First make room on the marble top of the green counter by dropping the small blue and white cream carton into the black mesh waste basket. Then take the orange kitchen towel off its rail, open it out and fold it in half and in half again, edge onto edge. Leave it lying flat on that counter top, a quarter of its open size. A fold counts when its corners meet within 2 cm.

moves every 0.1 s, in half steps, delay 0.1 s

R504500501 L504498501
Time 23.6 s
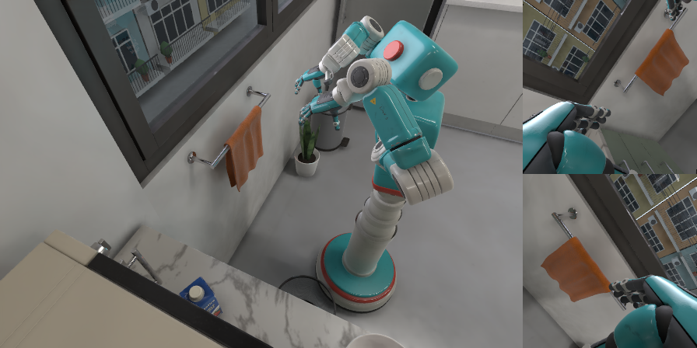C549 R530625438500600500411500545064t510492581i514569582m503570583r492570580l481569568e575600474 L529604381500600500590500455063t510508581i514431582m503430583r492430580l481431568e568599335

L494506489495502505500
L480518472486504511500
R502498500 L461530451477508517500
L447542433470510523500
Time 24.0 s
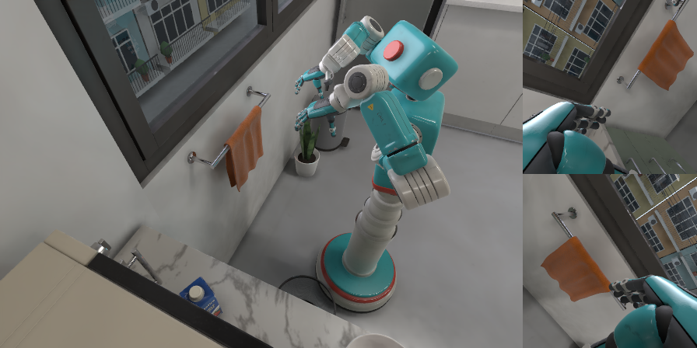C549 R530625438500600500411500545064t510492581i514569582m503570583r492570580l481569568e575600474 L526607377495600493588502453063t510508581i514431582m503430583r492430580l481431568e567601334

L444546430468510525500
L449542435468510523500
L453538442470510521500e485558487
L453538442470510523500e523530485
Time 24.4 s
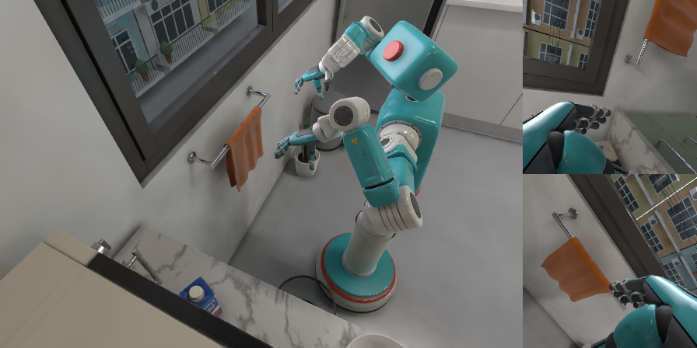C549 R530625438500600500411500545064t510492581i514569582m503570583r492570580l481569568e575600474 L513616362477594473584505446063t510508581i514431582m503430583r492430580l481431568e560616329

L451542435468510523500
L446548428466512524500
L441552423465512526500
L436554419463512528500
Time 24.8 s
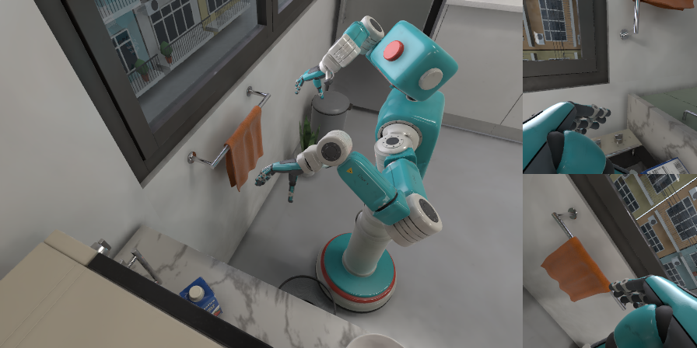C549 R530625438500600500411500545064t510492581i514569582m503570583r492570580l481569568e575600474 L501625347459579455578505438063t510508581i514431582m503430583r492430580l481431568e568620326

R502500502 L436554419463512528500
L436554421465512526500
L436556421465512526500
L442554428472510520500
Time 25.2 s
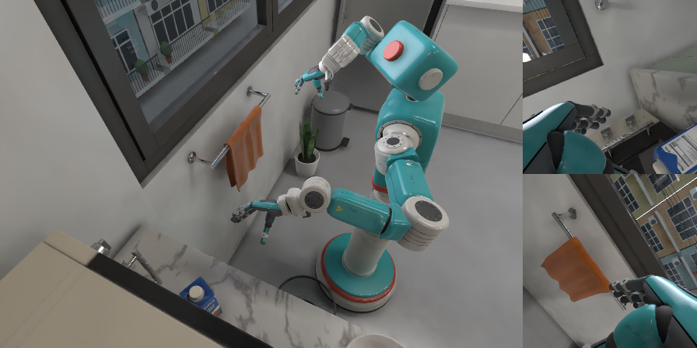C549 R530625438500600500411500545064t510492581i514569582m503570583r492570580l481569568e575600474 L487636329441556441572502431063t510508581i514431582m503430583r492430580l481431568e571622325

L451550441481506514500
L463540459489502508500
L474528475
L487516486
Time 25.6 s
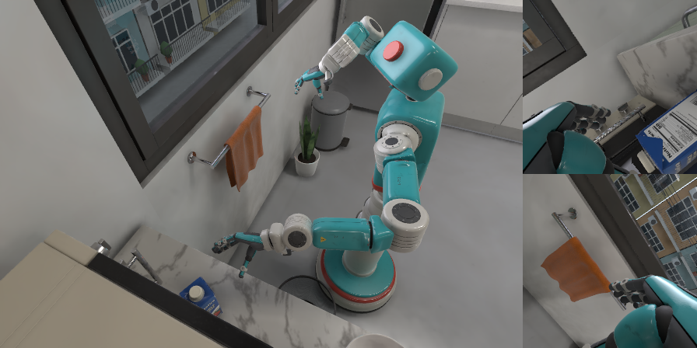C549 R530625438500600500411500545064t510492581i514569582m503570583r492570580l481569568e575600474 L476646317434542437569500428063t510508581i514431582m503430583r492430580l481431568e565625326

hold
hold
hold
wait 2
L505496505
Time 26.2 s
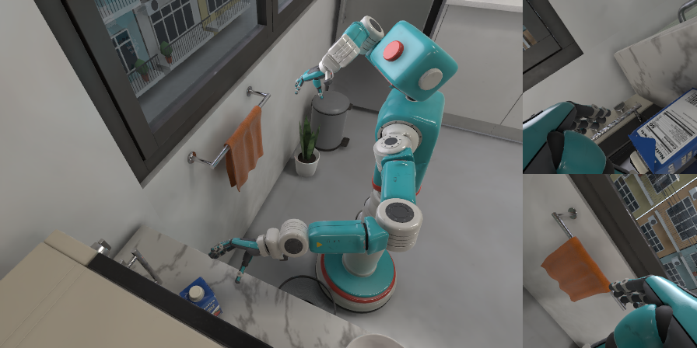C549 R530625438500600500411500545064t510492581i514569582m503570583r492570580l481569568e575600474 L475647316434542437569500428063t510508581i514431582m503430583r492430580l481431568e563625326

hold
hold
L504498501
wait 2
L494504493
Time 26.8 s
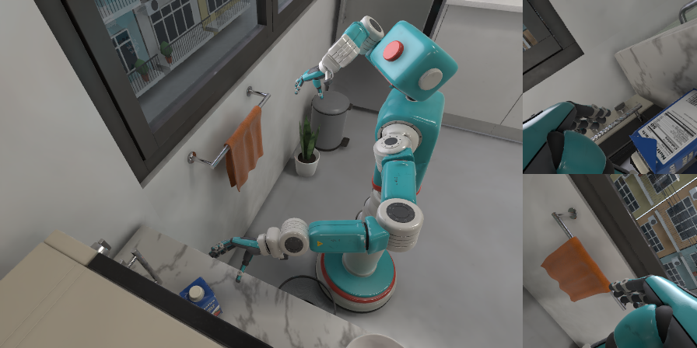C549 R530625438500600500411500545064t510492581i514569582m503570583r492570580l481569568e575600474 L475647316434542437569500428063t510508581i514431582m503430583r492430580l481431568e563625326

L483510485
L473516477500502500500
L470520474
L472518473
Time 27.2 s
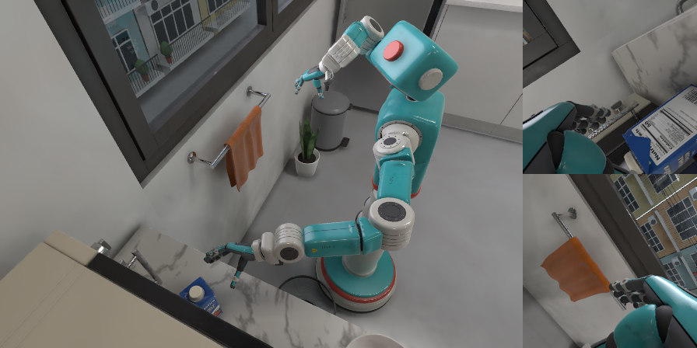C549 R530625438500600500411500545064t510492581i514569582m503570583r492570580l481569568e575600474 L471649313434542438569500427063t510508581i514431582m503430583r492430580l481431568e559626328

L474516475500500500500
L477514476
L477512478
L482508483
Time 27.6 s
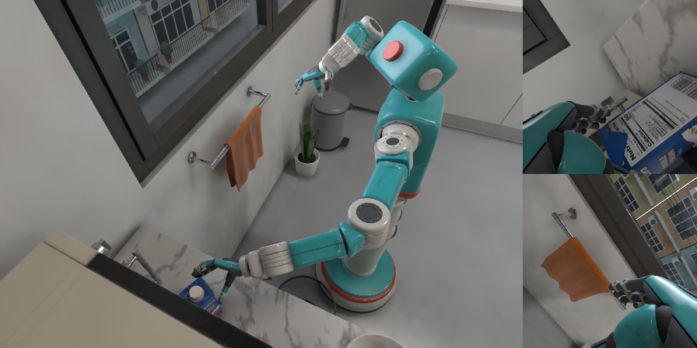C549 R530625438500600500411500545064t510492581i514569582m503570583r492570580l481569568e575600474 L465653307434543438569500427063t510508581i514431582m503430583r492430580l481431568e550631332

L490506490
hold
hold
hold
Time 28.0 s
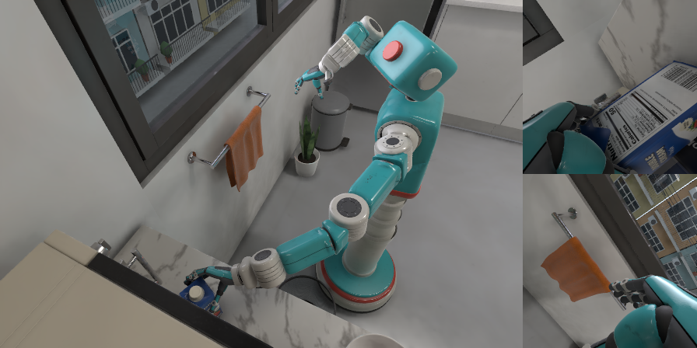C549 R530625438500600500411500545064t510492581i514569582m503570583r492570580l481569568e575600474 L461655304434543438569500427063t510508581i514431582m503430583r492430580l481431568e542633337

L505498503
hold
L505498503
hold
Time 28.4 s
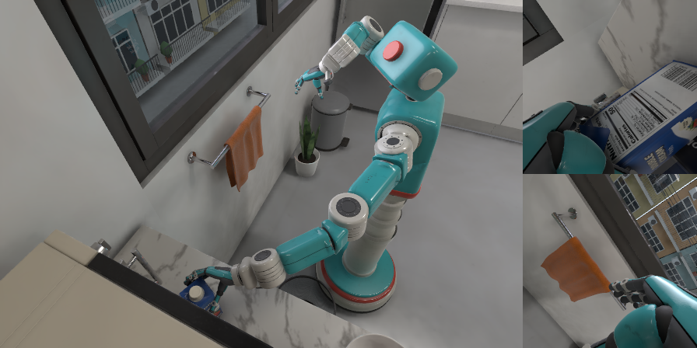C549 R530625438500600500411500545064t510492581i514569582m503570583r492570580l481569568e575600474 L461655304434543438569500427063t510508581i514431582m503430583r492430580l481431568e542634337

hold
Lt500488501i500512501m500512500r500512500l500509504
hold
Lt500489500i500510500m500511500r500511500l500509503
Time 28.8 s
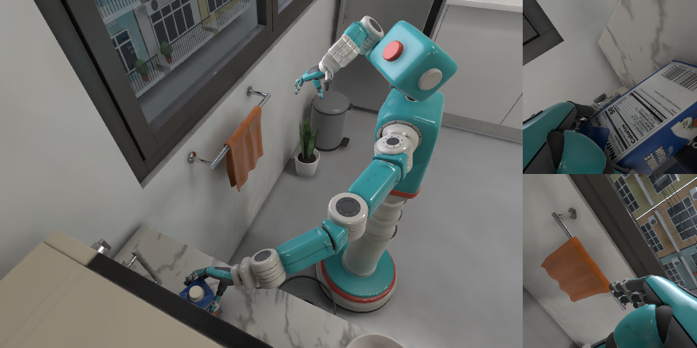C549 R530625438500600500411500545064t510492581i514569582m503570583r492570580l481569568e575600474 L461655304434543438569500427061t510505582i514434583m503433583r492433581l481434569e542634337

Lt500496501i500499500m500497500r500501500l501500500
Lt500487502i500501501m500497500
Lt500481501i500505501m500499500r500501500l500497499
Lt500483501i500508502m500502500
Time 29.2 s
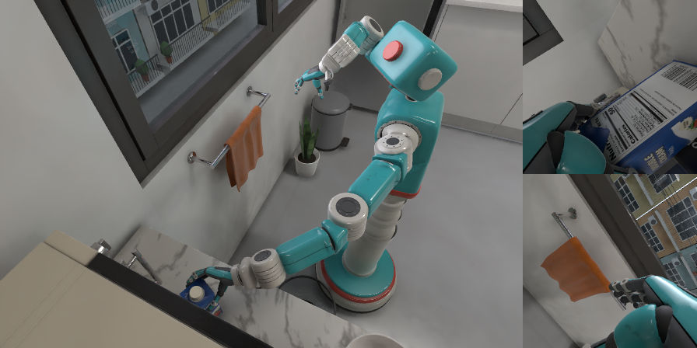C549 R530625438500600500411500545064t510492581i514569582m503570583r492570580l481569568e575600474 L461655304434543438569500427053t510500583i514437583m503437583r492438580l482439571e542634337

Lt500485500i500512501m500506500l500501501
Lr500505500
Lt500485499m500505500
Lt500484499i499510500
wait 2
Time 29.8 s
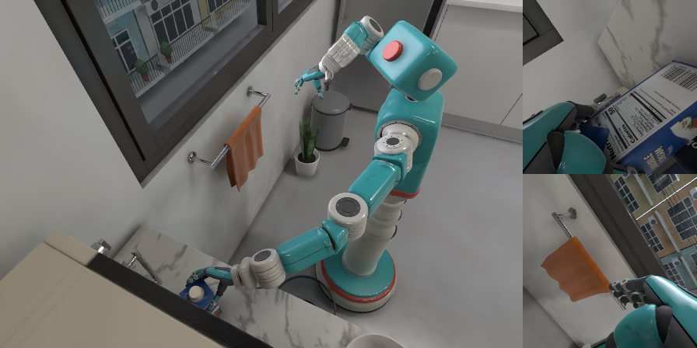C549 R530625438500600500411500545064t510492581i514569582m503570583r492570580l481569568e575600474 L461655304434543438569500427051t510499583i514438583m502438583r491438580l482439571e542634337

L507496505
L509496504
hold
hold
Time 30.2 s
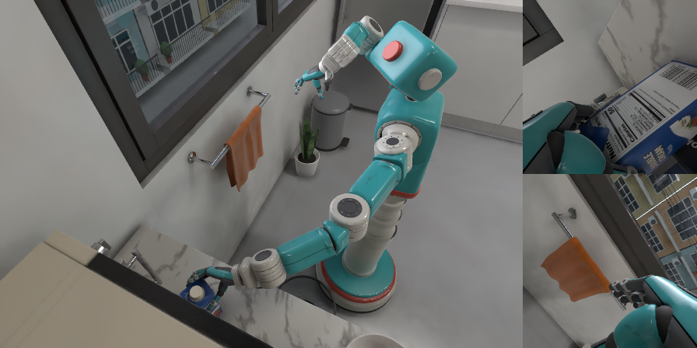C549 R530625438500600500411500545064t510492581i514569582m503570583r492570580l481569568e575600474 L462655304434543438569500427050t510498583i513438583m502438583r491438580l482439571e543633337

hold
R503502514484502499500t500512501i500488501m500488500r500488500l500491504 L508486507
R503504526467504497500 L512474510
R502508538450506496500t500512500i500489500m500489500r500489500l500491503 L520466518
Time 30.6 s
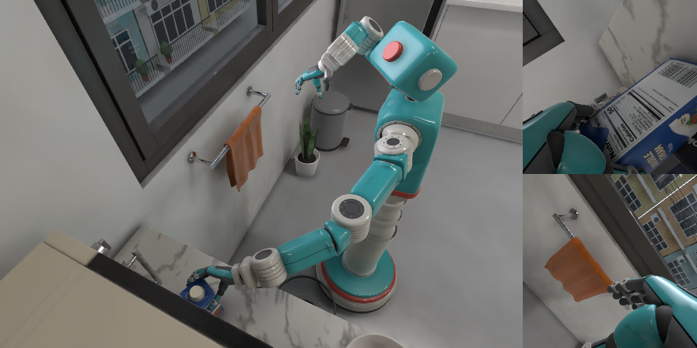C549 R530625439501600492411504545054t510499583i514562583m503563583r492563581l481564570e576601476 L462654304434543438569500427050t511498583i513438583m502438583r491438580l482439571e544633336

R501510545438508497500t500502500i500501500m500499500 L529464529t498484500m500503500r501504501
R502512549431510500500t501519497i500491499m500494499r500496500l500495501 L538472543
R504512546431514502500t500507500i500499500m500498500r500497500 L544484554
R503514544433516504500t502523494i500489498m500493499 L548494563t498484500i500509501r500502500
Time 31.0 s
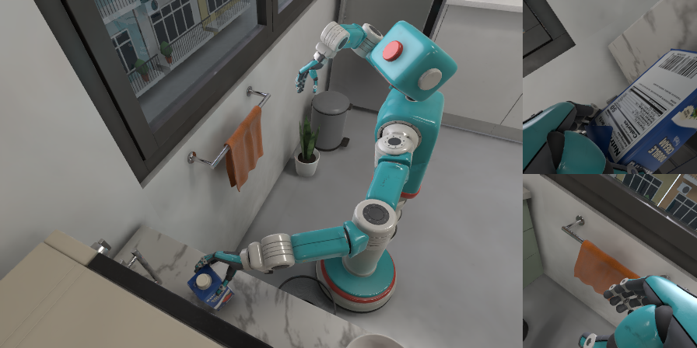C549 R530627448501586449414527544031t510513582i514553583m503555582r492555580l481556572e582612489 L468648311434543438569499427050t510498583i514438583m502438583r492440581l482439571e553630330

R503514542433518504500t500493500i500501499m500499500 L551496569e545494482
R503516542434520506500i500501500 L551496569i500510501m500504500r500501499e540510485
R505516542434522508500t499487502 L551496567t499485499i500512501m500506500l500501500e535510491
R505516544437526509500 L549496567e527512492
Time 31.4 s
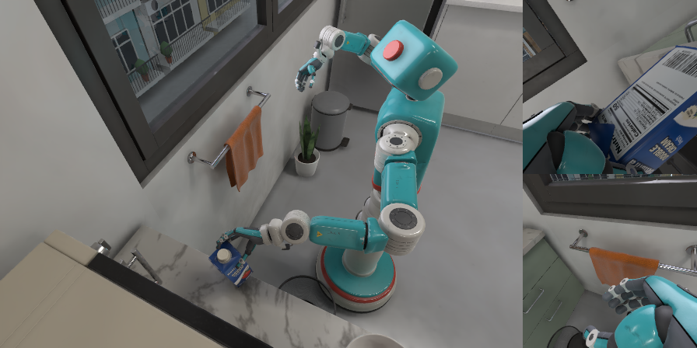C549 R529629456489551415419544538032t510512582i514553583m503553582r492554581l481555573e592624498 L478648325434542438569500427050t510497583i514437583m503437583r492442580l482440571e564629326

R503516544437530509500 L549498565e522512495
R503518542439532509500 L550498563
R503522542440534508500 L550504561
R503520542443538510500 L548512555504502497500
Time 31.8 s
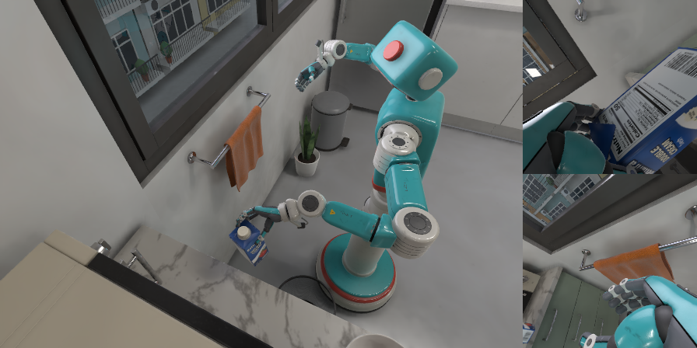C549 R529632465467508406423556532035t510509582i514553583m503553582r492554581l481555573e605634501 L488648338434542438569500427050t509498583i515438583m503438583r492442580l482441571e571631324

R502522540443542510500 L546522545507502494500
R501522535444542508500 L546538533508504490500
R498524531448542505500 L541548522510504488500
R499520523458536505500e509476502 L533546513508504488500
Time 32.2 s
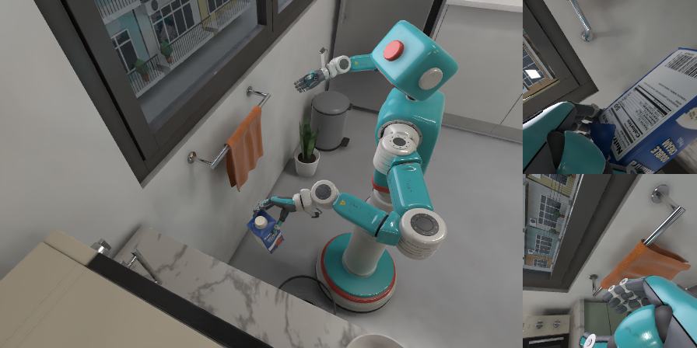C549 R528636473441469425429564529035t510509582i514553583m503553582r492554581l481555573e614639501 L497655347435549441567500426050t509498583i515438583m503438583r492442580l482440571e575631324

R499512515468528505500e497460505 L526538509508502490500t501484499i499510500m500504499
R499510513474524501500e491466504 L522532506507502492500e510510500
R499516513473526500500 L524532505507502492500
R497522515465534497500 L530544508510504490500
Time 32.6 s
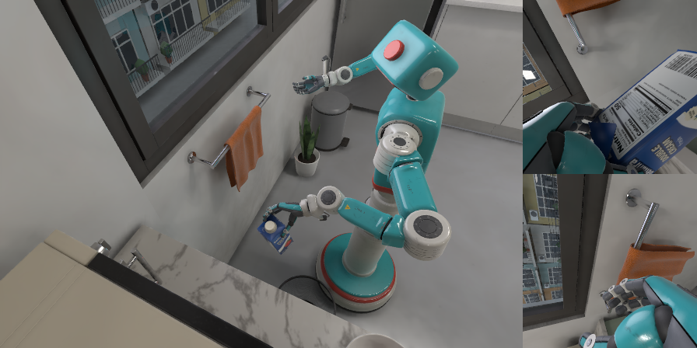C549 R527639477429452449434570527035t510509582i514553583m503553582r492554581l481555573e615633501 L502663349438556445566500425050t510498583i514438583m503437582r492442580l482440571e578633324

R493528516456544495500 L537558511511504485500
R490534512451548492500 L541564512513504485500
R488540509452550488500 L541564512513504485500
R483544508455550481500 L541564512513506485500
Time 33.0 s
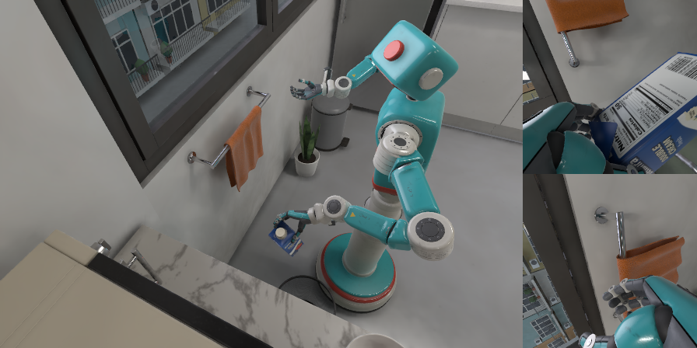C549 R525645481416446490446581522035t510509582i514553583m503553582r492554581l481555573e609633501 L510676352443566452564500423050t511498583i514438583m503437582r492442580l482440571e581635324

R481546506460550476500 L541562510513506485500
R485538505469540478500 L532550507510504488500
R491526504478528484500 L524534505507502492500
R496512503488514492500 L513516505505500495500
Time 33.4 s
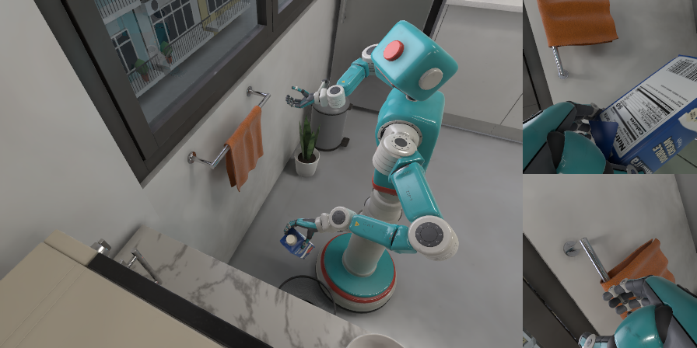C549 R520655483412462530465593514035t510509582i514553583m503553582r492554581l481555573e596634499 L517688354448575460561500421050t511498583i514438583m503437582r492442580l482440571e584638325

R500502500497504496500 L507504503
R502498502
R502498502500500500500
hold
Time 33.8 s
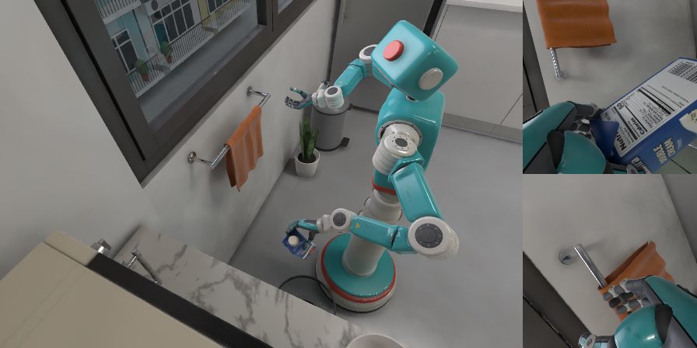C549 R520656484413466534468594513035t510509582i514553583m503553582r492554581l481555573e594634498 L518690354449577461561500421050t511498583i514438583m503437582r492442580l482440571e585639325

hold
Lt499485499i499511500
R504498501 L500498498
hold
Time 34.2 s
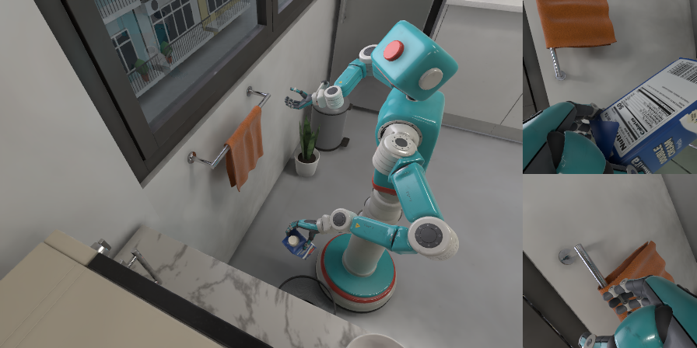C549 R520656484413466534468594513035t510509582i514553583m503553582r492554581l481555573e594634498 L518690354449577461561500421050t510498582i514438583m503438582r492442580l482440571e585639325

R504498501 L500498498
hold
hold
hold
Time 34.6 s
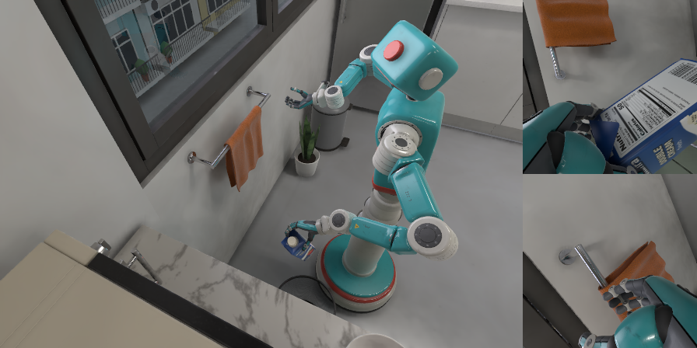C549 R520655484413466534468594513035t510509582i514553583m503553582r492554581l481555573e594634499 L517690353449577461561500421050t510498582i514438583m503438582r492442580l482440571e584638325

R502502502 L504500501
R502510502e498512500 L504508501e498510500
R502518502e500528502 L502516502e494516499
R502526502e502540502 L502524502e490520500
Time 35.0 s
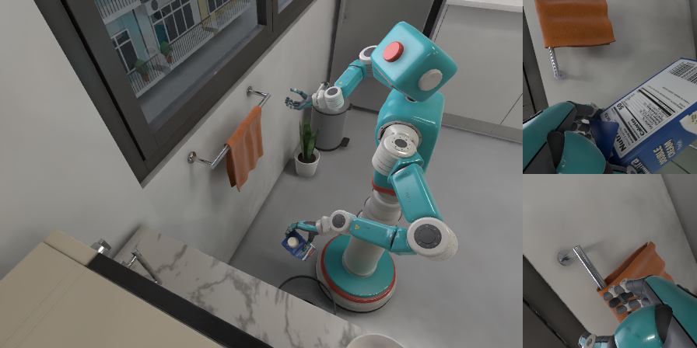C549 R520657484413466534468594513035t510509582i514553583m503553582r492554581l481555573e594635499 L518692354449577461561500421050t510498582i514438583m503438582r492442580l482440571e584639325

R502536500e500546502 L502534502e490526500
R504544499e500554502 L502542500e490534500
R504550499e500560502 L502550500e490540502
R502544502e500554502 L502544502e492538502
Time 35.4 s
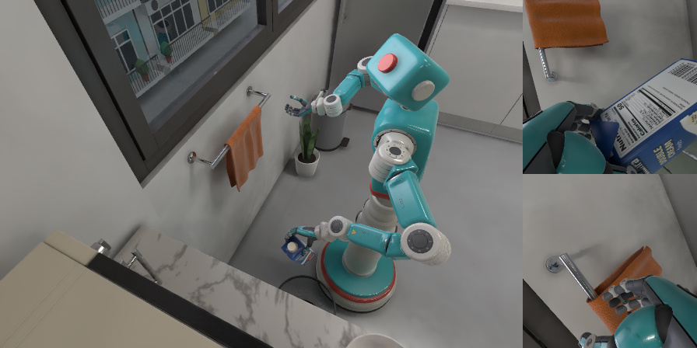C549 R520666484412466534468594513035t510509582i514553583m503553582r492554581l481555573e594645499 L517700354449577461561500421050t510498582i514438583m503438582r492442580l482440571e583645325

R502540502e498548502 L502536502e492534502
R502540502e498550502 L504538501e494534501
R502542502e498552502 L504542499e494538501
R502542502e498552502 L502542500e494538501
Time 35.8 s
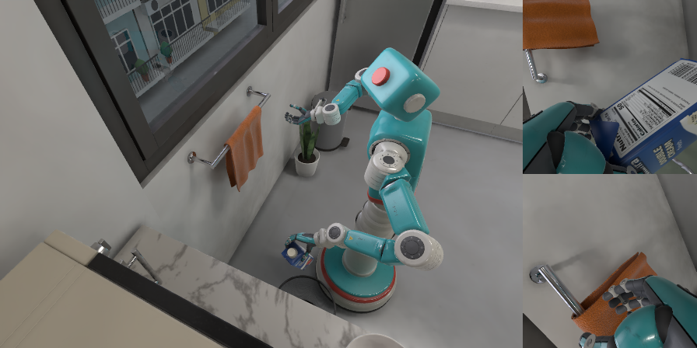C549 R520675484413466534468594513035t510509582i514553583m503553582r492554581l481555573e594656499 L517710354449577461561500421050t510498582i514438583m503438582r492442580l482440571e582653326

R504542499e498550502 L502540500e492538502
R504540499e498548502 L502538502e495536503
R502538500e498546502 L502536502e495536503
R502534502e496542503 L502532502e495532503
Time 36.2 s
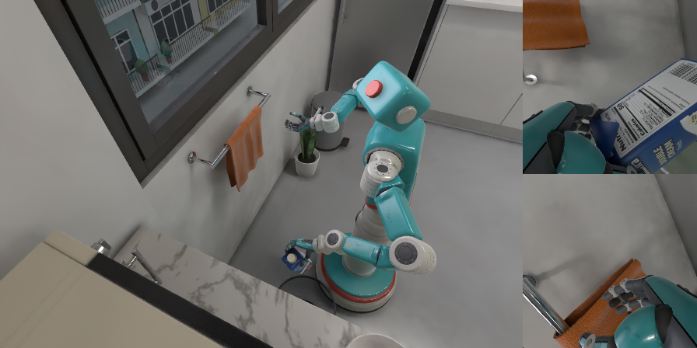C549 R520684484413466534468594513035t510509582i514553583m503553582r492554581l481555573e594667500 L517719354449577461561500421050t510498582i514438583m503438582r492442580l482440571e582661326

R502538502e496546503 L502536500e495534503
R502544500e496552503 L502542500e495540503
R502546500e498554502 L502544502e495542503
R502542502e498550502 L502540502e495540503
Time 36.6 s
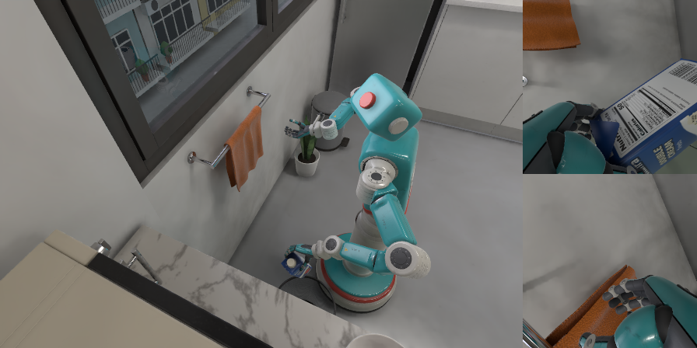C549 R520693484413466534468594513035t510509582i514553583m503553582r492554581l481555573e594677501 L517727354449577461561500421050t510498582i514438583m503438582r492442580l482440571e582669327

R502538502e498548502 L504538501e496536503
R502536500e496546503 L504536499500500498500e496534503
R504540499e496548503 L502538500e495536503
R502540502e496550503 L502540500e495540503
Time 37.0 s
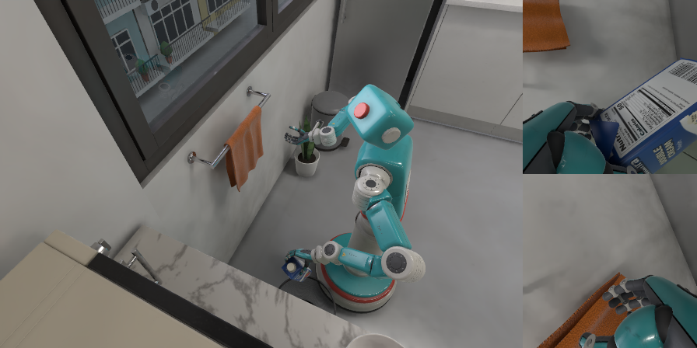C549 R520702484413466534468594513035t510509582i514553583m503553582r492554581l481555573e594688501 L518736354450577461561500421050t510498582i514438583m503438582r492442580l482440571e582677328

R502540502e496550503 L502540500e497540505
R502542500e496552503 L502540502e497540505
R502542500e496554503 L502542502e495540505
R502544500e496554503 L502544500e497542505
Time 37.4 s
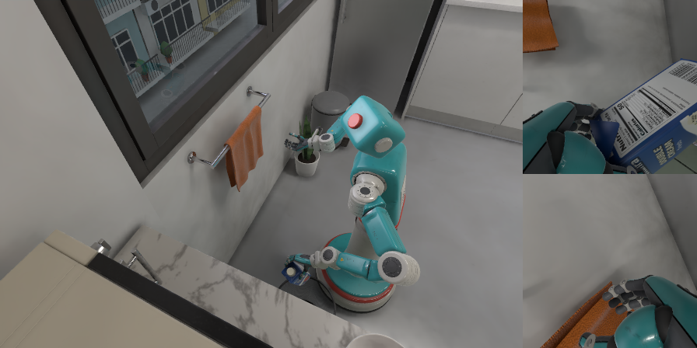C549 R520711484413466534468594513035t510509582i514553583m503553582r492554581l481555573e593698502 L518745354450577461561499421050t510498582i514438583m503438582r492442580l482440571e582685329

R502542500e496554503 L502542500e497542505
R504542499e498554502 L502542500500500502500e497542505
R504540501e498552502 L502538502e497538505
R502534502e496550503 L502532502e497532505
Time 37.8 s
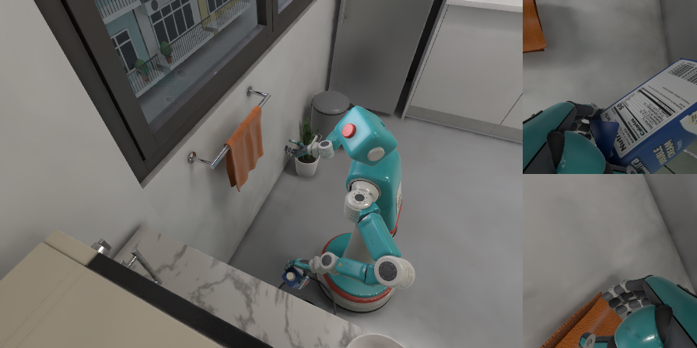C549 R520720484413466534468594513035t510509582i514553583m503553582r492554581l481555573e593710502 L517755354449577461561500421050t510498582i514438583m503438582r492442580l482440571e582694330

R502526500e495546503 L502524500e499526504
R502514500e496534501 L502516500e498518502
Re500518498 Le496510501
Lt501485500m499505501r500501500
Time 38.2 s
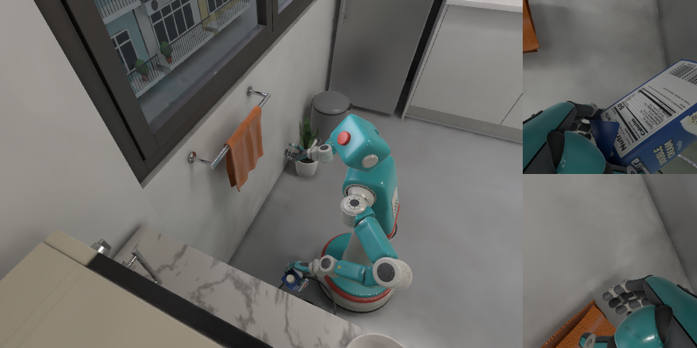C549 R520725484413466535468594513035t510509582i514553583m503553582r492554581l481555573e593719503 L517760354449577461561500421050t510498582i514438583m503438582r492442580l482440571e582700331

hold
R502502500
hold
Lt499484499i500510501m500504500r500499500
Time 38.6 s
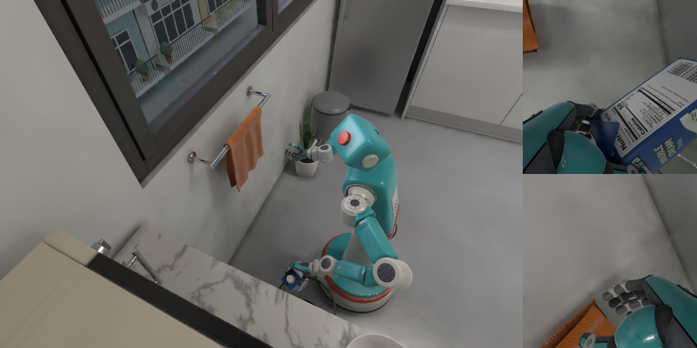C549 R520725484413466534468594513035t510509582i514553583m503553582r492554581l481555573e593720503 L517760354449577461561500421050t511498583i514439583m502438583r492443580l482440571e583700331

hold
Le483492497
Le472480496
Le468476494
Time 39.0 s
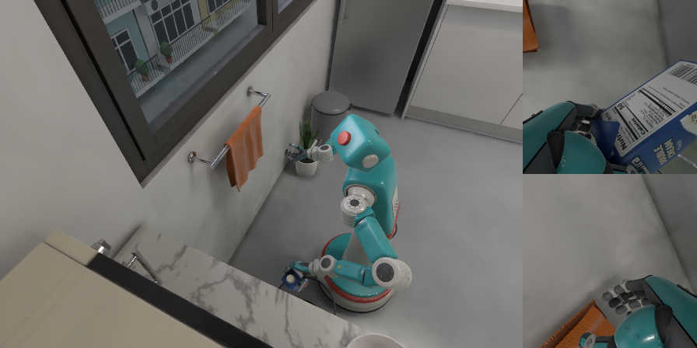C549 R520725484413466534468594513035t510509582i514553583m503553582r492554581l481555573e593720503 L517760354449577461561500421050t510498582i514438583m502438583r492442580l482440571e582699331

Le467478497
Le465476497
Le461476498
Le457476501
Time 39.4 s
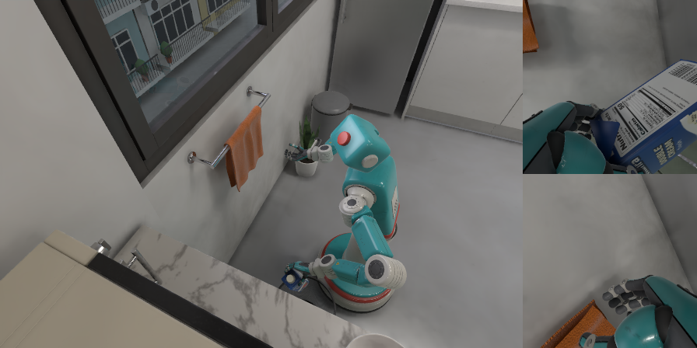C549 R520725484413466534468594513035t510509582i514553583m503553582r492554581l481555573e593720503 L517760354449577461561500421050t510498582i514438583m502438583r492442580l482440571e576694330

Le456478503
Le454474504
Le452478506
Lt499485499i500511500m501504500r500501500e453478508
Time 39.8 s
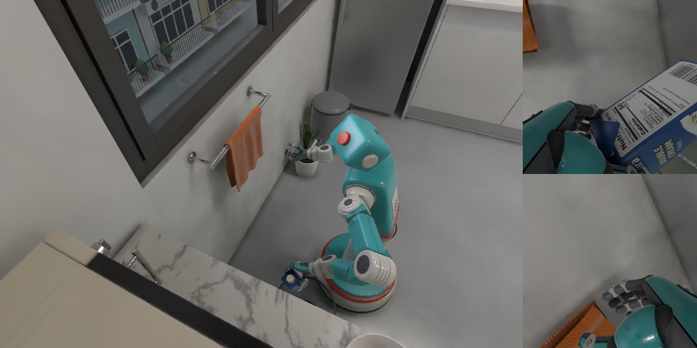C549 R520725484413466534468594513035t510509582i514553583m503553582r492554581l481555573e593720503 L517760354449577461561500421050t510498582i514438583m502438583r492442580l482440571e568689331

Le451484512
Le455482511
Le456486513
Le454490516
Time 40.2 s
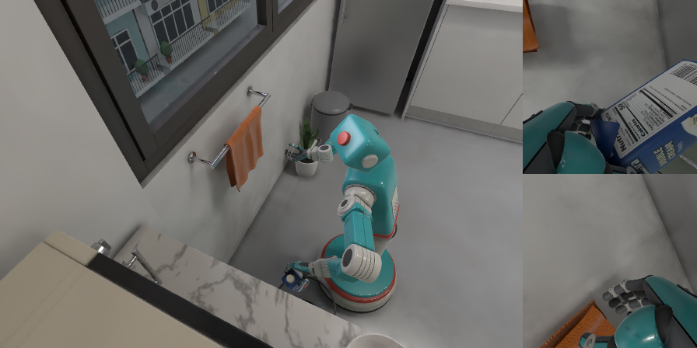C549 R520725484413466534468594513035t510509582i514553583m503553582r492554581l481555573e593720503 L517760354449577461561500421050t509498582i515439583m503438583r492443580l482440571e558685333

Le457492517
Le457494519
Le459496519
Le459496521
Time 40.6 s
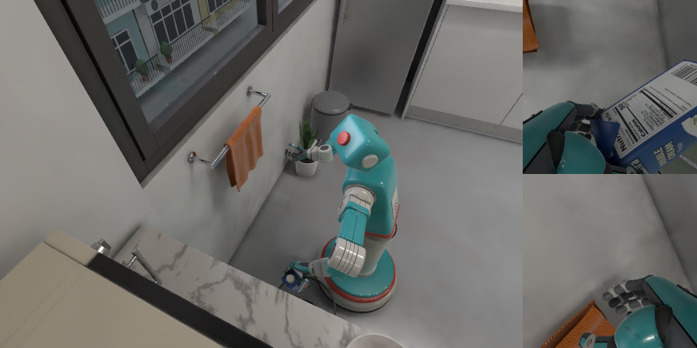C549 R520725484413466534468594513035t510509582i514553583m503553582r492554581l481555573e593720503 L517760354449577461561500421050t509498582i515439583m503438583r492443580l482440571e549682336

Lt501485500i499510501r500499500e460498523
Le464500522
Le462502524
L507514496
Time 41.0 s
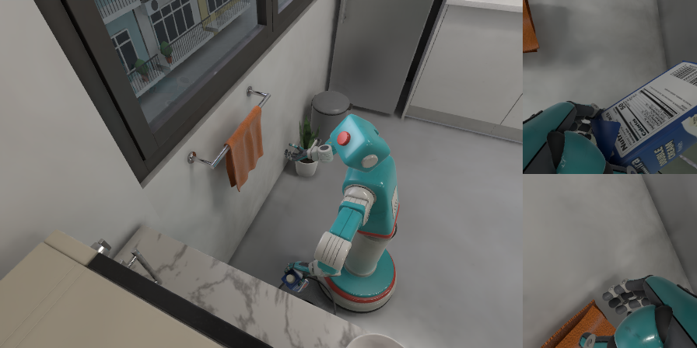C549 R520725484413466534468594513035t510509582i514553583m503553582r492554581l481555573e593720503 L517760354449577461561500421050t510498582i514438583m503438583r492442580l482440571e541681340

L516538490
L525566484e501574475
L531588481498500500500e512596471
L531600481
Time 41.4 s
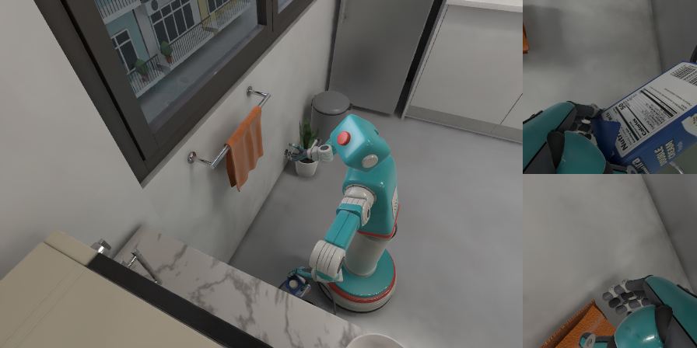C549 R520725484413466534468594513035t510509582i514553583m503553582r492554581l481555573e593720503 L521770352449577461561500421050t510498583i514438583m503438583r492442580l482440571e538690339

L526604486
L519602492t502485499i499511500m499504500r500501500
L513598495
L509584496
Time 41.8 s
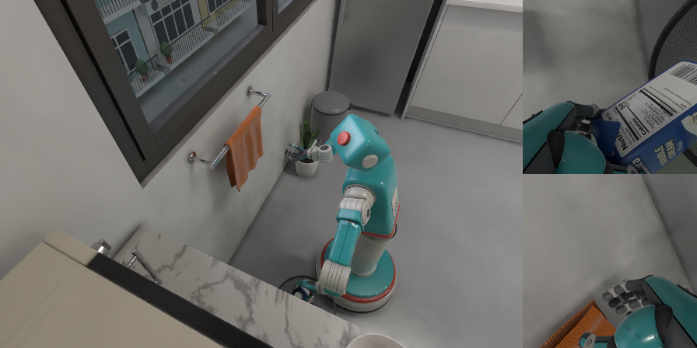C549 R520725484413466534468594513035t510509582i514553583m503553582r492554581l481555573e593720503 L525793349449576461561500421050t511498582i514439583m503438583r492443580l482440571e545712335

L508562498
L504534499t499485499r500499500
L502512500
hold
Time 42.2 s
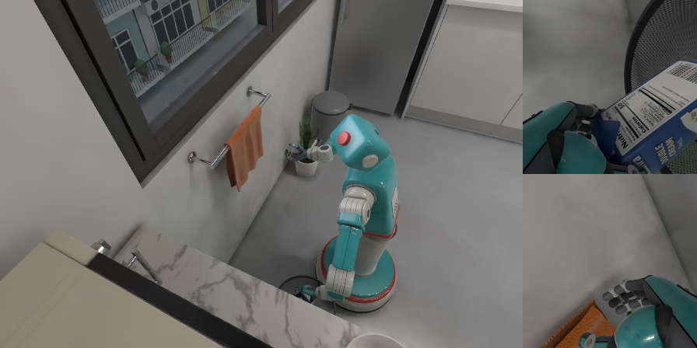C549 R520725484413466534468594513035t510509582i514553583m503553582r492554581l481555573e593720503 L526804348449576461561500421050t512498582i514439583m502438583r492443580l482440571e551725337

Lt498484499m501504500r500501500
hold
hold
Lt499485500i499510500r500499500l500501501
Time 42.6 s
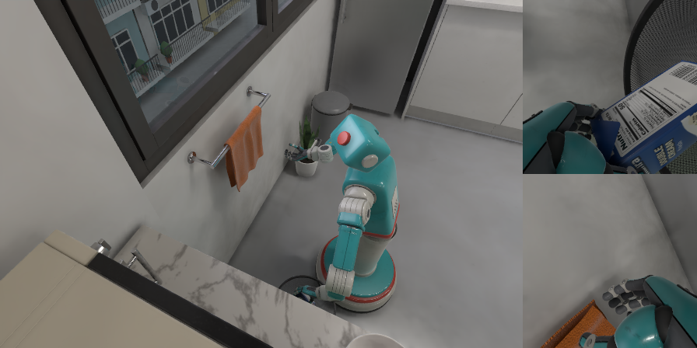C549 R520725484413466534468594513035t510509582i514553583m503553582r492554581l481555573e593720503 L526804348449576461561500421050t510498582i514439583m503438583r492443580l482440571e551726337

Lt500493500i500505500m500502500r500499500l500500501
Lt501500500i500499500m500499500
Lt500502500i500497500m500497500r500498500l500498499
Lt500504500i500496500m500496500r500496500l500495498
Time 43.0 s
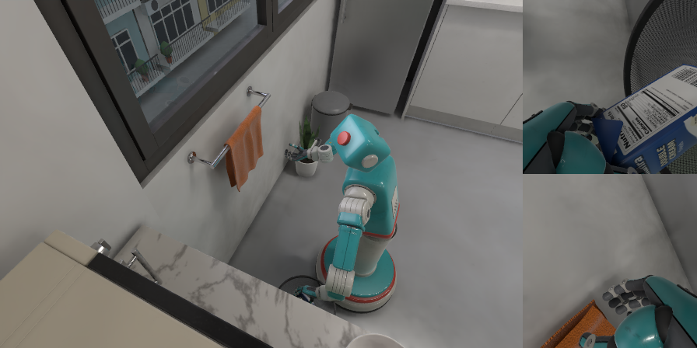C549 R520725484413466534468594513035t510509582i514553583m503553582r492554581l481555573e593720503 L526804348449576461561500421053t511500582i514437583m503437583r492442580l482442572e551725337

Lt500508499i500495499m500494500r500488500l500491496
Lt500507499i500496499r500490500
Lr500493500
Li500498500l499496498
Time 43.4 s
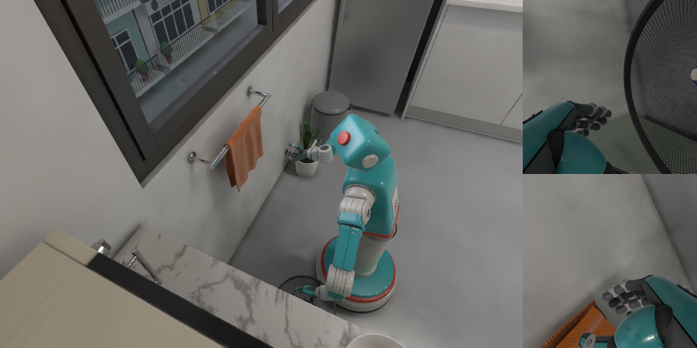C549 R520725484413466534468594513035t510509582i514553583m503553582r492554581l481555573e593720503 L526804348449576461561500421063t510507581i514432582m503431583r492431580l482434569e551725337

hold
hold
hold
hold
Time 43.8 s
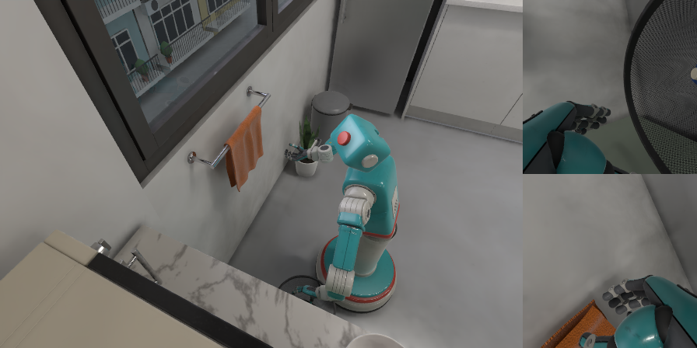C549 R520725484413466534468594513035t510509582i514553583m503553582r492554581l481555573e593720503 L526804348449576461561500421063t510508581i514430582m503431583r492430580l481431567e551725337

hold
hold
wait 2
R499504496501500504500 L489486508491512496500t500491501i500506501m500507500r500507500l500505503
R494510493502500508500 L477470519482526492500t500485501i500512501m500511500r500512500l500509504
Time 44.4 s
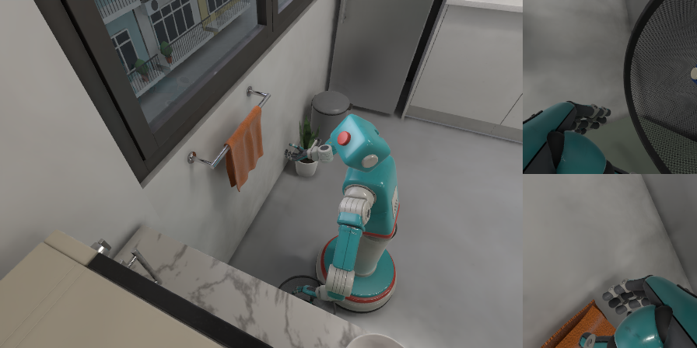C549 R520725484413466534468594513035t510509582i514553583m503553582r492554581l481555573e593720503 L526804348449576461561500421063t510508581i514430582m503431583r492430580l481431567e551725337

R490514492504500509500 L467456527475540487500t500486500i500513500m500511499r500512500l501510504
R487518488504500511500 L464450532470552482500t500496500i500507500m500507500l501508502
R487520486505500513500 L464450532469560480500t500494500m500503500r500506500l500506501
R487520486505500513500 L465452530472562481500t499498500i500503500m500504500l500503500
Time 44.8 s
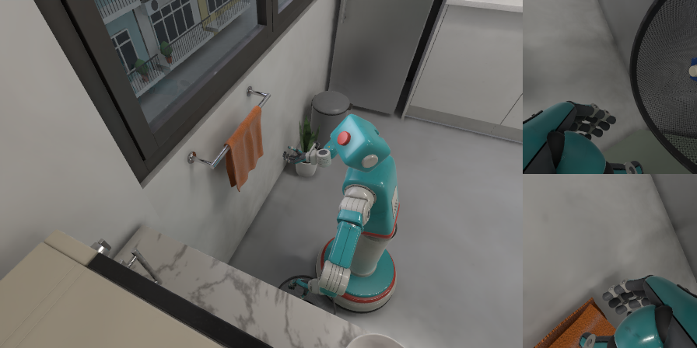C549 R518728482415459534462591515035t510509582i514553583m503553582r492554581l481555573e591723501 L520796354446575462537480409040t510494582i514444583m503443583r492443580l482442572e545715336

R487520486505500513500 L471456527474564485500t500492500m500501500
R485520487505500513500 L474458524478564484500t501487498i500506499m500503499
R485520489505500513500 L476458523483566485500t500501500i500501500m500501500
R487518488504500511500 L477456527487568486500i500499500
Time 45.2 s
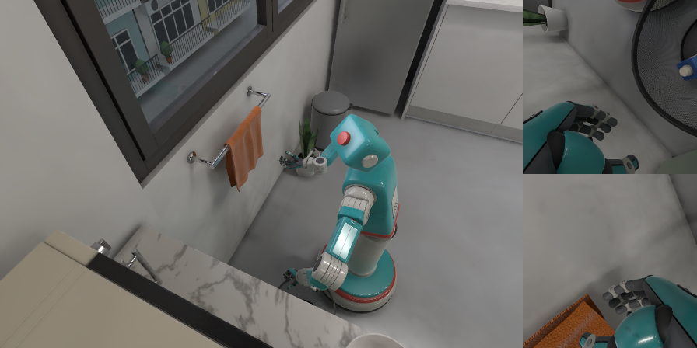C549 R515732479420450532453587518035t510509582i514553583m503553582r492554581l481555573e588729498 L513787360440576474489460409029t510486582i514448583m503446583r492446580l482445572e540703336

R487514488504500511500 L482454530493568487500
R486514491504500511500 L484454532499568488500
R486514493504500509500 L484452532506568491500e495484505
R486512493504500509500 L489450533514568491500
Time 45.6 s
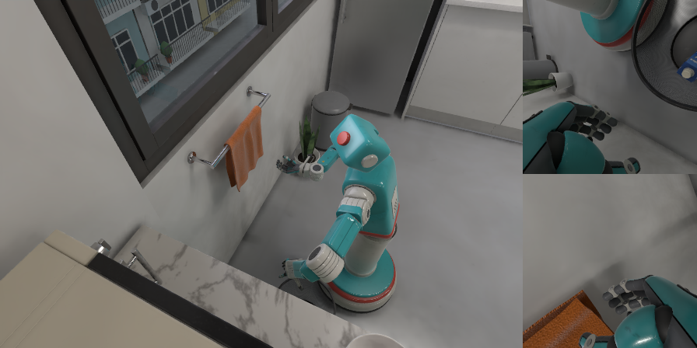C549 R511736477424442530446582521035t510509582i514553583m503553582r492554581l481555573e585733494 L508778367441581500444459428034t510491582i514447583m503446583r492447580l482445572e537695339

R486510493504500509500 L491450537525564493500
R484508493504500509500 L493452536534558497500
R485506495504500507500 L495454536545548501500
R485506495504500507500 L499458535554538503500
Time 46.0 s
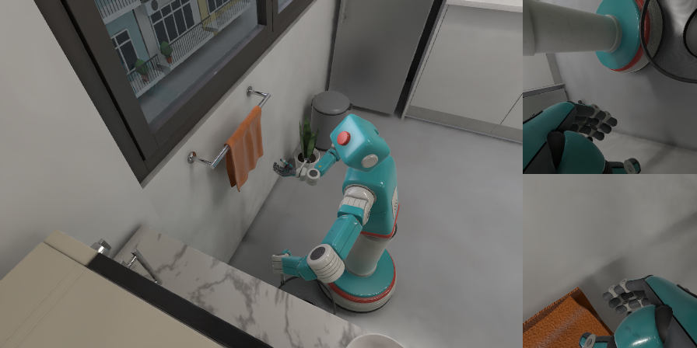C549 R508738475428436529441577523035t510509582i514553583m503553582r492554581l481555573e582735491 L505768376453580538415471456035t510491582i514447583m503446583r492447580l482445572e538697338

R485504497502500508500 L503462534561524508500
R484502499501500506500 L504468530566512513500
R484500499501500506500 L506474527567502517500
R484500499503500505500 L505478525568492520500
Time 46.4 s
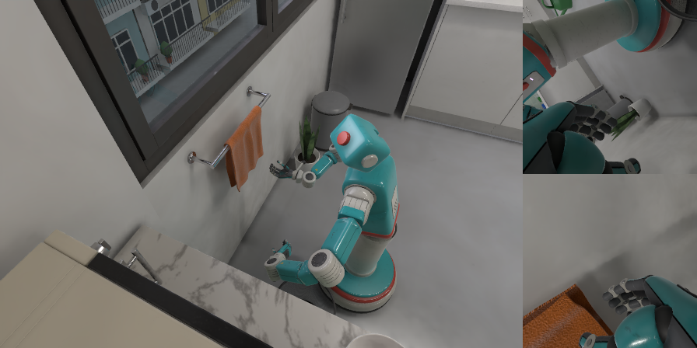C549 R504739474432432527437574525035t510509582i514553583m503553582r492554581l481555573e579736488 L505759384460552576408483464035t510491582i514447583m503446583r492447580l482445572e538703337

R484500501503500505500 L505478525566486523500
R484500501501500506500 L504478528564482523500
R484498501501500506500 L504478530563480526500
R484498501 L504476530561480528500
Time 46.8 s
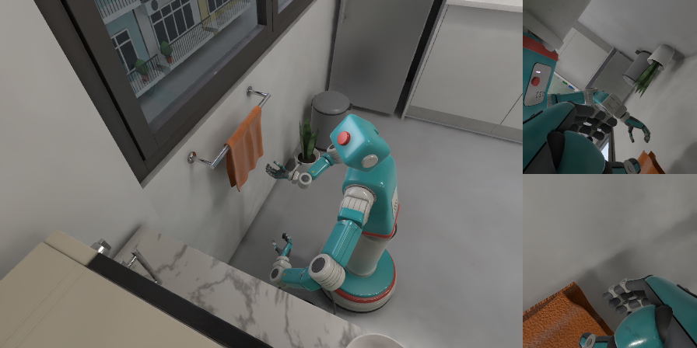C549 R500740474434429526434571526035t510509582i514553583m503553582r492554581l481555573e576737486 L505754390449504586414490450035t510491582i514447583m503446583r492447580l482445572e540710337

R484498501501500504500 L505474532560480532500
R485498499501500506500 L505474534556482533500
R488498501 L504478530543486528500
R492500500500500502500 L503482522529490520500
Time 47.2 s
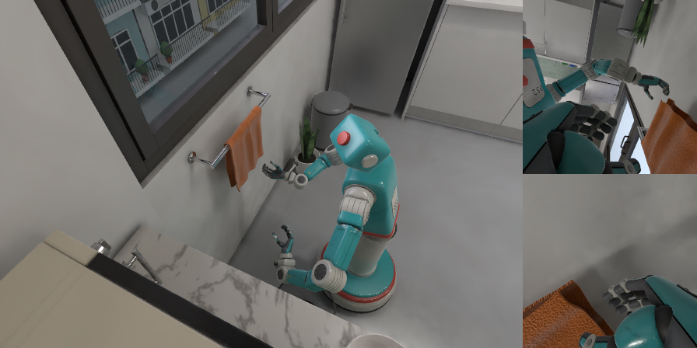C549 R496739474437427525432568527035t510509582i514553583m503553582r492554581l481555573e573737483 L505748396442457569424498435035t510491582i514447583m503446583r492447580l482445572e543724340

L502490512517494511500
L503496504
hold
hold
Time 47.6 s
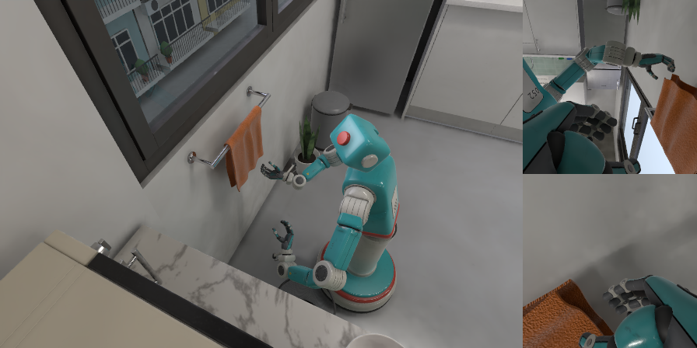C549 R495740474438426525431567527035t510509582i514553583m503553582r492554581l481555573e572737482 L505745398444442559428500431035t510491582i514447583m503446583r492447580l482445572e545730343

R492492510502500502500
R481484518
R476474521
R477464519
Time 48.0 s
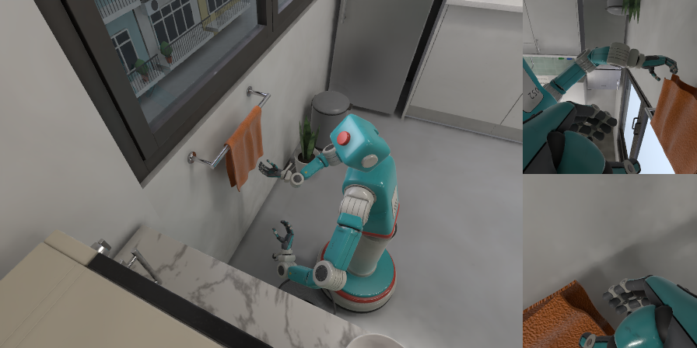C549 R492738476438425524431567528035t510509582i514553583m503553582r492554581l481555573e571736482 L505745398444442559427500431035t510491582i514447583m503446583r492447580l482445572e545729343

R484456514
R493452506
R498460502
R500472502
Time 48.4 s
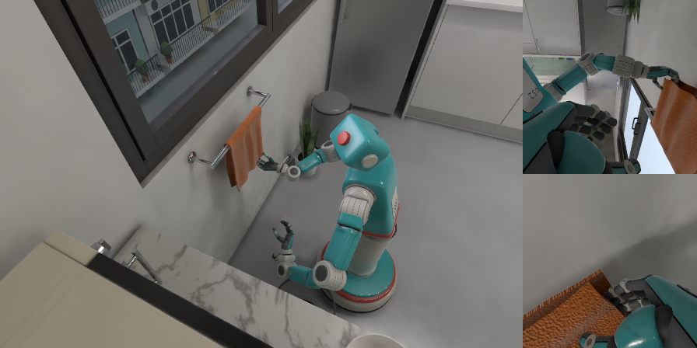C549 R489729479438425524431567528035t510509582i514553583m503553582r492554581l481555573e569732484 L505745398444442559427500431035t510491582i514447583m503446583r492447580l482445572e545729343

R500486502
hold
hold
hold
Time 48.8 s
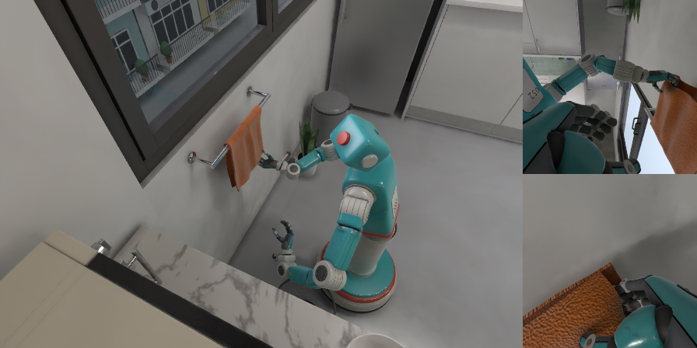C549 R488726479438425524431567528035t510509582i514553583m503553582r492554581l481555573e569731485 L505745398444442559427500431035t510491582i514447583m503446583r492447580l482445572e545729343

hold
hold
hold
hold
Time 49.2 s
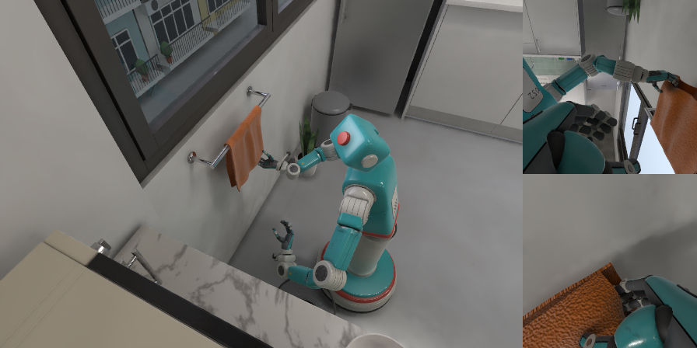C549 R489726479438425524431567528035t510509582i514553583m503553582r492554581l481555573e569731485 L505745398444442559427500431035t510491582i514447583m503446583r492447580l482445572e545729343

hold
hold
hold
hold
hold
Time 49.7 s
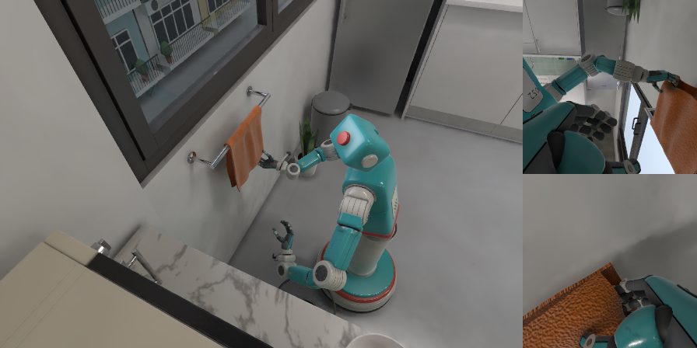C549 R489726479438425524431567528035t510509582i514553583m503553582r492554581l481555573e569731485 L505745398444442559427500431035t510491582i514447583m503446583r492447580l482445572e545729343

Rt500501500r500505500l501504500
Rr500508500l501510497
Rl498515493
hold
Rl497511493
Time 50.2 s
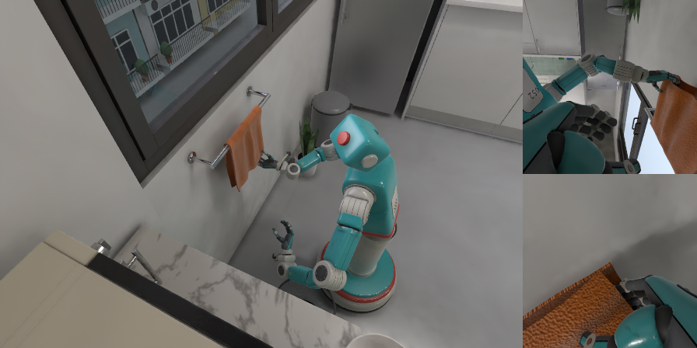C549 R489726479438425524431567528034t510509582i514553583m503553582r492561581l481567568e569731485 L505745398444442559427500431035t510491582i514447583m503446583r492447580l482445572e545729343

hold
hold
hold
hold
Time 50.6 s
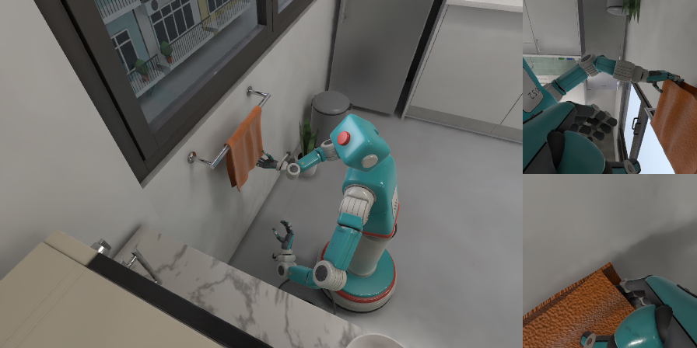C549 R489726479438425524431567528034t510510582i514553583m503553582r492562581l479575563e569731485 L505745398444442559427500431035t510491582i514447583m503446583r492447580l482445572e545729343

hold
hold
hold
hold
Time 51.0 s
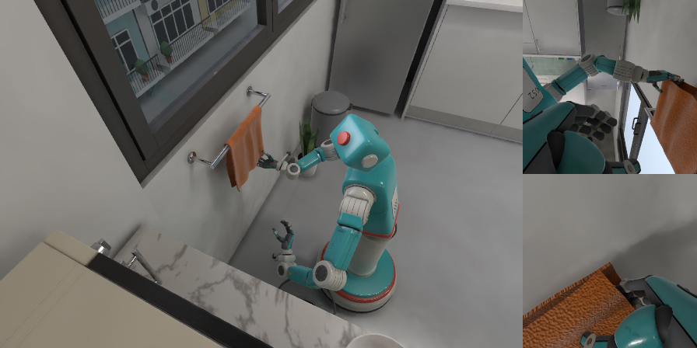C549 R489726479438425524431567528034t510510582i514553583m503553582r492562581l479575563e569731485 L505745398444442559427500431035t510491582i514447583m503446583r492447580l482445572e545729343

hold
hold
hold
hold
hold
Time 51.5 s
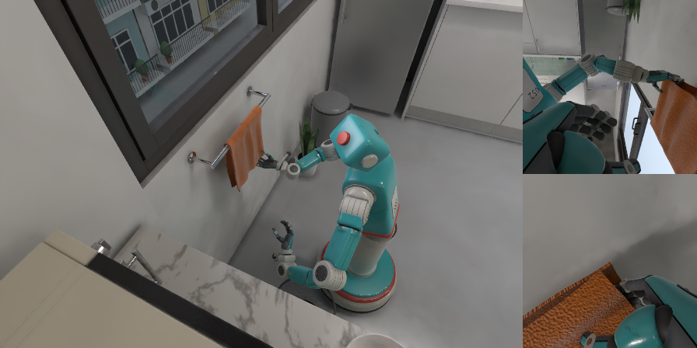C549 R489726479438425524431567528034t510510582i514553583m503553582r492562581l479575563e569731485 L505745398444442559427500431035t510491582i514447583m503446583r492447580l482445572e545729343

hold
Rt500504500i500495500m500495500r500496500l502492505
Rl503490507
Rt500504500i500495500m500495500r500496500
Rt500504500i500495500m500495500r500496500
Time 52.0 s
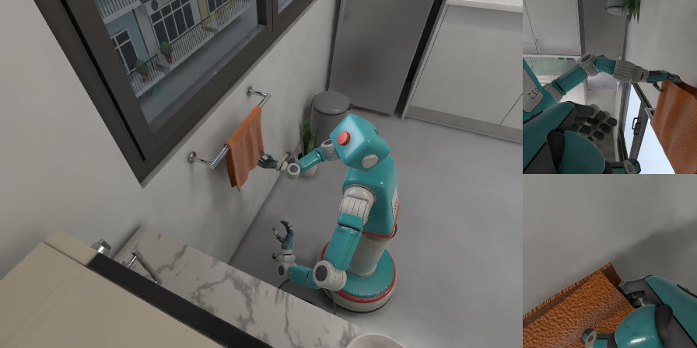C549 R489726479438425524431567528027t510513582i514549583m503549582r492558581l481568568e569731485 L505745398444442559427500431035t510491582i514447583m503446583r492447580l482445572e545729343

Ri500494500m500496500r500496500l501497501
Rt500504500i500494500m500496500r500495500l500496502
Rt500504500i500494500m500496500r500495500
Rt500504500i500494500m500496500r500495500l500493502
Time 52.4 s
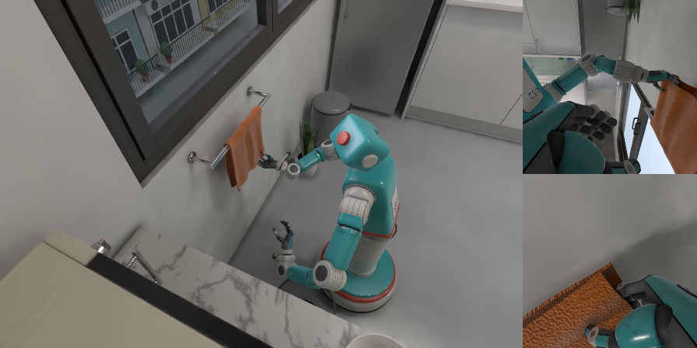C549 R489726479438425524431567528017t510517582i514542583m503544582r492553581l481563570e569731485 L505745398444442559427500431035t510491582i514447583m503446583r492447580l482445572e545729343

Rt500504500i500494500m500495500r500495500l501496501
Rt500504500i500494500m500495500r500494500l500493501
Rt500504500i500494499m500495500r500494500l500495500
Rt500505500i500493498m500495500r500494500l500495500
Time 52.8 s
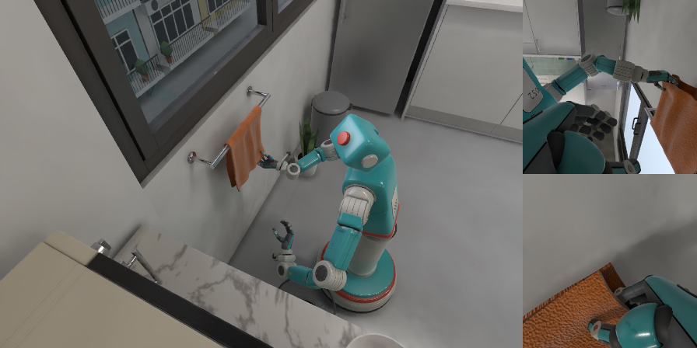C549 R489726479438425524431567528006t510521582i514535583m503538583r492546581l482555572e569731485 L505745398444442559427500431035t510491582i514447583m503446583r492447580l482445572e545729343

Rt500506500i500494498m500495500r500494500l500496500
Rt500507500m500495500r500494500l500495500
Rt500509499m500494500r500494500l500495500
Rt500506498r500493500l500494500
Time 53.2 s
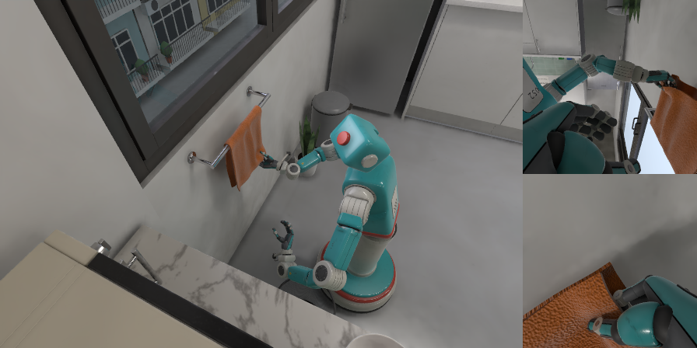C549 R489726479438425524431567528002t510522584i515533583m502534584r492539581l482549572e569731485 L505745398444442559427500431035t510491582i514447583m503446583r492447580l482445572e545729343

Rt502524490i497487494m501494496r500491499l500486500
Rt505538477i495479488m501491493l501483500
Rt508545466i494475483m501488491
Rr500498500
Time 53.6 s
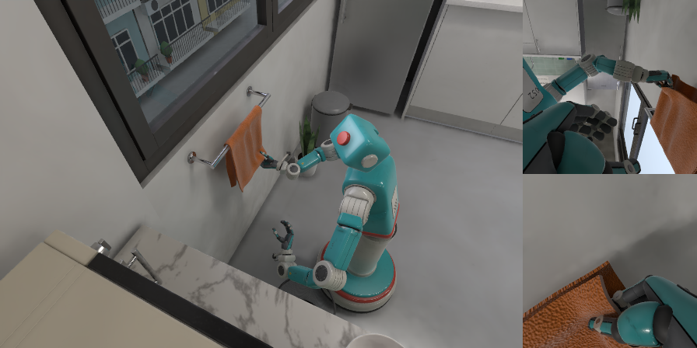C549 R489726479438425524431567528000t511524584i515532583m503532583r492529580l481534573e569731485 L505745398444442559427500431035t510491582i514447583m503446583r492447580l482445572e545729343

hold
hold
hold
hold
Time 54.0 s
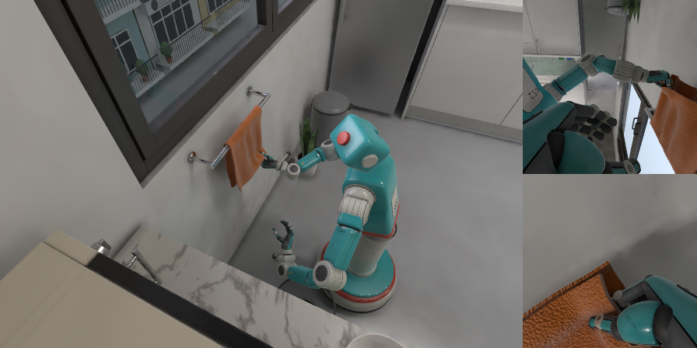C549 R489726479438425524431567528000t511524583i515533583m503532583r492528580l483530572e569731485 L505745398444442559427500431035t510491582i514447583m503446583r492447580l482445572e545729343

hold
hold
Rt507543466
hold
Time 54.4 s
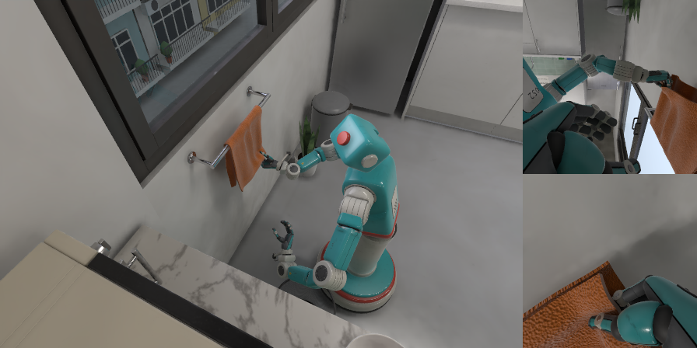C549 R489726479438425524431567528000t511524583i515533583m503532583r492528580l483530572e569731485 L505745398444442559427500431035t510491582i514447583m503446583r492447580l482445572e545729343

hold
hold
hold
R516480486496498491500e503488514
R529460471492496481500e507478525
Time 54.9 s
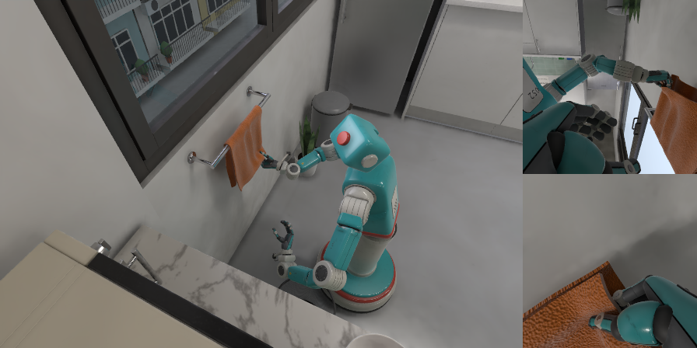C549 R489726479438425524431567528000t511524583i515533583m503531583r492528580l483530572e569731485 L505745398444442559427500431035t510491582i514447583m503446583r492447580l482445572e545729343

R542442456489494470500
R550430447486492462500
R555424439485492458500
R555426439485492460500
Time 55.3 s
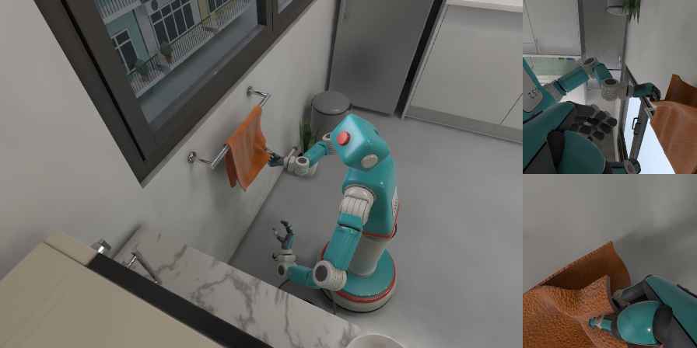C549 R496716471423442527445581519000t511525583i515533583m503532583r492528580l483530572e570725490 L505745398444442559427500431035t510491582i514447583m503446583r492447580l482445572e545729342

R545442450489492468500
R532460467493494477500
R517478484496498489500
hold
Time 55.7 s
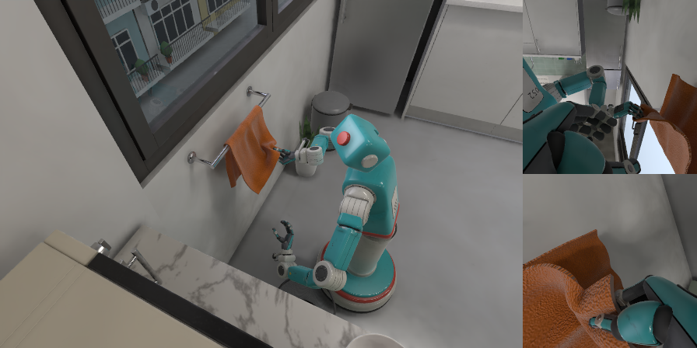C549 R505704460410464526466593511000t511525583i515533583m503532583r492528580l483530572e564717489 L505745398444442559427500431035t510491582i514447583m503446583r492447580l482445572e545729342

hold
R502498502500500500500
hold
hold
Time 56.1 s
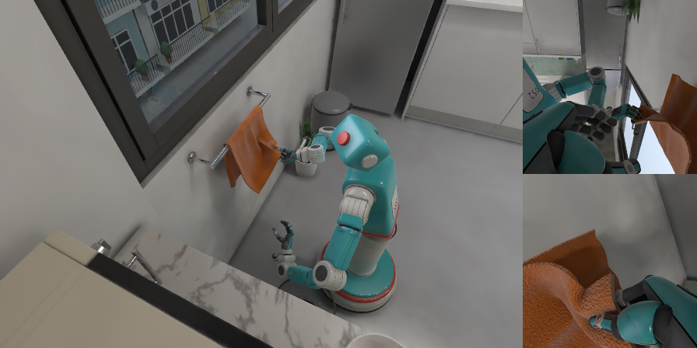C549 R505703460410466526467594510000t511525583i515533583m503532583r492528580l483530572e563716489 L505745398444442559427500431035t510491582i514447583m503446583r492447580l482445572e545729342

R502500500
hold
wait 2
R502496502 L502496500
R502490502e502488502 L502490500e503500504
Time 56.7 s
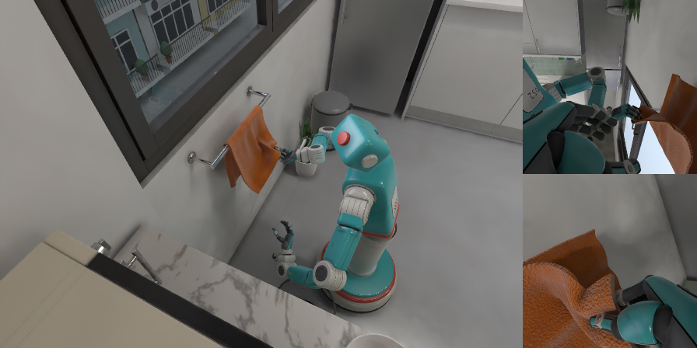C549 R505703459410466526467594510000t511525583i515534583m503532583r492528580l483530572e563716489 L505745398444442559427500431035t510491582i514447583m503446583r492447580l482445572e545729342

R504480499e504476501 L502480502e507494505
R504472499e506468501 L502472502e509488504
R504464499e508462500 L502464500e509480504
R502456502e508454498 L502456500e509472504
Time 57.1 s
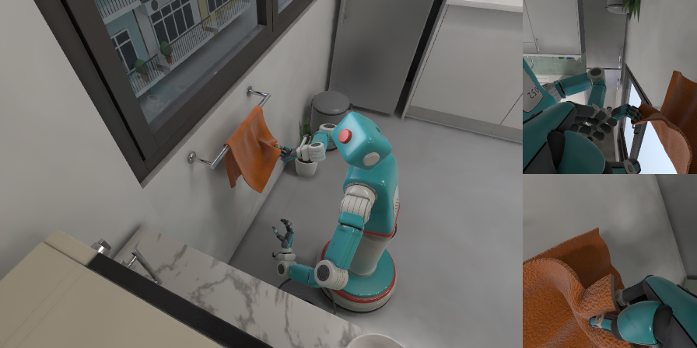C549 R505700459410466526467594510000t511525583i515534583m503532583r492528580l483530572e563711489 L505742398444442559427500431035t510491582i514447583m503446583r492447580l482445572e546727343

R502448502e508448498 L504448501500500502500e509466502
R502446500e506448499 L504444501e508462500
R504452499500500502500e507452496 L502450500e507464503
R504454499e508454498 L502454500e505466505
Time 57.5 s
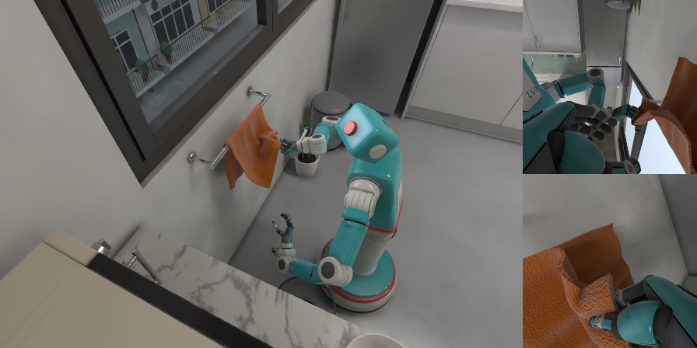C549 R505689459410466526467594510000t511525583i515534583m503532583r492528580l483530572e565700488 L505731398444442559427500431035t510491582i514447583m503446583r492447580l482445572e548720342

R502454502e508454498 L502454502e505468505
R502458502e508456498 L502458502e505468505
R502462502e508460498 L502460500e504470507
R502460502e507458496 L504458499e503468505
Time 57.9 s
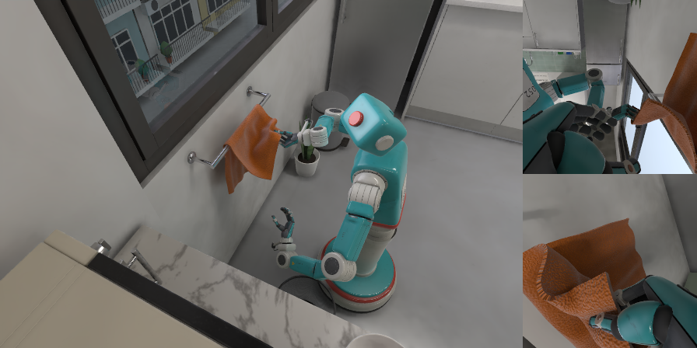C549 R505680459410465526466594510000t511525583i515534583m503532583r492528580l483530572e566690488 L505722398444442559427500431035t510491582i514447583m503446583r492447580l482445572e550712343

R502458500e507458496 L504458501e503468505
R504460499e507458496 L502458502e504468507
R504458501e507456496 L502456500e504466507
R502454502e507452496 L504454499e503464505
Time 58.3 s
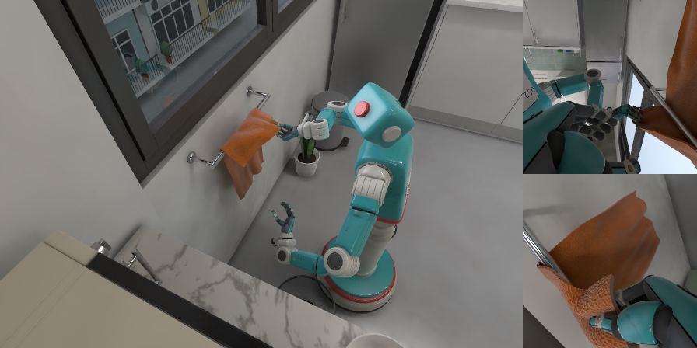C549 R505671459410465526466594510000t511525583i515534583m503531583r492528580l483530572e568681487 L505714398444442559428500431035t510491582i514447583m503446583r492447580l482445572e551705343

R502456500e505454497 L504456501e501464506
R504456499e505456497 L502456502e501464506
R504458501e505458497 L502458502e502466508
R502458502e505456497 L502456500e502466508
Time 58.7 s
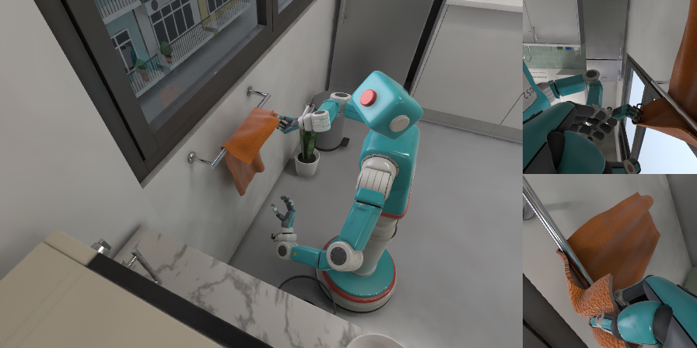C549 R505662459410465526466594510000t511525583i515534583m503532583r492528580l483530572e569671487 L505704398444442559427500431035t510491582i514447583m503446583r492447580l482445572e552696344

R502458502e505456497 L502454500e502464508
R504454501e505454497 L504454501e501462506
R504456501e505454497 L504456501e502464508
R502456500e504456497 L502456502e502464508
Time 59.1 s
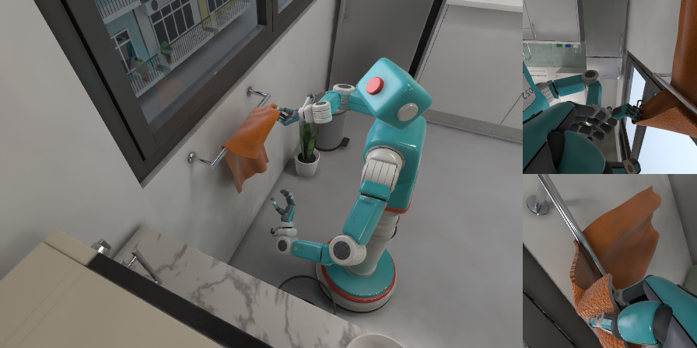C549 R505653459410465526466594510000t511525583i515534583m503532583r492528580l483530572e571661486 L505695398444442559427500431035t510491582i514447583m503446583r492447580l482445572e553688345

R502458500e503456495 L502456500e502464508
R502458500e504456497 L502458500e502464508
R504458501e505456497 L504458501e502464508
R504458501500500498500e505458497 L504458501e502464510
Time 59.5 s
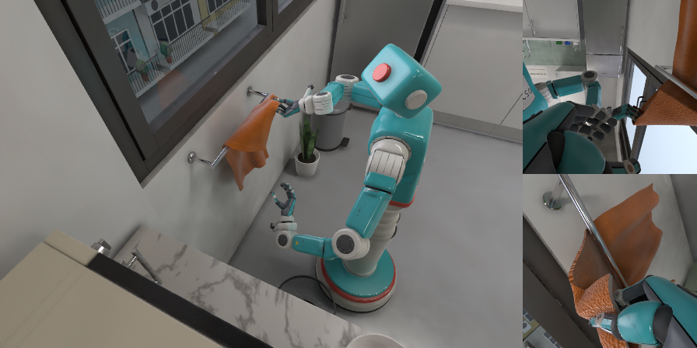C549 R505644459410465526466594510000t511525583i515534583m503532583r492528580l483530572e572652486 L505686398444442559427500431035t510491582i514447583m503446583r492447580l482445572e554680345

R502464502e505460497 L502462502e501466512
R502472502e505466497 L502470502500500498500e499472515
R502482502e504478499 L502480502e501484512
Le500496508
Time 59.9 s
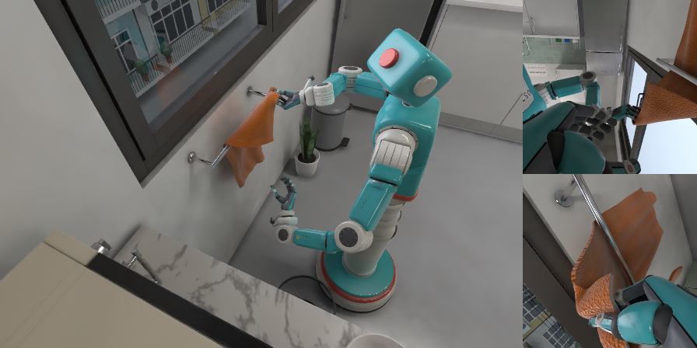C549 R505637460410466526467594510000t511525583i515534583m503532583r492528580l483530572e573643485 L505679398444442559427500431035t510491582i514447583m503446583r492447580l482445572e555673347

hold
hold
L504496499
hold
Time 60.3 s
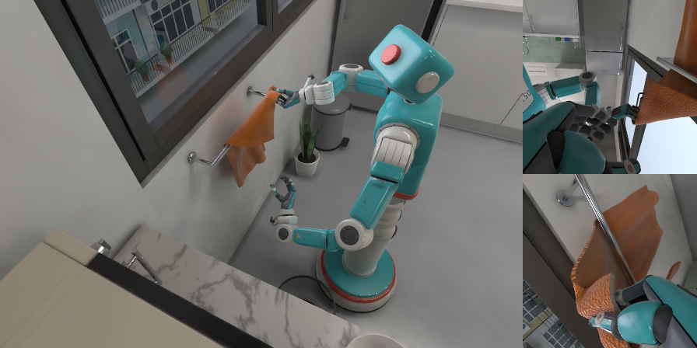C549 R505636460410466526467594510000t511525583i515534583m503532583r492528580l483530572e573642485 L505678398444442559427500431035t510491582i514447583m503446583r492447580l482445572e555673348

R504496501
hold
hold
hold
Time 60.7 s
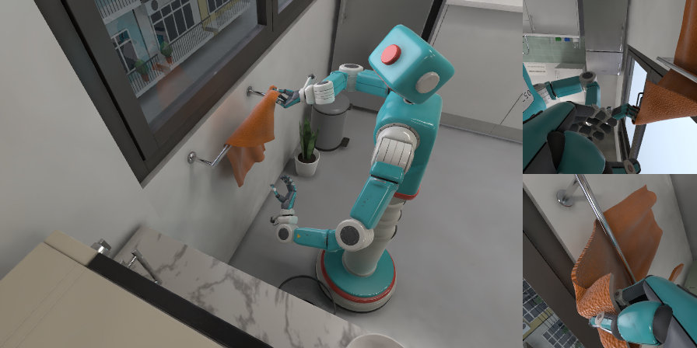C549 R505636460410466526467594510000t511525583i515534583m503532583r492528580l483530572e573642485 L505678398444442559427500431035t510491582i514447583m503446583r492447580l482445572e555672348

hold
hold
hold
hold
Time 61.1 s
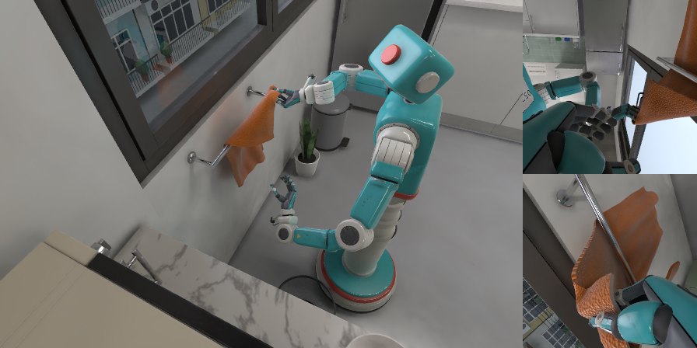C549 R505636460410466526467594510000t511525583i515534583m503532583r492528580l483530572e573642485 L505678398444442559427500431035t510491582i514447583m503446583r492447580l482445572e555672348

hold
hold
hold
hold
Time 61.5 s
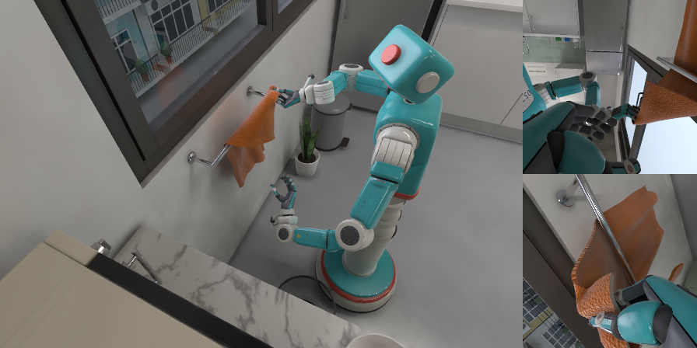C549 R505636460410466526467594510000t511525583i515534583m503532583r492528580l483530572e573642485 L505678398444442559427500431035t510491582i514447583m503446583r492447580l482445572e555672348

hold
hold
hold
hold
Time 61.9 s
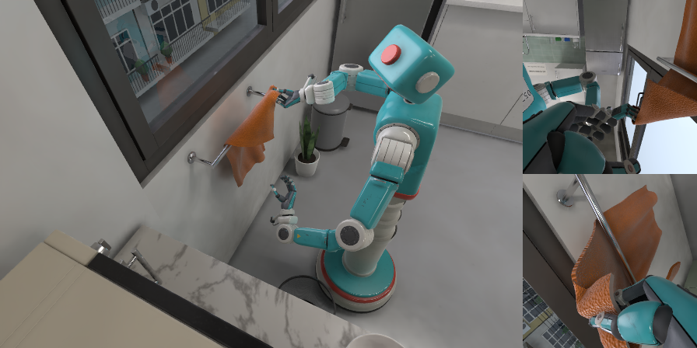C549 R505636460410466526467594510000t511525583i515534583m503532583r492528580l483530572e573642485 L505678398444442559427500431035t510491582i514447583m503446583r492447580l482445572e555672348

hold
hold
hold
Ri494474482
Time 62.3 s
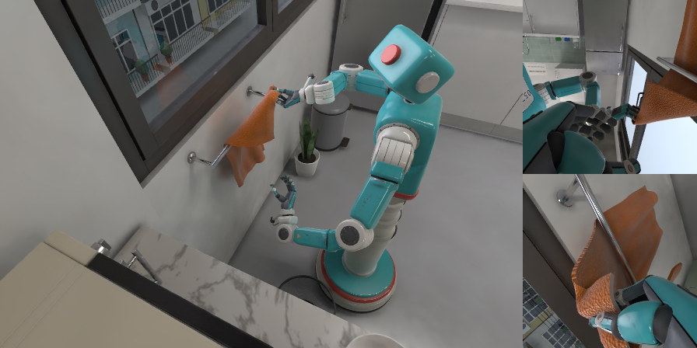C549 R505636460410466526467594510000t511525583i515534583m503532583r492528580l483530572e573642485 L505678398444442559427500431035t510491582i514447583m503446583r492447580l482445572e555672348

hold
hold
hold
R511474502492498500500
R521448504484496501500
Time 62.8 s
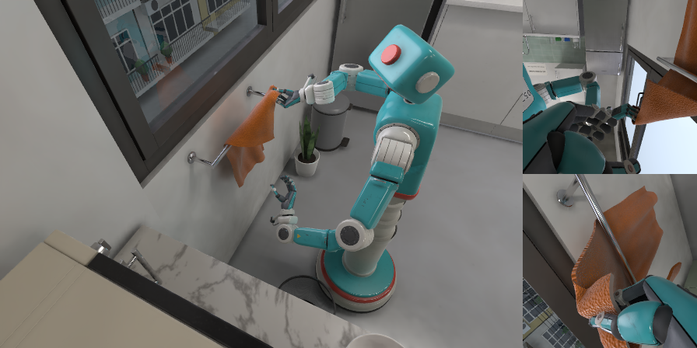C549 R505635460410466527468594509000t511525583i515534583m503532583r492528580l483530572e573642485 L505678398444442559427500431035t510491582i514447583m503446583r492447580l482445572e555672348

R530422508478496501500
R537404511473494500500
R539394508469494500500
R540392508469494500500
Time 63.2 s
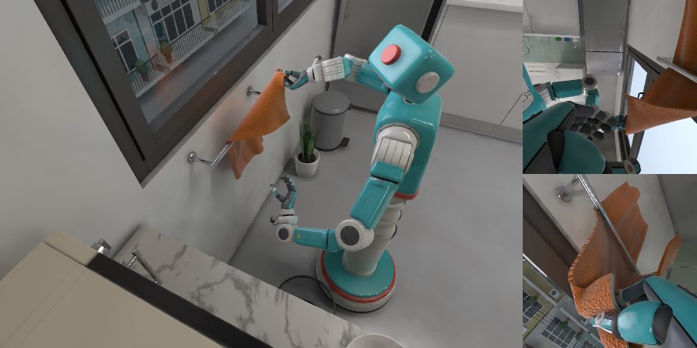C549 R511618461409471528468594492000t511525583i515534583m503532583r492528580l483530572e575635488 L505678398444442559427500431035t510491582i514447583m503446583r492447580l482445572e555672348

R541392510469494500500
R539394510469494500500
R539394510469492500500
R539394508469492500500
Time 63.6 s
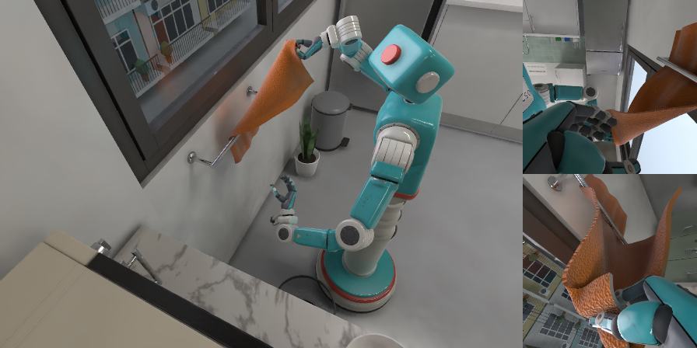C549 R519596463407478530469590469000t511525583i515534583m503532583r492528580l483530572e576622487 L505678398444442559427500431035t510491582i514447583m503446583r492447580l482445572e555672348

R539394510469494500500
R539394510469494500500
R539396510469494500500
R539400510469496500500
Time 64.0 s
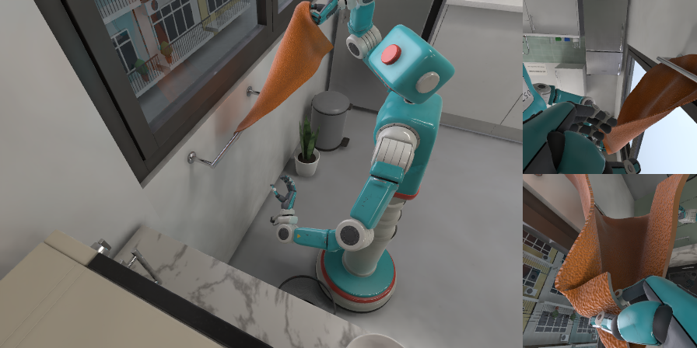C549 R526574465405486529472581448000t511525583i515534583m503532583r492528580l483530572e578609483 L505678398444442559427500431035t510491582i514447583m503446583r492447580l482445572e555672348

R530426506473498500500
R519456502477502497500
R507482496474506493500
R500502492472512492500
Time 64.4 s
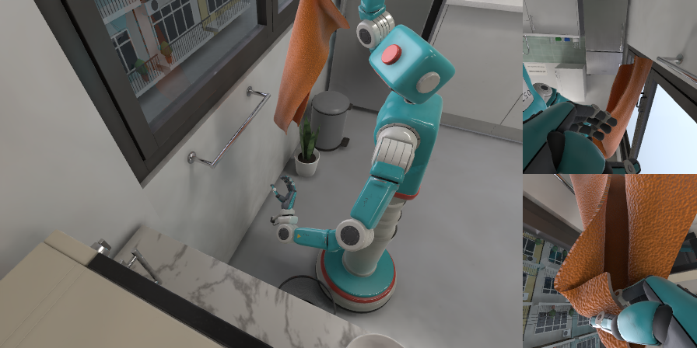C549 R531560466405493531474570433000t511525583i515534583m503532583r492528580l483530572e582596475 L505678398444442559427500431035t510491582i514447583m503446583r492447580l482445572e555672348

R494520489469514490500
R491532486469516488500
R491536486471516488500
R491536486473516489500
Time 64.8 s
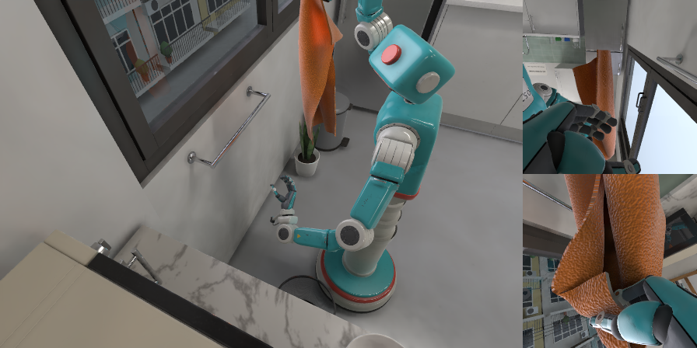C549 R529565463409509540471556422000t511525583i515534583m503532583r492528580l483530572e580597473 L505678398444442559427500431035t510491582i514447583m503446583r492447580l482445572e555672348

R489534486473514489500
R489534488473514487500
R491534488473514487500e493512506
R491532486475514489500
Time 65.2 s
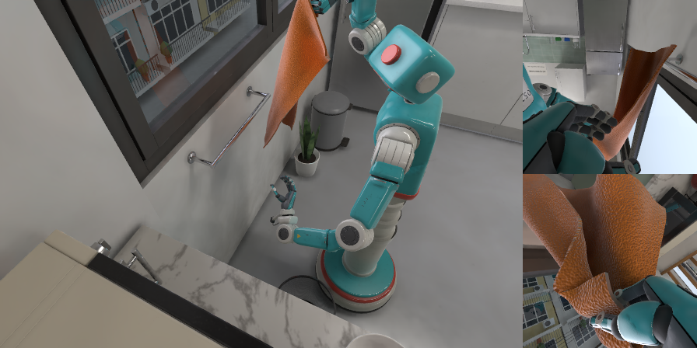C549 R526573460415526547467543416000t511525583i515534583m503532583r492528580l483530572e577600473 L505678398444442559427500431035t510491582i514447583m503446583r492447580l482445572e555672348

R491532488473514489500
R489534488473514489500
R489534488473516489500e493510504
R489534486473516489500e495510503
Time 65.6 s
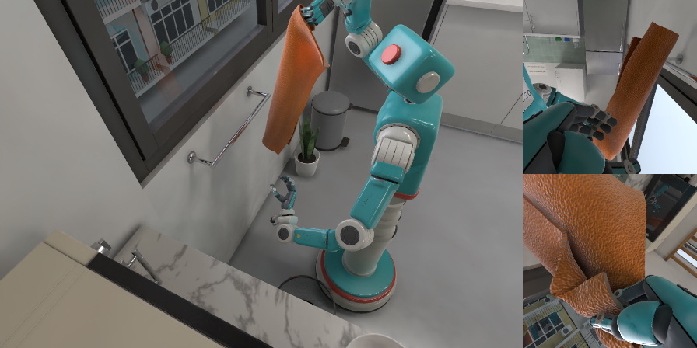C549 R524581457423542549460529413000t511525583i515534583m503532583r492528580l483530572e575603474 L505678398444442559427500431035t510491582i514447583m503446583r492447580l482445572e555672348

R491532488473514489500
R491532488473514487500
R489534488473514487500
R489536488475514489500e493512506
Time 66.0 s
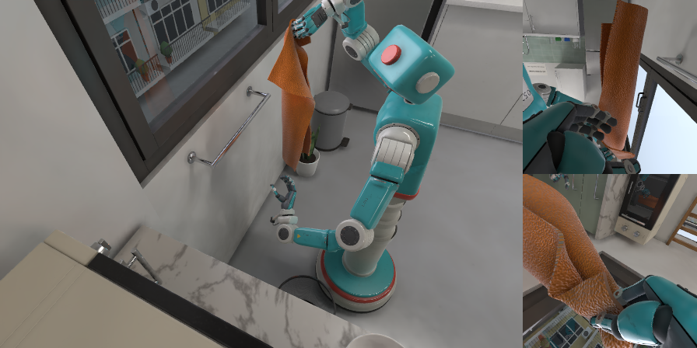C549 R521589454433558547452516413000t511526583i515534583m503532583r492528580l483530572e573605474 L505678398444442559427500431035t510491582i514447583m503446583r492447580l482445572e555672348

R491536488475514489500e495512507
R492536489475514489500
R492536491478512490500
R494534493482508492500
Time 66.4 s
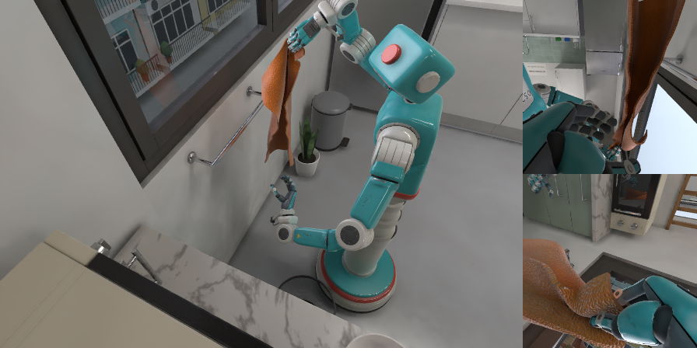C549 R518597452444571542445505417000t511526583i515534583m503531583r492528580l483530572e571608475 L505678398444442559427500431035t510491582i514447583m503446583r492447580l482445572e555672348

R497534495486506493500
R499534494488506492500
R499534496491504494500
R502536498495502495500
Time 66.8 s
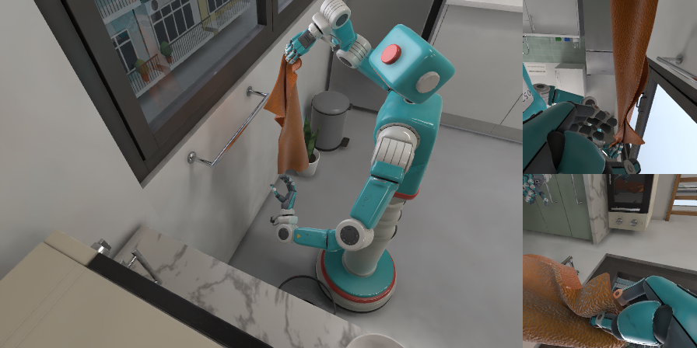C549 R517605450450578537441500419000t511526583i515534583m503531583r492528580l483530572e570613477 L505678398444442559427500431035t510491582i514447583m503446583r492447580l482445572e555672348

R502536498497500495500
R502534498497500495500
R502528498495500497500
R504520499
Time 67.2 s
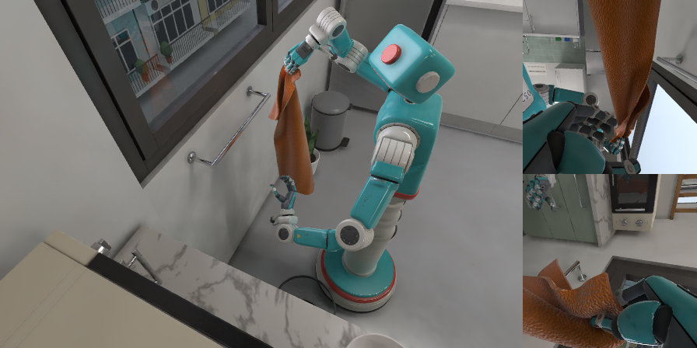C549 R517612449453581535440500420000t511526583i515534583m503531583r492528580l483530572e569618478 L505678398444442559427500431035t510491582i514447583m503446583r492447580l482445572e555672348

R504510501
R504502501500500498500
hold
hold
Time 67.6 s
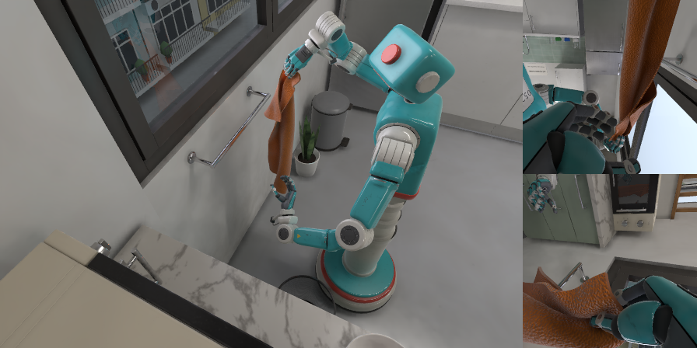C549 R517615449454582534440500420000t511526583i515534583m503531583r492528580l483530572e569621479 L505678398444442559427500431035t510491582i514447583m503446583r492447580l482445572e555672348

hold
hold
hold
hold
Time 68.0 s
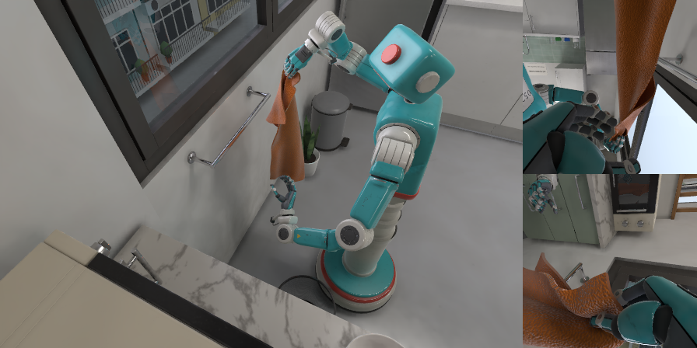C549 R517615449454582534440500420000t511526583i515534583m503531583r492528580l483530572e569620479 L505678398444442559427500431035t510491582i514447583m503446583r492447580l482445572e555672348

hold
hold
hold
hold
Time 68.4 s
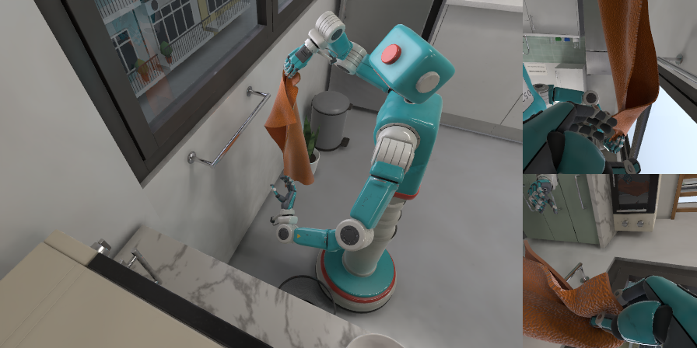C549 R517615449454582534440500420000t511526583i515534583m503531583r492528580l483530572e569620479 L505678398444442559427500431035t510491582i514447583m503446583r492447580l482445572e555672348

hold
hold
hold
hold
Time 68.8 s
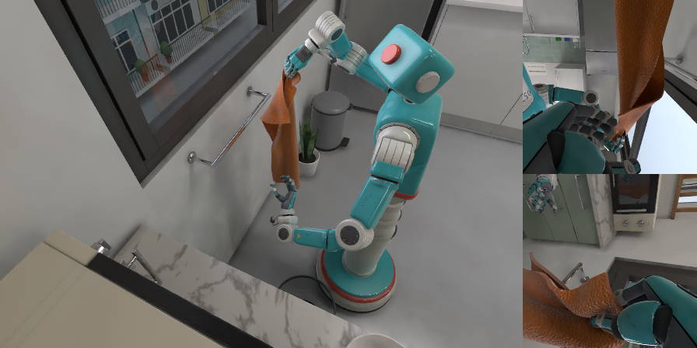C549 R517615449454582534440500420000t511526583i515534583m503531583r492528580l483530572e569620479 L505678398444442559427500431035t510491582i514447583m503446583r492447580l482445572e555672348

hold
hold
hold
hold
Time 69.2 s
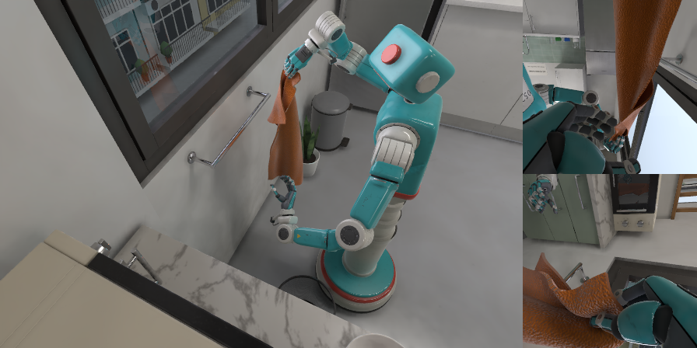C549 R517615449454582534440500420000t511526583i515534583m503531583r492528580l483530572e569620479 L505678398444442559427500431035t510491582i514447583m503446583r492447580l482445572e555672348

hold
hold
hold
hold
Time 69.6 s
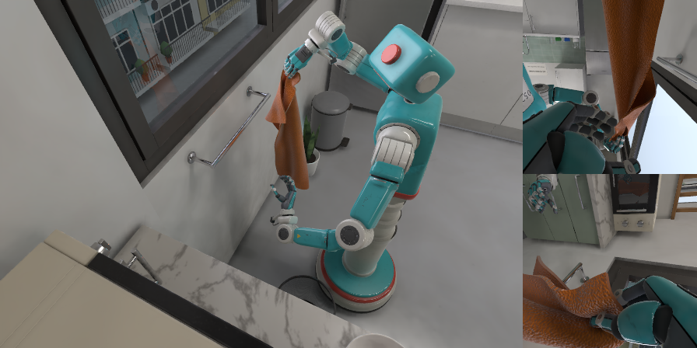C549 R517615449454582534440500420000t511526583i515534583m503532583r492528580l483530572e569620479 L505678398444442559427500431035t510491582i514447583m503446583r492447580l482445572e555672348

hold
hold
hold
hold
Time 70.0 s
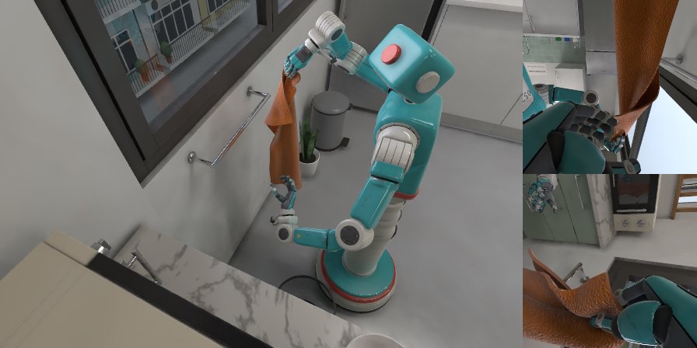C549 R517615449454582534440500420000t511526583i515534583m503532583r492528580l483530572e569620479 L505678398444442559427500431035t510491582i514447583m503446583r492447580l482445572e555672348

hold
hold
hold
hold
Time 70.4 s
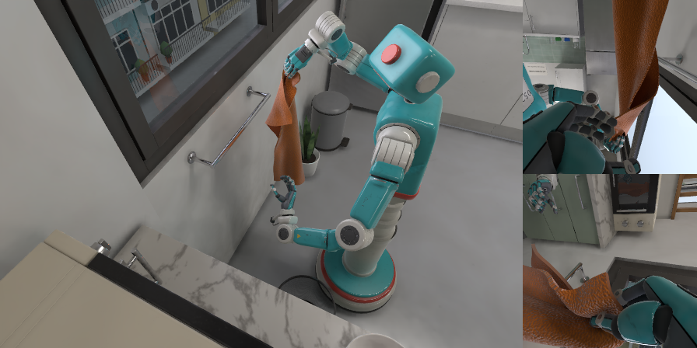C549 R517615449454582534440500420000t511526583i515534583m503532583r492528580l483530572e569620479 L505678398444442559427500431035t510491582i514447583m503446583r492447580l482445572e555672348

hold
hold
hold
hold
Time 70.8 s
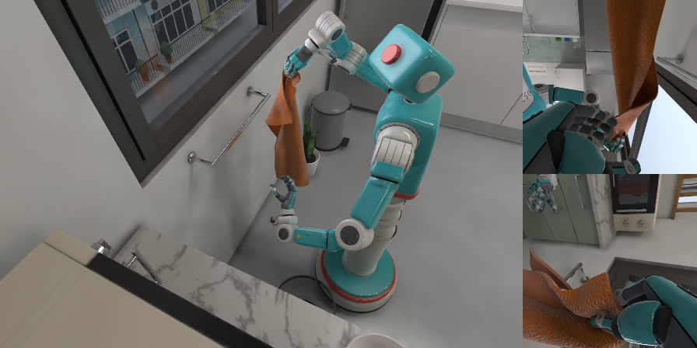C549 R517615449454582534440500420000t511526583i515534583m503532583r492528580l483530572e569620479 L505678398444442559427500431035t510491582i514447583m503446583r492447580l482445572e555672348

hold
hold
hold
hold
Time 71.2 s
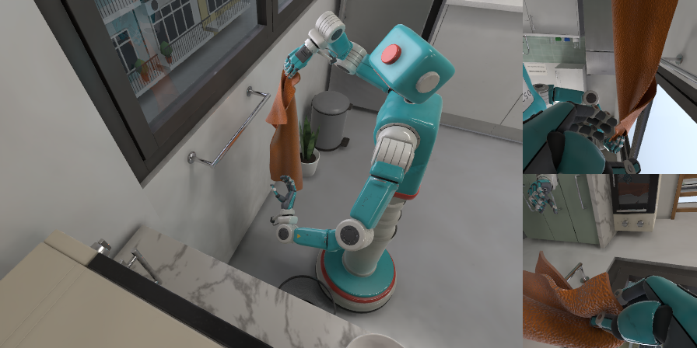C549 R517615449454582534440500420000t511526583i515534583m503532583r492528580l483530572e569620479 L505678398444442559427500431035t510491582i514447583m503446583r492447580l482445572e555672348

hold
hold
hold
hold
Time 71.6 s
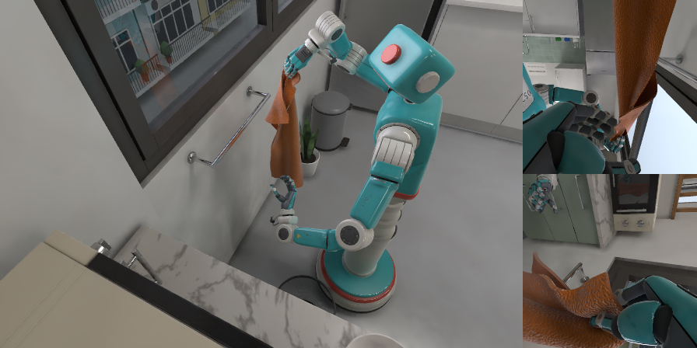C549 R517615449454582534440500420000t511526583i515534583m503532583r492528580l483530572e569620479 L505678398444442559427500431035t510491582i514447583m503446583r492447580l482445572e555672348

hold
hold
hold
Ri494474482
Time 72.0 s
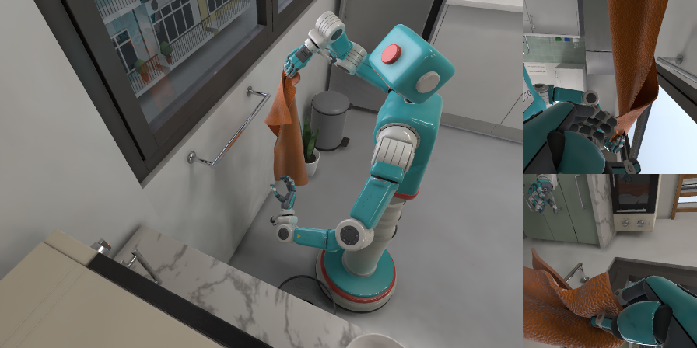C549 R517615449454582534440500420000t511526583i515534583m503532583r492528580l483530572e569620479 L505678398444442559427500431035t510491582i514447583m503446583r492447580l482445572e555672348

hold
hold
hold
hold
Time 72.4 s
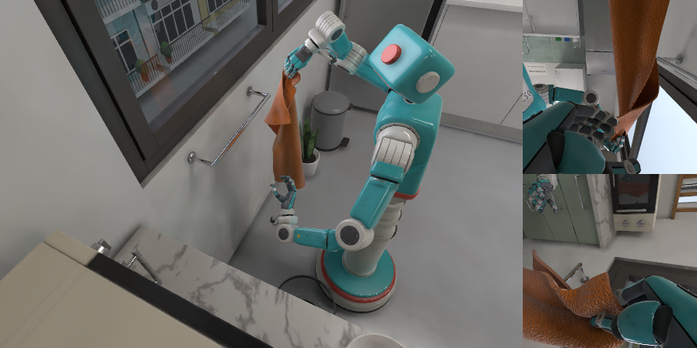C549 R517615449454582534440500420000t511526583i515534583m503532583r492528580l483530572e569620479 L505678398444442559427500431035t510491582i514447583m503446583r492447580l482445572e555672348

hold
hold
hold
hold
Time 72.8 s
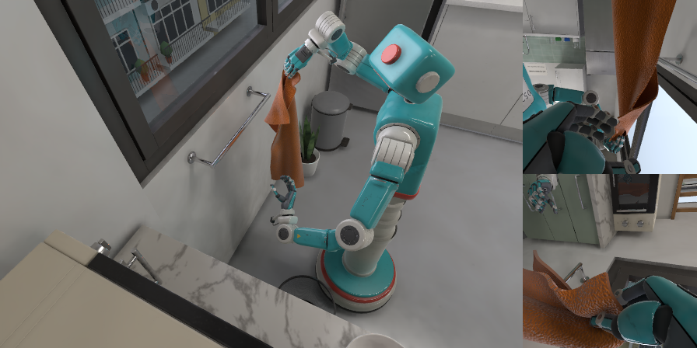C549 R517615449454582534440500420000t511526583i515534583m503532583r492528580l483530572e569620479 L505678398444442559427500431035t510491582i514447583m503446583r492447580l482445572e555672348

hold
hold
hold
hold
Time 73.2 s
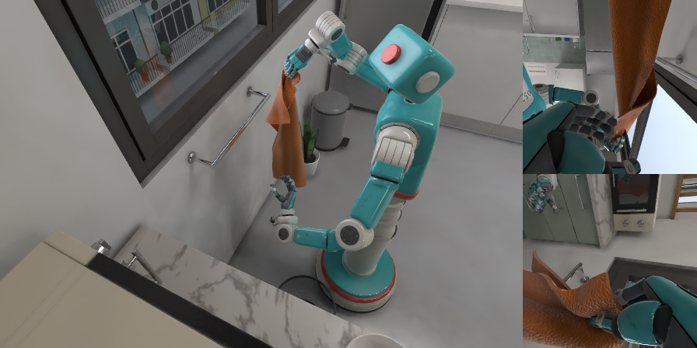C549 R517615449454582534440500420000t511526583i515534583m503532583r492528580l483530572e569620479 L505678398444442559427500431035t510491582i514447583m503446583r492447580l482445572e555672348

hold
hold
hold
hold
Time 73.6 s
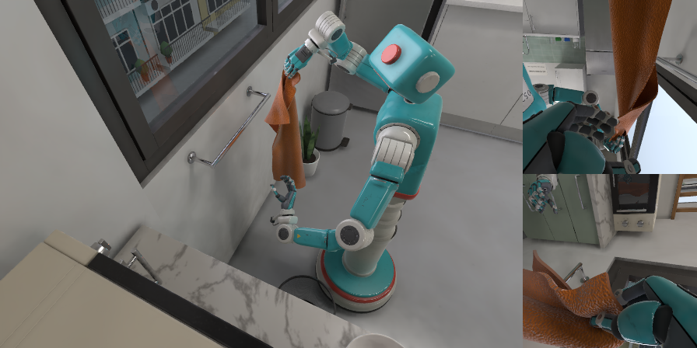C549 R517615449454582534440500420000t511526583i515534583m503532583r492528580l483530572e569620479 L505678398444442559427500431035t510491582i514447583m503446583r492447580l482445572e555672348

hold
hold
hold
hold
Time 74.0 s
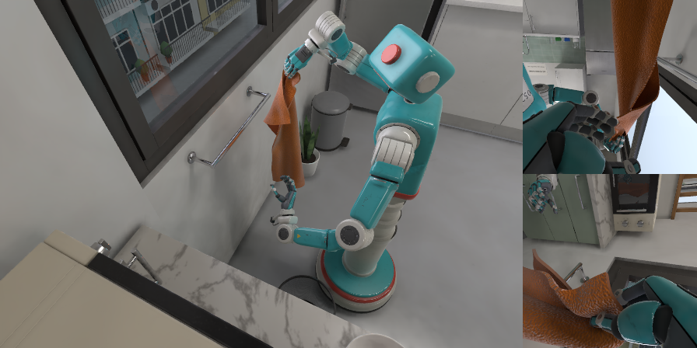C549 R517615449454582534440500420000t511526583i515534583m503532583r492528580l483530572e569620479 L505678398444442559427500431035t510491582i514447583m503446583r492447580l482445572e555672348

hold
hold
hold
hold
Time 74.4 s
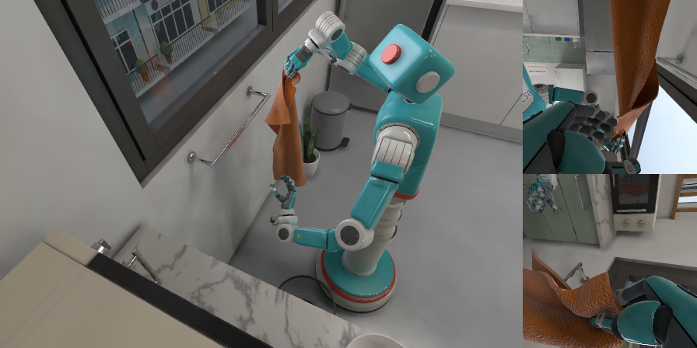C549 R517615449454582534440500420000t511526583i515534583m503532583r492528580l483530572e569620479 L505678398444442559427500431035t510491582i514447583m503446583r492447580l482445572e555672348

hold
hold
hold
hold
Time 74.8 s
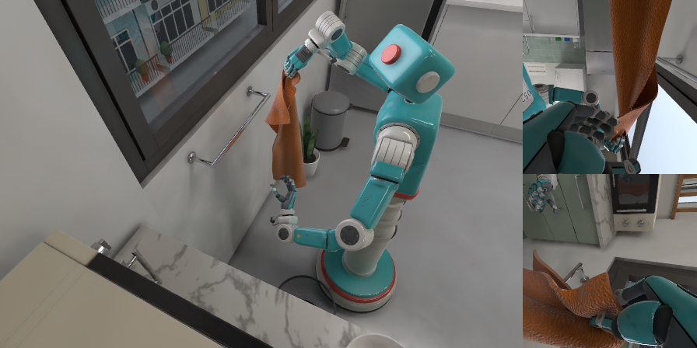C549 R517615449454582534440500420000t511526583i515534583m503532583r492528580l483530572e569620479 L505678398444442559427500431035t510491582i514447583m503446583r492447580l482445572e555672348

hold
hold
hold
hold
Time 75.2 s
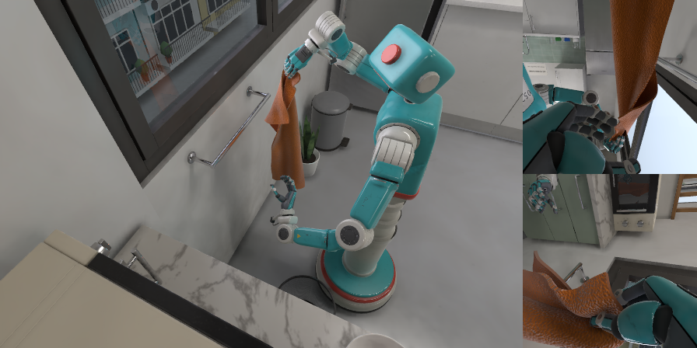C549 R517615449454582534440500420000t511526583i515534583m503532583r492528580l483530572e569620479 L505678398444442559427500431035t510491582i514447583m503446583r492447580l482445572e555672348

hold
hold
hold
hold
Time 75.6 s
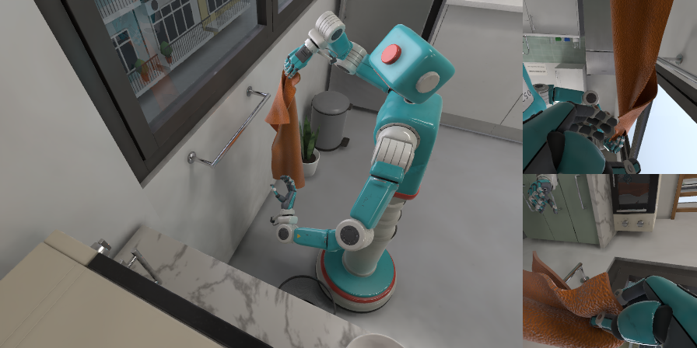C549 R517615449454582534440500420000t511526583i515534583m503532583r492528580l483530572e569620479 L505678398444442559427500431035t510491582i514447583m503446583r492447580l482445572e555672348

hold
hold
hold
hold
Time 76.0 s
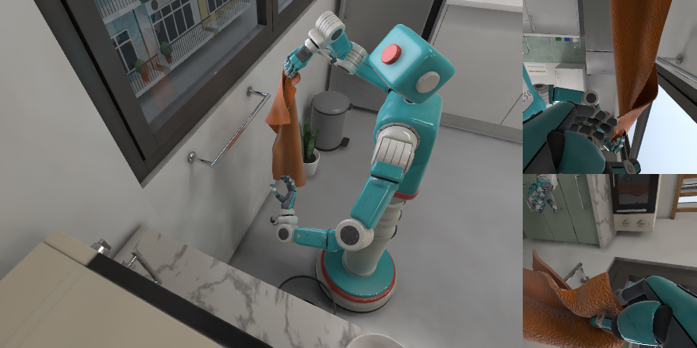C549 R517615449454582534440500420000t511526583i515534583m503532583r492528580l483530572e569620479 L505678398444442559427500431035t510491582i514447583m503446583r492447580l482445572e555672348

hold
hold
hold
hold
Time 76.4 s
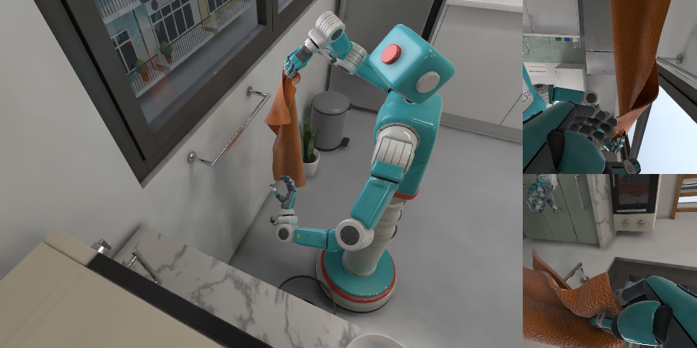C549 R517615449454582534440500420000t511526583i515534583m503532583r492528580l483530572e569620479 L505678398444442559427500431035t510491582i514447583m503446583r492447580l482445572e555672348

hold
hold
hold
hold
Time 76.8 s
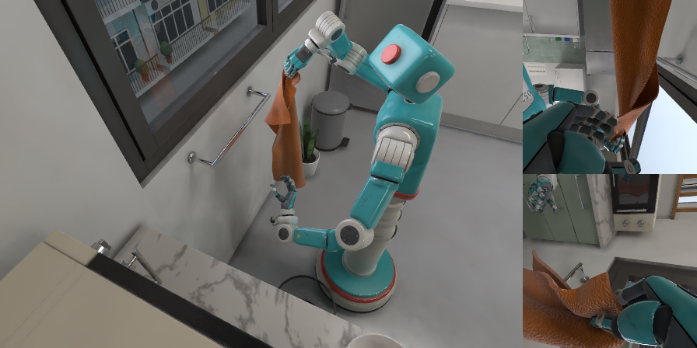C549 R517615449454582534440500420000t511526583i515534583m503532583r492528580l483530572e569620479 L505678398444442559427500431035t510491582i514447583m503446583r492447580l482445572e555672348

hold
hold
hold
hold
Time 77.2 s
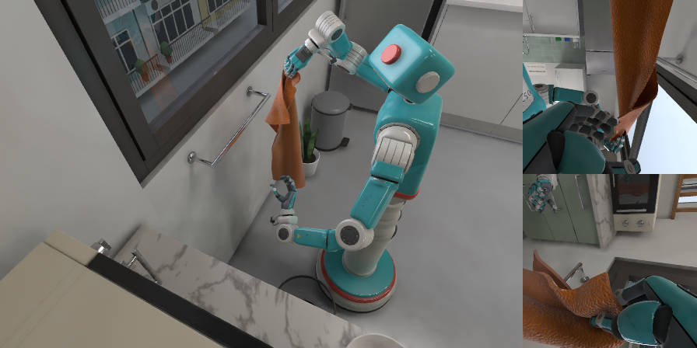C549 R517615449454582534440500420000t511526583i515534583m503532583r492528580l483530572e569620479 L505678398444442559427500431035t510491582i514447583m503446583r492447580l482445572e555672348

hold
hold
hold
hold
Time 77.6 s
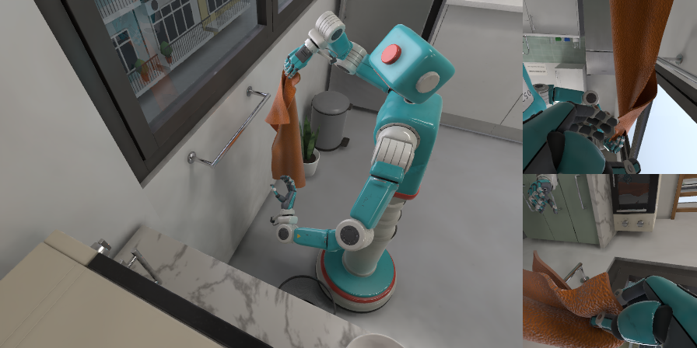C549 R517615449454582534440500420000t511526583i515534583m503532583r492528580l483530572e569620479 L505678398444442559427500431035t510491582i514447583m503446583r492447580l482445572e555672348

hold
hold
hold
hold
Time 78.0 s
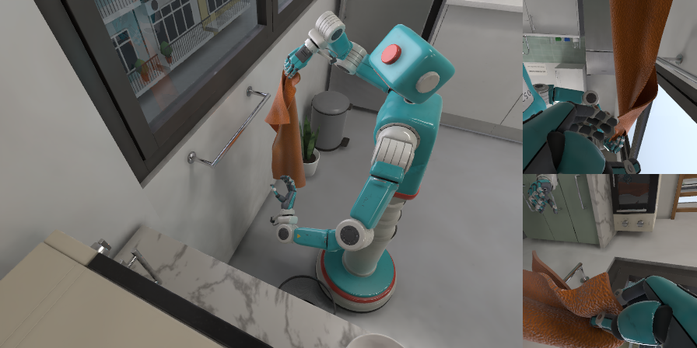C549 R517615449454582534440500420000t511526583i515534583m503532583r492528580l483530572e569620479 L505678398444442559427500431035t510491582i514447583m503446583r492447580l482445572e555672348

hold
hold
hold
hold
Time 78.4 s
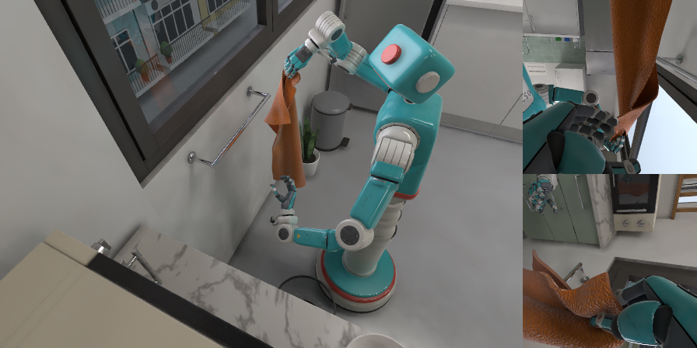C549 R517615449454582534440500420000t511526583i515534583m503532583r492528580l483530572e569620479 L505678398444442559427500431035t510491582i514447583m503446583r492447580l482445572e555672348

hold
hold
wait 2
L504488518500500510500
L504476536502500520500
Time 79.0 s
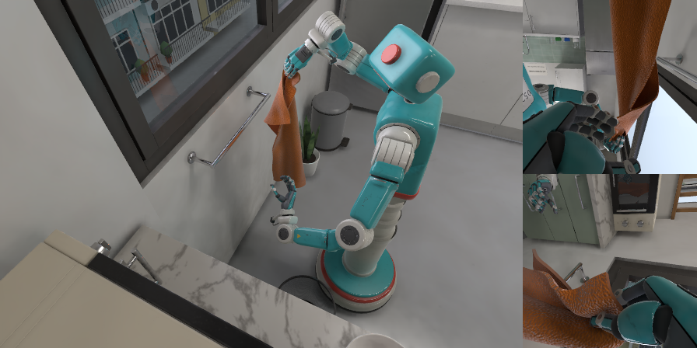C549 R517615449454582534440500420000t511526583i515534583m503532583r492528580l483530572e569620479 L505678398444442559427500431035t510491582i514447583m503446583r492447580l482445572e555672348

L505464554504498530500
L506456566505498536500
L507452572506498540500
L507452572506498540500
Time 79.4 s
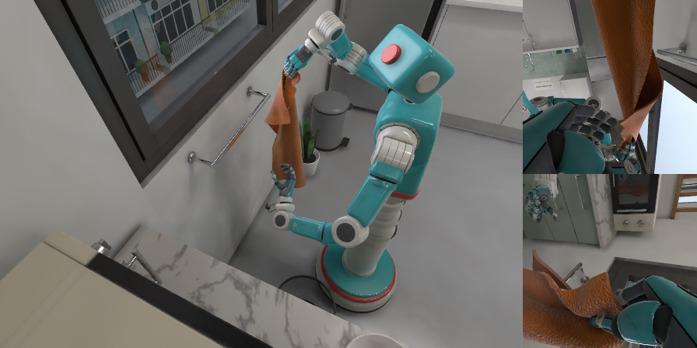C549 R517615449454582534440500420000t511526583i515534583m503532583r492528580l483530572e569620479 L506671409456431557429488430035t510491582i514447583m503446583r492447580l482445572e553674352

L509456570505500536500
L512460565504500530500
L517468562502498518500
L520476557502498508500
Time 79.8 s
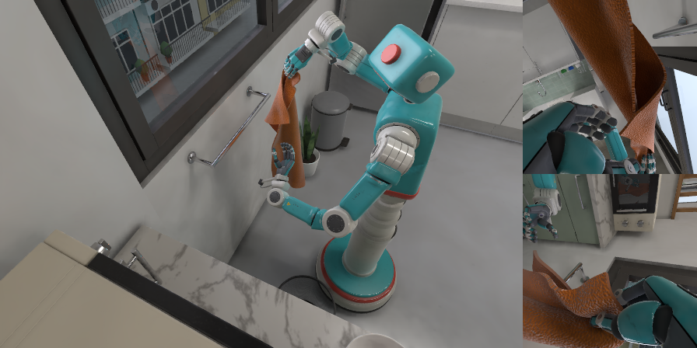C549 R517615449454582534440500420000t511526583i515534583m503532583r492528580l483530572e569620479 L507662423475419554435473429035t510491582i514447583m503446583r492447580l482445572e548676361

L519484543501500504500
L516488527
L509494514
hold
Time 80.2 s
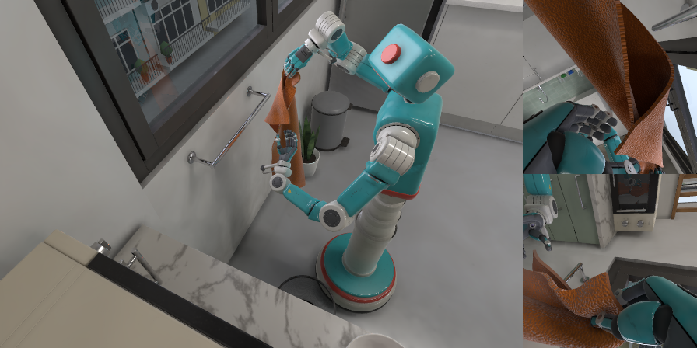C549 R517614449454582534440500420000t511526583i515534583m503532583r492528580l483530572e569620479 L511658433478418553437471428035t510491582i514447583m503446583r492447580l482445572e547677365

hold
L504498499
hold
hold
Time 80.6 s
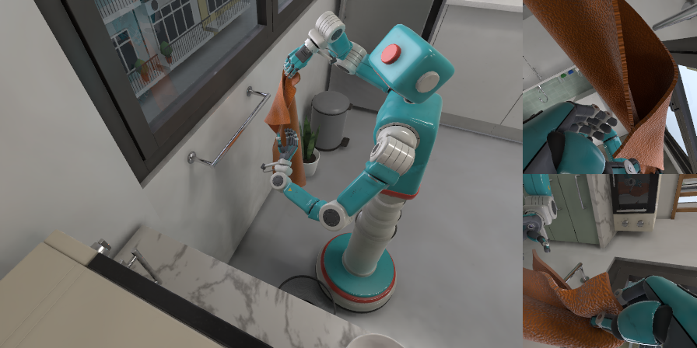C549 R517615449454582534440500420000t511526583i515534583m503532583r492528580l483530572e569620479 L511658433478418553436471428035t510491582i514447583m503446583r492447580l482445572e547677366

L503492504
L502484510
L501476514
L500472518
L496470519
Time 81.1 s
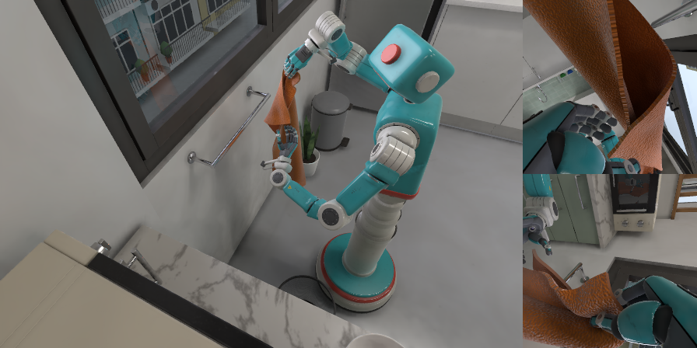C549 R517615449454582534440500420000t511526583i515534583m503532583r492528580l483530572e569620479 L510655435478418553436471428035t510491582i514447583m503446583r492447580l482445572e546676367

L495470515
L496474511
L498482509
Ri494474482 L499490504
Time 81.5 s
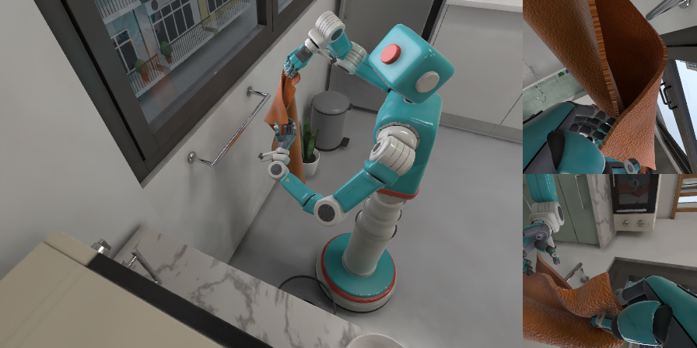C549 R517615449454582534440500420000t511526583i515534583m503532583r492528580l483530572e569620479 L509649439478418553436471429035t510491582i514447583m503446583r492447580l482445572e543675369

hold
L504498499
hold
hold
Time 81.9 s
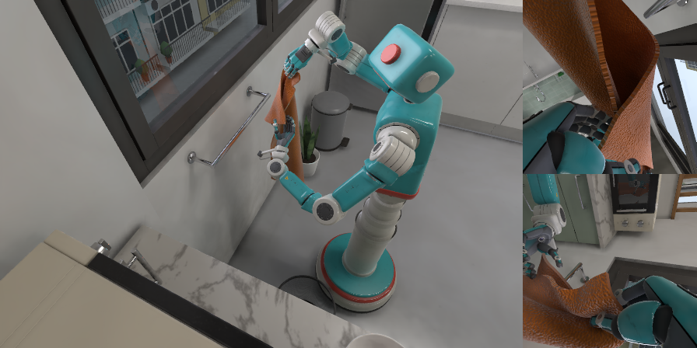C549 R517615449454582534440500420000t511526583i515534583m503532583r492528580l483530572e569620479 L508648439478418553436471428035t510491582i514447583m503446583r492447580l482445572e543674369

hold
hold
hold
hold
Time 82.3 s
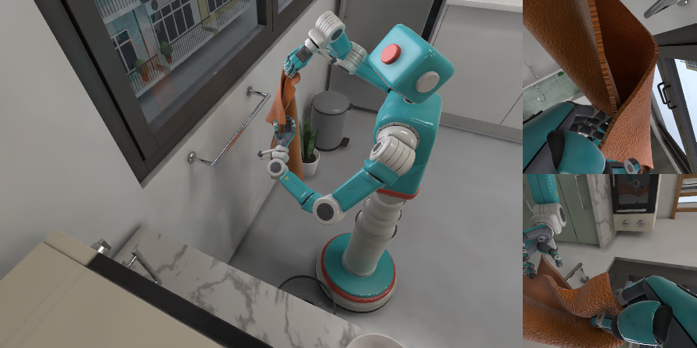C549 R517615449454582534440500420000t511526583i515534583m503532583r492528580l483530572e569620479 L509648439478418553436471428035t510491582i514447583m503446583r492447580l482445572e543674369

hold
hold
hold
hold
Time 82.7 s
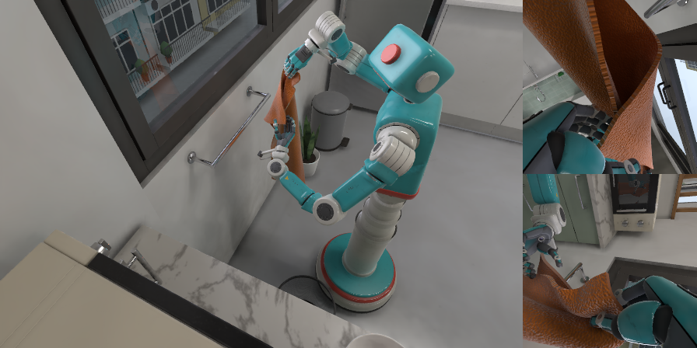C549 R517615449454582534440500420000t511526583i515534583m503532583r492528580l483530572e569620479 L509648439478418553436471428035t510491582i514447583m503446583r492447580l482445572e543674369

hold
hold
hold
hold
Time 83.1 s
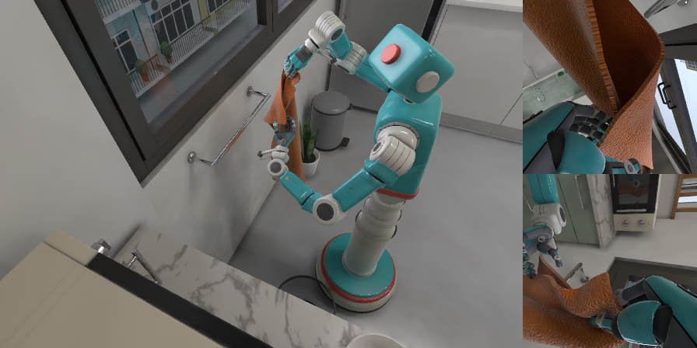C549 R517615449454582534440500420000t511526583i515534583m503532583r492528580l483530572e569620479 L509648439478418553436471428035t510491582i514447583m503446583r492447580l482445572e543674369

L502498502t500495500i500505500m500505500r500505500l500505500
L500498502500500498500
L500500502t500495500i500505500m500505500r500505500l500505500
L499500504t500495500i500505500m500505500r500505500l500505500
Lt500496499i500502500m500501500r500506500l500506500
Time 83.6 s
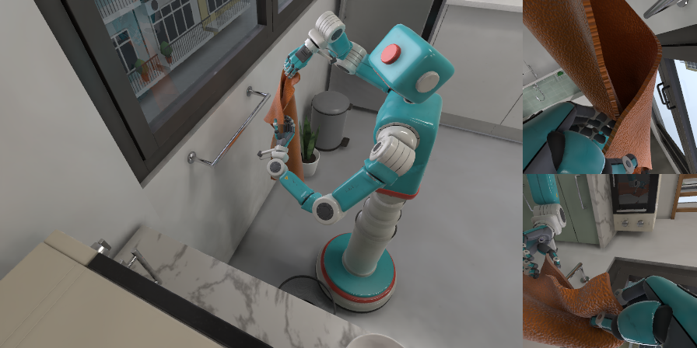C549 R517615449454582534440500420000t511526583i515534583m503532583r492528580l483530572e569620479 L508649439477418553436471429025t510487582i514452583m503451583r492451580l482450572e543674369

L500498502t501489497i500506499m500503499r500506500l500506500
Lt500497499i500502499m500501499r500505500l500505500
Lt501493498i500505499m500503499
Lt501489496i499507498m500504499
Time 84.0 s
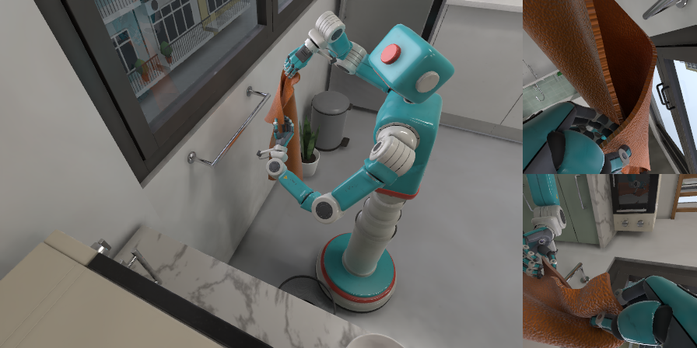C549 R517615449454582534440500420000t511526583i515534583m503532583r492528580l483530572e569620479 L507649440477418553436471429013t510479581i514457582m503455582r492458580l482457572e542674370

Lt501488496
Lt500493498i500504499m500503500r500501500l500501500
Lt500499501i500502500r500502500l500502500
Lt500501501i500501500r500503500l500503500
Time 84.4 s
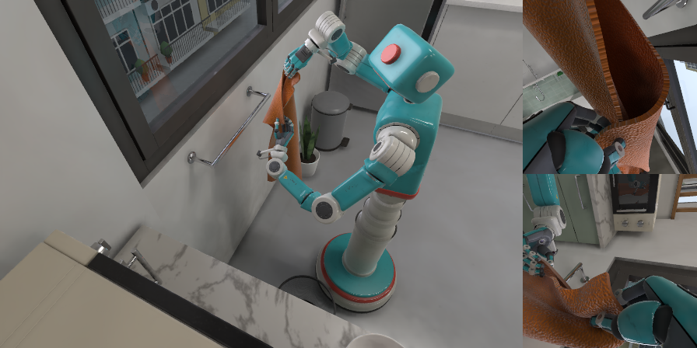C549 R517615449454582534440500420000t511526583i515534583m503532583r492528580l483530572e569620479 L507649440477418553436471429002t511472579i513460581m503458581r492460580l482459572e542674370

Lt500503501i500501500
Lt500503501m500500501r500502500l500502500
Lt500503501
Lt500503501i500499500
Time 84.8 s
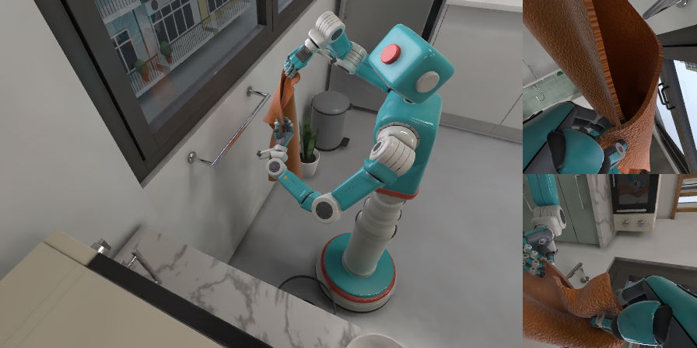C549 R517615449454582534440500420000t511526583i515534583m503532583r492528580l483530572e569620479 L507649440477418553436471429004t511474580i514460582m503459582r492463580l482462572e542674370

Li500499501
Lt499502501m500499500
hold
Lr500501500l500501500
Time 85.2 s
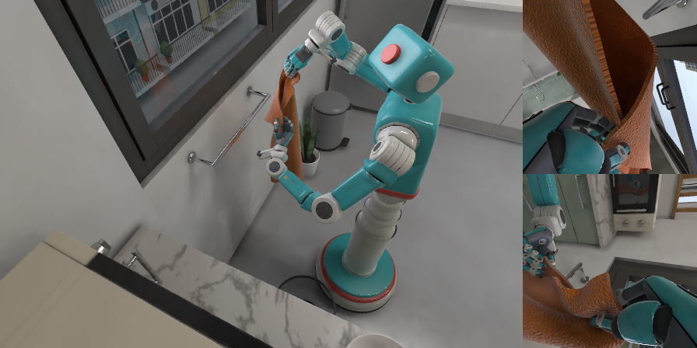C549 R517614449454582534440500420000t511526583i515534583m503532583r492528580l483530572e569620479 L507649440477418553436471429008t510477581i514459583m503459582r492464580l482462572e542674370

Lm500501500
hold
hold
Li500501500
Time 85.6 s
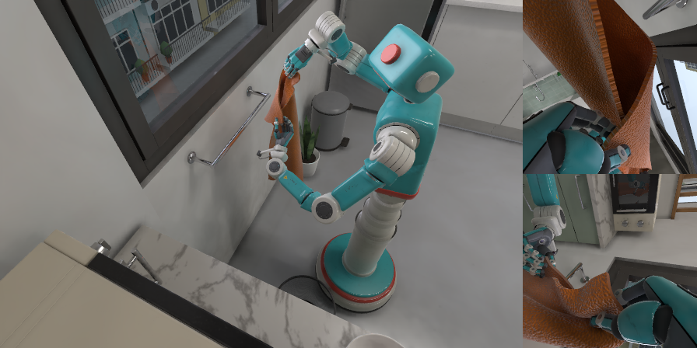C549 R517614449454582534440500420000t511526583i515534583m503532583r492528580l483530572e569620479 L507649440477418553436471429008t510478582i514460583m503459582r492464580l482463572e542674370

Lr500501500
hold
Ll500501500
hold
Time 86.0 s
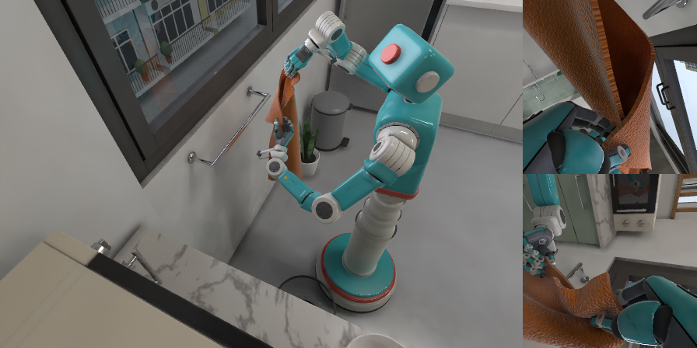C549 R517614449454582534440500420000t511526583i515534583m503532583r492528580l483530572e569620479 L507649440477418553436471429008t510478582i514460583m503459582r492465581l482463572e542674370

hold
hold
hold
hold
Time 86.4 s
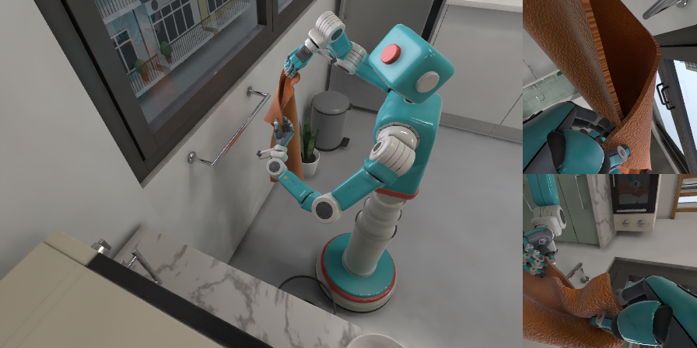C549 R517614449454582534440500420000t511526583i515534583m503532583r492528580l483530572e569620479 L507649440477418553436471429008t510478582i514461583m503459582r492465580l482464572e542674370

hold
hold
hold
hold
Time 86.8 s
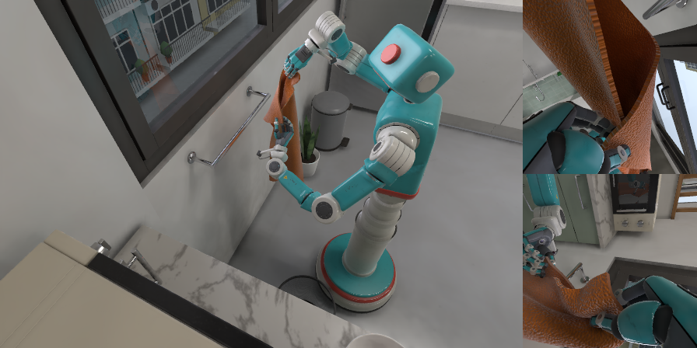C549 R517615449454582534440500420000t511526583i515534583m503532583r492528580l483530572e569620479 L507649440477418553436471429008t510478582i514461583m503459582r492465580l482464572e542674370

hold
hold
hold
hold
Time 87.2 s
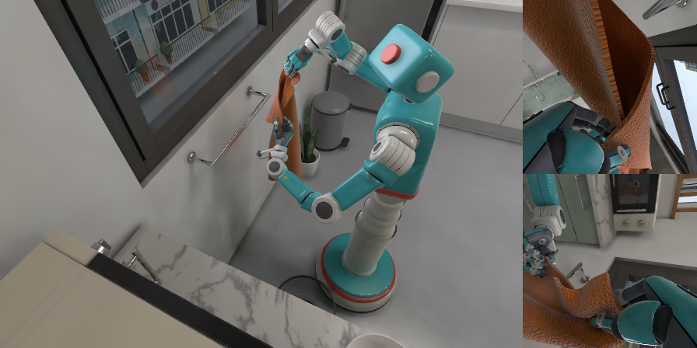C549 R517614449454582534440500420000t511526583i515534583m503532583r492528580l483530572e569620479 L507649440477418553436471429008t510478582i514461583m503459582r492465580l482464572e542674370

hold
hold
hold
hold
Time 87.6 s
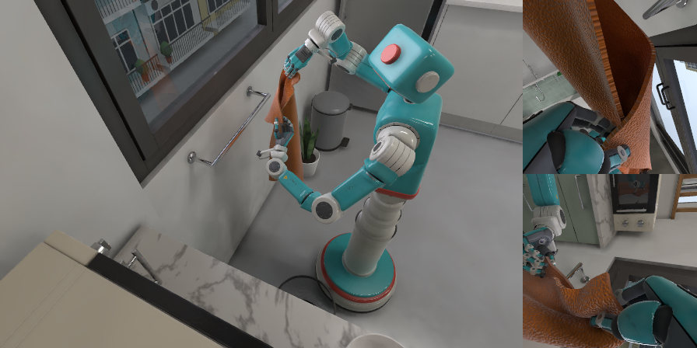C549 R517614449454582534440500420000t511526583i515534583m503532583r492528580l483530572e569620479 L507649440477418553436471429008t510478582i514461583m503459582r492465580l482464572e542674370

hold
hold
hold
hold
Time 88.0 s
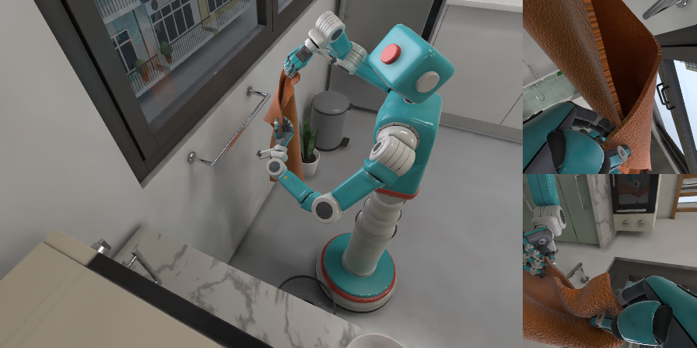C549 R517614449454582534440500420000t511526583i515534583m503532583r492528580l483530572e569620479 L507649440477418553436471429008t510478582i514461583m503459582r492465580l482464572e542674370

hold
hold
hold
hold
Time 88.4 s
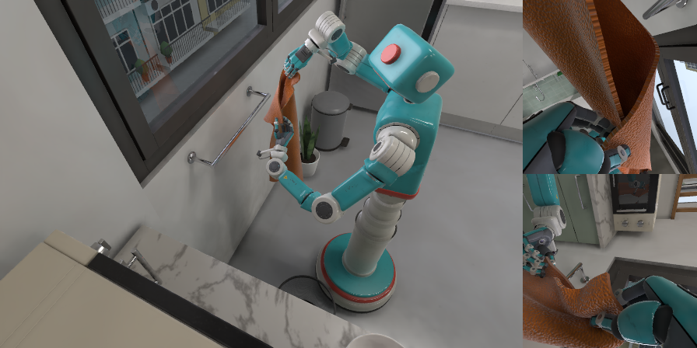C549 R517614449454582534440500420000t511526583i515534583m503532583r492528580l483530572e569620479 L507649440477418553436471429008t510478582i514461583m503459582r492465580l482464572e542674370

hold
hold
hold
hold
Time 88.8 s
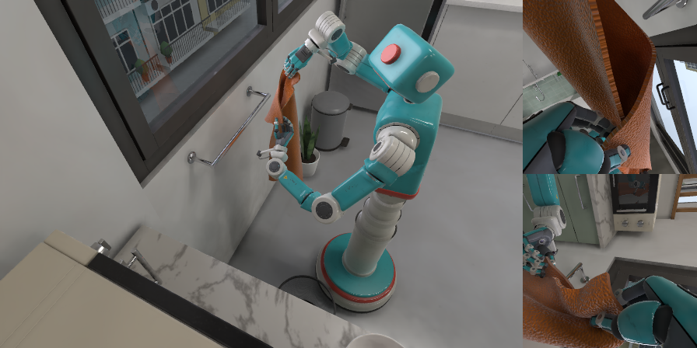C549 R517614449454582534440500420000t511526583i515534583m503532583r492528580l483530572e569620479 L507649440477418553436471429008t510478582i514461583m503459582r492465580l482464572e542674370

hold
hold
Lt501497499i500501499m500501500
Lt502485494i500508497m500504498
Lt504473484i500515493m500508496
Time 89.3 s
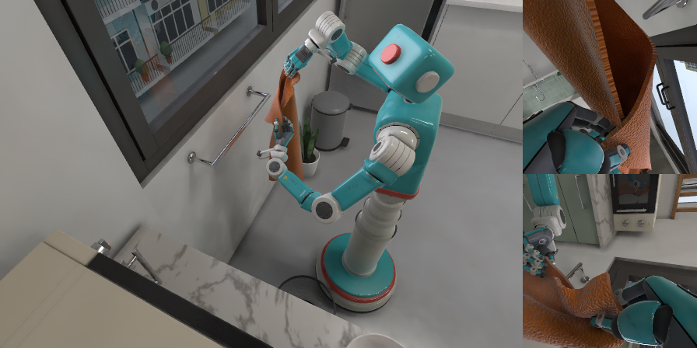C549 R517615449454582534440500420000t511526583i515534583m503532583r492528580l483530572e569620479 L507649440477418553436471429005t510476581i514462582m503460582r492465580l482464572e542674370

Lt506468475i499519489m500510495
hold
Li501520489
Li499521489m501510496r500501500l500501500
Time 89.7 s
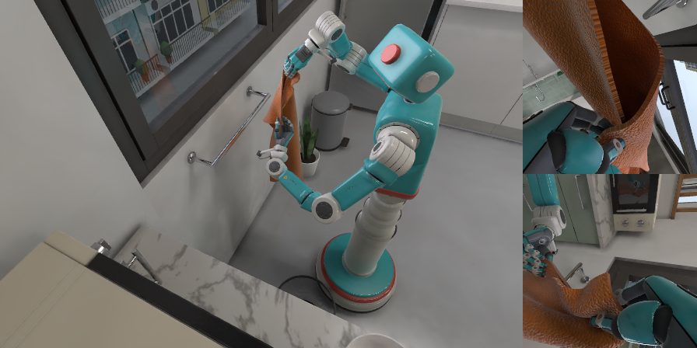C549 R517615449454582534440500420000t511526583i515534583m503532583r492528580l483530572e569620479 L507649440477418553436471429000t510470580i514462582m502462581r492465580l482464572e542674370

Lr500502500
Lt506471475l500502500
Lt506470475i498520488m499511495r500502500
hold
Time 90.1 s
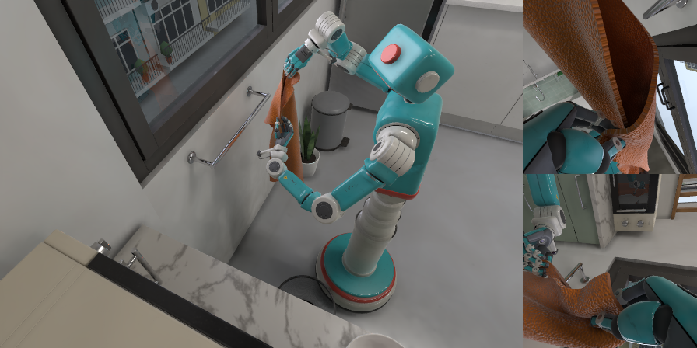C549 R517615449454582534440500420000t511526583i515534583m503532583r492528580l483530572e569620479 L507649440477418553436471429000t511471580i515464582m504463582r492467581l481466572e542674370

Lt506470474
Li497520488
Ri494474482 L504500499
hold
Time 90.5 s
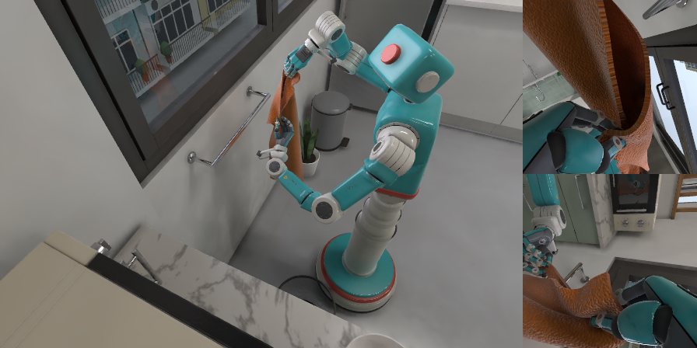C549 R517615449454582534440500420000t511526583i515534583m503532583r492528580l483530572e569620479 L507649440477418553436471429000t511470580i515464582m505463582r492468581l481466572e542674370

hold
Ll500501500
hold
hold
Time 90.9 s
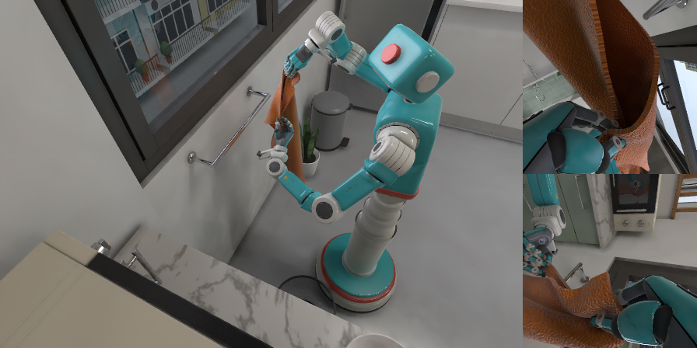C549 R517615449454582534440500420000t511526583i515534583m503532583r491528580l483530572e569620479 L508649440477418553436471429000t511470580i515464582m505463582r492468581l481467572e542674370

hold
hold
Lt505469474
hold
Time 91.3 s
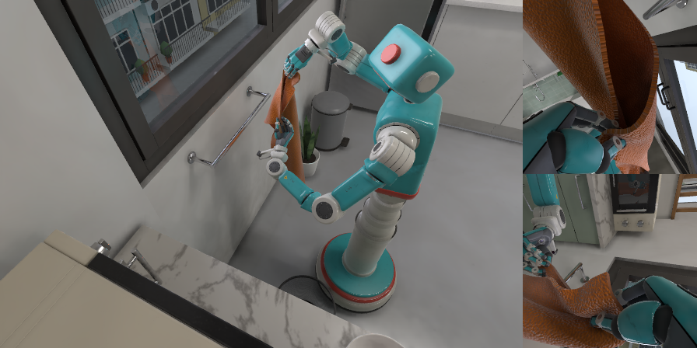C549 R517615449454582534440500420000t511526583i515534583m503532583r491528580l483530572e569620479 L508649440477418553436471429000t511470580i515464582m505463582r492468581l481467572e542674370

hold
Li497521488
hold
hold
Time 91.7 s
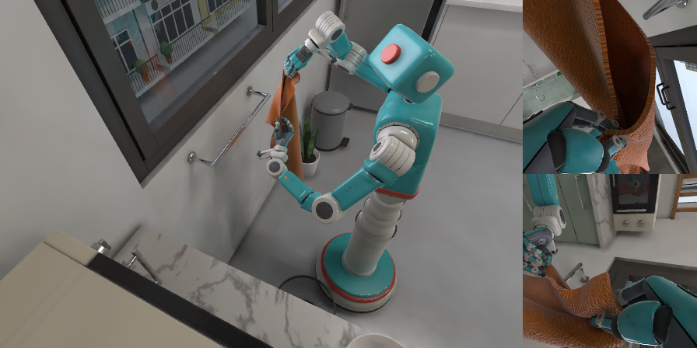C549 R517615449454582534440500420000t511526583i515534583m503532583r491528580l483530572e569620479 L508649440477418553436471429000t511470580i515464582m505463582r492468581l481467572e542674370

Li497521487m498512494r500501500
hold
Lt506469473
hold
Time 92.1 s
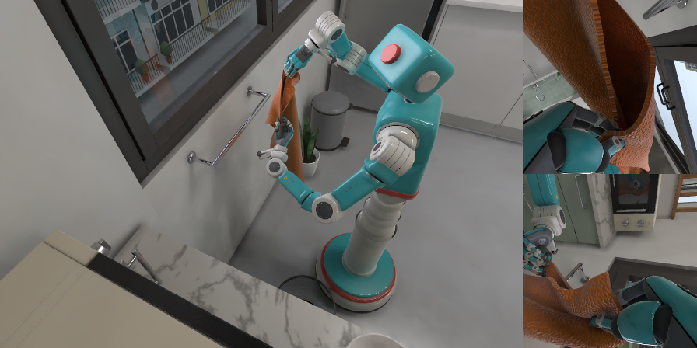C549 R517615449454582534440500420000t511526583i515534583m503532583r491528580l483530572e569620479 L508649440477418553436471429000t510470580i514465582m502463582r492469581l481467572e542674370

hold
hold
hold
hold
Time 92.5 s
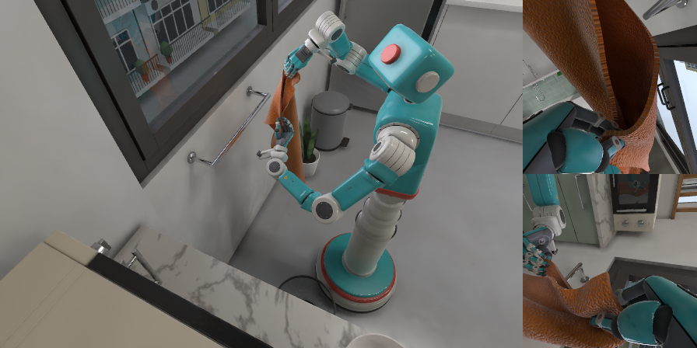C549 R517615449454582534440500420000t511526583i515534583m503532583r491528580l483530572e569620479 L508649440477418553436471429000t510470580i514465582m502463582r492469581l481467572e542674370

hold
hold
hold
hold
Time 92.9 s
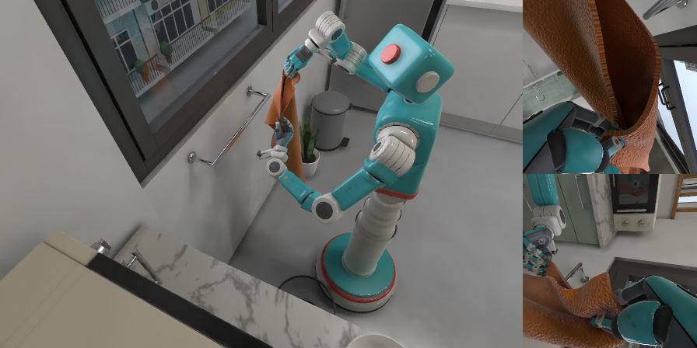C549 R517615449454582534440500420000t511526583i515534583m503532583r491528580l483530572e569620479 L508649440477418553436471429000t510470580i514465582m502463582r492469581l481467572e542674370

hold
hold
hold
hold
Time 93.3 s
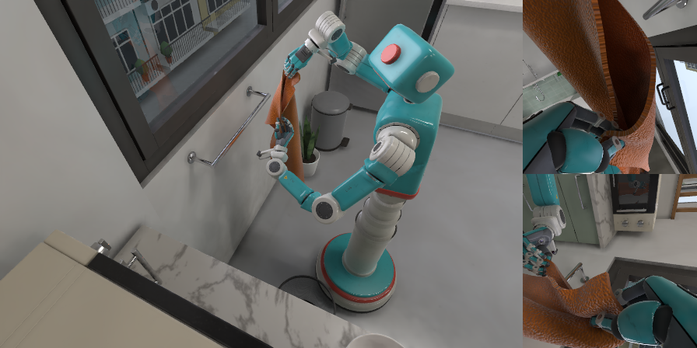C549 R517615449454582534440500420000t511526583i515534583m503532583r491528580l483530572e569620479 L508649440477418553436471429000t510470580i514465582m502463582r492469581l481467572e542674370

hold
hold
hold
hold
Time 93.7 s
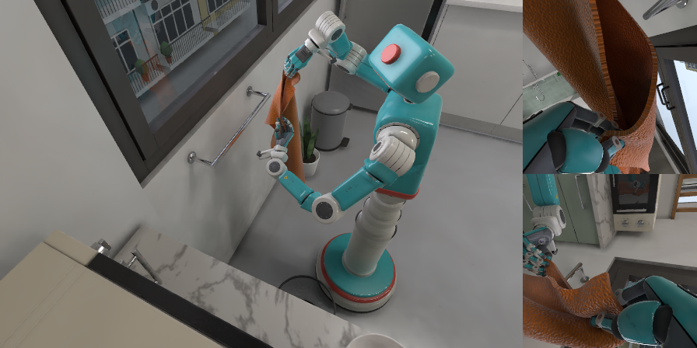C549 R517615449454582534440500420000t511526583i515534583m503532583r491528580l483530572e569620479 L508649440477418553436471429000t510470580i514465582m502463582r492469581l481467572e542674370

hold
hold
hold
hold
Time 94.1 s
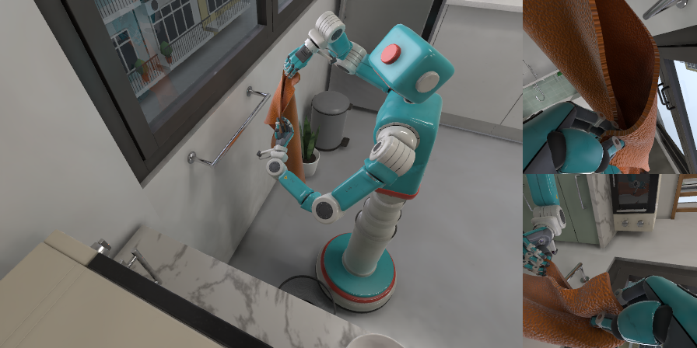C549 R517615449454582534440500420000t511526583i515534583m503532583r491528580l483530572e569620479 L508649440477418553436471429000t510470580i514465582m502463582r492469581l481467572e542674370

hold
hold
hold
hold
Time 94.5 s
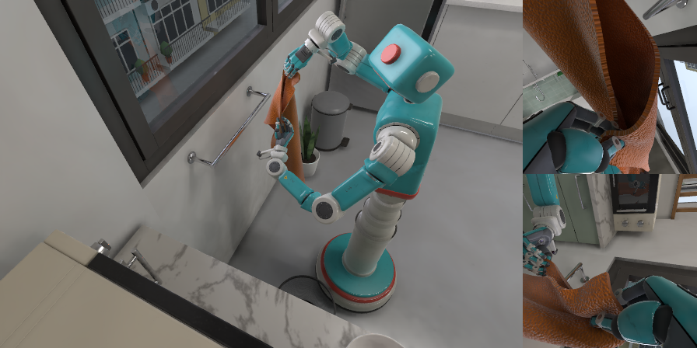C549 R517615449454582534440500420000t511526583i515534583m503532583r491528580l483530572e569620479 L508649440477418553436471429000t510470580i514465582m502463582r492469581l481467572e542674370

hold
hold
hold
hold
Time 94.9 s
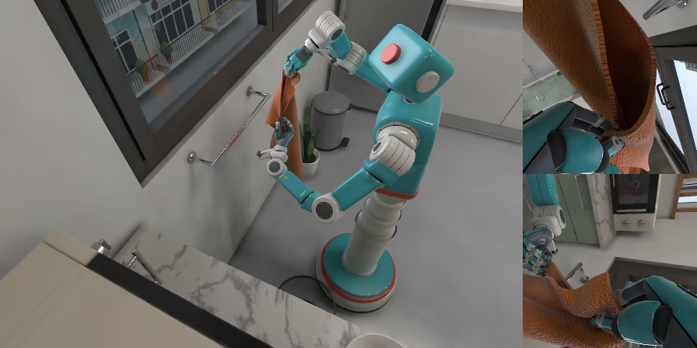C549 R517615449454582534440500420000t511526583i515534583m503532583r491528580l483530572e569620479 L508649440477418553436471429000t510470580i514465582m502463582r492469581l481467572e542674370

hold
hold
hold
hold
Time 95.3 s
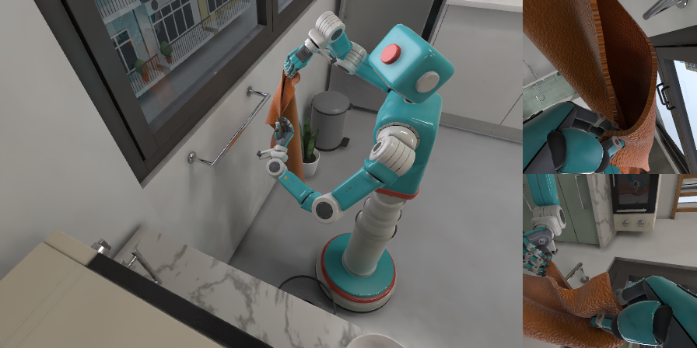C549 R517615449454582534440500420000t511526583i515534583m503532583r491528580l483530572e569620479 L508649440477418553436471429000t510470580i514465582m502463582r492469581l481467572e542674370

hold
hold
hold
hold
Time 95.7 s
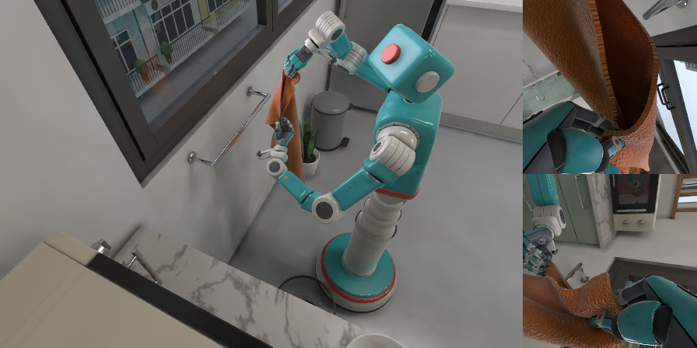C549 R517615449454582534440500420000t511526583i515534583m503532583r491528580l483530572e569620479 L508649440477418553436471429000t510470580i514465582m502463582r492469581l481467572e542674370

hold
hold
hold
hold
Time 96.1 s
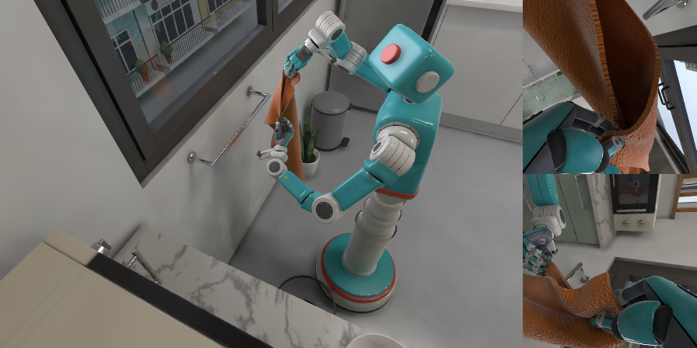C549 R517615449454582534440500420000t511526583i515534583m503532583r491528580l483530572e569620479 L508649440477418553436471429000t510470580i514465582m502463582r492469581l481467572e542674370

hold
hold
hold
hold
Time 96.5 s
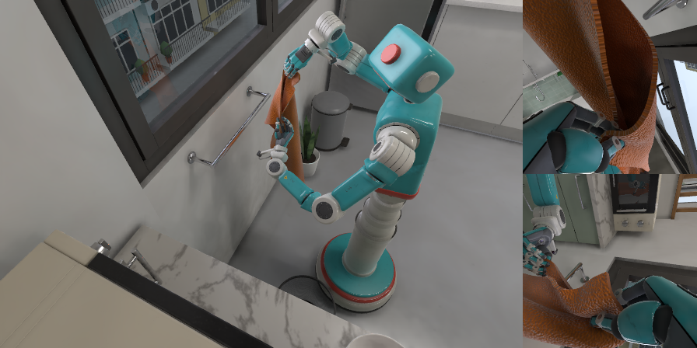C549 R517615449454582534440500420000t511526583i515534583m503532583r491528580l483530572e569620479 L508649440477418553436471429000t510470580i514465582m502463582r492469581l481467572e542674370

hold
hold
hold
hold
hold
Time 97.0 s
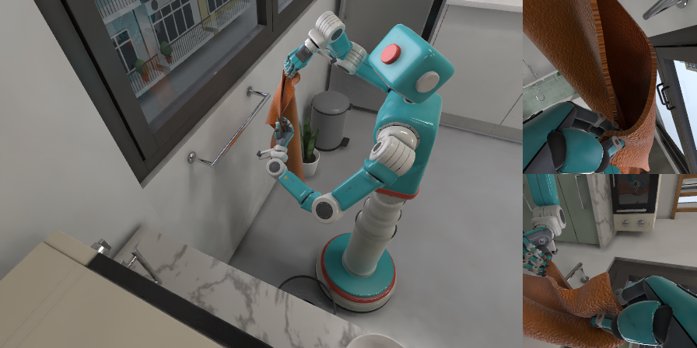C549 R517615449454582534440500420000t511526583i515534583m503532583r491528580l483530572e569620479 L508649440477418553436471429000t510470580i514465582m502463582r492469581l481467572e542674370

hold
hold
hold
hold
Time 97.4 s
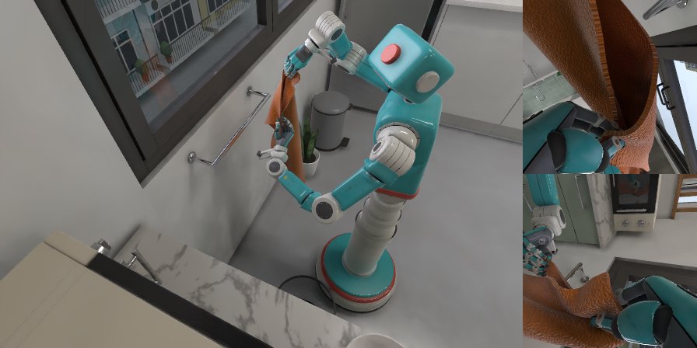C549 R517615449454582534440500420000t511526583i515534583m503532583r491528580l483530572e569620479 L508649440477418553436471429000t510470580i514465582m502463582r492469581l481467572e542674370

hold
hold
hold
hold
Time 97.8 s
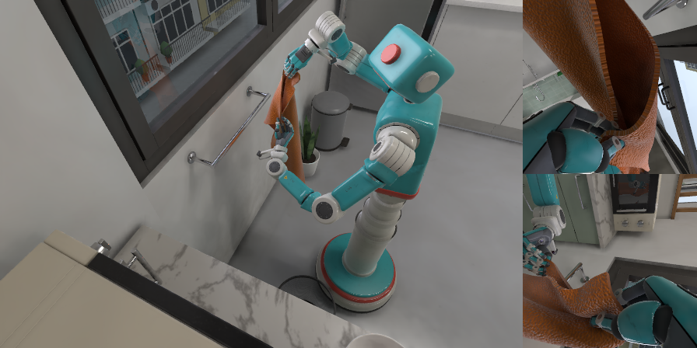C549 R517615449454582534440500420000t511526583i515534583m503532583r491528580l483530572e569620479 L508649440477418553436471429000t510470580i514465582m502463582r492469581l481467572e542674370

hold
hold
hold
hold
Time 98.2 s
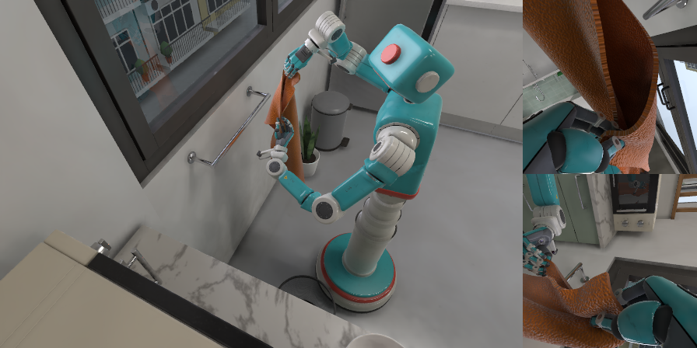C549 R517615449454582534440500420000t511526583i515534583m503532583r491528580l483530572e569620479 L508649440477418553436471429000t510470580i514465582m502463582r492469581l481467572e542674370

hold
hold
hold
hold
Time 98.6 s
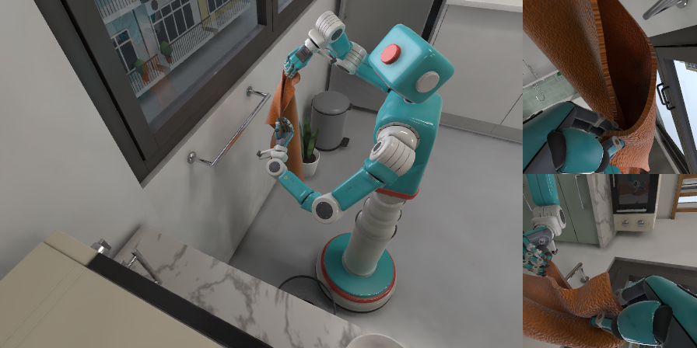C549 R517615449454582534440500420000t511526583i515534583m503532583r491528580l483530572e569620479 L508649440477418553436471429000t510470580i514465582m502463582r492469581l481467572e542674370

hold
hold
hold
Ri494474482
hold
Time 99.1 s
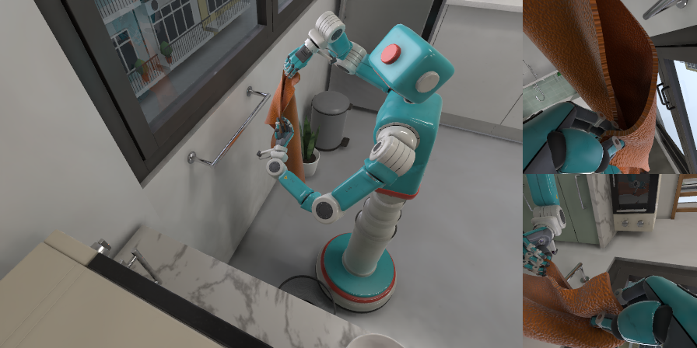C549 R517615449454582534440500420000t511526583i515534583m503532583r491528580l483530572e569620479 L508649440477418553436471429000t510470580i514465582m502463582r492469581l481467572e542674370

hold
hold
hold
hold
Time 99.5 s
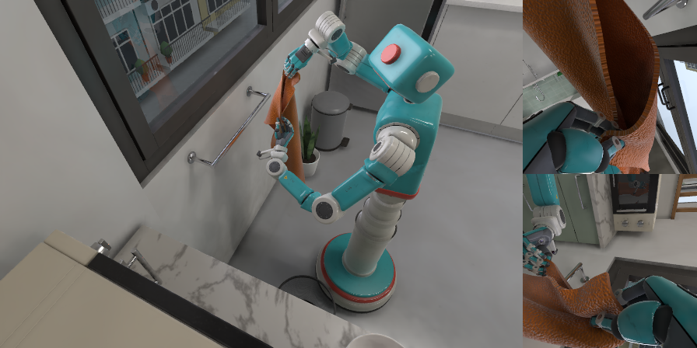C549 R517615449454582534440500420000t511526583i515534583m503532583r491528580l483530572e569620479 L508649440477418553436471429000t510470580i514465582m502463582r492469581l481467572e542674370

R505508505500494500500 L504498497493502495500
R506518511499486496500 L500500492487506488500
R508528517498478492500 L498502488482510481500
R508536521498472492500 L497502486477512476500
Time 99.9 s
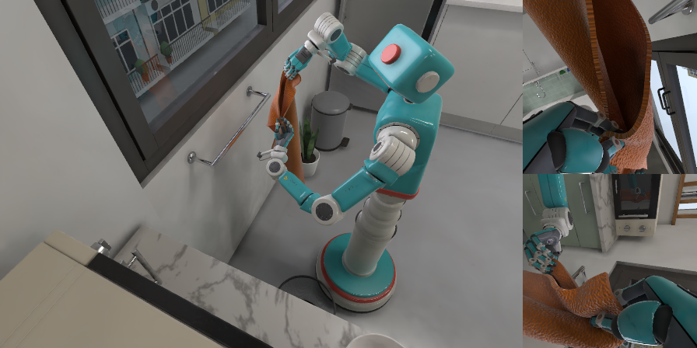C549 R517617451454583530446500416000t511526583i515534583m503531583r492528580l483530572e569622480 L507649439474423559432471432000t510470580i514465582m502463582r492469581l481467572e542673368

R511540522498470490500 L497502484474514475500
R511540522498470490500 L494502483474514475500
R510540520498472490500 L494502483477514476500
R509540523498472490500 L495502485477514476500
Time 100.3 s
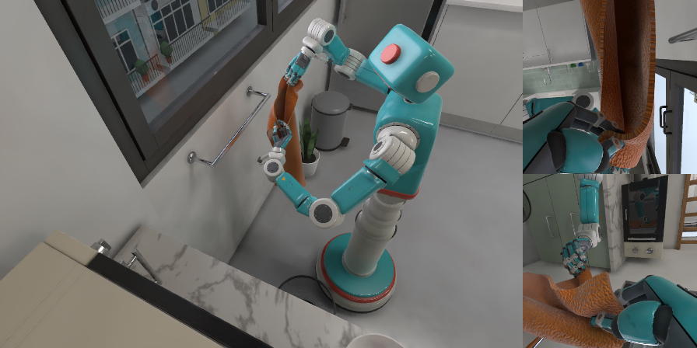C549 R518626455454587519466502406000t511526583i515534583m503531583r492528580l483530572e571629484 L505650436468441574421473445000t510470580i514465582m502463582r492469581l481467572e539668361

R509540523500470490500 L495502485474512475500
R511538522500470490500 L495502485474512475500
R511538522498472490500 L495502485474514475500
R511540522498472490500 L495502485474514475500
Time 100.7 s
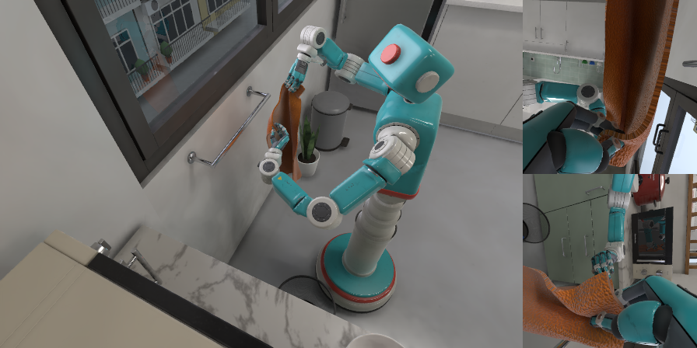C549 R520635459458590509487503401000t511526583i515534583m503531583r492528580l483530572e573634486 L503652433467462586412480457000t510469580i514465582m502463582r492469581l481467572e536662357

R508540521498470490500 L495500485474514475500
R508540521498470490500 L495500485477514476500
R511540522498472490500 L495502485477514476500
R510538520500472490500 L495502487477512476500t507470474
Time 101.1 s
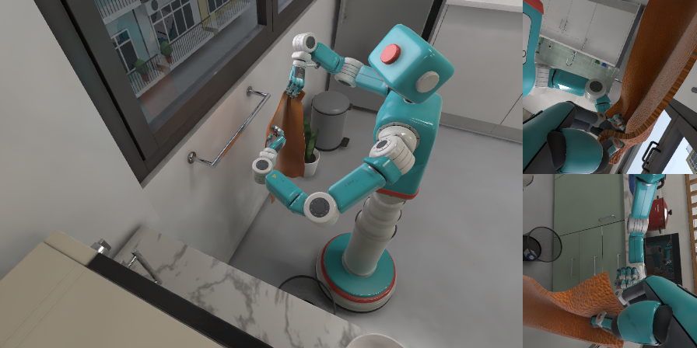C549 R521644464464593498509502400000t511526583i515534583m503531583r492528580l483530572e573638486 L502653430471484594405490469000t510469580i514465582m502463582r492469581l481467572e533656356

R508530517500478492500 L496500491479510480500
R506520511499484494500e497492496 L498500492485508487500
R508510507500492498500e498492500 L501498496492504493500
Ll500501500
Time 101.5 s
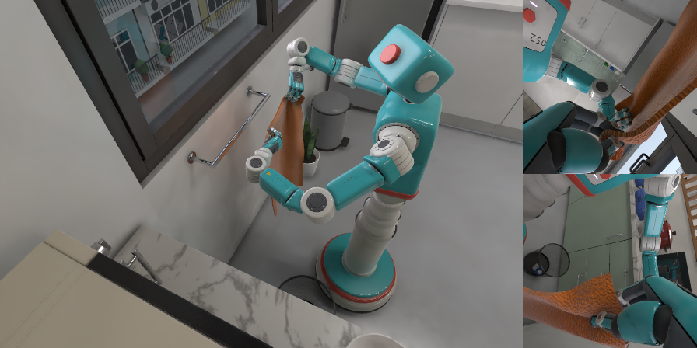C549 R522650467470595493523500403000t511526583i515534583m503532583r491528580l482530572e572638485 L500654428476500597403499476000t510469580i514465582m502463583r492469581l481467572e531652357

hold
hold
L504500499
hold
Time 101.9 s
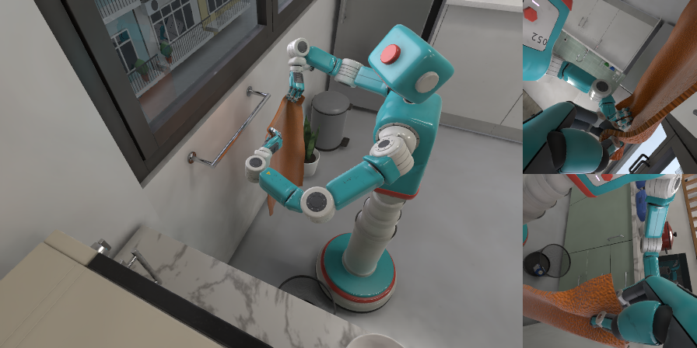C549 R522650467470595493524500403000t511526583i515534583m503532583r491528580l482530572e572638485 L500654428477501597403500477000t510469580i514465582m502463583r492469581l481468572e531652357

hold
hold
hold
hold
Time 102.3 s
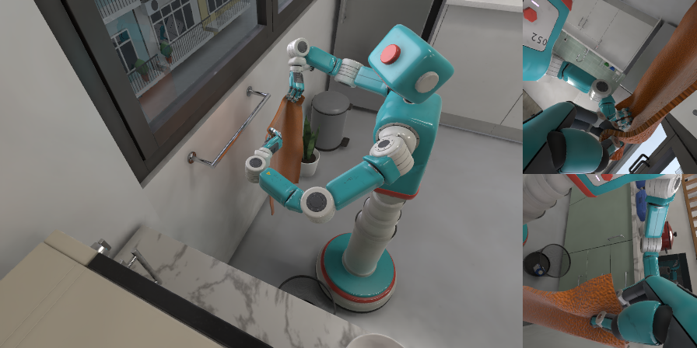C549 R522650467470595493524500403000t511526583i515534583m503532583r491528580l482530572e572638485 L500654428476500597403500476000t510469580i514465582m502463583r492469581l481468572e531652357

hold
hold
hold
hold
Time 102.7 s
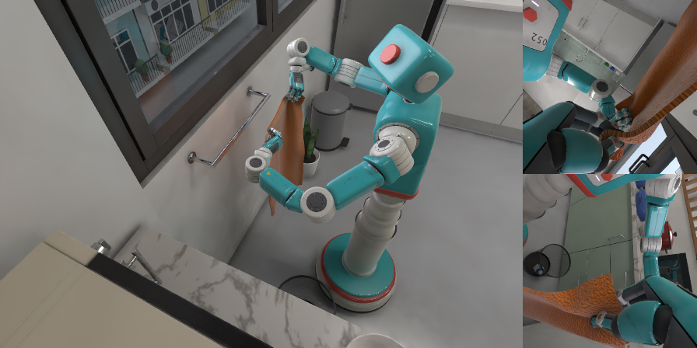C549 R522650467470595493523501403000t511526583i515534583m503532583r491528580l482530572e572638485 L500654428476500597403500476000t510469580i514465582m502463583r492469581l481468572e531652357

hold
hold
hold
hold
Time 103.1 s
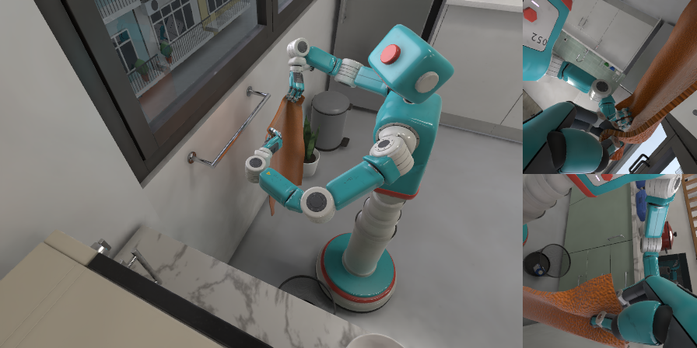C549 R522650467470595493523501403000t511526583i515534583m503532583r491528580l482530572e572638485 L500654428476500597403500476000t510469580i514465582m502463583r492469581l481468572e531652357

hold
hold
hold
hold
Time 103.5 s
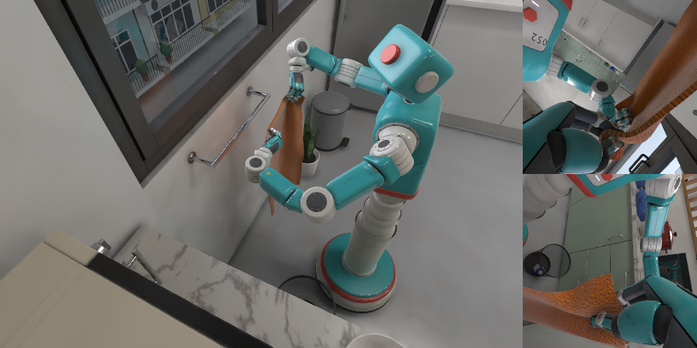C549 R522650467470595493523500403000t511526583i515534583m503532583r491528580l482530572e572638485 L500654428476500597403500476000t510469580i514465582m502463583r492469581l481468572e531652357

hold
hold
hold
hold
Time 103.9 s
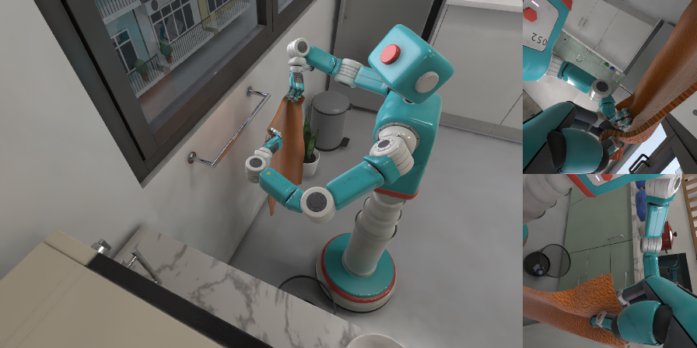C549 R522650467470595493523501403000t511526583i515534583m503532583r491528580l482530572e572638485 L500654428476500597403500476000t510469580i514465582m502463583r492469581l481468572e531652357

hold
hold
hold
hold
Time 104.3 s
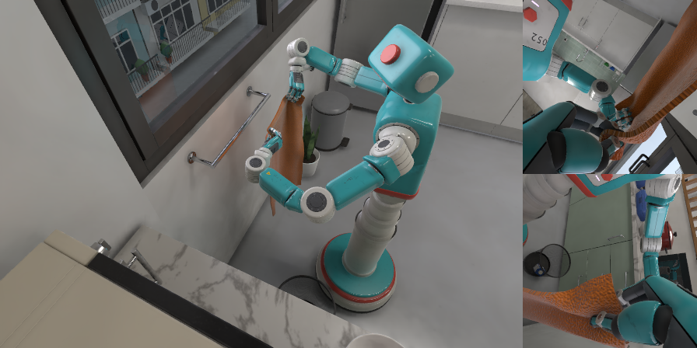C549 R522650467470595493523501403000t511526583i515534583m503532583r491528580l482530572e572638485 L500654428476500597403500476000t510469580i514465582m502463583r492469581l481468572e531652357

hold
hold
hold
hold
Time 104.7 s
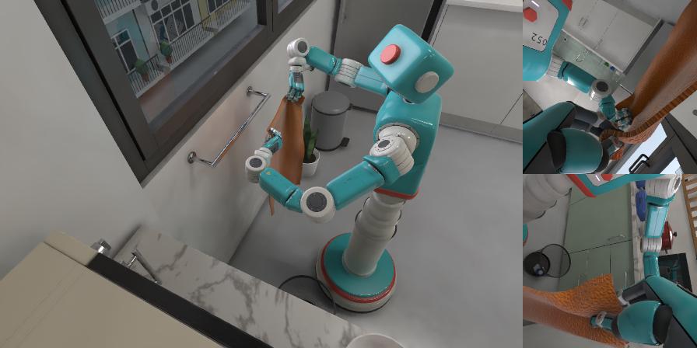C549 R522650467470595493523501403000t511526583i515534583m503532583r491528580l482530572e572638485 L500654428476500597403500476000t510469580i514465582m502463583r492469581l481468572e531652357

hold
hold
hold
hold
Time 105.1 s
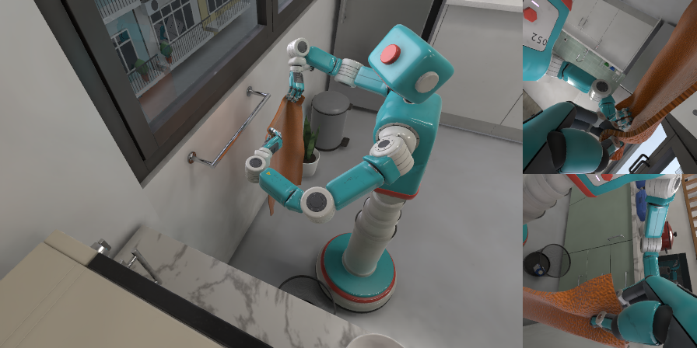C549 R522650467470595493523501403000t511526583i515534583m503532583r491528580l482530572e572638485 L500654428476500597403500476000t510469580i514465582m502463583r492469581l481468572e531652357

hold
hold
hold
hold
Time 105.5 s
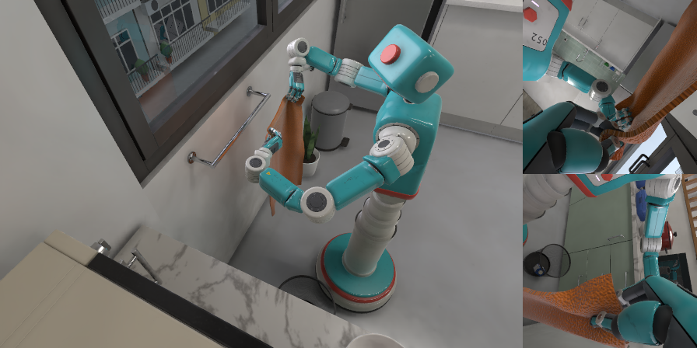C549 R522650467470595493523500403000t511526583i515534583m503532583r491528580l482530572e572638485 L500654428476500597403500476000t510469580i514465582m502463583r492469581l481468572e531652357

hold
hold
hold
hold
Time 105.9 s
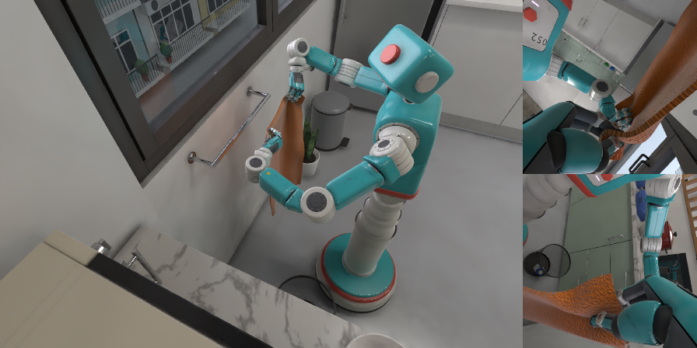C549 R522650467470595493523501403000t511526583i515534583m503532583r491528580l482530572e572638485 L500654428476500597403500476000t510469580i514465582m502463583r492469581l481468572e531652357

hold
hold
hold
hold
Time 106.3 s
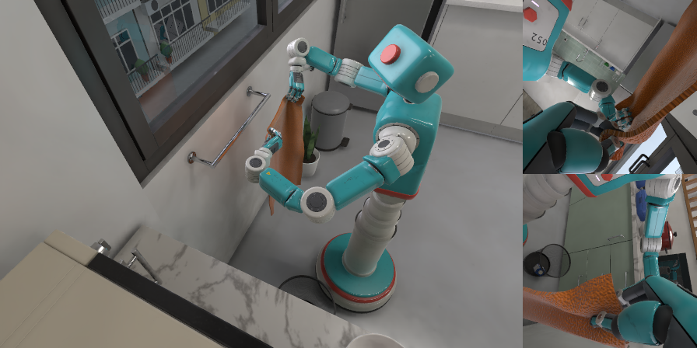C549 R522650467470595493523501403000t511526583i515534583m503532583r491528580l482530572e572638485 L500654428476500597403500476000t510469580i514465582m502463583r492469581l481468572e531652357

hold
hold
R501496496502508500500 L509500504500494502500
R500494490502518498500 L514500509500486502500
R497494484504526497500 L519502512501478504500
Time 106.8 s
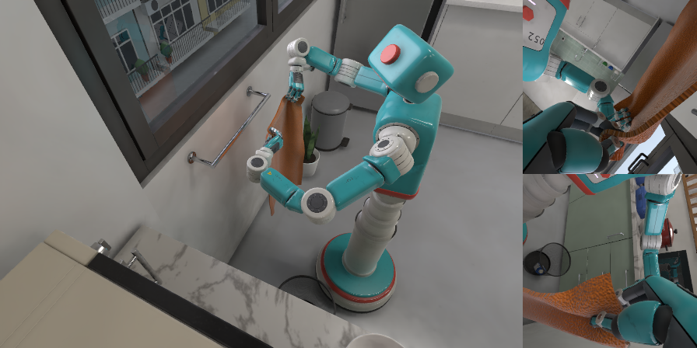C549 R521649466470595495520501402000t511526583i515534583m503532583r492528580l482530572e572638485 L501654429474500596404499474000t510469580i514465582m502463583r492469581l481468572e531652357

R496492480505532497500 L524504515501472504500
R493492477506536499500 L525504519501470506500
R493492477506536499500 L525504519501470506500
R493492479504534497500 L525504519501470506500
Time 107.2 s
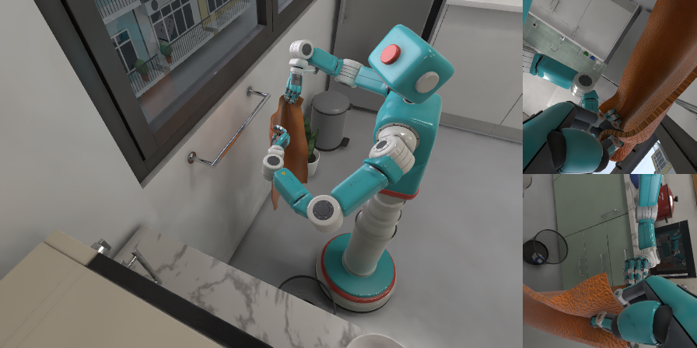C549 R520648462472596506496505400000t511526583i515534583m503532583r492528580l483530572e573638485 L505655432455498589411496455000t510468580i514465582m502463583r492469581l481468572e535653351

R493492479504534497500 L525504519501470504500
R493492479505536497500 L525506519501468504500
R493490479505536497500 L525504519501468506500
R493490479505536497500 L523504520501470506500
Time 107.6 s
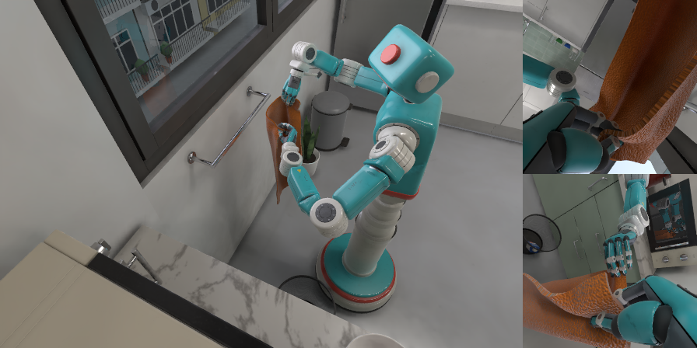C549 R518647458477596516471509405000t511526583i515534583m503532583r492528580l483530572e572637484 L509656436436496577423494436000t510468579i515465582m502463583r492469581l481468572e537654349

R492492479505536497500 L523504520501470506500
R492492479505536497500 L523504520503470505500
R493492479505534497500 L523504520501470504500
R497494484504528497500 L518502517501476504500
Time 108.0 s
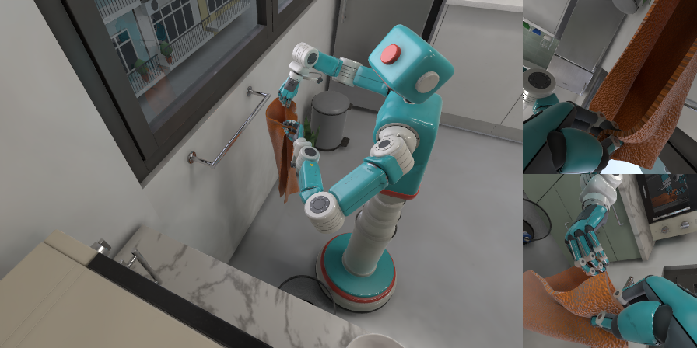C549 R515645454485596525447514416000t511526583i515534583m503532583r492528580l483530572e569635482 L513657440421492561439493421000t510468579i515465582m502463583r492469581l481468572e534651351

R498494490502518500500 L512502510501482504500
R501496496502510500500 L509500504500490502500
hold
R504498499 L502498502
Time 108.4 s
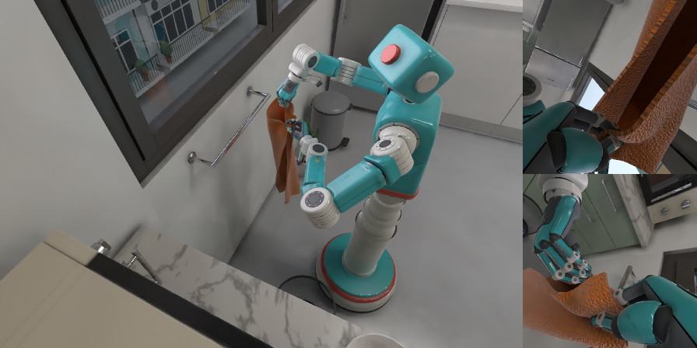C549 R515644452490595529437516424000t511526583i515534583m503532583r492528580l483530572e567633480 L515658441415491552449492415000t510468579i515465582m502463583r492469581l481468572e532652355

hold
hold
hold
hold
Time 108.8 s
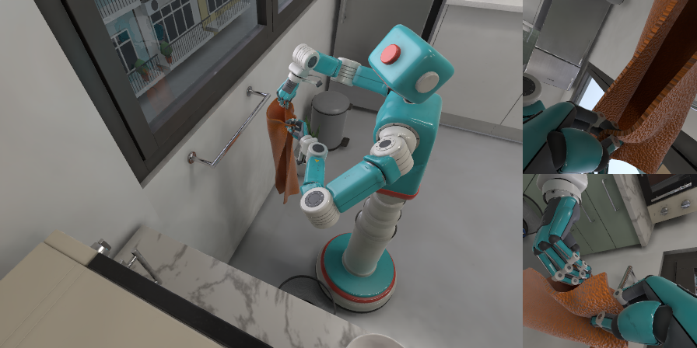C549 R515644452490595529437516424000t511526583i515534583m503532583r492528580l483530572e567633480 L514658442415491552448492415000t510468579i515465582m502463583r492469581l481468572e532652355

R504500499
hold
hold
hold
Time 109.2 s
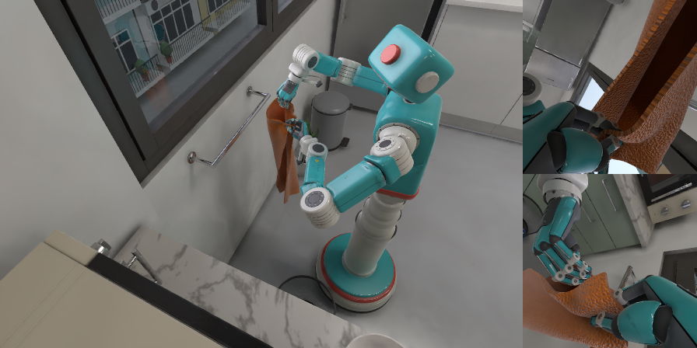C549 R515644452490595529437516424000t511526583i515534583m503532583r492528580l483530572e567633480 L514658442415491552448492415000t510468579i515465582m502463583r492469581l481468572e532652355

hold
R504498501
hold
Rt507540469i494475484m501490493r500501500l499501500
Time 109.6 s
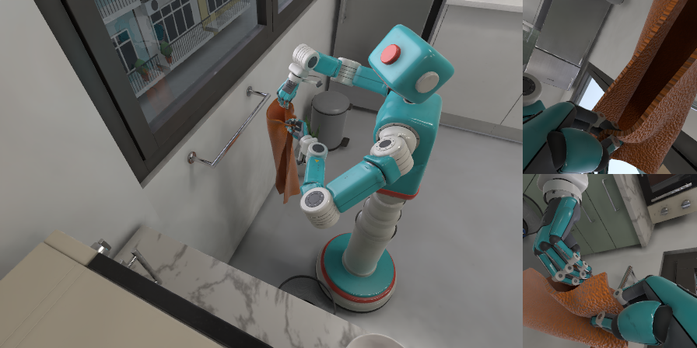C549 R515644452490595529437516424000t511526583i515534583m503532583r492528580l483530572e567633480 L514658442415491552448492415000t510468579i515465582m502463583r492469581l481468572e532652355

Rt501521490i498494498m500501498r500507500l499507501
Rt497503498i498508501
Ri498513502m501499497r501504499l499507500
Ri499511501r501499497l500502499
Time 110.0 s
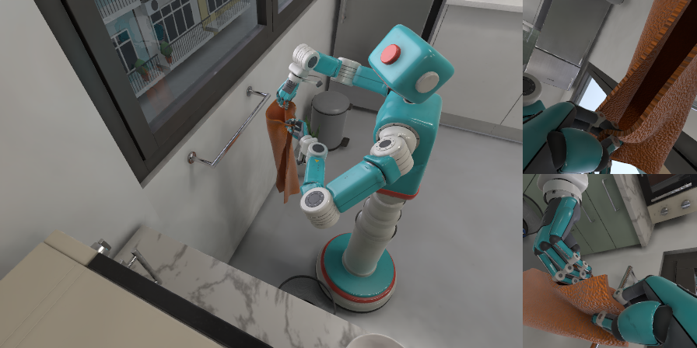C549 R515644452490595529437516424000t511528582i514540584m503534582r492534580l482536573e567633480 L514658442415491552448492415000t510468579i515465582m502463583r492469581l481468572e532652355

Ri500510501l501499499
Ri500510500l502497498
Ri500510500
Ri501510499
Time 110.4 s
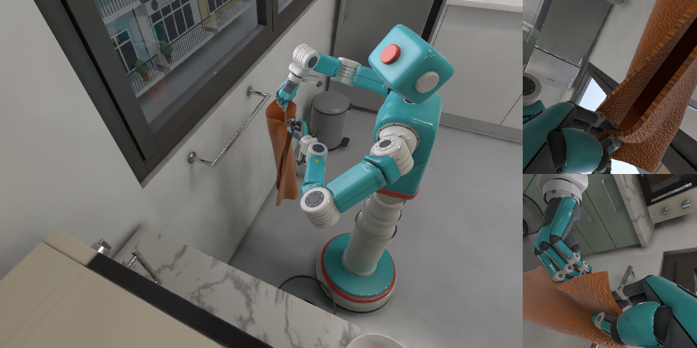C549 R515644452490595529437516424006t512528582i514552585m503534581r493532577l483535571e567633480 L514658442415491552448492415000t510468579i515465582m502463583r492469581l481468572e532652355

Ri501510498
Ri501510498
Ri500509498
Ri500509497
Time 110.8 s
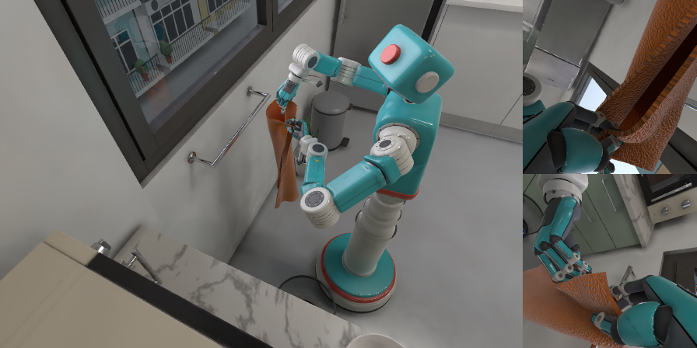C549 R515644452490595529437516424012t512528582i515563584m503534581r493532577l484534570e567633480 L514658442415491552448492415000t510468579i515465582m502463583r492469581l481468572e532652355

Ri501509497
Ri501509496
Ri501509496
Ri501509496
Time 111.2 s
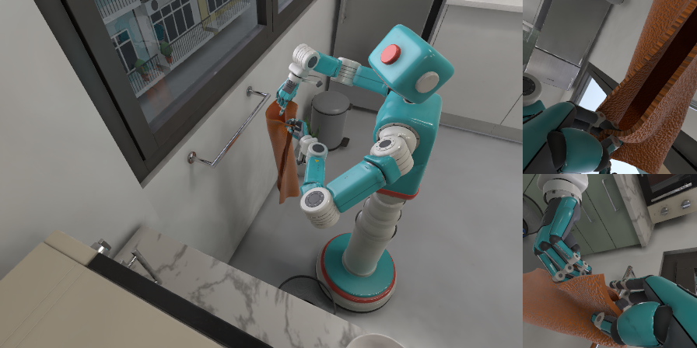C549 R515644452490595529437516424016t512528582i515573581m503534581r493532577l484534570e567633480 L514658442415491552448492415000t510468579i515465582m502463583r492469581l481468572e532652355

Ri501508495
Ri501508494
Ri500508494
hold
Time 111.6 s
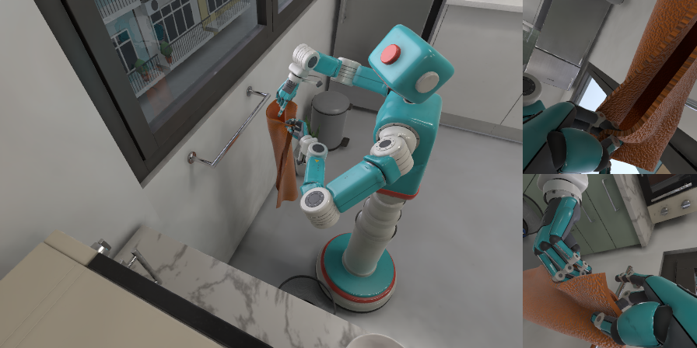C549 R515644452490595529437516424021t512528582i516583575m503534581r493532577l484534570e567633480 L514658442415491552448492415000t510468579i515465582m502463583r492469581l481468572e532652355

hold
hold
hold
hold
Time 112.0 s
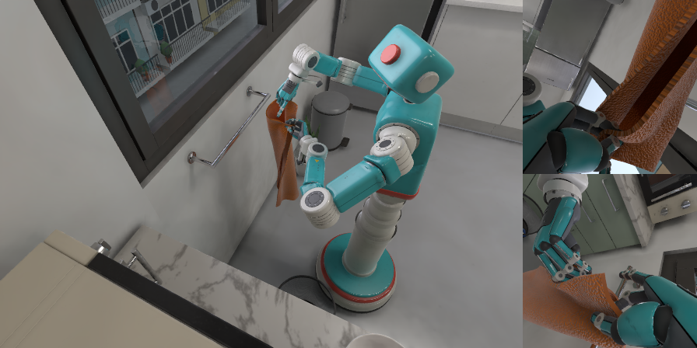C549 R515644452490595529437516424024t512528582i516587572m503534581r493532577l484534570e567633480 L514658442415491552448492415000t510468579i515465582m502463583r492469581l481468572e532652355

hold
hold
hold
hold
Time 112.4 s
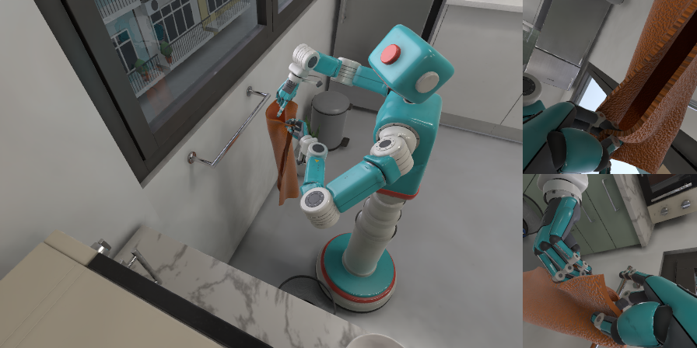C549 R515644452490595529437516424024t512528582i516587572m503534581r493532577l484534570e567633480 L514658442415491552448492415000t510468579i515465582m502463583r492469581l481468572e532652355

hold
hold
hold
hold
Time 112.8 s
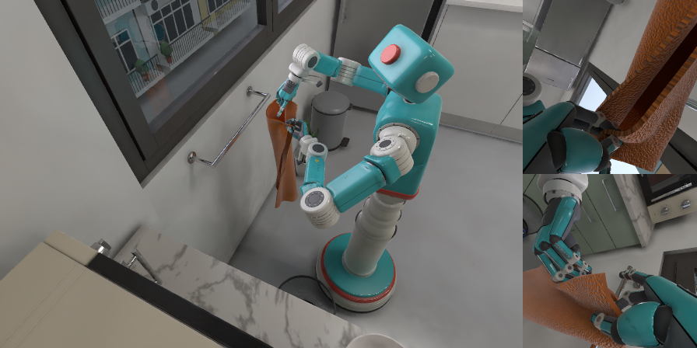C549 R515644452490595529437516424024t512528582i516587572m503534581r493532577l484534570e567633480 L514658442415491552448492415000t510468579i515465582m502463583r492469581l481468572e532652355

hold
hold
hold
hold
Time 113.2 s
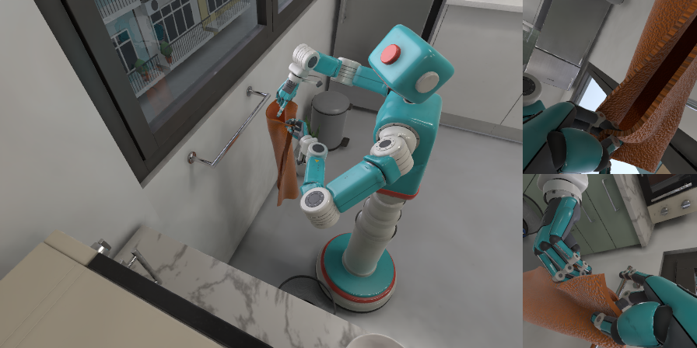C549 R515644452490595529437516424024t512528582i516587572m503534581r493532577l484534570e567633480 L514658442415491552448492415000t510468579i515465582m502463583r492469581l481468572e532652355

hold
hold
hold
hold
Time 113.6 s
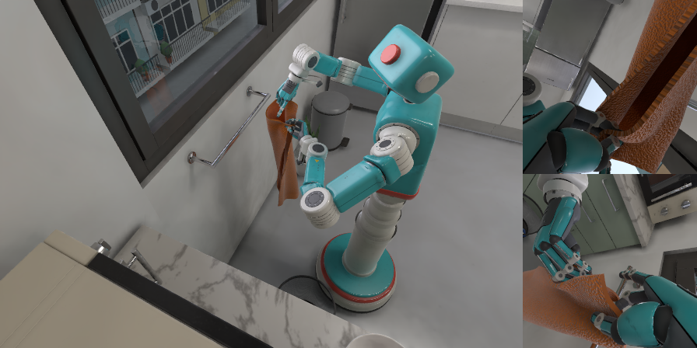C549 R515644452490595529437516424024t512528582i516587572m503534581r493532577l484534570e567633480 L514658442415491552448492415000t510468579i515465582m502463583r492469581l481468572e532652355

hold
hold
hold
hold
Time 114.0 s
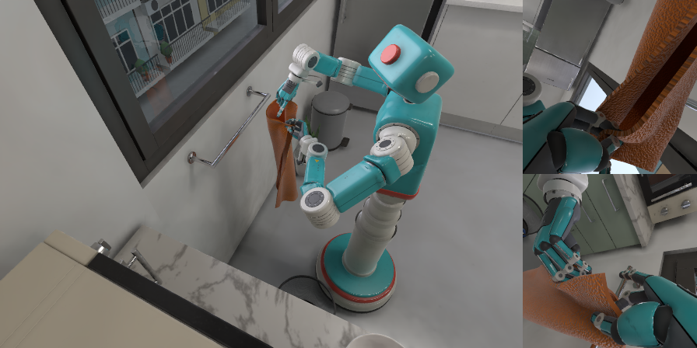C549 R515644452490595529437516424024t512528582i516587572m503534581r493532577l484534570e567633480 L514658442415491552448492415000t510468579i515465582m502463583r492469581l481468572e532652355

hold
hold
hold
hold
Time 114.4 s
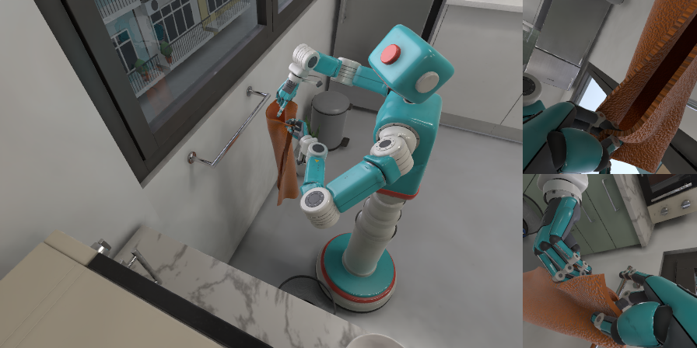C549 R515644452490595529437516424024t512528582i516587572m503534581r493532577l484534570e567633480 L514658442415491552448492415000t510468579i515465582m502463583r492469581l481468572e532652355

hold
hold
hold
hold
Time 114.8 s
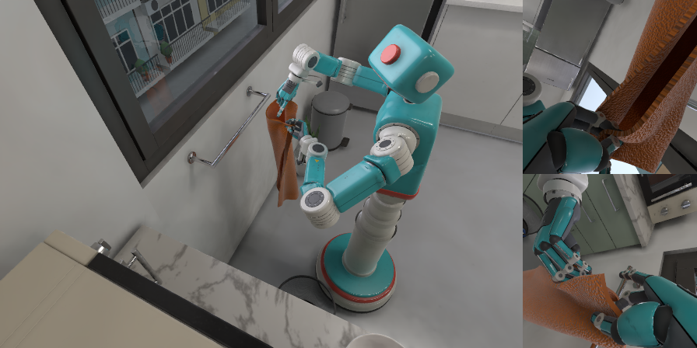C549 R515644452490595529437516424024t512528582i516587572m503534581r493532577l484534570e567633480 L514658442415491552448492415000t510468579i515465582m502463583r492469581l481468572e532652355

hold
hold
hold
hold
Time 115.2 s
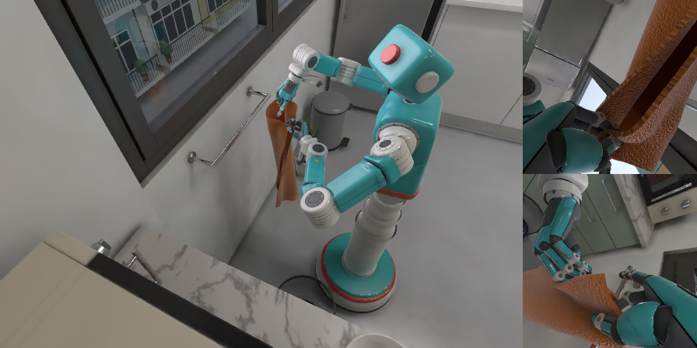C549 R515644452490595529437516424024t512528582i516587572m503534581r493532577l484534570e567633480 L514658442415491552448492415000t510468579i515465582m502463583r492469581l481468572e532652355

hold
hold
hold
hold
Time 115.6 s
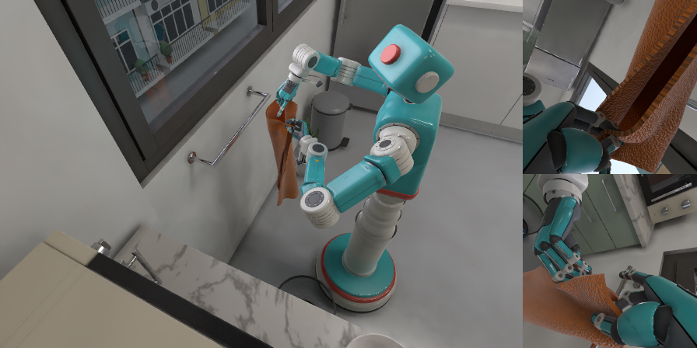C549 R515644452490595529437516424024t512528582i516587572m503534581r493532577l484534570e567633480 L514658442415491552448492415000t510468579i515465582m502463583r492469581l481468572e532652355

hold
hold
hold
hold
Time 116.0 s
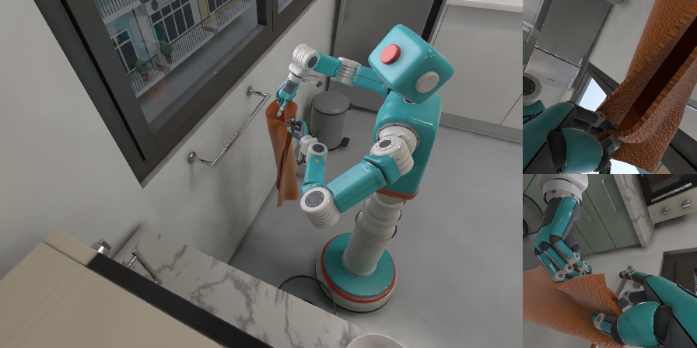C549 R515644452490595529437516424024t512528582i516587572m503534581r493532577l484534570e567633480 L514658442415491552448492415000t510468579i515465582m502463583r492469581l481468572e532652355

hold
hold
hold
hold
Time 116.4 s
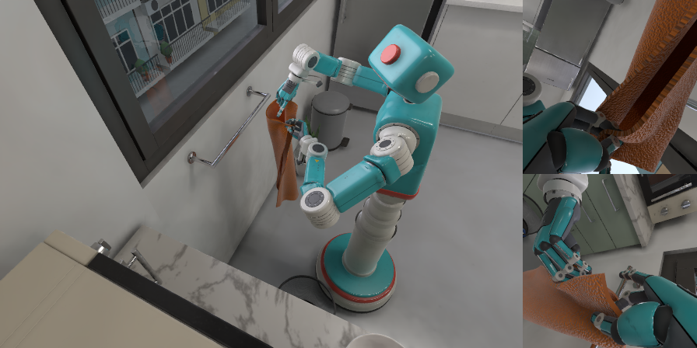C549 R515644452490595529437516424024t512528582i516587572m503534581r493532577l484534570e567633480 L514658442415491552448492415000t510468579i515465582m502463583r492469581l481468572e532652355

hold
hold
hold
hold
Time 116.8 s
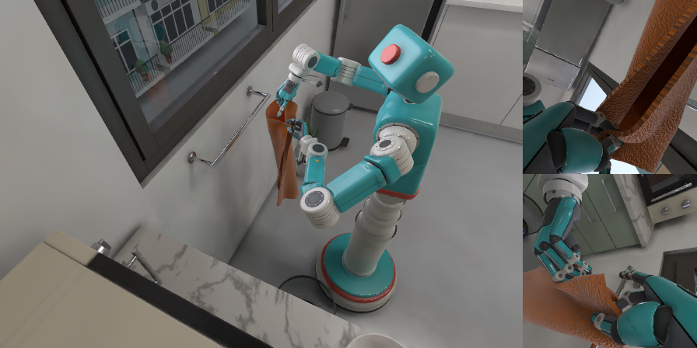C549 R515644452490595529437516424024t512528582i516587572m503534581r493532577l484534570e567633480 L514658442415491552448492415000t510468579i515465582m502463583r492469581l481468572e532652355

hold
hold
hold
hold
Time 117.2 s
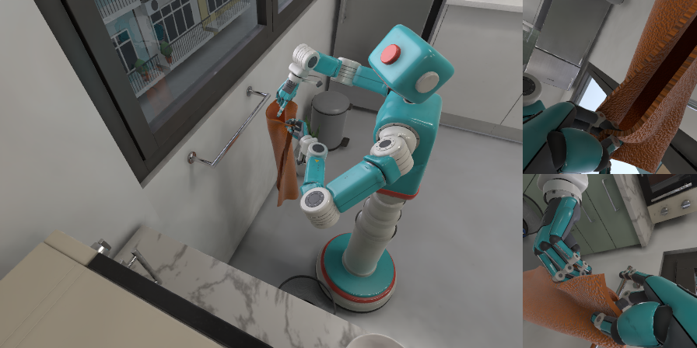C549 R515644452490595529437516424024t512528582i516587572m503534581r493532577l484534570e567633480 L514658442415491552448492415000t510468579i515465582m502463583r492469581l481468572e532652355

hold
hold
hold
hold
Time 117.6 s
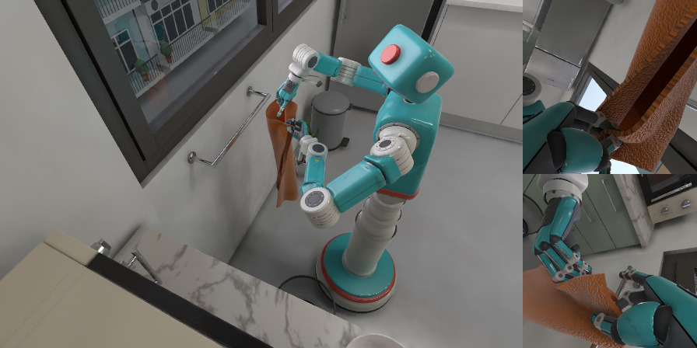C549 R515644452490595529437516424024t512528582i516587572m503534581r493532577l484534570e567633480 L514658442415491552448492415000t510468579i515465582m502463583r492469581l481468572e532652355

hold
hold
hold
hold
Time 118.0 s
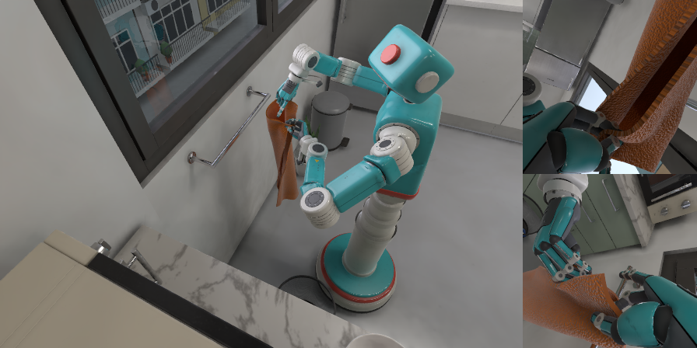C549 R515644452490595529437516424024t512528582i516587572m503534581r493532577l484534570e567633480 L514658442415491552448492415000t510468579i515465582m502463583r492469581l481468572e532652355

hold
hold
hold
hold
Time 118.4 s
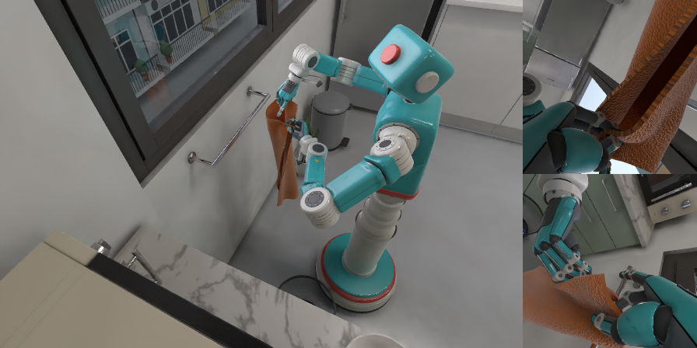C549 R515644452490595529437516424024t512528582i516587572m503534581r493532577l484534570e567633480 L514658442415491552448492415000t510468579i515465582m502463583r492469581l481468572e532652355

hold
hold
hold
hold
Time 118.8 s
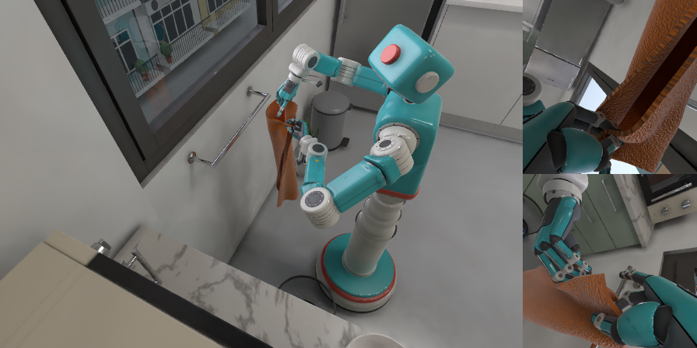C549 R515644452490595529437516424024t512528582i516587572m503534581r493532577l484534570e567633480 L514658442415491552448492415000t510468579i515465582m502463583r492469581l481468572e532652355

hold
hold
hold
hold
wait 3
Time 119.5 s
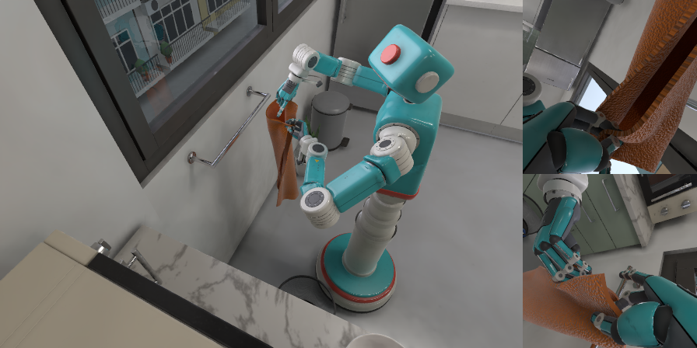C549 R515644452490595529437516424024t512528582i516587572m503534581r493532577l484534570e567633480 L514658442415491552448492415000t510468579i515465582m502463583r492469581l481468572e532652355

hold
hold
hold
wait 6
R501508496
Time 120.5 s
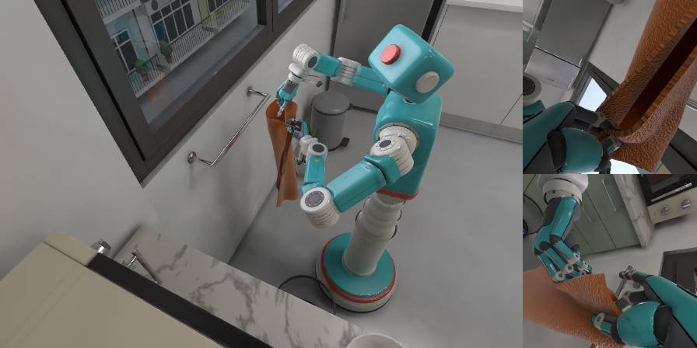C549 R515644452490595529437516424024t512528582i516587572m503534581r493532577l484534570e567633480 L514658442415491552448492415000t510468579i515465582m502463583r492469581l481468572e532652355

R498516492
R498524492500498500500
R499532494
R500534498
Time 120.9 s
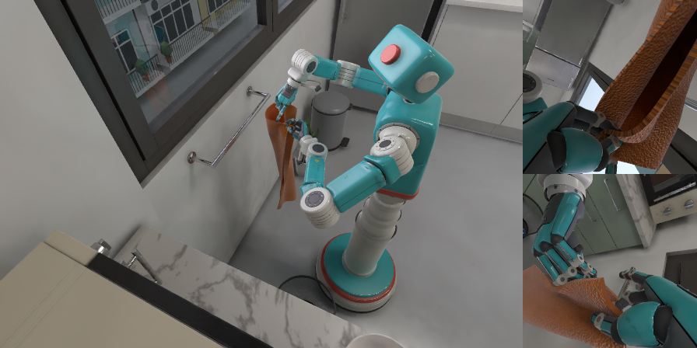C549 R514648450489595529438516423024t512528582i516587572m503534581r493532577l484534570e567635479 L514658441415491552448492415000t510468579i515465582m502463583r492469581l481468572e532652355

R500534500
R500534502
R500534500
R499524494
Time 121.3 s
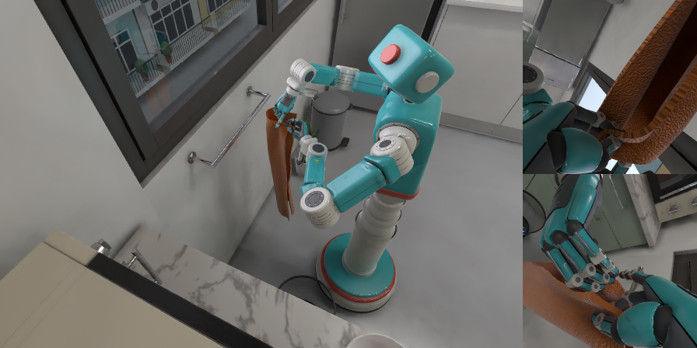C549 R513656450489595529438516423024t512528582i516587572m503534581r493532577l484534570e568639480 L514658442415491552448492415000t510468579i515465582m502463583r492469581l481468572e532652355

R497514486
R497506486
R500502490
R501498494
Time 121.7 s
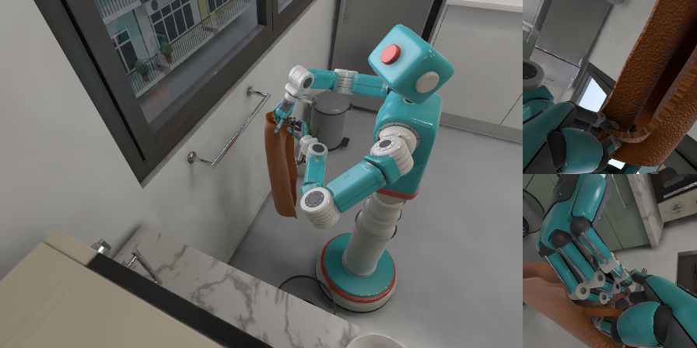C549 R512659448489595529438516423024t512528582i516587572m503534581r493532577l484534570e567641478 L514658441415491552448492415000t510468579i515465582m502463583r492469581l481468572e532652355

hold
hold
hold
hold
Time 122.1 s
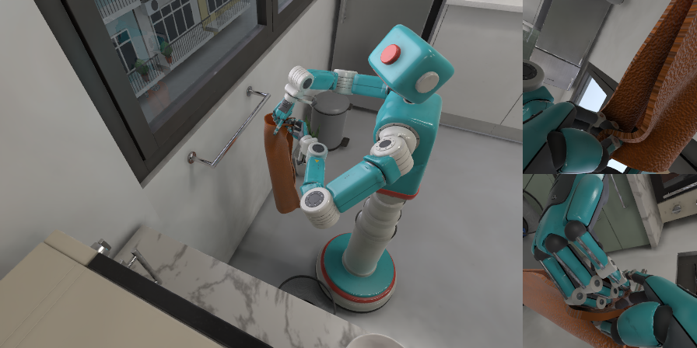C549 R511659447489595529438516423024t512528582i516587572m503534581r493532577l484534570e567641478 L514658441415491552448492415000t510468579i515465582m502463583r492469581l481468572e532652355

hold
hold
hold
hold
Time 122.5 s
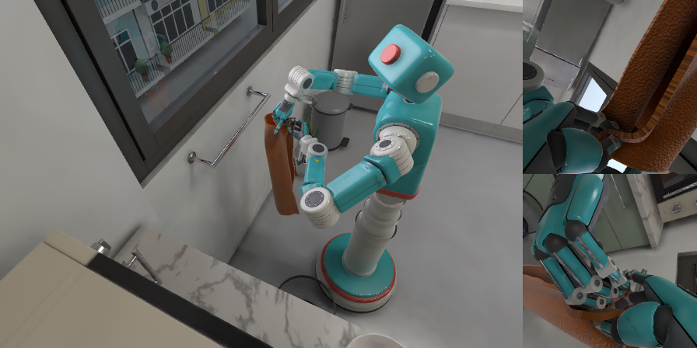C549 R511659447489595529438516423024t512528582i516587572m503534581r493532577l484534570e567641478 L514658441415491552448492415000t510468579i515465582m502463583r492469581l481468572e532652355

hold
hold
hold
hold
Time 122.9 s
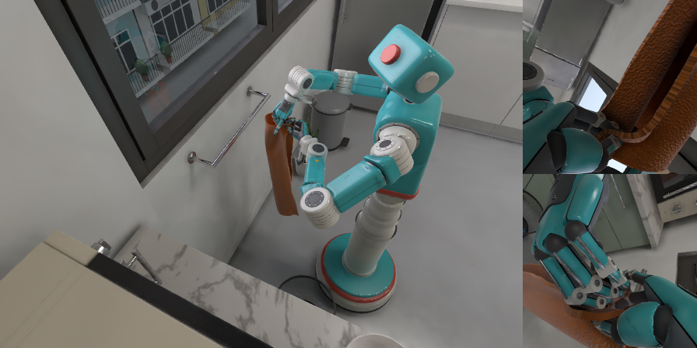C549 R511659447489595529438516423024t512528582i516587572m503534581r493532577l484534570e567641478 L514658441415491552448492415000t510468579i515465582m502463583r492469581l481468572e532652355

hold
hold
hold
hold
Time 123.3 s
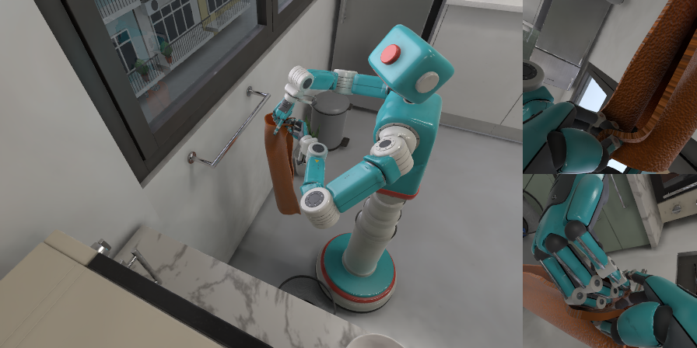C549 R511659447489595529438516423024t512528582i516587572m503534581r493532577l484534570e567641478 L514658441415491552448492415000t510468579i515465582m502463583r492469581l481468572e532652355

hold
hold
hold
hold
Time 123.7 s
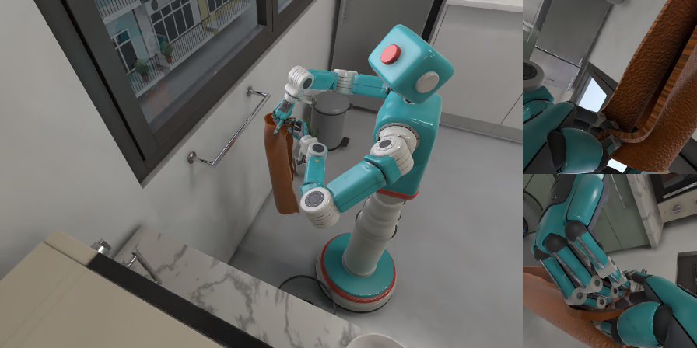C549 R511659447489595529438516423024t512528582i516587572m503534581r493532577l484534570e567641478 L514658441415491552448492415000t510468579i515465582m502463583r492469581l481468572e532652355

hold
hold
hold
hold
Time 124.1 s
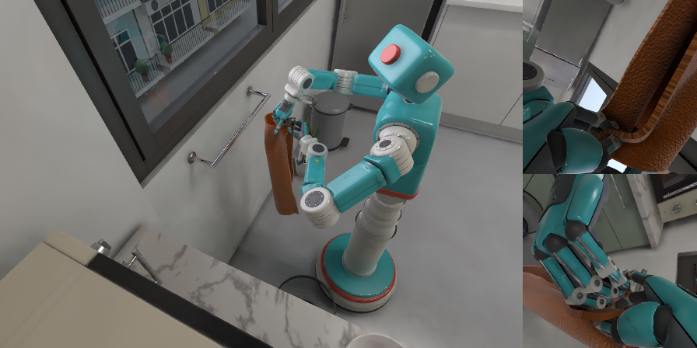C549 R511659447489595529438516423024t512528582i516587572m503534581r493532577l484534570e567641478 L514658441415491552448492415000t510468579i515465582m502463583r492469581l481468572e532652355

hold
hold
hold
hold
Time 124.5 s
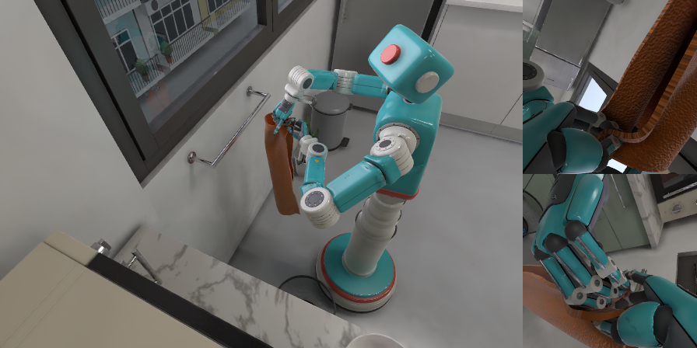C549 R511659447489595529438516423024t512528582i516587572m503534581r493532577l484534570e567641478 L514658441415491552448492415000t510468579i515465582m502463583r492469581l481468572e532652355

hold
hold
hold
hold
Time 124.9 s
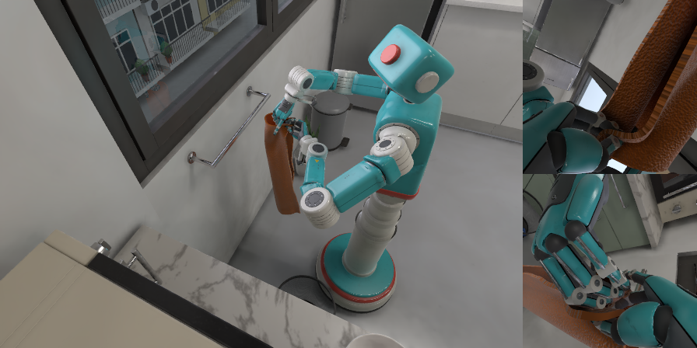C549 R511659447489595529438516423024t512528582i516587572m503534581r493532577l484534570e567641478 L514658441415491552448492415000t510468579i515465582m502463583r492469581l481468572e532652355

hold
hold
hold
hold
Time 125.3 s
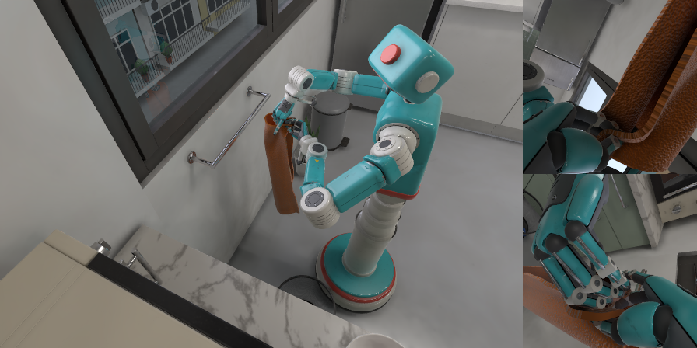C549 R511659447489595529438516423024t512528582i516587572m503534581r493532577l484534570e567641478 L514658441415491552448492415000t510468579i515465582m502463583r492469581l481468572e532652355

hold
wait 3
Ri500498502
Ri499493505
Ri498486508
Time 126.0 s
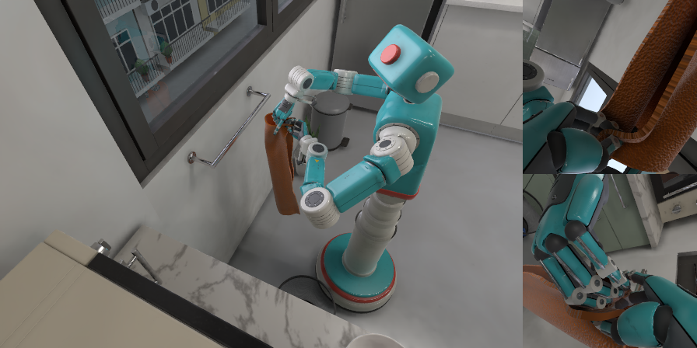C549 R511659447489595529438516423023t512528582i516586573m503534581r493532577l484534570e567641478 L514658441415491552448492415000t510468579i515465582m502463583r492469581l481468572e532652355

Ri499483508
Ri500482506
Ri501482504
Ri501482502
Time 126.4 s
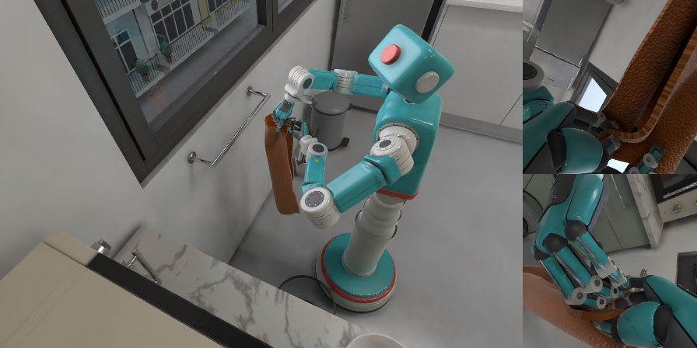C549 R511659447489595529438516423013t512528582i515565582m503534581r493532577l484534570e567641478 L514658441415491552448492415000t510468579i515465582m502463583r492469581l481468572e532652355

Ri500484501
Ri499485499
Ri498485499
Ri498486498
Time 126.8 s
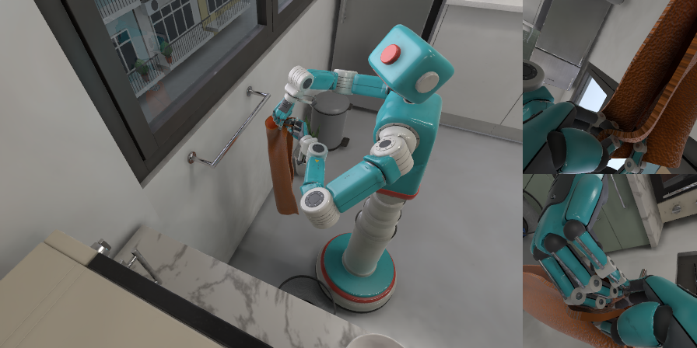C549 R511659447489595529438516423005t512527582i515550584m503534581r493532577l484534570e567641478 L514658442415491552448492415000t510468579i515465582m502463583r492469581l481468572e532652355

Ri499486497
Ri499485496
Ri498485496m500498498
Ri498486496
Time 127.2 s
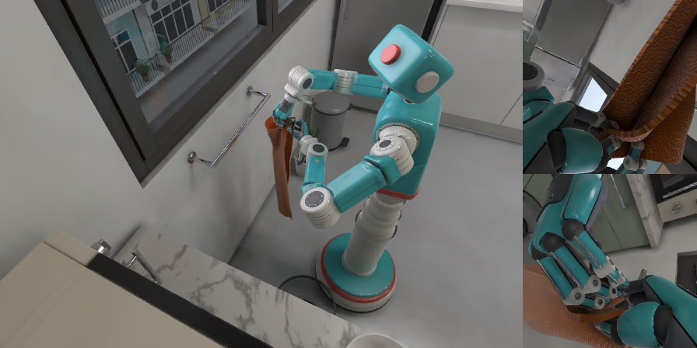C549 R511659447489595528438516423003t512527582i516545584m503534581r493532577l484534570e566641478 L515658442415491552448492415000t510468579i515465582m502463583r492469581l481468572e532652355

hold
hold
hold
hold
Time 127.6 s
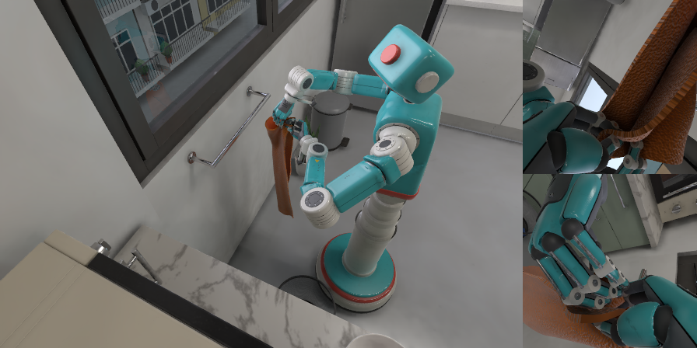C549 R511659447489595528438516423002t512527582i515544583m503534581r493532577l484534570e566641478 L515658442415491552448492415000t510468579i515465582m502463583r492469581l481468572e532652355

hold
hold
hold
hold
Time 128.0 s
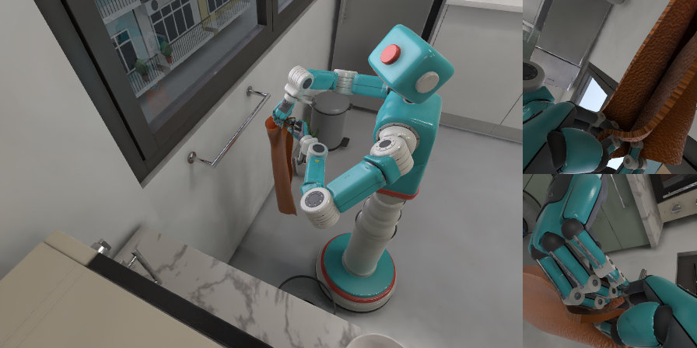C549 R511659447489595528438516423002t512527582i515544583m503534581r493532577l484534570e566641478 L515658442415491552448492415000t510468579i515465582m502463583r492469581l481468572e532652355

hold
hold
hold
hold
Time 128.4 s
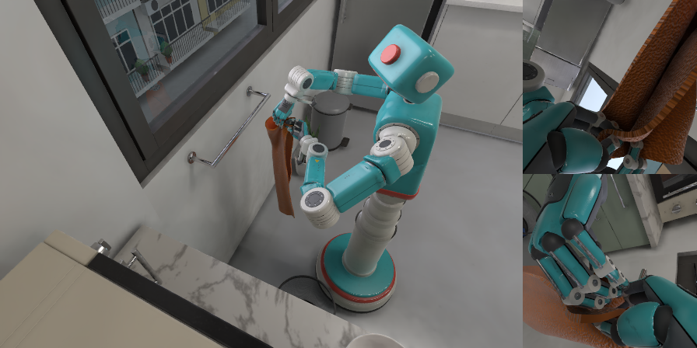C549 R511659447489595528438516423002t512527582i515544583m503534581r493532577l484534570e566641478 L515658442415491552448492415000t510468579i515465582m502463583r492469581l481468572e532652355

hold
hold
hold
hold
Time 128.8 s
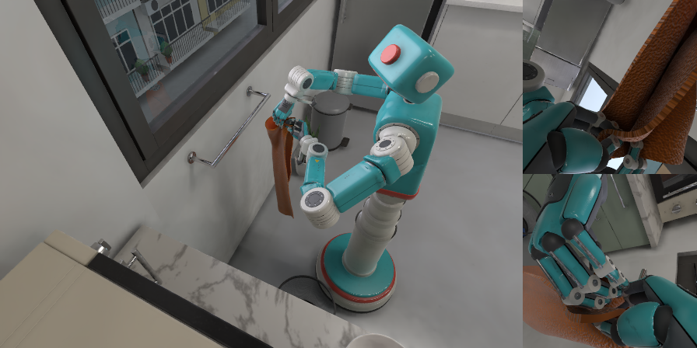C549 R511659447489595528438516423002t512527582i515544583m503534581r493532577l484534570e566641478 L515658442415491552448492415000t510468579i515465582m502463583r492469581l481468572e532652355

hold
hold
hold
hold
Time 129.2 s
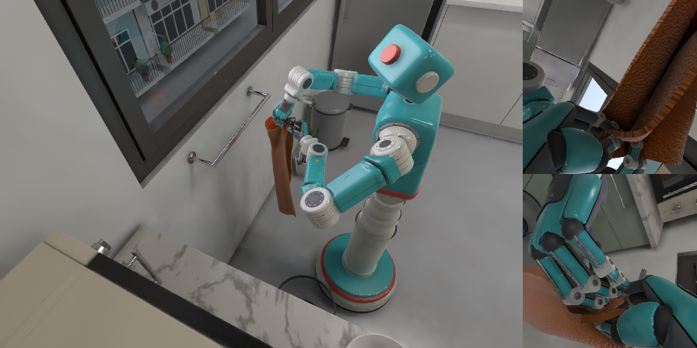C549 R511659447489595528438516423002t512527582i515544583m503534581r493532577l484534570e566641478 L515658442415491552448492415000t510468579i515465582m502463583r492469581l481468572e532652355

hold
hold
hold
hold
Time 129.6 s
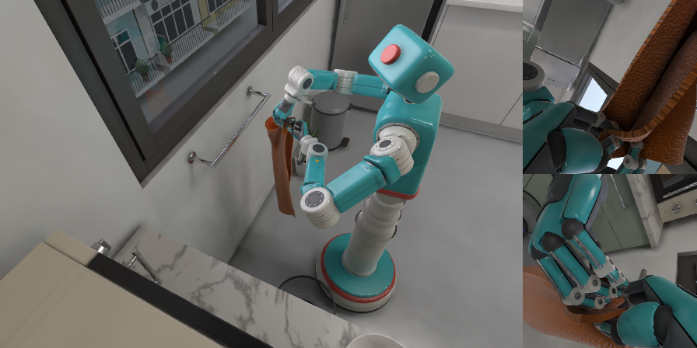C549 R511659447489595528438516423002t512527582i515544583m503534581r493532577l484534570e566641478 L515658442415491552448492415000t510468579i515465582m502463583r492469581l481468572e532652355

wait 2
Lt506472475
Lt505475480i498518490m502510495r500499500l500498500
Lt502489493i499507496m501503497r499494500l499494501
Lt500508502i499495500m500496500r500490500l501491500
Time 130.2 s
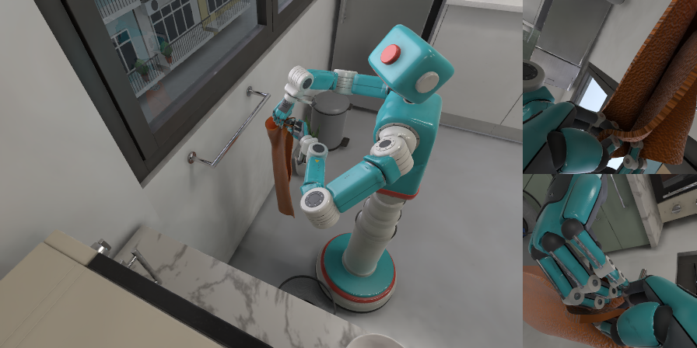C549 R511659447489595528438516423002t511527582i515543583m503533581r493532577l484534570e566641478 L515658442415491552448492415000t510468579i515465582m503463583r492469581l481468572e532652355

Lt499514503i499492501m499494500r500489500l500490500
Lt499517503i498492500m500494500
Lt500513501i498494500m500496500r500496500l500495500
Lt500504500i498495500
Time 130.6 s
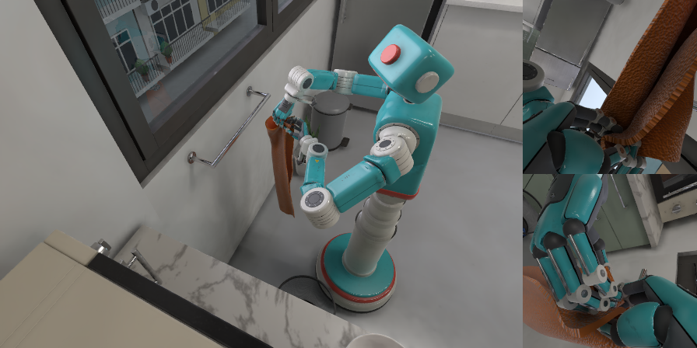C549 R511659447489595529438516423002t511526582i515541583m503533581r493532577l484534570e567641478 L514658441415491552448492415012t510479582i515458583m502456583r492458580l481457572e532652355

Lt500499500
hold
Lm501501500
hold
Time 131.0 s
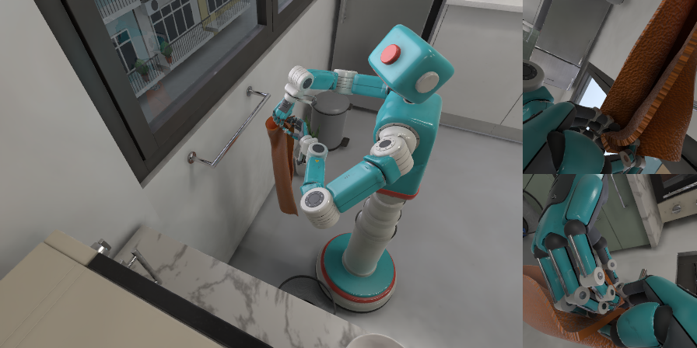C549 R511659447489595529438516423002t511525582i515541583m503533580r493532577l484534570e567641478 L514658441415491552448492415018t510483582i514455582m502454583r492456580l481455572e532652355

Li499499501m502502499
hold
Li500499501m501503499
Lm501503499
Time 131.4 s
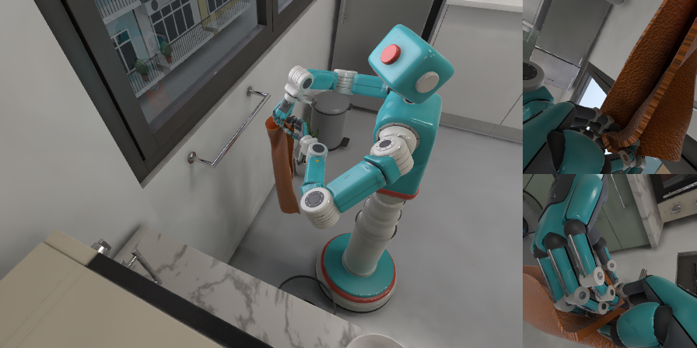C549 R511659447489595529438516423002t511525582i515541583m503533580r493532577l484534570e567641478 L514658441415491552448492415017t510482582i514456583m502454583r492456580l481455572e532652355

hold
Lm501503499
hold
Lm501504499
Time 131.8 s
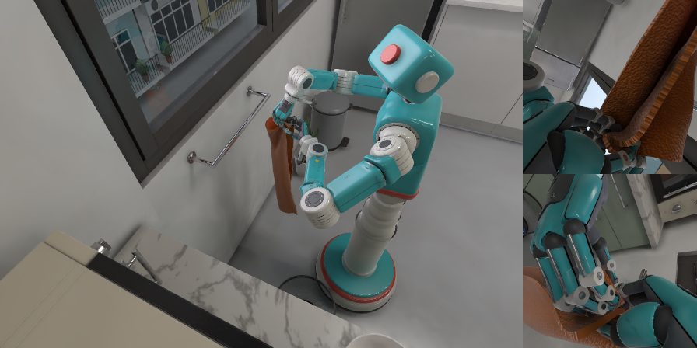C549 R511659447489595529438516423002t511525582i515541583m503533580r493532577l484534570e567641478 L514658441415491552448492415017t510482582i514456583m503455583r492456580l481455572e532652355

hold
hold
hold
Li499498500m501504498
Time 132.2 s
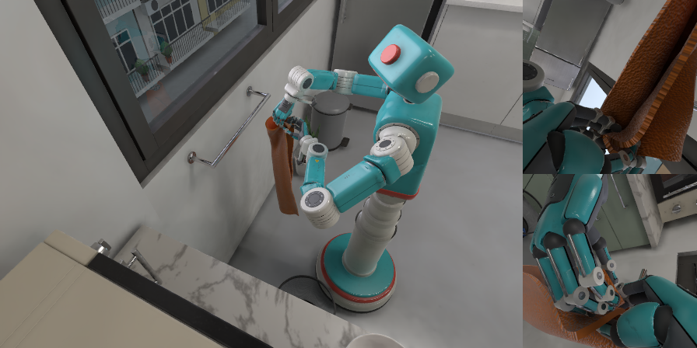C549 R511659447489595529438516423002t511525582i515541583m503533580r493532577l484534570e567641478 L514658441415491552448492415017t510482582i514457583m503455583r492456580l481455572e532652355

hold
hold
Li499497501m500504499
hold
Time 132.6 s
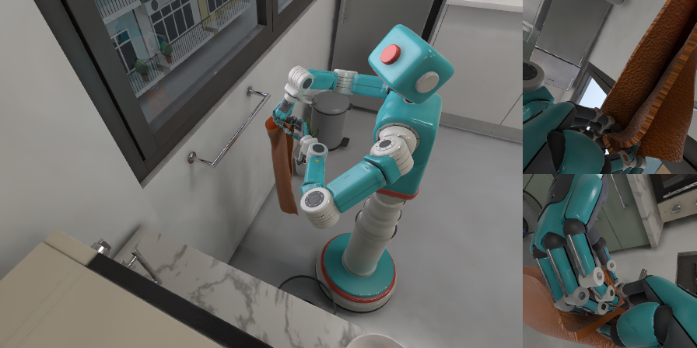C549 R511659447489595529438516423002t511525582i515541583m503533580r493532577l484534570e567641478 L514658441415491552448492415016t510482582i514457582m503456583r492456580l481455572e532652355

hold
Li499497501m501505498
hold
hold
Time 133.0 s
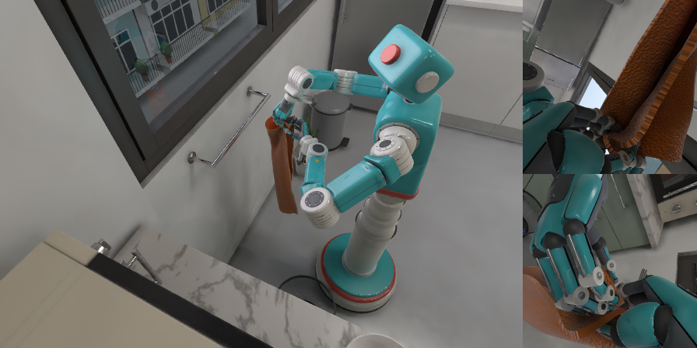C549 R511659447489595529438516423002t511525582i515541583m503533580r493532577l484534570e567641478 L514658441415491552448492415016t510482582i514457583m502456583r492456580l481455572e532652355

hold
Li499496500
hold
hold
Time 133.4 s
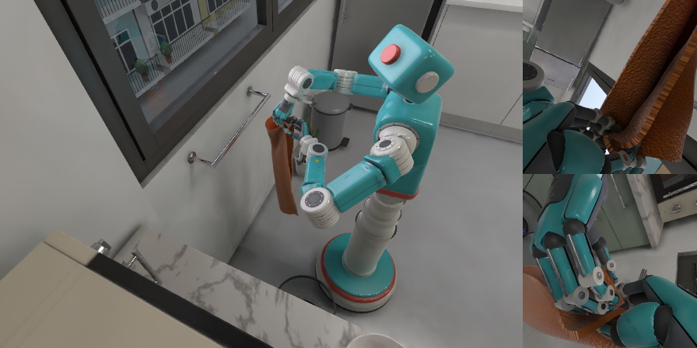C549 R511659447489595529438516423002t511525582i515541583m503533580r493532577l484534570e567641478 L514658441415491552448492415016t510482582i514457583m503456583r492456580l481455572e532652355

Li499496501
hold
hold
hold
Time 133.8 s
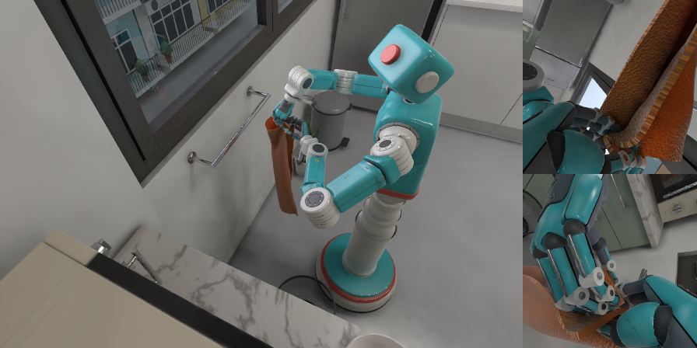C549 R511659447489595529438516423002t511525582i515541583m503533580r493532577l484534570e567641478 L514658441415491552448492415016t510482582i514457582m503456583r492456580l481455572e532652355

hold
Li499495501
hold
hold
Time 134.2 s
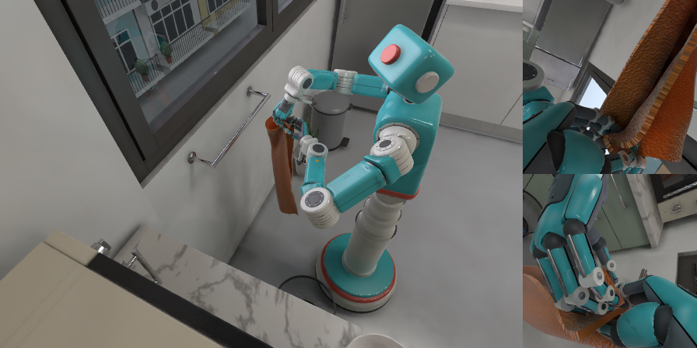C549 R511659447489595529438516423002t511525582i515541583m503533580r493532577l484534570e567641478 L514658441415491552448492415016t510482582i514457583m503456583r492456580l481455572e532652355

hold
Lm501505498
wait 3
Lt500495500i500503501m500507499r500506500l500505500
Li500504500m500506500
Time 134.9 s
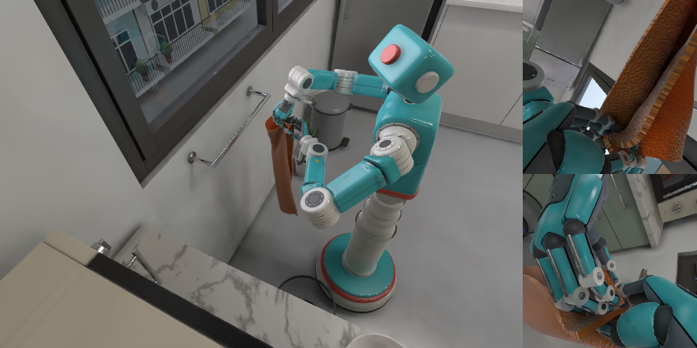C549 R511659447489595529438516423002t511525582i515541583m503533580r493532577l484534570e567641478 L514658441415491552448492415016t510482582i514457583m503456583r492456580l481455572e532652355

Lt500495500i500505500r500506500l500506500
Lt500494500i500506500m500507500r500506500l501506500
Lt500494500i500506500r500506500l501506500
Lt500494500i500508499m500507499r500506499l500506500
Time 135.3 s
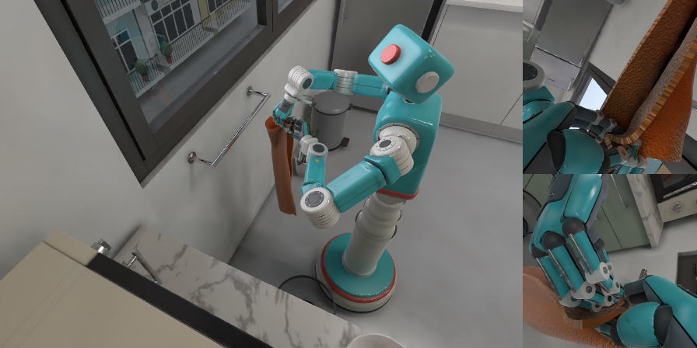C549 R511659447489595529438516423002t511525582i515541583m503533580r493532577l484534570e566641478 L515658441415491552448492415008t510478583i514460584m502460584r492463581l481462572e532652355

Lt500493499i500508498m501507499r500506499l500506500
Lt500492499i500507498m501507499l501504500
Lt500493499
Lt502479492i498511495m500507496
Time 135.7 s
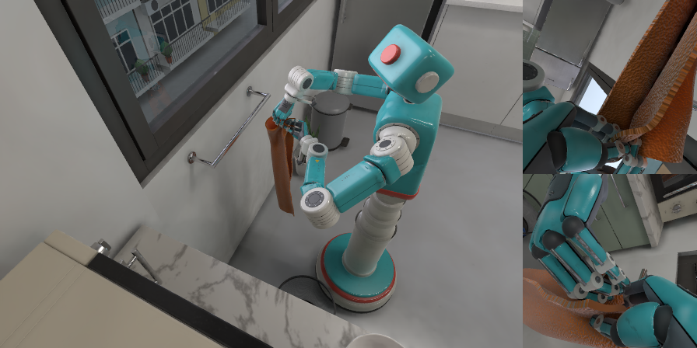C549 R511659447490595529438516423002t511525582i515541583m503533580r493532577l484534570e567641478 L515658441415491552448492415000t510476584i515466583m503466584r491471580l481469573e532652355

Lt505462479i495520489m501513493
Lt509455464i496526482m503516490
hold
hold
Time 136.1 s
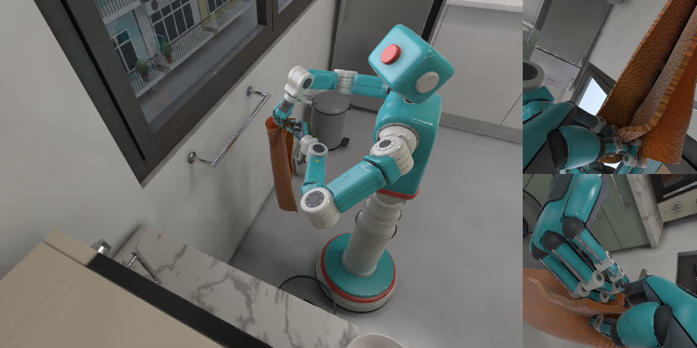C549 R511659447490595529438516423002t511525582i515541583m503533580r493532577l484534570e567641478 L515658441415491552448492415000t510473583i514466583m502466585r491471580l483470572e532652355

Lt508458465
hold
hold
hold
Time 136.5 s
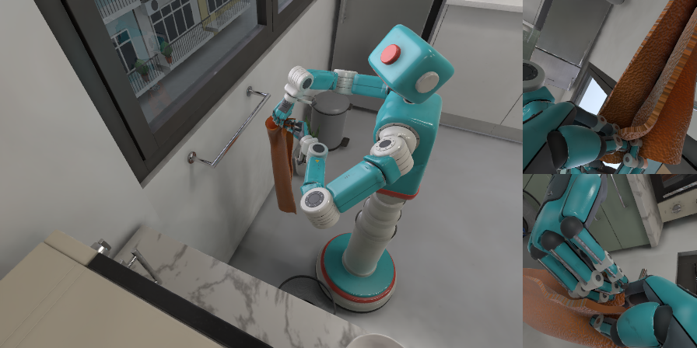C549 R511659447490595529438516423002t511525582i515541583m503533580r493532577l484534570e566641478 L515658441415491552448492415000t511472583i515466583m502467584r492472580l483470572e532652355

hold
hold
hold
hold
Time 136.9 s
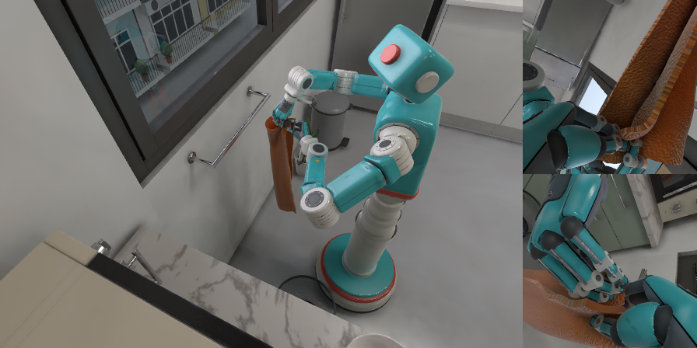C549 R511659447490595529438516423002t511525582i515541583m503533580r493532577l484534570e566641478 L515658441415491552448492415000t511472583i515466583m502467584r492472580l483470572e532652355

hold
hold
hold
hold
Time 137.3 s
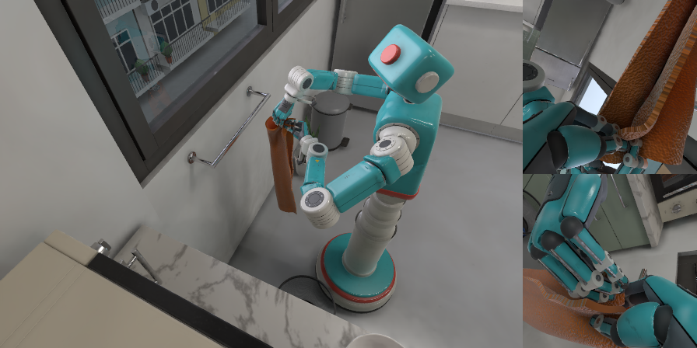C549 R511659447490595529438516423002t511525582i515541583m503533580r493532577l484534570e566641478 L515658441415491552448492415000t511472583i515466583m502467584r492472580l483470572e532652355

hold
hold
hold
hold
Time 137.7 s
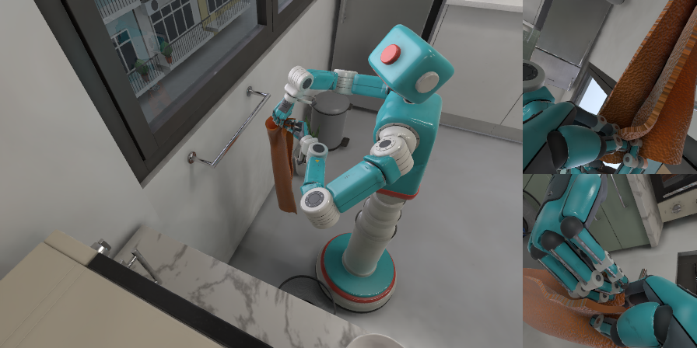C549 R511659447490595529438516423002t511525582i515541583m503533580r493532577l484534570e566641478 L515658441415491552448492415000t511472583i515466583m502467584r492472580l483470572e532652355

hold
hold
hold
hold
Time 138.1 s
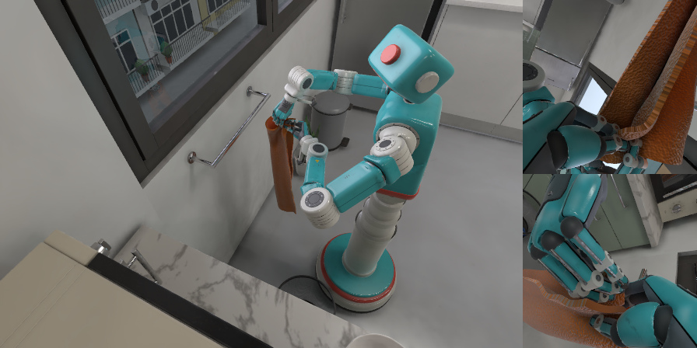C549 R511659447490595529438516423002t511525582i515541583m503533580r493532577l484534570e566641478 L515658441415491552448492415000t511472583i515466583m502467584r492472580l483470572e532652355

hold
Ri499509500
Ri499514501
Ri499519501
Ri499519499
Ri500518497
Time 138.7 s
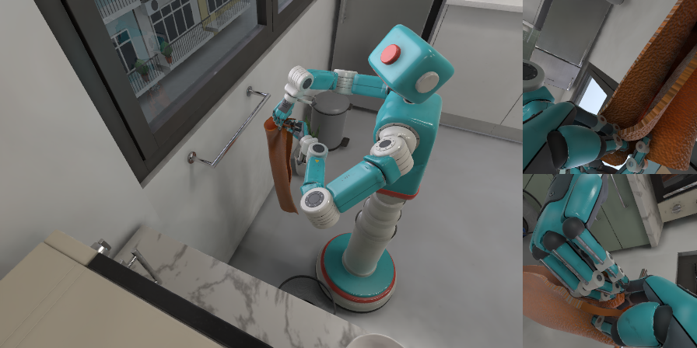C549 R511659447490595529438516423010t510527582i514557584m503536581r493532577l484534570e567641478 L515658441415491552448492415000t511472583i515466583m502468584r492472580l483470572e532652355

Ri500514496
Ri500509497
hold
hold
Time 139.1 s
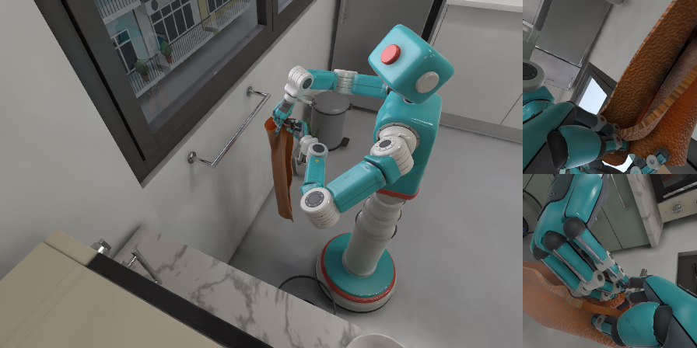C549 R511659447489595529438516423018t510527582i514573580m503535581r493532577l484534570e567641478 L515658441415491552448492415000t511472583i515466583m502468584r492472580l483470572e532652355

Ri500501500
hold
hold
hold
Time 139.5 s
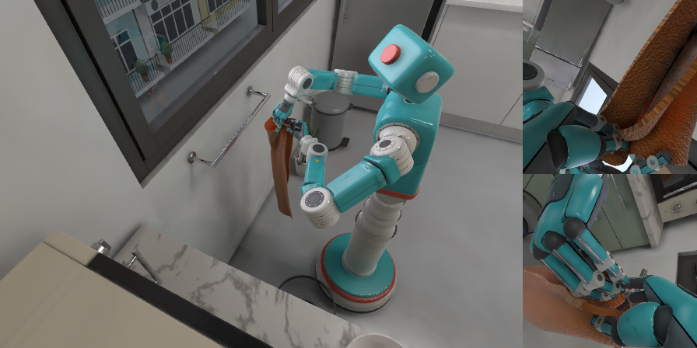C549 R511659447489595529438516423019t510526582i514575580m503535581r493532577l484534570e567641478 L515658441415491552448492415000t511472583i515466583m502468584r492472580l483470572e532652355

hold
hold
hold
hold
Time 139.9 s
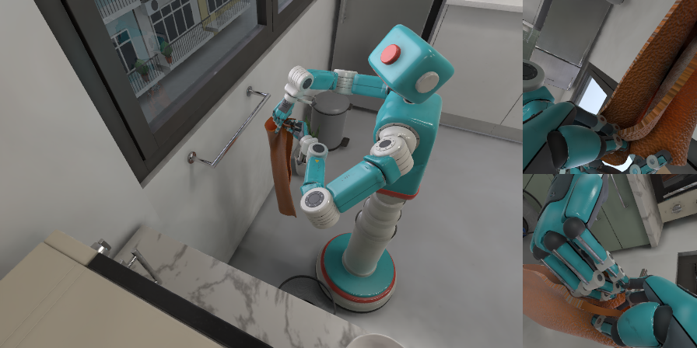C549 R511659447489595529438516423019t510526582i514574580m503535581r493532577l484534570e567641478 L515658441415491552448492415000t511472583i515466583m502468584r492472580l483470572e532652355

R507498505
R510496510
R511492512
R508490511
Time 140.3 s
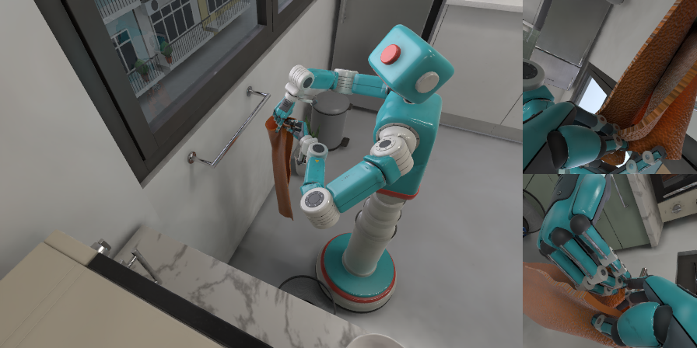C549 R512659449489595529438516423019t510526582i514574580m503535581r493532577l484534570e567641478 L514658441415491552448492415000t511472583i515466583m502468584r492472580l483470572e532652355

R504490501
R502492491
R499494488
R500496490
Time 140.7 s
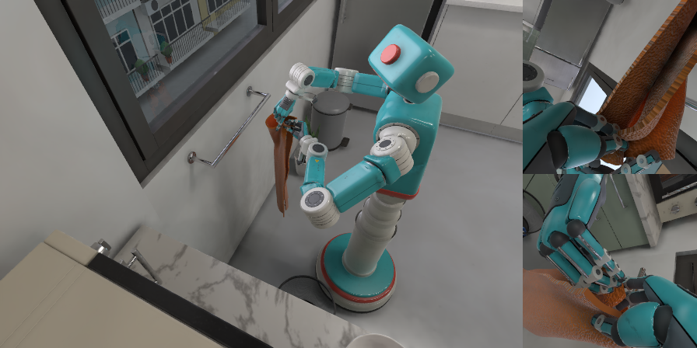C549 R512657449489595529438516423019t510526582i514574580m503535581r493532577l484534570e567641479 L514658441415491552448492415000t511472583i515466583m502468584r492472580l483470572e532652355

hold
hold
hold
hold
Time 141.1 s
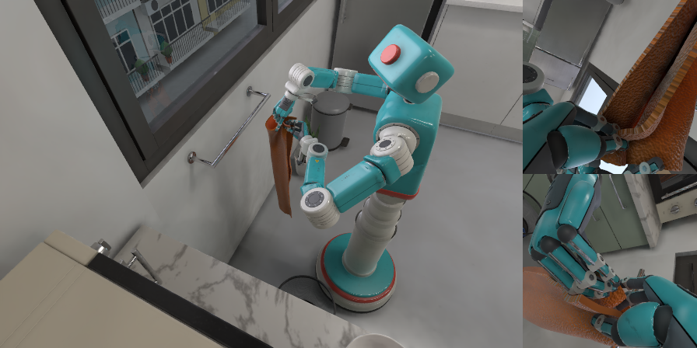C549 R512657448489595529438516423019t510526582i514574580m503535581r493532577l484534570e566640478 L515658441415491552448492415000t511472583i515466583m502468584r492472580l483470572e532652355

hold
hold
hold
hold
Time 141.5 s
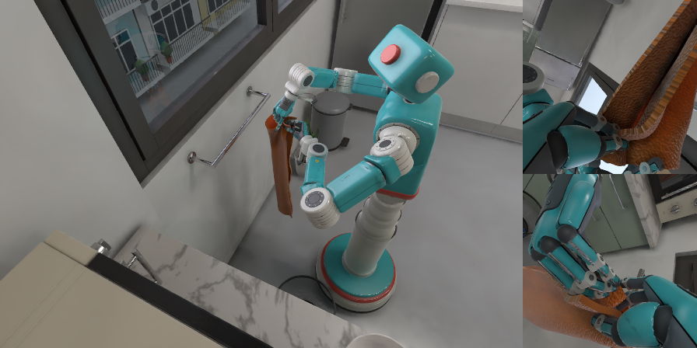C549 R512657448489595529438516423019t510526582i514574580m503535581r493532577l484534570e566640478 L515658441415491552448492415000t511472583i515466583m502468584r492472580l483470572e532652355

hold
hold
hold
hold
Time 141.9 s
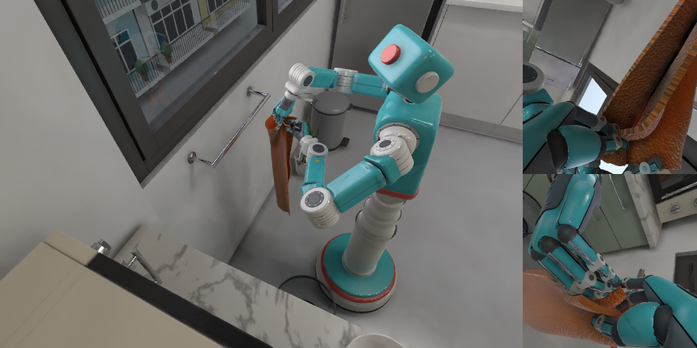C549 R512657448489595529438516423019t510526582i514574580m503535581r493532577l484534570e566640478 L515658441415491552448492415000t511472583i515466583m502468584r492472580l483470572e532652355

hold
hold
hold
hold
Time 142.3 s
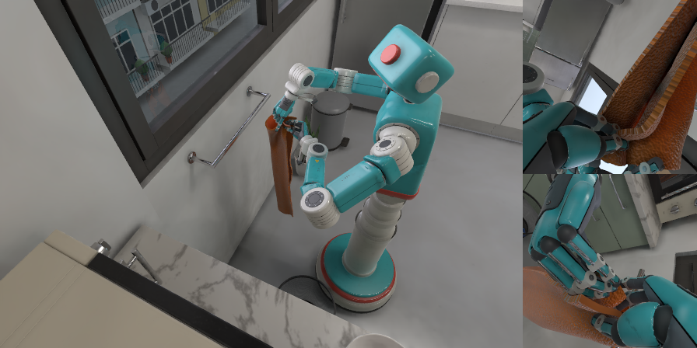C549 R512657448489595529438516423019t510526582i514574580m503535581r493532577l484534570e566640478 L515658441415491552448492415000t511472583i515466583m502468584r492472580l483470572e532652355

hold
hold
hold
hold
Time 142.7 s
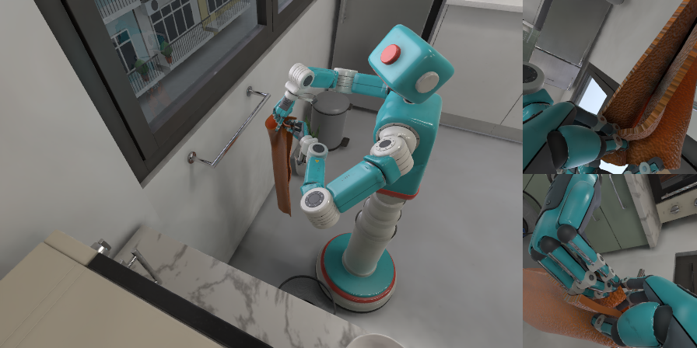C549 R512657448489595529438516423019t510526582i514574580m503535581r493532577l484534570e566640478 L515658441415491552448492415000t511472583i515466583m502468584r492472580l483470572e532652355

hold
hold
hold
hold
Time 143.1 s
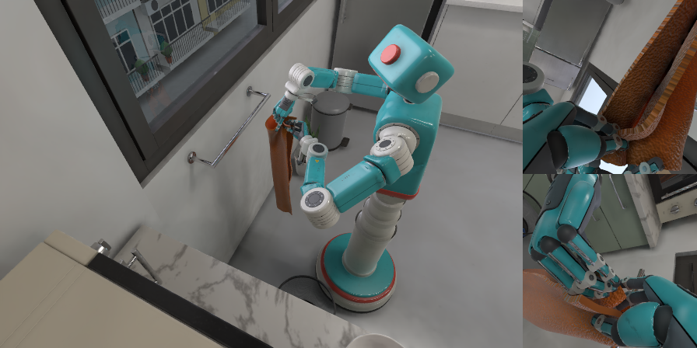C549 R512657448489595529438516423019t510526582i514574580m503535581r493532577l484534570e566640478 L515658441415491552448492415000t511472583i515466583m502468584r492472580l483470572e532652355

hold
hold
hold
hold
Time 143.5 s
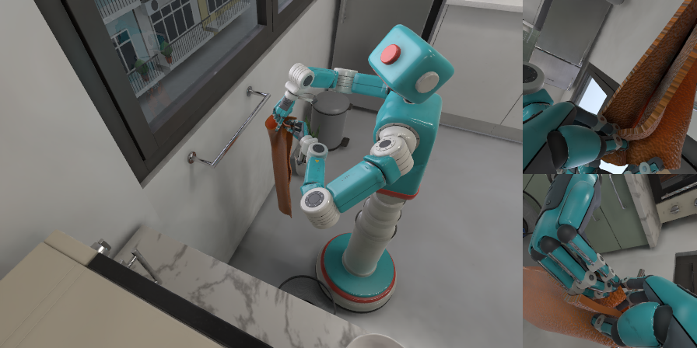C549 R512657448489595529438516423019t510526582i514574580m503535581r493532577l484534570e566640478 L515658441415491552448492415000t511472583i515466583m502468584r492472580l483470572e532652355

hold
hold
hold
hold
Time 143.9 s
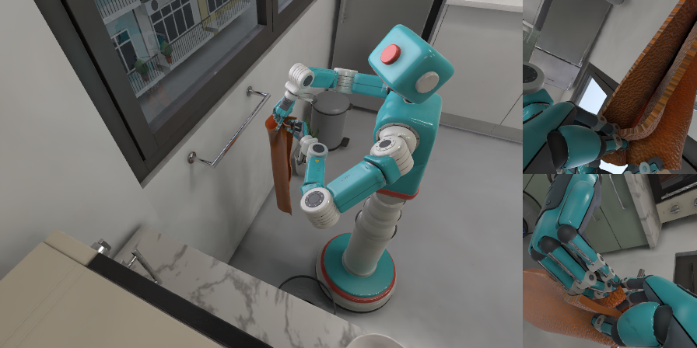C549 R512657448489595529438516423019t510526582i514574580m503535581r493532577l484534570e566640478 L515658441415491552448492415000t511472583i515466583m502468584r492472580l483470572e532652355

hold
R502500502
R501500504500502502500
R499500504
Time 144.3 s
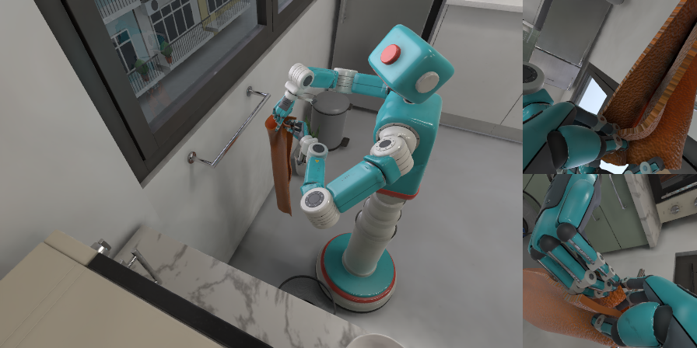C549 R511657448489595529438516423019t510526582i514574580m503535581r493532577l484534570e566640478 L515658441415491552448492415000t511472583i515466583m502468584r492472580l483470572e532652355

R499498504
hold
hold
hold
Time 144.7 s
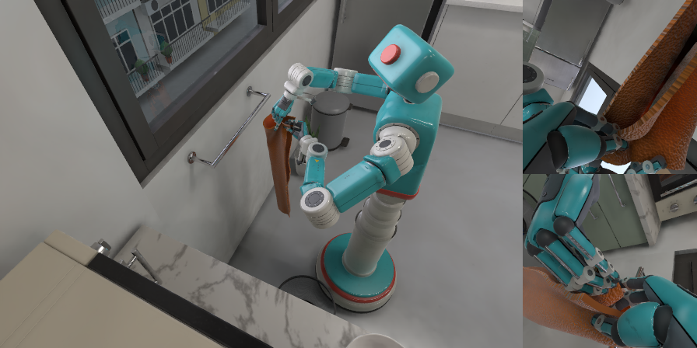C549 R511657448489595529437516424019t510526582i514574580m503535581r493532577l484534570e566640478 L514658441415491552448492415000t511472583i515466583m502468584r492472580l483470572e532652355

hold
hold
hold
hold
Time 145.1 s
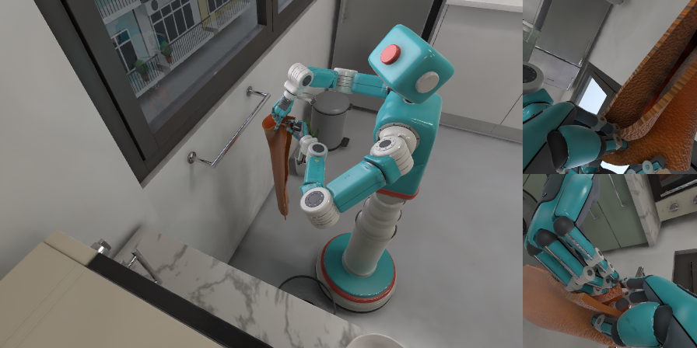C549 R511657448489595529437516424019t510526582i514574580m503535581r493532577l484534570e566640478 L514658442415491552448492415000t511472583i515466583m502468584r492472580l483470572e532652355

hold
hold
hold
hold
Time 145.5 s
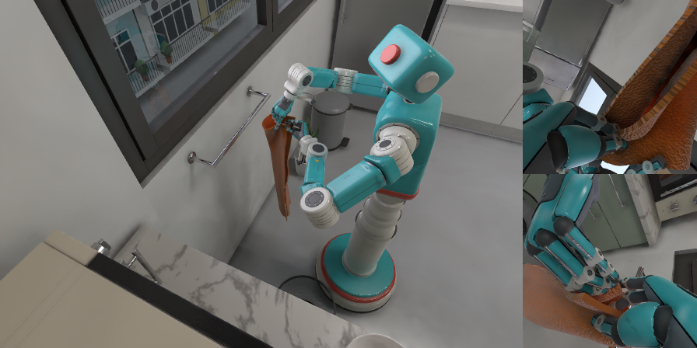C549 R511657448489595529437516424019t510526582i514574580m503535581r493532577l484534570e566640478 L514658441415491552448492415000t511472583i515466583m502468584r492472580l483470572e532652355

hold
hold
hold
hold
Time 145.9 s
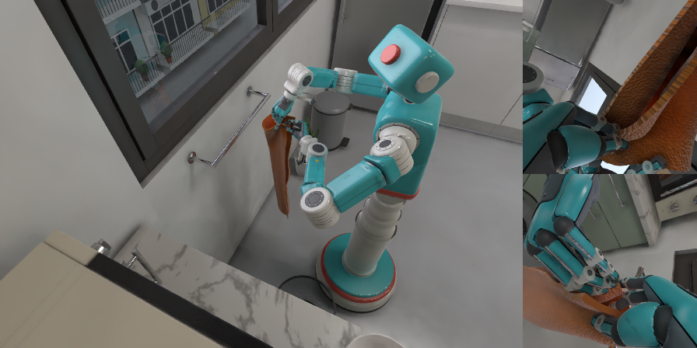C549 R511657448489595529437516424019t510526582i514574580m503535581r493532577l484534570e566640478 L514658441415491552448492415000t511472583i515466583m502468584r492472580l483470572e532652355

hold
hold
hold
hold
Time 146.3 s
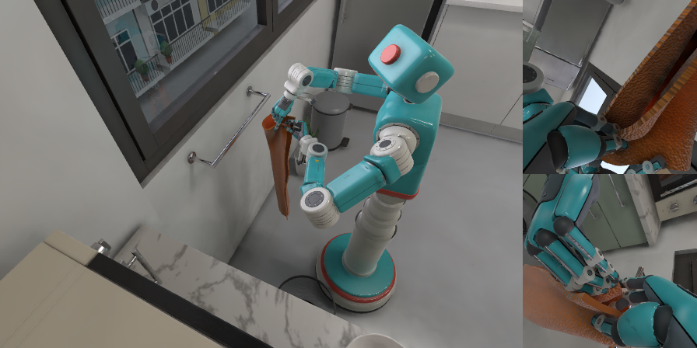C549 R511657448489595529437516424019t510526582i514574580m503535581r493532577l484534570e566640478 L514658441415491552448492415000t511472583i515466583m502468584r492472580l483470572e532652355

hold
hold
hold
hold
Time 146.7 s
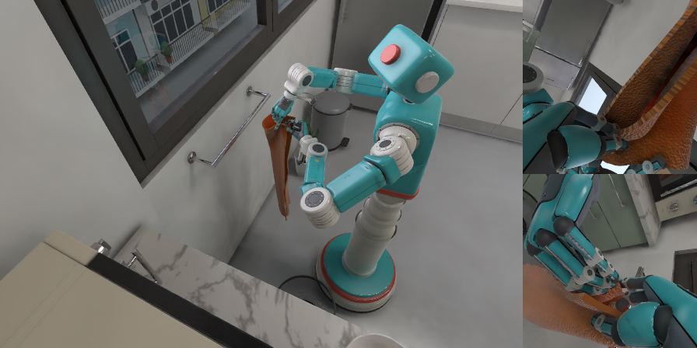C549 R511657448489595529437516424019t510526582i514574580m503535581r493532577l484534570e566640478 L514658441415491552448492415000t511472583i515466583m502468584r492472580l483470572e532652355

hold
hold
hold
hold
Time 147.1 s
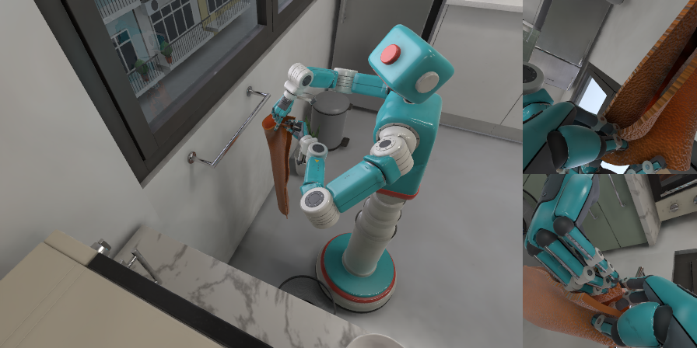C549 R511657448489595529437516424019t510526582i514574580m503535581r493532577l484534570e566640478 L514658441415491552448492415000t511472583i515466583m502468584r492472580l483470572e532652355

hold
hold
hold
hold
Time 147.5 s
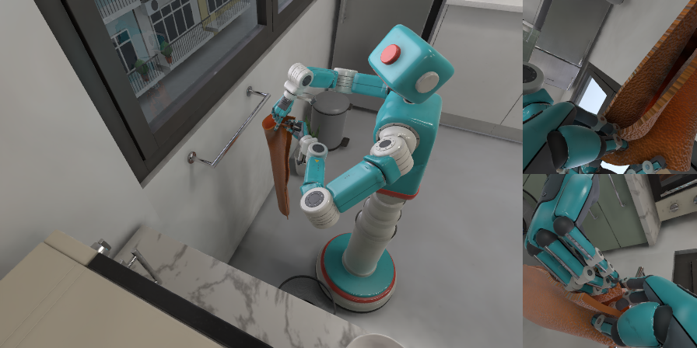C549 R511657448489595529437516424019t510526582i514574580m503535581r493532577l484534570e566640478 L514658441415491552448492415000t511472583i515466583m502468584r492472580l483470572e532652355

hold
hold
hold
hold
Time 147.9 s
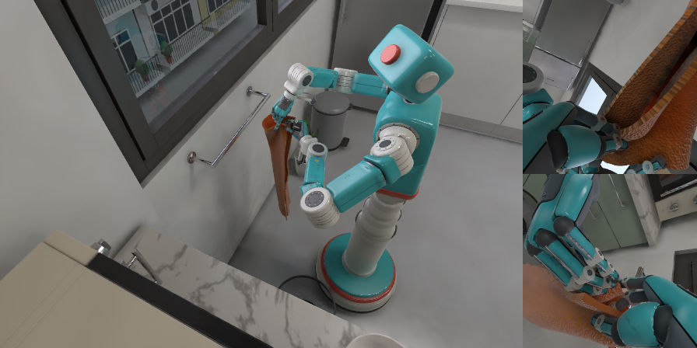C549 R511657448489595529437516424019t510526582i514574580m503535581r493532577l484534570e566640478 L514658441415491552448492415000t511472583i515466583m502468584r492472580l483470572e532652355

hold
hold
hold
hold
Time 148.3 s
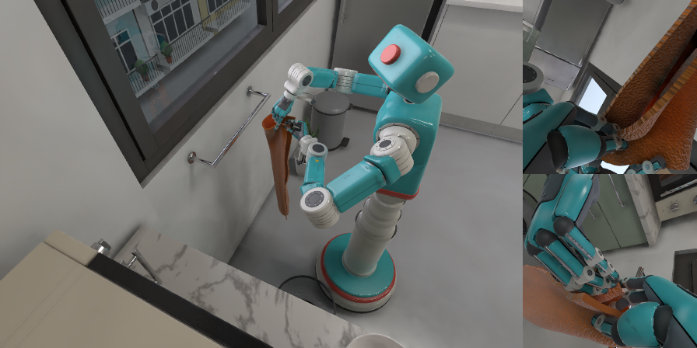C549 R511657448489595529437516424019t510526582i514574580m503535581r493532577l484534570e566640478 L514658441415491552448492415000t511472583i515466583m502468584r492472580l483470572e532652355

hold
hold
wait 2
Ri500493502
Ri500490503
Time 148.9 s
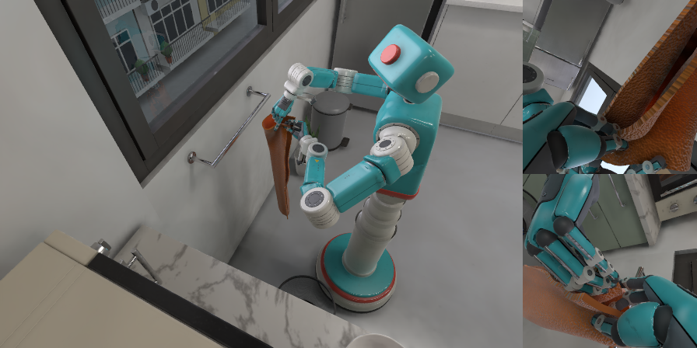C549 R511657448489595529437516424019t510526582i514574580m503535581r493532577l484534570e566640478 L514658441415491552448492415000t511472583i515466583m502468584r492472580l483470572e532652355

Ri500482504
Ri501481502
Ri500481500
Ri499482498
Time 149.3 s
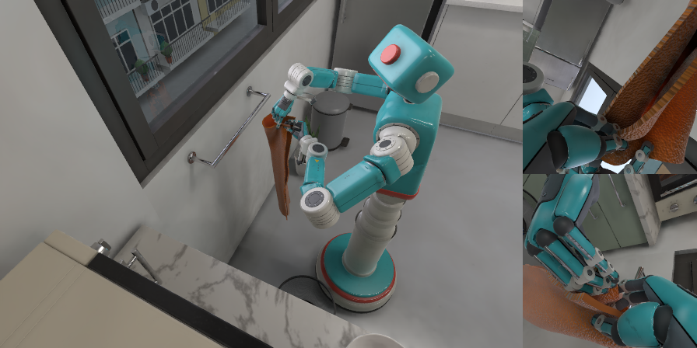C549 R511657448489595529437516424010t510526582i515556585m503535581r493532577l484534570e566640478 L514658441415491552448492415000t511472583i515466583m502468584r492472580l483470572e532652355

Ri499484497
Ri499485496
Ri499487496
hold
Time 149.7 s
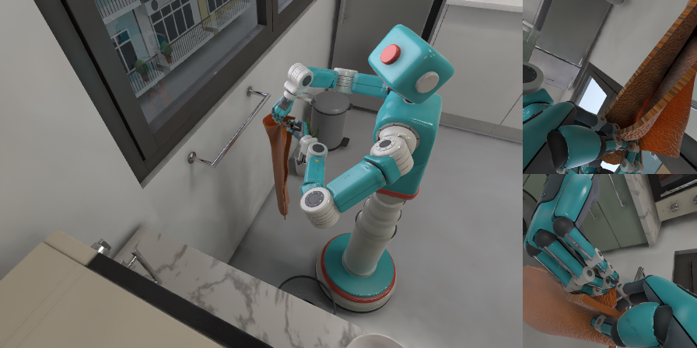C549 R511657448489595529437516424004t510525582i515543584m503534581r493532577l484534570e566640478 L514658442415491552448492415000t511472583i515466583m502468584r492472580l483470572e532652355

hold
hold
hold
hold
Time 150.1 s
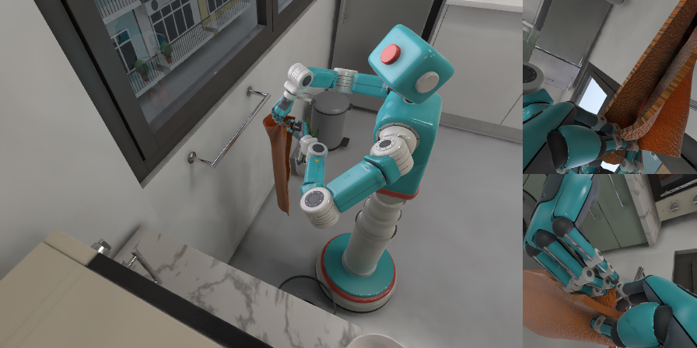C549 R511657448489595529437516424004t510525583i515542583m503534581r493532577l484534570e566640478 L514658442415491552448492415000t511472583i515466583m502468584r492472580l483470572e532652355

hold
hold
hold
Li494526482
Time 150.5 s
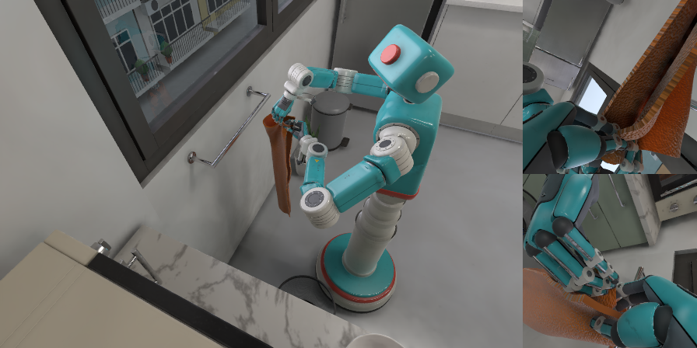C549 R511657448489595529437516424004t510525583i515542583m503534581r493532577l484534570e566640478 L514658442415491552448492415000t511471583i515466583m502468584r492472580l483470572e532652355

hold
Li494526483
hold
hold
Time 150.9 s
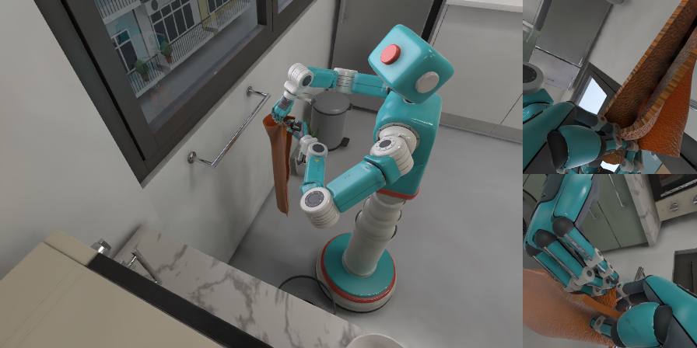C549 R511657448489595529437516424004t510525583i515542583m503534581r493532577l484534570e566640478 L514658442415491552448492415000t511471583i515466583m502468584r492472580l483470572e532652355

hold
hold
hold
hold
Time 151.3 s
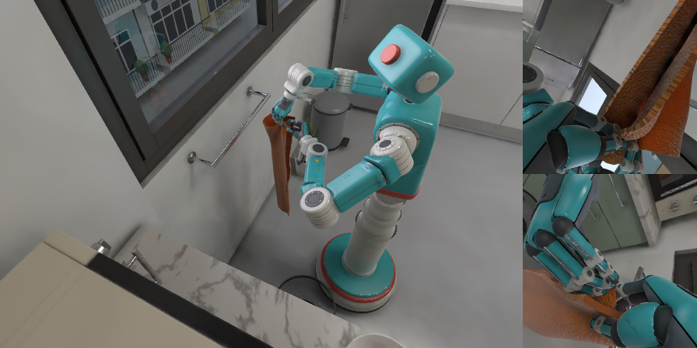C549 R511657448489595529437516424004t510525583i515542583m503534581r493532577l484534570e566640478 L514658442415491552448492415000t511472583i515466583m502468584r492472580l483470572e532652355

hold
hold
hold
hold
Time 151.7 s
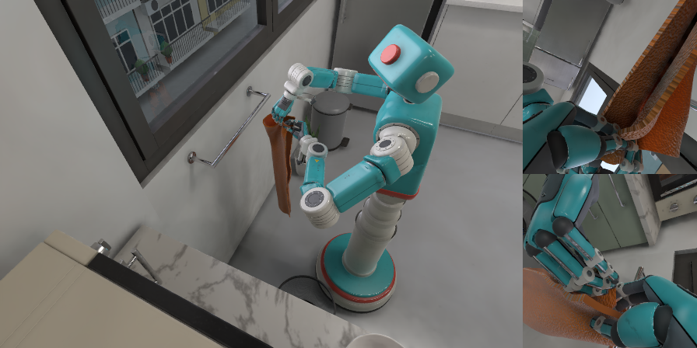C549 R511657448489595529437516424004t510525583i515542583m503534581r493532577l484534570e566640478 L514658442415491552448492415000t511472583i515466583m502468584r492472580l483470572e532652355

hold
hold
hold
hold
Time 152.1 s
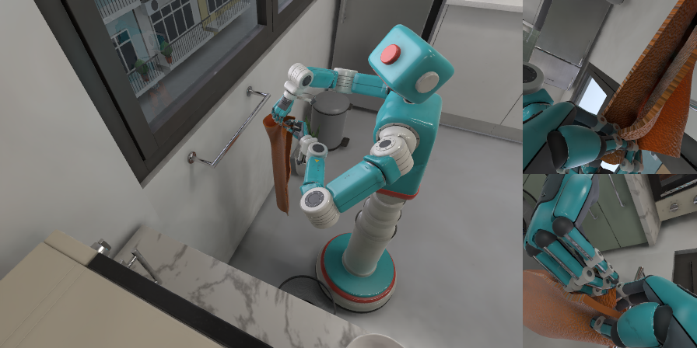C549 R511657448489595529437516424004t510525583i515542583m503534581r493532577l484534570e566640478 L514658442415491552448492415000t511472583i515466583m502468584r492472580l483470572e532652355

hold
hold
hold
hold
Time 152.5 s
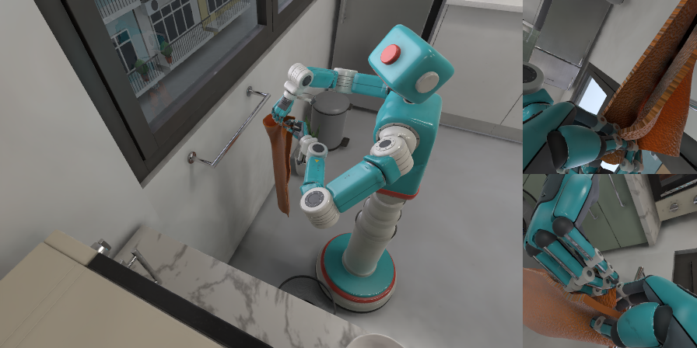C549 R511657448489595529437516424004t510525583i515542583m503534581r493532577l484534570e566640478 L514658442415491552448492415000t511472583i515466583m502468584r492472580l483470572e532652355

hold
hold
hold
hold
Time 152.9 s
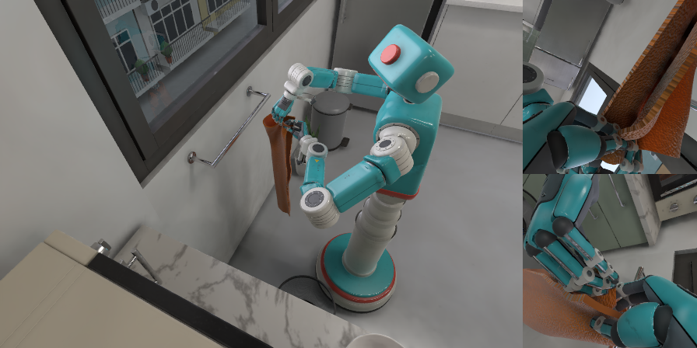C549 R511657448489595529437516424004t510525583i515542583m503534581r493532577l484534570e566640478 L514658442415491552448492415000t511472583i515466583m502468584r492472580l483470572e532652355

hold
hold
hold
hold
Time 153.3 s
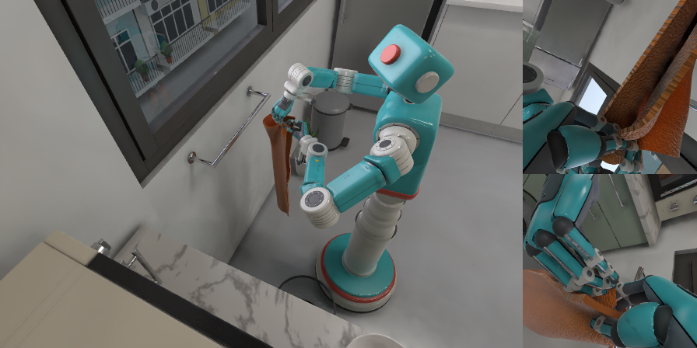C549 R511657448489595529437516424004t510525583i515542583m503534581r493532577l484534570e566640478 L514658442415491552448492415000t511472583i515466583m502468584r492472580l483470572e532652355

hold
hold
hold
hold
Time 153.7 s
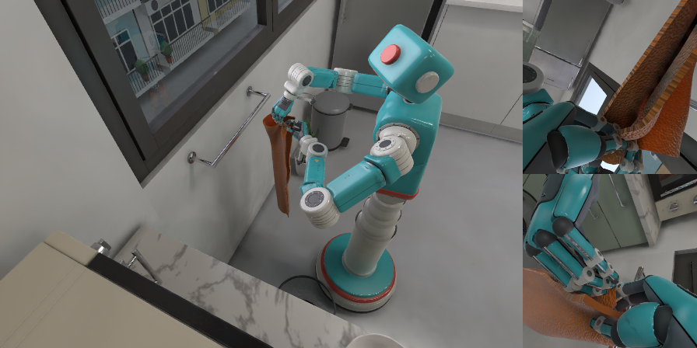C549 R511657448489595529437516424004t510525583i515542583m503534581r493532577l484534570e566640478 L514658442415491552448492415000t511472583i515466583m502468584r492472580l483470572e532652355

hold
hold
hold
hold
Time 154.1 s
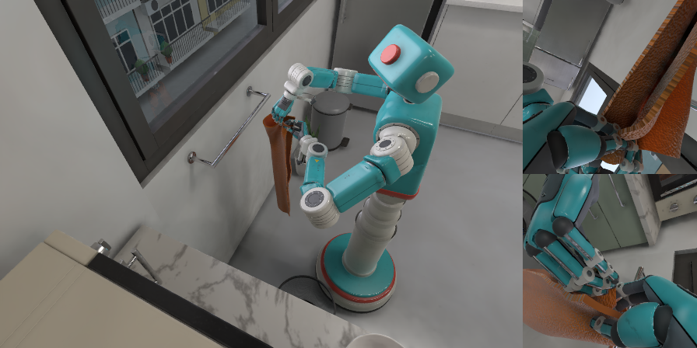C549 R511657448489595529437516424004t510525583i515542583m503534581r493532577l484534570e566640478 L514658442415491552448492415000t511471583i515466583m502468584r492472580l483470572e532652355

hold
hold
hold
hold
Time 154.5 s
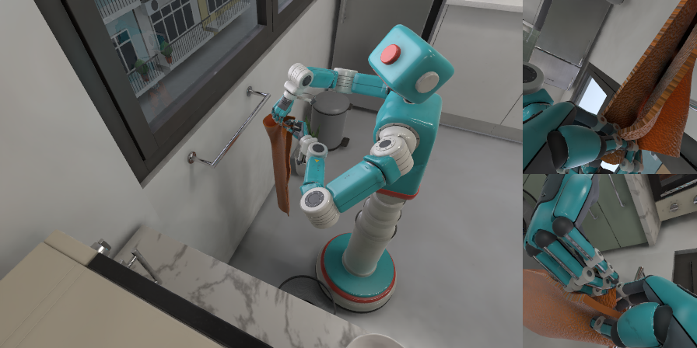C549 R511657448489595529437516424004t510525583i515542583m503534581r493532577l484534570e566640478 L514658442415491552448492415000t511471583i515466583m502468584r492472580l483470572e532652355

hold
hold
hold
hold
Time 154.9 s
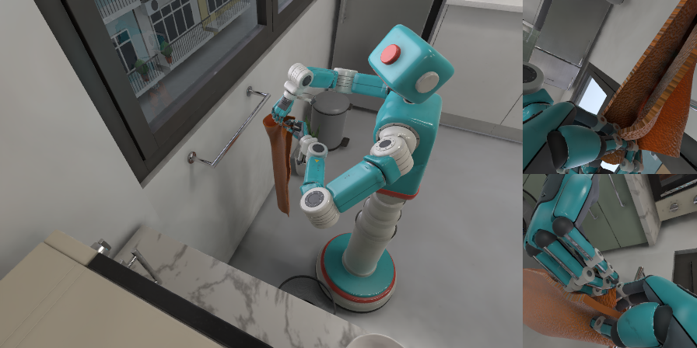C549 R511657448489595529437516424004t510525583i515542583m503534581r493532577l484534570e566640478 L514658442415491552448492415000t511471583i515466583m502468584r492472580l483470572e532652355

hold
hold
hold
hold
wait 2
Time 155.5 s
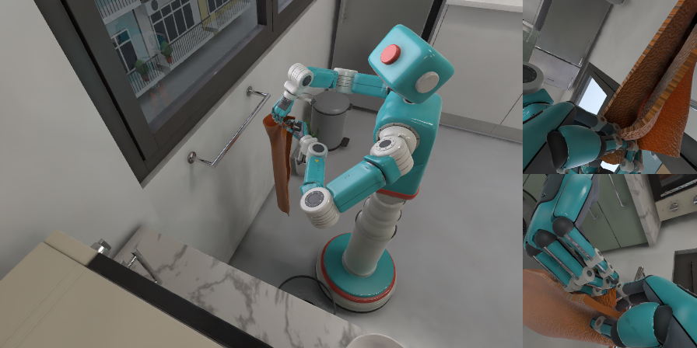C549 R511657448489595529437516424004t510525583i515542583m503534581r493532577l484534570e566640478 L514658442415491552448492415000t511471583i515466583m502468584r492472580l483470572e532652355

hold
Lt507459466
Lt504468478i496518489m502509493r500496501l499497501
Lt501487492i498503497m501497497r499491501l498491501
Lt499508499i499491500m501488500r499488500l499487500
Lt499513499i499491499m501490499r500489500l500489499
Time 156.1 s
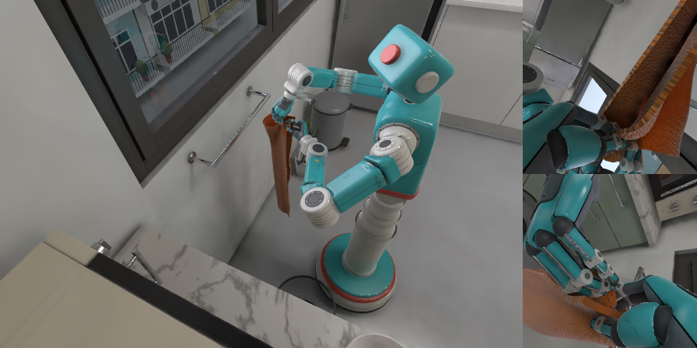C549 R511657448489595529437516424003t510525583i515541583m503534581r493532577l484534570e566640478 L514658442415491552448492415000t511470582i515464583m502465584r491468581l482466573e532652355

Lt499515500i499493499m501492499r501492500
Lt499509500i498496499m501495499l500496499
Lt500502500
Lt500499501
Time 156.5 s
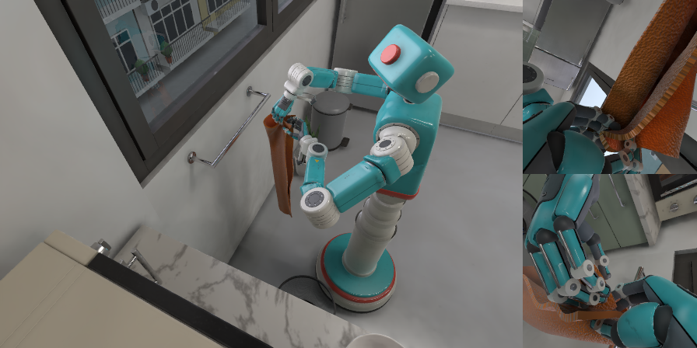C549 R511657448489595529437516424003t510524583i515539583m503534581r493532577l484534570e566640478 L514658441415491552448492415019t510483581i514454582m502455582r492456580l482456572e532652355

Li499501500
Li499502500m501500500
Li499503500m501501500
Li499503500
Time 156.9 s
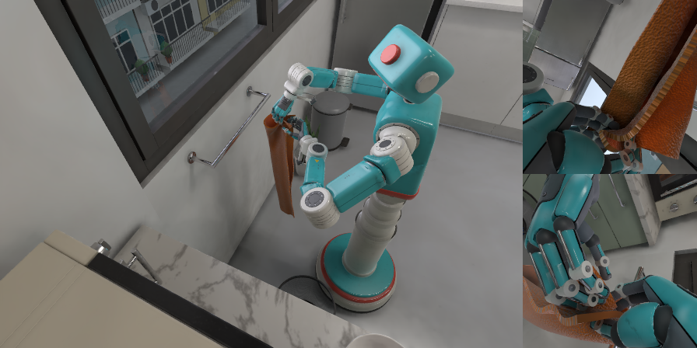C549 R511657448489595529437516424003t509524583i515539583m503534581r493532577l484534570e566640478 L514658441415491552448492415019t510483582i514453582m502454582r492456580l482455572e532652355

Li499503500m501501500
Li499503500m501501500
Li499503500
Li499503500m501501500
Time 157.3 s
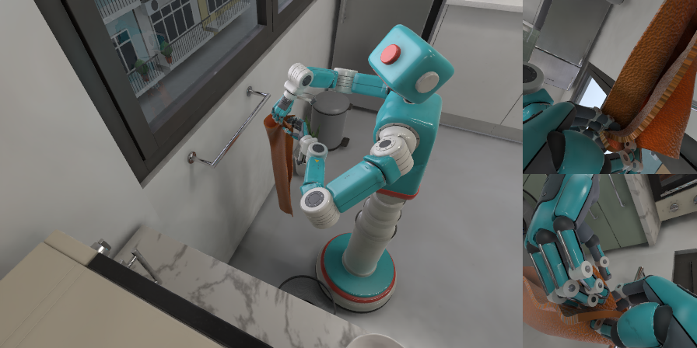C549 R511657448489595529437516424003t509524583i515539583m503534581r493532577l484534570e566640478 L514658441415491552448492415017t510482582i514455583m503455583r492456580l482455572e532652355

Li499503500
hold
hold
hold
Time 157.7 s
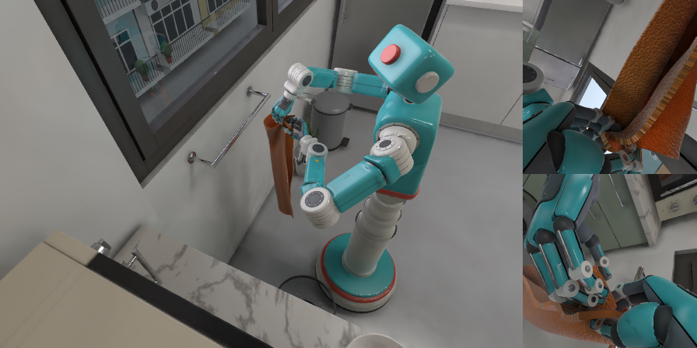C549 R511657448489595529437516424003t509524583i515539583m503534581r493532577l484534570e566640478 L514658441415491552448492415016t510483582i514456583m503456583r492456580l482455572e532652355

Li499503499
hold
hold
hold
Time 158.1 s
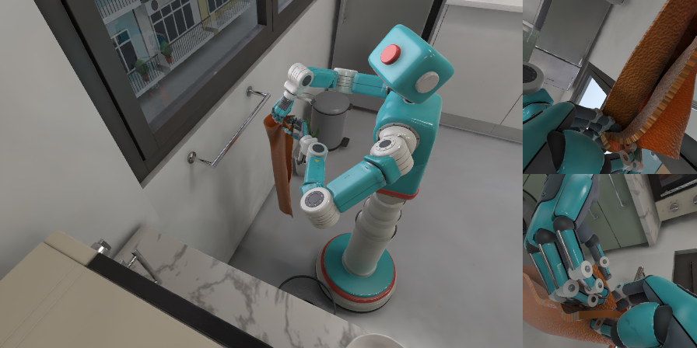C549 R511657448489595529437516424003t509524583i515539583m503534581r493532577l484534570e566640478 L514658441415491552448492415016t510483582i514456583m503457583r492456580l482455572e532652355

Lm501499500
hold
Li499502499
hold
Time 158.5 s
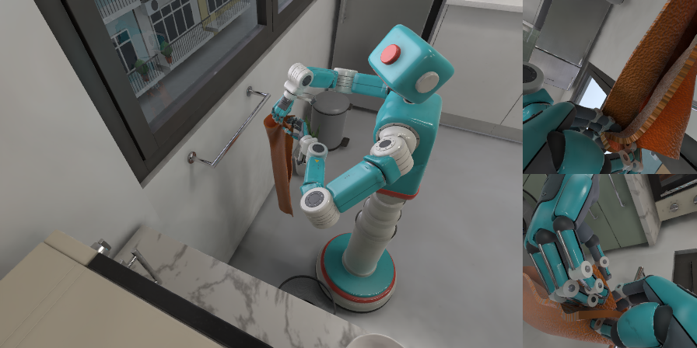C549 R511657448489595529437516424003t509524583i515539583m503534581r493532577l484534570e566640478 L514658441415491552448492415016t510482582i514457583m503457582r492456580l482455572e532652355

hold
Lm501498501
Li499502500
hold
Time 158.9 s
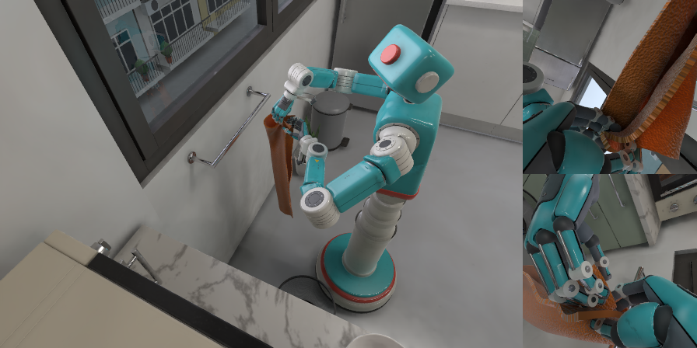C549 R511657448489595529437516424003t509524583i515539583m503534581r493532577l484534570e566640478 L514658442415491552448492415016t510482582i514456582m503457582r492456580l482455572e532652355

hold
hold
hold
Li499503499
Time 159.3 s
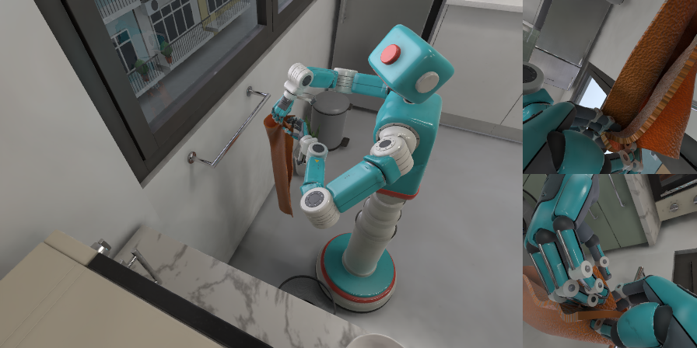C549 R511657448489595529437516424003t509524583i515539583m503534581r493532577l484534570e566640478 L514658441415491552448492415017t510482582i514456583m503456583r492456580l482455572e532652355

hold
hold
hold
hold
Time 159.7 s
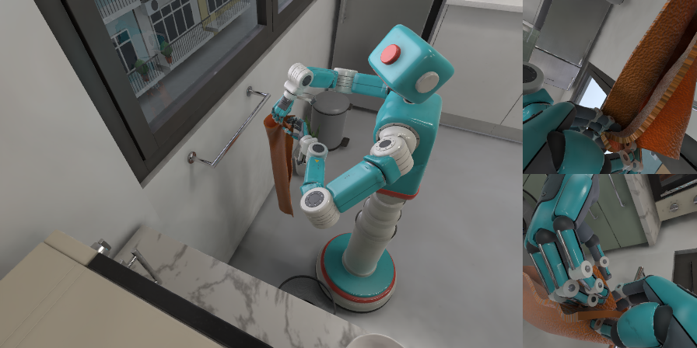C549 R511657448489595529437516424003t509524583i515539583m503534581r493532577l484534570e566640478 L514658441415491552448492415016t510482582i514456583m503456583r492456580l482455572e532652355

hold
hold
hold
Li499503499
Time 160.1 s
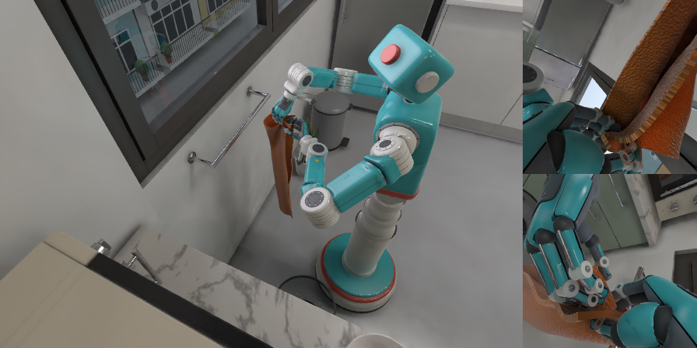C549 R511657448489595529437516424003t509524583i515539583m503534581r493532577l484534570e566640478 L514658441415491552448492415016t510482582i514456583m503456583r492456580l482455572e532652355

L508500498t500510500i498492500m501487500r500490500l500489500
L518502496502500498500t500522500i497477500m502474499r500479500l500480497
L531504491505500497500t500523499i496472497m502469497r500478500l499482496
L543506489507500494500i497478495m502474495r500485499l500488495
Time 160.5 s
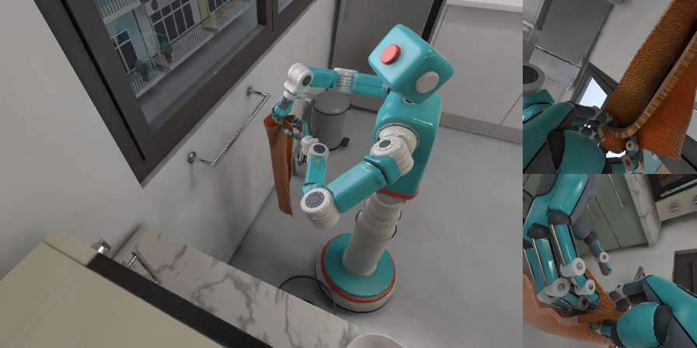C549 R511657448489595529437516424003t509524583i515539583m503533580r493532577l484534570e566640478 L516658441415491552448493415037t510492583i513445584m503444583r492445581l481444572e532653355

L542506487507502494500i501494498m499494499r500493499
L535506491505502497500i502502501m499505502l501497499
L523504493504500497500i502504502
L512500498t500501500
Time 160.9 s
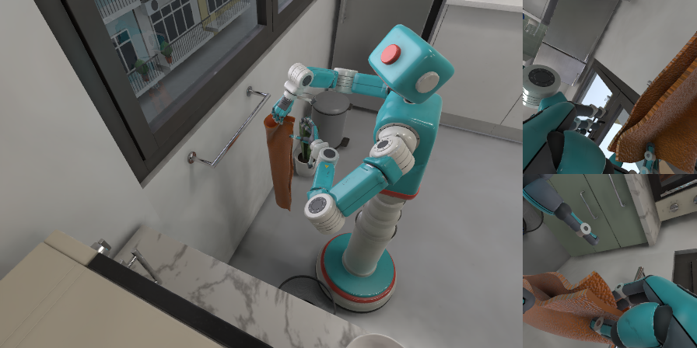C549 R511657448489595529437516424003t509524583i515539583m503533580r493532577l484534570e566640478 L523660439415491552448499415063t510507582i512429581m503426581r492430580l481432567e535656353

hold
Lm500501500
hold
hold
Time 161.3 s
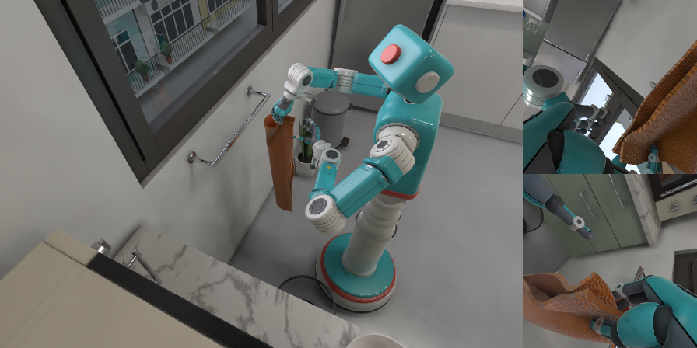C549 R511657448489595529437516424003t509524583i515539583m503533580r493532577l484534570e566640478 L524660438415492552448500415063t510508581i513431582m503430583r492430580l482431568e535656353

hold
hold
hold
hold
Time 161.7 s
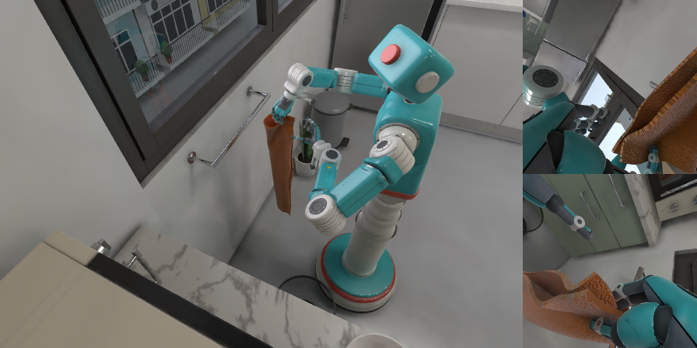C549 R511657448489595529437516424003t509524583i515539583m503533580r493532577l484534570e566640478 L524660438415492552448500415063t510508581i513431582m503430582r492430580l482432568e535656353

hold
hold
hold
hold
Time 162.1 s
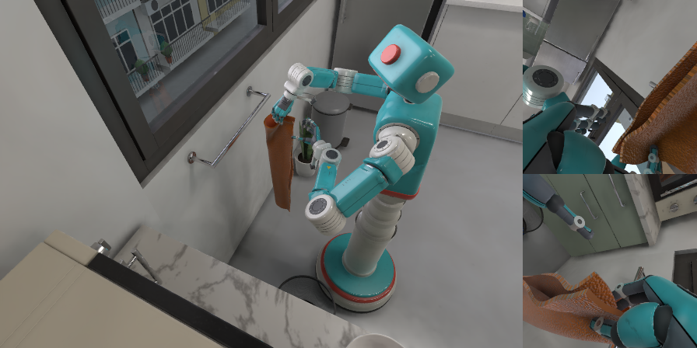C549 R511657448489595529437516424003t509524583i515539583m503533580r493532577l484534570e566640478 L524660438415492552448500415063t510508581i513431582m503430582r492430580l482432568e535656353

hold
hold
hold
hold
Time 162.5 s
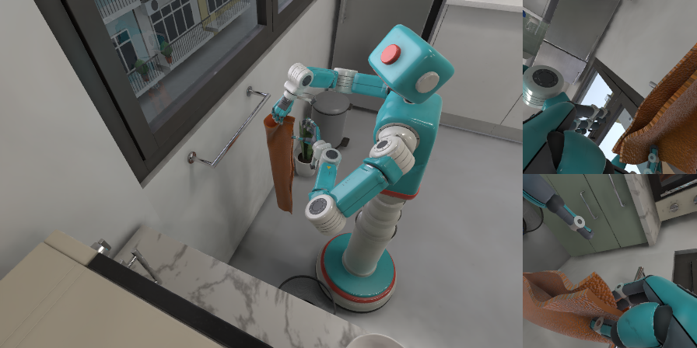C549 R511657448489595529437516424003t509524583i515539583m503533580r493532577l484534570e566640478 L524660438415492552448500415063t510508581i513431582m503430582r492430580l482432568e535656353

hold
hold
hold
hold
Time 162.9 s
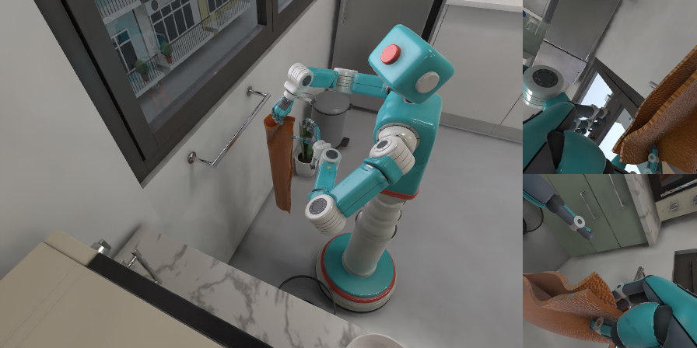C549 R511657448489595529437516424003t509524583i515539583m503533580r493532577l484534570e566640478 L524660438415492552448500415063t510508581i513431582m503430582r492430580l482432568e535656353

hold
hold
hold
hold
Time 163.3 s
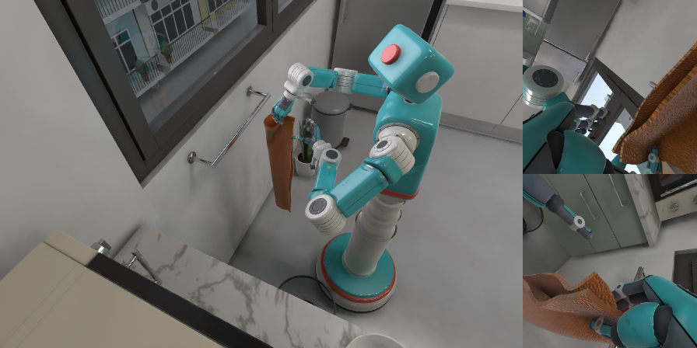C549 R511657448489595529437516424003t509524583i515539583m503533580r493532577l484534570e566640478 L524660438415492552448500415063t510508581i513431582m503430582r492430580l482432568e535656353

hold
hold
hold
hold
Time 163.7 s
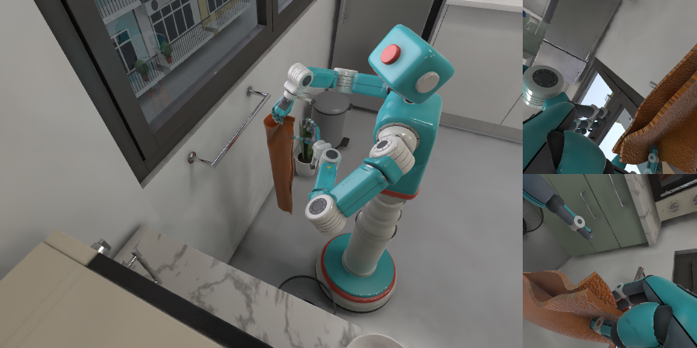C549 R511657448489595529437516424003t509524583i515539583m503533580r493532577l484534570e566640478 L524660438415492552448500415063t510508581i513431582m503430582r492430580l482432568e535656353

hold
hold
hold
hold
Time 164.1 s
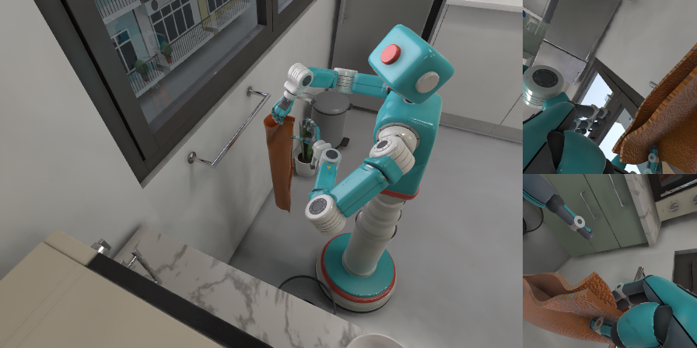C549 R511657448489595529437516424003t509524583i515539583m503533580r493532577l484534570e566640478 L524660438415492552448500415063t510508581i513431582m503430582r492430580l482432568e535656353

hold
hold
hold
hold
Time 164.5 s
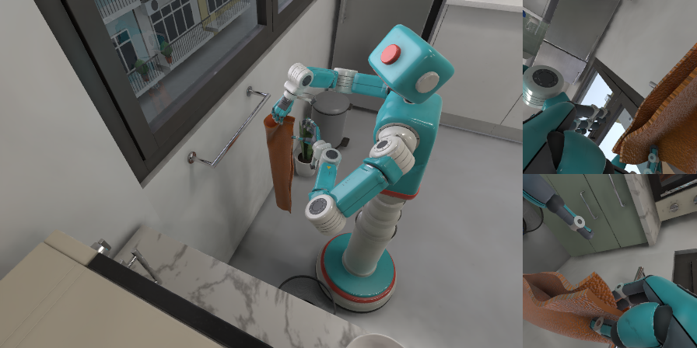C549 R511657448489595529437516424003t509524583i515539583m503533580r493532577l484534570e566640478 L524660438415492552448500415063t510508581i513431582m503430582r492430580l482432568e535656353

hold
hold
L500500510t500493501i500508501m500510500r500510500l500507504
L494502520i500511501m500512500r500511500l500509504
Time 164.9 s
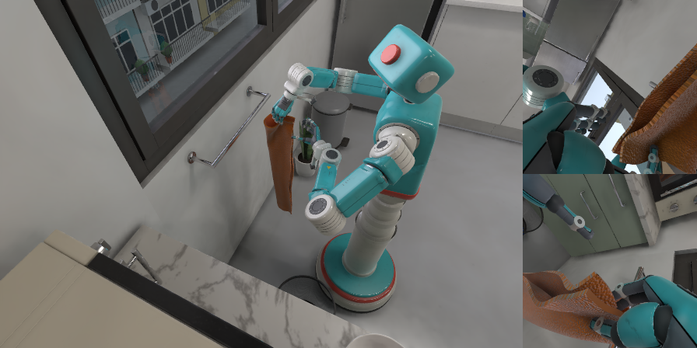C549 R511657448489595529437516424003t509524583i515539583m503533580r493532577l484534570e566640478 L524660438415492552448500415063t510508581i513431582m503430582r492430580l482432568e535656353

L487500525502500502500t500494500i500505500m500505500r500505500l500503502
L481498525t500496500i500502499m500503500r500503500l500503501
L476498523t500496500i500502500
L475498519t500489500i500505500m500505500
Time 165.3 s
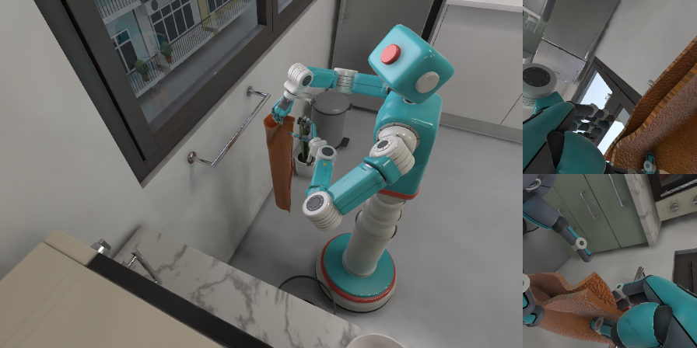C549 R511657448489595529437516424003t509524583i515539583m503533580r493532577l484534570e566640478 L521660443415491552448500415051t510500582i513440583m503439583r492439580l482438571e534658357

L481496514t500498500i500501500m500501500
L488496509
Lt500503500
hold
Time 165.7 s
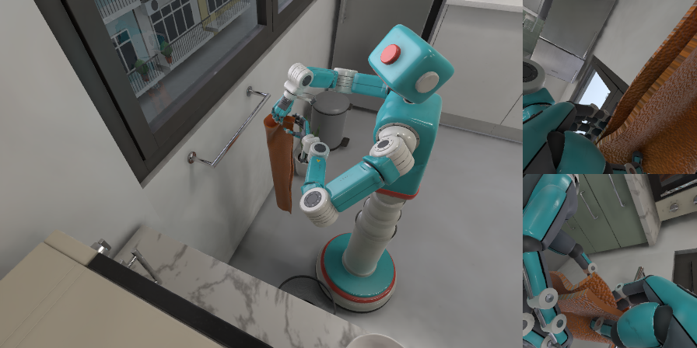C549 R511657448489595529437516424003t509524583i515539583m503533580r493532577l484534570e566640478 L516660446415491552448500415043t510495582i513442583m503442583r492441580l482440572e532658360

hold
Lt500496500i500505500m500505500r500505500l500507500
hold
Lt500496500i500505500m500505500r500505500l500506500
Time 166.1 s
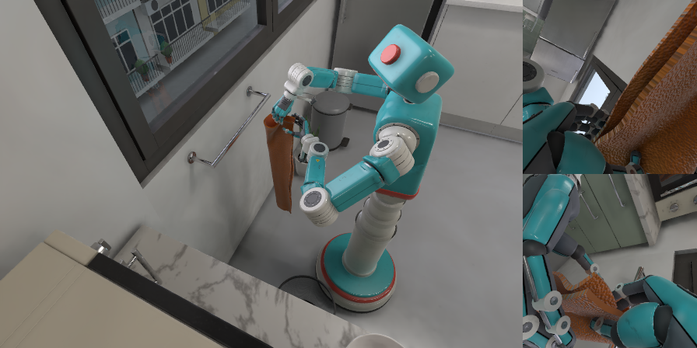C549 R511657448489595529437516424003t509524583i515539583m503533580r493532577l484534570e566640478 L516660446415491552448500415043t510496582i513443583m503443583r492442580l482443572e532658360

Lt500496500i500505500m500505500r500505500l500506500
L502498502t500496500i500505500m500505500r500505500l500506500
Lt500496500i500505500m500505500r500505500l500506500
Lt500496500i500505500m499505500r500505500l500506500
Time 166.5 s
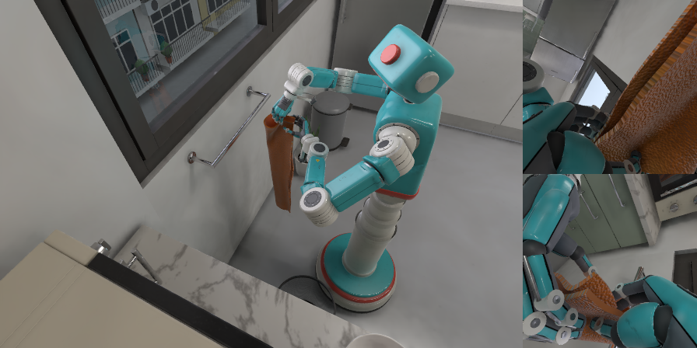C549 R511657448489595529437516424003t509524583i515539583m503533580r493532577l484534570e566640478 L516660446415491552448500415031t510490582i513450583m503450583r492449580l482452572e532658360

Lt500495500i500505500m499505500r500505500l500505500
Lt500495500i500505500m500505500r500505500l500505500
Lt500495500i501505500m500505500r500505500l500505500
Lt500495500i501505500m500505500r500505500l500505500
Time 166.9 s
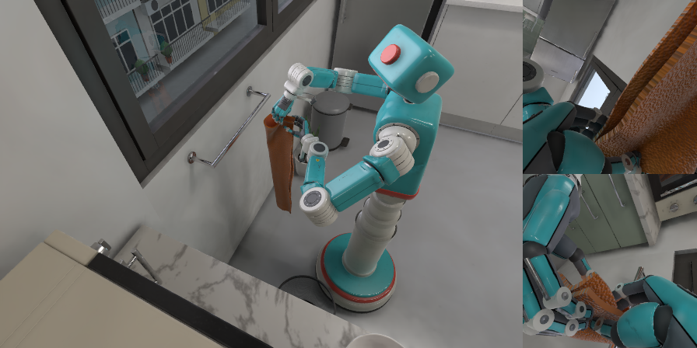C549 R511657448489595529437516424003t509524583i515539583m503533580r493532577l484534570e566640478 L516660446415491552448500415019t510485582i513456583m502456583r492455580l481458572e532658360

Lt500495500i500505500m500505500r500505500l501505500
Lt500494500i500505500m500505500r500506500l501505500
Lt500494500i500506500m500505500r500506500l500505500
Lt500494500i500506500m500506500r500506500l500505500
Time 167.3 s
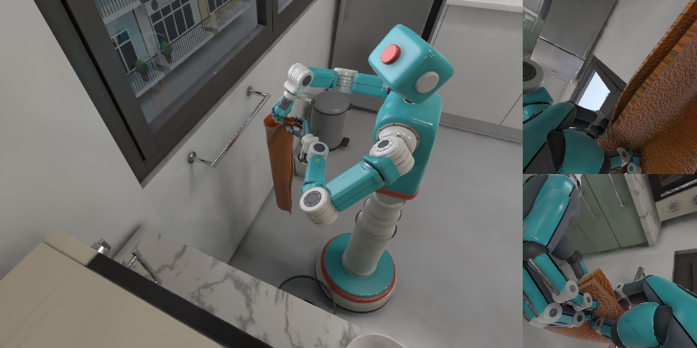C549 R511657448489595529437516424003t509524583i515539583m503533580r493532577l484534570e566640478 L516660446415491552448500415008t510479582i514462583m502462583r492462581l482465572e532658360

Lt500492499i500507498m500506499r500506500l501504500
Lt500490499i500508497m500507499r500506500
Lt500492498i499505498m500505499
Lt502474490i498512495m501508496
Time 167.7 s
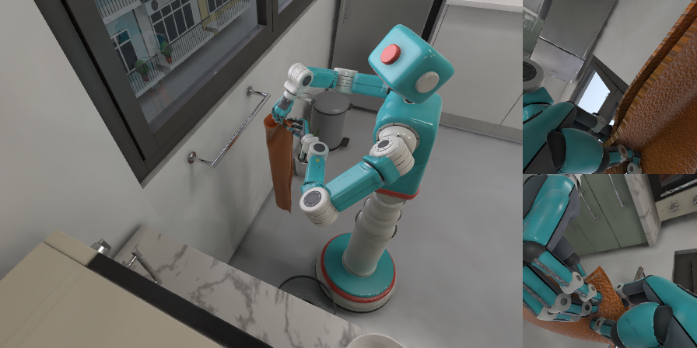C549 R511657448489595529437516424003t509524583i515539583m503533580r493532577l484534570e566640478 L516660446415491552448500415005t510480584i515466583m502465584r491468581l482470572e532658360

Lt505459477i496520489m502512493
Lt508452465i496525483m503514490
Li497525483r501502499
Lm502515490
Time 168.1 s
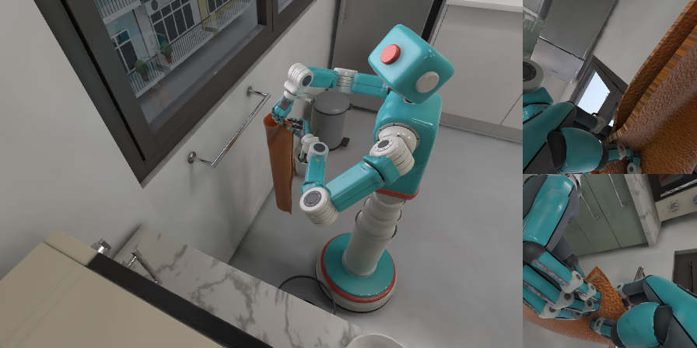C549 R511657448489595529437516424003t509524583i515539583m503533580r493532577l484534570e566640478 L516660446415491552448500415002t510478584i514466583m502466584r491470582l483470572e532658360

hold
hold
hold
hold
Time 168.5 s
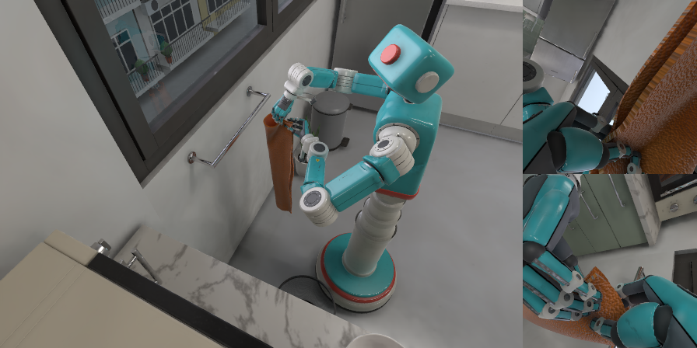C549 R511657448489595529437516424003t509524583i515539583m503533580r493532577l484534570e566640478 L516660446415491552448500415002t510478584i514466583m502466584r491470582l483470572e532658360

hold
Rt497501499i499497499m500503502r499504503l498504502
Rt496490499i499511500m500504502r499506503l498505502
Rt494481499i498514501
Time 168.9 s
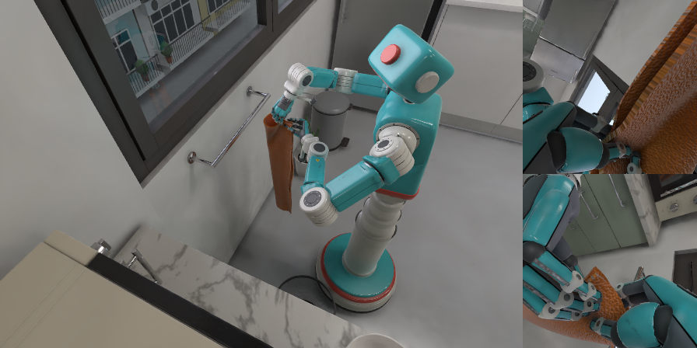C549 R511657448489595529437516424004t509523583i515539583m503533581r492533578l483535571e566640478 L516660446415491552448500415002t510478584i514466583m502466584r491470582l483470572e532658360

Rt495476499i499519501
hold
Rt498491499i499510500
Ri500507499
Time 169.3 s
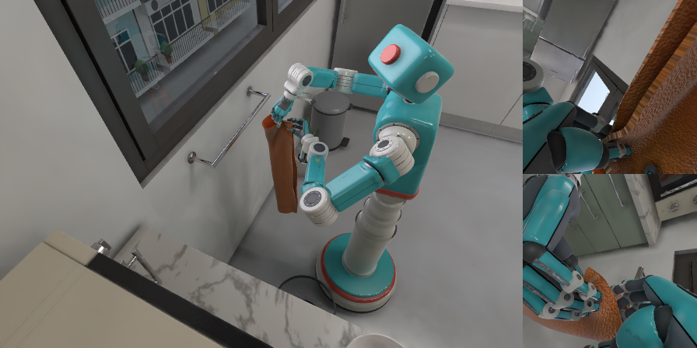C549 R511657448489595529437516424038t503500582i514558584m503538583r492538580l482539572e566640478 L516660446415491552448500415002t510478584i514466583m502466584r491470582l483470572e532658360

Ri500507499
Ri500506499
Ri500505499
hold
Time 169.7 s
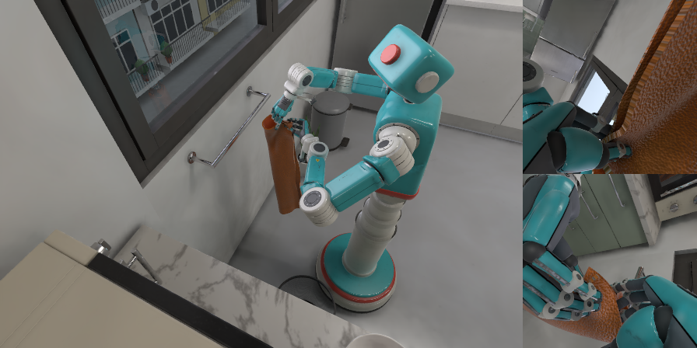C549 R511657448489595529437516424045t502497581i514567583m503537582r492538580l482539572e566640478 L516660446415491552448500415002t510478584i514466583m502466584r491470582l483470572e532658360

hold
hold
hold
hold
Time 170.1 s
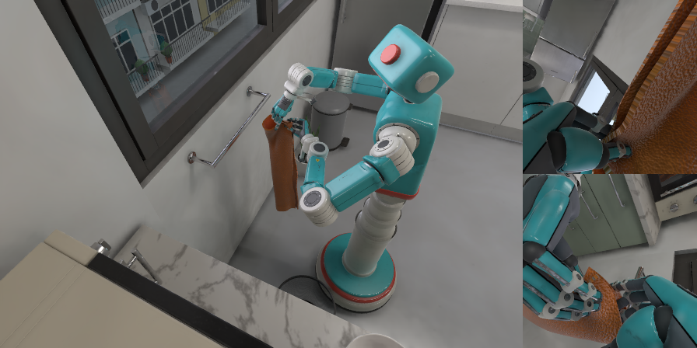C549 R511657448489595529437516424047t502497581i514570582m503537582r492538580l482539572e566640478 L516660446415491552448500415002t510478584i514466583m502466584r491470582l483470572e532658360

hold
hold
hold
hold
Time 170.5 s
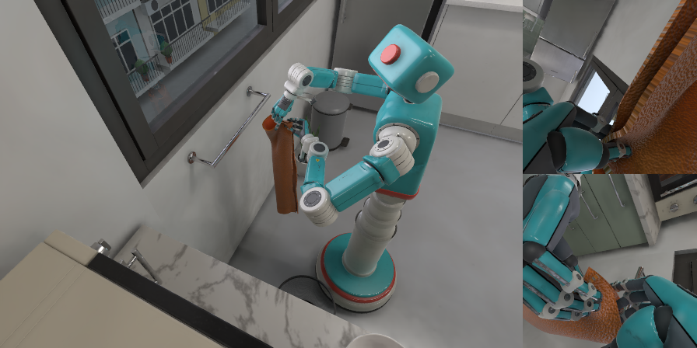C549 R511657448489595529437516424047t502497581i514570582m503537582r492538580l482539572e566640478 L516660446415491552448500415002t510478584i514466583m502466584r491470582l483470572e532658360

hold
R505488497
R507476492
R508464490
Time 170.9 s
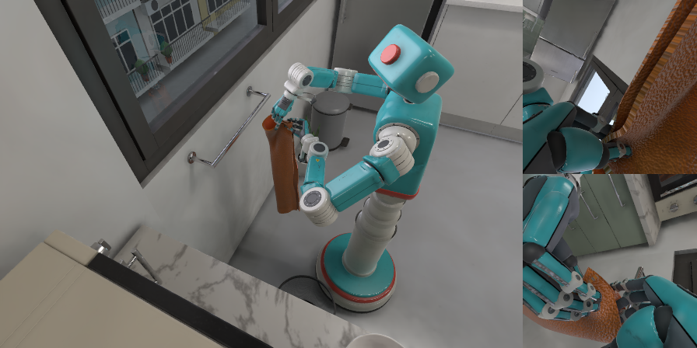C549 R511656448489595529437516424047t502497581i514570582m503537582r492538580l482539572e566640477 L516660446415491552448500415002t510478584i514466583m502466584r491470582l483470572e532658360

R510456490
R515456505
R524462526
R534470554e528488537
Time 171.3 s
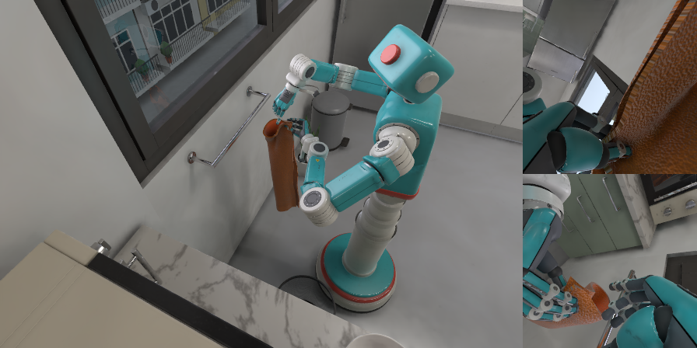C549 R512648447489595529437516424047t502497581i514570582m503537582r492538580l482539572e565635477 L516660446415491552448500415002t510478584i514466583m502466584r491470582l483470572e532658360

R542476575e539494547
R539482567e535494540
R528488547e523500524
R515494523e510500510
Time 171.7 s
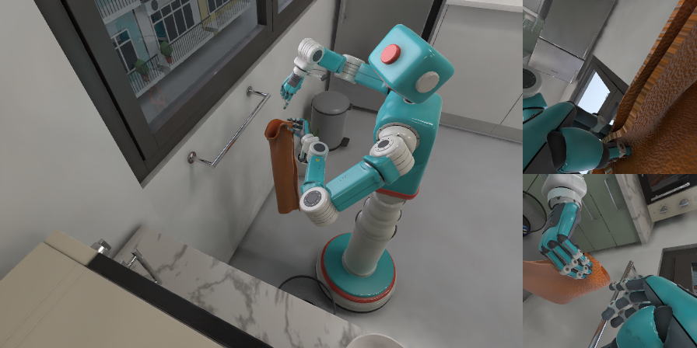C549 R519643460489595529437516424047t502497581i514570582m503537582r492538580l482539572e572633485 L516660446415491552448500415002t510478584i514466583m502466584r491470582l483470572e532658360

hold
hold
hold
hold
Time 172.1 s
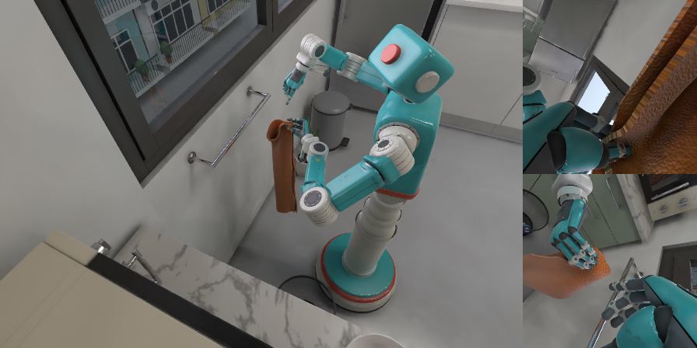C549 R521642463489595529437516424047t502497581i514570582m503537582r492538580l482539572e574633487 L516660446415491552448500415002t510478584i514466583m502466584r491470582l483470572e532657360

hold
hold
hold
hold
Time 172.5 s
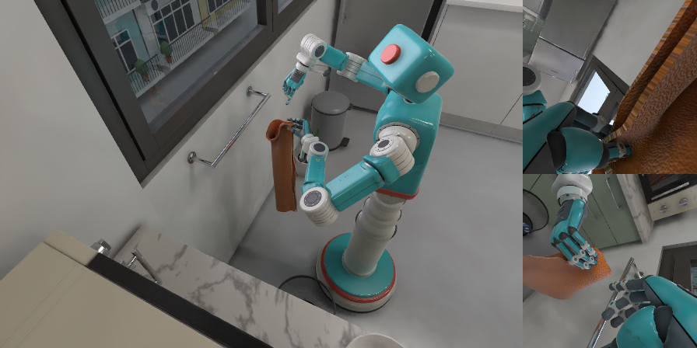C549 R521642463489595529437516424047t502497581i514570582m503537582r492538580l482539572e574633487 L516660446415491552448500415002t510478584i514466583m502466584r491470582l483470572e532657360

hold
hold
hold
hold
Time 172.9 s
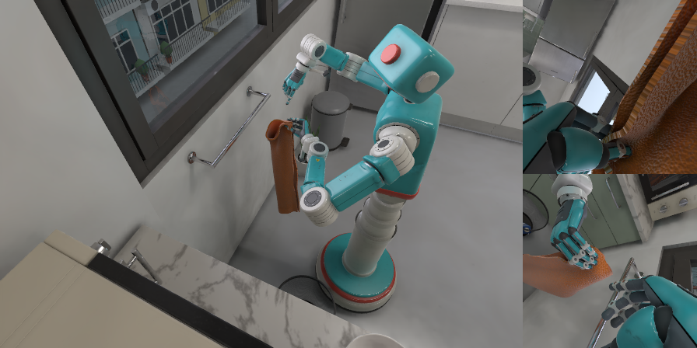C549 R521642463489595529437516424047t502497581i514570582m503537582r492538580l482539572e574633487 L516660446415491552448500415002t510478584i514466583m502466584r491470582l483470572e532657360

hold
hold
hold
hold
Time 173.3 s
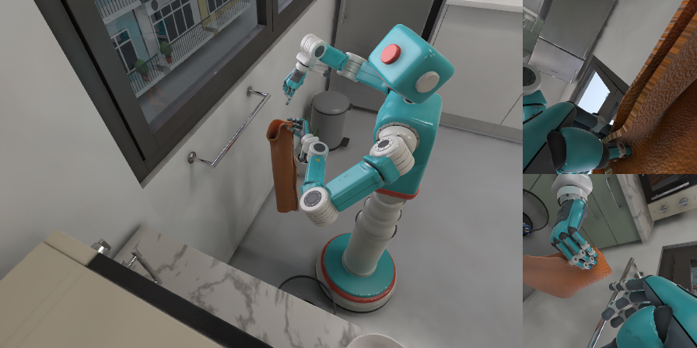C549 R521642463489595529437516424047t502497581i514570582m503537582r492538580l482539572e574633487 L516660446415491552448500415002t510478584i514466583m502466584r491470582l483470572e532657360

hold
hold
hold
hold
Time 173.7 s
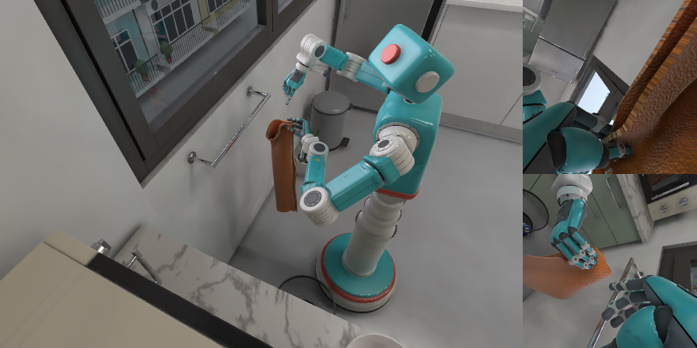C549 R521642463489595529437516424047t502497581i514570582m503537582r492538580l482539572e574633487 L516660446415491552448500415002t510478584i514466583m502466584r491470582l483470572e532657360

hold
hold
hold
hold
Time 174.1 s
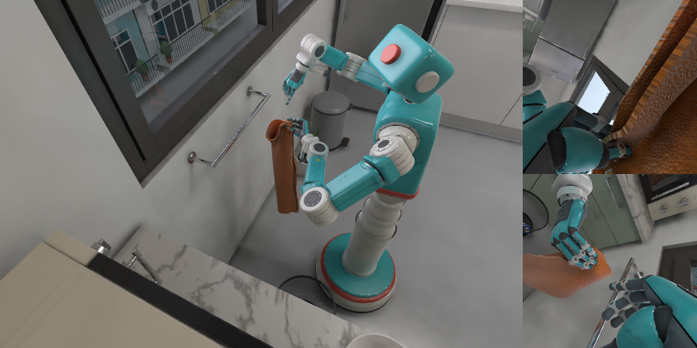C549 R521642463489595529437516424047t502497581i514570582m503537582r492538580l482539572e574633487 L516660446415491552448500415002t510478584i514466583m502466584r491470582l483470572e532657360

hold
hold
hold
hold
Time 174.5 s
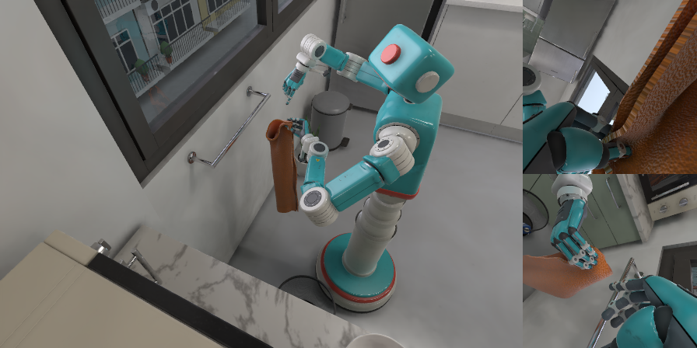C549 R521642463489595529437516424047t502497581i514570582m503537582r492538580l482539572e574633487 L516660446415491552448500415002t510478584i514466583m502466584r491470582l483470572e532657360

hold
hold
hold
hold
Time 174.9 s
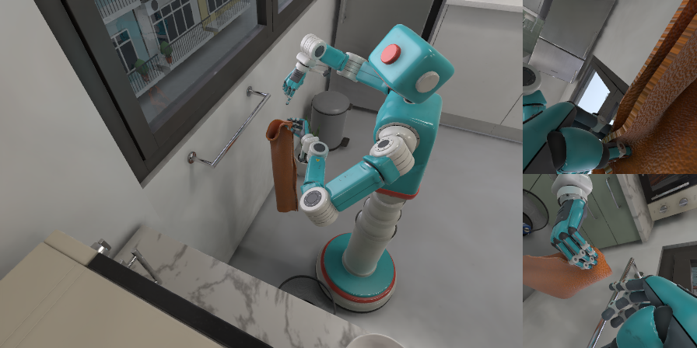C549 R521642463489595529437516424047t502497581i514570582m503537582r492538580l482539572e574633487 L516660446415491552448500415002t510478584i514466583m502466584r491470582l483470572e532657360

hold
hold
hold
hold
hold
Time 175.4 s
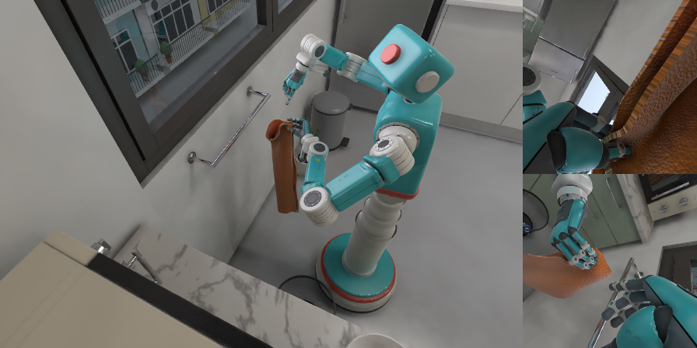C549 R521642463489595529437516424047t502497581i514570582m503537582r492538580l482539572e574633487 L516660446415491552448500415002t510478584i514466583m502466584r491470582l483470572e532657360

hold
hold
hold
hold
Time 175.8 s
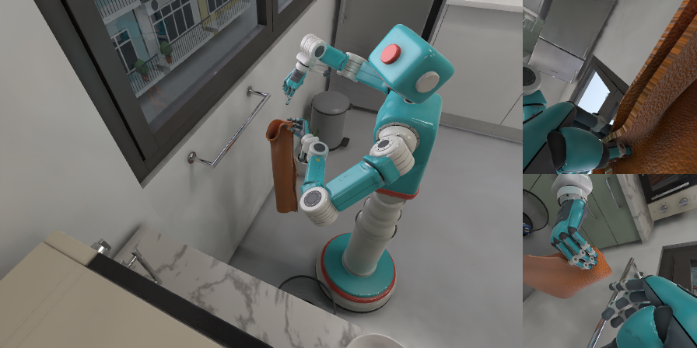C549 R521642463489595529437516424047t502497581i514570582m503537582r492538580l482539572e574633487 L516660446415491552448500415002t510478584i514466583m502466584r491470582l483470572e532657360

hold
hold
R504494499 L504496499
R504484499e497490495 L504486499e506498501
R504472499e496480493 L502472500e513492501
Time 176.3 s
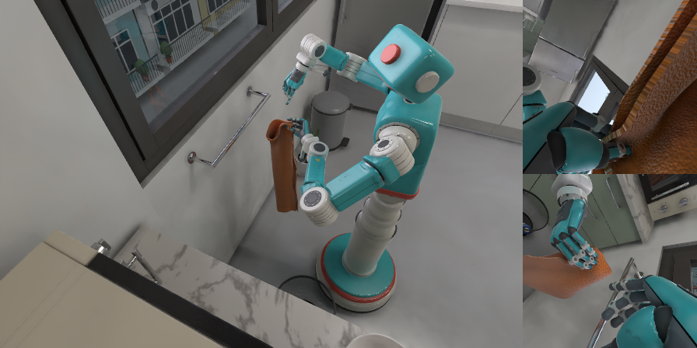C549 R521642463489595529437516424047t502497581i514570582m503537582r492538580l482539572e574633487 L516660446415491552448500415002t510478584i514466583m502465584r491470582l483470572e532657360

R504462499e496468491 L502460500e515480501
R504452499e496460491 L504450499e511470502
R502446500e496454489 L504444499e507462503
R502448500e496454491 L504448501e505462503
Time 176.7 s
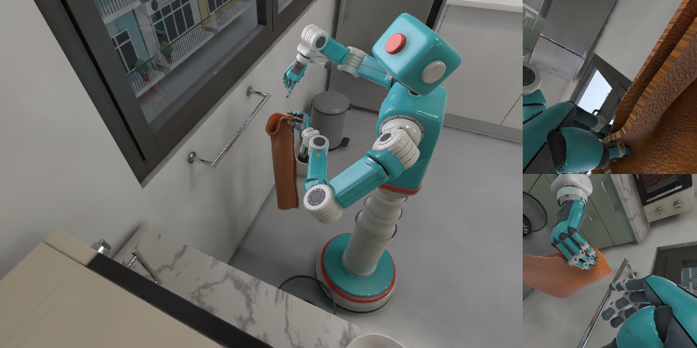C549 R521634463489595529437516424047t502497581i514570582m503537582r492538580l482539572e574627486 L516651446415491552448500415002t510478584i514466583m502465584r491470582l483470572e535653359

R504454499e498458492 L502452502e505464503
R504460499e499462494 L502460500e507466503
R502460500e499462494 L502460500e507466503
R502458500e499460494 L502458500e505464503
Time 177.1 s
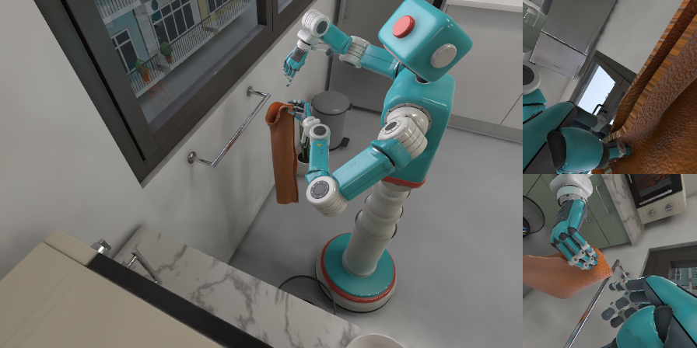C549 R521624463489595529437516424047t502497581i514570582m503537582r492538580l482539572e573617484 L516641446415491552448500415002t510478584i514466583m502465584r491470582l483470572e536645360

R504456499e499460494 L504456499e505464503
R504458499e499462494 L504456499e505464503
R504460499e499462494 L502458500e505464503
R504462499e499462494 L502462500e505464503
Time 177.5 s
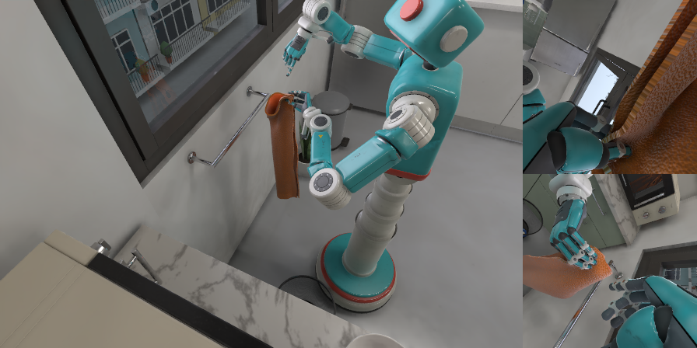C549 R521615463489595529437516424047t502497581i514570582m503537582r492538580l482539572e573609483 L516632446415491552448500415002t510478584i514466583m502465584r491470582l483470572e537638360

R502462500e499462494 L502462500e505464503
R502458500e498462492 L502458500e505464503
R504458499e498462492 L504458499e507466505
R504466501e499466496 L504466501e509470504
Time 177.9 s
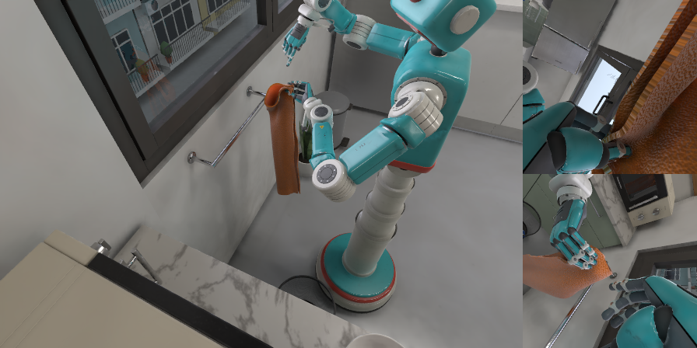C549 R521606463489595529437516424047t502497581i514570582m503537582r492538580l482539572e574601482 L516624446415491552448500415002t510478584i514466583m502465584r491470582l483470572e538630360

R504478501e501476496 L502478502e511478504
L502490500e507492505
Le503500504
hold
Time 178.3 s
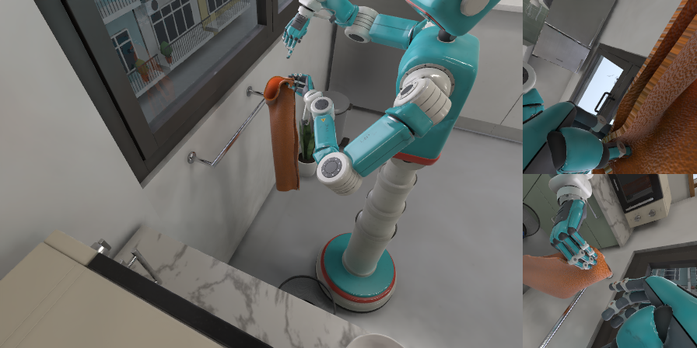C549 R521602463489595529437516424047t502497581i514570582m503537582r492538580l482539572e574596482 L516619446415491552448500415002t510478584i514466583m502465584r491470582l483470572e541625360

hold
hold
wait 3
R507500503500500502500 L493478487500494502500
R510502508 L484456471501486504500
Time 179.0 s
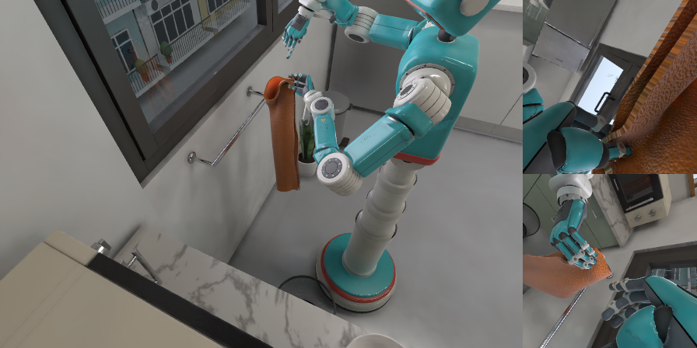C549 R521602463489595529437516424047t502497581i514570582m503537582r492538580l482539572e574596482 L516619446415491552448500415002t510478584i514466583m502465584r491470582l483470572e541626360

R515502513501498504500 L474434454501478504500
R520504516501496506500 L468418443501474506500
R520504518501496506500 L462412438501472506500i496525483
R520504518501498506500 L462412438501470506500
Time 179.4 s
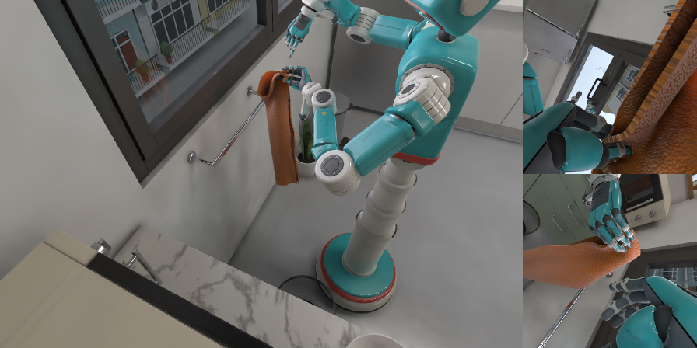C549 R523603466486595529438515423047t502497581i514570582m503537582r492538580l482539572e577598484 L510607437409488539460499408002t510478584i514466583m502466584r491470582l483470572e538618355

R520504516501498506500 L463412440503470505500
R520504518501498506500 L462414438503472505500
R520504518501498506500 L464420434501472506500
R520504518501498506500 L463426430501472504500
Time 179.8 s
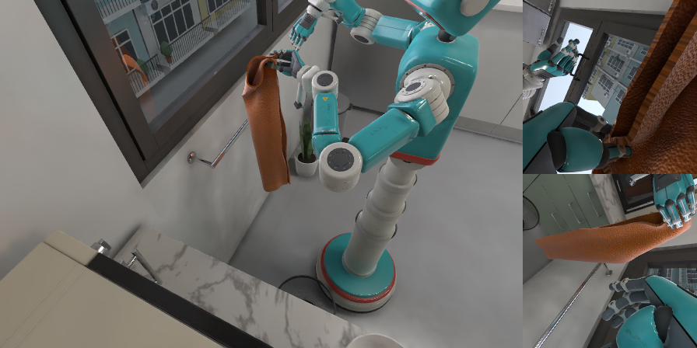C549 R526604470481594530439513422047t502497581i514570582m503537582r492538580l482539572e581600488 L502589424403484519480500402002t510478584i514466583m502466584r491470581l483470572e536606348

R520504518501496506500 L462436424500474502500
R518504519501496506500 L463444420500474502500
R518504519501498506500 L462446416500474500500
R520506518501498506500 L460448416500474500500
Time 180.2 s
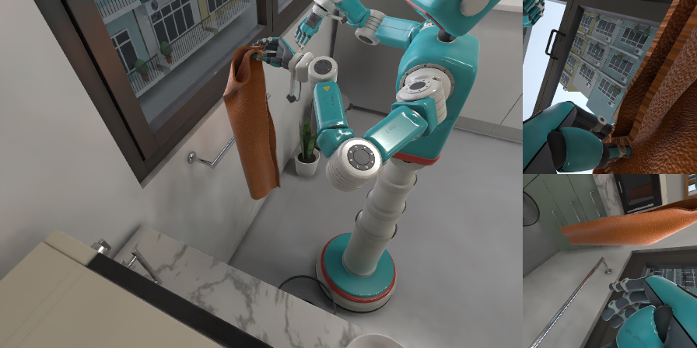C549 R530605474477593530440511421047t502497581i514570582m503537582r492538580l482539572e586602490 L493575407402483500500500400002t510478584i514467583m502466584r491470581l483470572e540597341

R520506518501498506500 L460448418500474502500
R518504519501498506500 L462448418500476502500
R518504519501498506500 L462448418500476500500
R520504518501498506500 L462450418500474500500
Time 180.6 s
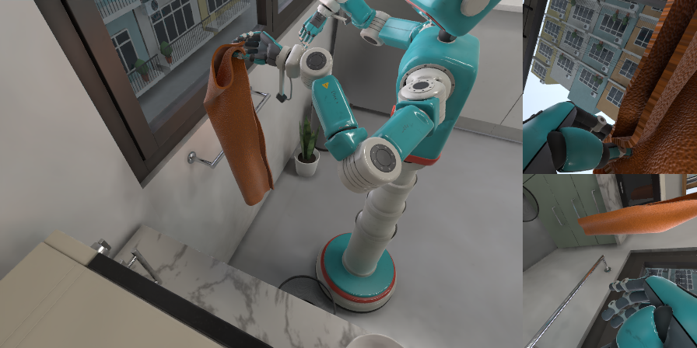C549 R533606477472591531441509420047t502497581i514570582m503537582r492538580l482539572e591604493 L484564389403482482518500402002t510478584i514467583m502466584r492471581l483470572e545592336

R521504520499498506500 L463450420500474500500
R521506520499496506500 L463450420500476500500
R518506519501496506500 L466454425500476500500
R518504519501498506500 L469460431500478500500
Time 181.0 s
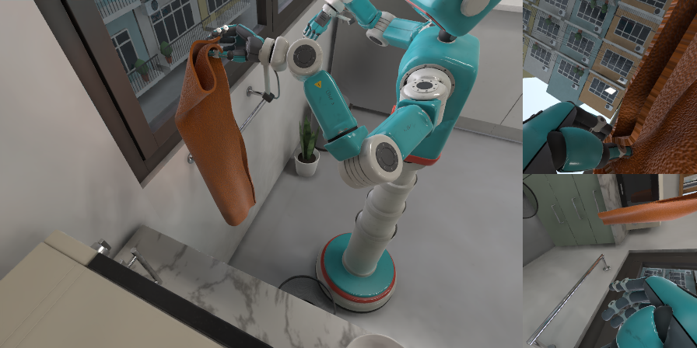C549 R536607482468590530442506419047t502497581i514570582m503537582r492538580l482539572e596606495 L475553370408483465536500407002t510478584i514467583m502466584r492471581l483470572e544590337

R520504518501498506500 L472470434500478500500
R520506518501498506500 L472480436500476502500
R520506518501498506500 L474490436498474502500
R520504518501498506500 L477498437498474500500
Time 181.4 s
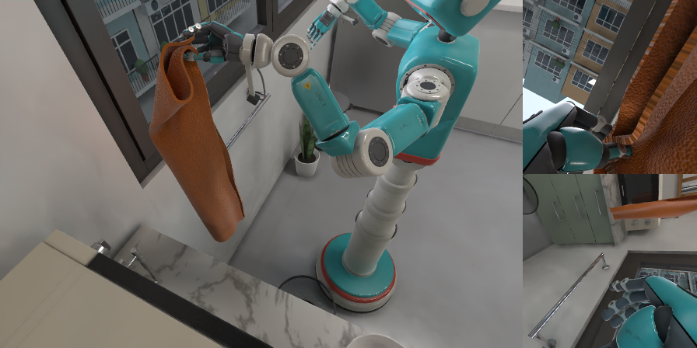C549 R540608485463588530443505418047t502497581i514570582m503537582r492538580l482539572e602607496 L468547355415483450551500414002t510478584i514467583m502467583r492471581l483470572e540588340

R521504520501498506500 L477502441500476500500
R519506521501496506500 L478502445500476502500
R518506519501496506500 L480504445500476502500
R518506519501498506500 L480504445500478500500
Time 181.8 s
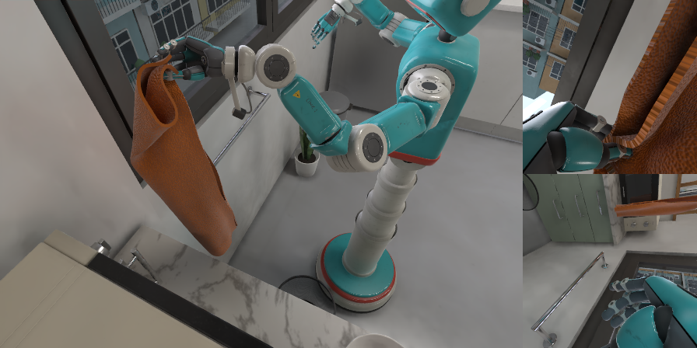C549 R543609489459586530445503417047t502497581i514570582m503537582r492538580l482539572e608608497 L463547342426482436565500424002t510479584i514467583m502467583r492471581l483470572e538587343

R521506520501498506500 L480504445500478500500
R520504518501498506500 L481504447500478500500
R520504518501498506500 L481502447500478500500
R518506519501498506500 L481502447500478500500
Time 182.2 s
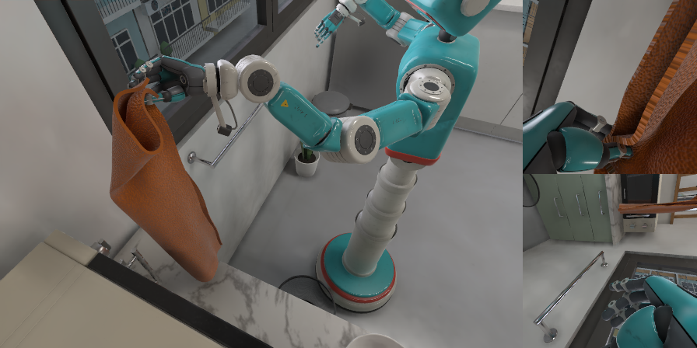C549 R546611493455584530446502416047t502497581i514570582m503537582r492538580l482539572e614608497 L458549330437483424577500436002t511479584i514467583m502467583r492471581l483470572e536585347

R515504515501498506500 L485502456500482502500
R513502512 L492502473500486500500i496524484
L501502487
hold
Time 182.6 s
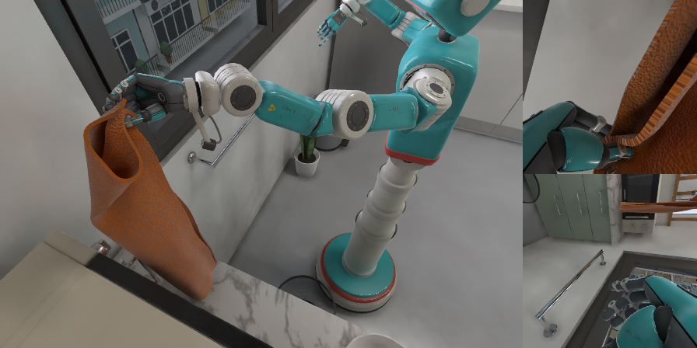C549 R548611497452582530447500415047t502497581i514570582m503537582r492538580l482539572e618608497 L454549320447482417585500447002t511479584i514468583m503467583r492471581l483470572e533575355

hold
hold
R504500499
hold
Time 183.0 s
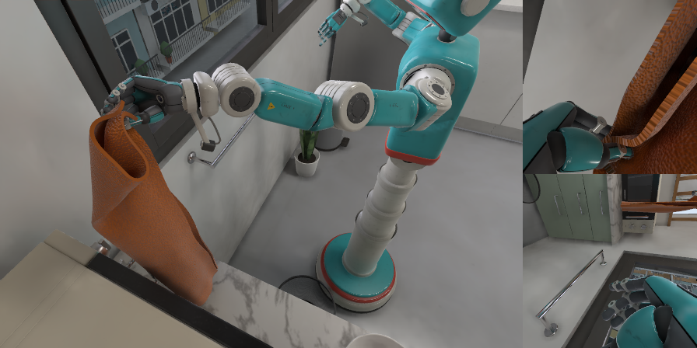C549 R549611497452582530447500415047t502497581i514570582m503537582r492538580l482539572e618608497 L454549320448483416585500447002t511479584i514468583m503467583r492471581l483470572e534574356

hold
hold
hold
hold
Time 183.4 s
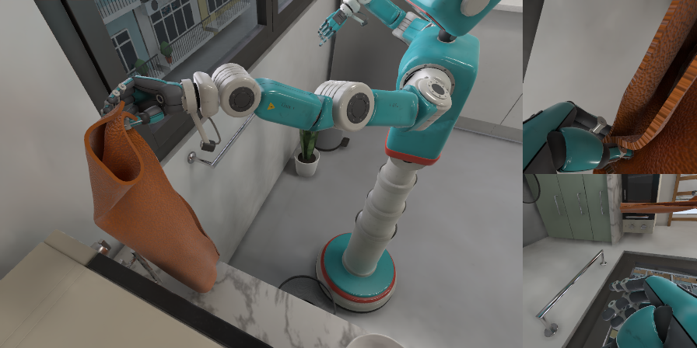C549 R549612497452582530447500415047t502497581i514570582m503537582r492538580l482539572e618608497 L454549320448483416585500447002t511479584i514468583m503467583r492471581l483470572e534574356

hold
hold
hold
hold
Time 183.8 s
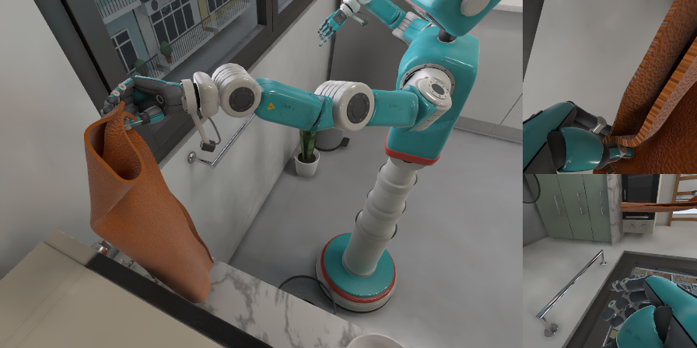C549 R549612497452582530447500415047t502497581i514570582m503537582r492538580l482539572e618608497 L454550320448483416585500447002t511479584i514468583m503467583r492471581l483470572e534574356

hold
hold
hold
hold
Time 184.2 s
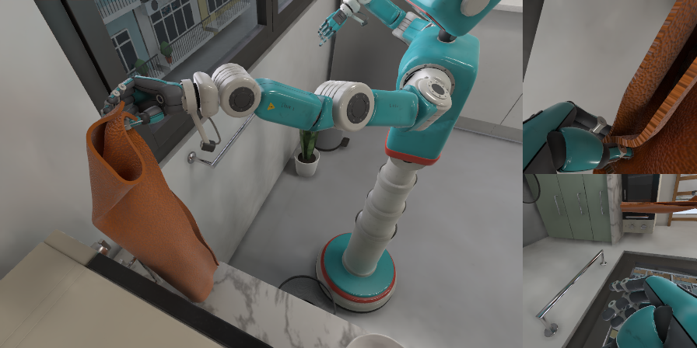C549 R549612497452582530447500415047t502497581i514570582m503537582r492538580l482539572e618608497 L454550320448483416585500447002t511479584i514468583m503467583r492471581l483470572e534574356

hold
hold
hold
hold
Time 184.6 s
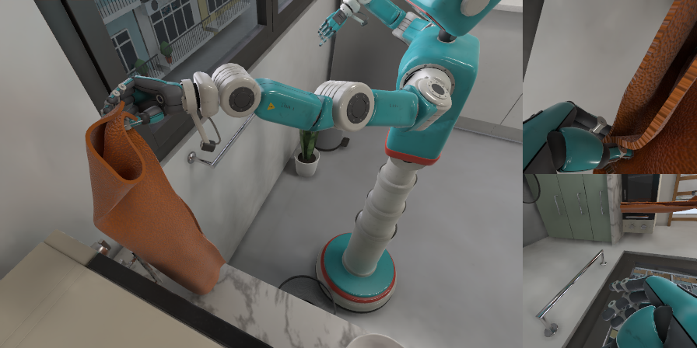C549 R549612497452582530447500415047t502497581i514570582m503537582r492538580l482539572e618608497 L454550320448483416585500447002t511479584i514468583m503467583r492471581l483470572e534574356

hold
hold
hold
hold
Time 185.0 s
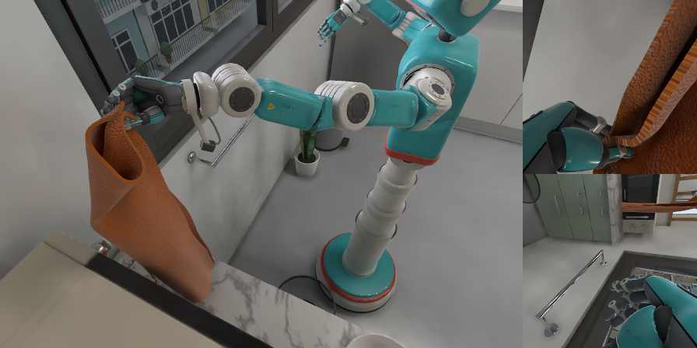C549 R549612497452582530447500415047t502497581i514570582m503537582r492538580l482539572e618608497 L454550320448483416585500447002t511479584i514468583m503467583r492471581l483470572e534574356

hold
hold
hold
hold
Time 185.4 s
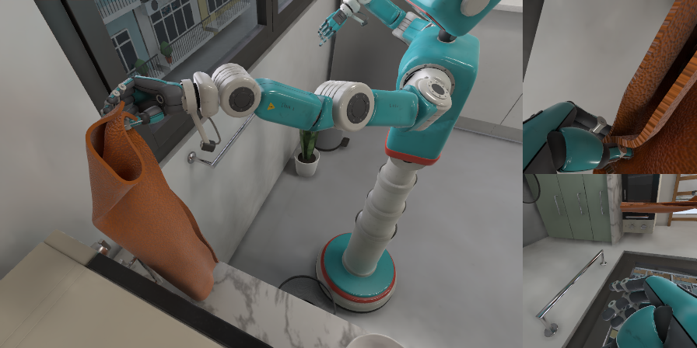C549 R549612497452582530447500415047t502497581i514570582m503537582r492538580l482539572e618608497 L454550320448483416585500447002t511479584i514468583m503467583r492471581l483470572e534574356

hold
hold
hold
hold
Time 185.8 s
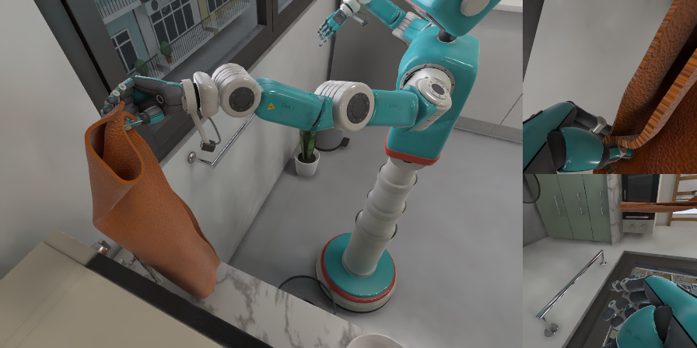C549 R549612497452582530447500415047t502497581i514570582m503537582r492538580l482539572e618608497 L454550320448483416585500447002t511479584i514468583m503467583r492471581l483470572e534574356

hold
hold
hold
hold
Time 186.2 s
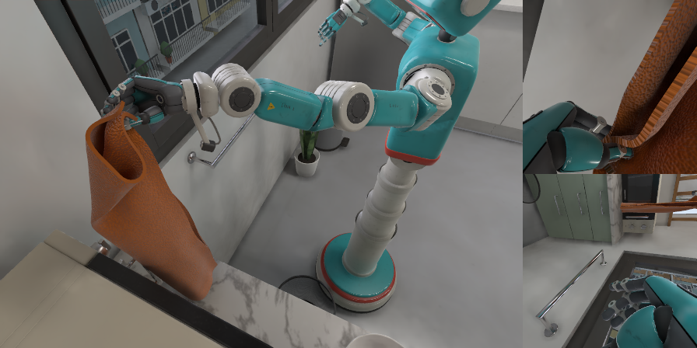C549 R549612497452582530447500415047t502497581i514570582m503537582r492538580l482539572e618608497 L454550320448483416585500447002t511479584i514468583m503467583r492471581l483470572e534574356

hold
hold
hold
hold
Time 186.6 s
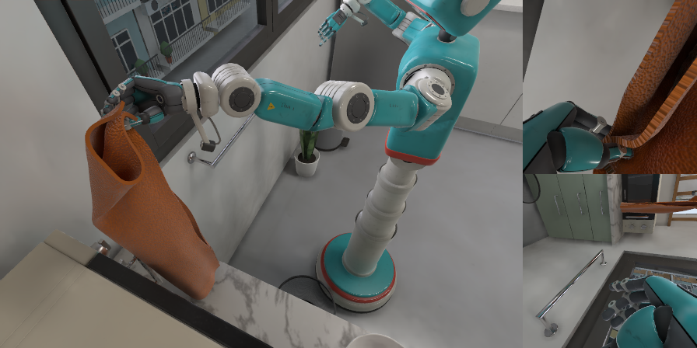C549 R549612497452582530447500415047t502497581i514570582m503537582r492538580l482539572e618608497 L454550320448483416585500447002t511479584i514468583m503467583r492471581l483470572e534574356

hold
hold
hold
hold
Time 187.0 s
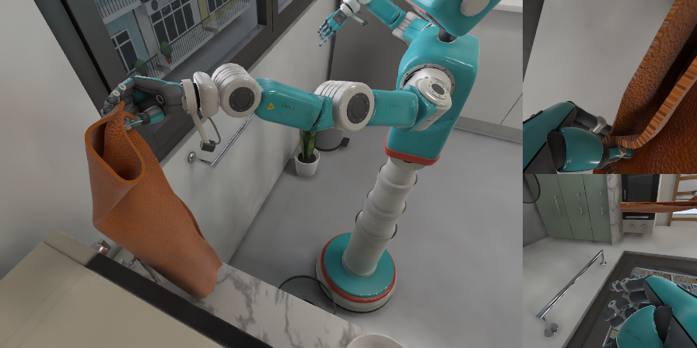C549 R549612497452582530447500415047t502497581i514570582m503537582r492538580l482539572e618608497 L454550320448483416585500447002t511479584i514468583m503467583r492471581l483470572e534574356

hold
hold
hold
hold
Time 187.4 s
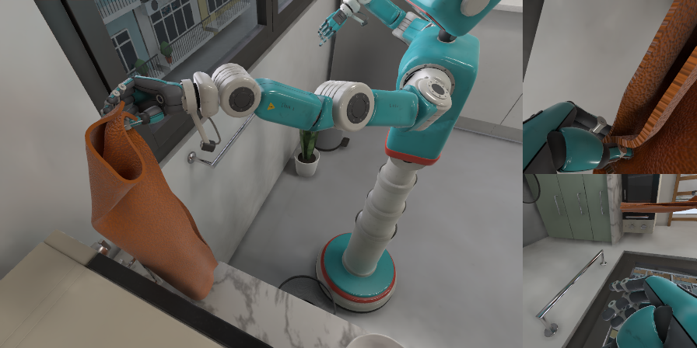C549 R549612497452582530447500415047t502497581i514570582m503537582r492538580l482539572e618608497 L454550320448483416585500447002t511479584i514468583m503467583r492471581l483470572e534574356

hold
hold
hold
Le500490510
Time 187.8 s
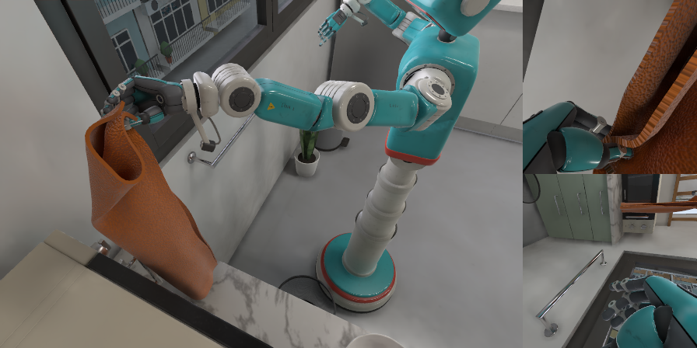C549 R549612497452582530447500415047t502497581i514570582m503537582r492538580l482539572e618608497 L454550320448483416585500447002t511479584i514468583m503467583r492471581l483470572e534574356

hold
hold
hold
hold
L511512496502498500500e485548497
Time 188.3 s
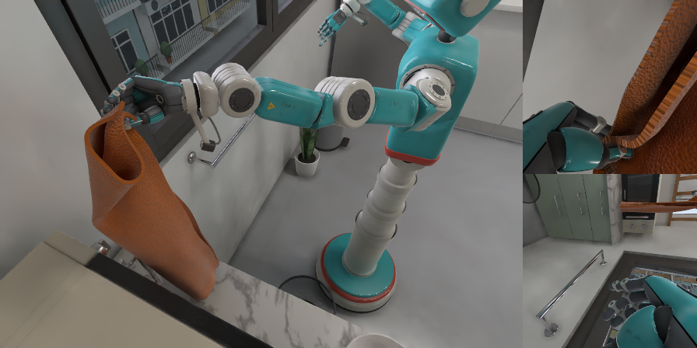C549 R549612497452582530447500415047t502497581i514570582m503537582r492538580l482539572e618608497 L454550320448483416585500447002t511479584i514468583m503467583r492471581l483470572e534573357

L521526493504498499500e478584490
L543544471507492496500e488606470
Re496500501 L566552455511488496500e510604453
L580544461511492496500e529584445
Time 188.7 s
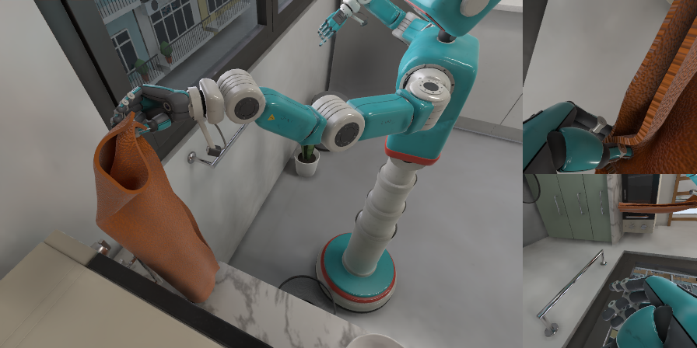C549 R549612497452582530447500415047t502497581i514570582m503537582r492538580l482539572e618608497 L457554319449485415586500448001t511479584i514468583m503467583r492471581l483470572e532586354

L590540461509492496500e543572444
L592540462507492496500e545564454
L590544463505494497500e539566473
L586550461505494497500e529566494
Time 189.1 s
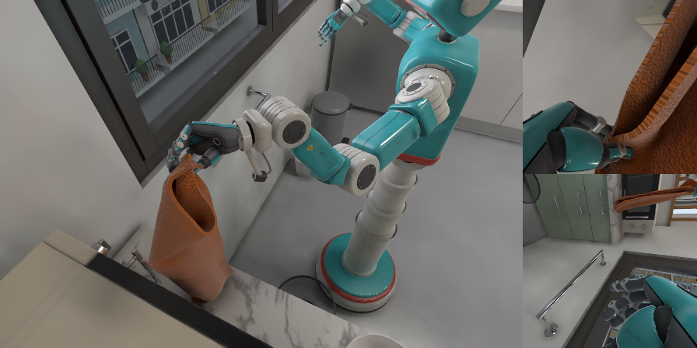C549 R549611497451582530447500415047t502497581i514570582m503537582r492538580l482539572e618608497 L474564310454493412589501454001t511479584i514468582m503467583r492472581l483470572e540603342

L582554460505494497500
L578554461505494497500
L572552462505494497500
L568552465
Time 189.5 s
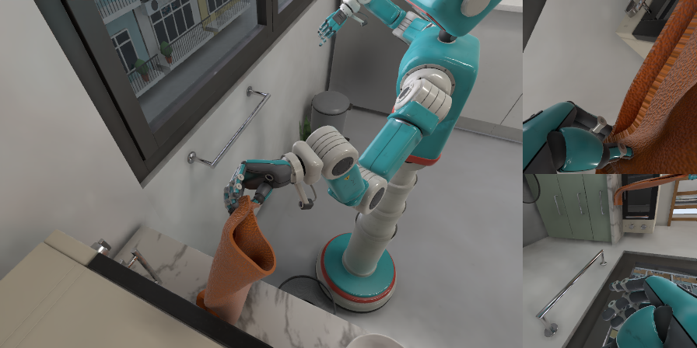C549 R549612497452582530447500415047t502497581i514570582m503537582r492538580l482539572e618608497 L491575302457497410590500457001t511479584i514468582m503467583r492472581l483470572e547616342

L565552468502498500500
L561552471502498500500
L557550472
L556548474
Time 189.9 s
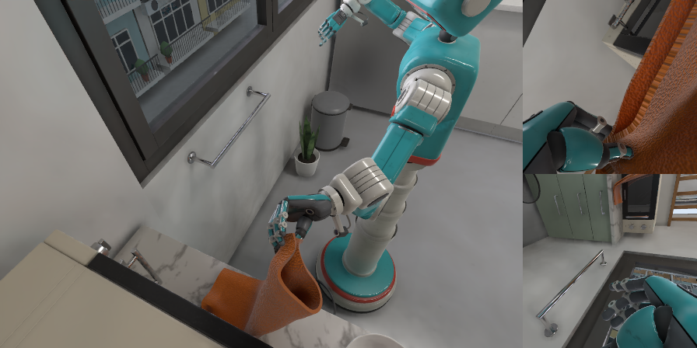C549 R549612497452582530447500415047t502497581i514570582m503537582r492538580l482539572e618608497 L505586295458499409591500458001t511479584i514468582m503467583r492472581l483470572e553626344

L556546474
L556546474e523524513
L553546472e521522512
L553548472
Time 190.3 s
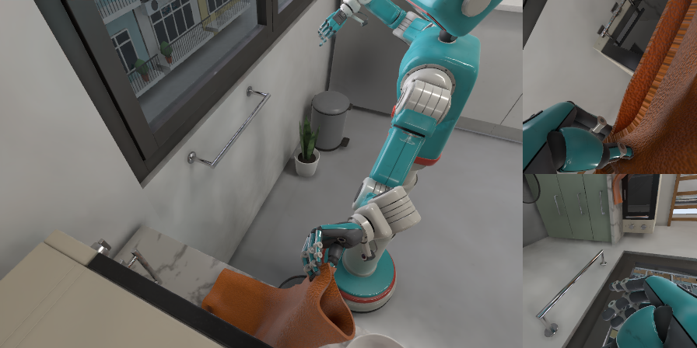C549 R549612497452582530447500415047t502497581i514570582m503537582r492538580l482539572e618608497 L516597289458500409591500458001t511479584i514468582m503467583r492472581l483470572e559632346

L554548474
L548542478
L537530482
L524518489
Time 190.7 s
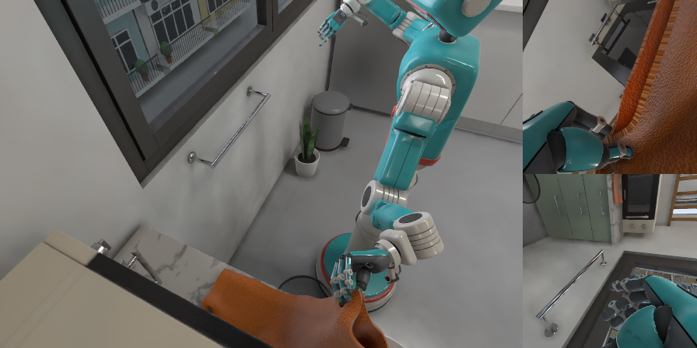C549 R549612497452582530447500415047t502497581i514570582m503537582r492538580l482539572e618608498 L527607284458500409591500458001t511479584i514468582m503467583r492472581l483470572e564636348

hold
hold
hold
hold
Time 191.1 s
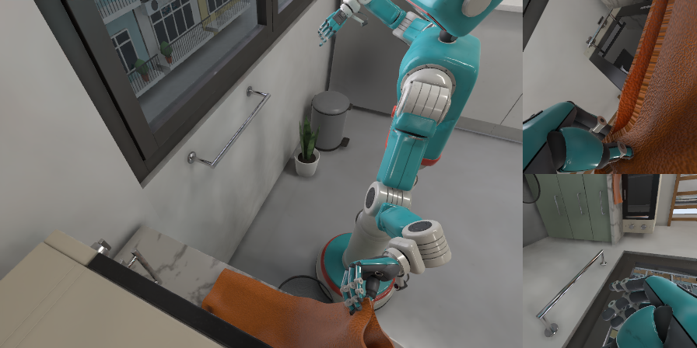C549 R549612497452582530447500415047t502497581i514570582m503537582r492538580l482539572e618608497 L530609283459500409591500459001t511479584i514468582m503467583r492472581l483470572e566636348

hold
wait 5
R488514480501490506500
R471530457504478511500
R454546436508466517500
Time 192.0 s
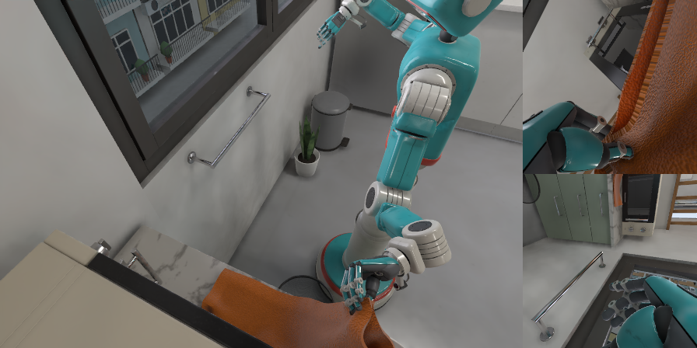C549 R547614494448581529451500413047t502497581i514570582m503537582r492538580l482539572e617609497 L530609283459500409591500459001t511479584i514468582m503467583r492472581l483470572e566636348

R441558423510458518500 L502500498
R435562416510456520500
R435562416509456523500
R435562416509454523500
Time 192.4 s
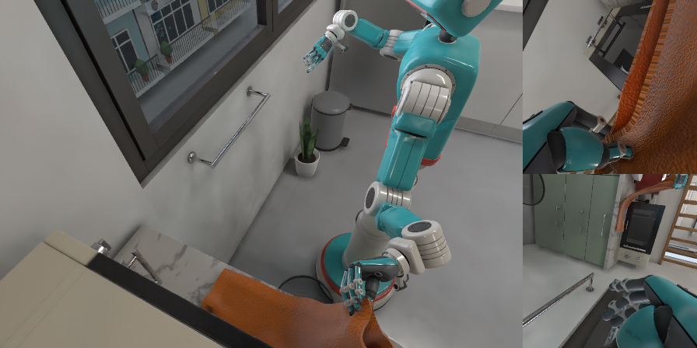C549 R533626477431570515479501402047t502497581i514570582m503537582r492538580l482539572e608619493 L529609282459500409591500459001t511479584i514468582m503467583r492472581l483470572e566636348

R435562416511454522500
R435562416511456522500
R435562416511456522500
R436562418510454520500
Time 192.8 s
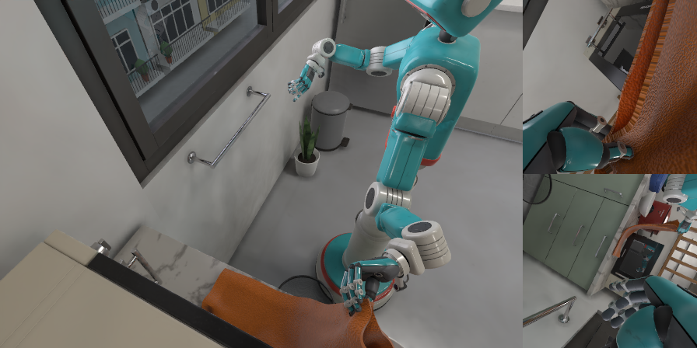C549 R518639459419558495512508401047t502497581i514570582m503537582r492538580l482539572e595627483 L529609282459500409591500459001t511479584i514468582m503467583r492472581l483470572e566636348

R436560421510456520500
R450548437508466517500
R466532456505476513500
R485516479504486507500
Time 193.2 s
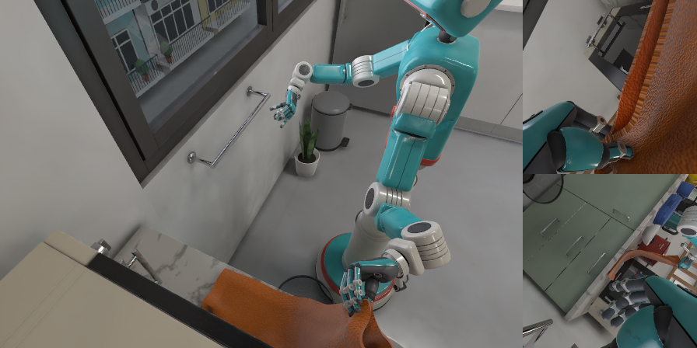C549 R506650443416548474537517409047t502497581i514570582m503537582r492538580l482539572e580627469 L529609282459500409591500459001t511479584i514468582m503467583r492472581l483470572e566636348

hold
hold
hold
hold
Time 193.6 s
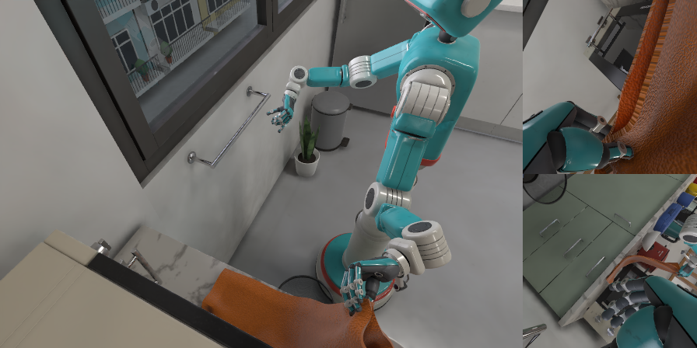C549 R504652441416546471541519411047t502497581i514570582m503537582r492538580l482539572e576626466 L529609282459500409591500459001t511479584i514468582m503467583r492472581l483470572e566636348

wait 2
Re498508502 Le493506497
Re499516504 L504496501e492510493
R504496501e497520507 Le494514489
Re497520507 Le495514487
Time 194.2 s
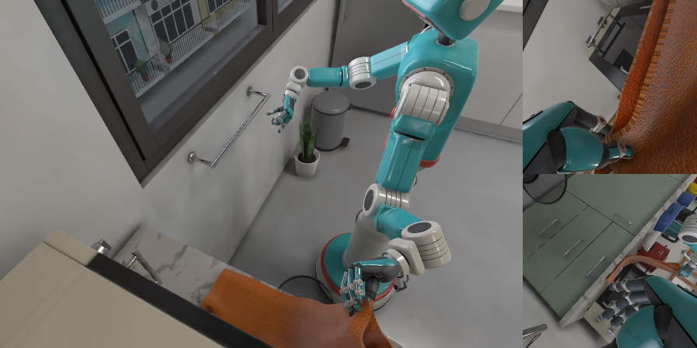C549 R504652441416547472541519411047t502497581i514570582m503537582r492538580l482539572e577628467 L529609282459500409591500459001t511479584i514468582m503467583r492472581l483470572e565637347

Re496522509 Le495518487
Re496526509 Le494518483
Re494528509 Le492520481
Re492528510 Le492520481
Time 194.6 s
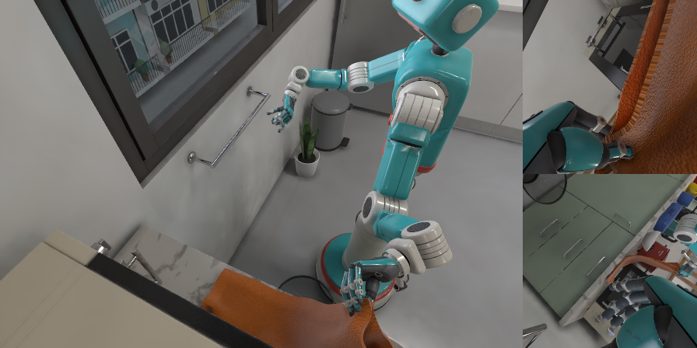C549 R504652441416547472541519411047t502497581i514570582m503537582r492538580l482539572e577633469 L529609282458500409591500458001t511479584i514468582m503467583r492472581l483470572e565641344

Re492528510 Le494520481
Re491528508 Le494518481
Re489528508 Le492516481
Re489526508 Le492516481
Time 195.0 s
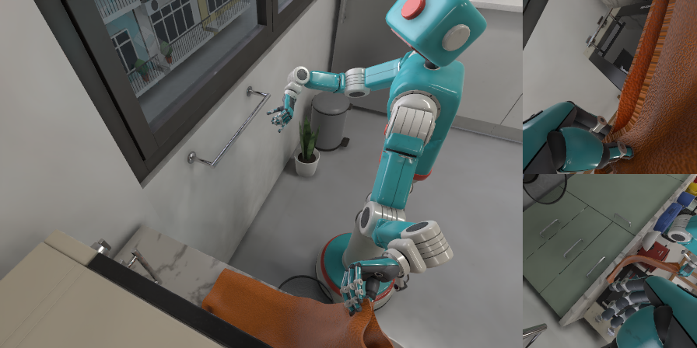C549 R504652441416547472541519411047t502497581i514570582m503537582r492538580l482539572e576640471 L529609282459500409591500459001t511479584i514468582m503467583r492472581l483470572e563645340

Re489526506 Le494514481
Re487526507 Le494514483
Re487526507 Le492514483
Re487526507 Le490512484
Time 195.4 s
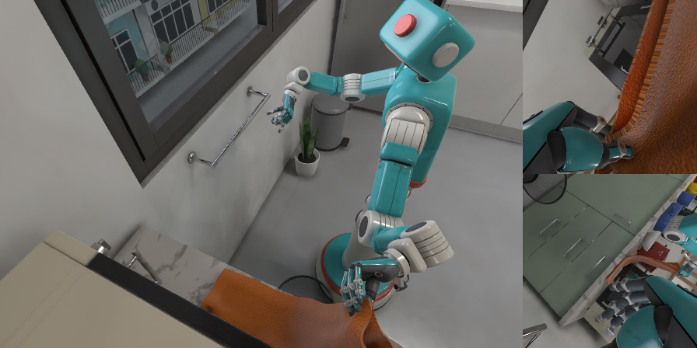C549 R504651441416547472541519411047t502497581i514570582m503537582r492538580l482539572e574646473 L529609282459500409591500459001t511479584i514468582m503467583r492472581l483470572e562648335

Re487524505 L502498502e491510486
Re488520502 Le492508489
R504500499e490516502 Le494506491
Re492512502 L504500501e495506495
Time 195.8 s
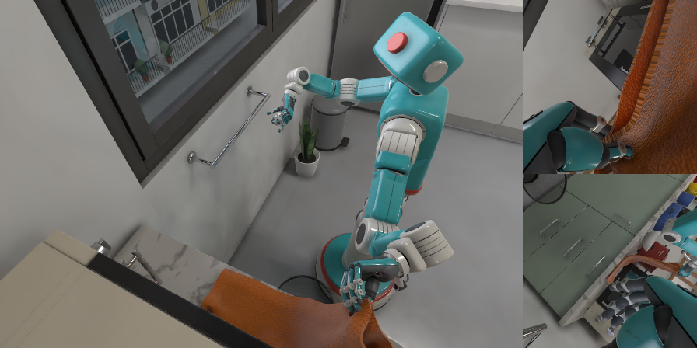C549 R504651441416547472541519411047t502497581i514570582m503537582r492538580l482539572e571651475 L529609282458500409591500458001t511479584i514468582m503467583r492472581l483470572e560650332

Re492508500 Le497506496
R502500502
hold
hold
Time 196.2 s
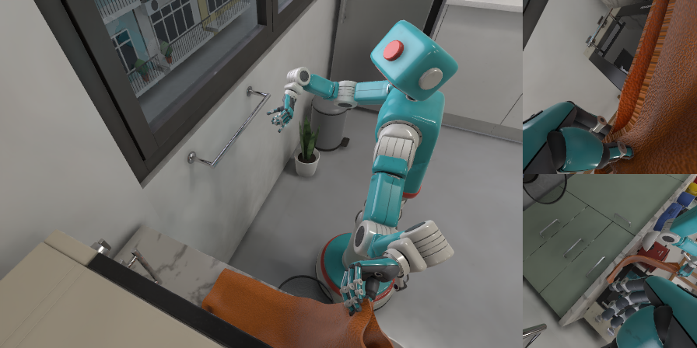C549 R504651441416547472541519411047t502497581i514570582m503537582r492538580l482539572e570653475 L529609282458500409591500458001t511479584i514468582m503467583r492472581l483470572e560651331

hold
hold
L495510513499500496500
L483520528498502490500
L474530540497504484500
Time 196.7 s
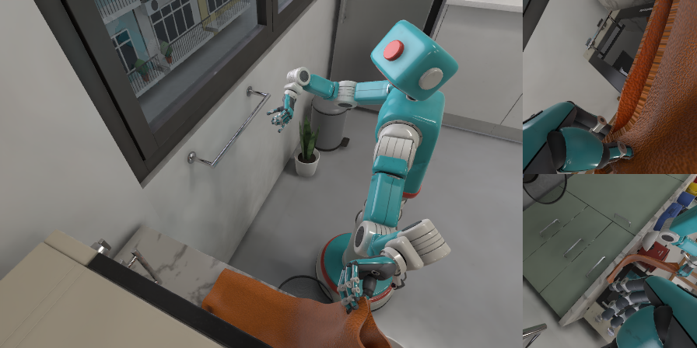C549 R504652441416546472541519411047t502497581i514570582m503537582r492538580l482539572e570653475 L528611284458501409591498458001t511479584i514468582m503467583r492472580l483470572e560652331

L467538546496504480500
L463542547497504478500
L459542546497504476500
L454544542494504473500
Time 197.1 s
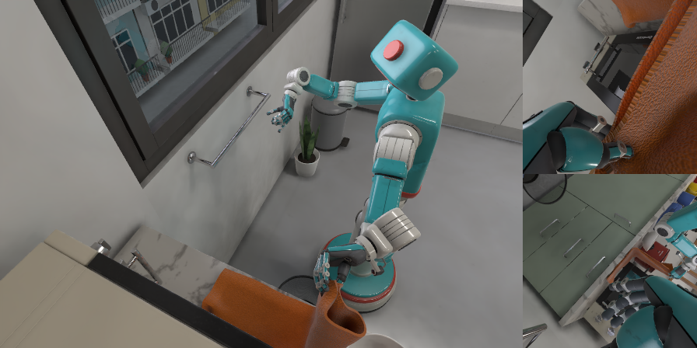C549 R504652441416547472541519411047t502497581i514570582m503537582r492538580l482539572e570653475 L520619293456505410588484456001t511479584i514468583m503467583r492472580l483470572e562658334

L451546537494506471500
L450548533493506469500
L449546531493506469500
L455540528494504471500i496524484
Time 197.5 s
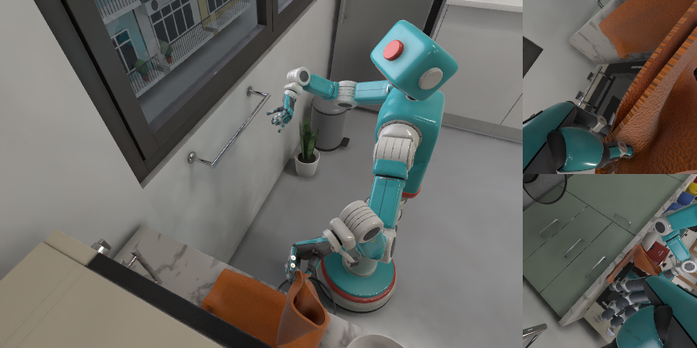C549 R504652441416547472541519411047t502497581i514570582m503537582r492538580l482539572e570653475 L509629301455511412581463454001t511479584i514468583m503468583r492472580l483470572e563660335

L460536525494504473500
L464534522494506473500
L464534522494506471500
L466534522493508469500
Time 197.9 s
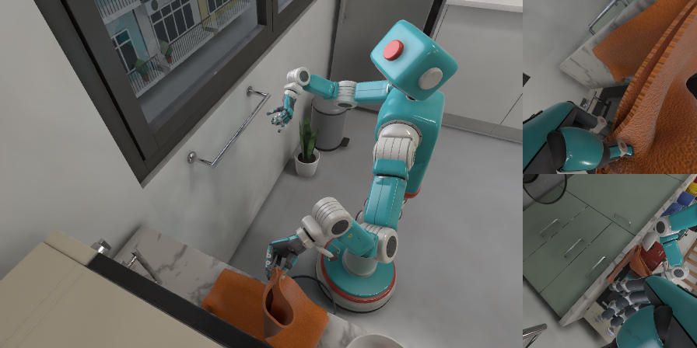C549 R504652441416546472541519411047t502497581i514570582m503537582r492538580l482539572e570653475 L499638306454516413569445453001t512479584i514468583m503468583r492472580l483470572e562658334

L466536522493508467500
L468538521491510465500
L467536519490510463500
L471534518493510465500
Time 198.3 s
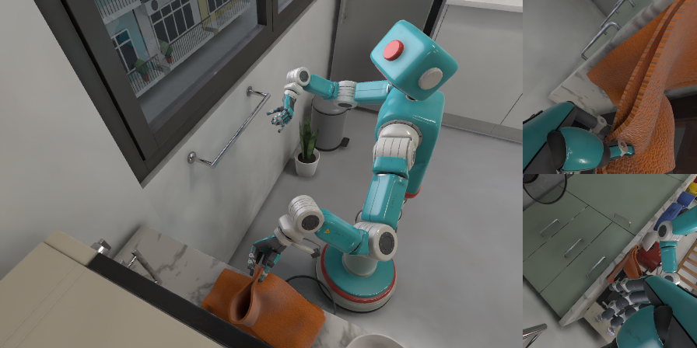C549 R504652441416547472541519411047t502497581i514570582m503537582r492538580l482539572e570653475 L491646310454523414550427454001t512479584i514468583m503468583r492472580l483470572e559652332

L473532518493508467500
L475530518491508469500
L477528517491510469500
L477528517494510471500
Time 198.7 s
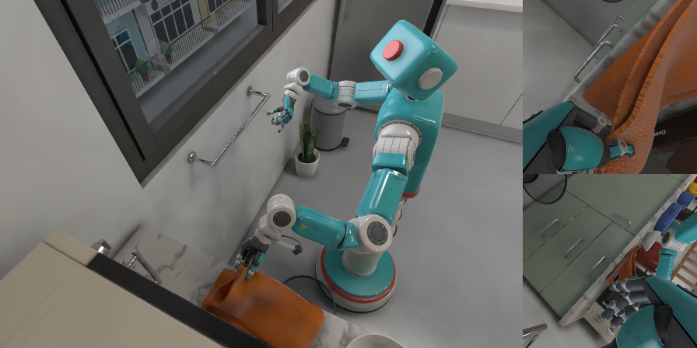C549 R504652441416547472541519411047t502497581i514570582m503537582r492538580l482539572e570653475 L484653314455529416527414456001t513479584i514468583m503468583r492472580l483470572e553643331

L481530514494508473500t505454465
L484530512494508473500e462412524
L488530511495508475500
L486530513497508476500
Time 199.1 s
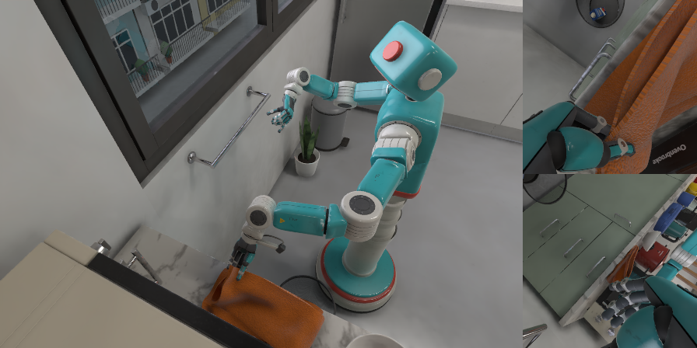C549 R504652441416547472541519411047t502497581i514570582m503537582r492538580l482539572e570653475 L479660317456534417506409459001t513479584i514467583m503468583r492472580l483470572e547628334

L485530515497508478500
L485532517497508478500
L489530515498508480500
L492524512499508484500
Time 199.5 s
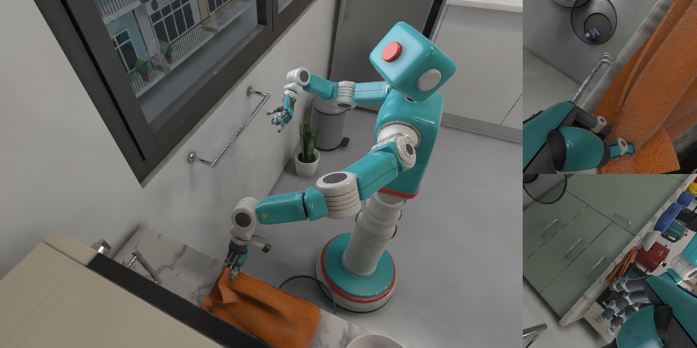C549 R504652441416547472541519411047t502497581i514570582m503537582r492538580l482539572e570653475 L475667320458540418489408462001t514478584i514467583m503468583r492472580l483470572e537622343

L498518509499506488500
L503508505
hold
hold
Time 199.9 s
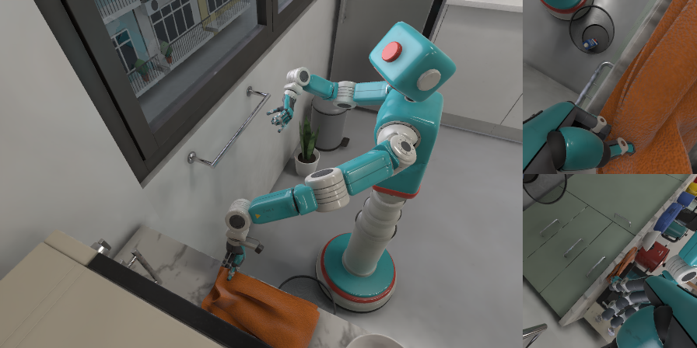C549 R504652441416546472541519411047t502497581i514570582m503537582r492538580l482539572e570653475 L473671321458542420481409462001t514478584i514467583m503468583r492472580l483470572e532624349

hold
hold
hold
L509496504
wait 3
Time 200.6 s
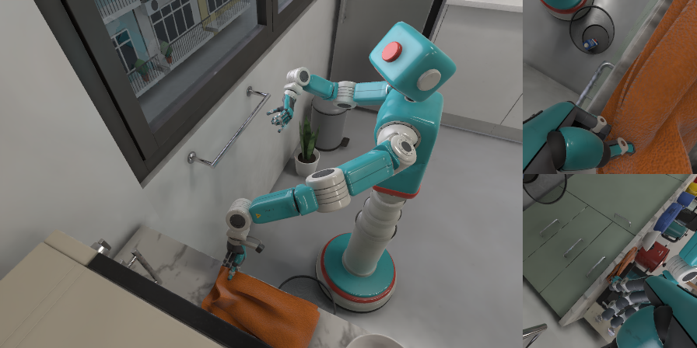C549 R504652441416547472541519411047t502497581i514570582m503537582r492538580l482539572e570653475 L474671321458542420481409462001t514478584i514467583m503468583r492472580l483470572e533624349

L505498505
L506500507
L506500509
L506498509
L505498505
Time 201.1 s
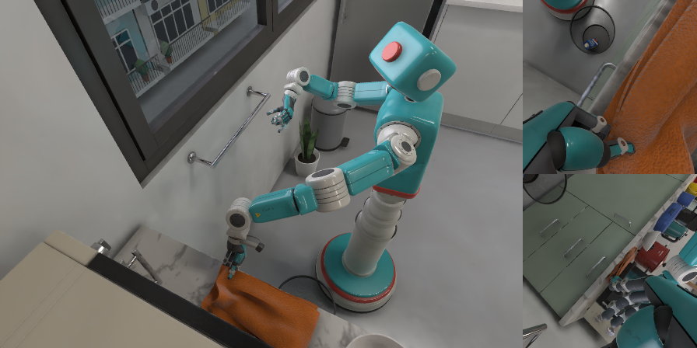C549 R504652441416547472541519411047t502497581i514570582m503537582r492538580l482539572e570653475 L474671322458542420481409462001t514478584i514467583m503468583r492472580l483470572e532624349

L505498503
hold
hold
hold
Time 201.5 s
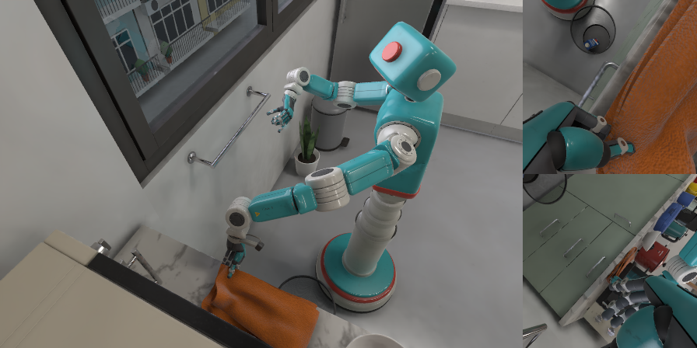C549 R504652441416547472541519411047t502497581i514570582m503537582r492538580l482539572e570653475 L473671323458542420481409462001t514478584i514467583m503468583r492472580l483470572e532624349

hold
Lt503457470i497522486m501510493r499498500l499498500
Lt500473486i499509495m500500497r499494500l497493501
Lt497496497i500493500m500489500r499484500l498486501
Lt496508498i500486500m500487500r500484500l500482500
Lt495509498i498488499m500488500l502489499
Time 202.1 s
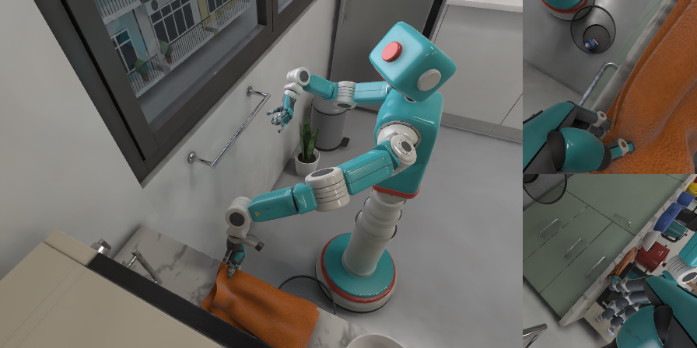C549 R504652441416547472541519411047t502497581i514570582m503537582r492538580l482539572e570653475 L473671323458542420481409462006t514477583i516461583m502461583r491462580l480460573e532624349

Lt496510499i498491499m500493500r501494500
Lt499504500i499498499m500498500l501499499
Lt500500501i500501500l500499500
Lm500501500
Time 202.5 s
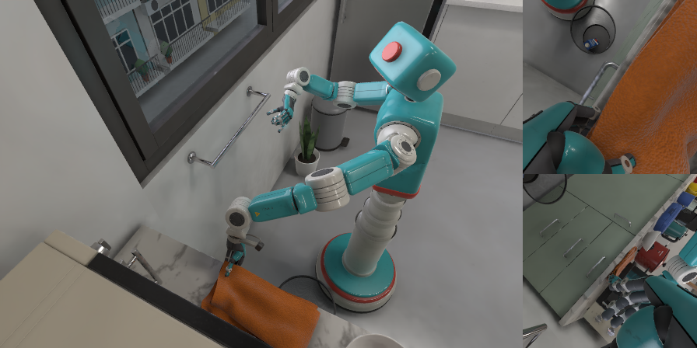C549 R504652441416547472541519411047t502497581i514570582m503537582r492538580l482539572e570653475 L473671323458542420481409462025t509486582i514452582m502452583r492453580l482452572e532624349

hold
hold
hold
L513496514t500506499i500494500m500494500r500494500l500494500
L520496526t500509499i500491500m500491500r500491500l500493500
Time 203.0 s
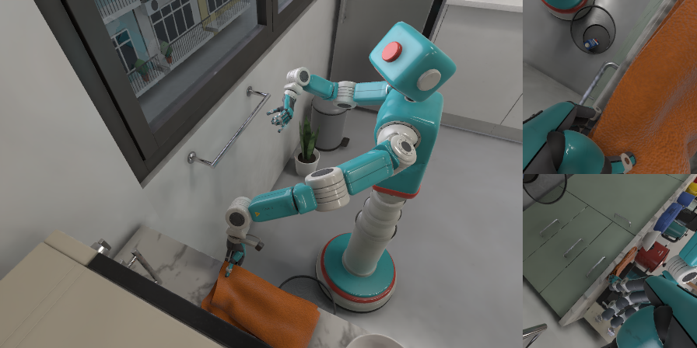C549 R504652441416547472541519411047t502497581i514570582m503537582r492538580l482539572e570653475 L473671323458542420481409462023t510485582i514453583m502453583r492452580l482451572e532624349

L526494537t500508500
L531490549l500497500
L532482555l500498500
L534470556
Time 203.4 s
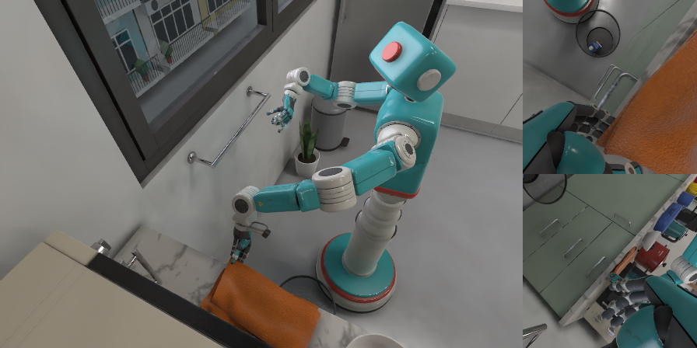C549 R504652441416547472541519411047t502497581i514570582m503537582r492538580l482539572e570653475 L478670332458542420481409462040t510494582i514444583m502444583r492444580l482444572e535620346

L535458560l500499500
L535450560
L531456549
L524470534
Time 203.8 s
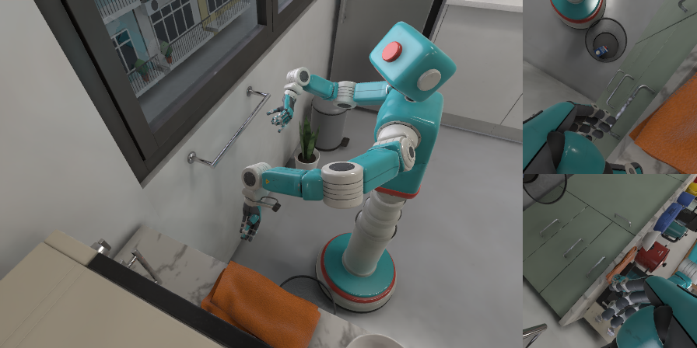C549 R504652441416546472541519411047t502497581i514570582m503537582r492538580l482539572e570653475 L484662344458542420481409463040t510494582i514444583m502444583r492444580l482442572e538615345

L514484518
L506492507
hold
hold
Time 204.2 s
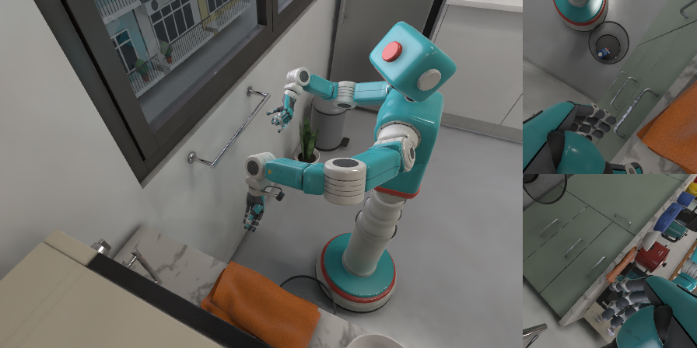C549 R504652441416547472541519411047t502497581i514570582m503537582r492538580l482539572e570653475 L486659347458542420481409462040t510494582i514444583m502444583r492444580l482442572e539612345

hold
hold
hold
L502500500
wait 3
L499516488
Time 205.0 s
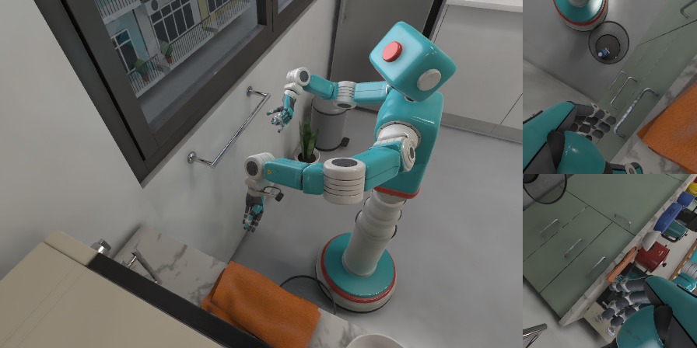C549 R504652441416547472541519411047t502497581i514570582m503537582r492538580l482539572e570653475 L486659347458542420481409462040t510494582i514444583m502444583r492444580l482442572e539613345

L491536477
L482556465502500498500
L479568457
L481560457
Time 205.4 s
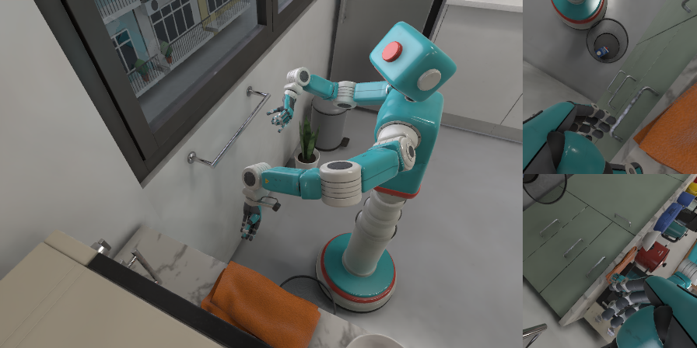C549 R504652441416547472541519411047t502497581i514570582m503537582r492538580l482539572e570653475 L483666343459543420480410462040t510494582i514444583m502444583r492444580l482442572e537616346

L484544463
L484526464
L486512464
L490498473
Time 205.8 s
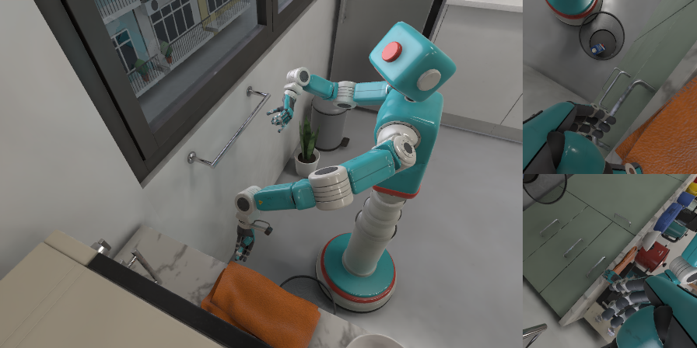C549 R504652441416547472541519411047t502497581i514570582m503537582r492538580l482539572e570653475 L478677334459543420480410462040t510494582i514444583m502444583r492444580l482442572e533622348

L497488484
L500480492
L503476495
L503476495
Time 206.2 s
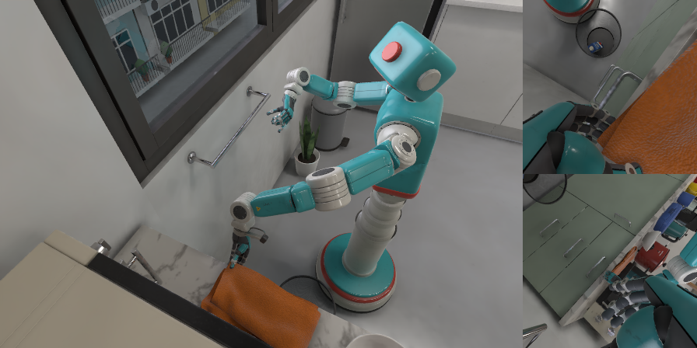C549 R504652441416546472541519411047t502497581i514570582m503537582r492538580l482539572e570653475 L476676330459543420480410462040t510494582i514444583m502444583r492444580l482442572e533623349

L503478493
L500484490
L497490486
L498496488
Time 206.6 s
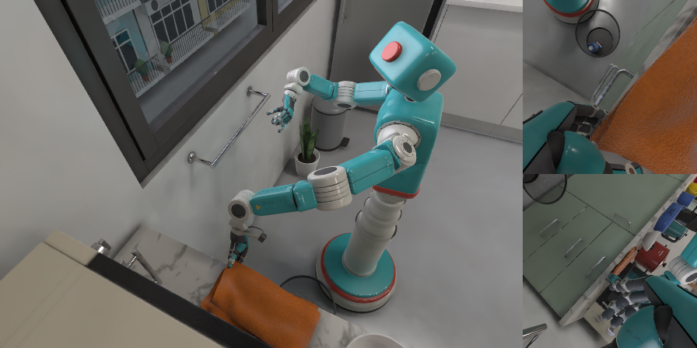C549 R504652441416546472541519411047t502497581i514570582m503537582r492538580l482539572e570653475 L475672328459543420480410462040t510494582i514444583m502444583r492444580l482442572e533622348

L500496492
hold
hold
hold
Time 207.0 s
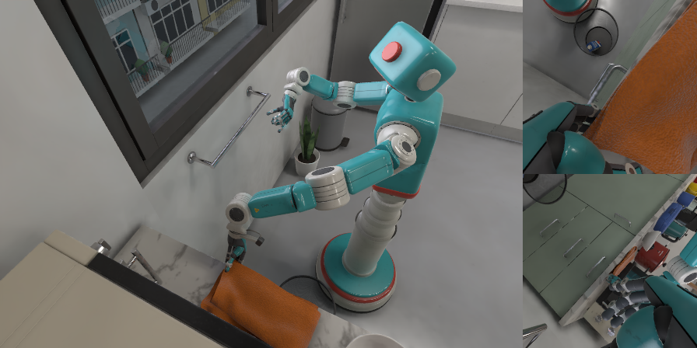C549 R504652441416547472541519411047t502497581i514570582m503537582r492538580l482539572e570653475 L474671326459543420480410462040t510494582i514444582m502444583r492444580l482442572e532623349

hold
hold
hold
L507496503
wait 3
Lt500496500i500505500m500505500r500505500l500505500
hold
Lt500496500i500505500m500505500r500505500
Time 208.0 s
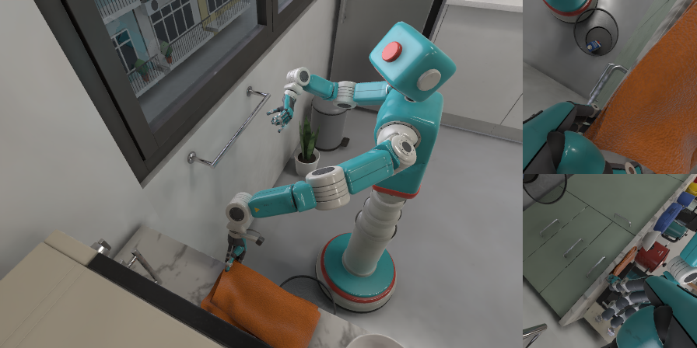C549 R504652441416547472541519411047t502497581i514570582m503537582r492538580l482539572e570653475 L474671326459543420480410462036t510493582i514447583m502447583r492446580l482446572e532623349

Lt500496500i500505500m500505500r500505500l500504500
Lt500496500m500505500r500505500l500504500
Lt500496500i500505500m500505500r500505500l500504500
Lt500495500i500504500m500505500r500505500l500504500
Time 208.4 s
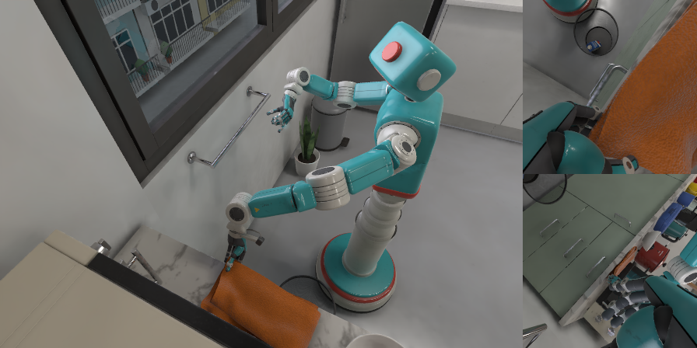C549 R504652441416547472541519411047t502497581i514570582m503537582r492538580l482539572e570653475 L474671326459543420480410462025t510488582i514452583m502453583r492453580l482451572e532623349

Lt500495500i500504500m500505500r500506500l500505500
Lt500494500i500504500m500505500r500506500l500505500
Lt500495500i500504500m500505500r500506500l500505500
Lt500495500i500505500m500505500r500506500l500506500
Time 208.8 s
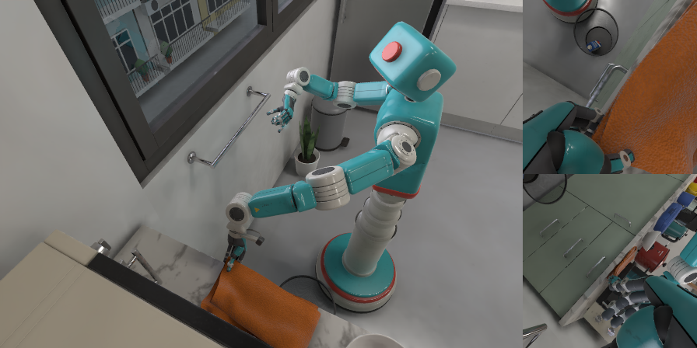C549 R504652441416547472541519411047t502497581i514570582m503537582r492538580l482539572e570653475 L474671326459543420480410462014t510482582i514457583m502459583r492460581l481456572e532623349

Lt500494500i500505500m500505500r500506500l500506500
Lt500494500i500505500m500505500r500506500l501506500
Lt500493500i500505500m500506500r500506500l501506500
Lt501491499i500506499m500506499r500506499l501506500
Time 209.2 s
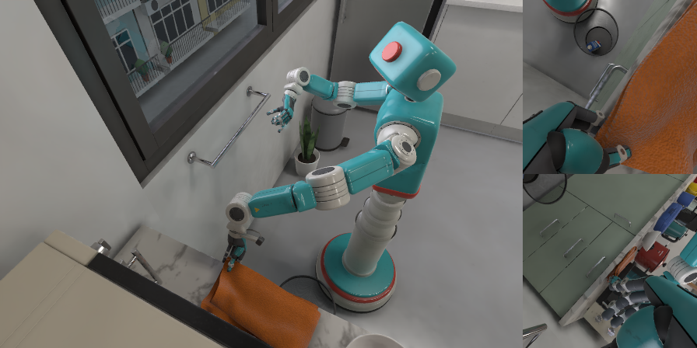C549 R504652441416547472541519411047t502497581i514570582m503537582r492538580l482539572e570653475 L474671326459543420480410462006t509478583i514461583m502464584r492467581l482464573e532623349

Li500508499m500508499l501505500
Lt501494498
Li499508498
Lt501490498i499506498m502505498
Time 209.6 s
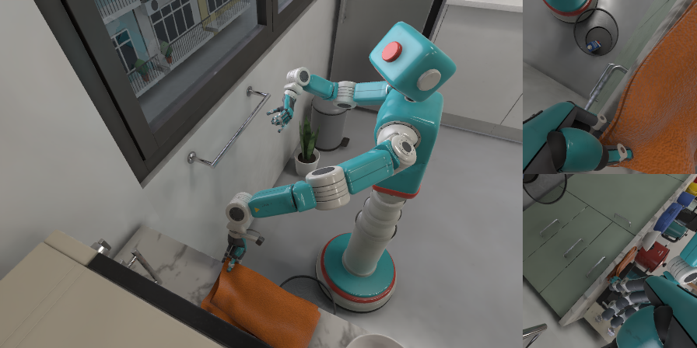C549 R504652441416547472541519411047t502497581i514570582m503537582r492538580l482539572e570653475 L474671326459543420480410462004t509481584i515464584m501468585r491470581l482469573e532623349

Lt502473490i498511495m502508495
Lt506459477i497518490m503512492
Lt508452465i496524485m502516489
hold
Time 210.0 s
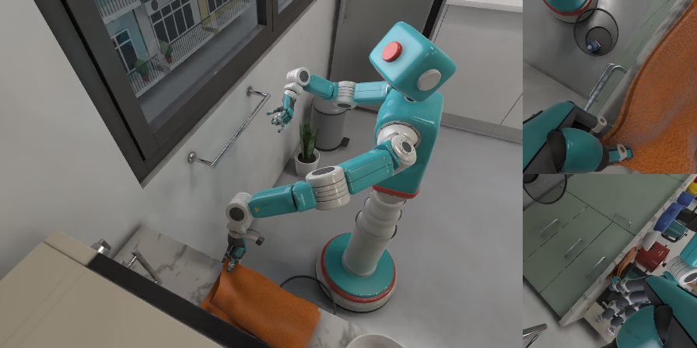C549 R504652441416547472541519411047t502497581i514570582m503537582r492538580l482539572e570653475 L474671326459543420480410462002t509479584i515466583m503468585r491470581l483470573e532623349

hold
hold
L511482496504498507500
L516466488506494517500
L521448481505492525500
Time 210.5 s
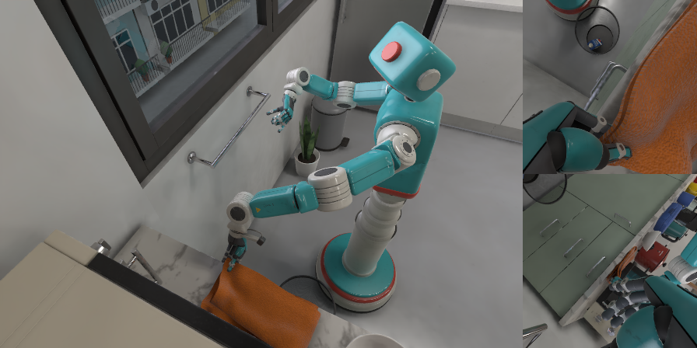C549 R504652441416547471541519411047t502497581i514570582m503537582r492538580l482539572e570653475 L474669325458543420483410460001t509478584i514466583m502468584r491470581l483470573e533622348

L522438477507490531500
L524436477507490535500
L525436474507490535500
L525438474508492537500e536590466
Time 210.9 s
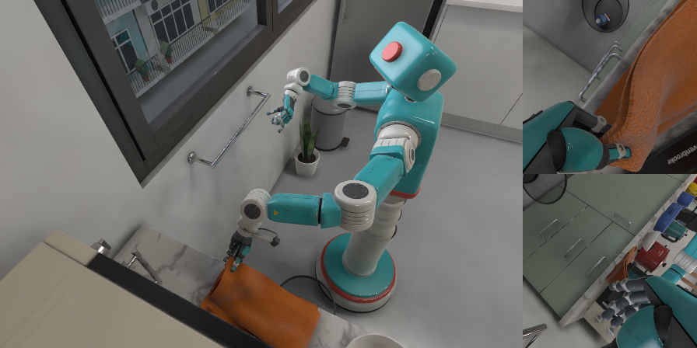C549 R504652441416546471541519411047t502497581i514570582m503537582r492538580l482539572e570653475 L478657320454537419507411455001t509478584i514466583m502468584r491470581l483470573e544622337

L525440474508492537500e520600488
L532444467508488537500
L533448462506488538500
L533450460506490538500
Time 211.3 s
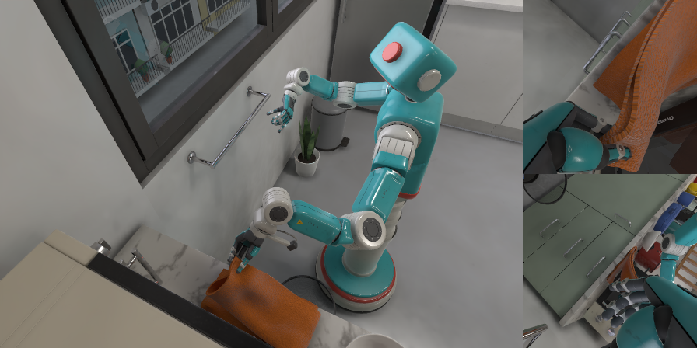C549 R504652441416547472541519411047t502497581i514570582m503537582r492538580l482539572e570653475 L483645314451529418533419451001t508479584i514467583m502468584r491470581l483470573e549641333

L533452460505492536500
L526460466504494530500
L517474474501496522500
L498498488496500503500
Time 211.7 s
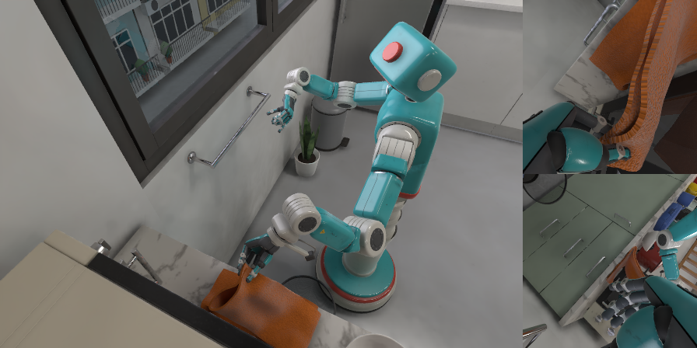C549 R504652441416546472541519411047t502497581i514570582m503537582r492538580l482539572e570653475 L488636306450521416553431451001t508479584i514467583m502468585r491470581l483470573e552648333

L482522502491506486500
L471540510488508474500
L468546513487510468500
L468548515487512466500
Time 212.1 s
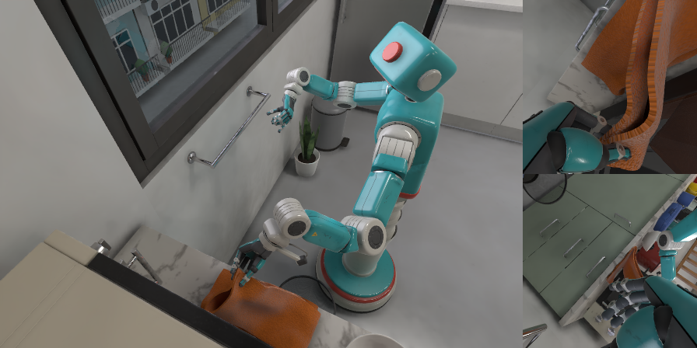C549 R504652441416547472541519411047t502497581i514570582m503537582r492538580l482539572e570653475 L483642306449521417543422454001t508479584i514467583m502468585r491470581l483470573e551646333

L471548516487512468500
L475544516488510470500
L486540509488508472500e480390510
L493538504488506474500
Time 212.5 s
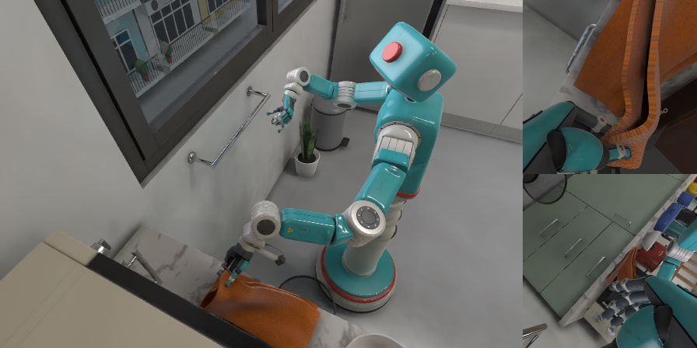C549 R504652441416547472541519411047t502497581i514570582m503537582r492538580l482539572e570653475 L476652309448526419520411459001t509479584i514466583m502468585r491470581l483470573e548634333

L486542513488508472500
L483546518486510470500
L484548520485512468500
L489544517488510472500
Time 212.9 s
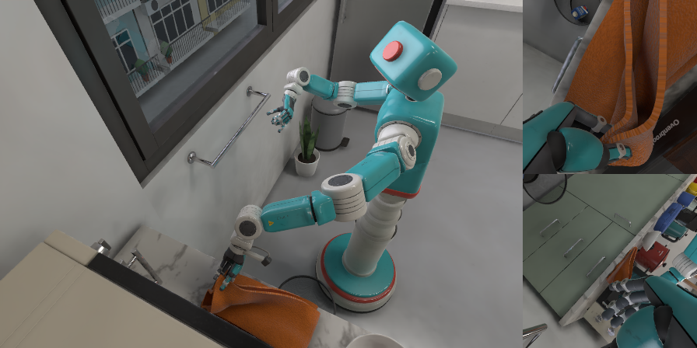C549 R504652441416547472541519411047t502497581i514570582m503537582r492538580l482539572e570653475 L471661311448528419498405468001t509478584i514466583m502468584r491470581l483470573e539621341

L495534513492508479500
L500520510495504487500t508455465
hold
hold
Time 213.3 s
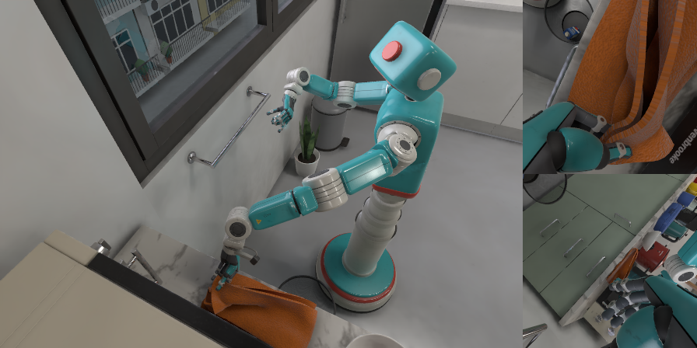C549 R504652441416546472541519411047t502497581i514570582m503537582r492538580l482539572e570653475 L469668313449531420484405474001t510478584i514466583m502468584r491470581l483470573e531626350

L509498502
L509498502
hold
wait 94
L508500509502500498500
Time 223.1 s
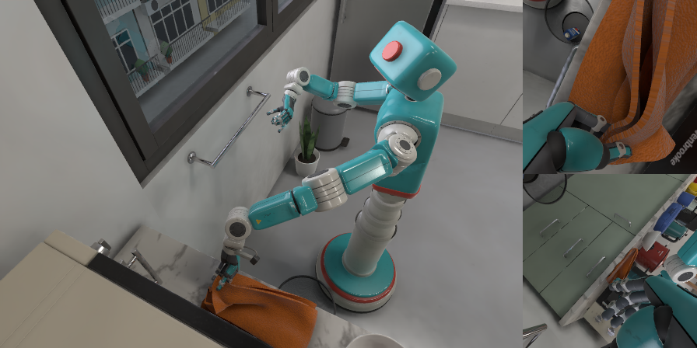C549 R504652441416547472541519411047t502497581i514570582m503537582r492538580l482539572e570653475 L469668313449531420484405474001t510478584i514466583m502468584r491470581l483470573e531626350

L508502517504498497500
L507506525505496497500
L508508529507494494500
L510508527509492494500
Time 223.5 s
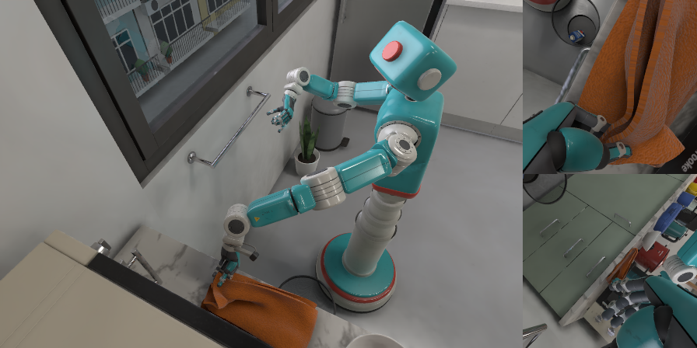C549 R504652441416547472541519411047t502497581i514570582m503537582r492538580l482539572e570653475 L469669317451535420482406470001t510478584i514465583m502468584r491470581l483470573e530626351

L511506524511490494500
L512504520509492496500
L509502514505496497500e490500522
hold
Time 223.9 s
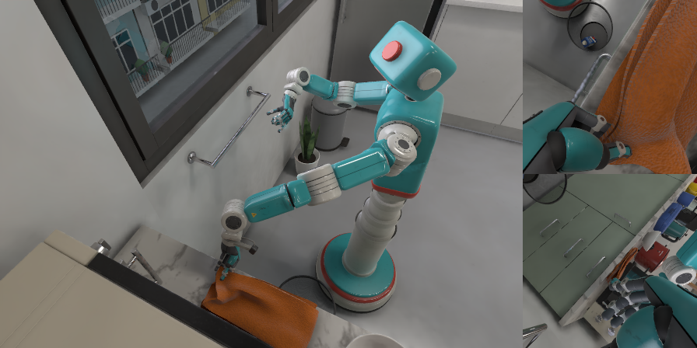C549 R504652441416546472541519411047t502497581i514570582m503537582r492538580l482539572e570653475 L470671321458542420480409463001t510478583i515465583m502468585r491470581l483470573e529627354

hold
hold
hold
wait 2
L514482497500496508500
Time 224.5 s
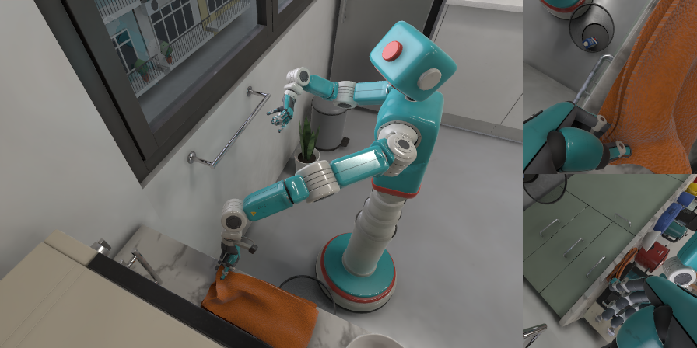C549 R504652441416546472541519411047t502497581i514570582m503537582r492538580l482539572e570653475 L470671321458542420480409463001t510478583i515465583m502468585r491470581l483470573e528627356

L520466490499494516500
L527450484500492527500
L531442481501488533500
L531436481501488535500e544440474
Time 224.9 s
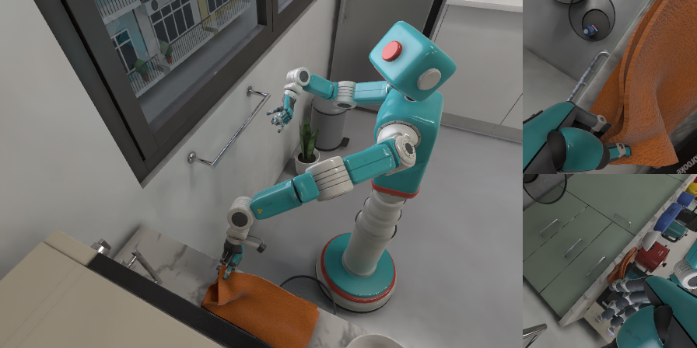C549 R504652441416546471541519411047t502497581i514570582m503537582r492538580l482539572e570653475 L473664318456536418495407463001t510478583i515465583m502468585r491470581l483470573e533617351

L530436479499488535500e542444485
L530436479499488535500e541448491
L532438479502488536500
L534440476502490536500
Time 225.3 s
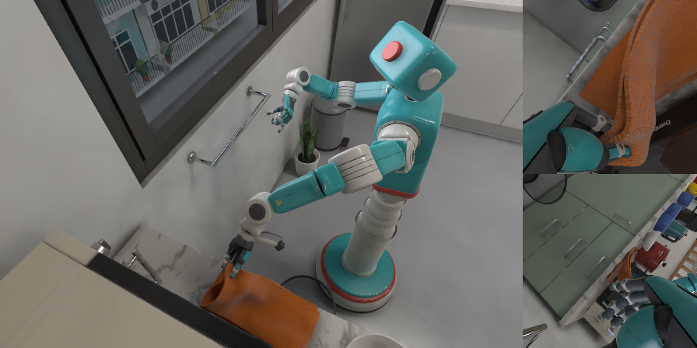C549 R504652441416546471541519411047t502497581i514570582m503537582r492538580l482539572e570653475 L479651314456525414521410463001t509478583i515466583m502468584r491470581l483470573e543605346

L535442474502490536500
L535444474502492536500e550478483
L538446476504492536500e559492469
L538448476504492536500e559498471
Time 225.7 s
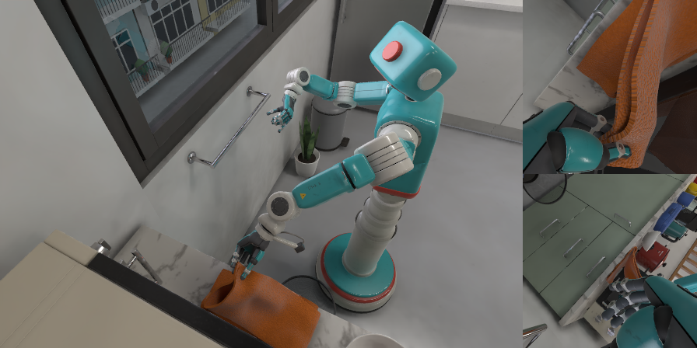C549 R504652441416547471541518411047t502497581i514570582m503537582r492538580l482539572e570653475 L485639308456515411547419464001t509478583i515466583m502468584r491470581l483470573e554596344

L537448474504492536500
L536448476504494538500
L534448476504494536500
L528458480502494530500
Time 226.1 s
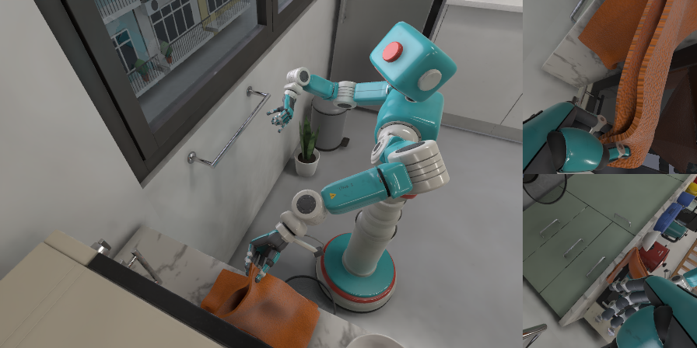C549 R504652441416547471541519411047t502497581i514570582m503537582r492538580l482539572e570653475 L493628303458506410568436464001t509478583i515466583m502468585r491470581l483470573e567596338

L519472486498494521500
L500500498493496504500
L479528508486498484500
L466548515484498475500
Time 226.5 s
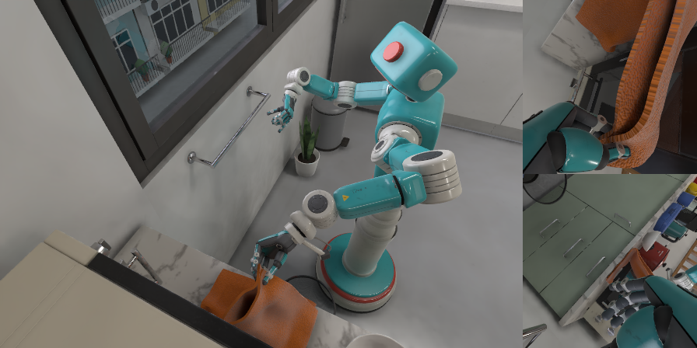C549 R504652441416546472541519411047t502497581i514570582m503537582r492538580l482539572e570653475 L494625300461499408575442468001t509478583i515466583m502468585r491470581l483470573e573599335

L461554520484498471500
L463556520483500469500
L465554520483500467500
L467552519483500467500
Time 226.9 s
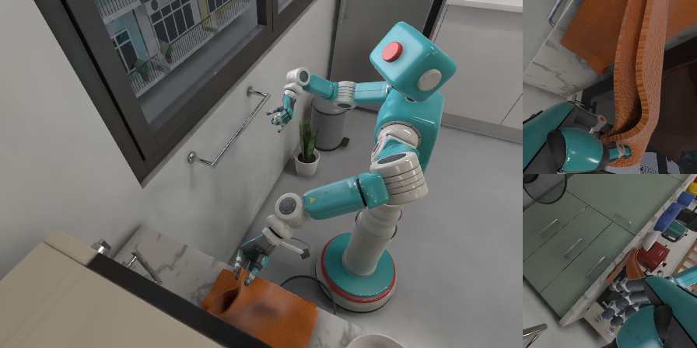C549 R504652441416547472541519411047t502497581i514570582m503537582r492538580l482539572e570653475 L486636304461497408560423477001t509478583i515466583m502468585r491470581l483470573e560601337

L469552519485500468500
L471554518487502468500
L473554518489502466500
L477554517490504463500
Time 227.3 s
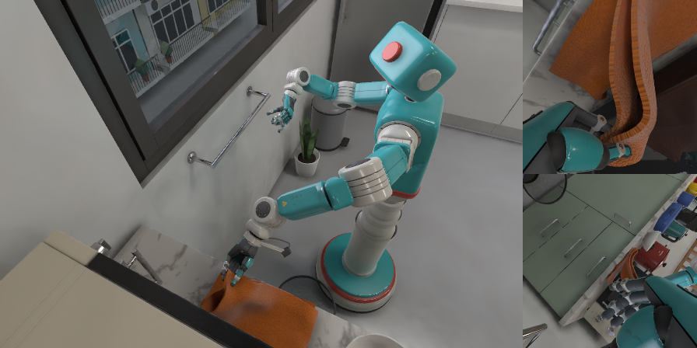C549 R504652441416547472541519411047t502497581i514570582m503537582r492538580l482539572e570653475 L478648308460497409539409486001t510478584i514466583m502468584r491470581l483470573e547607340

L479552519492504463500
L483548518495504466500
L488542519500504469500
L492536520506504472500
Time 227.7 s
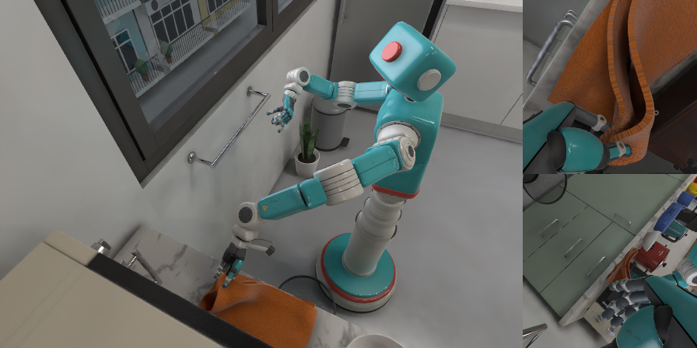C549 R504652441416547472541519411047t502497581i514570582m503537582r492538580l482539572e570653475 L473659311458504410514402490001t510478583i515465583m502468584r491470581l483470573e536615346

L495532524513506473500
L497528525517508474500
L501524526520506477500t507456466
L505516522517506482500
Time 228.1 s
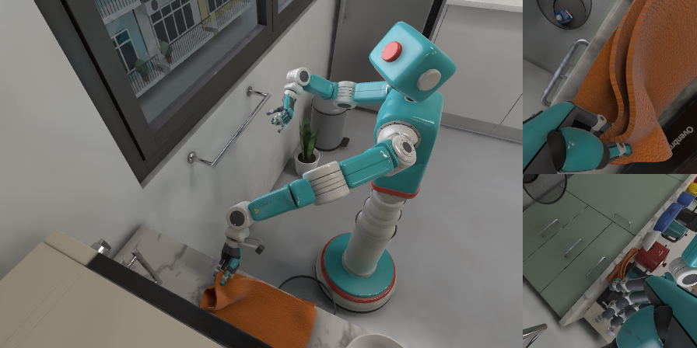C549 R504652441416547472541519411047t502497581i514570582m503537582r492538580l482539572e570653475 L470667316456521413494402480001t511477583i515464584m502468585r491471581l483470573e531621351

L505510515514504487500
hold
hold
hold
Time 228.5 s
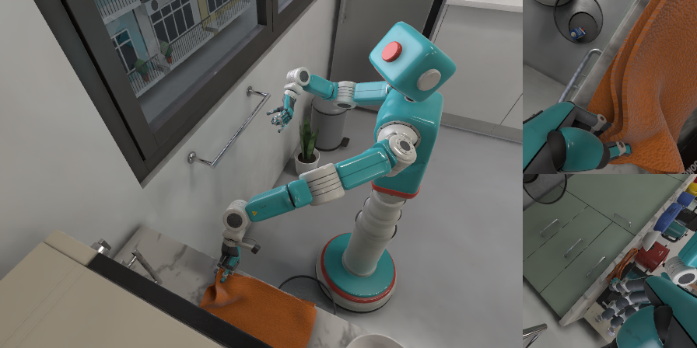C549 R504652441416546472541519411047t502497581i514570582m503537582r492538580l482539572e570653475 L470669318456531416486405472001t511477583i515464584m502468585r491471581l483470573e530625353

hold
hold
hold
L509496502
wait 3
L508498507502500500500
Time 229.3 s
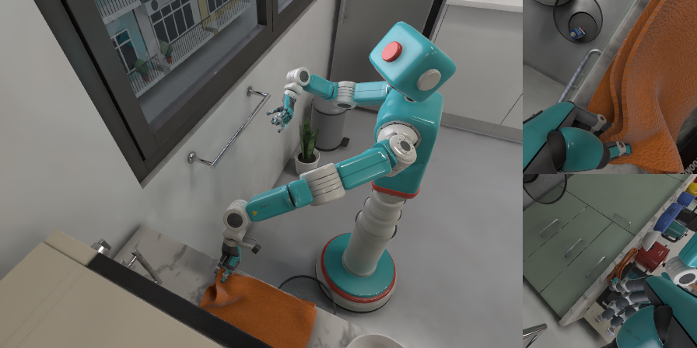C549 R504652441416546472541519411047t502497581i514570582m503537582r492538580l482539572e570653475 L470669318456531416486405472001t511477583i515464584m502468585r491471581l483470573e530624353

L506502511505500497500
L505504515509502494500
L506506519511502494500
L508504517509500496500
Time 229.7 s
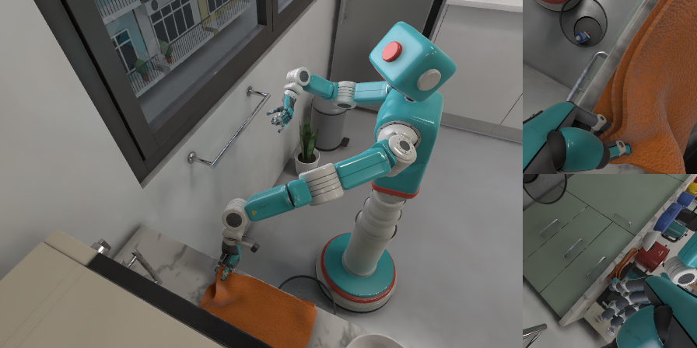C549 R504652441416547472541519411047t502497581i514570582m503537582r492538580l482539572e570653475 L470670320457536417483407468001t511477583i515464584m502468585r491471581l483470573e529625353

L508502511506500499500
L508500507
L507498505502500500500
hold
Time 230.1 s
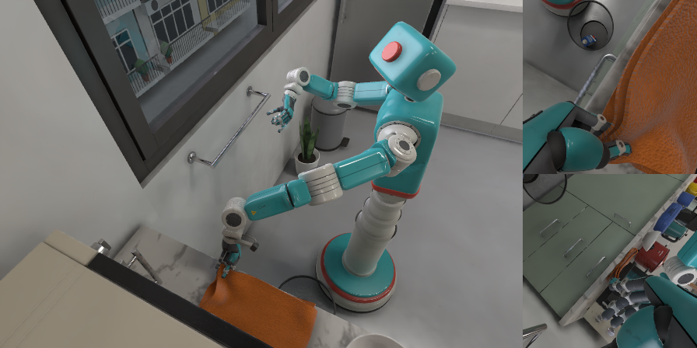C549 R504652441416546472541519411047t502497581i514570582m503537582r492538580l482539572e570653475 L470672322457540419482408464001t511477583i515464584m502468585r491471581l483470573e529626354

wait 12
Lt506458468i497525485m503515490r500501500l499499500
Lt503469482i498515492m501506494r500495501l498495501
Lt500491495i499498499m500492499r500488500l497487501
Lt499508499i500490499m500487499r500484500l500485500
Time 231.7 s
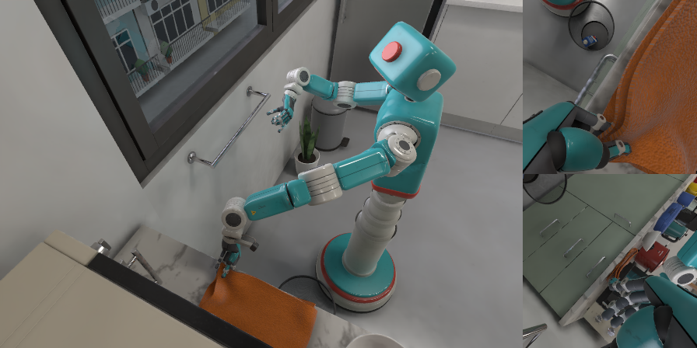C549 R504652441416547472541519411047t502497581i514570582m503537582r492538580l482539572e570653475 L470672322458541419481409464001t511476583i514462584m501466584r491468581l481467573e529626354

Lt499511499i500491499m501487499r501490499
Lt499512499i500492498m502491498r501493499l501495499
Lt500505500i500497499m501497499l501496499
Lm501500500
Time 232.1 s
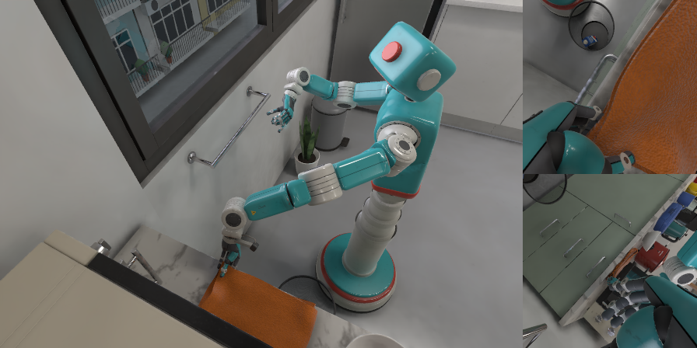C549 R504652441416547472541519411047t502497581i514570582m503537582r492538580l482539572e570653475 L470672322458541419481409464023t510486581i514452582m502453582r492454580l482454573e529626354

Li500501501
hold
Lt500499500
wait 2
L507496513t500509500i500492500m500491500r500491500l500492500
L505496523i500491500
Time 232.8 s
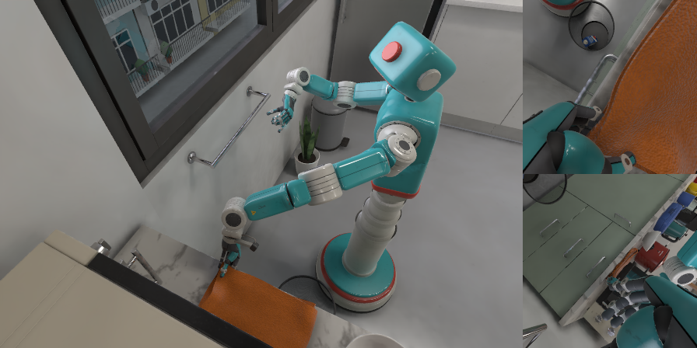C549 R504652441416547472541519411047t502497581i514570582m503537582r492538580l482539572e570653475 L470672322458541419481409464022t510485582i514453583m503453582r492453580l482451572e529626354

L504496536
L503496544l500498500
L505490552
L510482555
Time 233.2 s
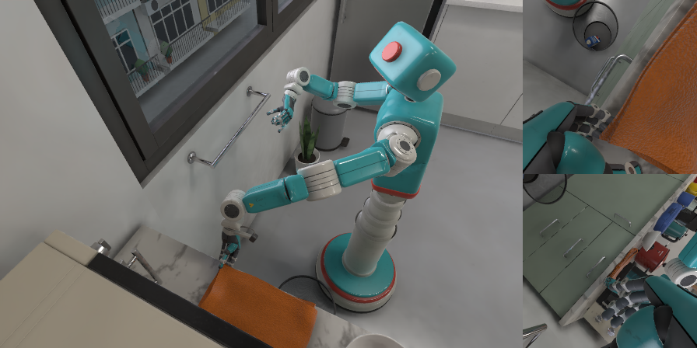C549 R504652441416547472541519411047t502497581i514570582m503537582r492538580l482539572e570653475 L469671329458541419481409464039t510494582i514444583m503444583r492444580l482443572e529624356

L517466562e500458520
L525456568e504452520
L528450574
L527450572
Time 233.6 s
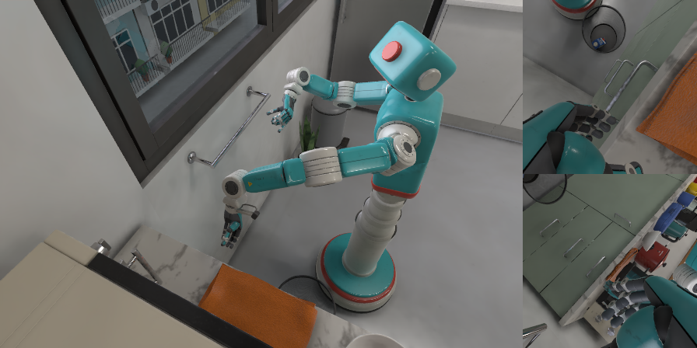C549 R504652441416546472541519411047t502497581i514570582m503537582r492538580l482539572e570653475 L471665342457541419481409464040t510494582i514444583m503444583r492444580l482443572e529615358

L522458557
L516472537e500490510
L510486520e496504503
hold
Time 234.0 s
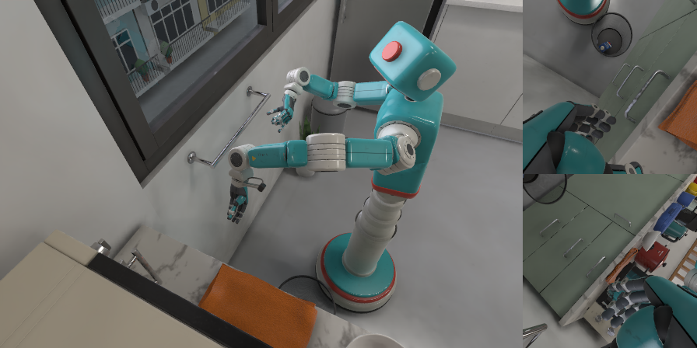C549 R504652441416546472541519411047t502497581i514570582m503537582r492538580l482539572e570653475 L475657354457541419481409464040t510494582i514444583m503444583r492444580l482443572e531608361

hold
hold
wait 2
L504498499
L502498500
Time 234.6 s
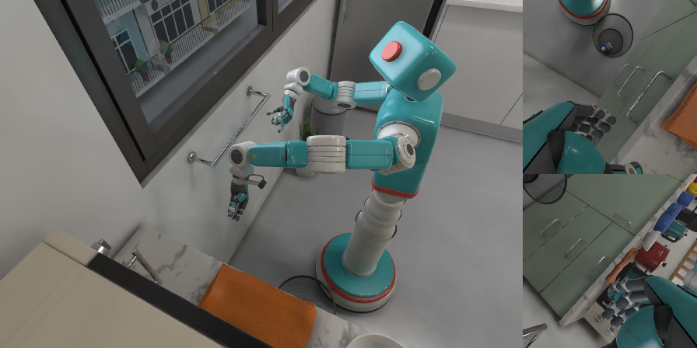C549 R504652441416546472541519411047t502497581i514570582m503537582r492538580l482539572e570653475 L475657355458541419481409464040t510494582i514444583m503444583r492444580l482443572e531608360

hold
hold
hold
L504502479
L503506454
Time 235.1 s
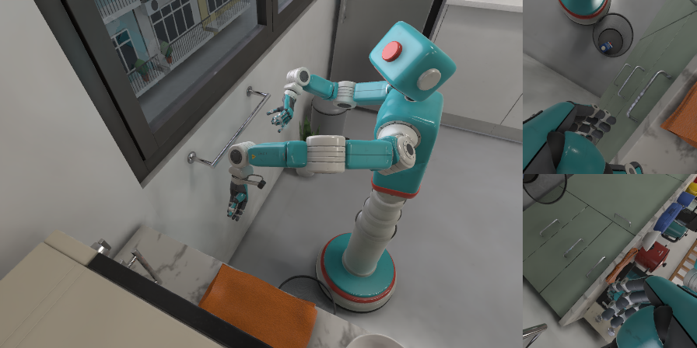C549 R504652441416547472541519411047t502497581i514570582m503537582r492538580l482539572e570653475 L475657355458541419481409464040t510494582i514444583m503444583r492444580l482443572e531609360

L502508430
L500510414502500498500
L501512408
L501512406502500500500
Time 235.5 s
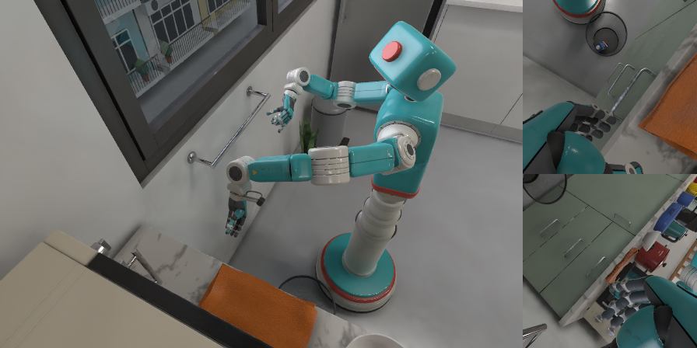C549 R504652441416546472541519411047t502497581i514570582m503537582r492538580l482539572e570653475 L474659341458542419481409463040t510494582i514444583m503444583r492444580l482443572e533612354

L499510410502500500500
L501510416
L500512431
L499512447500500500500
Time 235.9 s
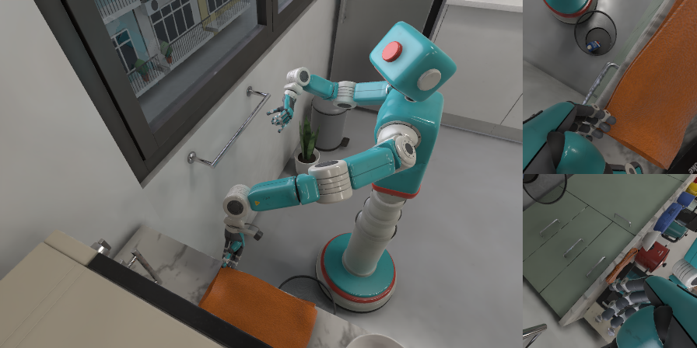C549 R504652441416547472541519411047t502497581i514570582m503537582r492538580l482539572e570653475 L473662322458543420480410462040t510494582i514444583m503444583r492444580l482443572e533619350

L502516471
L506520491
L508522500
L509518504e491510516
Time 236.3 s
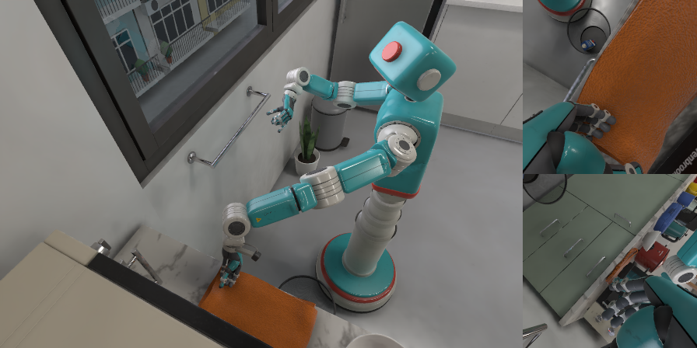C549 R504652441416547472541519411047t502497581i514570582m503537582r492538580l482539572e570653475 L472666314459544420480410462040t510494582i514444583m503444583r492444580l482443572e530627352

Re495494497 L510508510e494490511
L513500514e504476499
L516500517e503476495
L516498517m500496501
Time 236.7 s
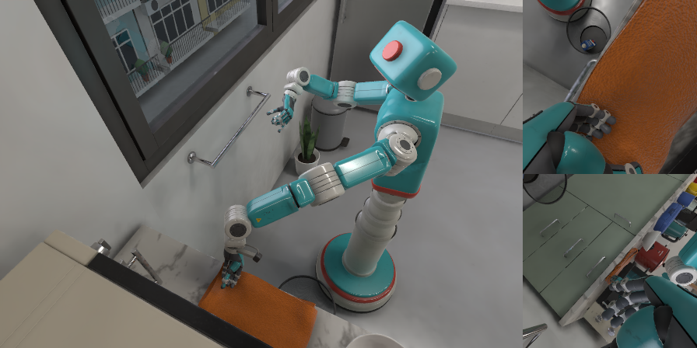C549 R504652441416546472541519411047t502497581i514570582m503537582r492538580l482539572e570653476 L473669315459543420480410462039t510494582i514444583m503447582r492444580l482443572e530624353

L514498516
L510498510m499495500
L508498507m499494500
hold
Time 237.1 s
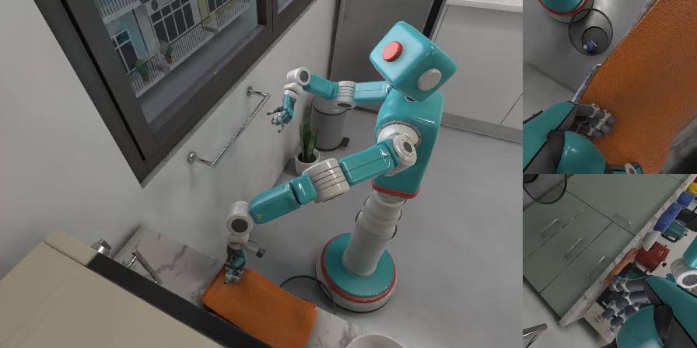C549 R504652441416546472541519411047t502497581i514570582m503537582r492538580l482539572e570653476 L474669318459543420480410462039t510494582i514444583m503447583r492444580l482443572e531620352

L507498503m500494500
Lm500493500
Lr500499501
L507494503
L507486503m500493500
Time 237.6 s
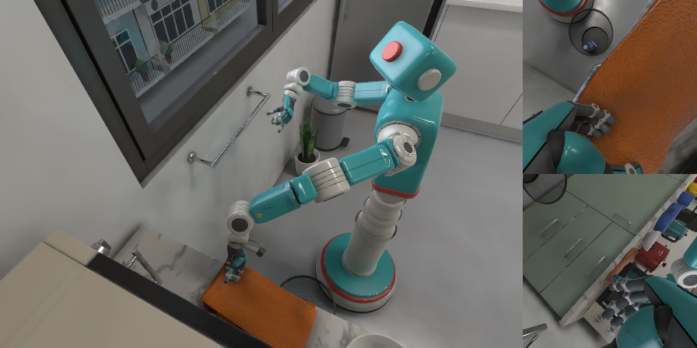C549 R504652441416547472541519411047t502497581i514570582m503537582r492538580l482539572e570653476 L474669318459543420480410462039t510494582i514444583m503446583r492443581l482443572e531620352

L505476505
L506470511r500501499
L511474530
L515486560m500503500
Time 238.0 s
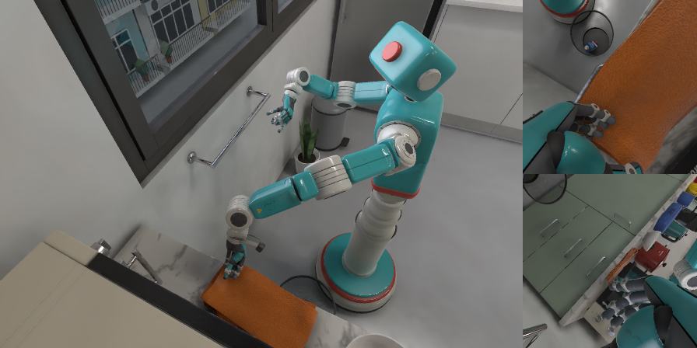C549 R504652441416547472541519411047t502497581i514570582m503537582r492538580l482539572e570653476 L475664320459544420480410461043t510494582i514444583m503439583r492444580l482443572e532618352

L516498576m500505500
L516506574
L510522557e487494533
L502546530e478520529
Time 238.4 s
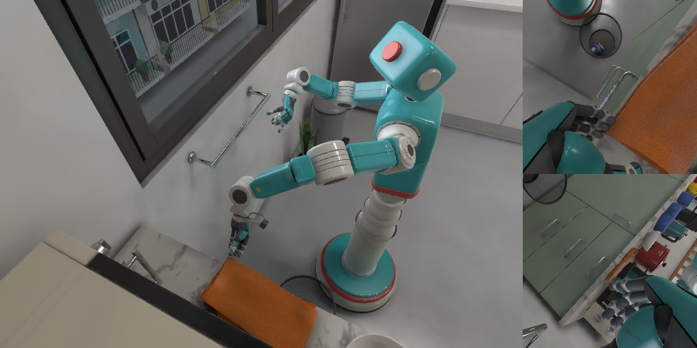C549 R504652441416546472541519411047t502497581i514570582m503537582r492538580l482539572e570653476 L477665334459543420480410462041t510494582i514444583m503444583r492444580l482443572e533610355

L498558509502500500500
L496552499
L494538491
L492520481
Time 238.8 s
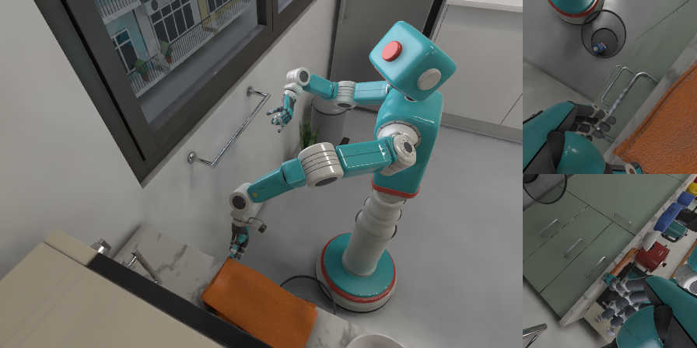C549 R504652441416547472541519411047t502497581i514570582m503537582r492538580l482539572e570653475 L475676336459544420479410461040t510494582i514444583m503444583r492444580l482443572e529616359

L493504477
L496492482
L500484490
L504478497
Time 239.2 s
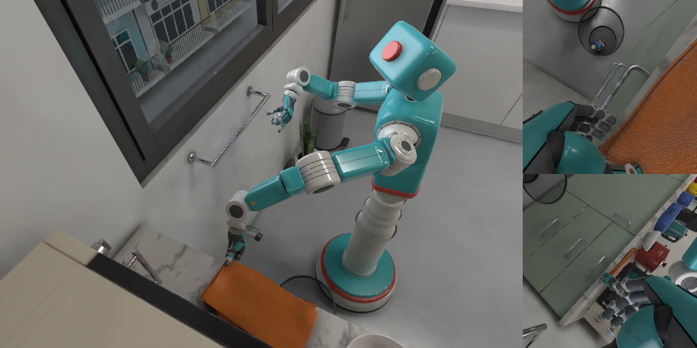C549 R504652441416546472541519411047t502497581i514570582m503537582r492538580l482539572e570653476 L473677332459544420479410461040t510494582i514444583m503444583r492444580l482443572e528621358

L504476501
L506476501
L506478499
L504480497
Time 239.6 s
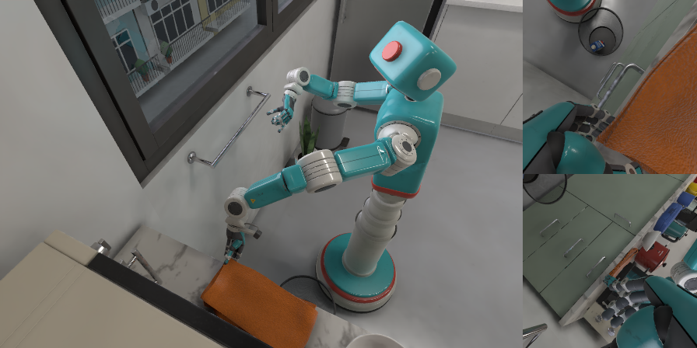C549 R504652441416546472541519411047t502497581i514570582m503537582r492538580l482539572e570653476 L472673331459544420479410461040t510494582i514444583m503444583r492444580l482443572e529619357

L500484492
L499488488
L499492486
L499492486
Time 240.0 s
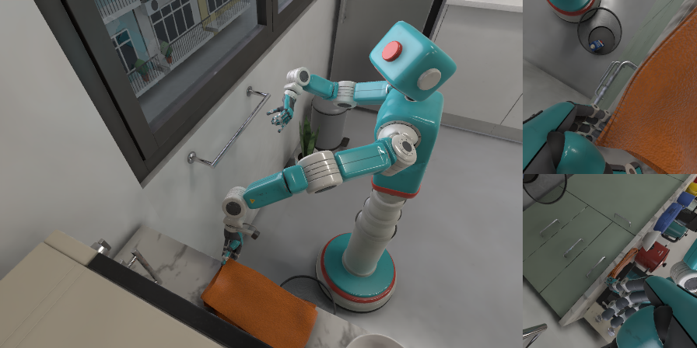C549 R504652441416547472541519411047t502497581i514570582m503537582r492538580l482539572e570653476 L471670329459544420479410461040t510494582i514444583m503444583r492444580l482443572e529619357

L499494488
L500494492
L503496495
hold
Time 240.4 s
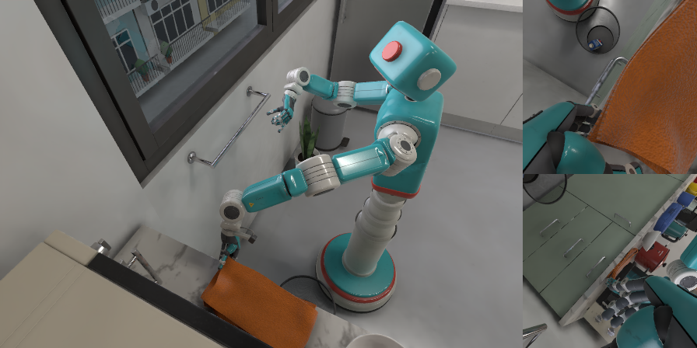C549 R504652441416547472541519411047t502497581i514570582m503537582r492538580l482539572e570653476 L470669326459544420479410461040t510494582i514444583m503444583r492444580l482443572e528623357

hold
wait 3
L509496504
hold
hold
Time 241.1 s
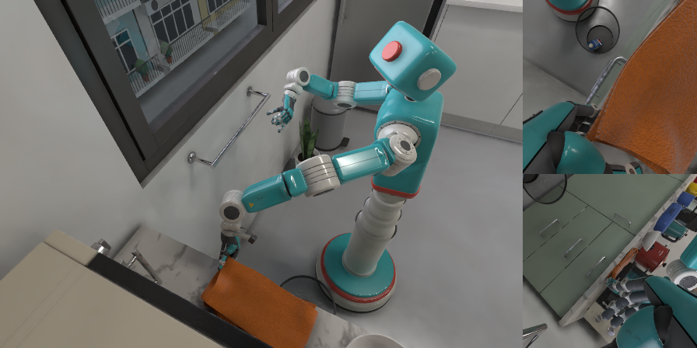C549 R504652441416547472541519411047t502497581i514570582m503537582r492538580l482539572e570653476 L470669326459544420479410461040t510494582i514444583m503444583r492444580l482443572e528623357

hold
L509498506
L512498510
L513498514
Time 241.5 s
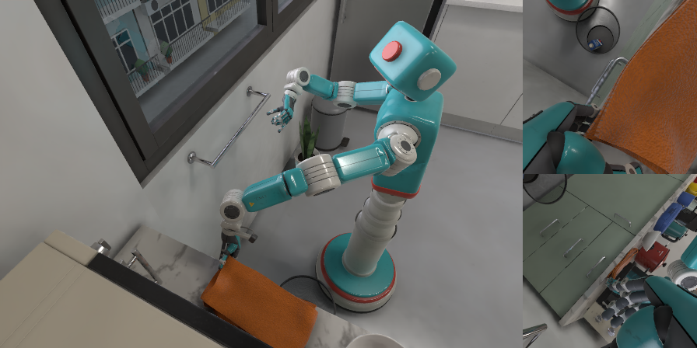C549 R504652441416547472541519411047t502497581i514570582m503537582r492538580l482539572e570653476 L470669327459544420479410461040t510494582i514444583m503444583r492444580l482443572e528622357

L514500516
L514500518
L514500518498500502500
L513498514
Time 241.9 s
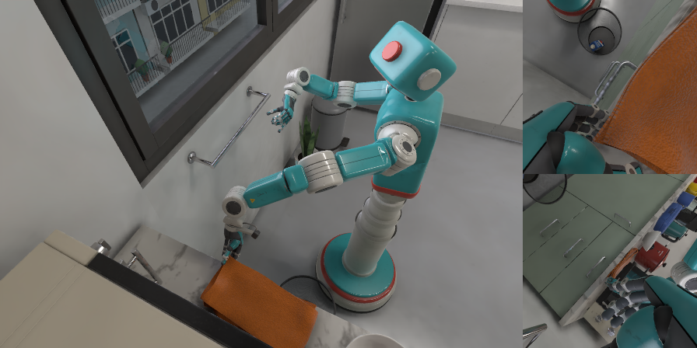C549 R504652441416547472541519411047t502497581i514570582m503537582r492538580l482539572e570653476 L472670330459544420480410461040t510494582i514444583m503444583r492444580l482443572e529619357

L512498508
L509498504
hold
hold
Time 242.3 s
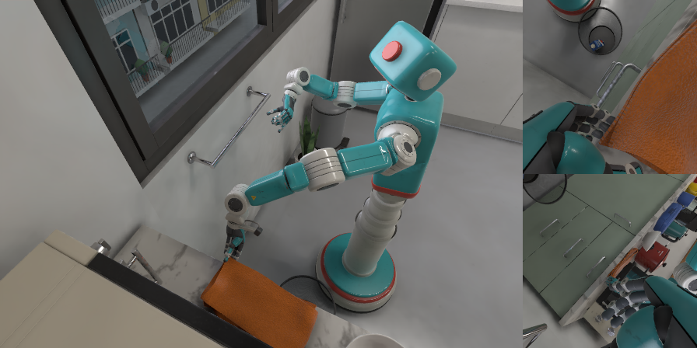C549 R504652441416547472541519411047t502497581i514570582m503537582r492538580l482539572e570653476 L473670331458543420480410462040t510494582i514444583m503444583r492444580l482443572e530617357

L505496505
L506496507502500500500
L508496507
L507496505
hold
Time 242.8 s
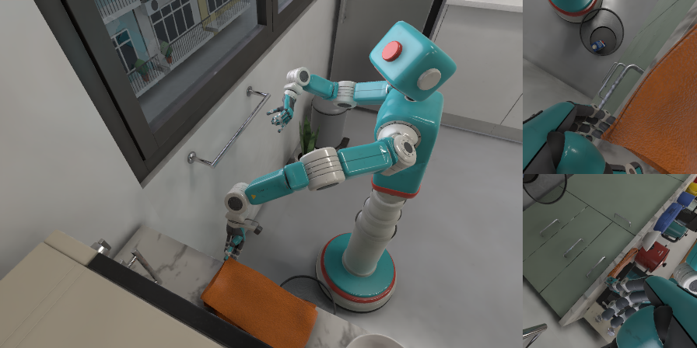C549 R504652441416546472541519411047t502497581i514570582m503537582r492538580l482539572e570653476 L473670332458544420480410461040t510494582i514444583m503444583r492444580l482443572e530616357

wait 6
L504496497
L503496493
L502496489
L501496485
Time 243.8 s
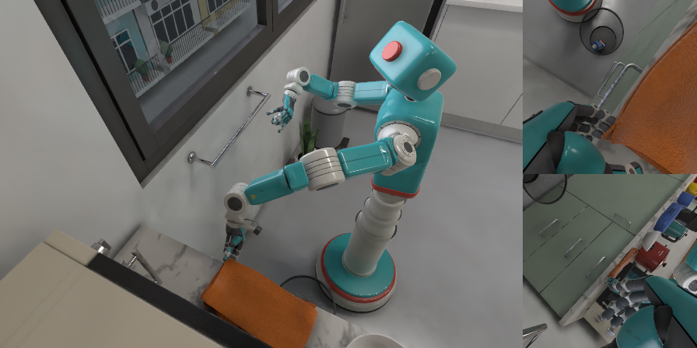C549 R504652441416546472541519411047t502497581i514570582m503537582r492538580l482539572e570653476 L472669332458544420480410461040t510494582i514444583m503444583r492444580l482443572e530617357

L501496485
L499496486
L497496486
L499498486
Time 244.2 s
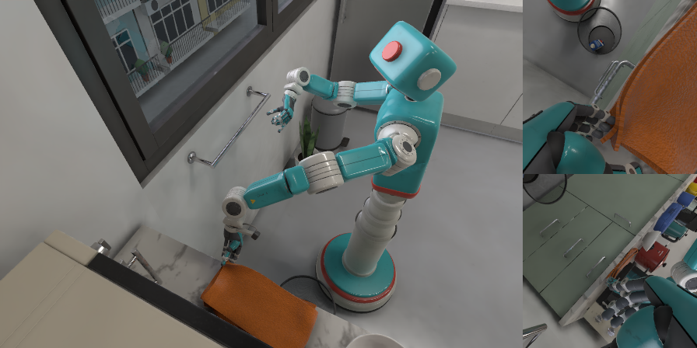C549 R504652441416546472541519411047t502497581i514570582m503537582r492538580l482539572e570653476 L471669328458544420480410461040t510494582i514444583m503444583r492444580l482443572e529619356

L502498489
L505498493
hold
hold
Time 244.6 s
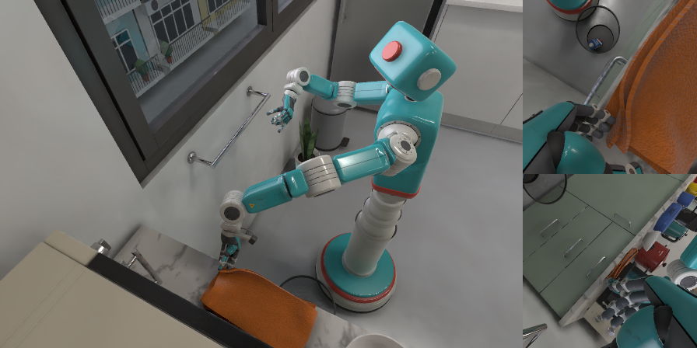C549 R504652441416547472541519411047t502497581i514570582m503537582r492538580l482539572e570653476 L470669326458544420480410461040t510494582i514444583m503444583r492444580l482443572e528623357

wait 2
L507496505i500501500
L509496506
L512496510498500498500
L513498512
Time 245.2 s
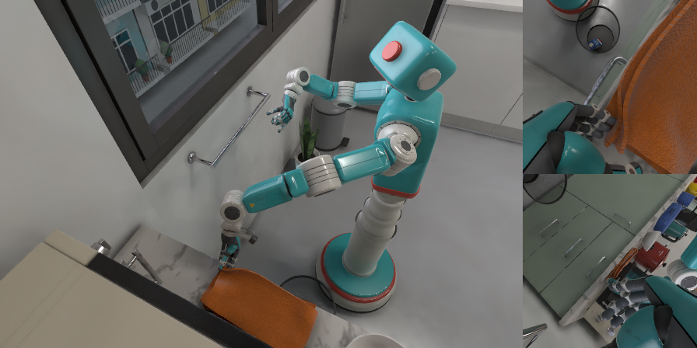C549 R504652441416547472541519411047t502497581i514570582m503537582r492538580l482539572e570653476 L470669326459544420480410461040t510494582i514445583m503444583r492444580l482443572e528622356

L510496510
L509496506
hold
hold
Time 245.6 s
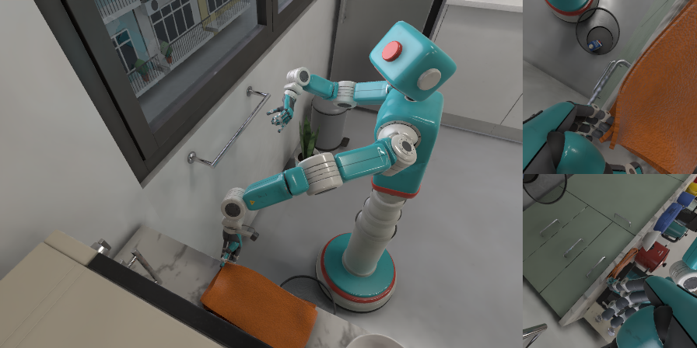C549 R504652441416547472541519411047t502497581i514570582m503537582r492538580l482539572e570653476 L471669328459544420479410462040t510494582i514445583m503444583r492444580l482443572e529620356

L507498503
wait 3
Lt500495500i500505500m500505500r500505500l500504500
hold
Lt500495500i500505500m500505500r500505500l500504500
Lt500496500i500505500m500505500r500505500l500504500
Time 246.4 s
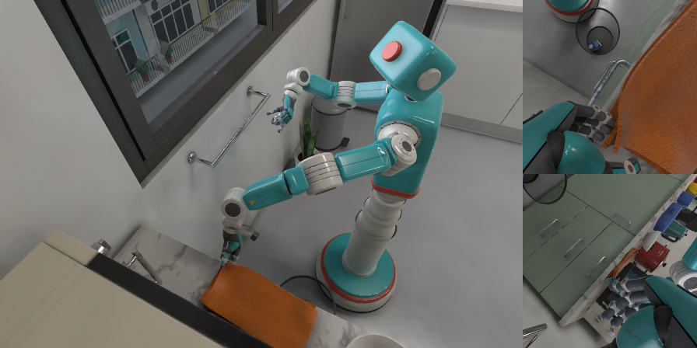C549 R504652441416547472541519411047t502497581i514570582m503537582r492538580l482539572e570653476 L471669328459544420479410462032t510490582i514449583m503448583r492448580l482447572e529620356

Lt500496500i500505500m500505500r500505500l500504500
Lt500496500i500506500m500505500r500505500l500504500
Lt500496500i500506500m500505500r500505500l500503500
Lt500496500i500506500m500505500r500505500l500504500
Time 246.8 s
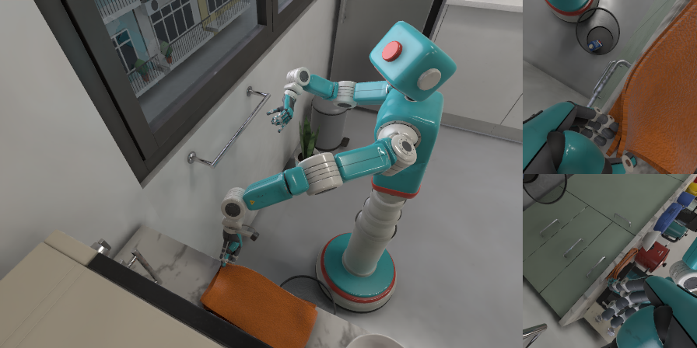C549 R504652441416546472541519411047t502497581i514570582m503537582r492538580l482539572e570653476 L471669328459544420479410462021t510486582i514455583m503454583r492454580l482451572e529620356

Lt500496500i500506500m500505500r500505500l500504500
Lt500496500i500506500m500505500r500505500l500505500
Lt500496500i500506500m500505500r500505500l500505500
Lt500496500i500507499m500506500r500505500l500506500
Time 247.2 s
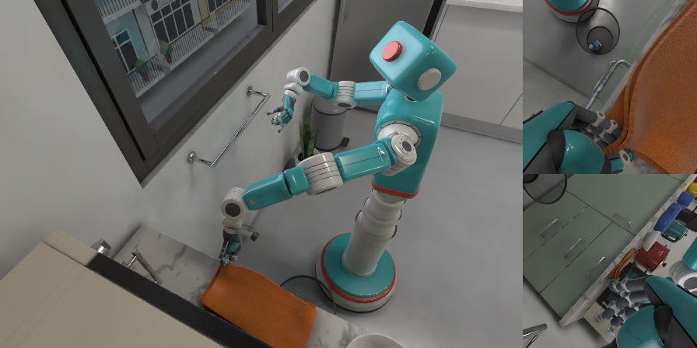C549 R504652441416547472541519411047t502497581i514570582m503537582r492538580l482539572e570653476 L471669328459544420479410462010t510481582i514462583m503460583r492461580l482457572e529620356

Lt500495500i500507498m500506500r500505500l500506500
Lt500495500i500507498m500506500r500505500l500506500
Lt500493500m500507499r500505500l500506500
Lt500494499i499505498r500506500l501506500
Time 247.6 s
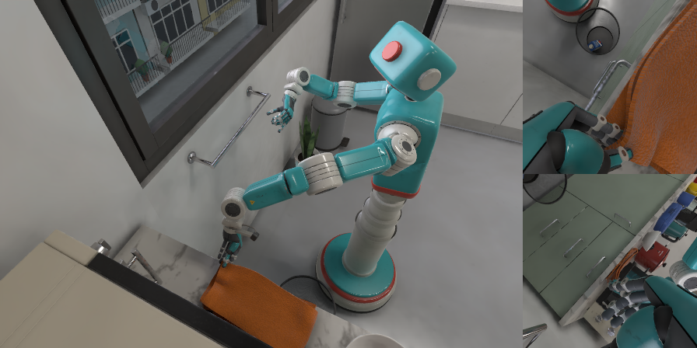C549 R504652441416547472541519411047t502497581i514570582m503537582r492538580l482539572e570653476 L471669328459544420479410462004t510480583i515466583m502466584r492467580l482464573e529620356

Lt502478492i497511495m501508496l501505500
Lt505463479i496519489m502513493
Lt508457467i494524484m502516490
hold
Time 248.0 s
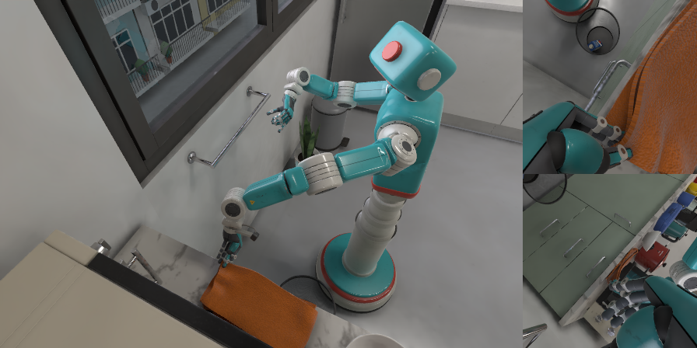C549 R504652441416546472541519411047t502497581i514570582m503537582r492538580l482539572e570653476 L471669328459544420479410462001t510479583i515468583m502468584r491471581l482470573e529620356

Lt508458467
hold
Li495525483
Lt508458467m502516489
hold
L508496500500500502500
L511486496500498508500
L516472486497496515500e516468490
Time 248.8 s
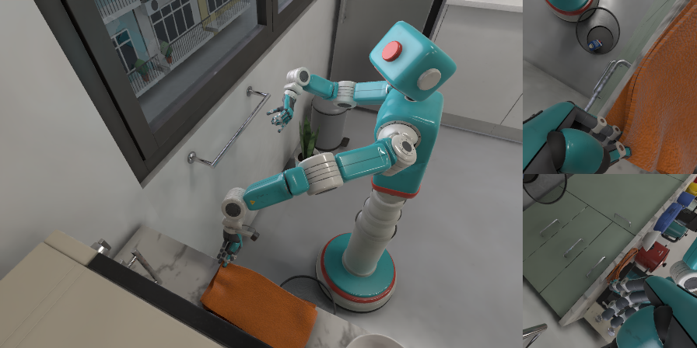C549 R504652441416547472541519411047t502497581i514570582m503537582r492538580l482539572e570653476 L471669328458543420480410461001t510478583i514467583m502468584r492472581l482470572e529620356

L520458477497492523500
L523450473498490529500
L524448470499490533500
L524448470498492531500
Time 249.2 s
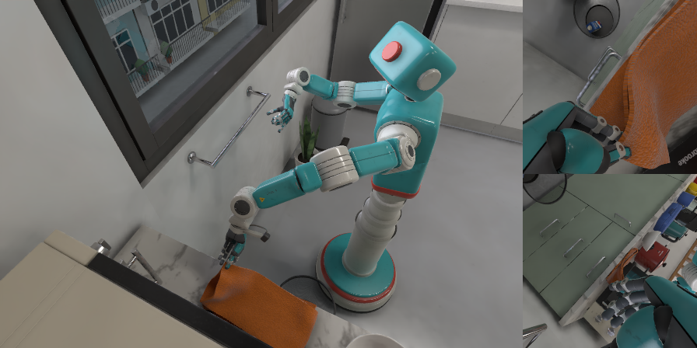C549 R504652441416546472541519411047t502497581i514570582m503537582r492538580l482539572e570653476 L474660322456534417499407462000t509478583i514468583m502468584r492472581l482470572e535611352

L520458477497492525500
L513470485498494519500i495524483
L509482494
L506492499
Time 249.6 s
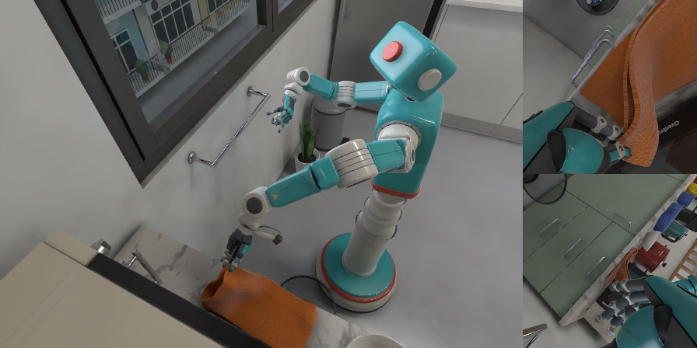C549 R504652441416547472541519411047t502497581i514570582m503537582r492538580l482539572e570653476 L477652318455526414516408464000t509478583i514468583m502468584r492472581l482470572e541604348

hold
hold
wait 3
L511488496502498510500e503490505
L520474488502496518500
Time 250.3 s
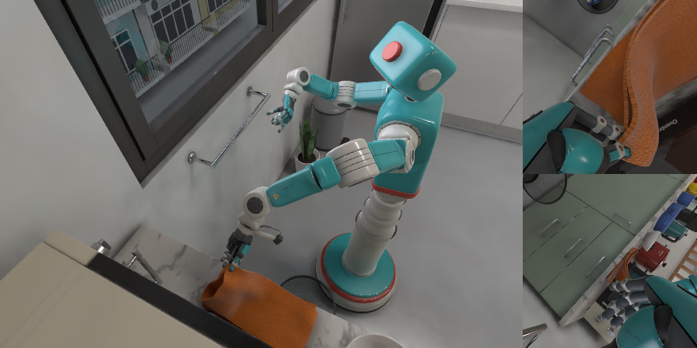C549 R504652441416547472541519411047t502497581i514570582m503537582r492538580l482539572e570653476 L477652317455526414517408464000t509478583i515468583m502468584r492472581l482470572e542603348

L529460482503494526500
L534452478505492532500e544474485
L536448476505492536500e551480473
L535450474506492538500e556490466
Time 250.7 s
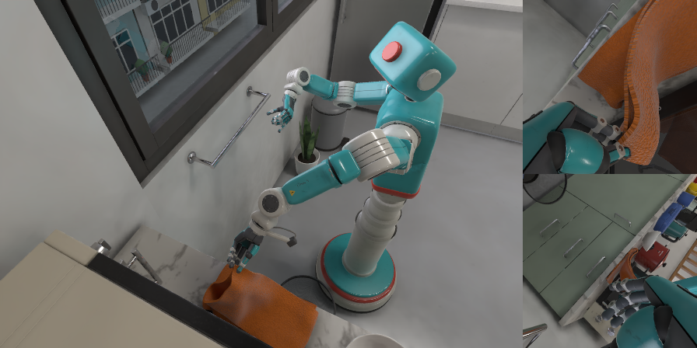C549 R504652441416546472541519411047t502497581i514570582m503537582r492538580l482539572e570653476 L483643313455519413536415462000t509478583i515468583m502468584r492472581l482470572e549597347

L537450474506492538500e560498465
L541450473506490538500e563502468
L545450472506492538500
L547452470508494537500
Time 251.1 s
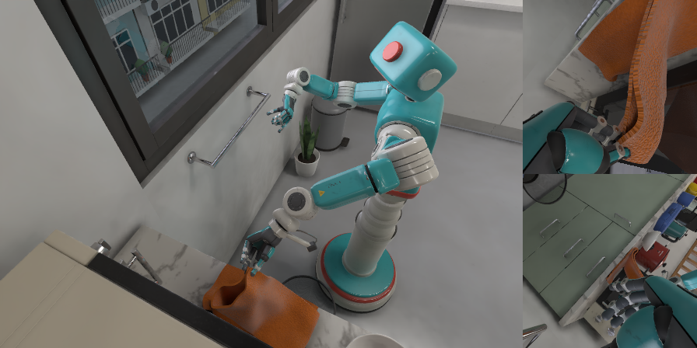C549 R504652441416547471541519411047t502497581i514570582m503537582r492538580l482539572e570653475 L491633307456511411560430462000t509478583i515468582m502468584r492472581l482470572e563595340

L549456469507496535500
L553458470507496533500
L557460470509496533500
L560460467509496535500
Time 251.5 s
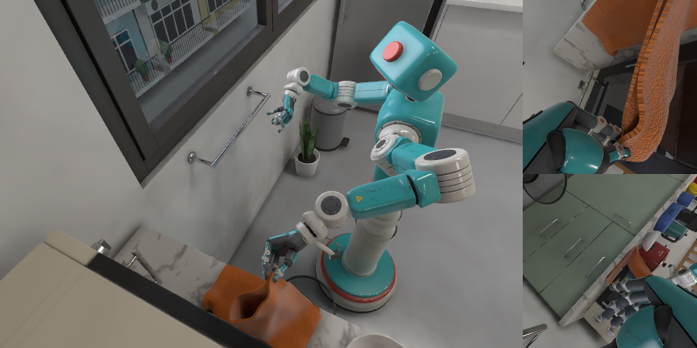C549 R504652441416547471541519411047t502497581i514570582m503537582r492538580l482539572e570653475 L501624301457505410577450460000t508478583i515468582m502468584r492472581l482470572e578598335

L560460467507496535500
L551468471506496529500e550544487
L514496491498498509500e511530485
L476524511489498486500e468510486
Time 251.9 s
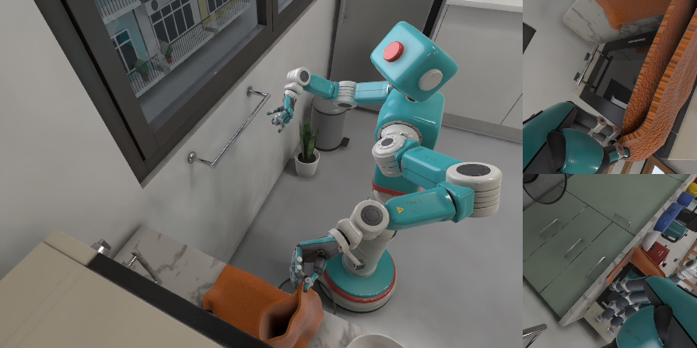C549 R504652441416546471541519411047t502497581i514570582m503537582r492538580l482539572e570653475 L512617294459500409587470460000t508478583i515468582m502468584r491471581l482470572e592606333

L452542524484498473500e443496490
L447546528483500469500e431492494
L449546527483500467500e428494497
L450546527483500467500
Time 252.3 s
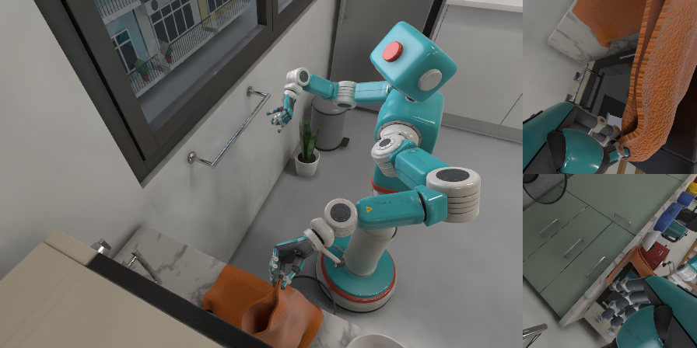C549 R504652441416547472541519411047t502497581i514570582m503537582r492538580l482539572e570653475 L501626299459498409579449465000t508478583i515468582m502468584r492471581l482470572e583606330

L454546526483500469500
L456546526485500468500
L458546525485502466500
L460548525485502466500
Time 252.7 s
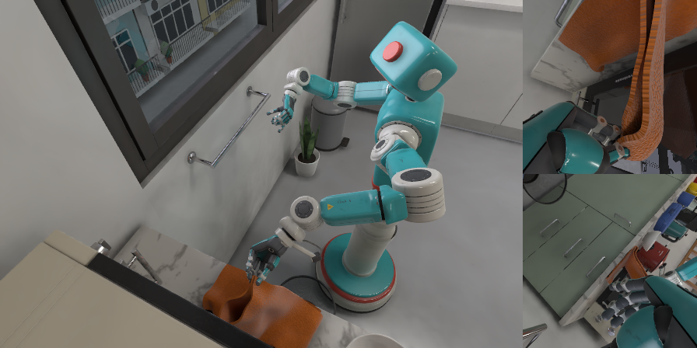C549 R504652441416547472541519411047t502497581i514570582m503537582r492538580l482539572e570653475 L491636304458498409564428473000t508478583i515468582m502468584r491471581l482470572e568606331

L462548524487502466500
L466548524486502464500
L468546525487502466500
L468542525489504468500
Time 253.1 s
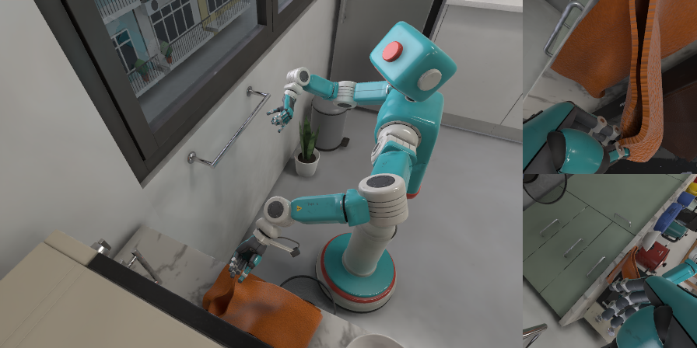C549 R504652441416547472541519411047t502497581i514570582m503537582r492538580l482539572e570653476 L482647309456499410542412480000t508477583i514469582m502468584r491471581l482470572e555612333

L477538519492502471500e454554514
L486532511495502475500
L487530515497504476500
L487530523500504473500
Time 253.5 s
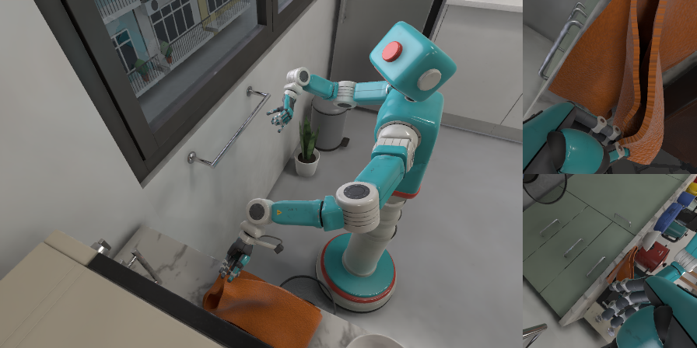C549 R504652441416547472541519411047t502497581i514570582m503537582r492538580l482539572e570653476 L476655312456504410522404484000t508477583i514469582m502468584r491471581l482470572e545622336

L488532529502506473500
L490534529506508472500
L493532526511506473500
L495530526511506475500
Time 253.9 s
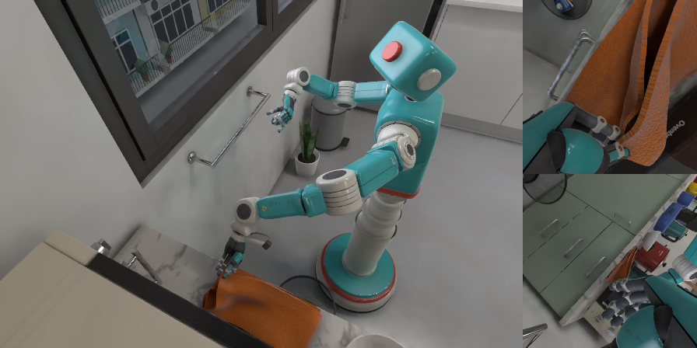C549 R504652441416547472541519411047t502497581i514570582m503537582r492538580l482539572e570653476 L472663318454516413502402481000t508477583i514469582m502468584r491471581l482470572e537620344

L497524523510506479500
L499516516507504484500
L502508510504502489500
L505502505
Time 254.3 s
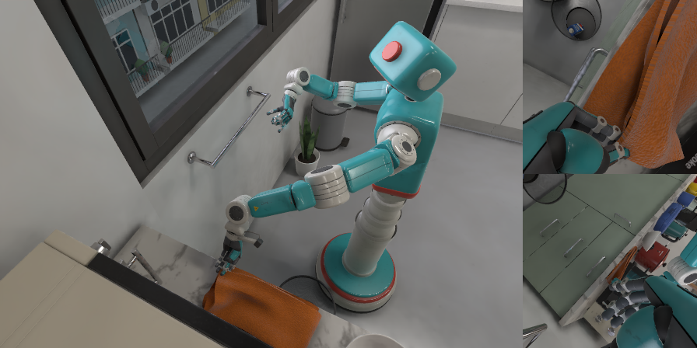C549 R504652441416547472541519411047t502497581i514570582m503537582r492538580l482539572e570653476 L470668322454528416487404475000t508477583i514469582m502468584r491471581l482470572e532622350

hold
hold
L508500507504500499500
L509502514507502496500
L511504522511502494500
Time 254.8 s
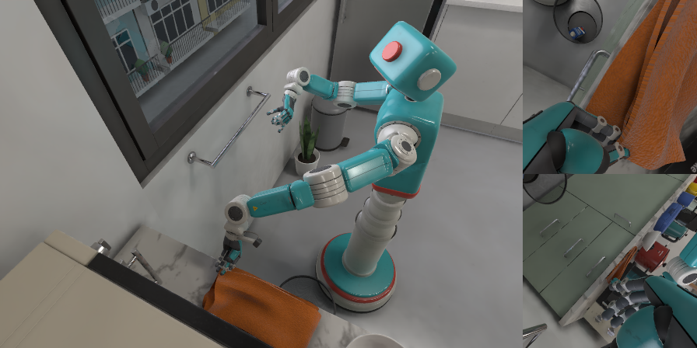C549 R504652441416546472541519411047t502497581i514570582m503537582r492538580l482539572e570653476 L470669322455530416486405473000t508477583i514469582m502468584r491471581l482470572e531623351

L512506526513502493500
L509506525511502494500
L510502516507502496500
L508500509i495523484
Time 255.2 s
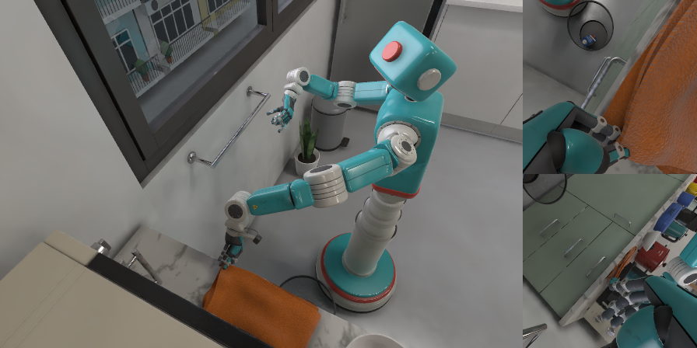C549 R504652441416546472541519411047t502497581i514570582m503537582r492538580l482539572e570653476 L471671327455539420481408466000t508477583i514469582m502468584r492471581l482470572e531623351

hold
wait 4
Lt508461471i496520486m502513491r500499500l499499500
Lt505475487i498508495m501503496r499493501l498494501
Lt502497498i500492500m500491499r499485501l499488501
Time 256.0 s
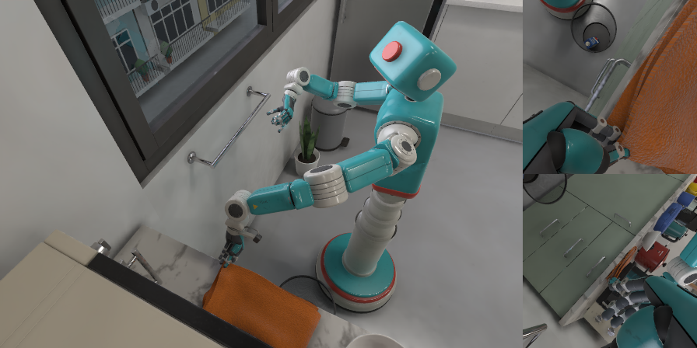C549 R504652441416547472541519411047t502497581i514570582m503537582r492538580l482539572e570653476 L472671328455541421480409464000t508477583i514469582m502468584r492471581l482470572e531623350

Lt502506500i500487501m500488500r500486500l499485500
Lt501508500i498488500m500490499r501490499
Lt501508500i498492500m500494499r501495499
Lt500503500i499498500m500499499l500496499
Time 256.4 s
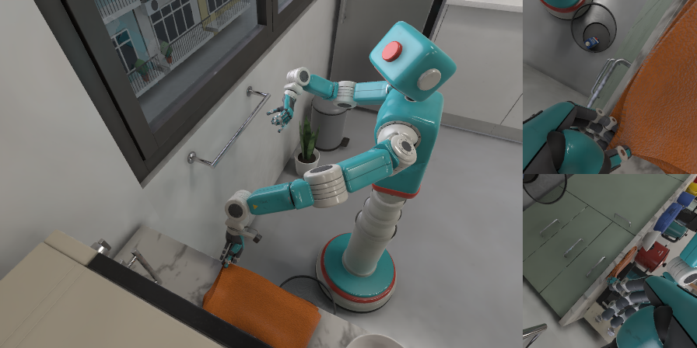C549 R504652441416547472541519411047t502497581i514570582m503537582r492538580l482539572e570653476 L472671328455541421480409464014t510481582i515457583m503456583r491457581l482457573e531623350

Lr500499500
Lt500499500
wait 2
L507496513t500511500i500490500m500489500r500489500l501491500
L507496525
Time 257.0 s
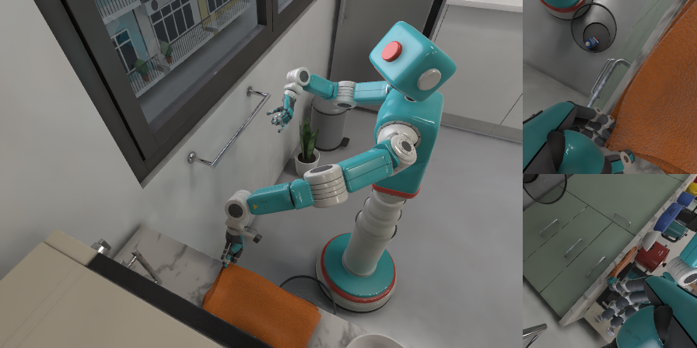C549 R504652441416547472541519411047t502497581i514570582m503537582r492538580l482539572e570653476 L472671328455541421480409464018t510483582i514455583m503455582r492455580l482453572e531623350

L508492539
L511484553l500496499
L514468565
L517456572
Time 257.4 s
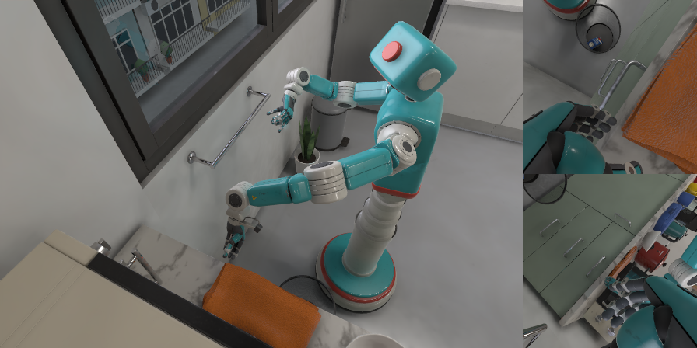C549 R504652441416547472541519411047t502497581i514570582m503537582r492538580l482539572e570653476 L472670336455541421480409465039t510494582i514445583m503444582r492444580l482444572e531620352

L520448575
L522448573
L517456560
L513470540
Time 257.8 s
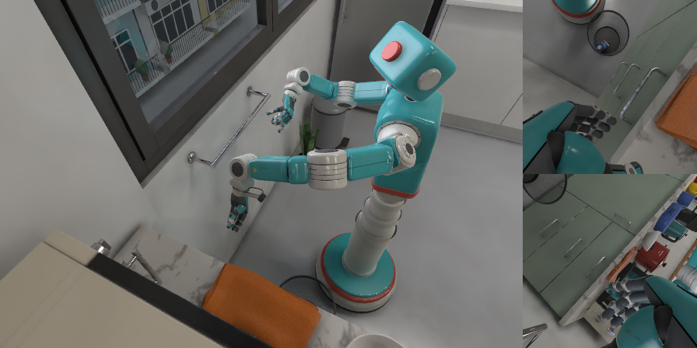C549 R504652441416546472541519411047t502497581i514570582m503537582r492538580l482539572e570653476 L475660351454540421480409465040t510494582i514445583m503444582r492444580l482442572e532613355

L508484521
hold
hold
hold
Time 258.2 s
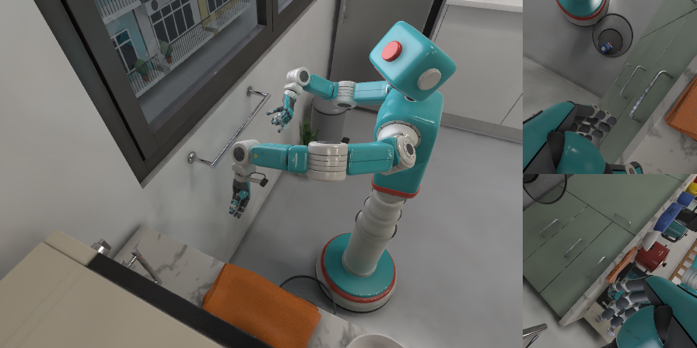C549 R504652441416547472541519411047t502497581i514570582m503537582r492538580l482539572e570653475 L476656357455541421480409465040t510494582i514445583m503444582r492444580l482442572e532610357

hold
hold
hold
hold
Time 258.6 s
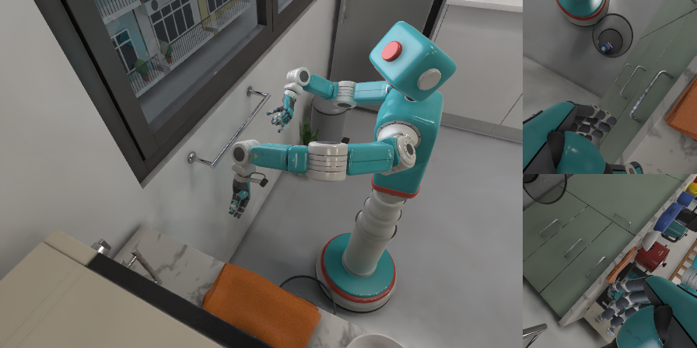C549 R504652441416546472541519411047t502497581i514570582m503537582r492538580l482539572e570653476 L476656357455541421480409465040t510494582i514445583m503444582r492444580l482442572e532610357

hold
hold
hold
hold
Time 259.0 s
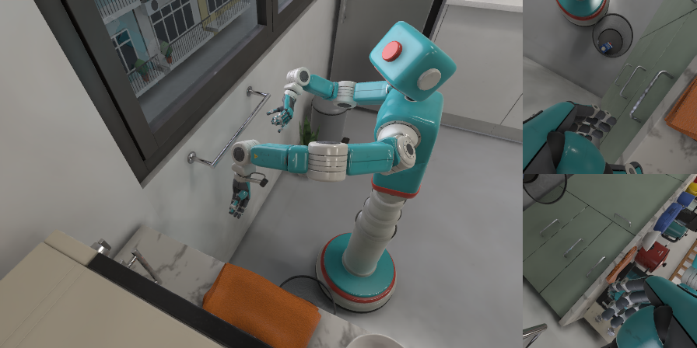C549 R504652441416547472541519411047t502497581i514570582m503537582r492538580l482539572e570653476 L476656357455541421480409465040t510494582i514445583m503444582r492444580l482442572e532610357

done
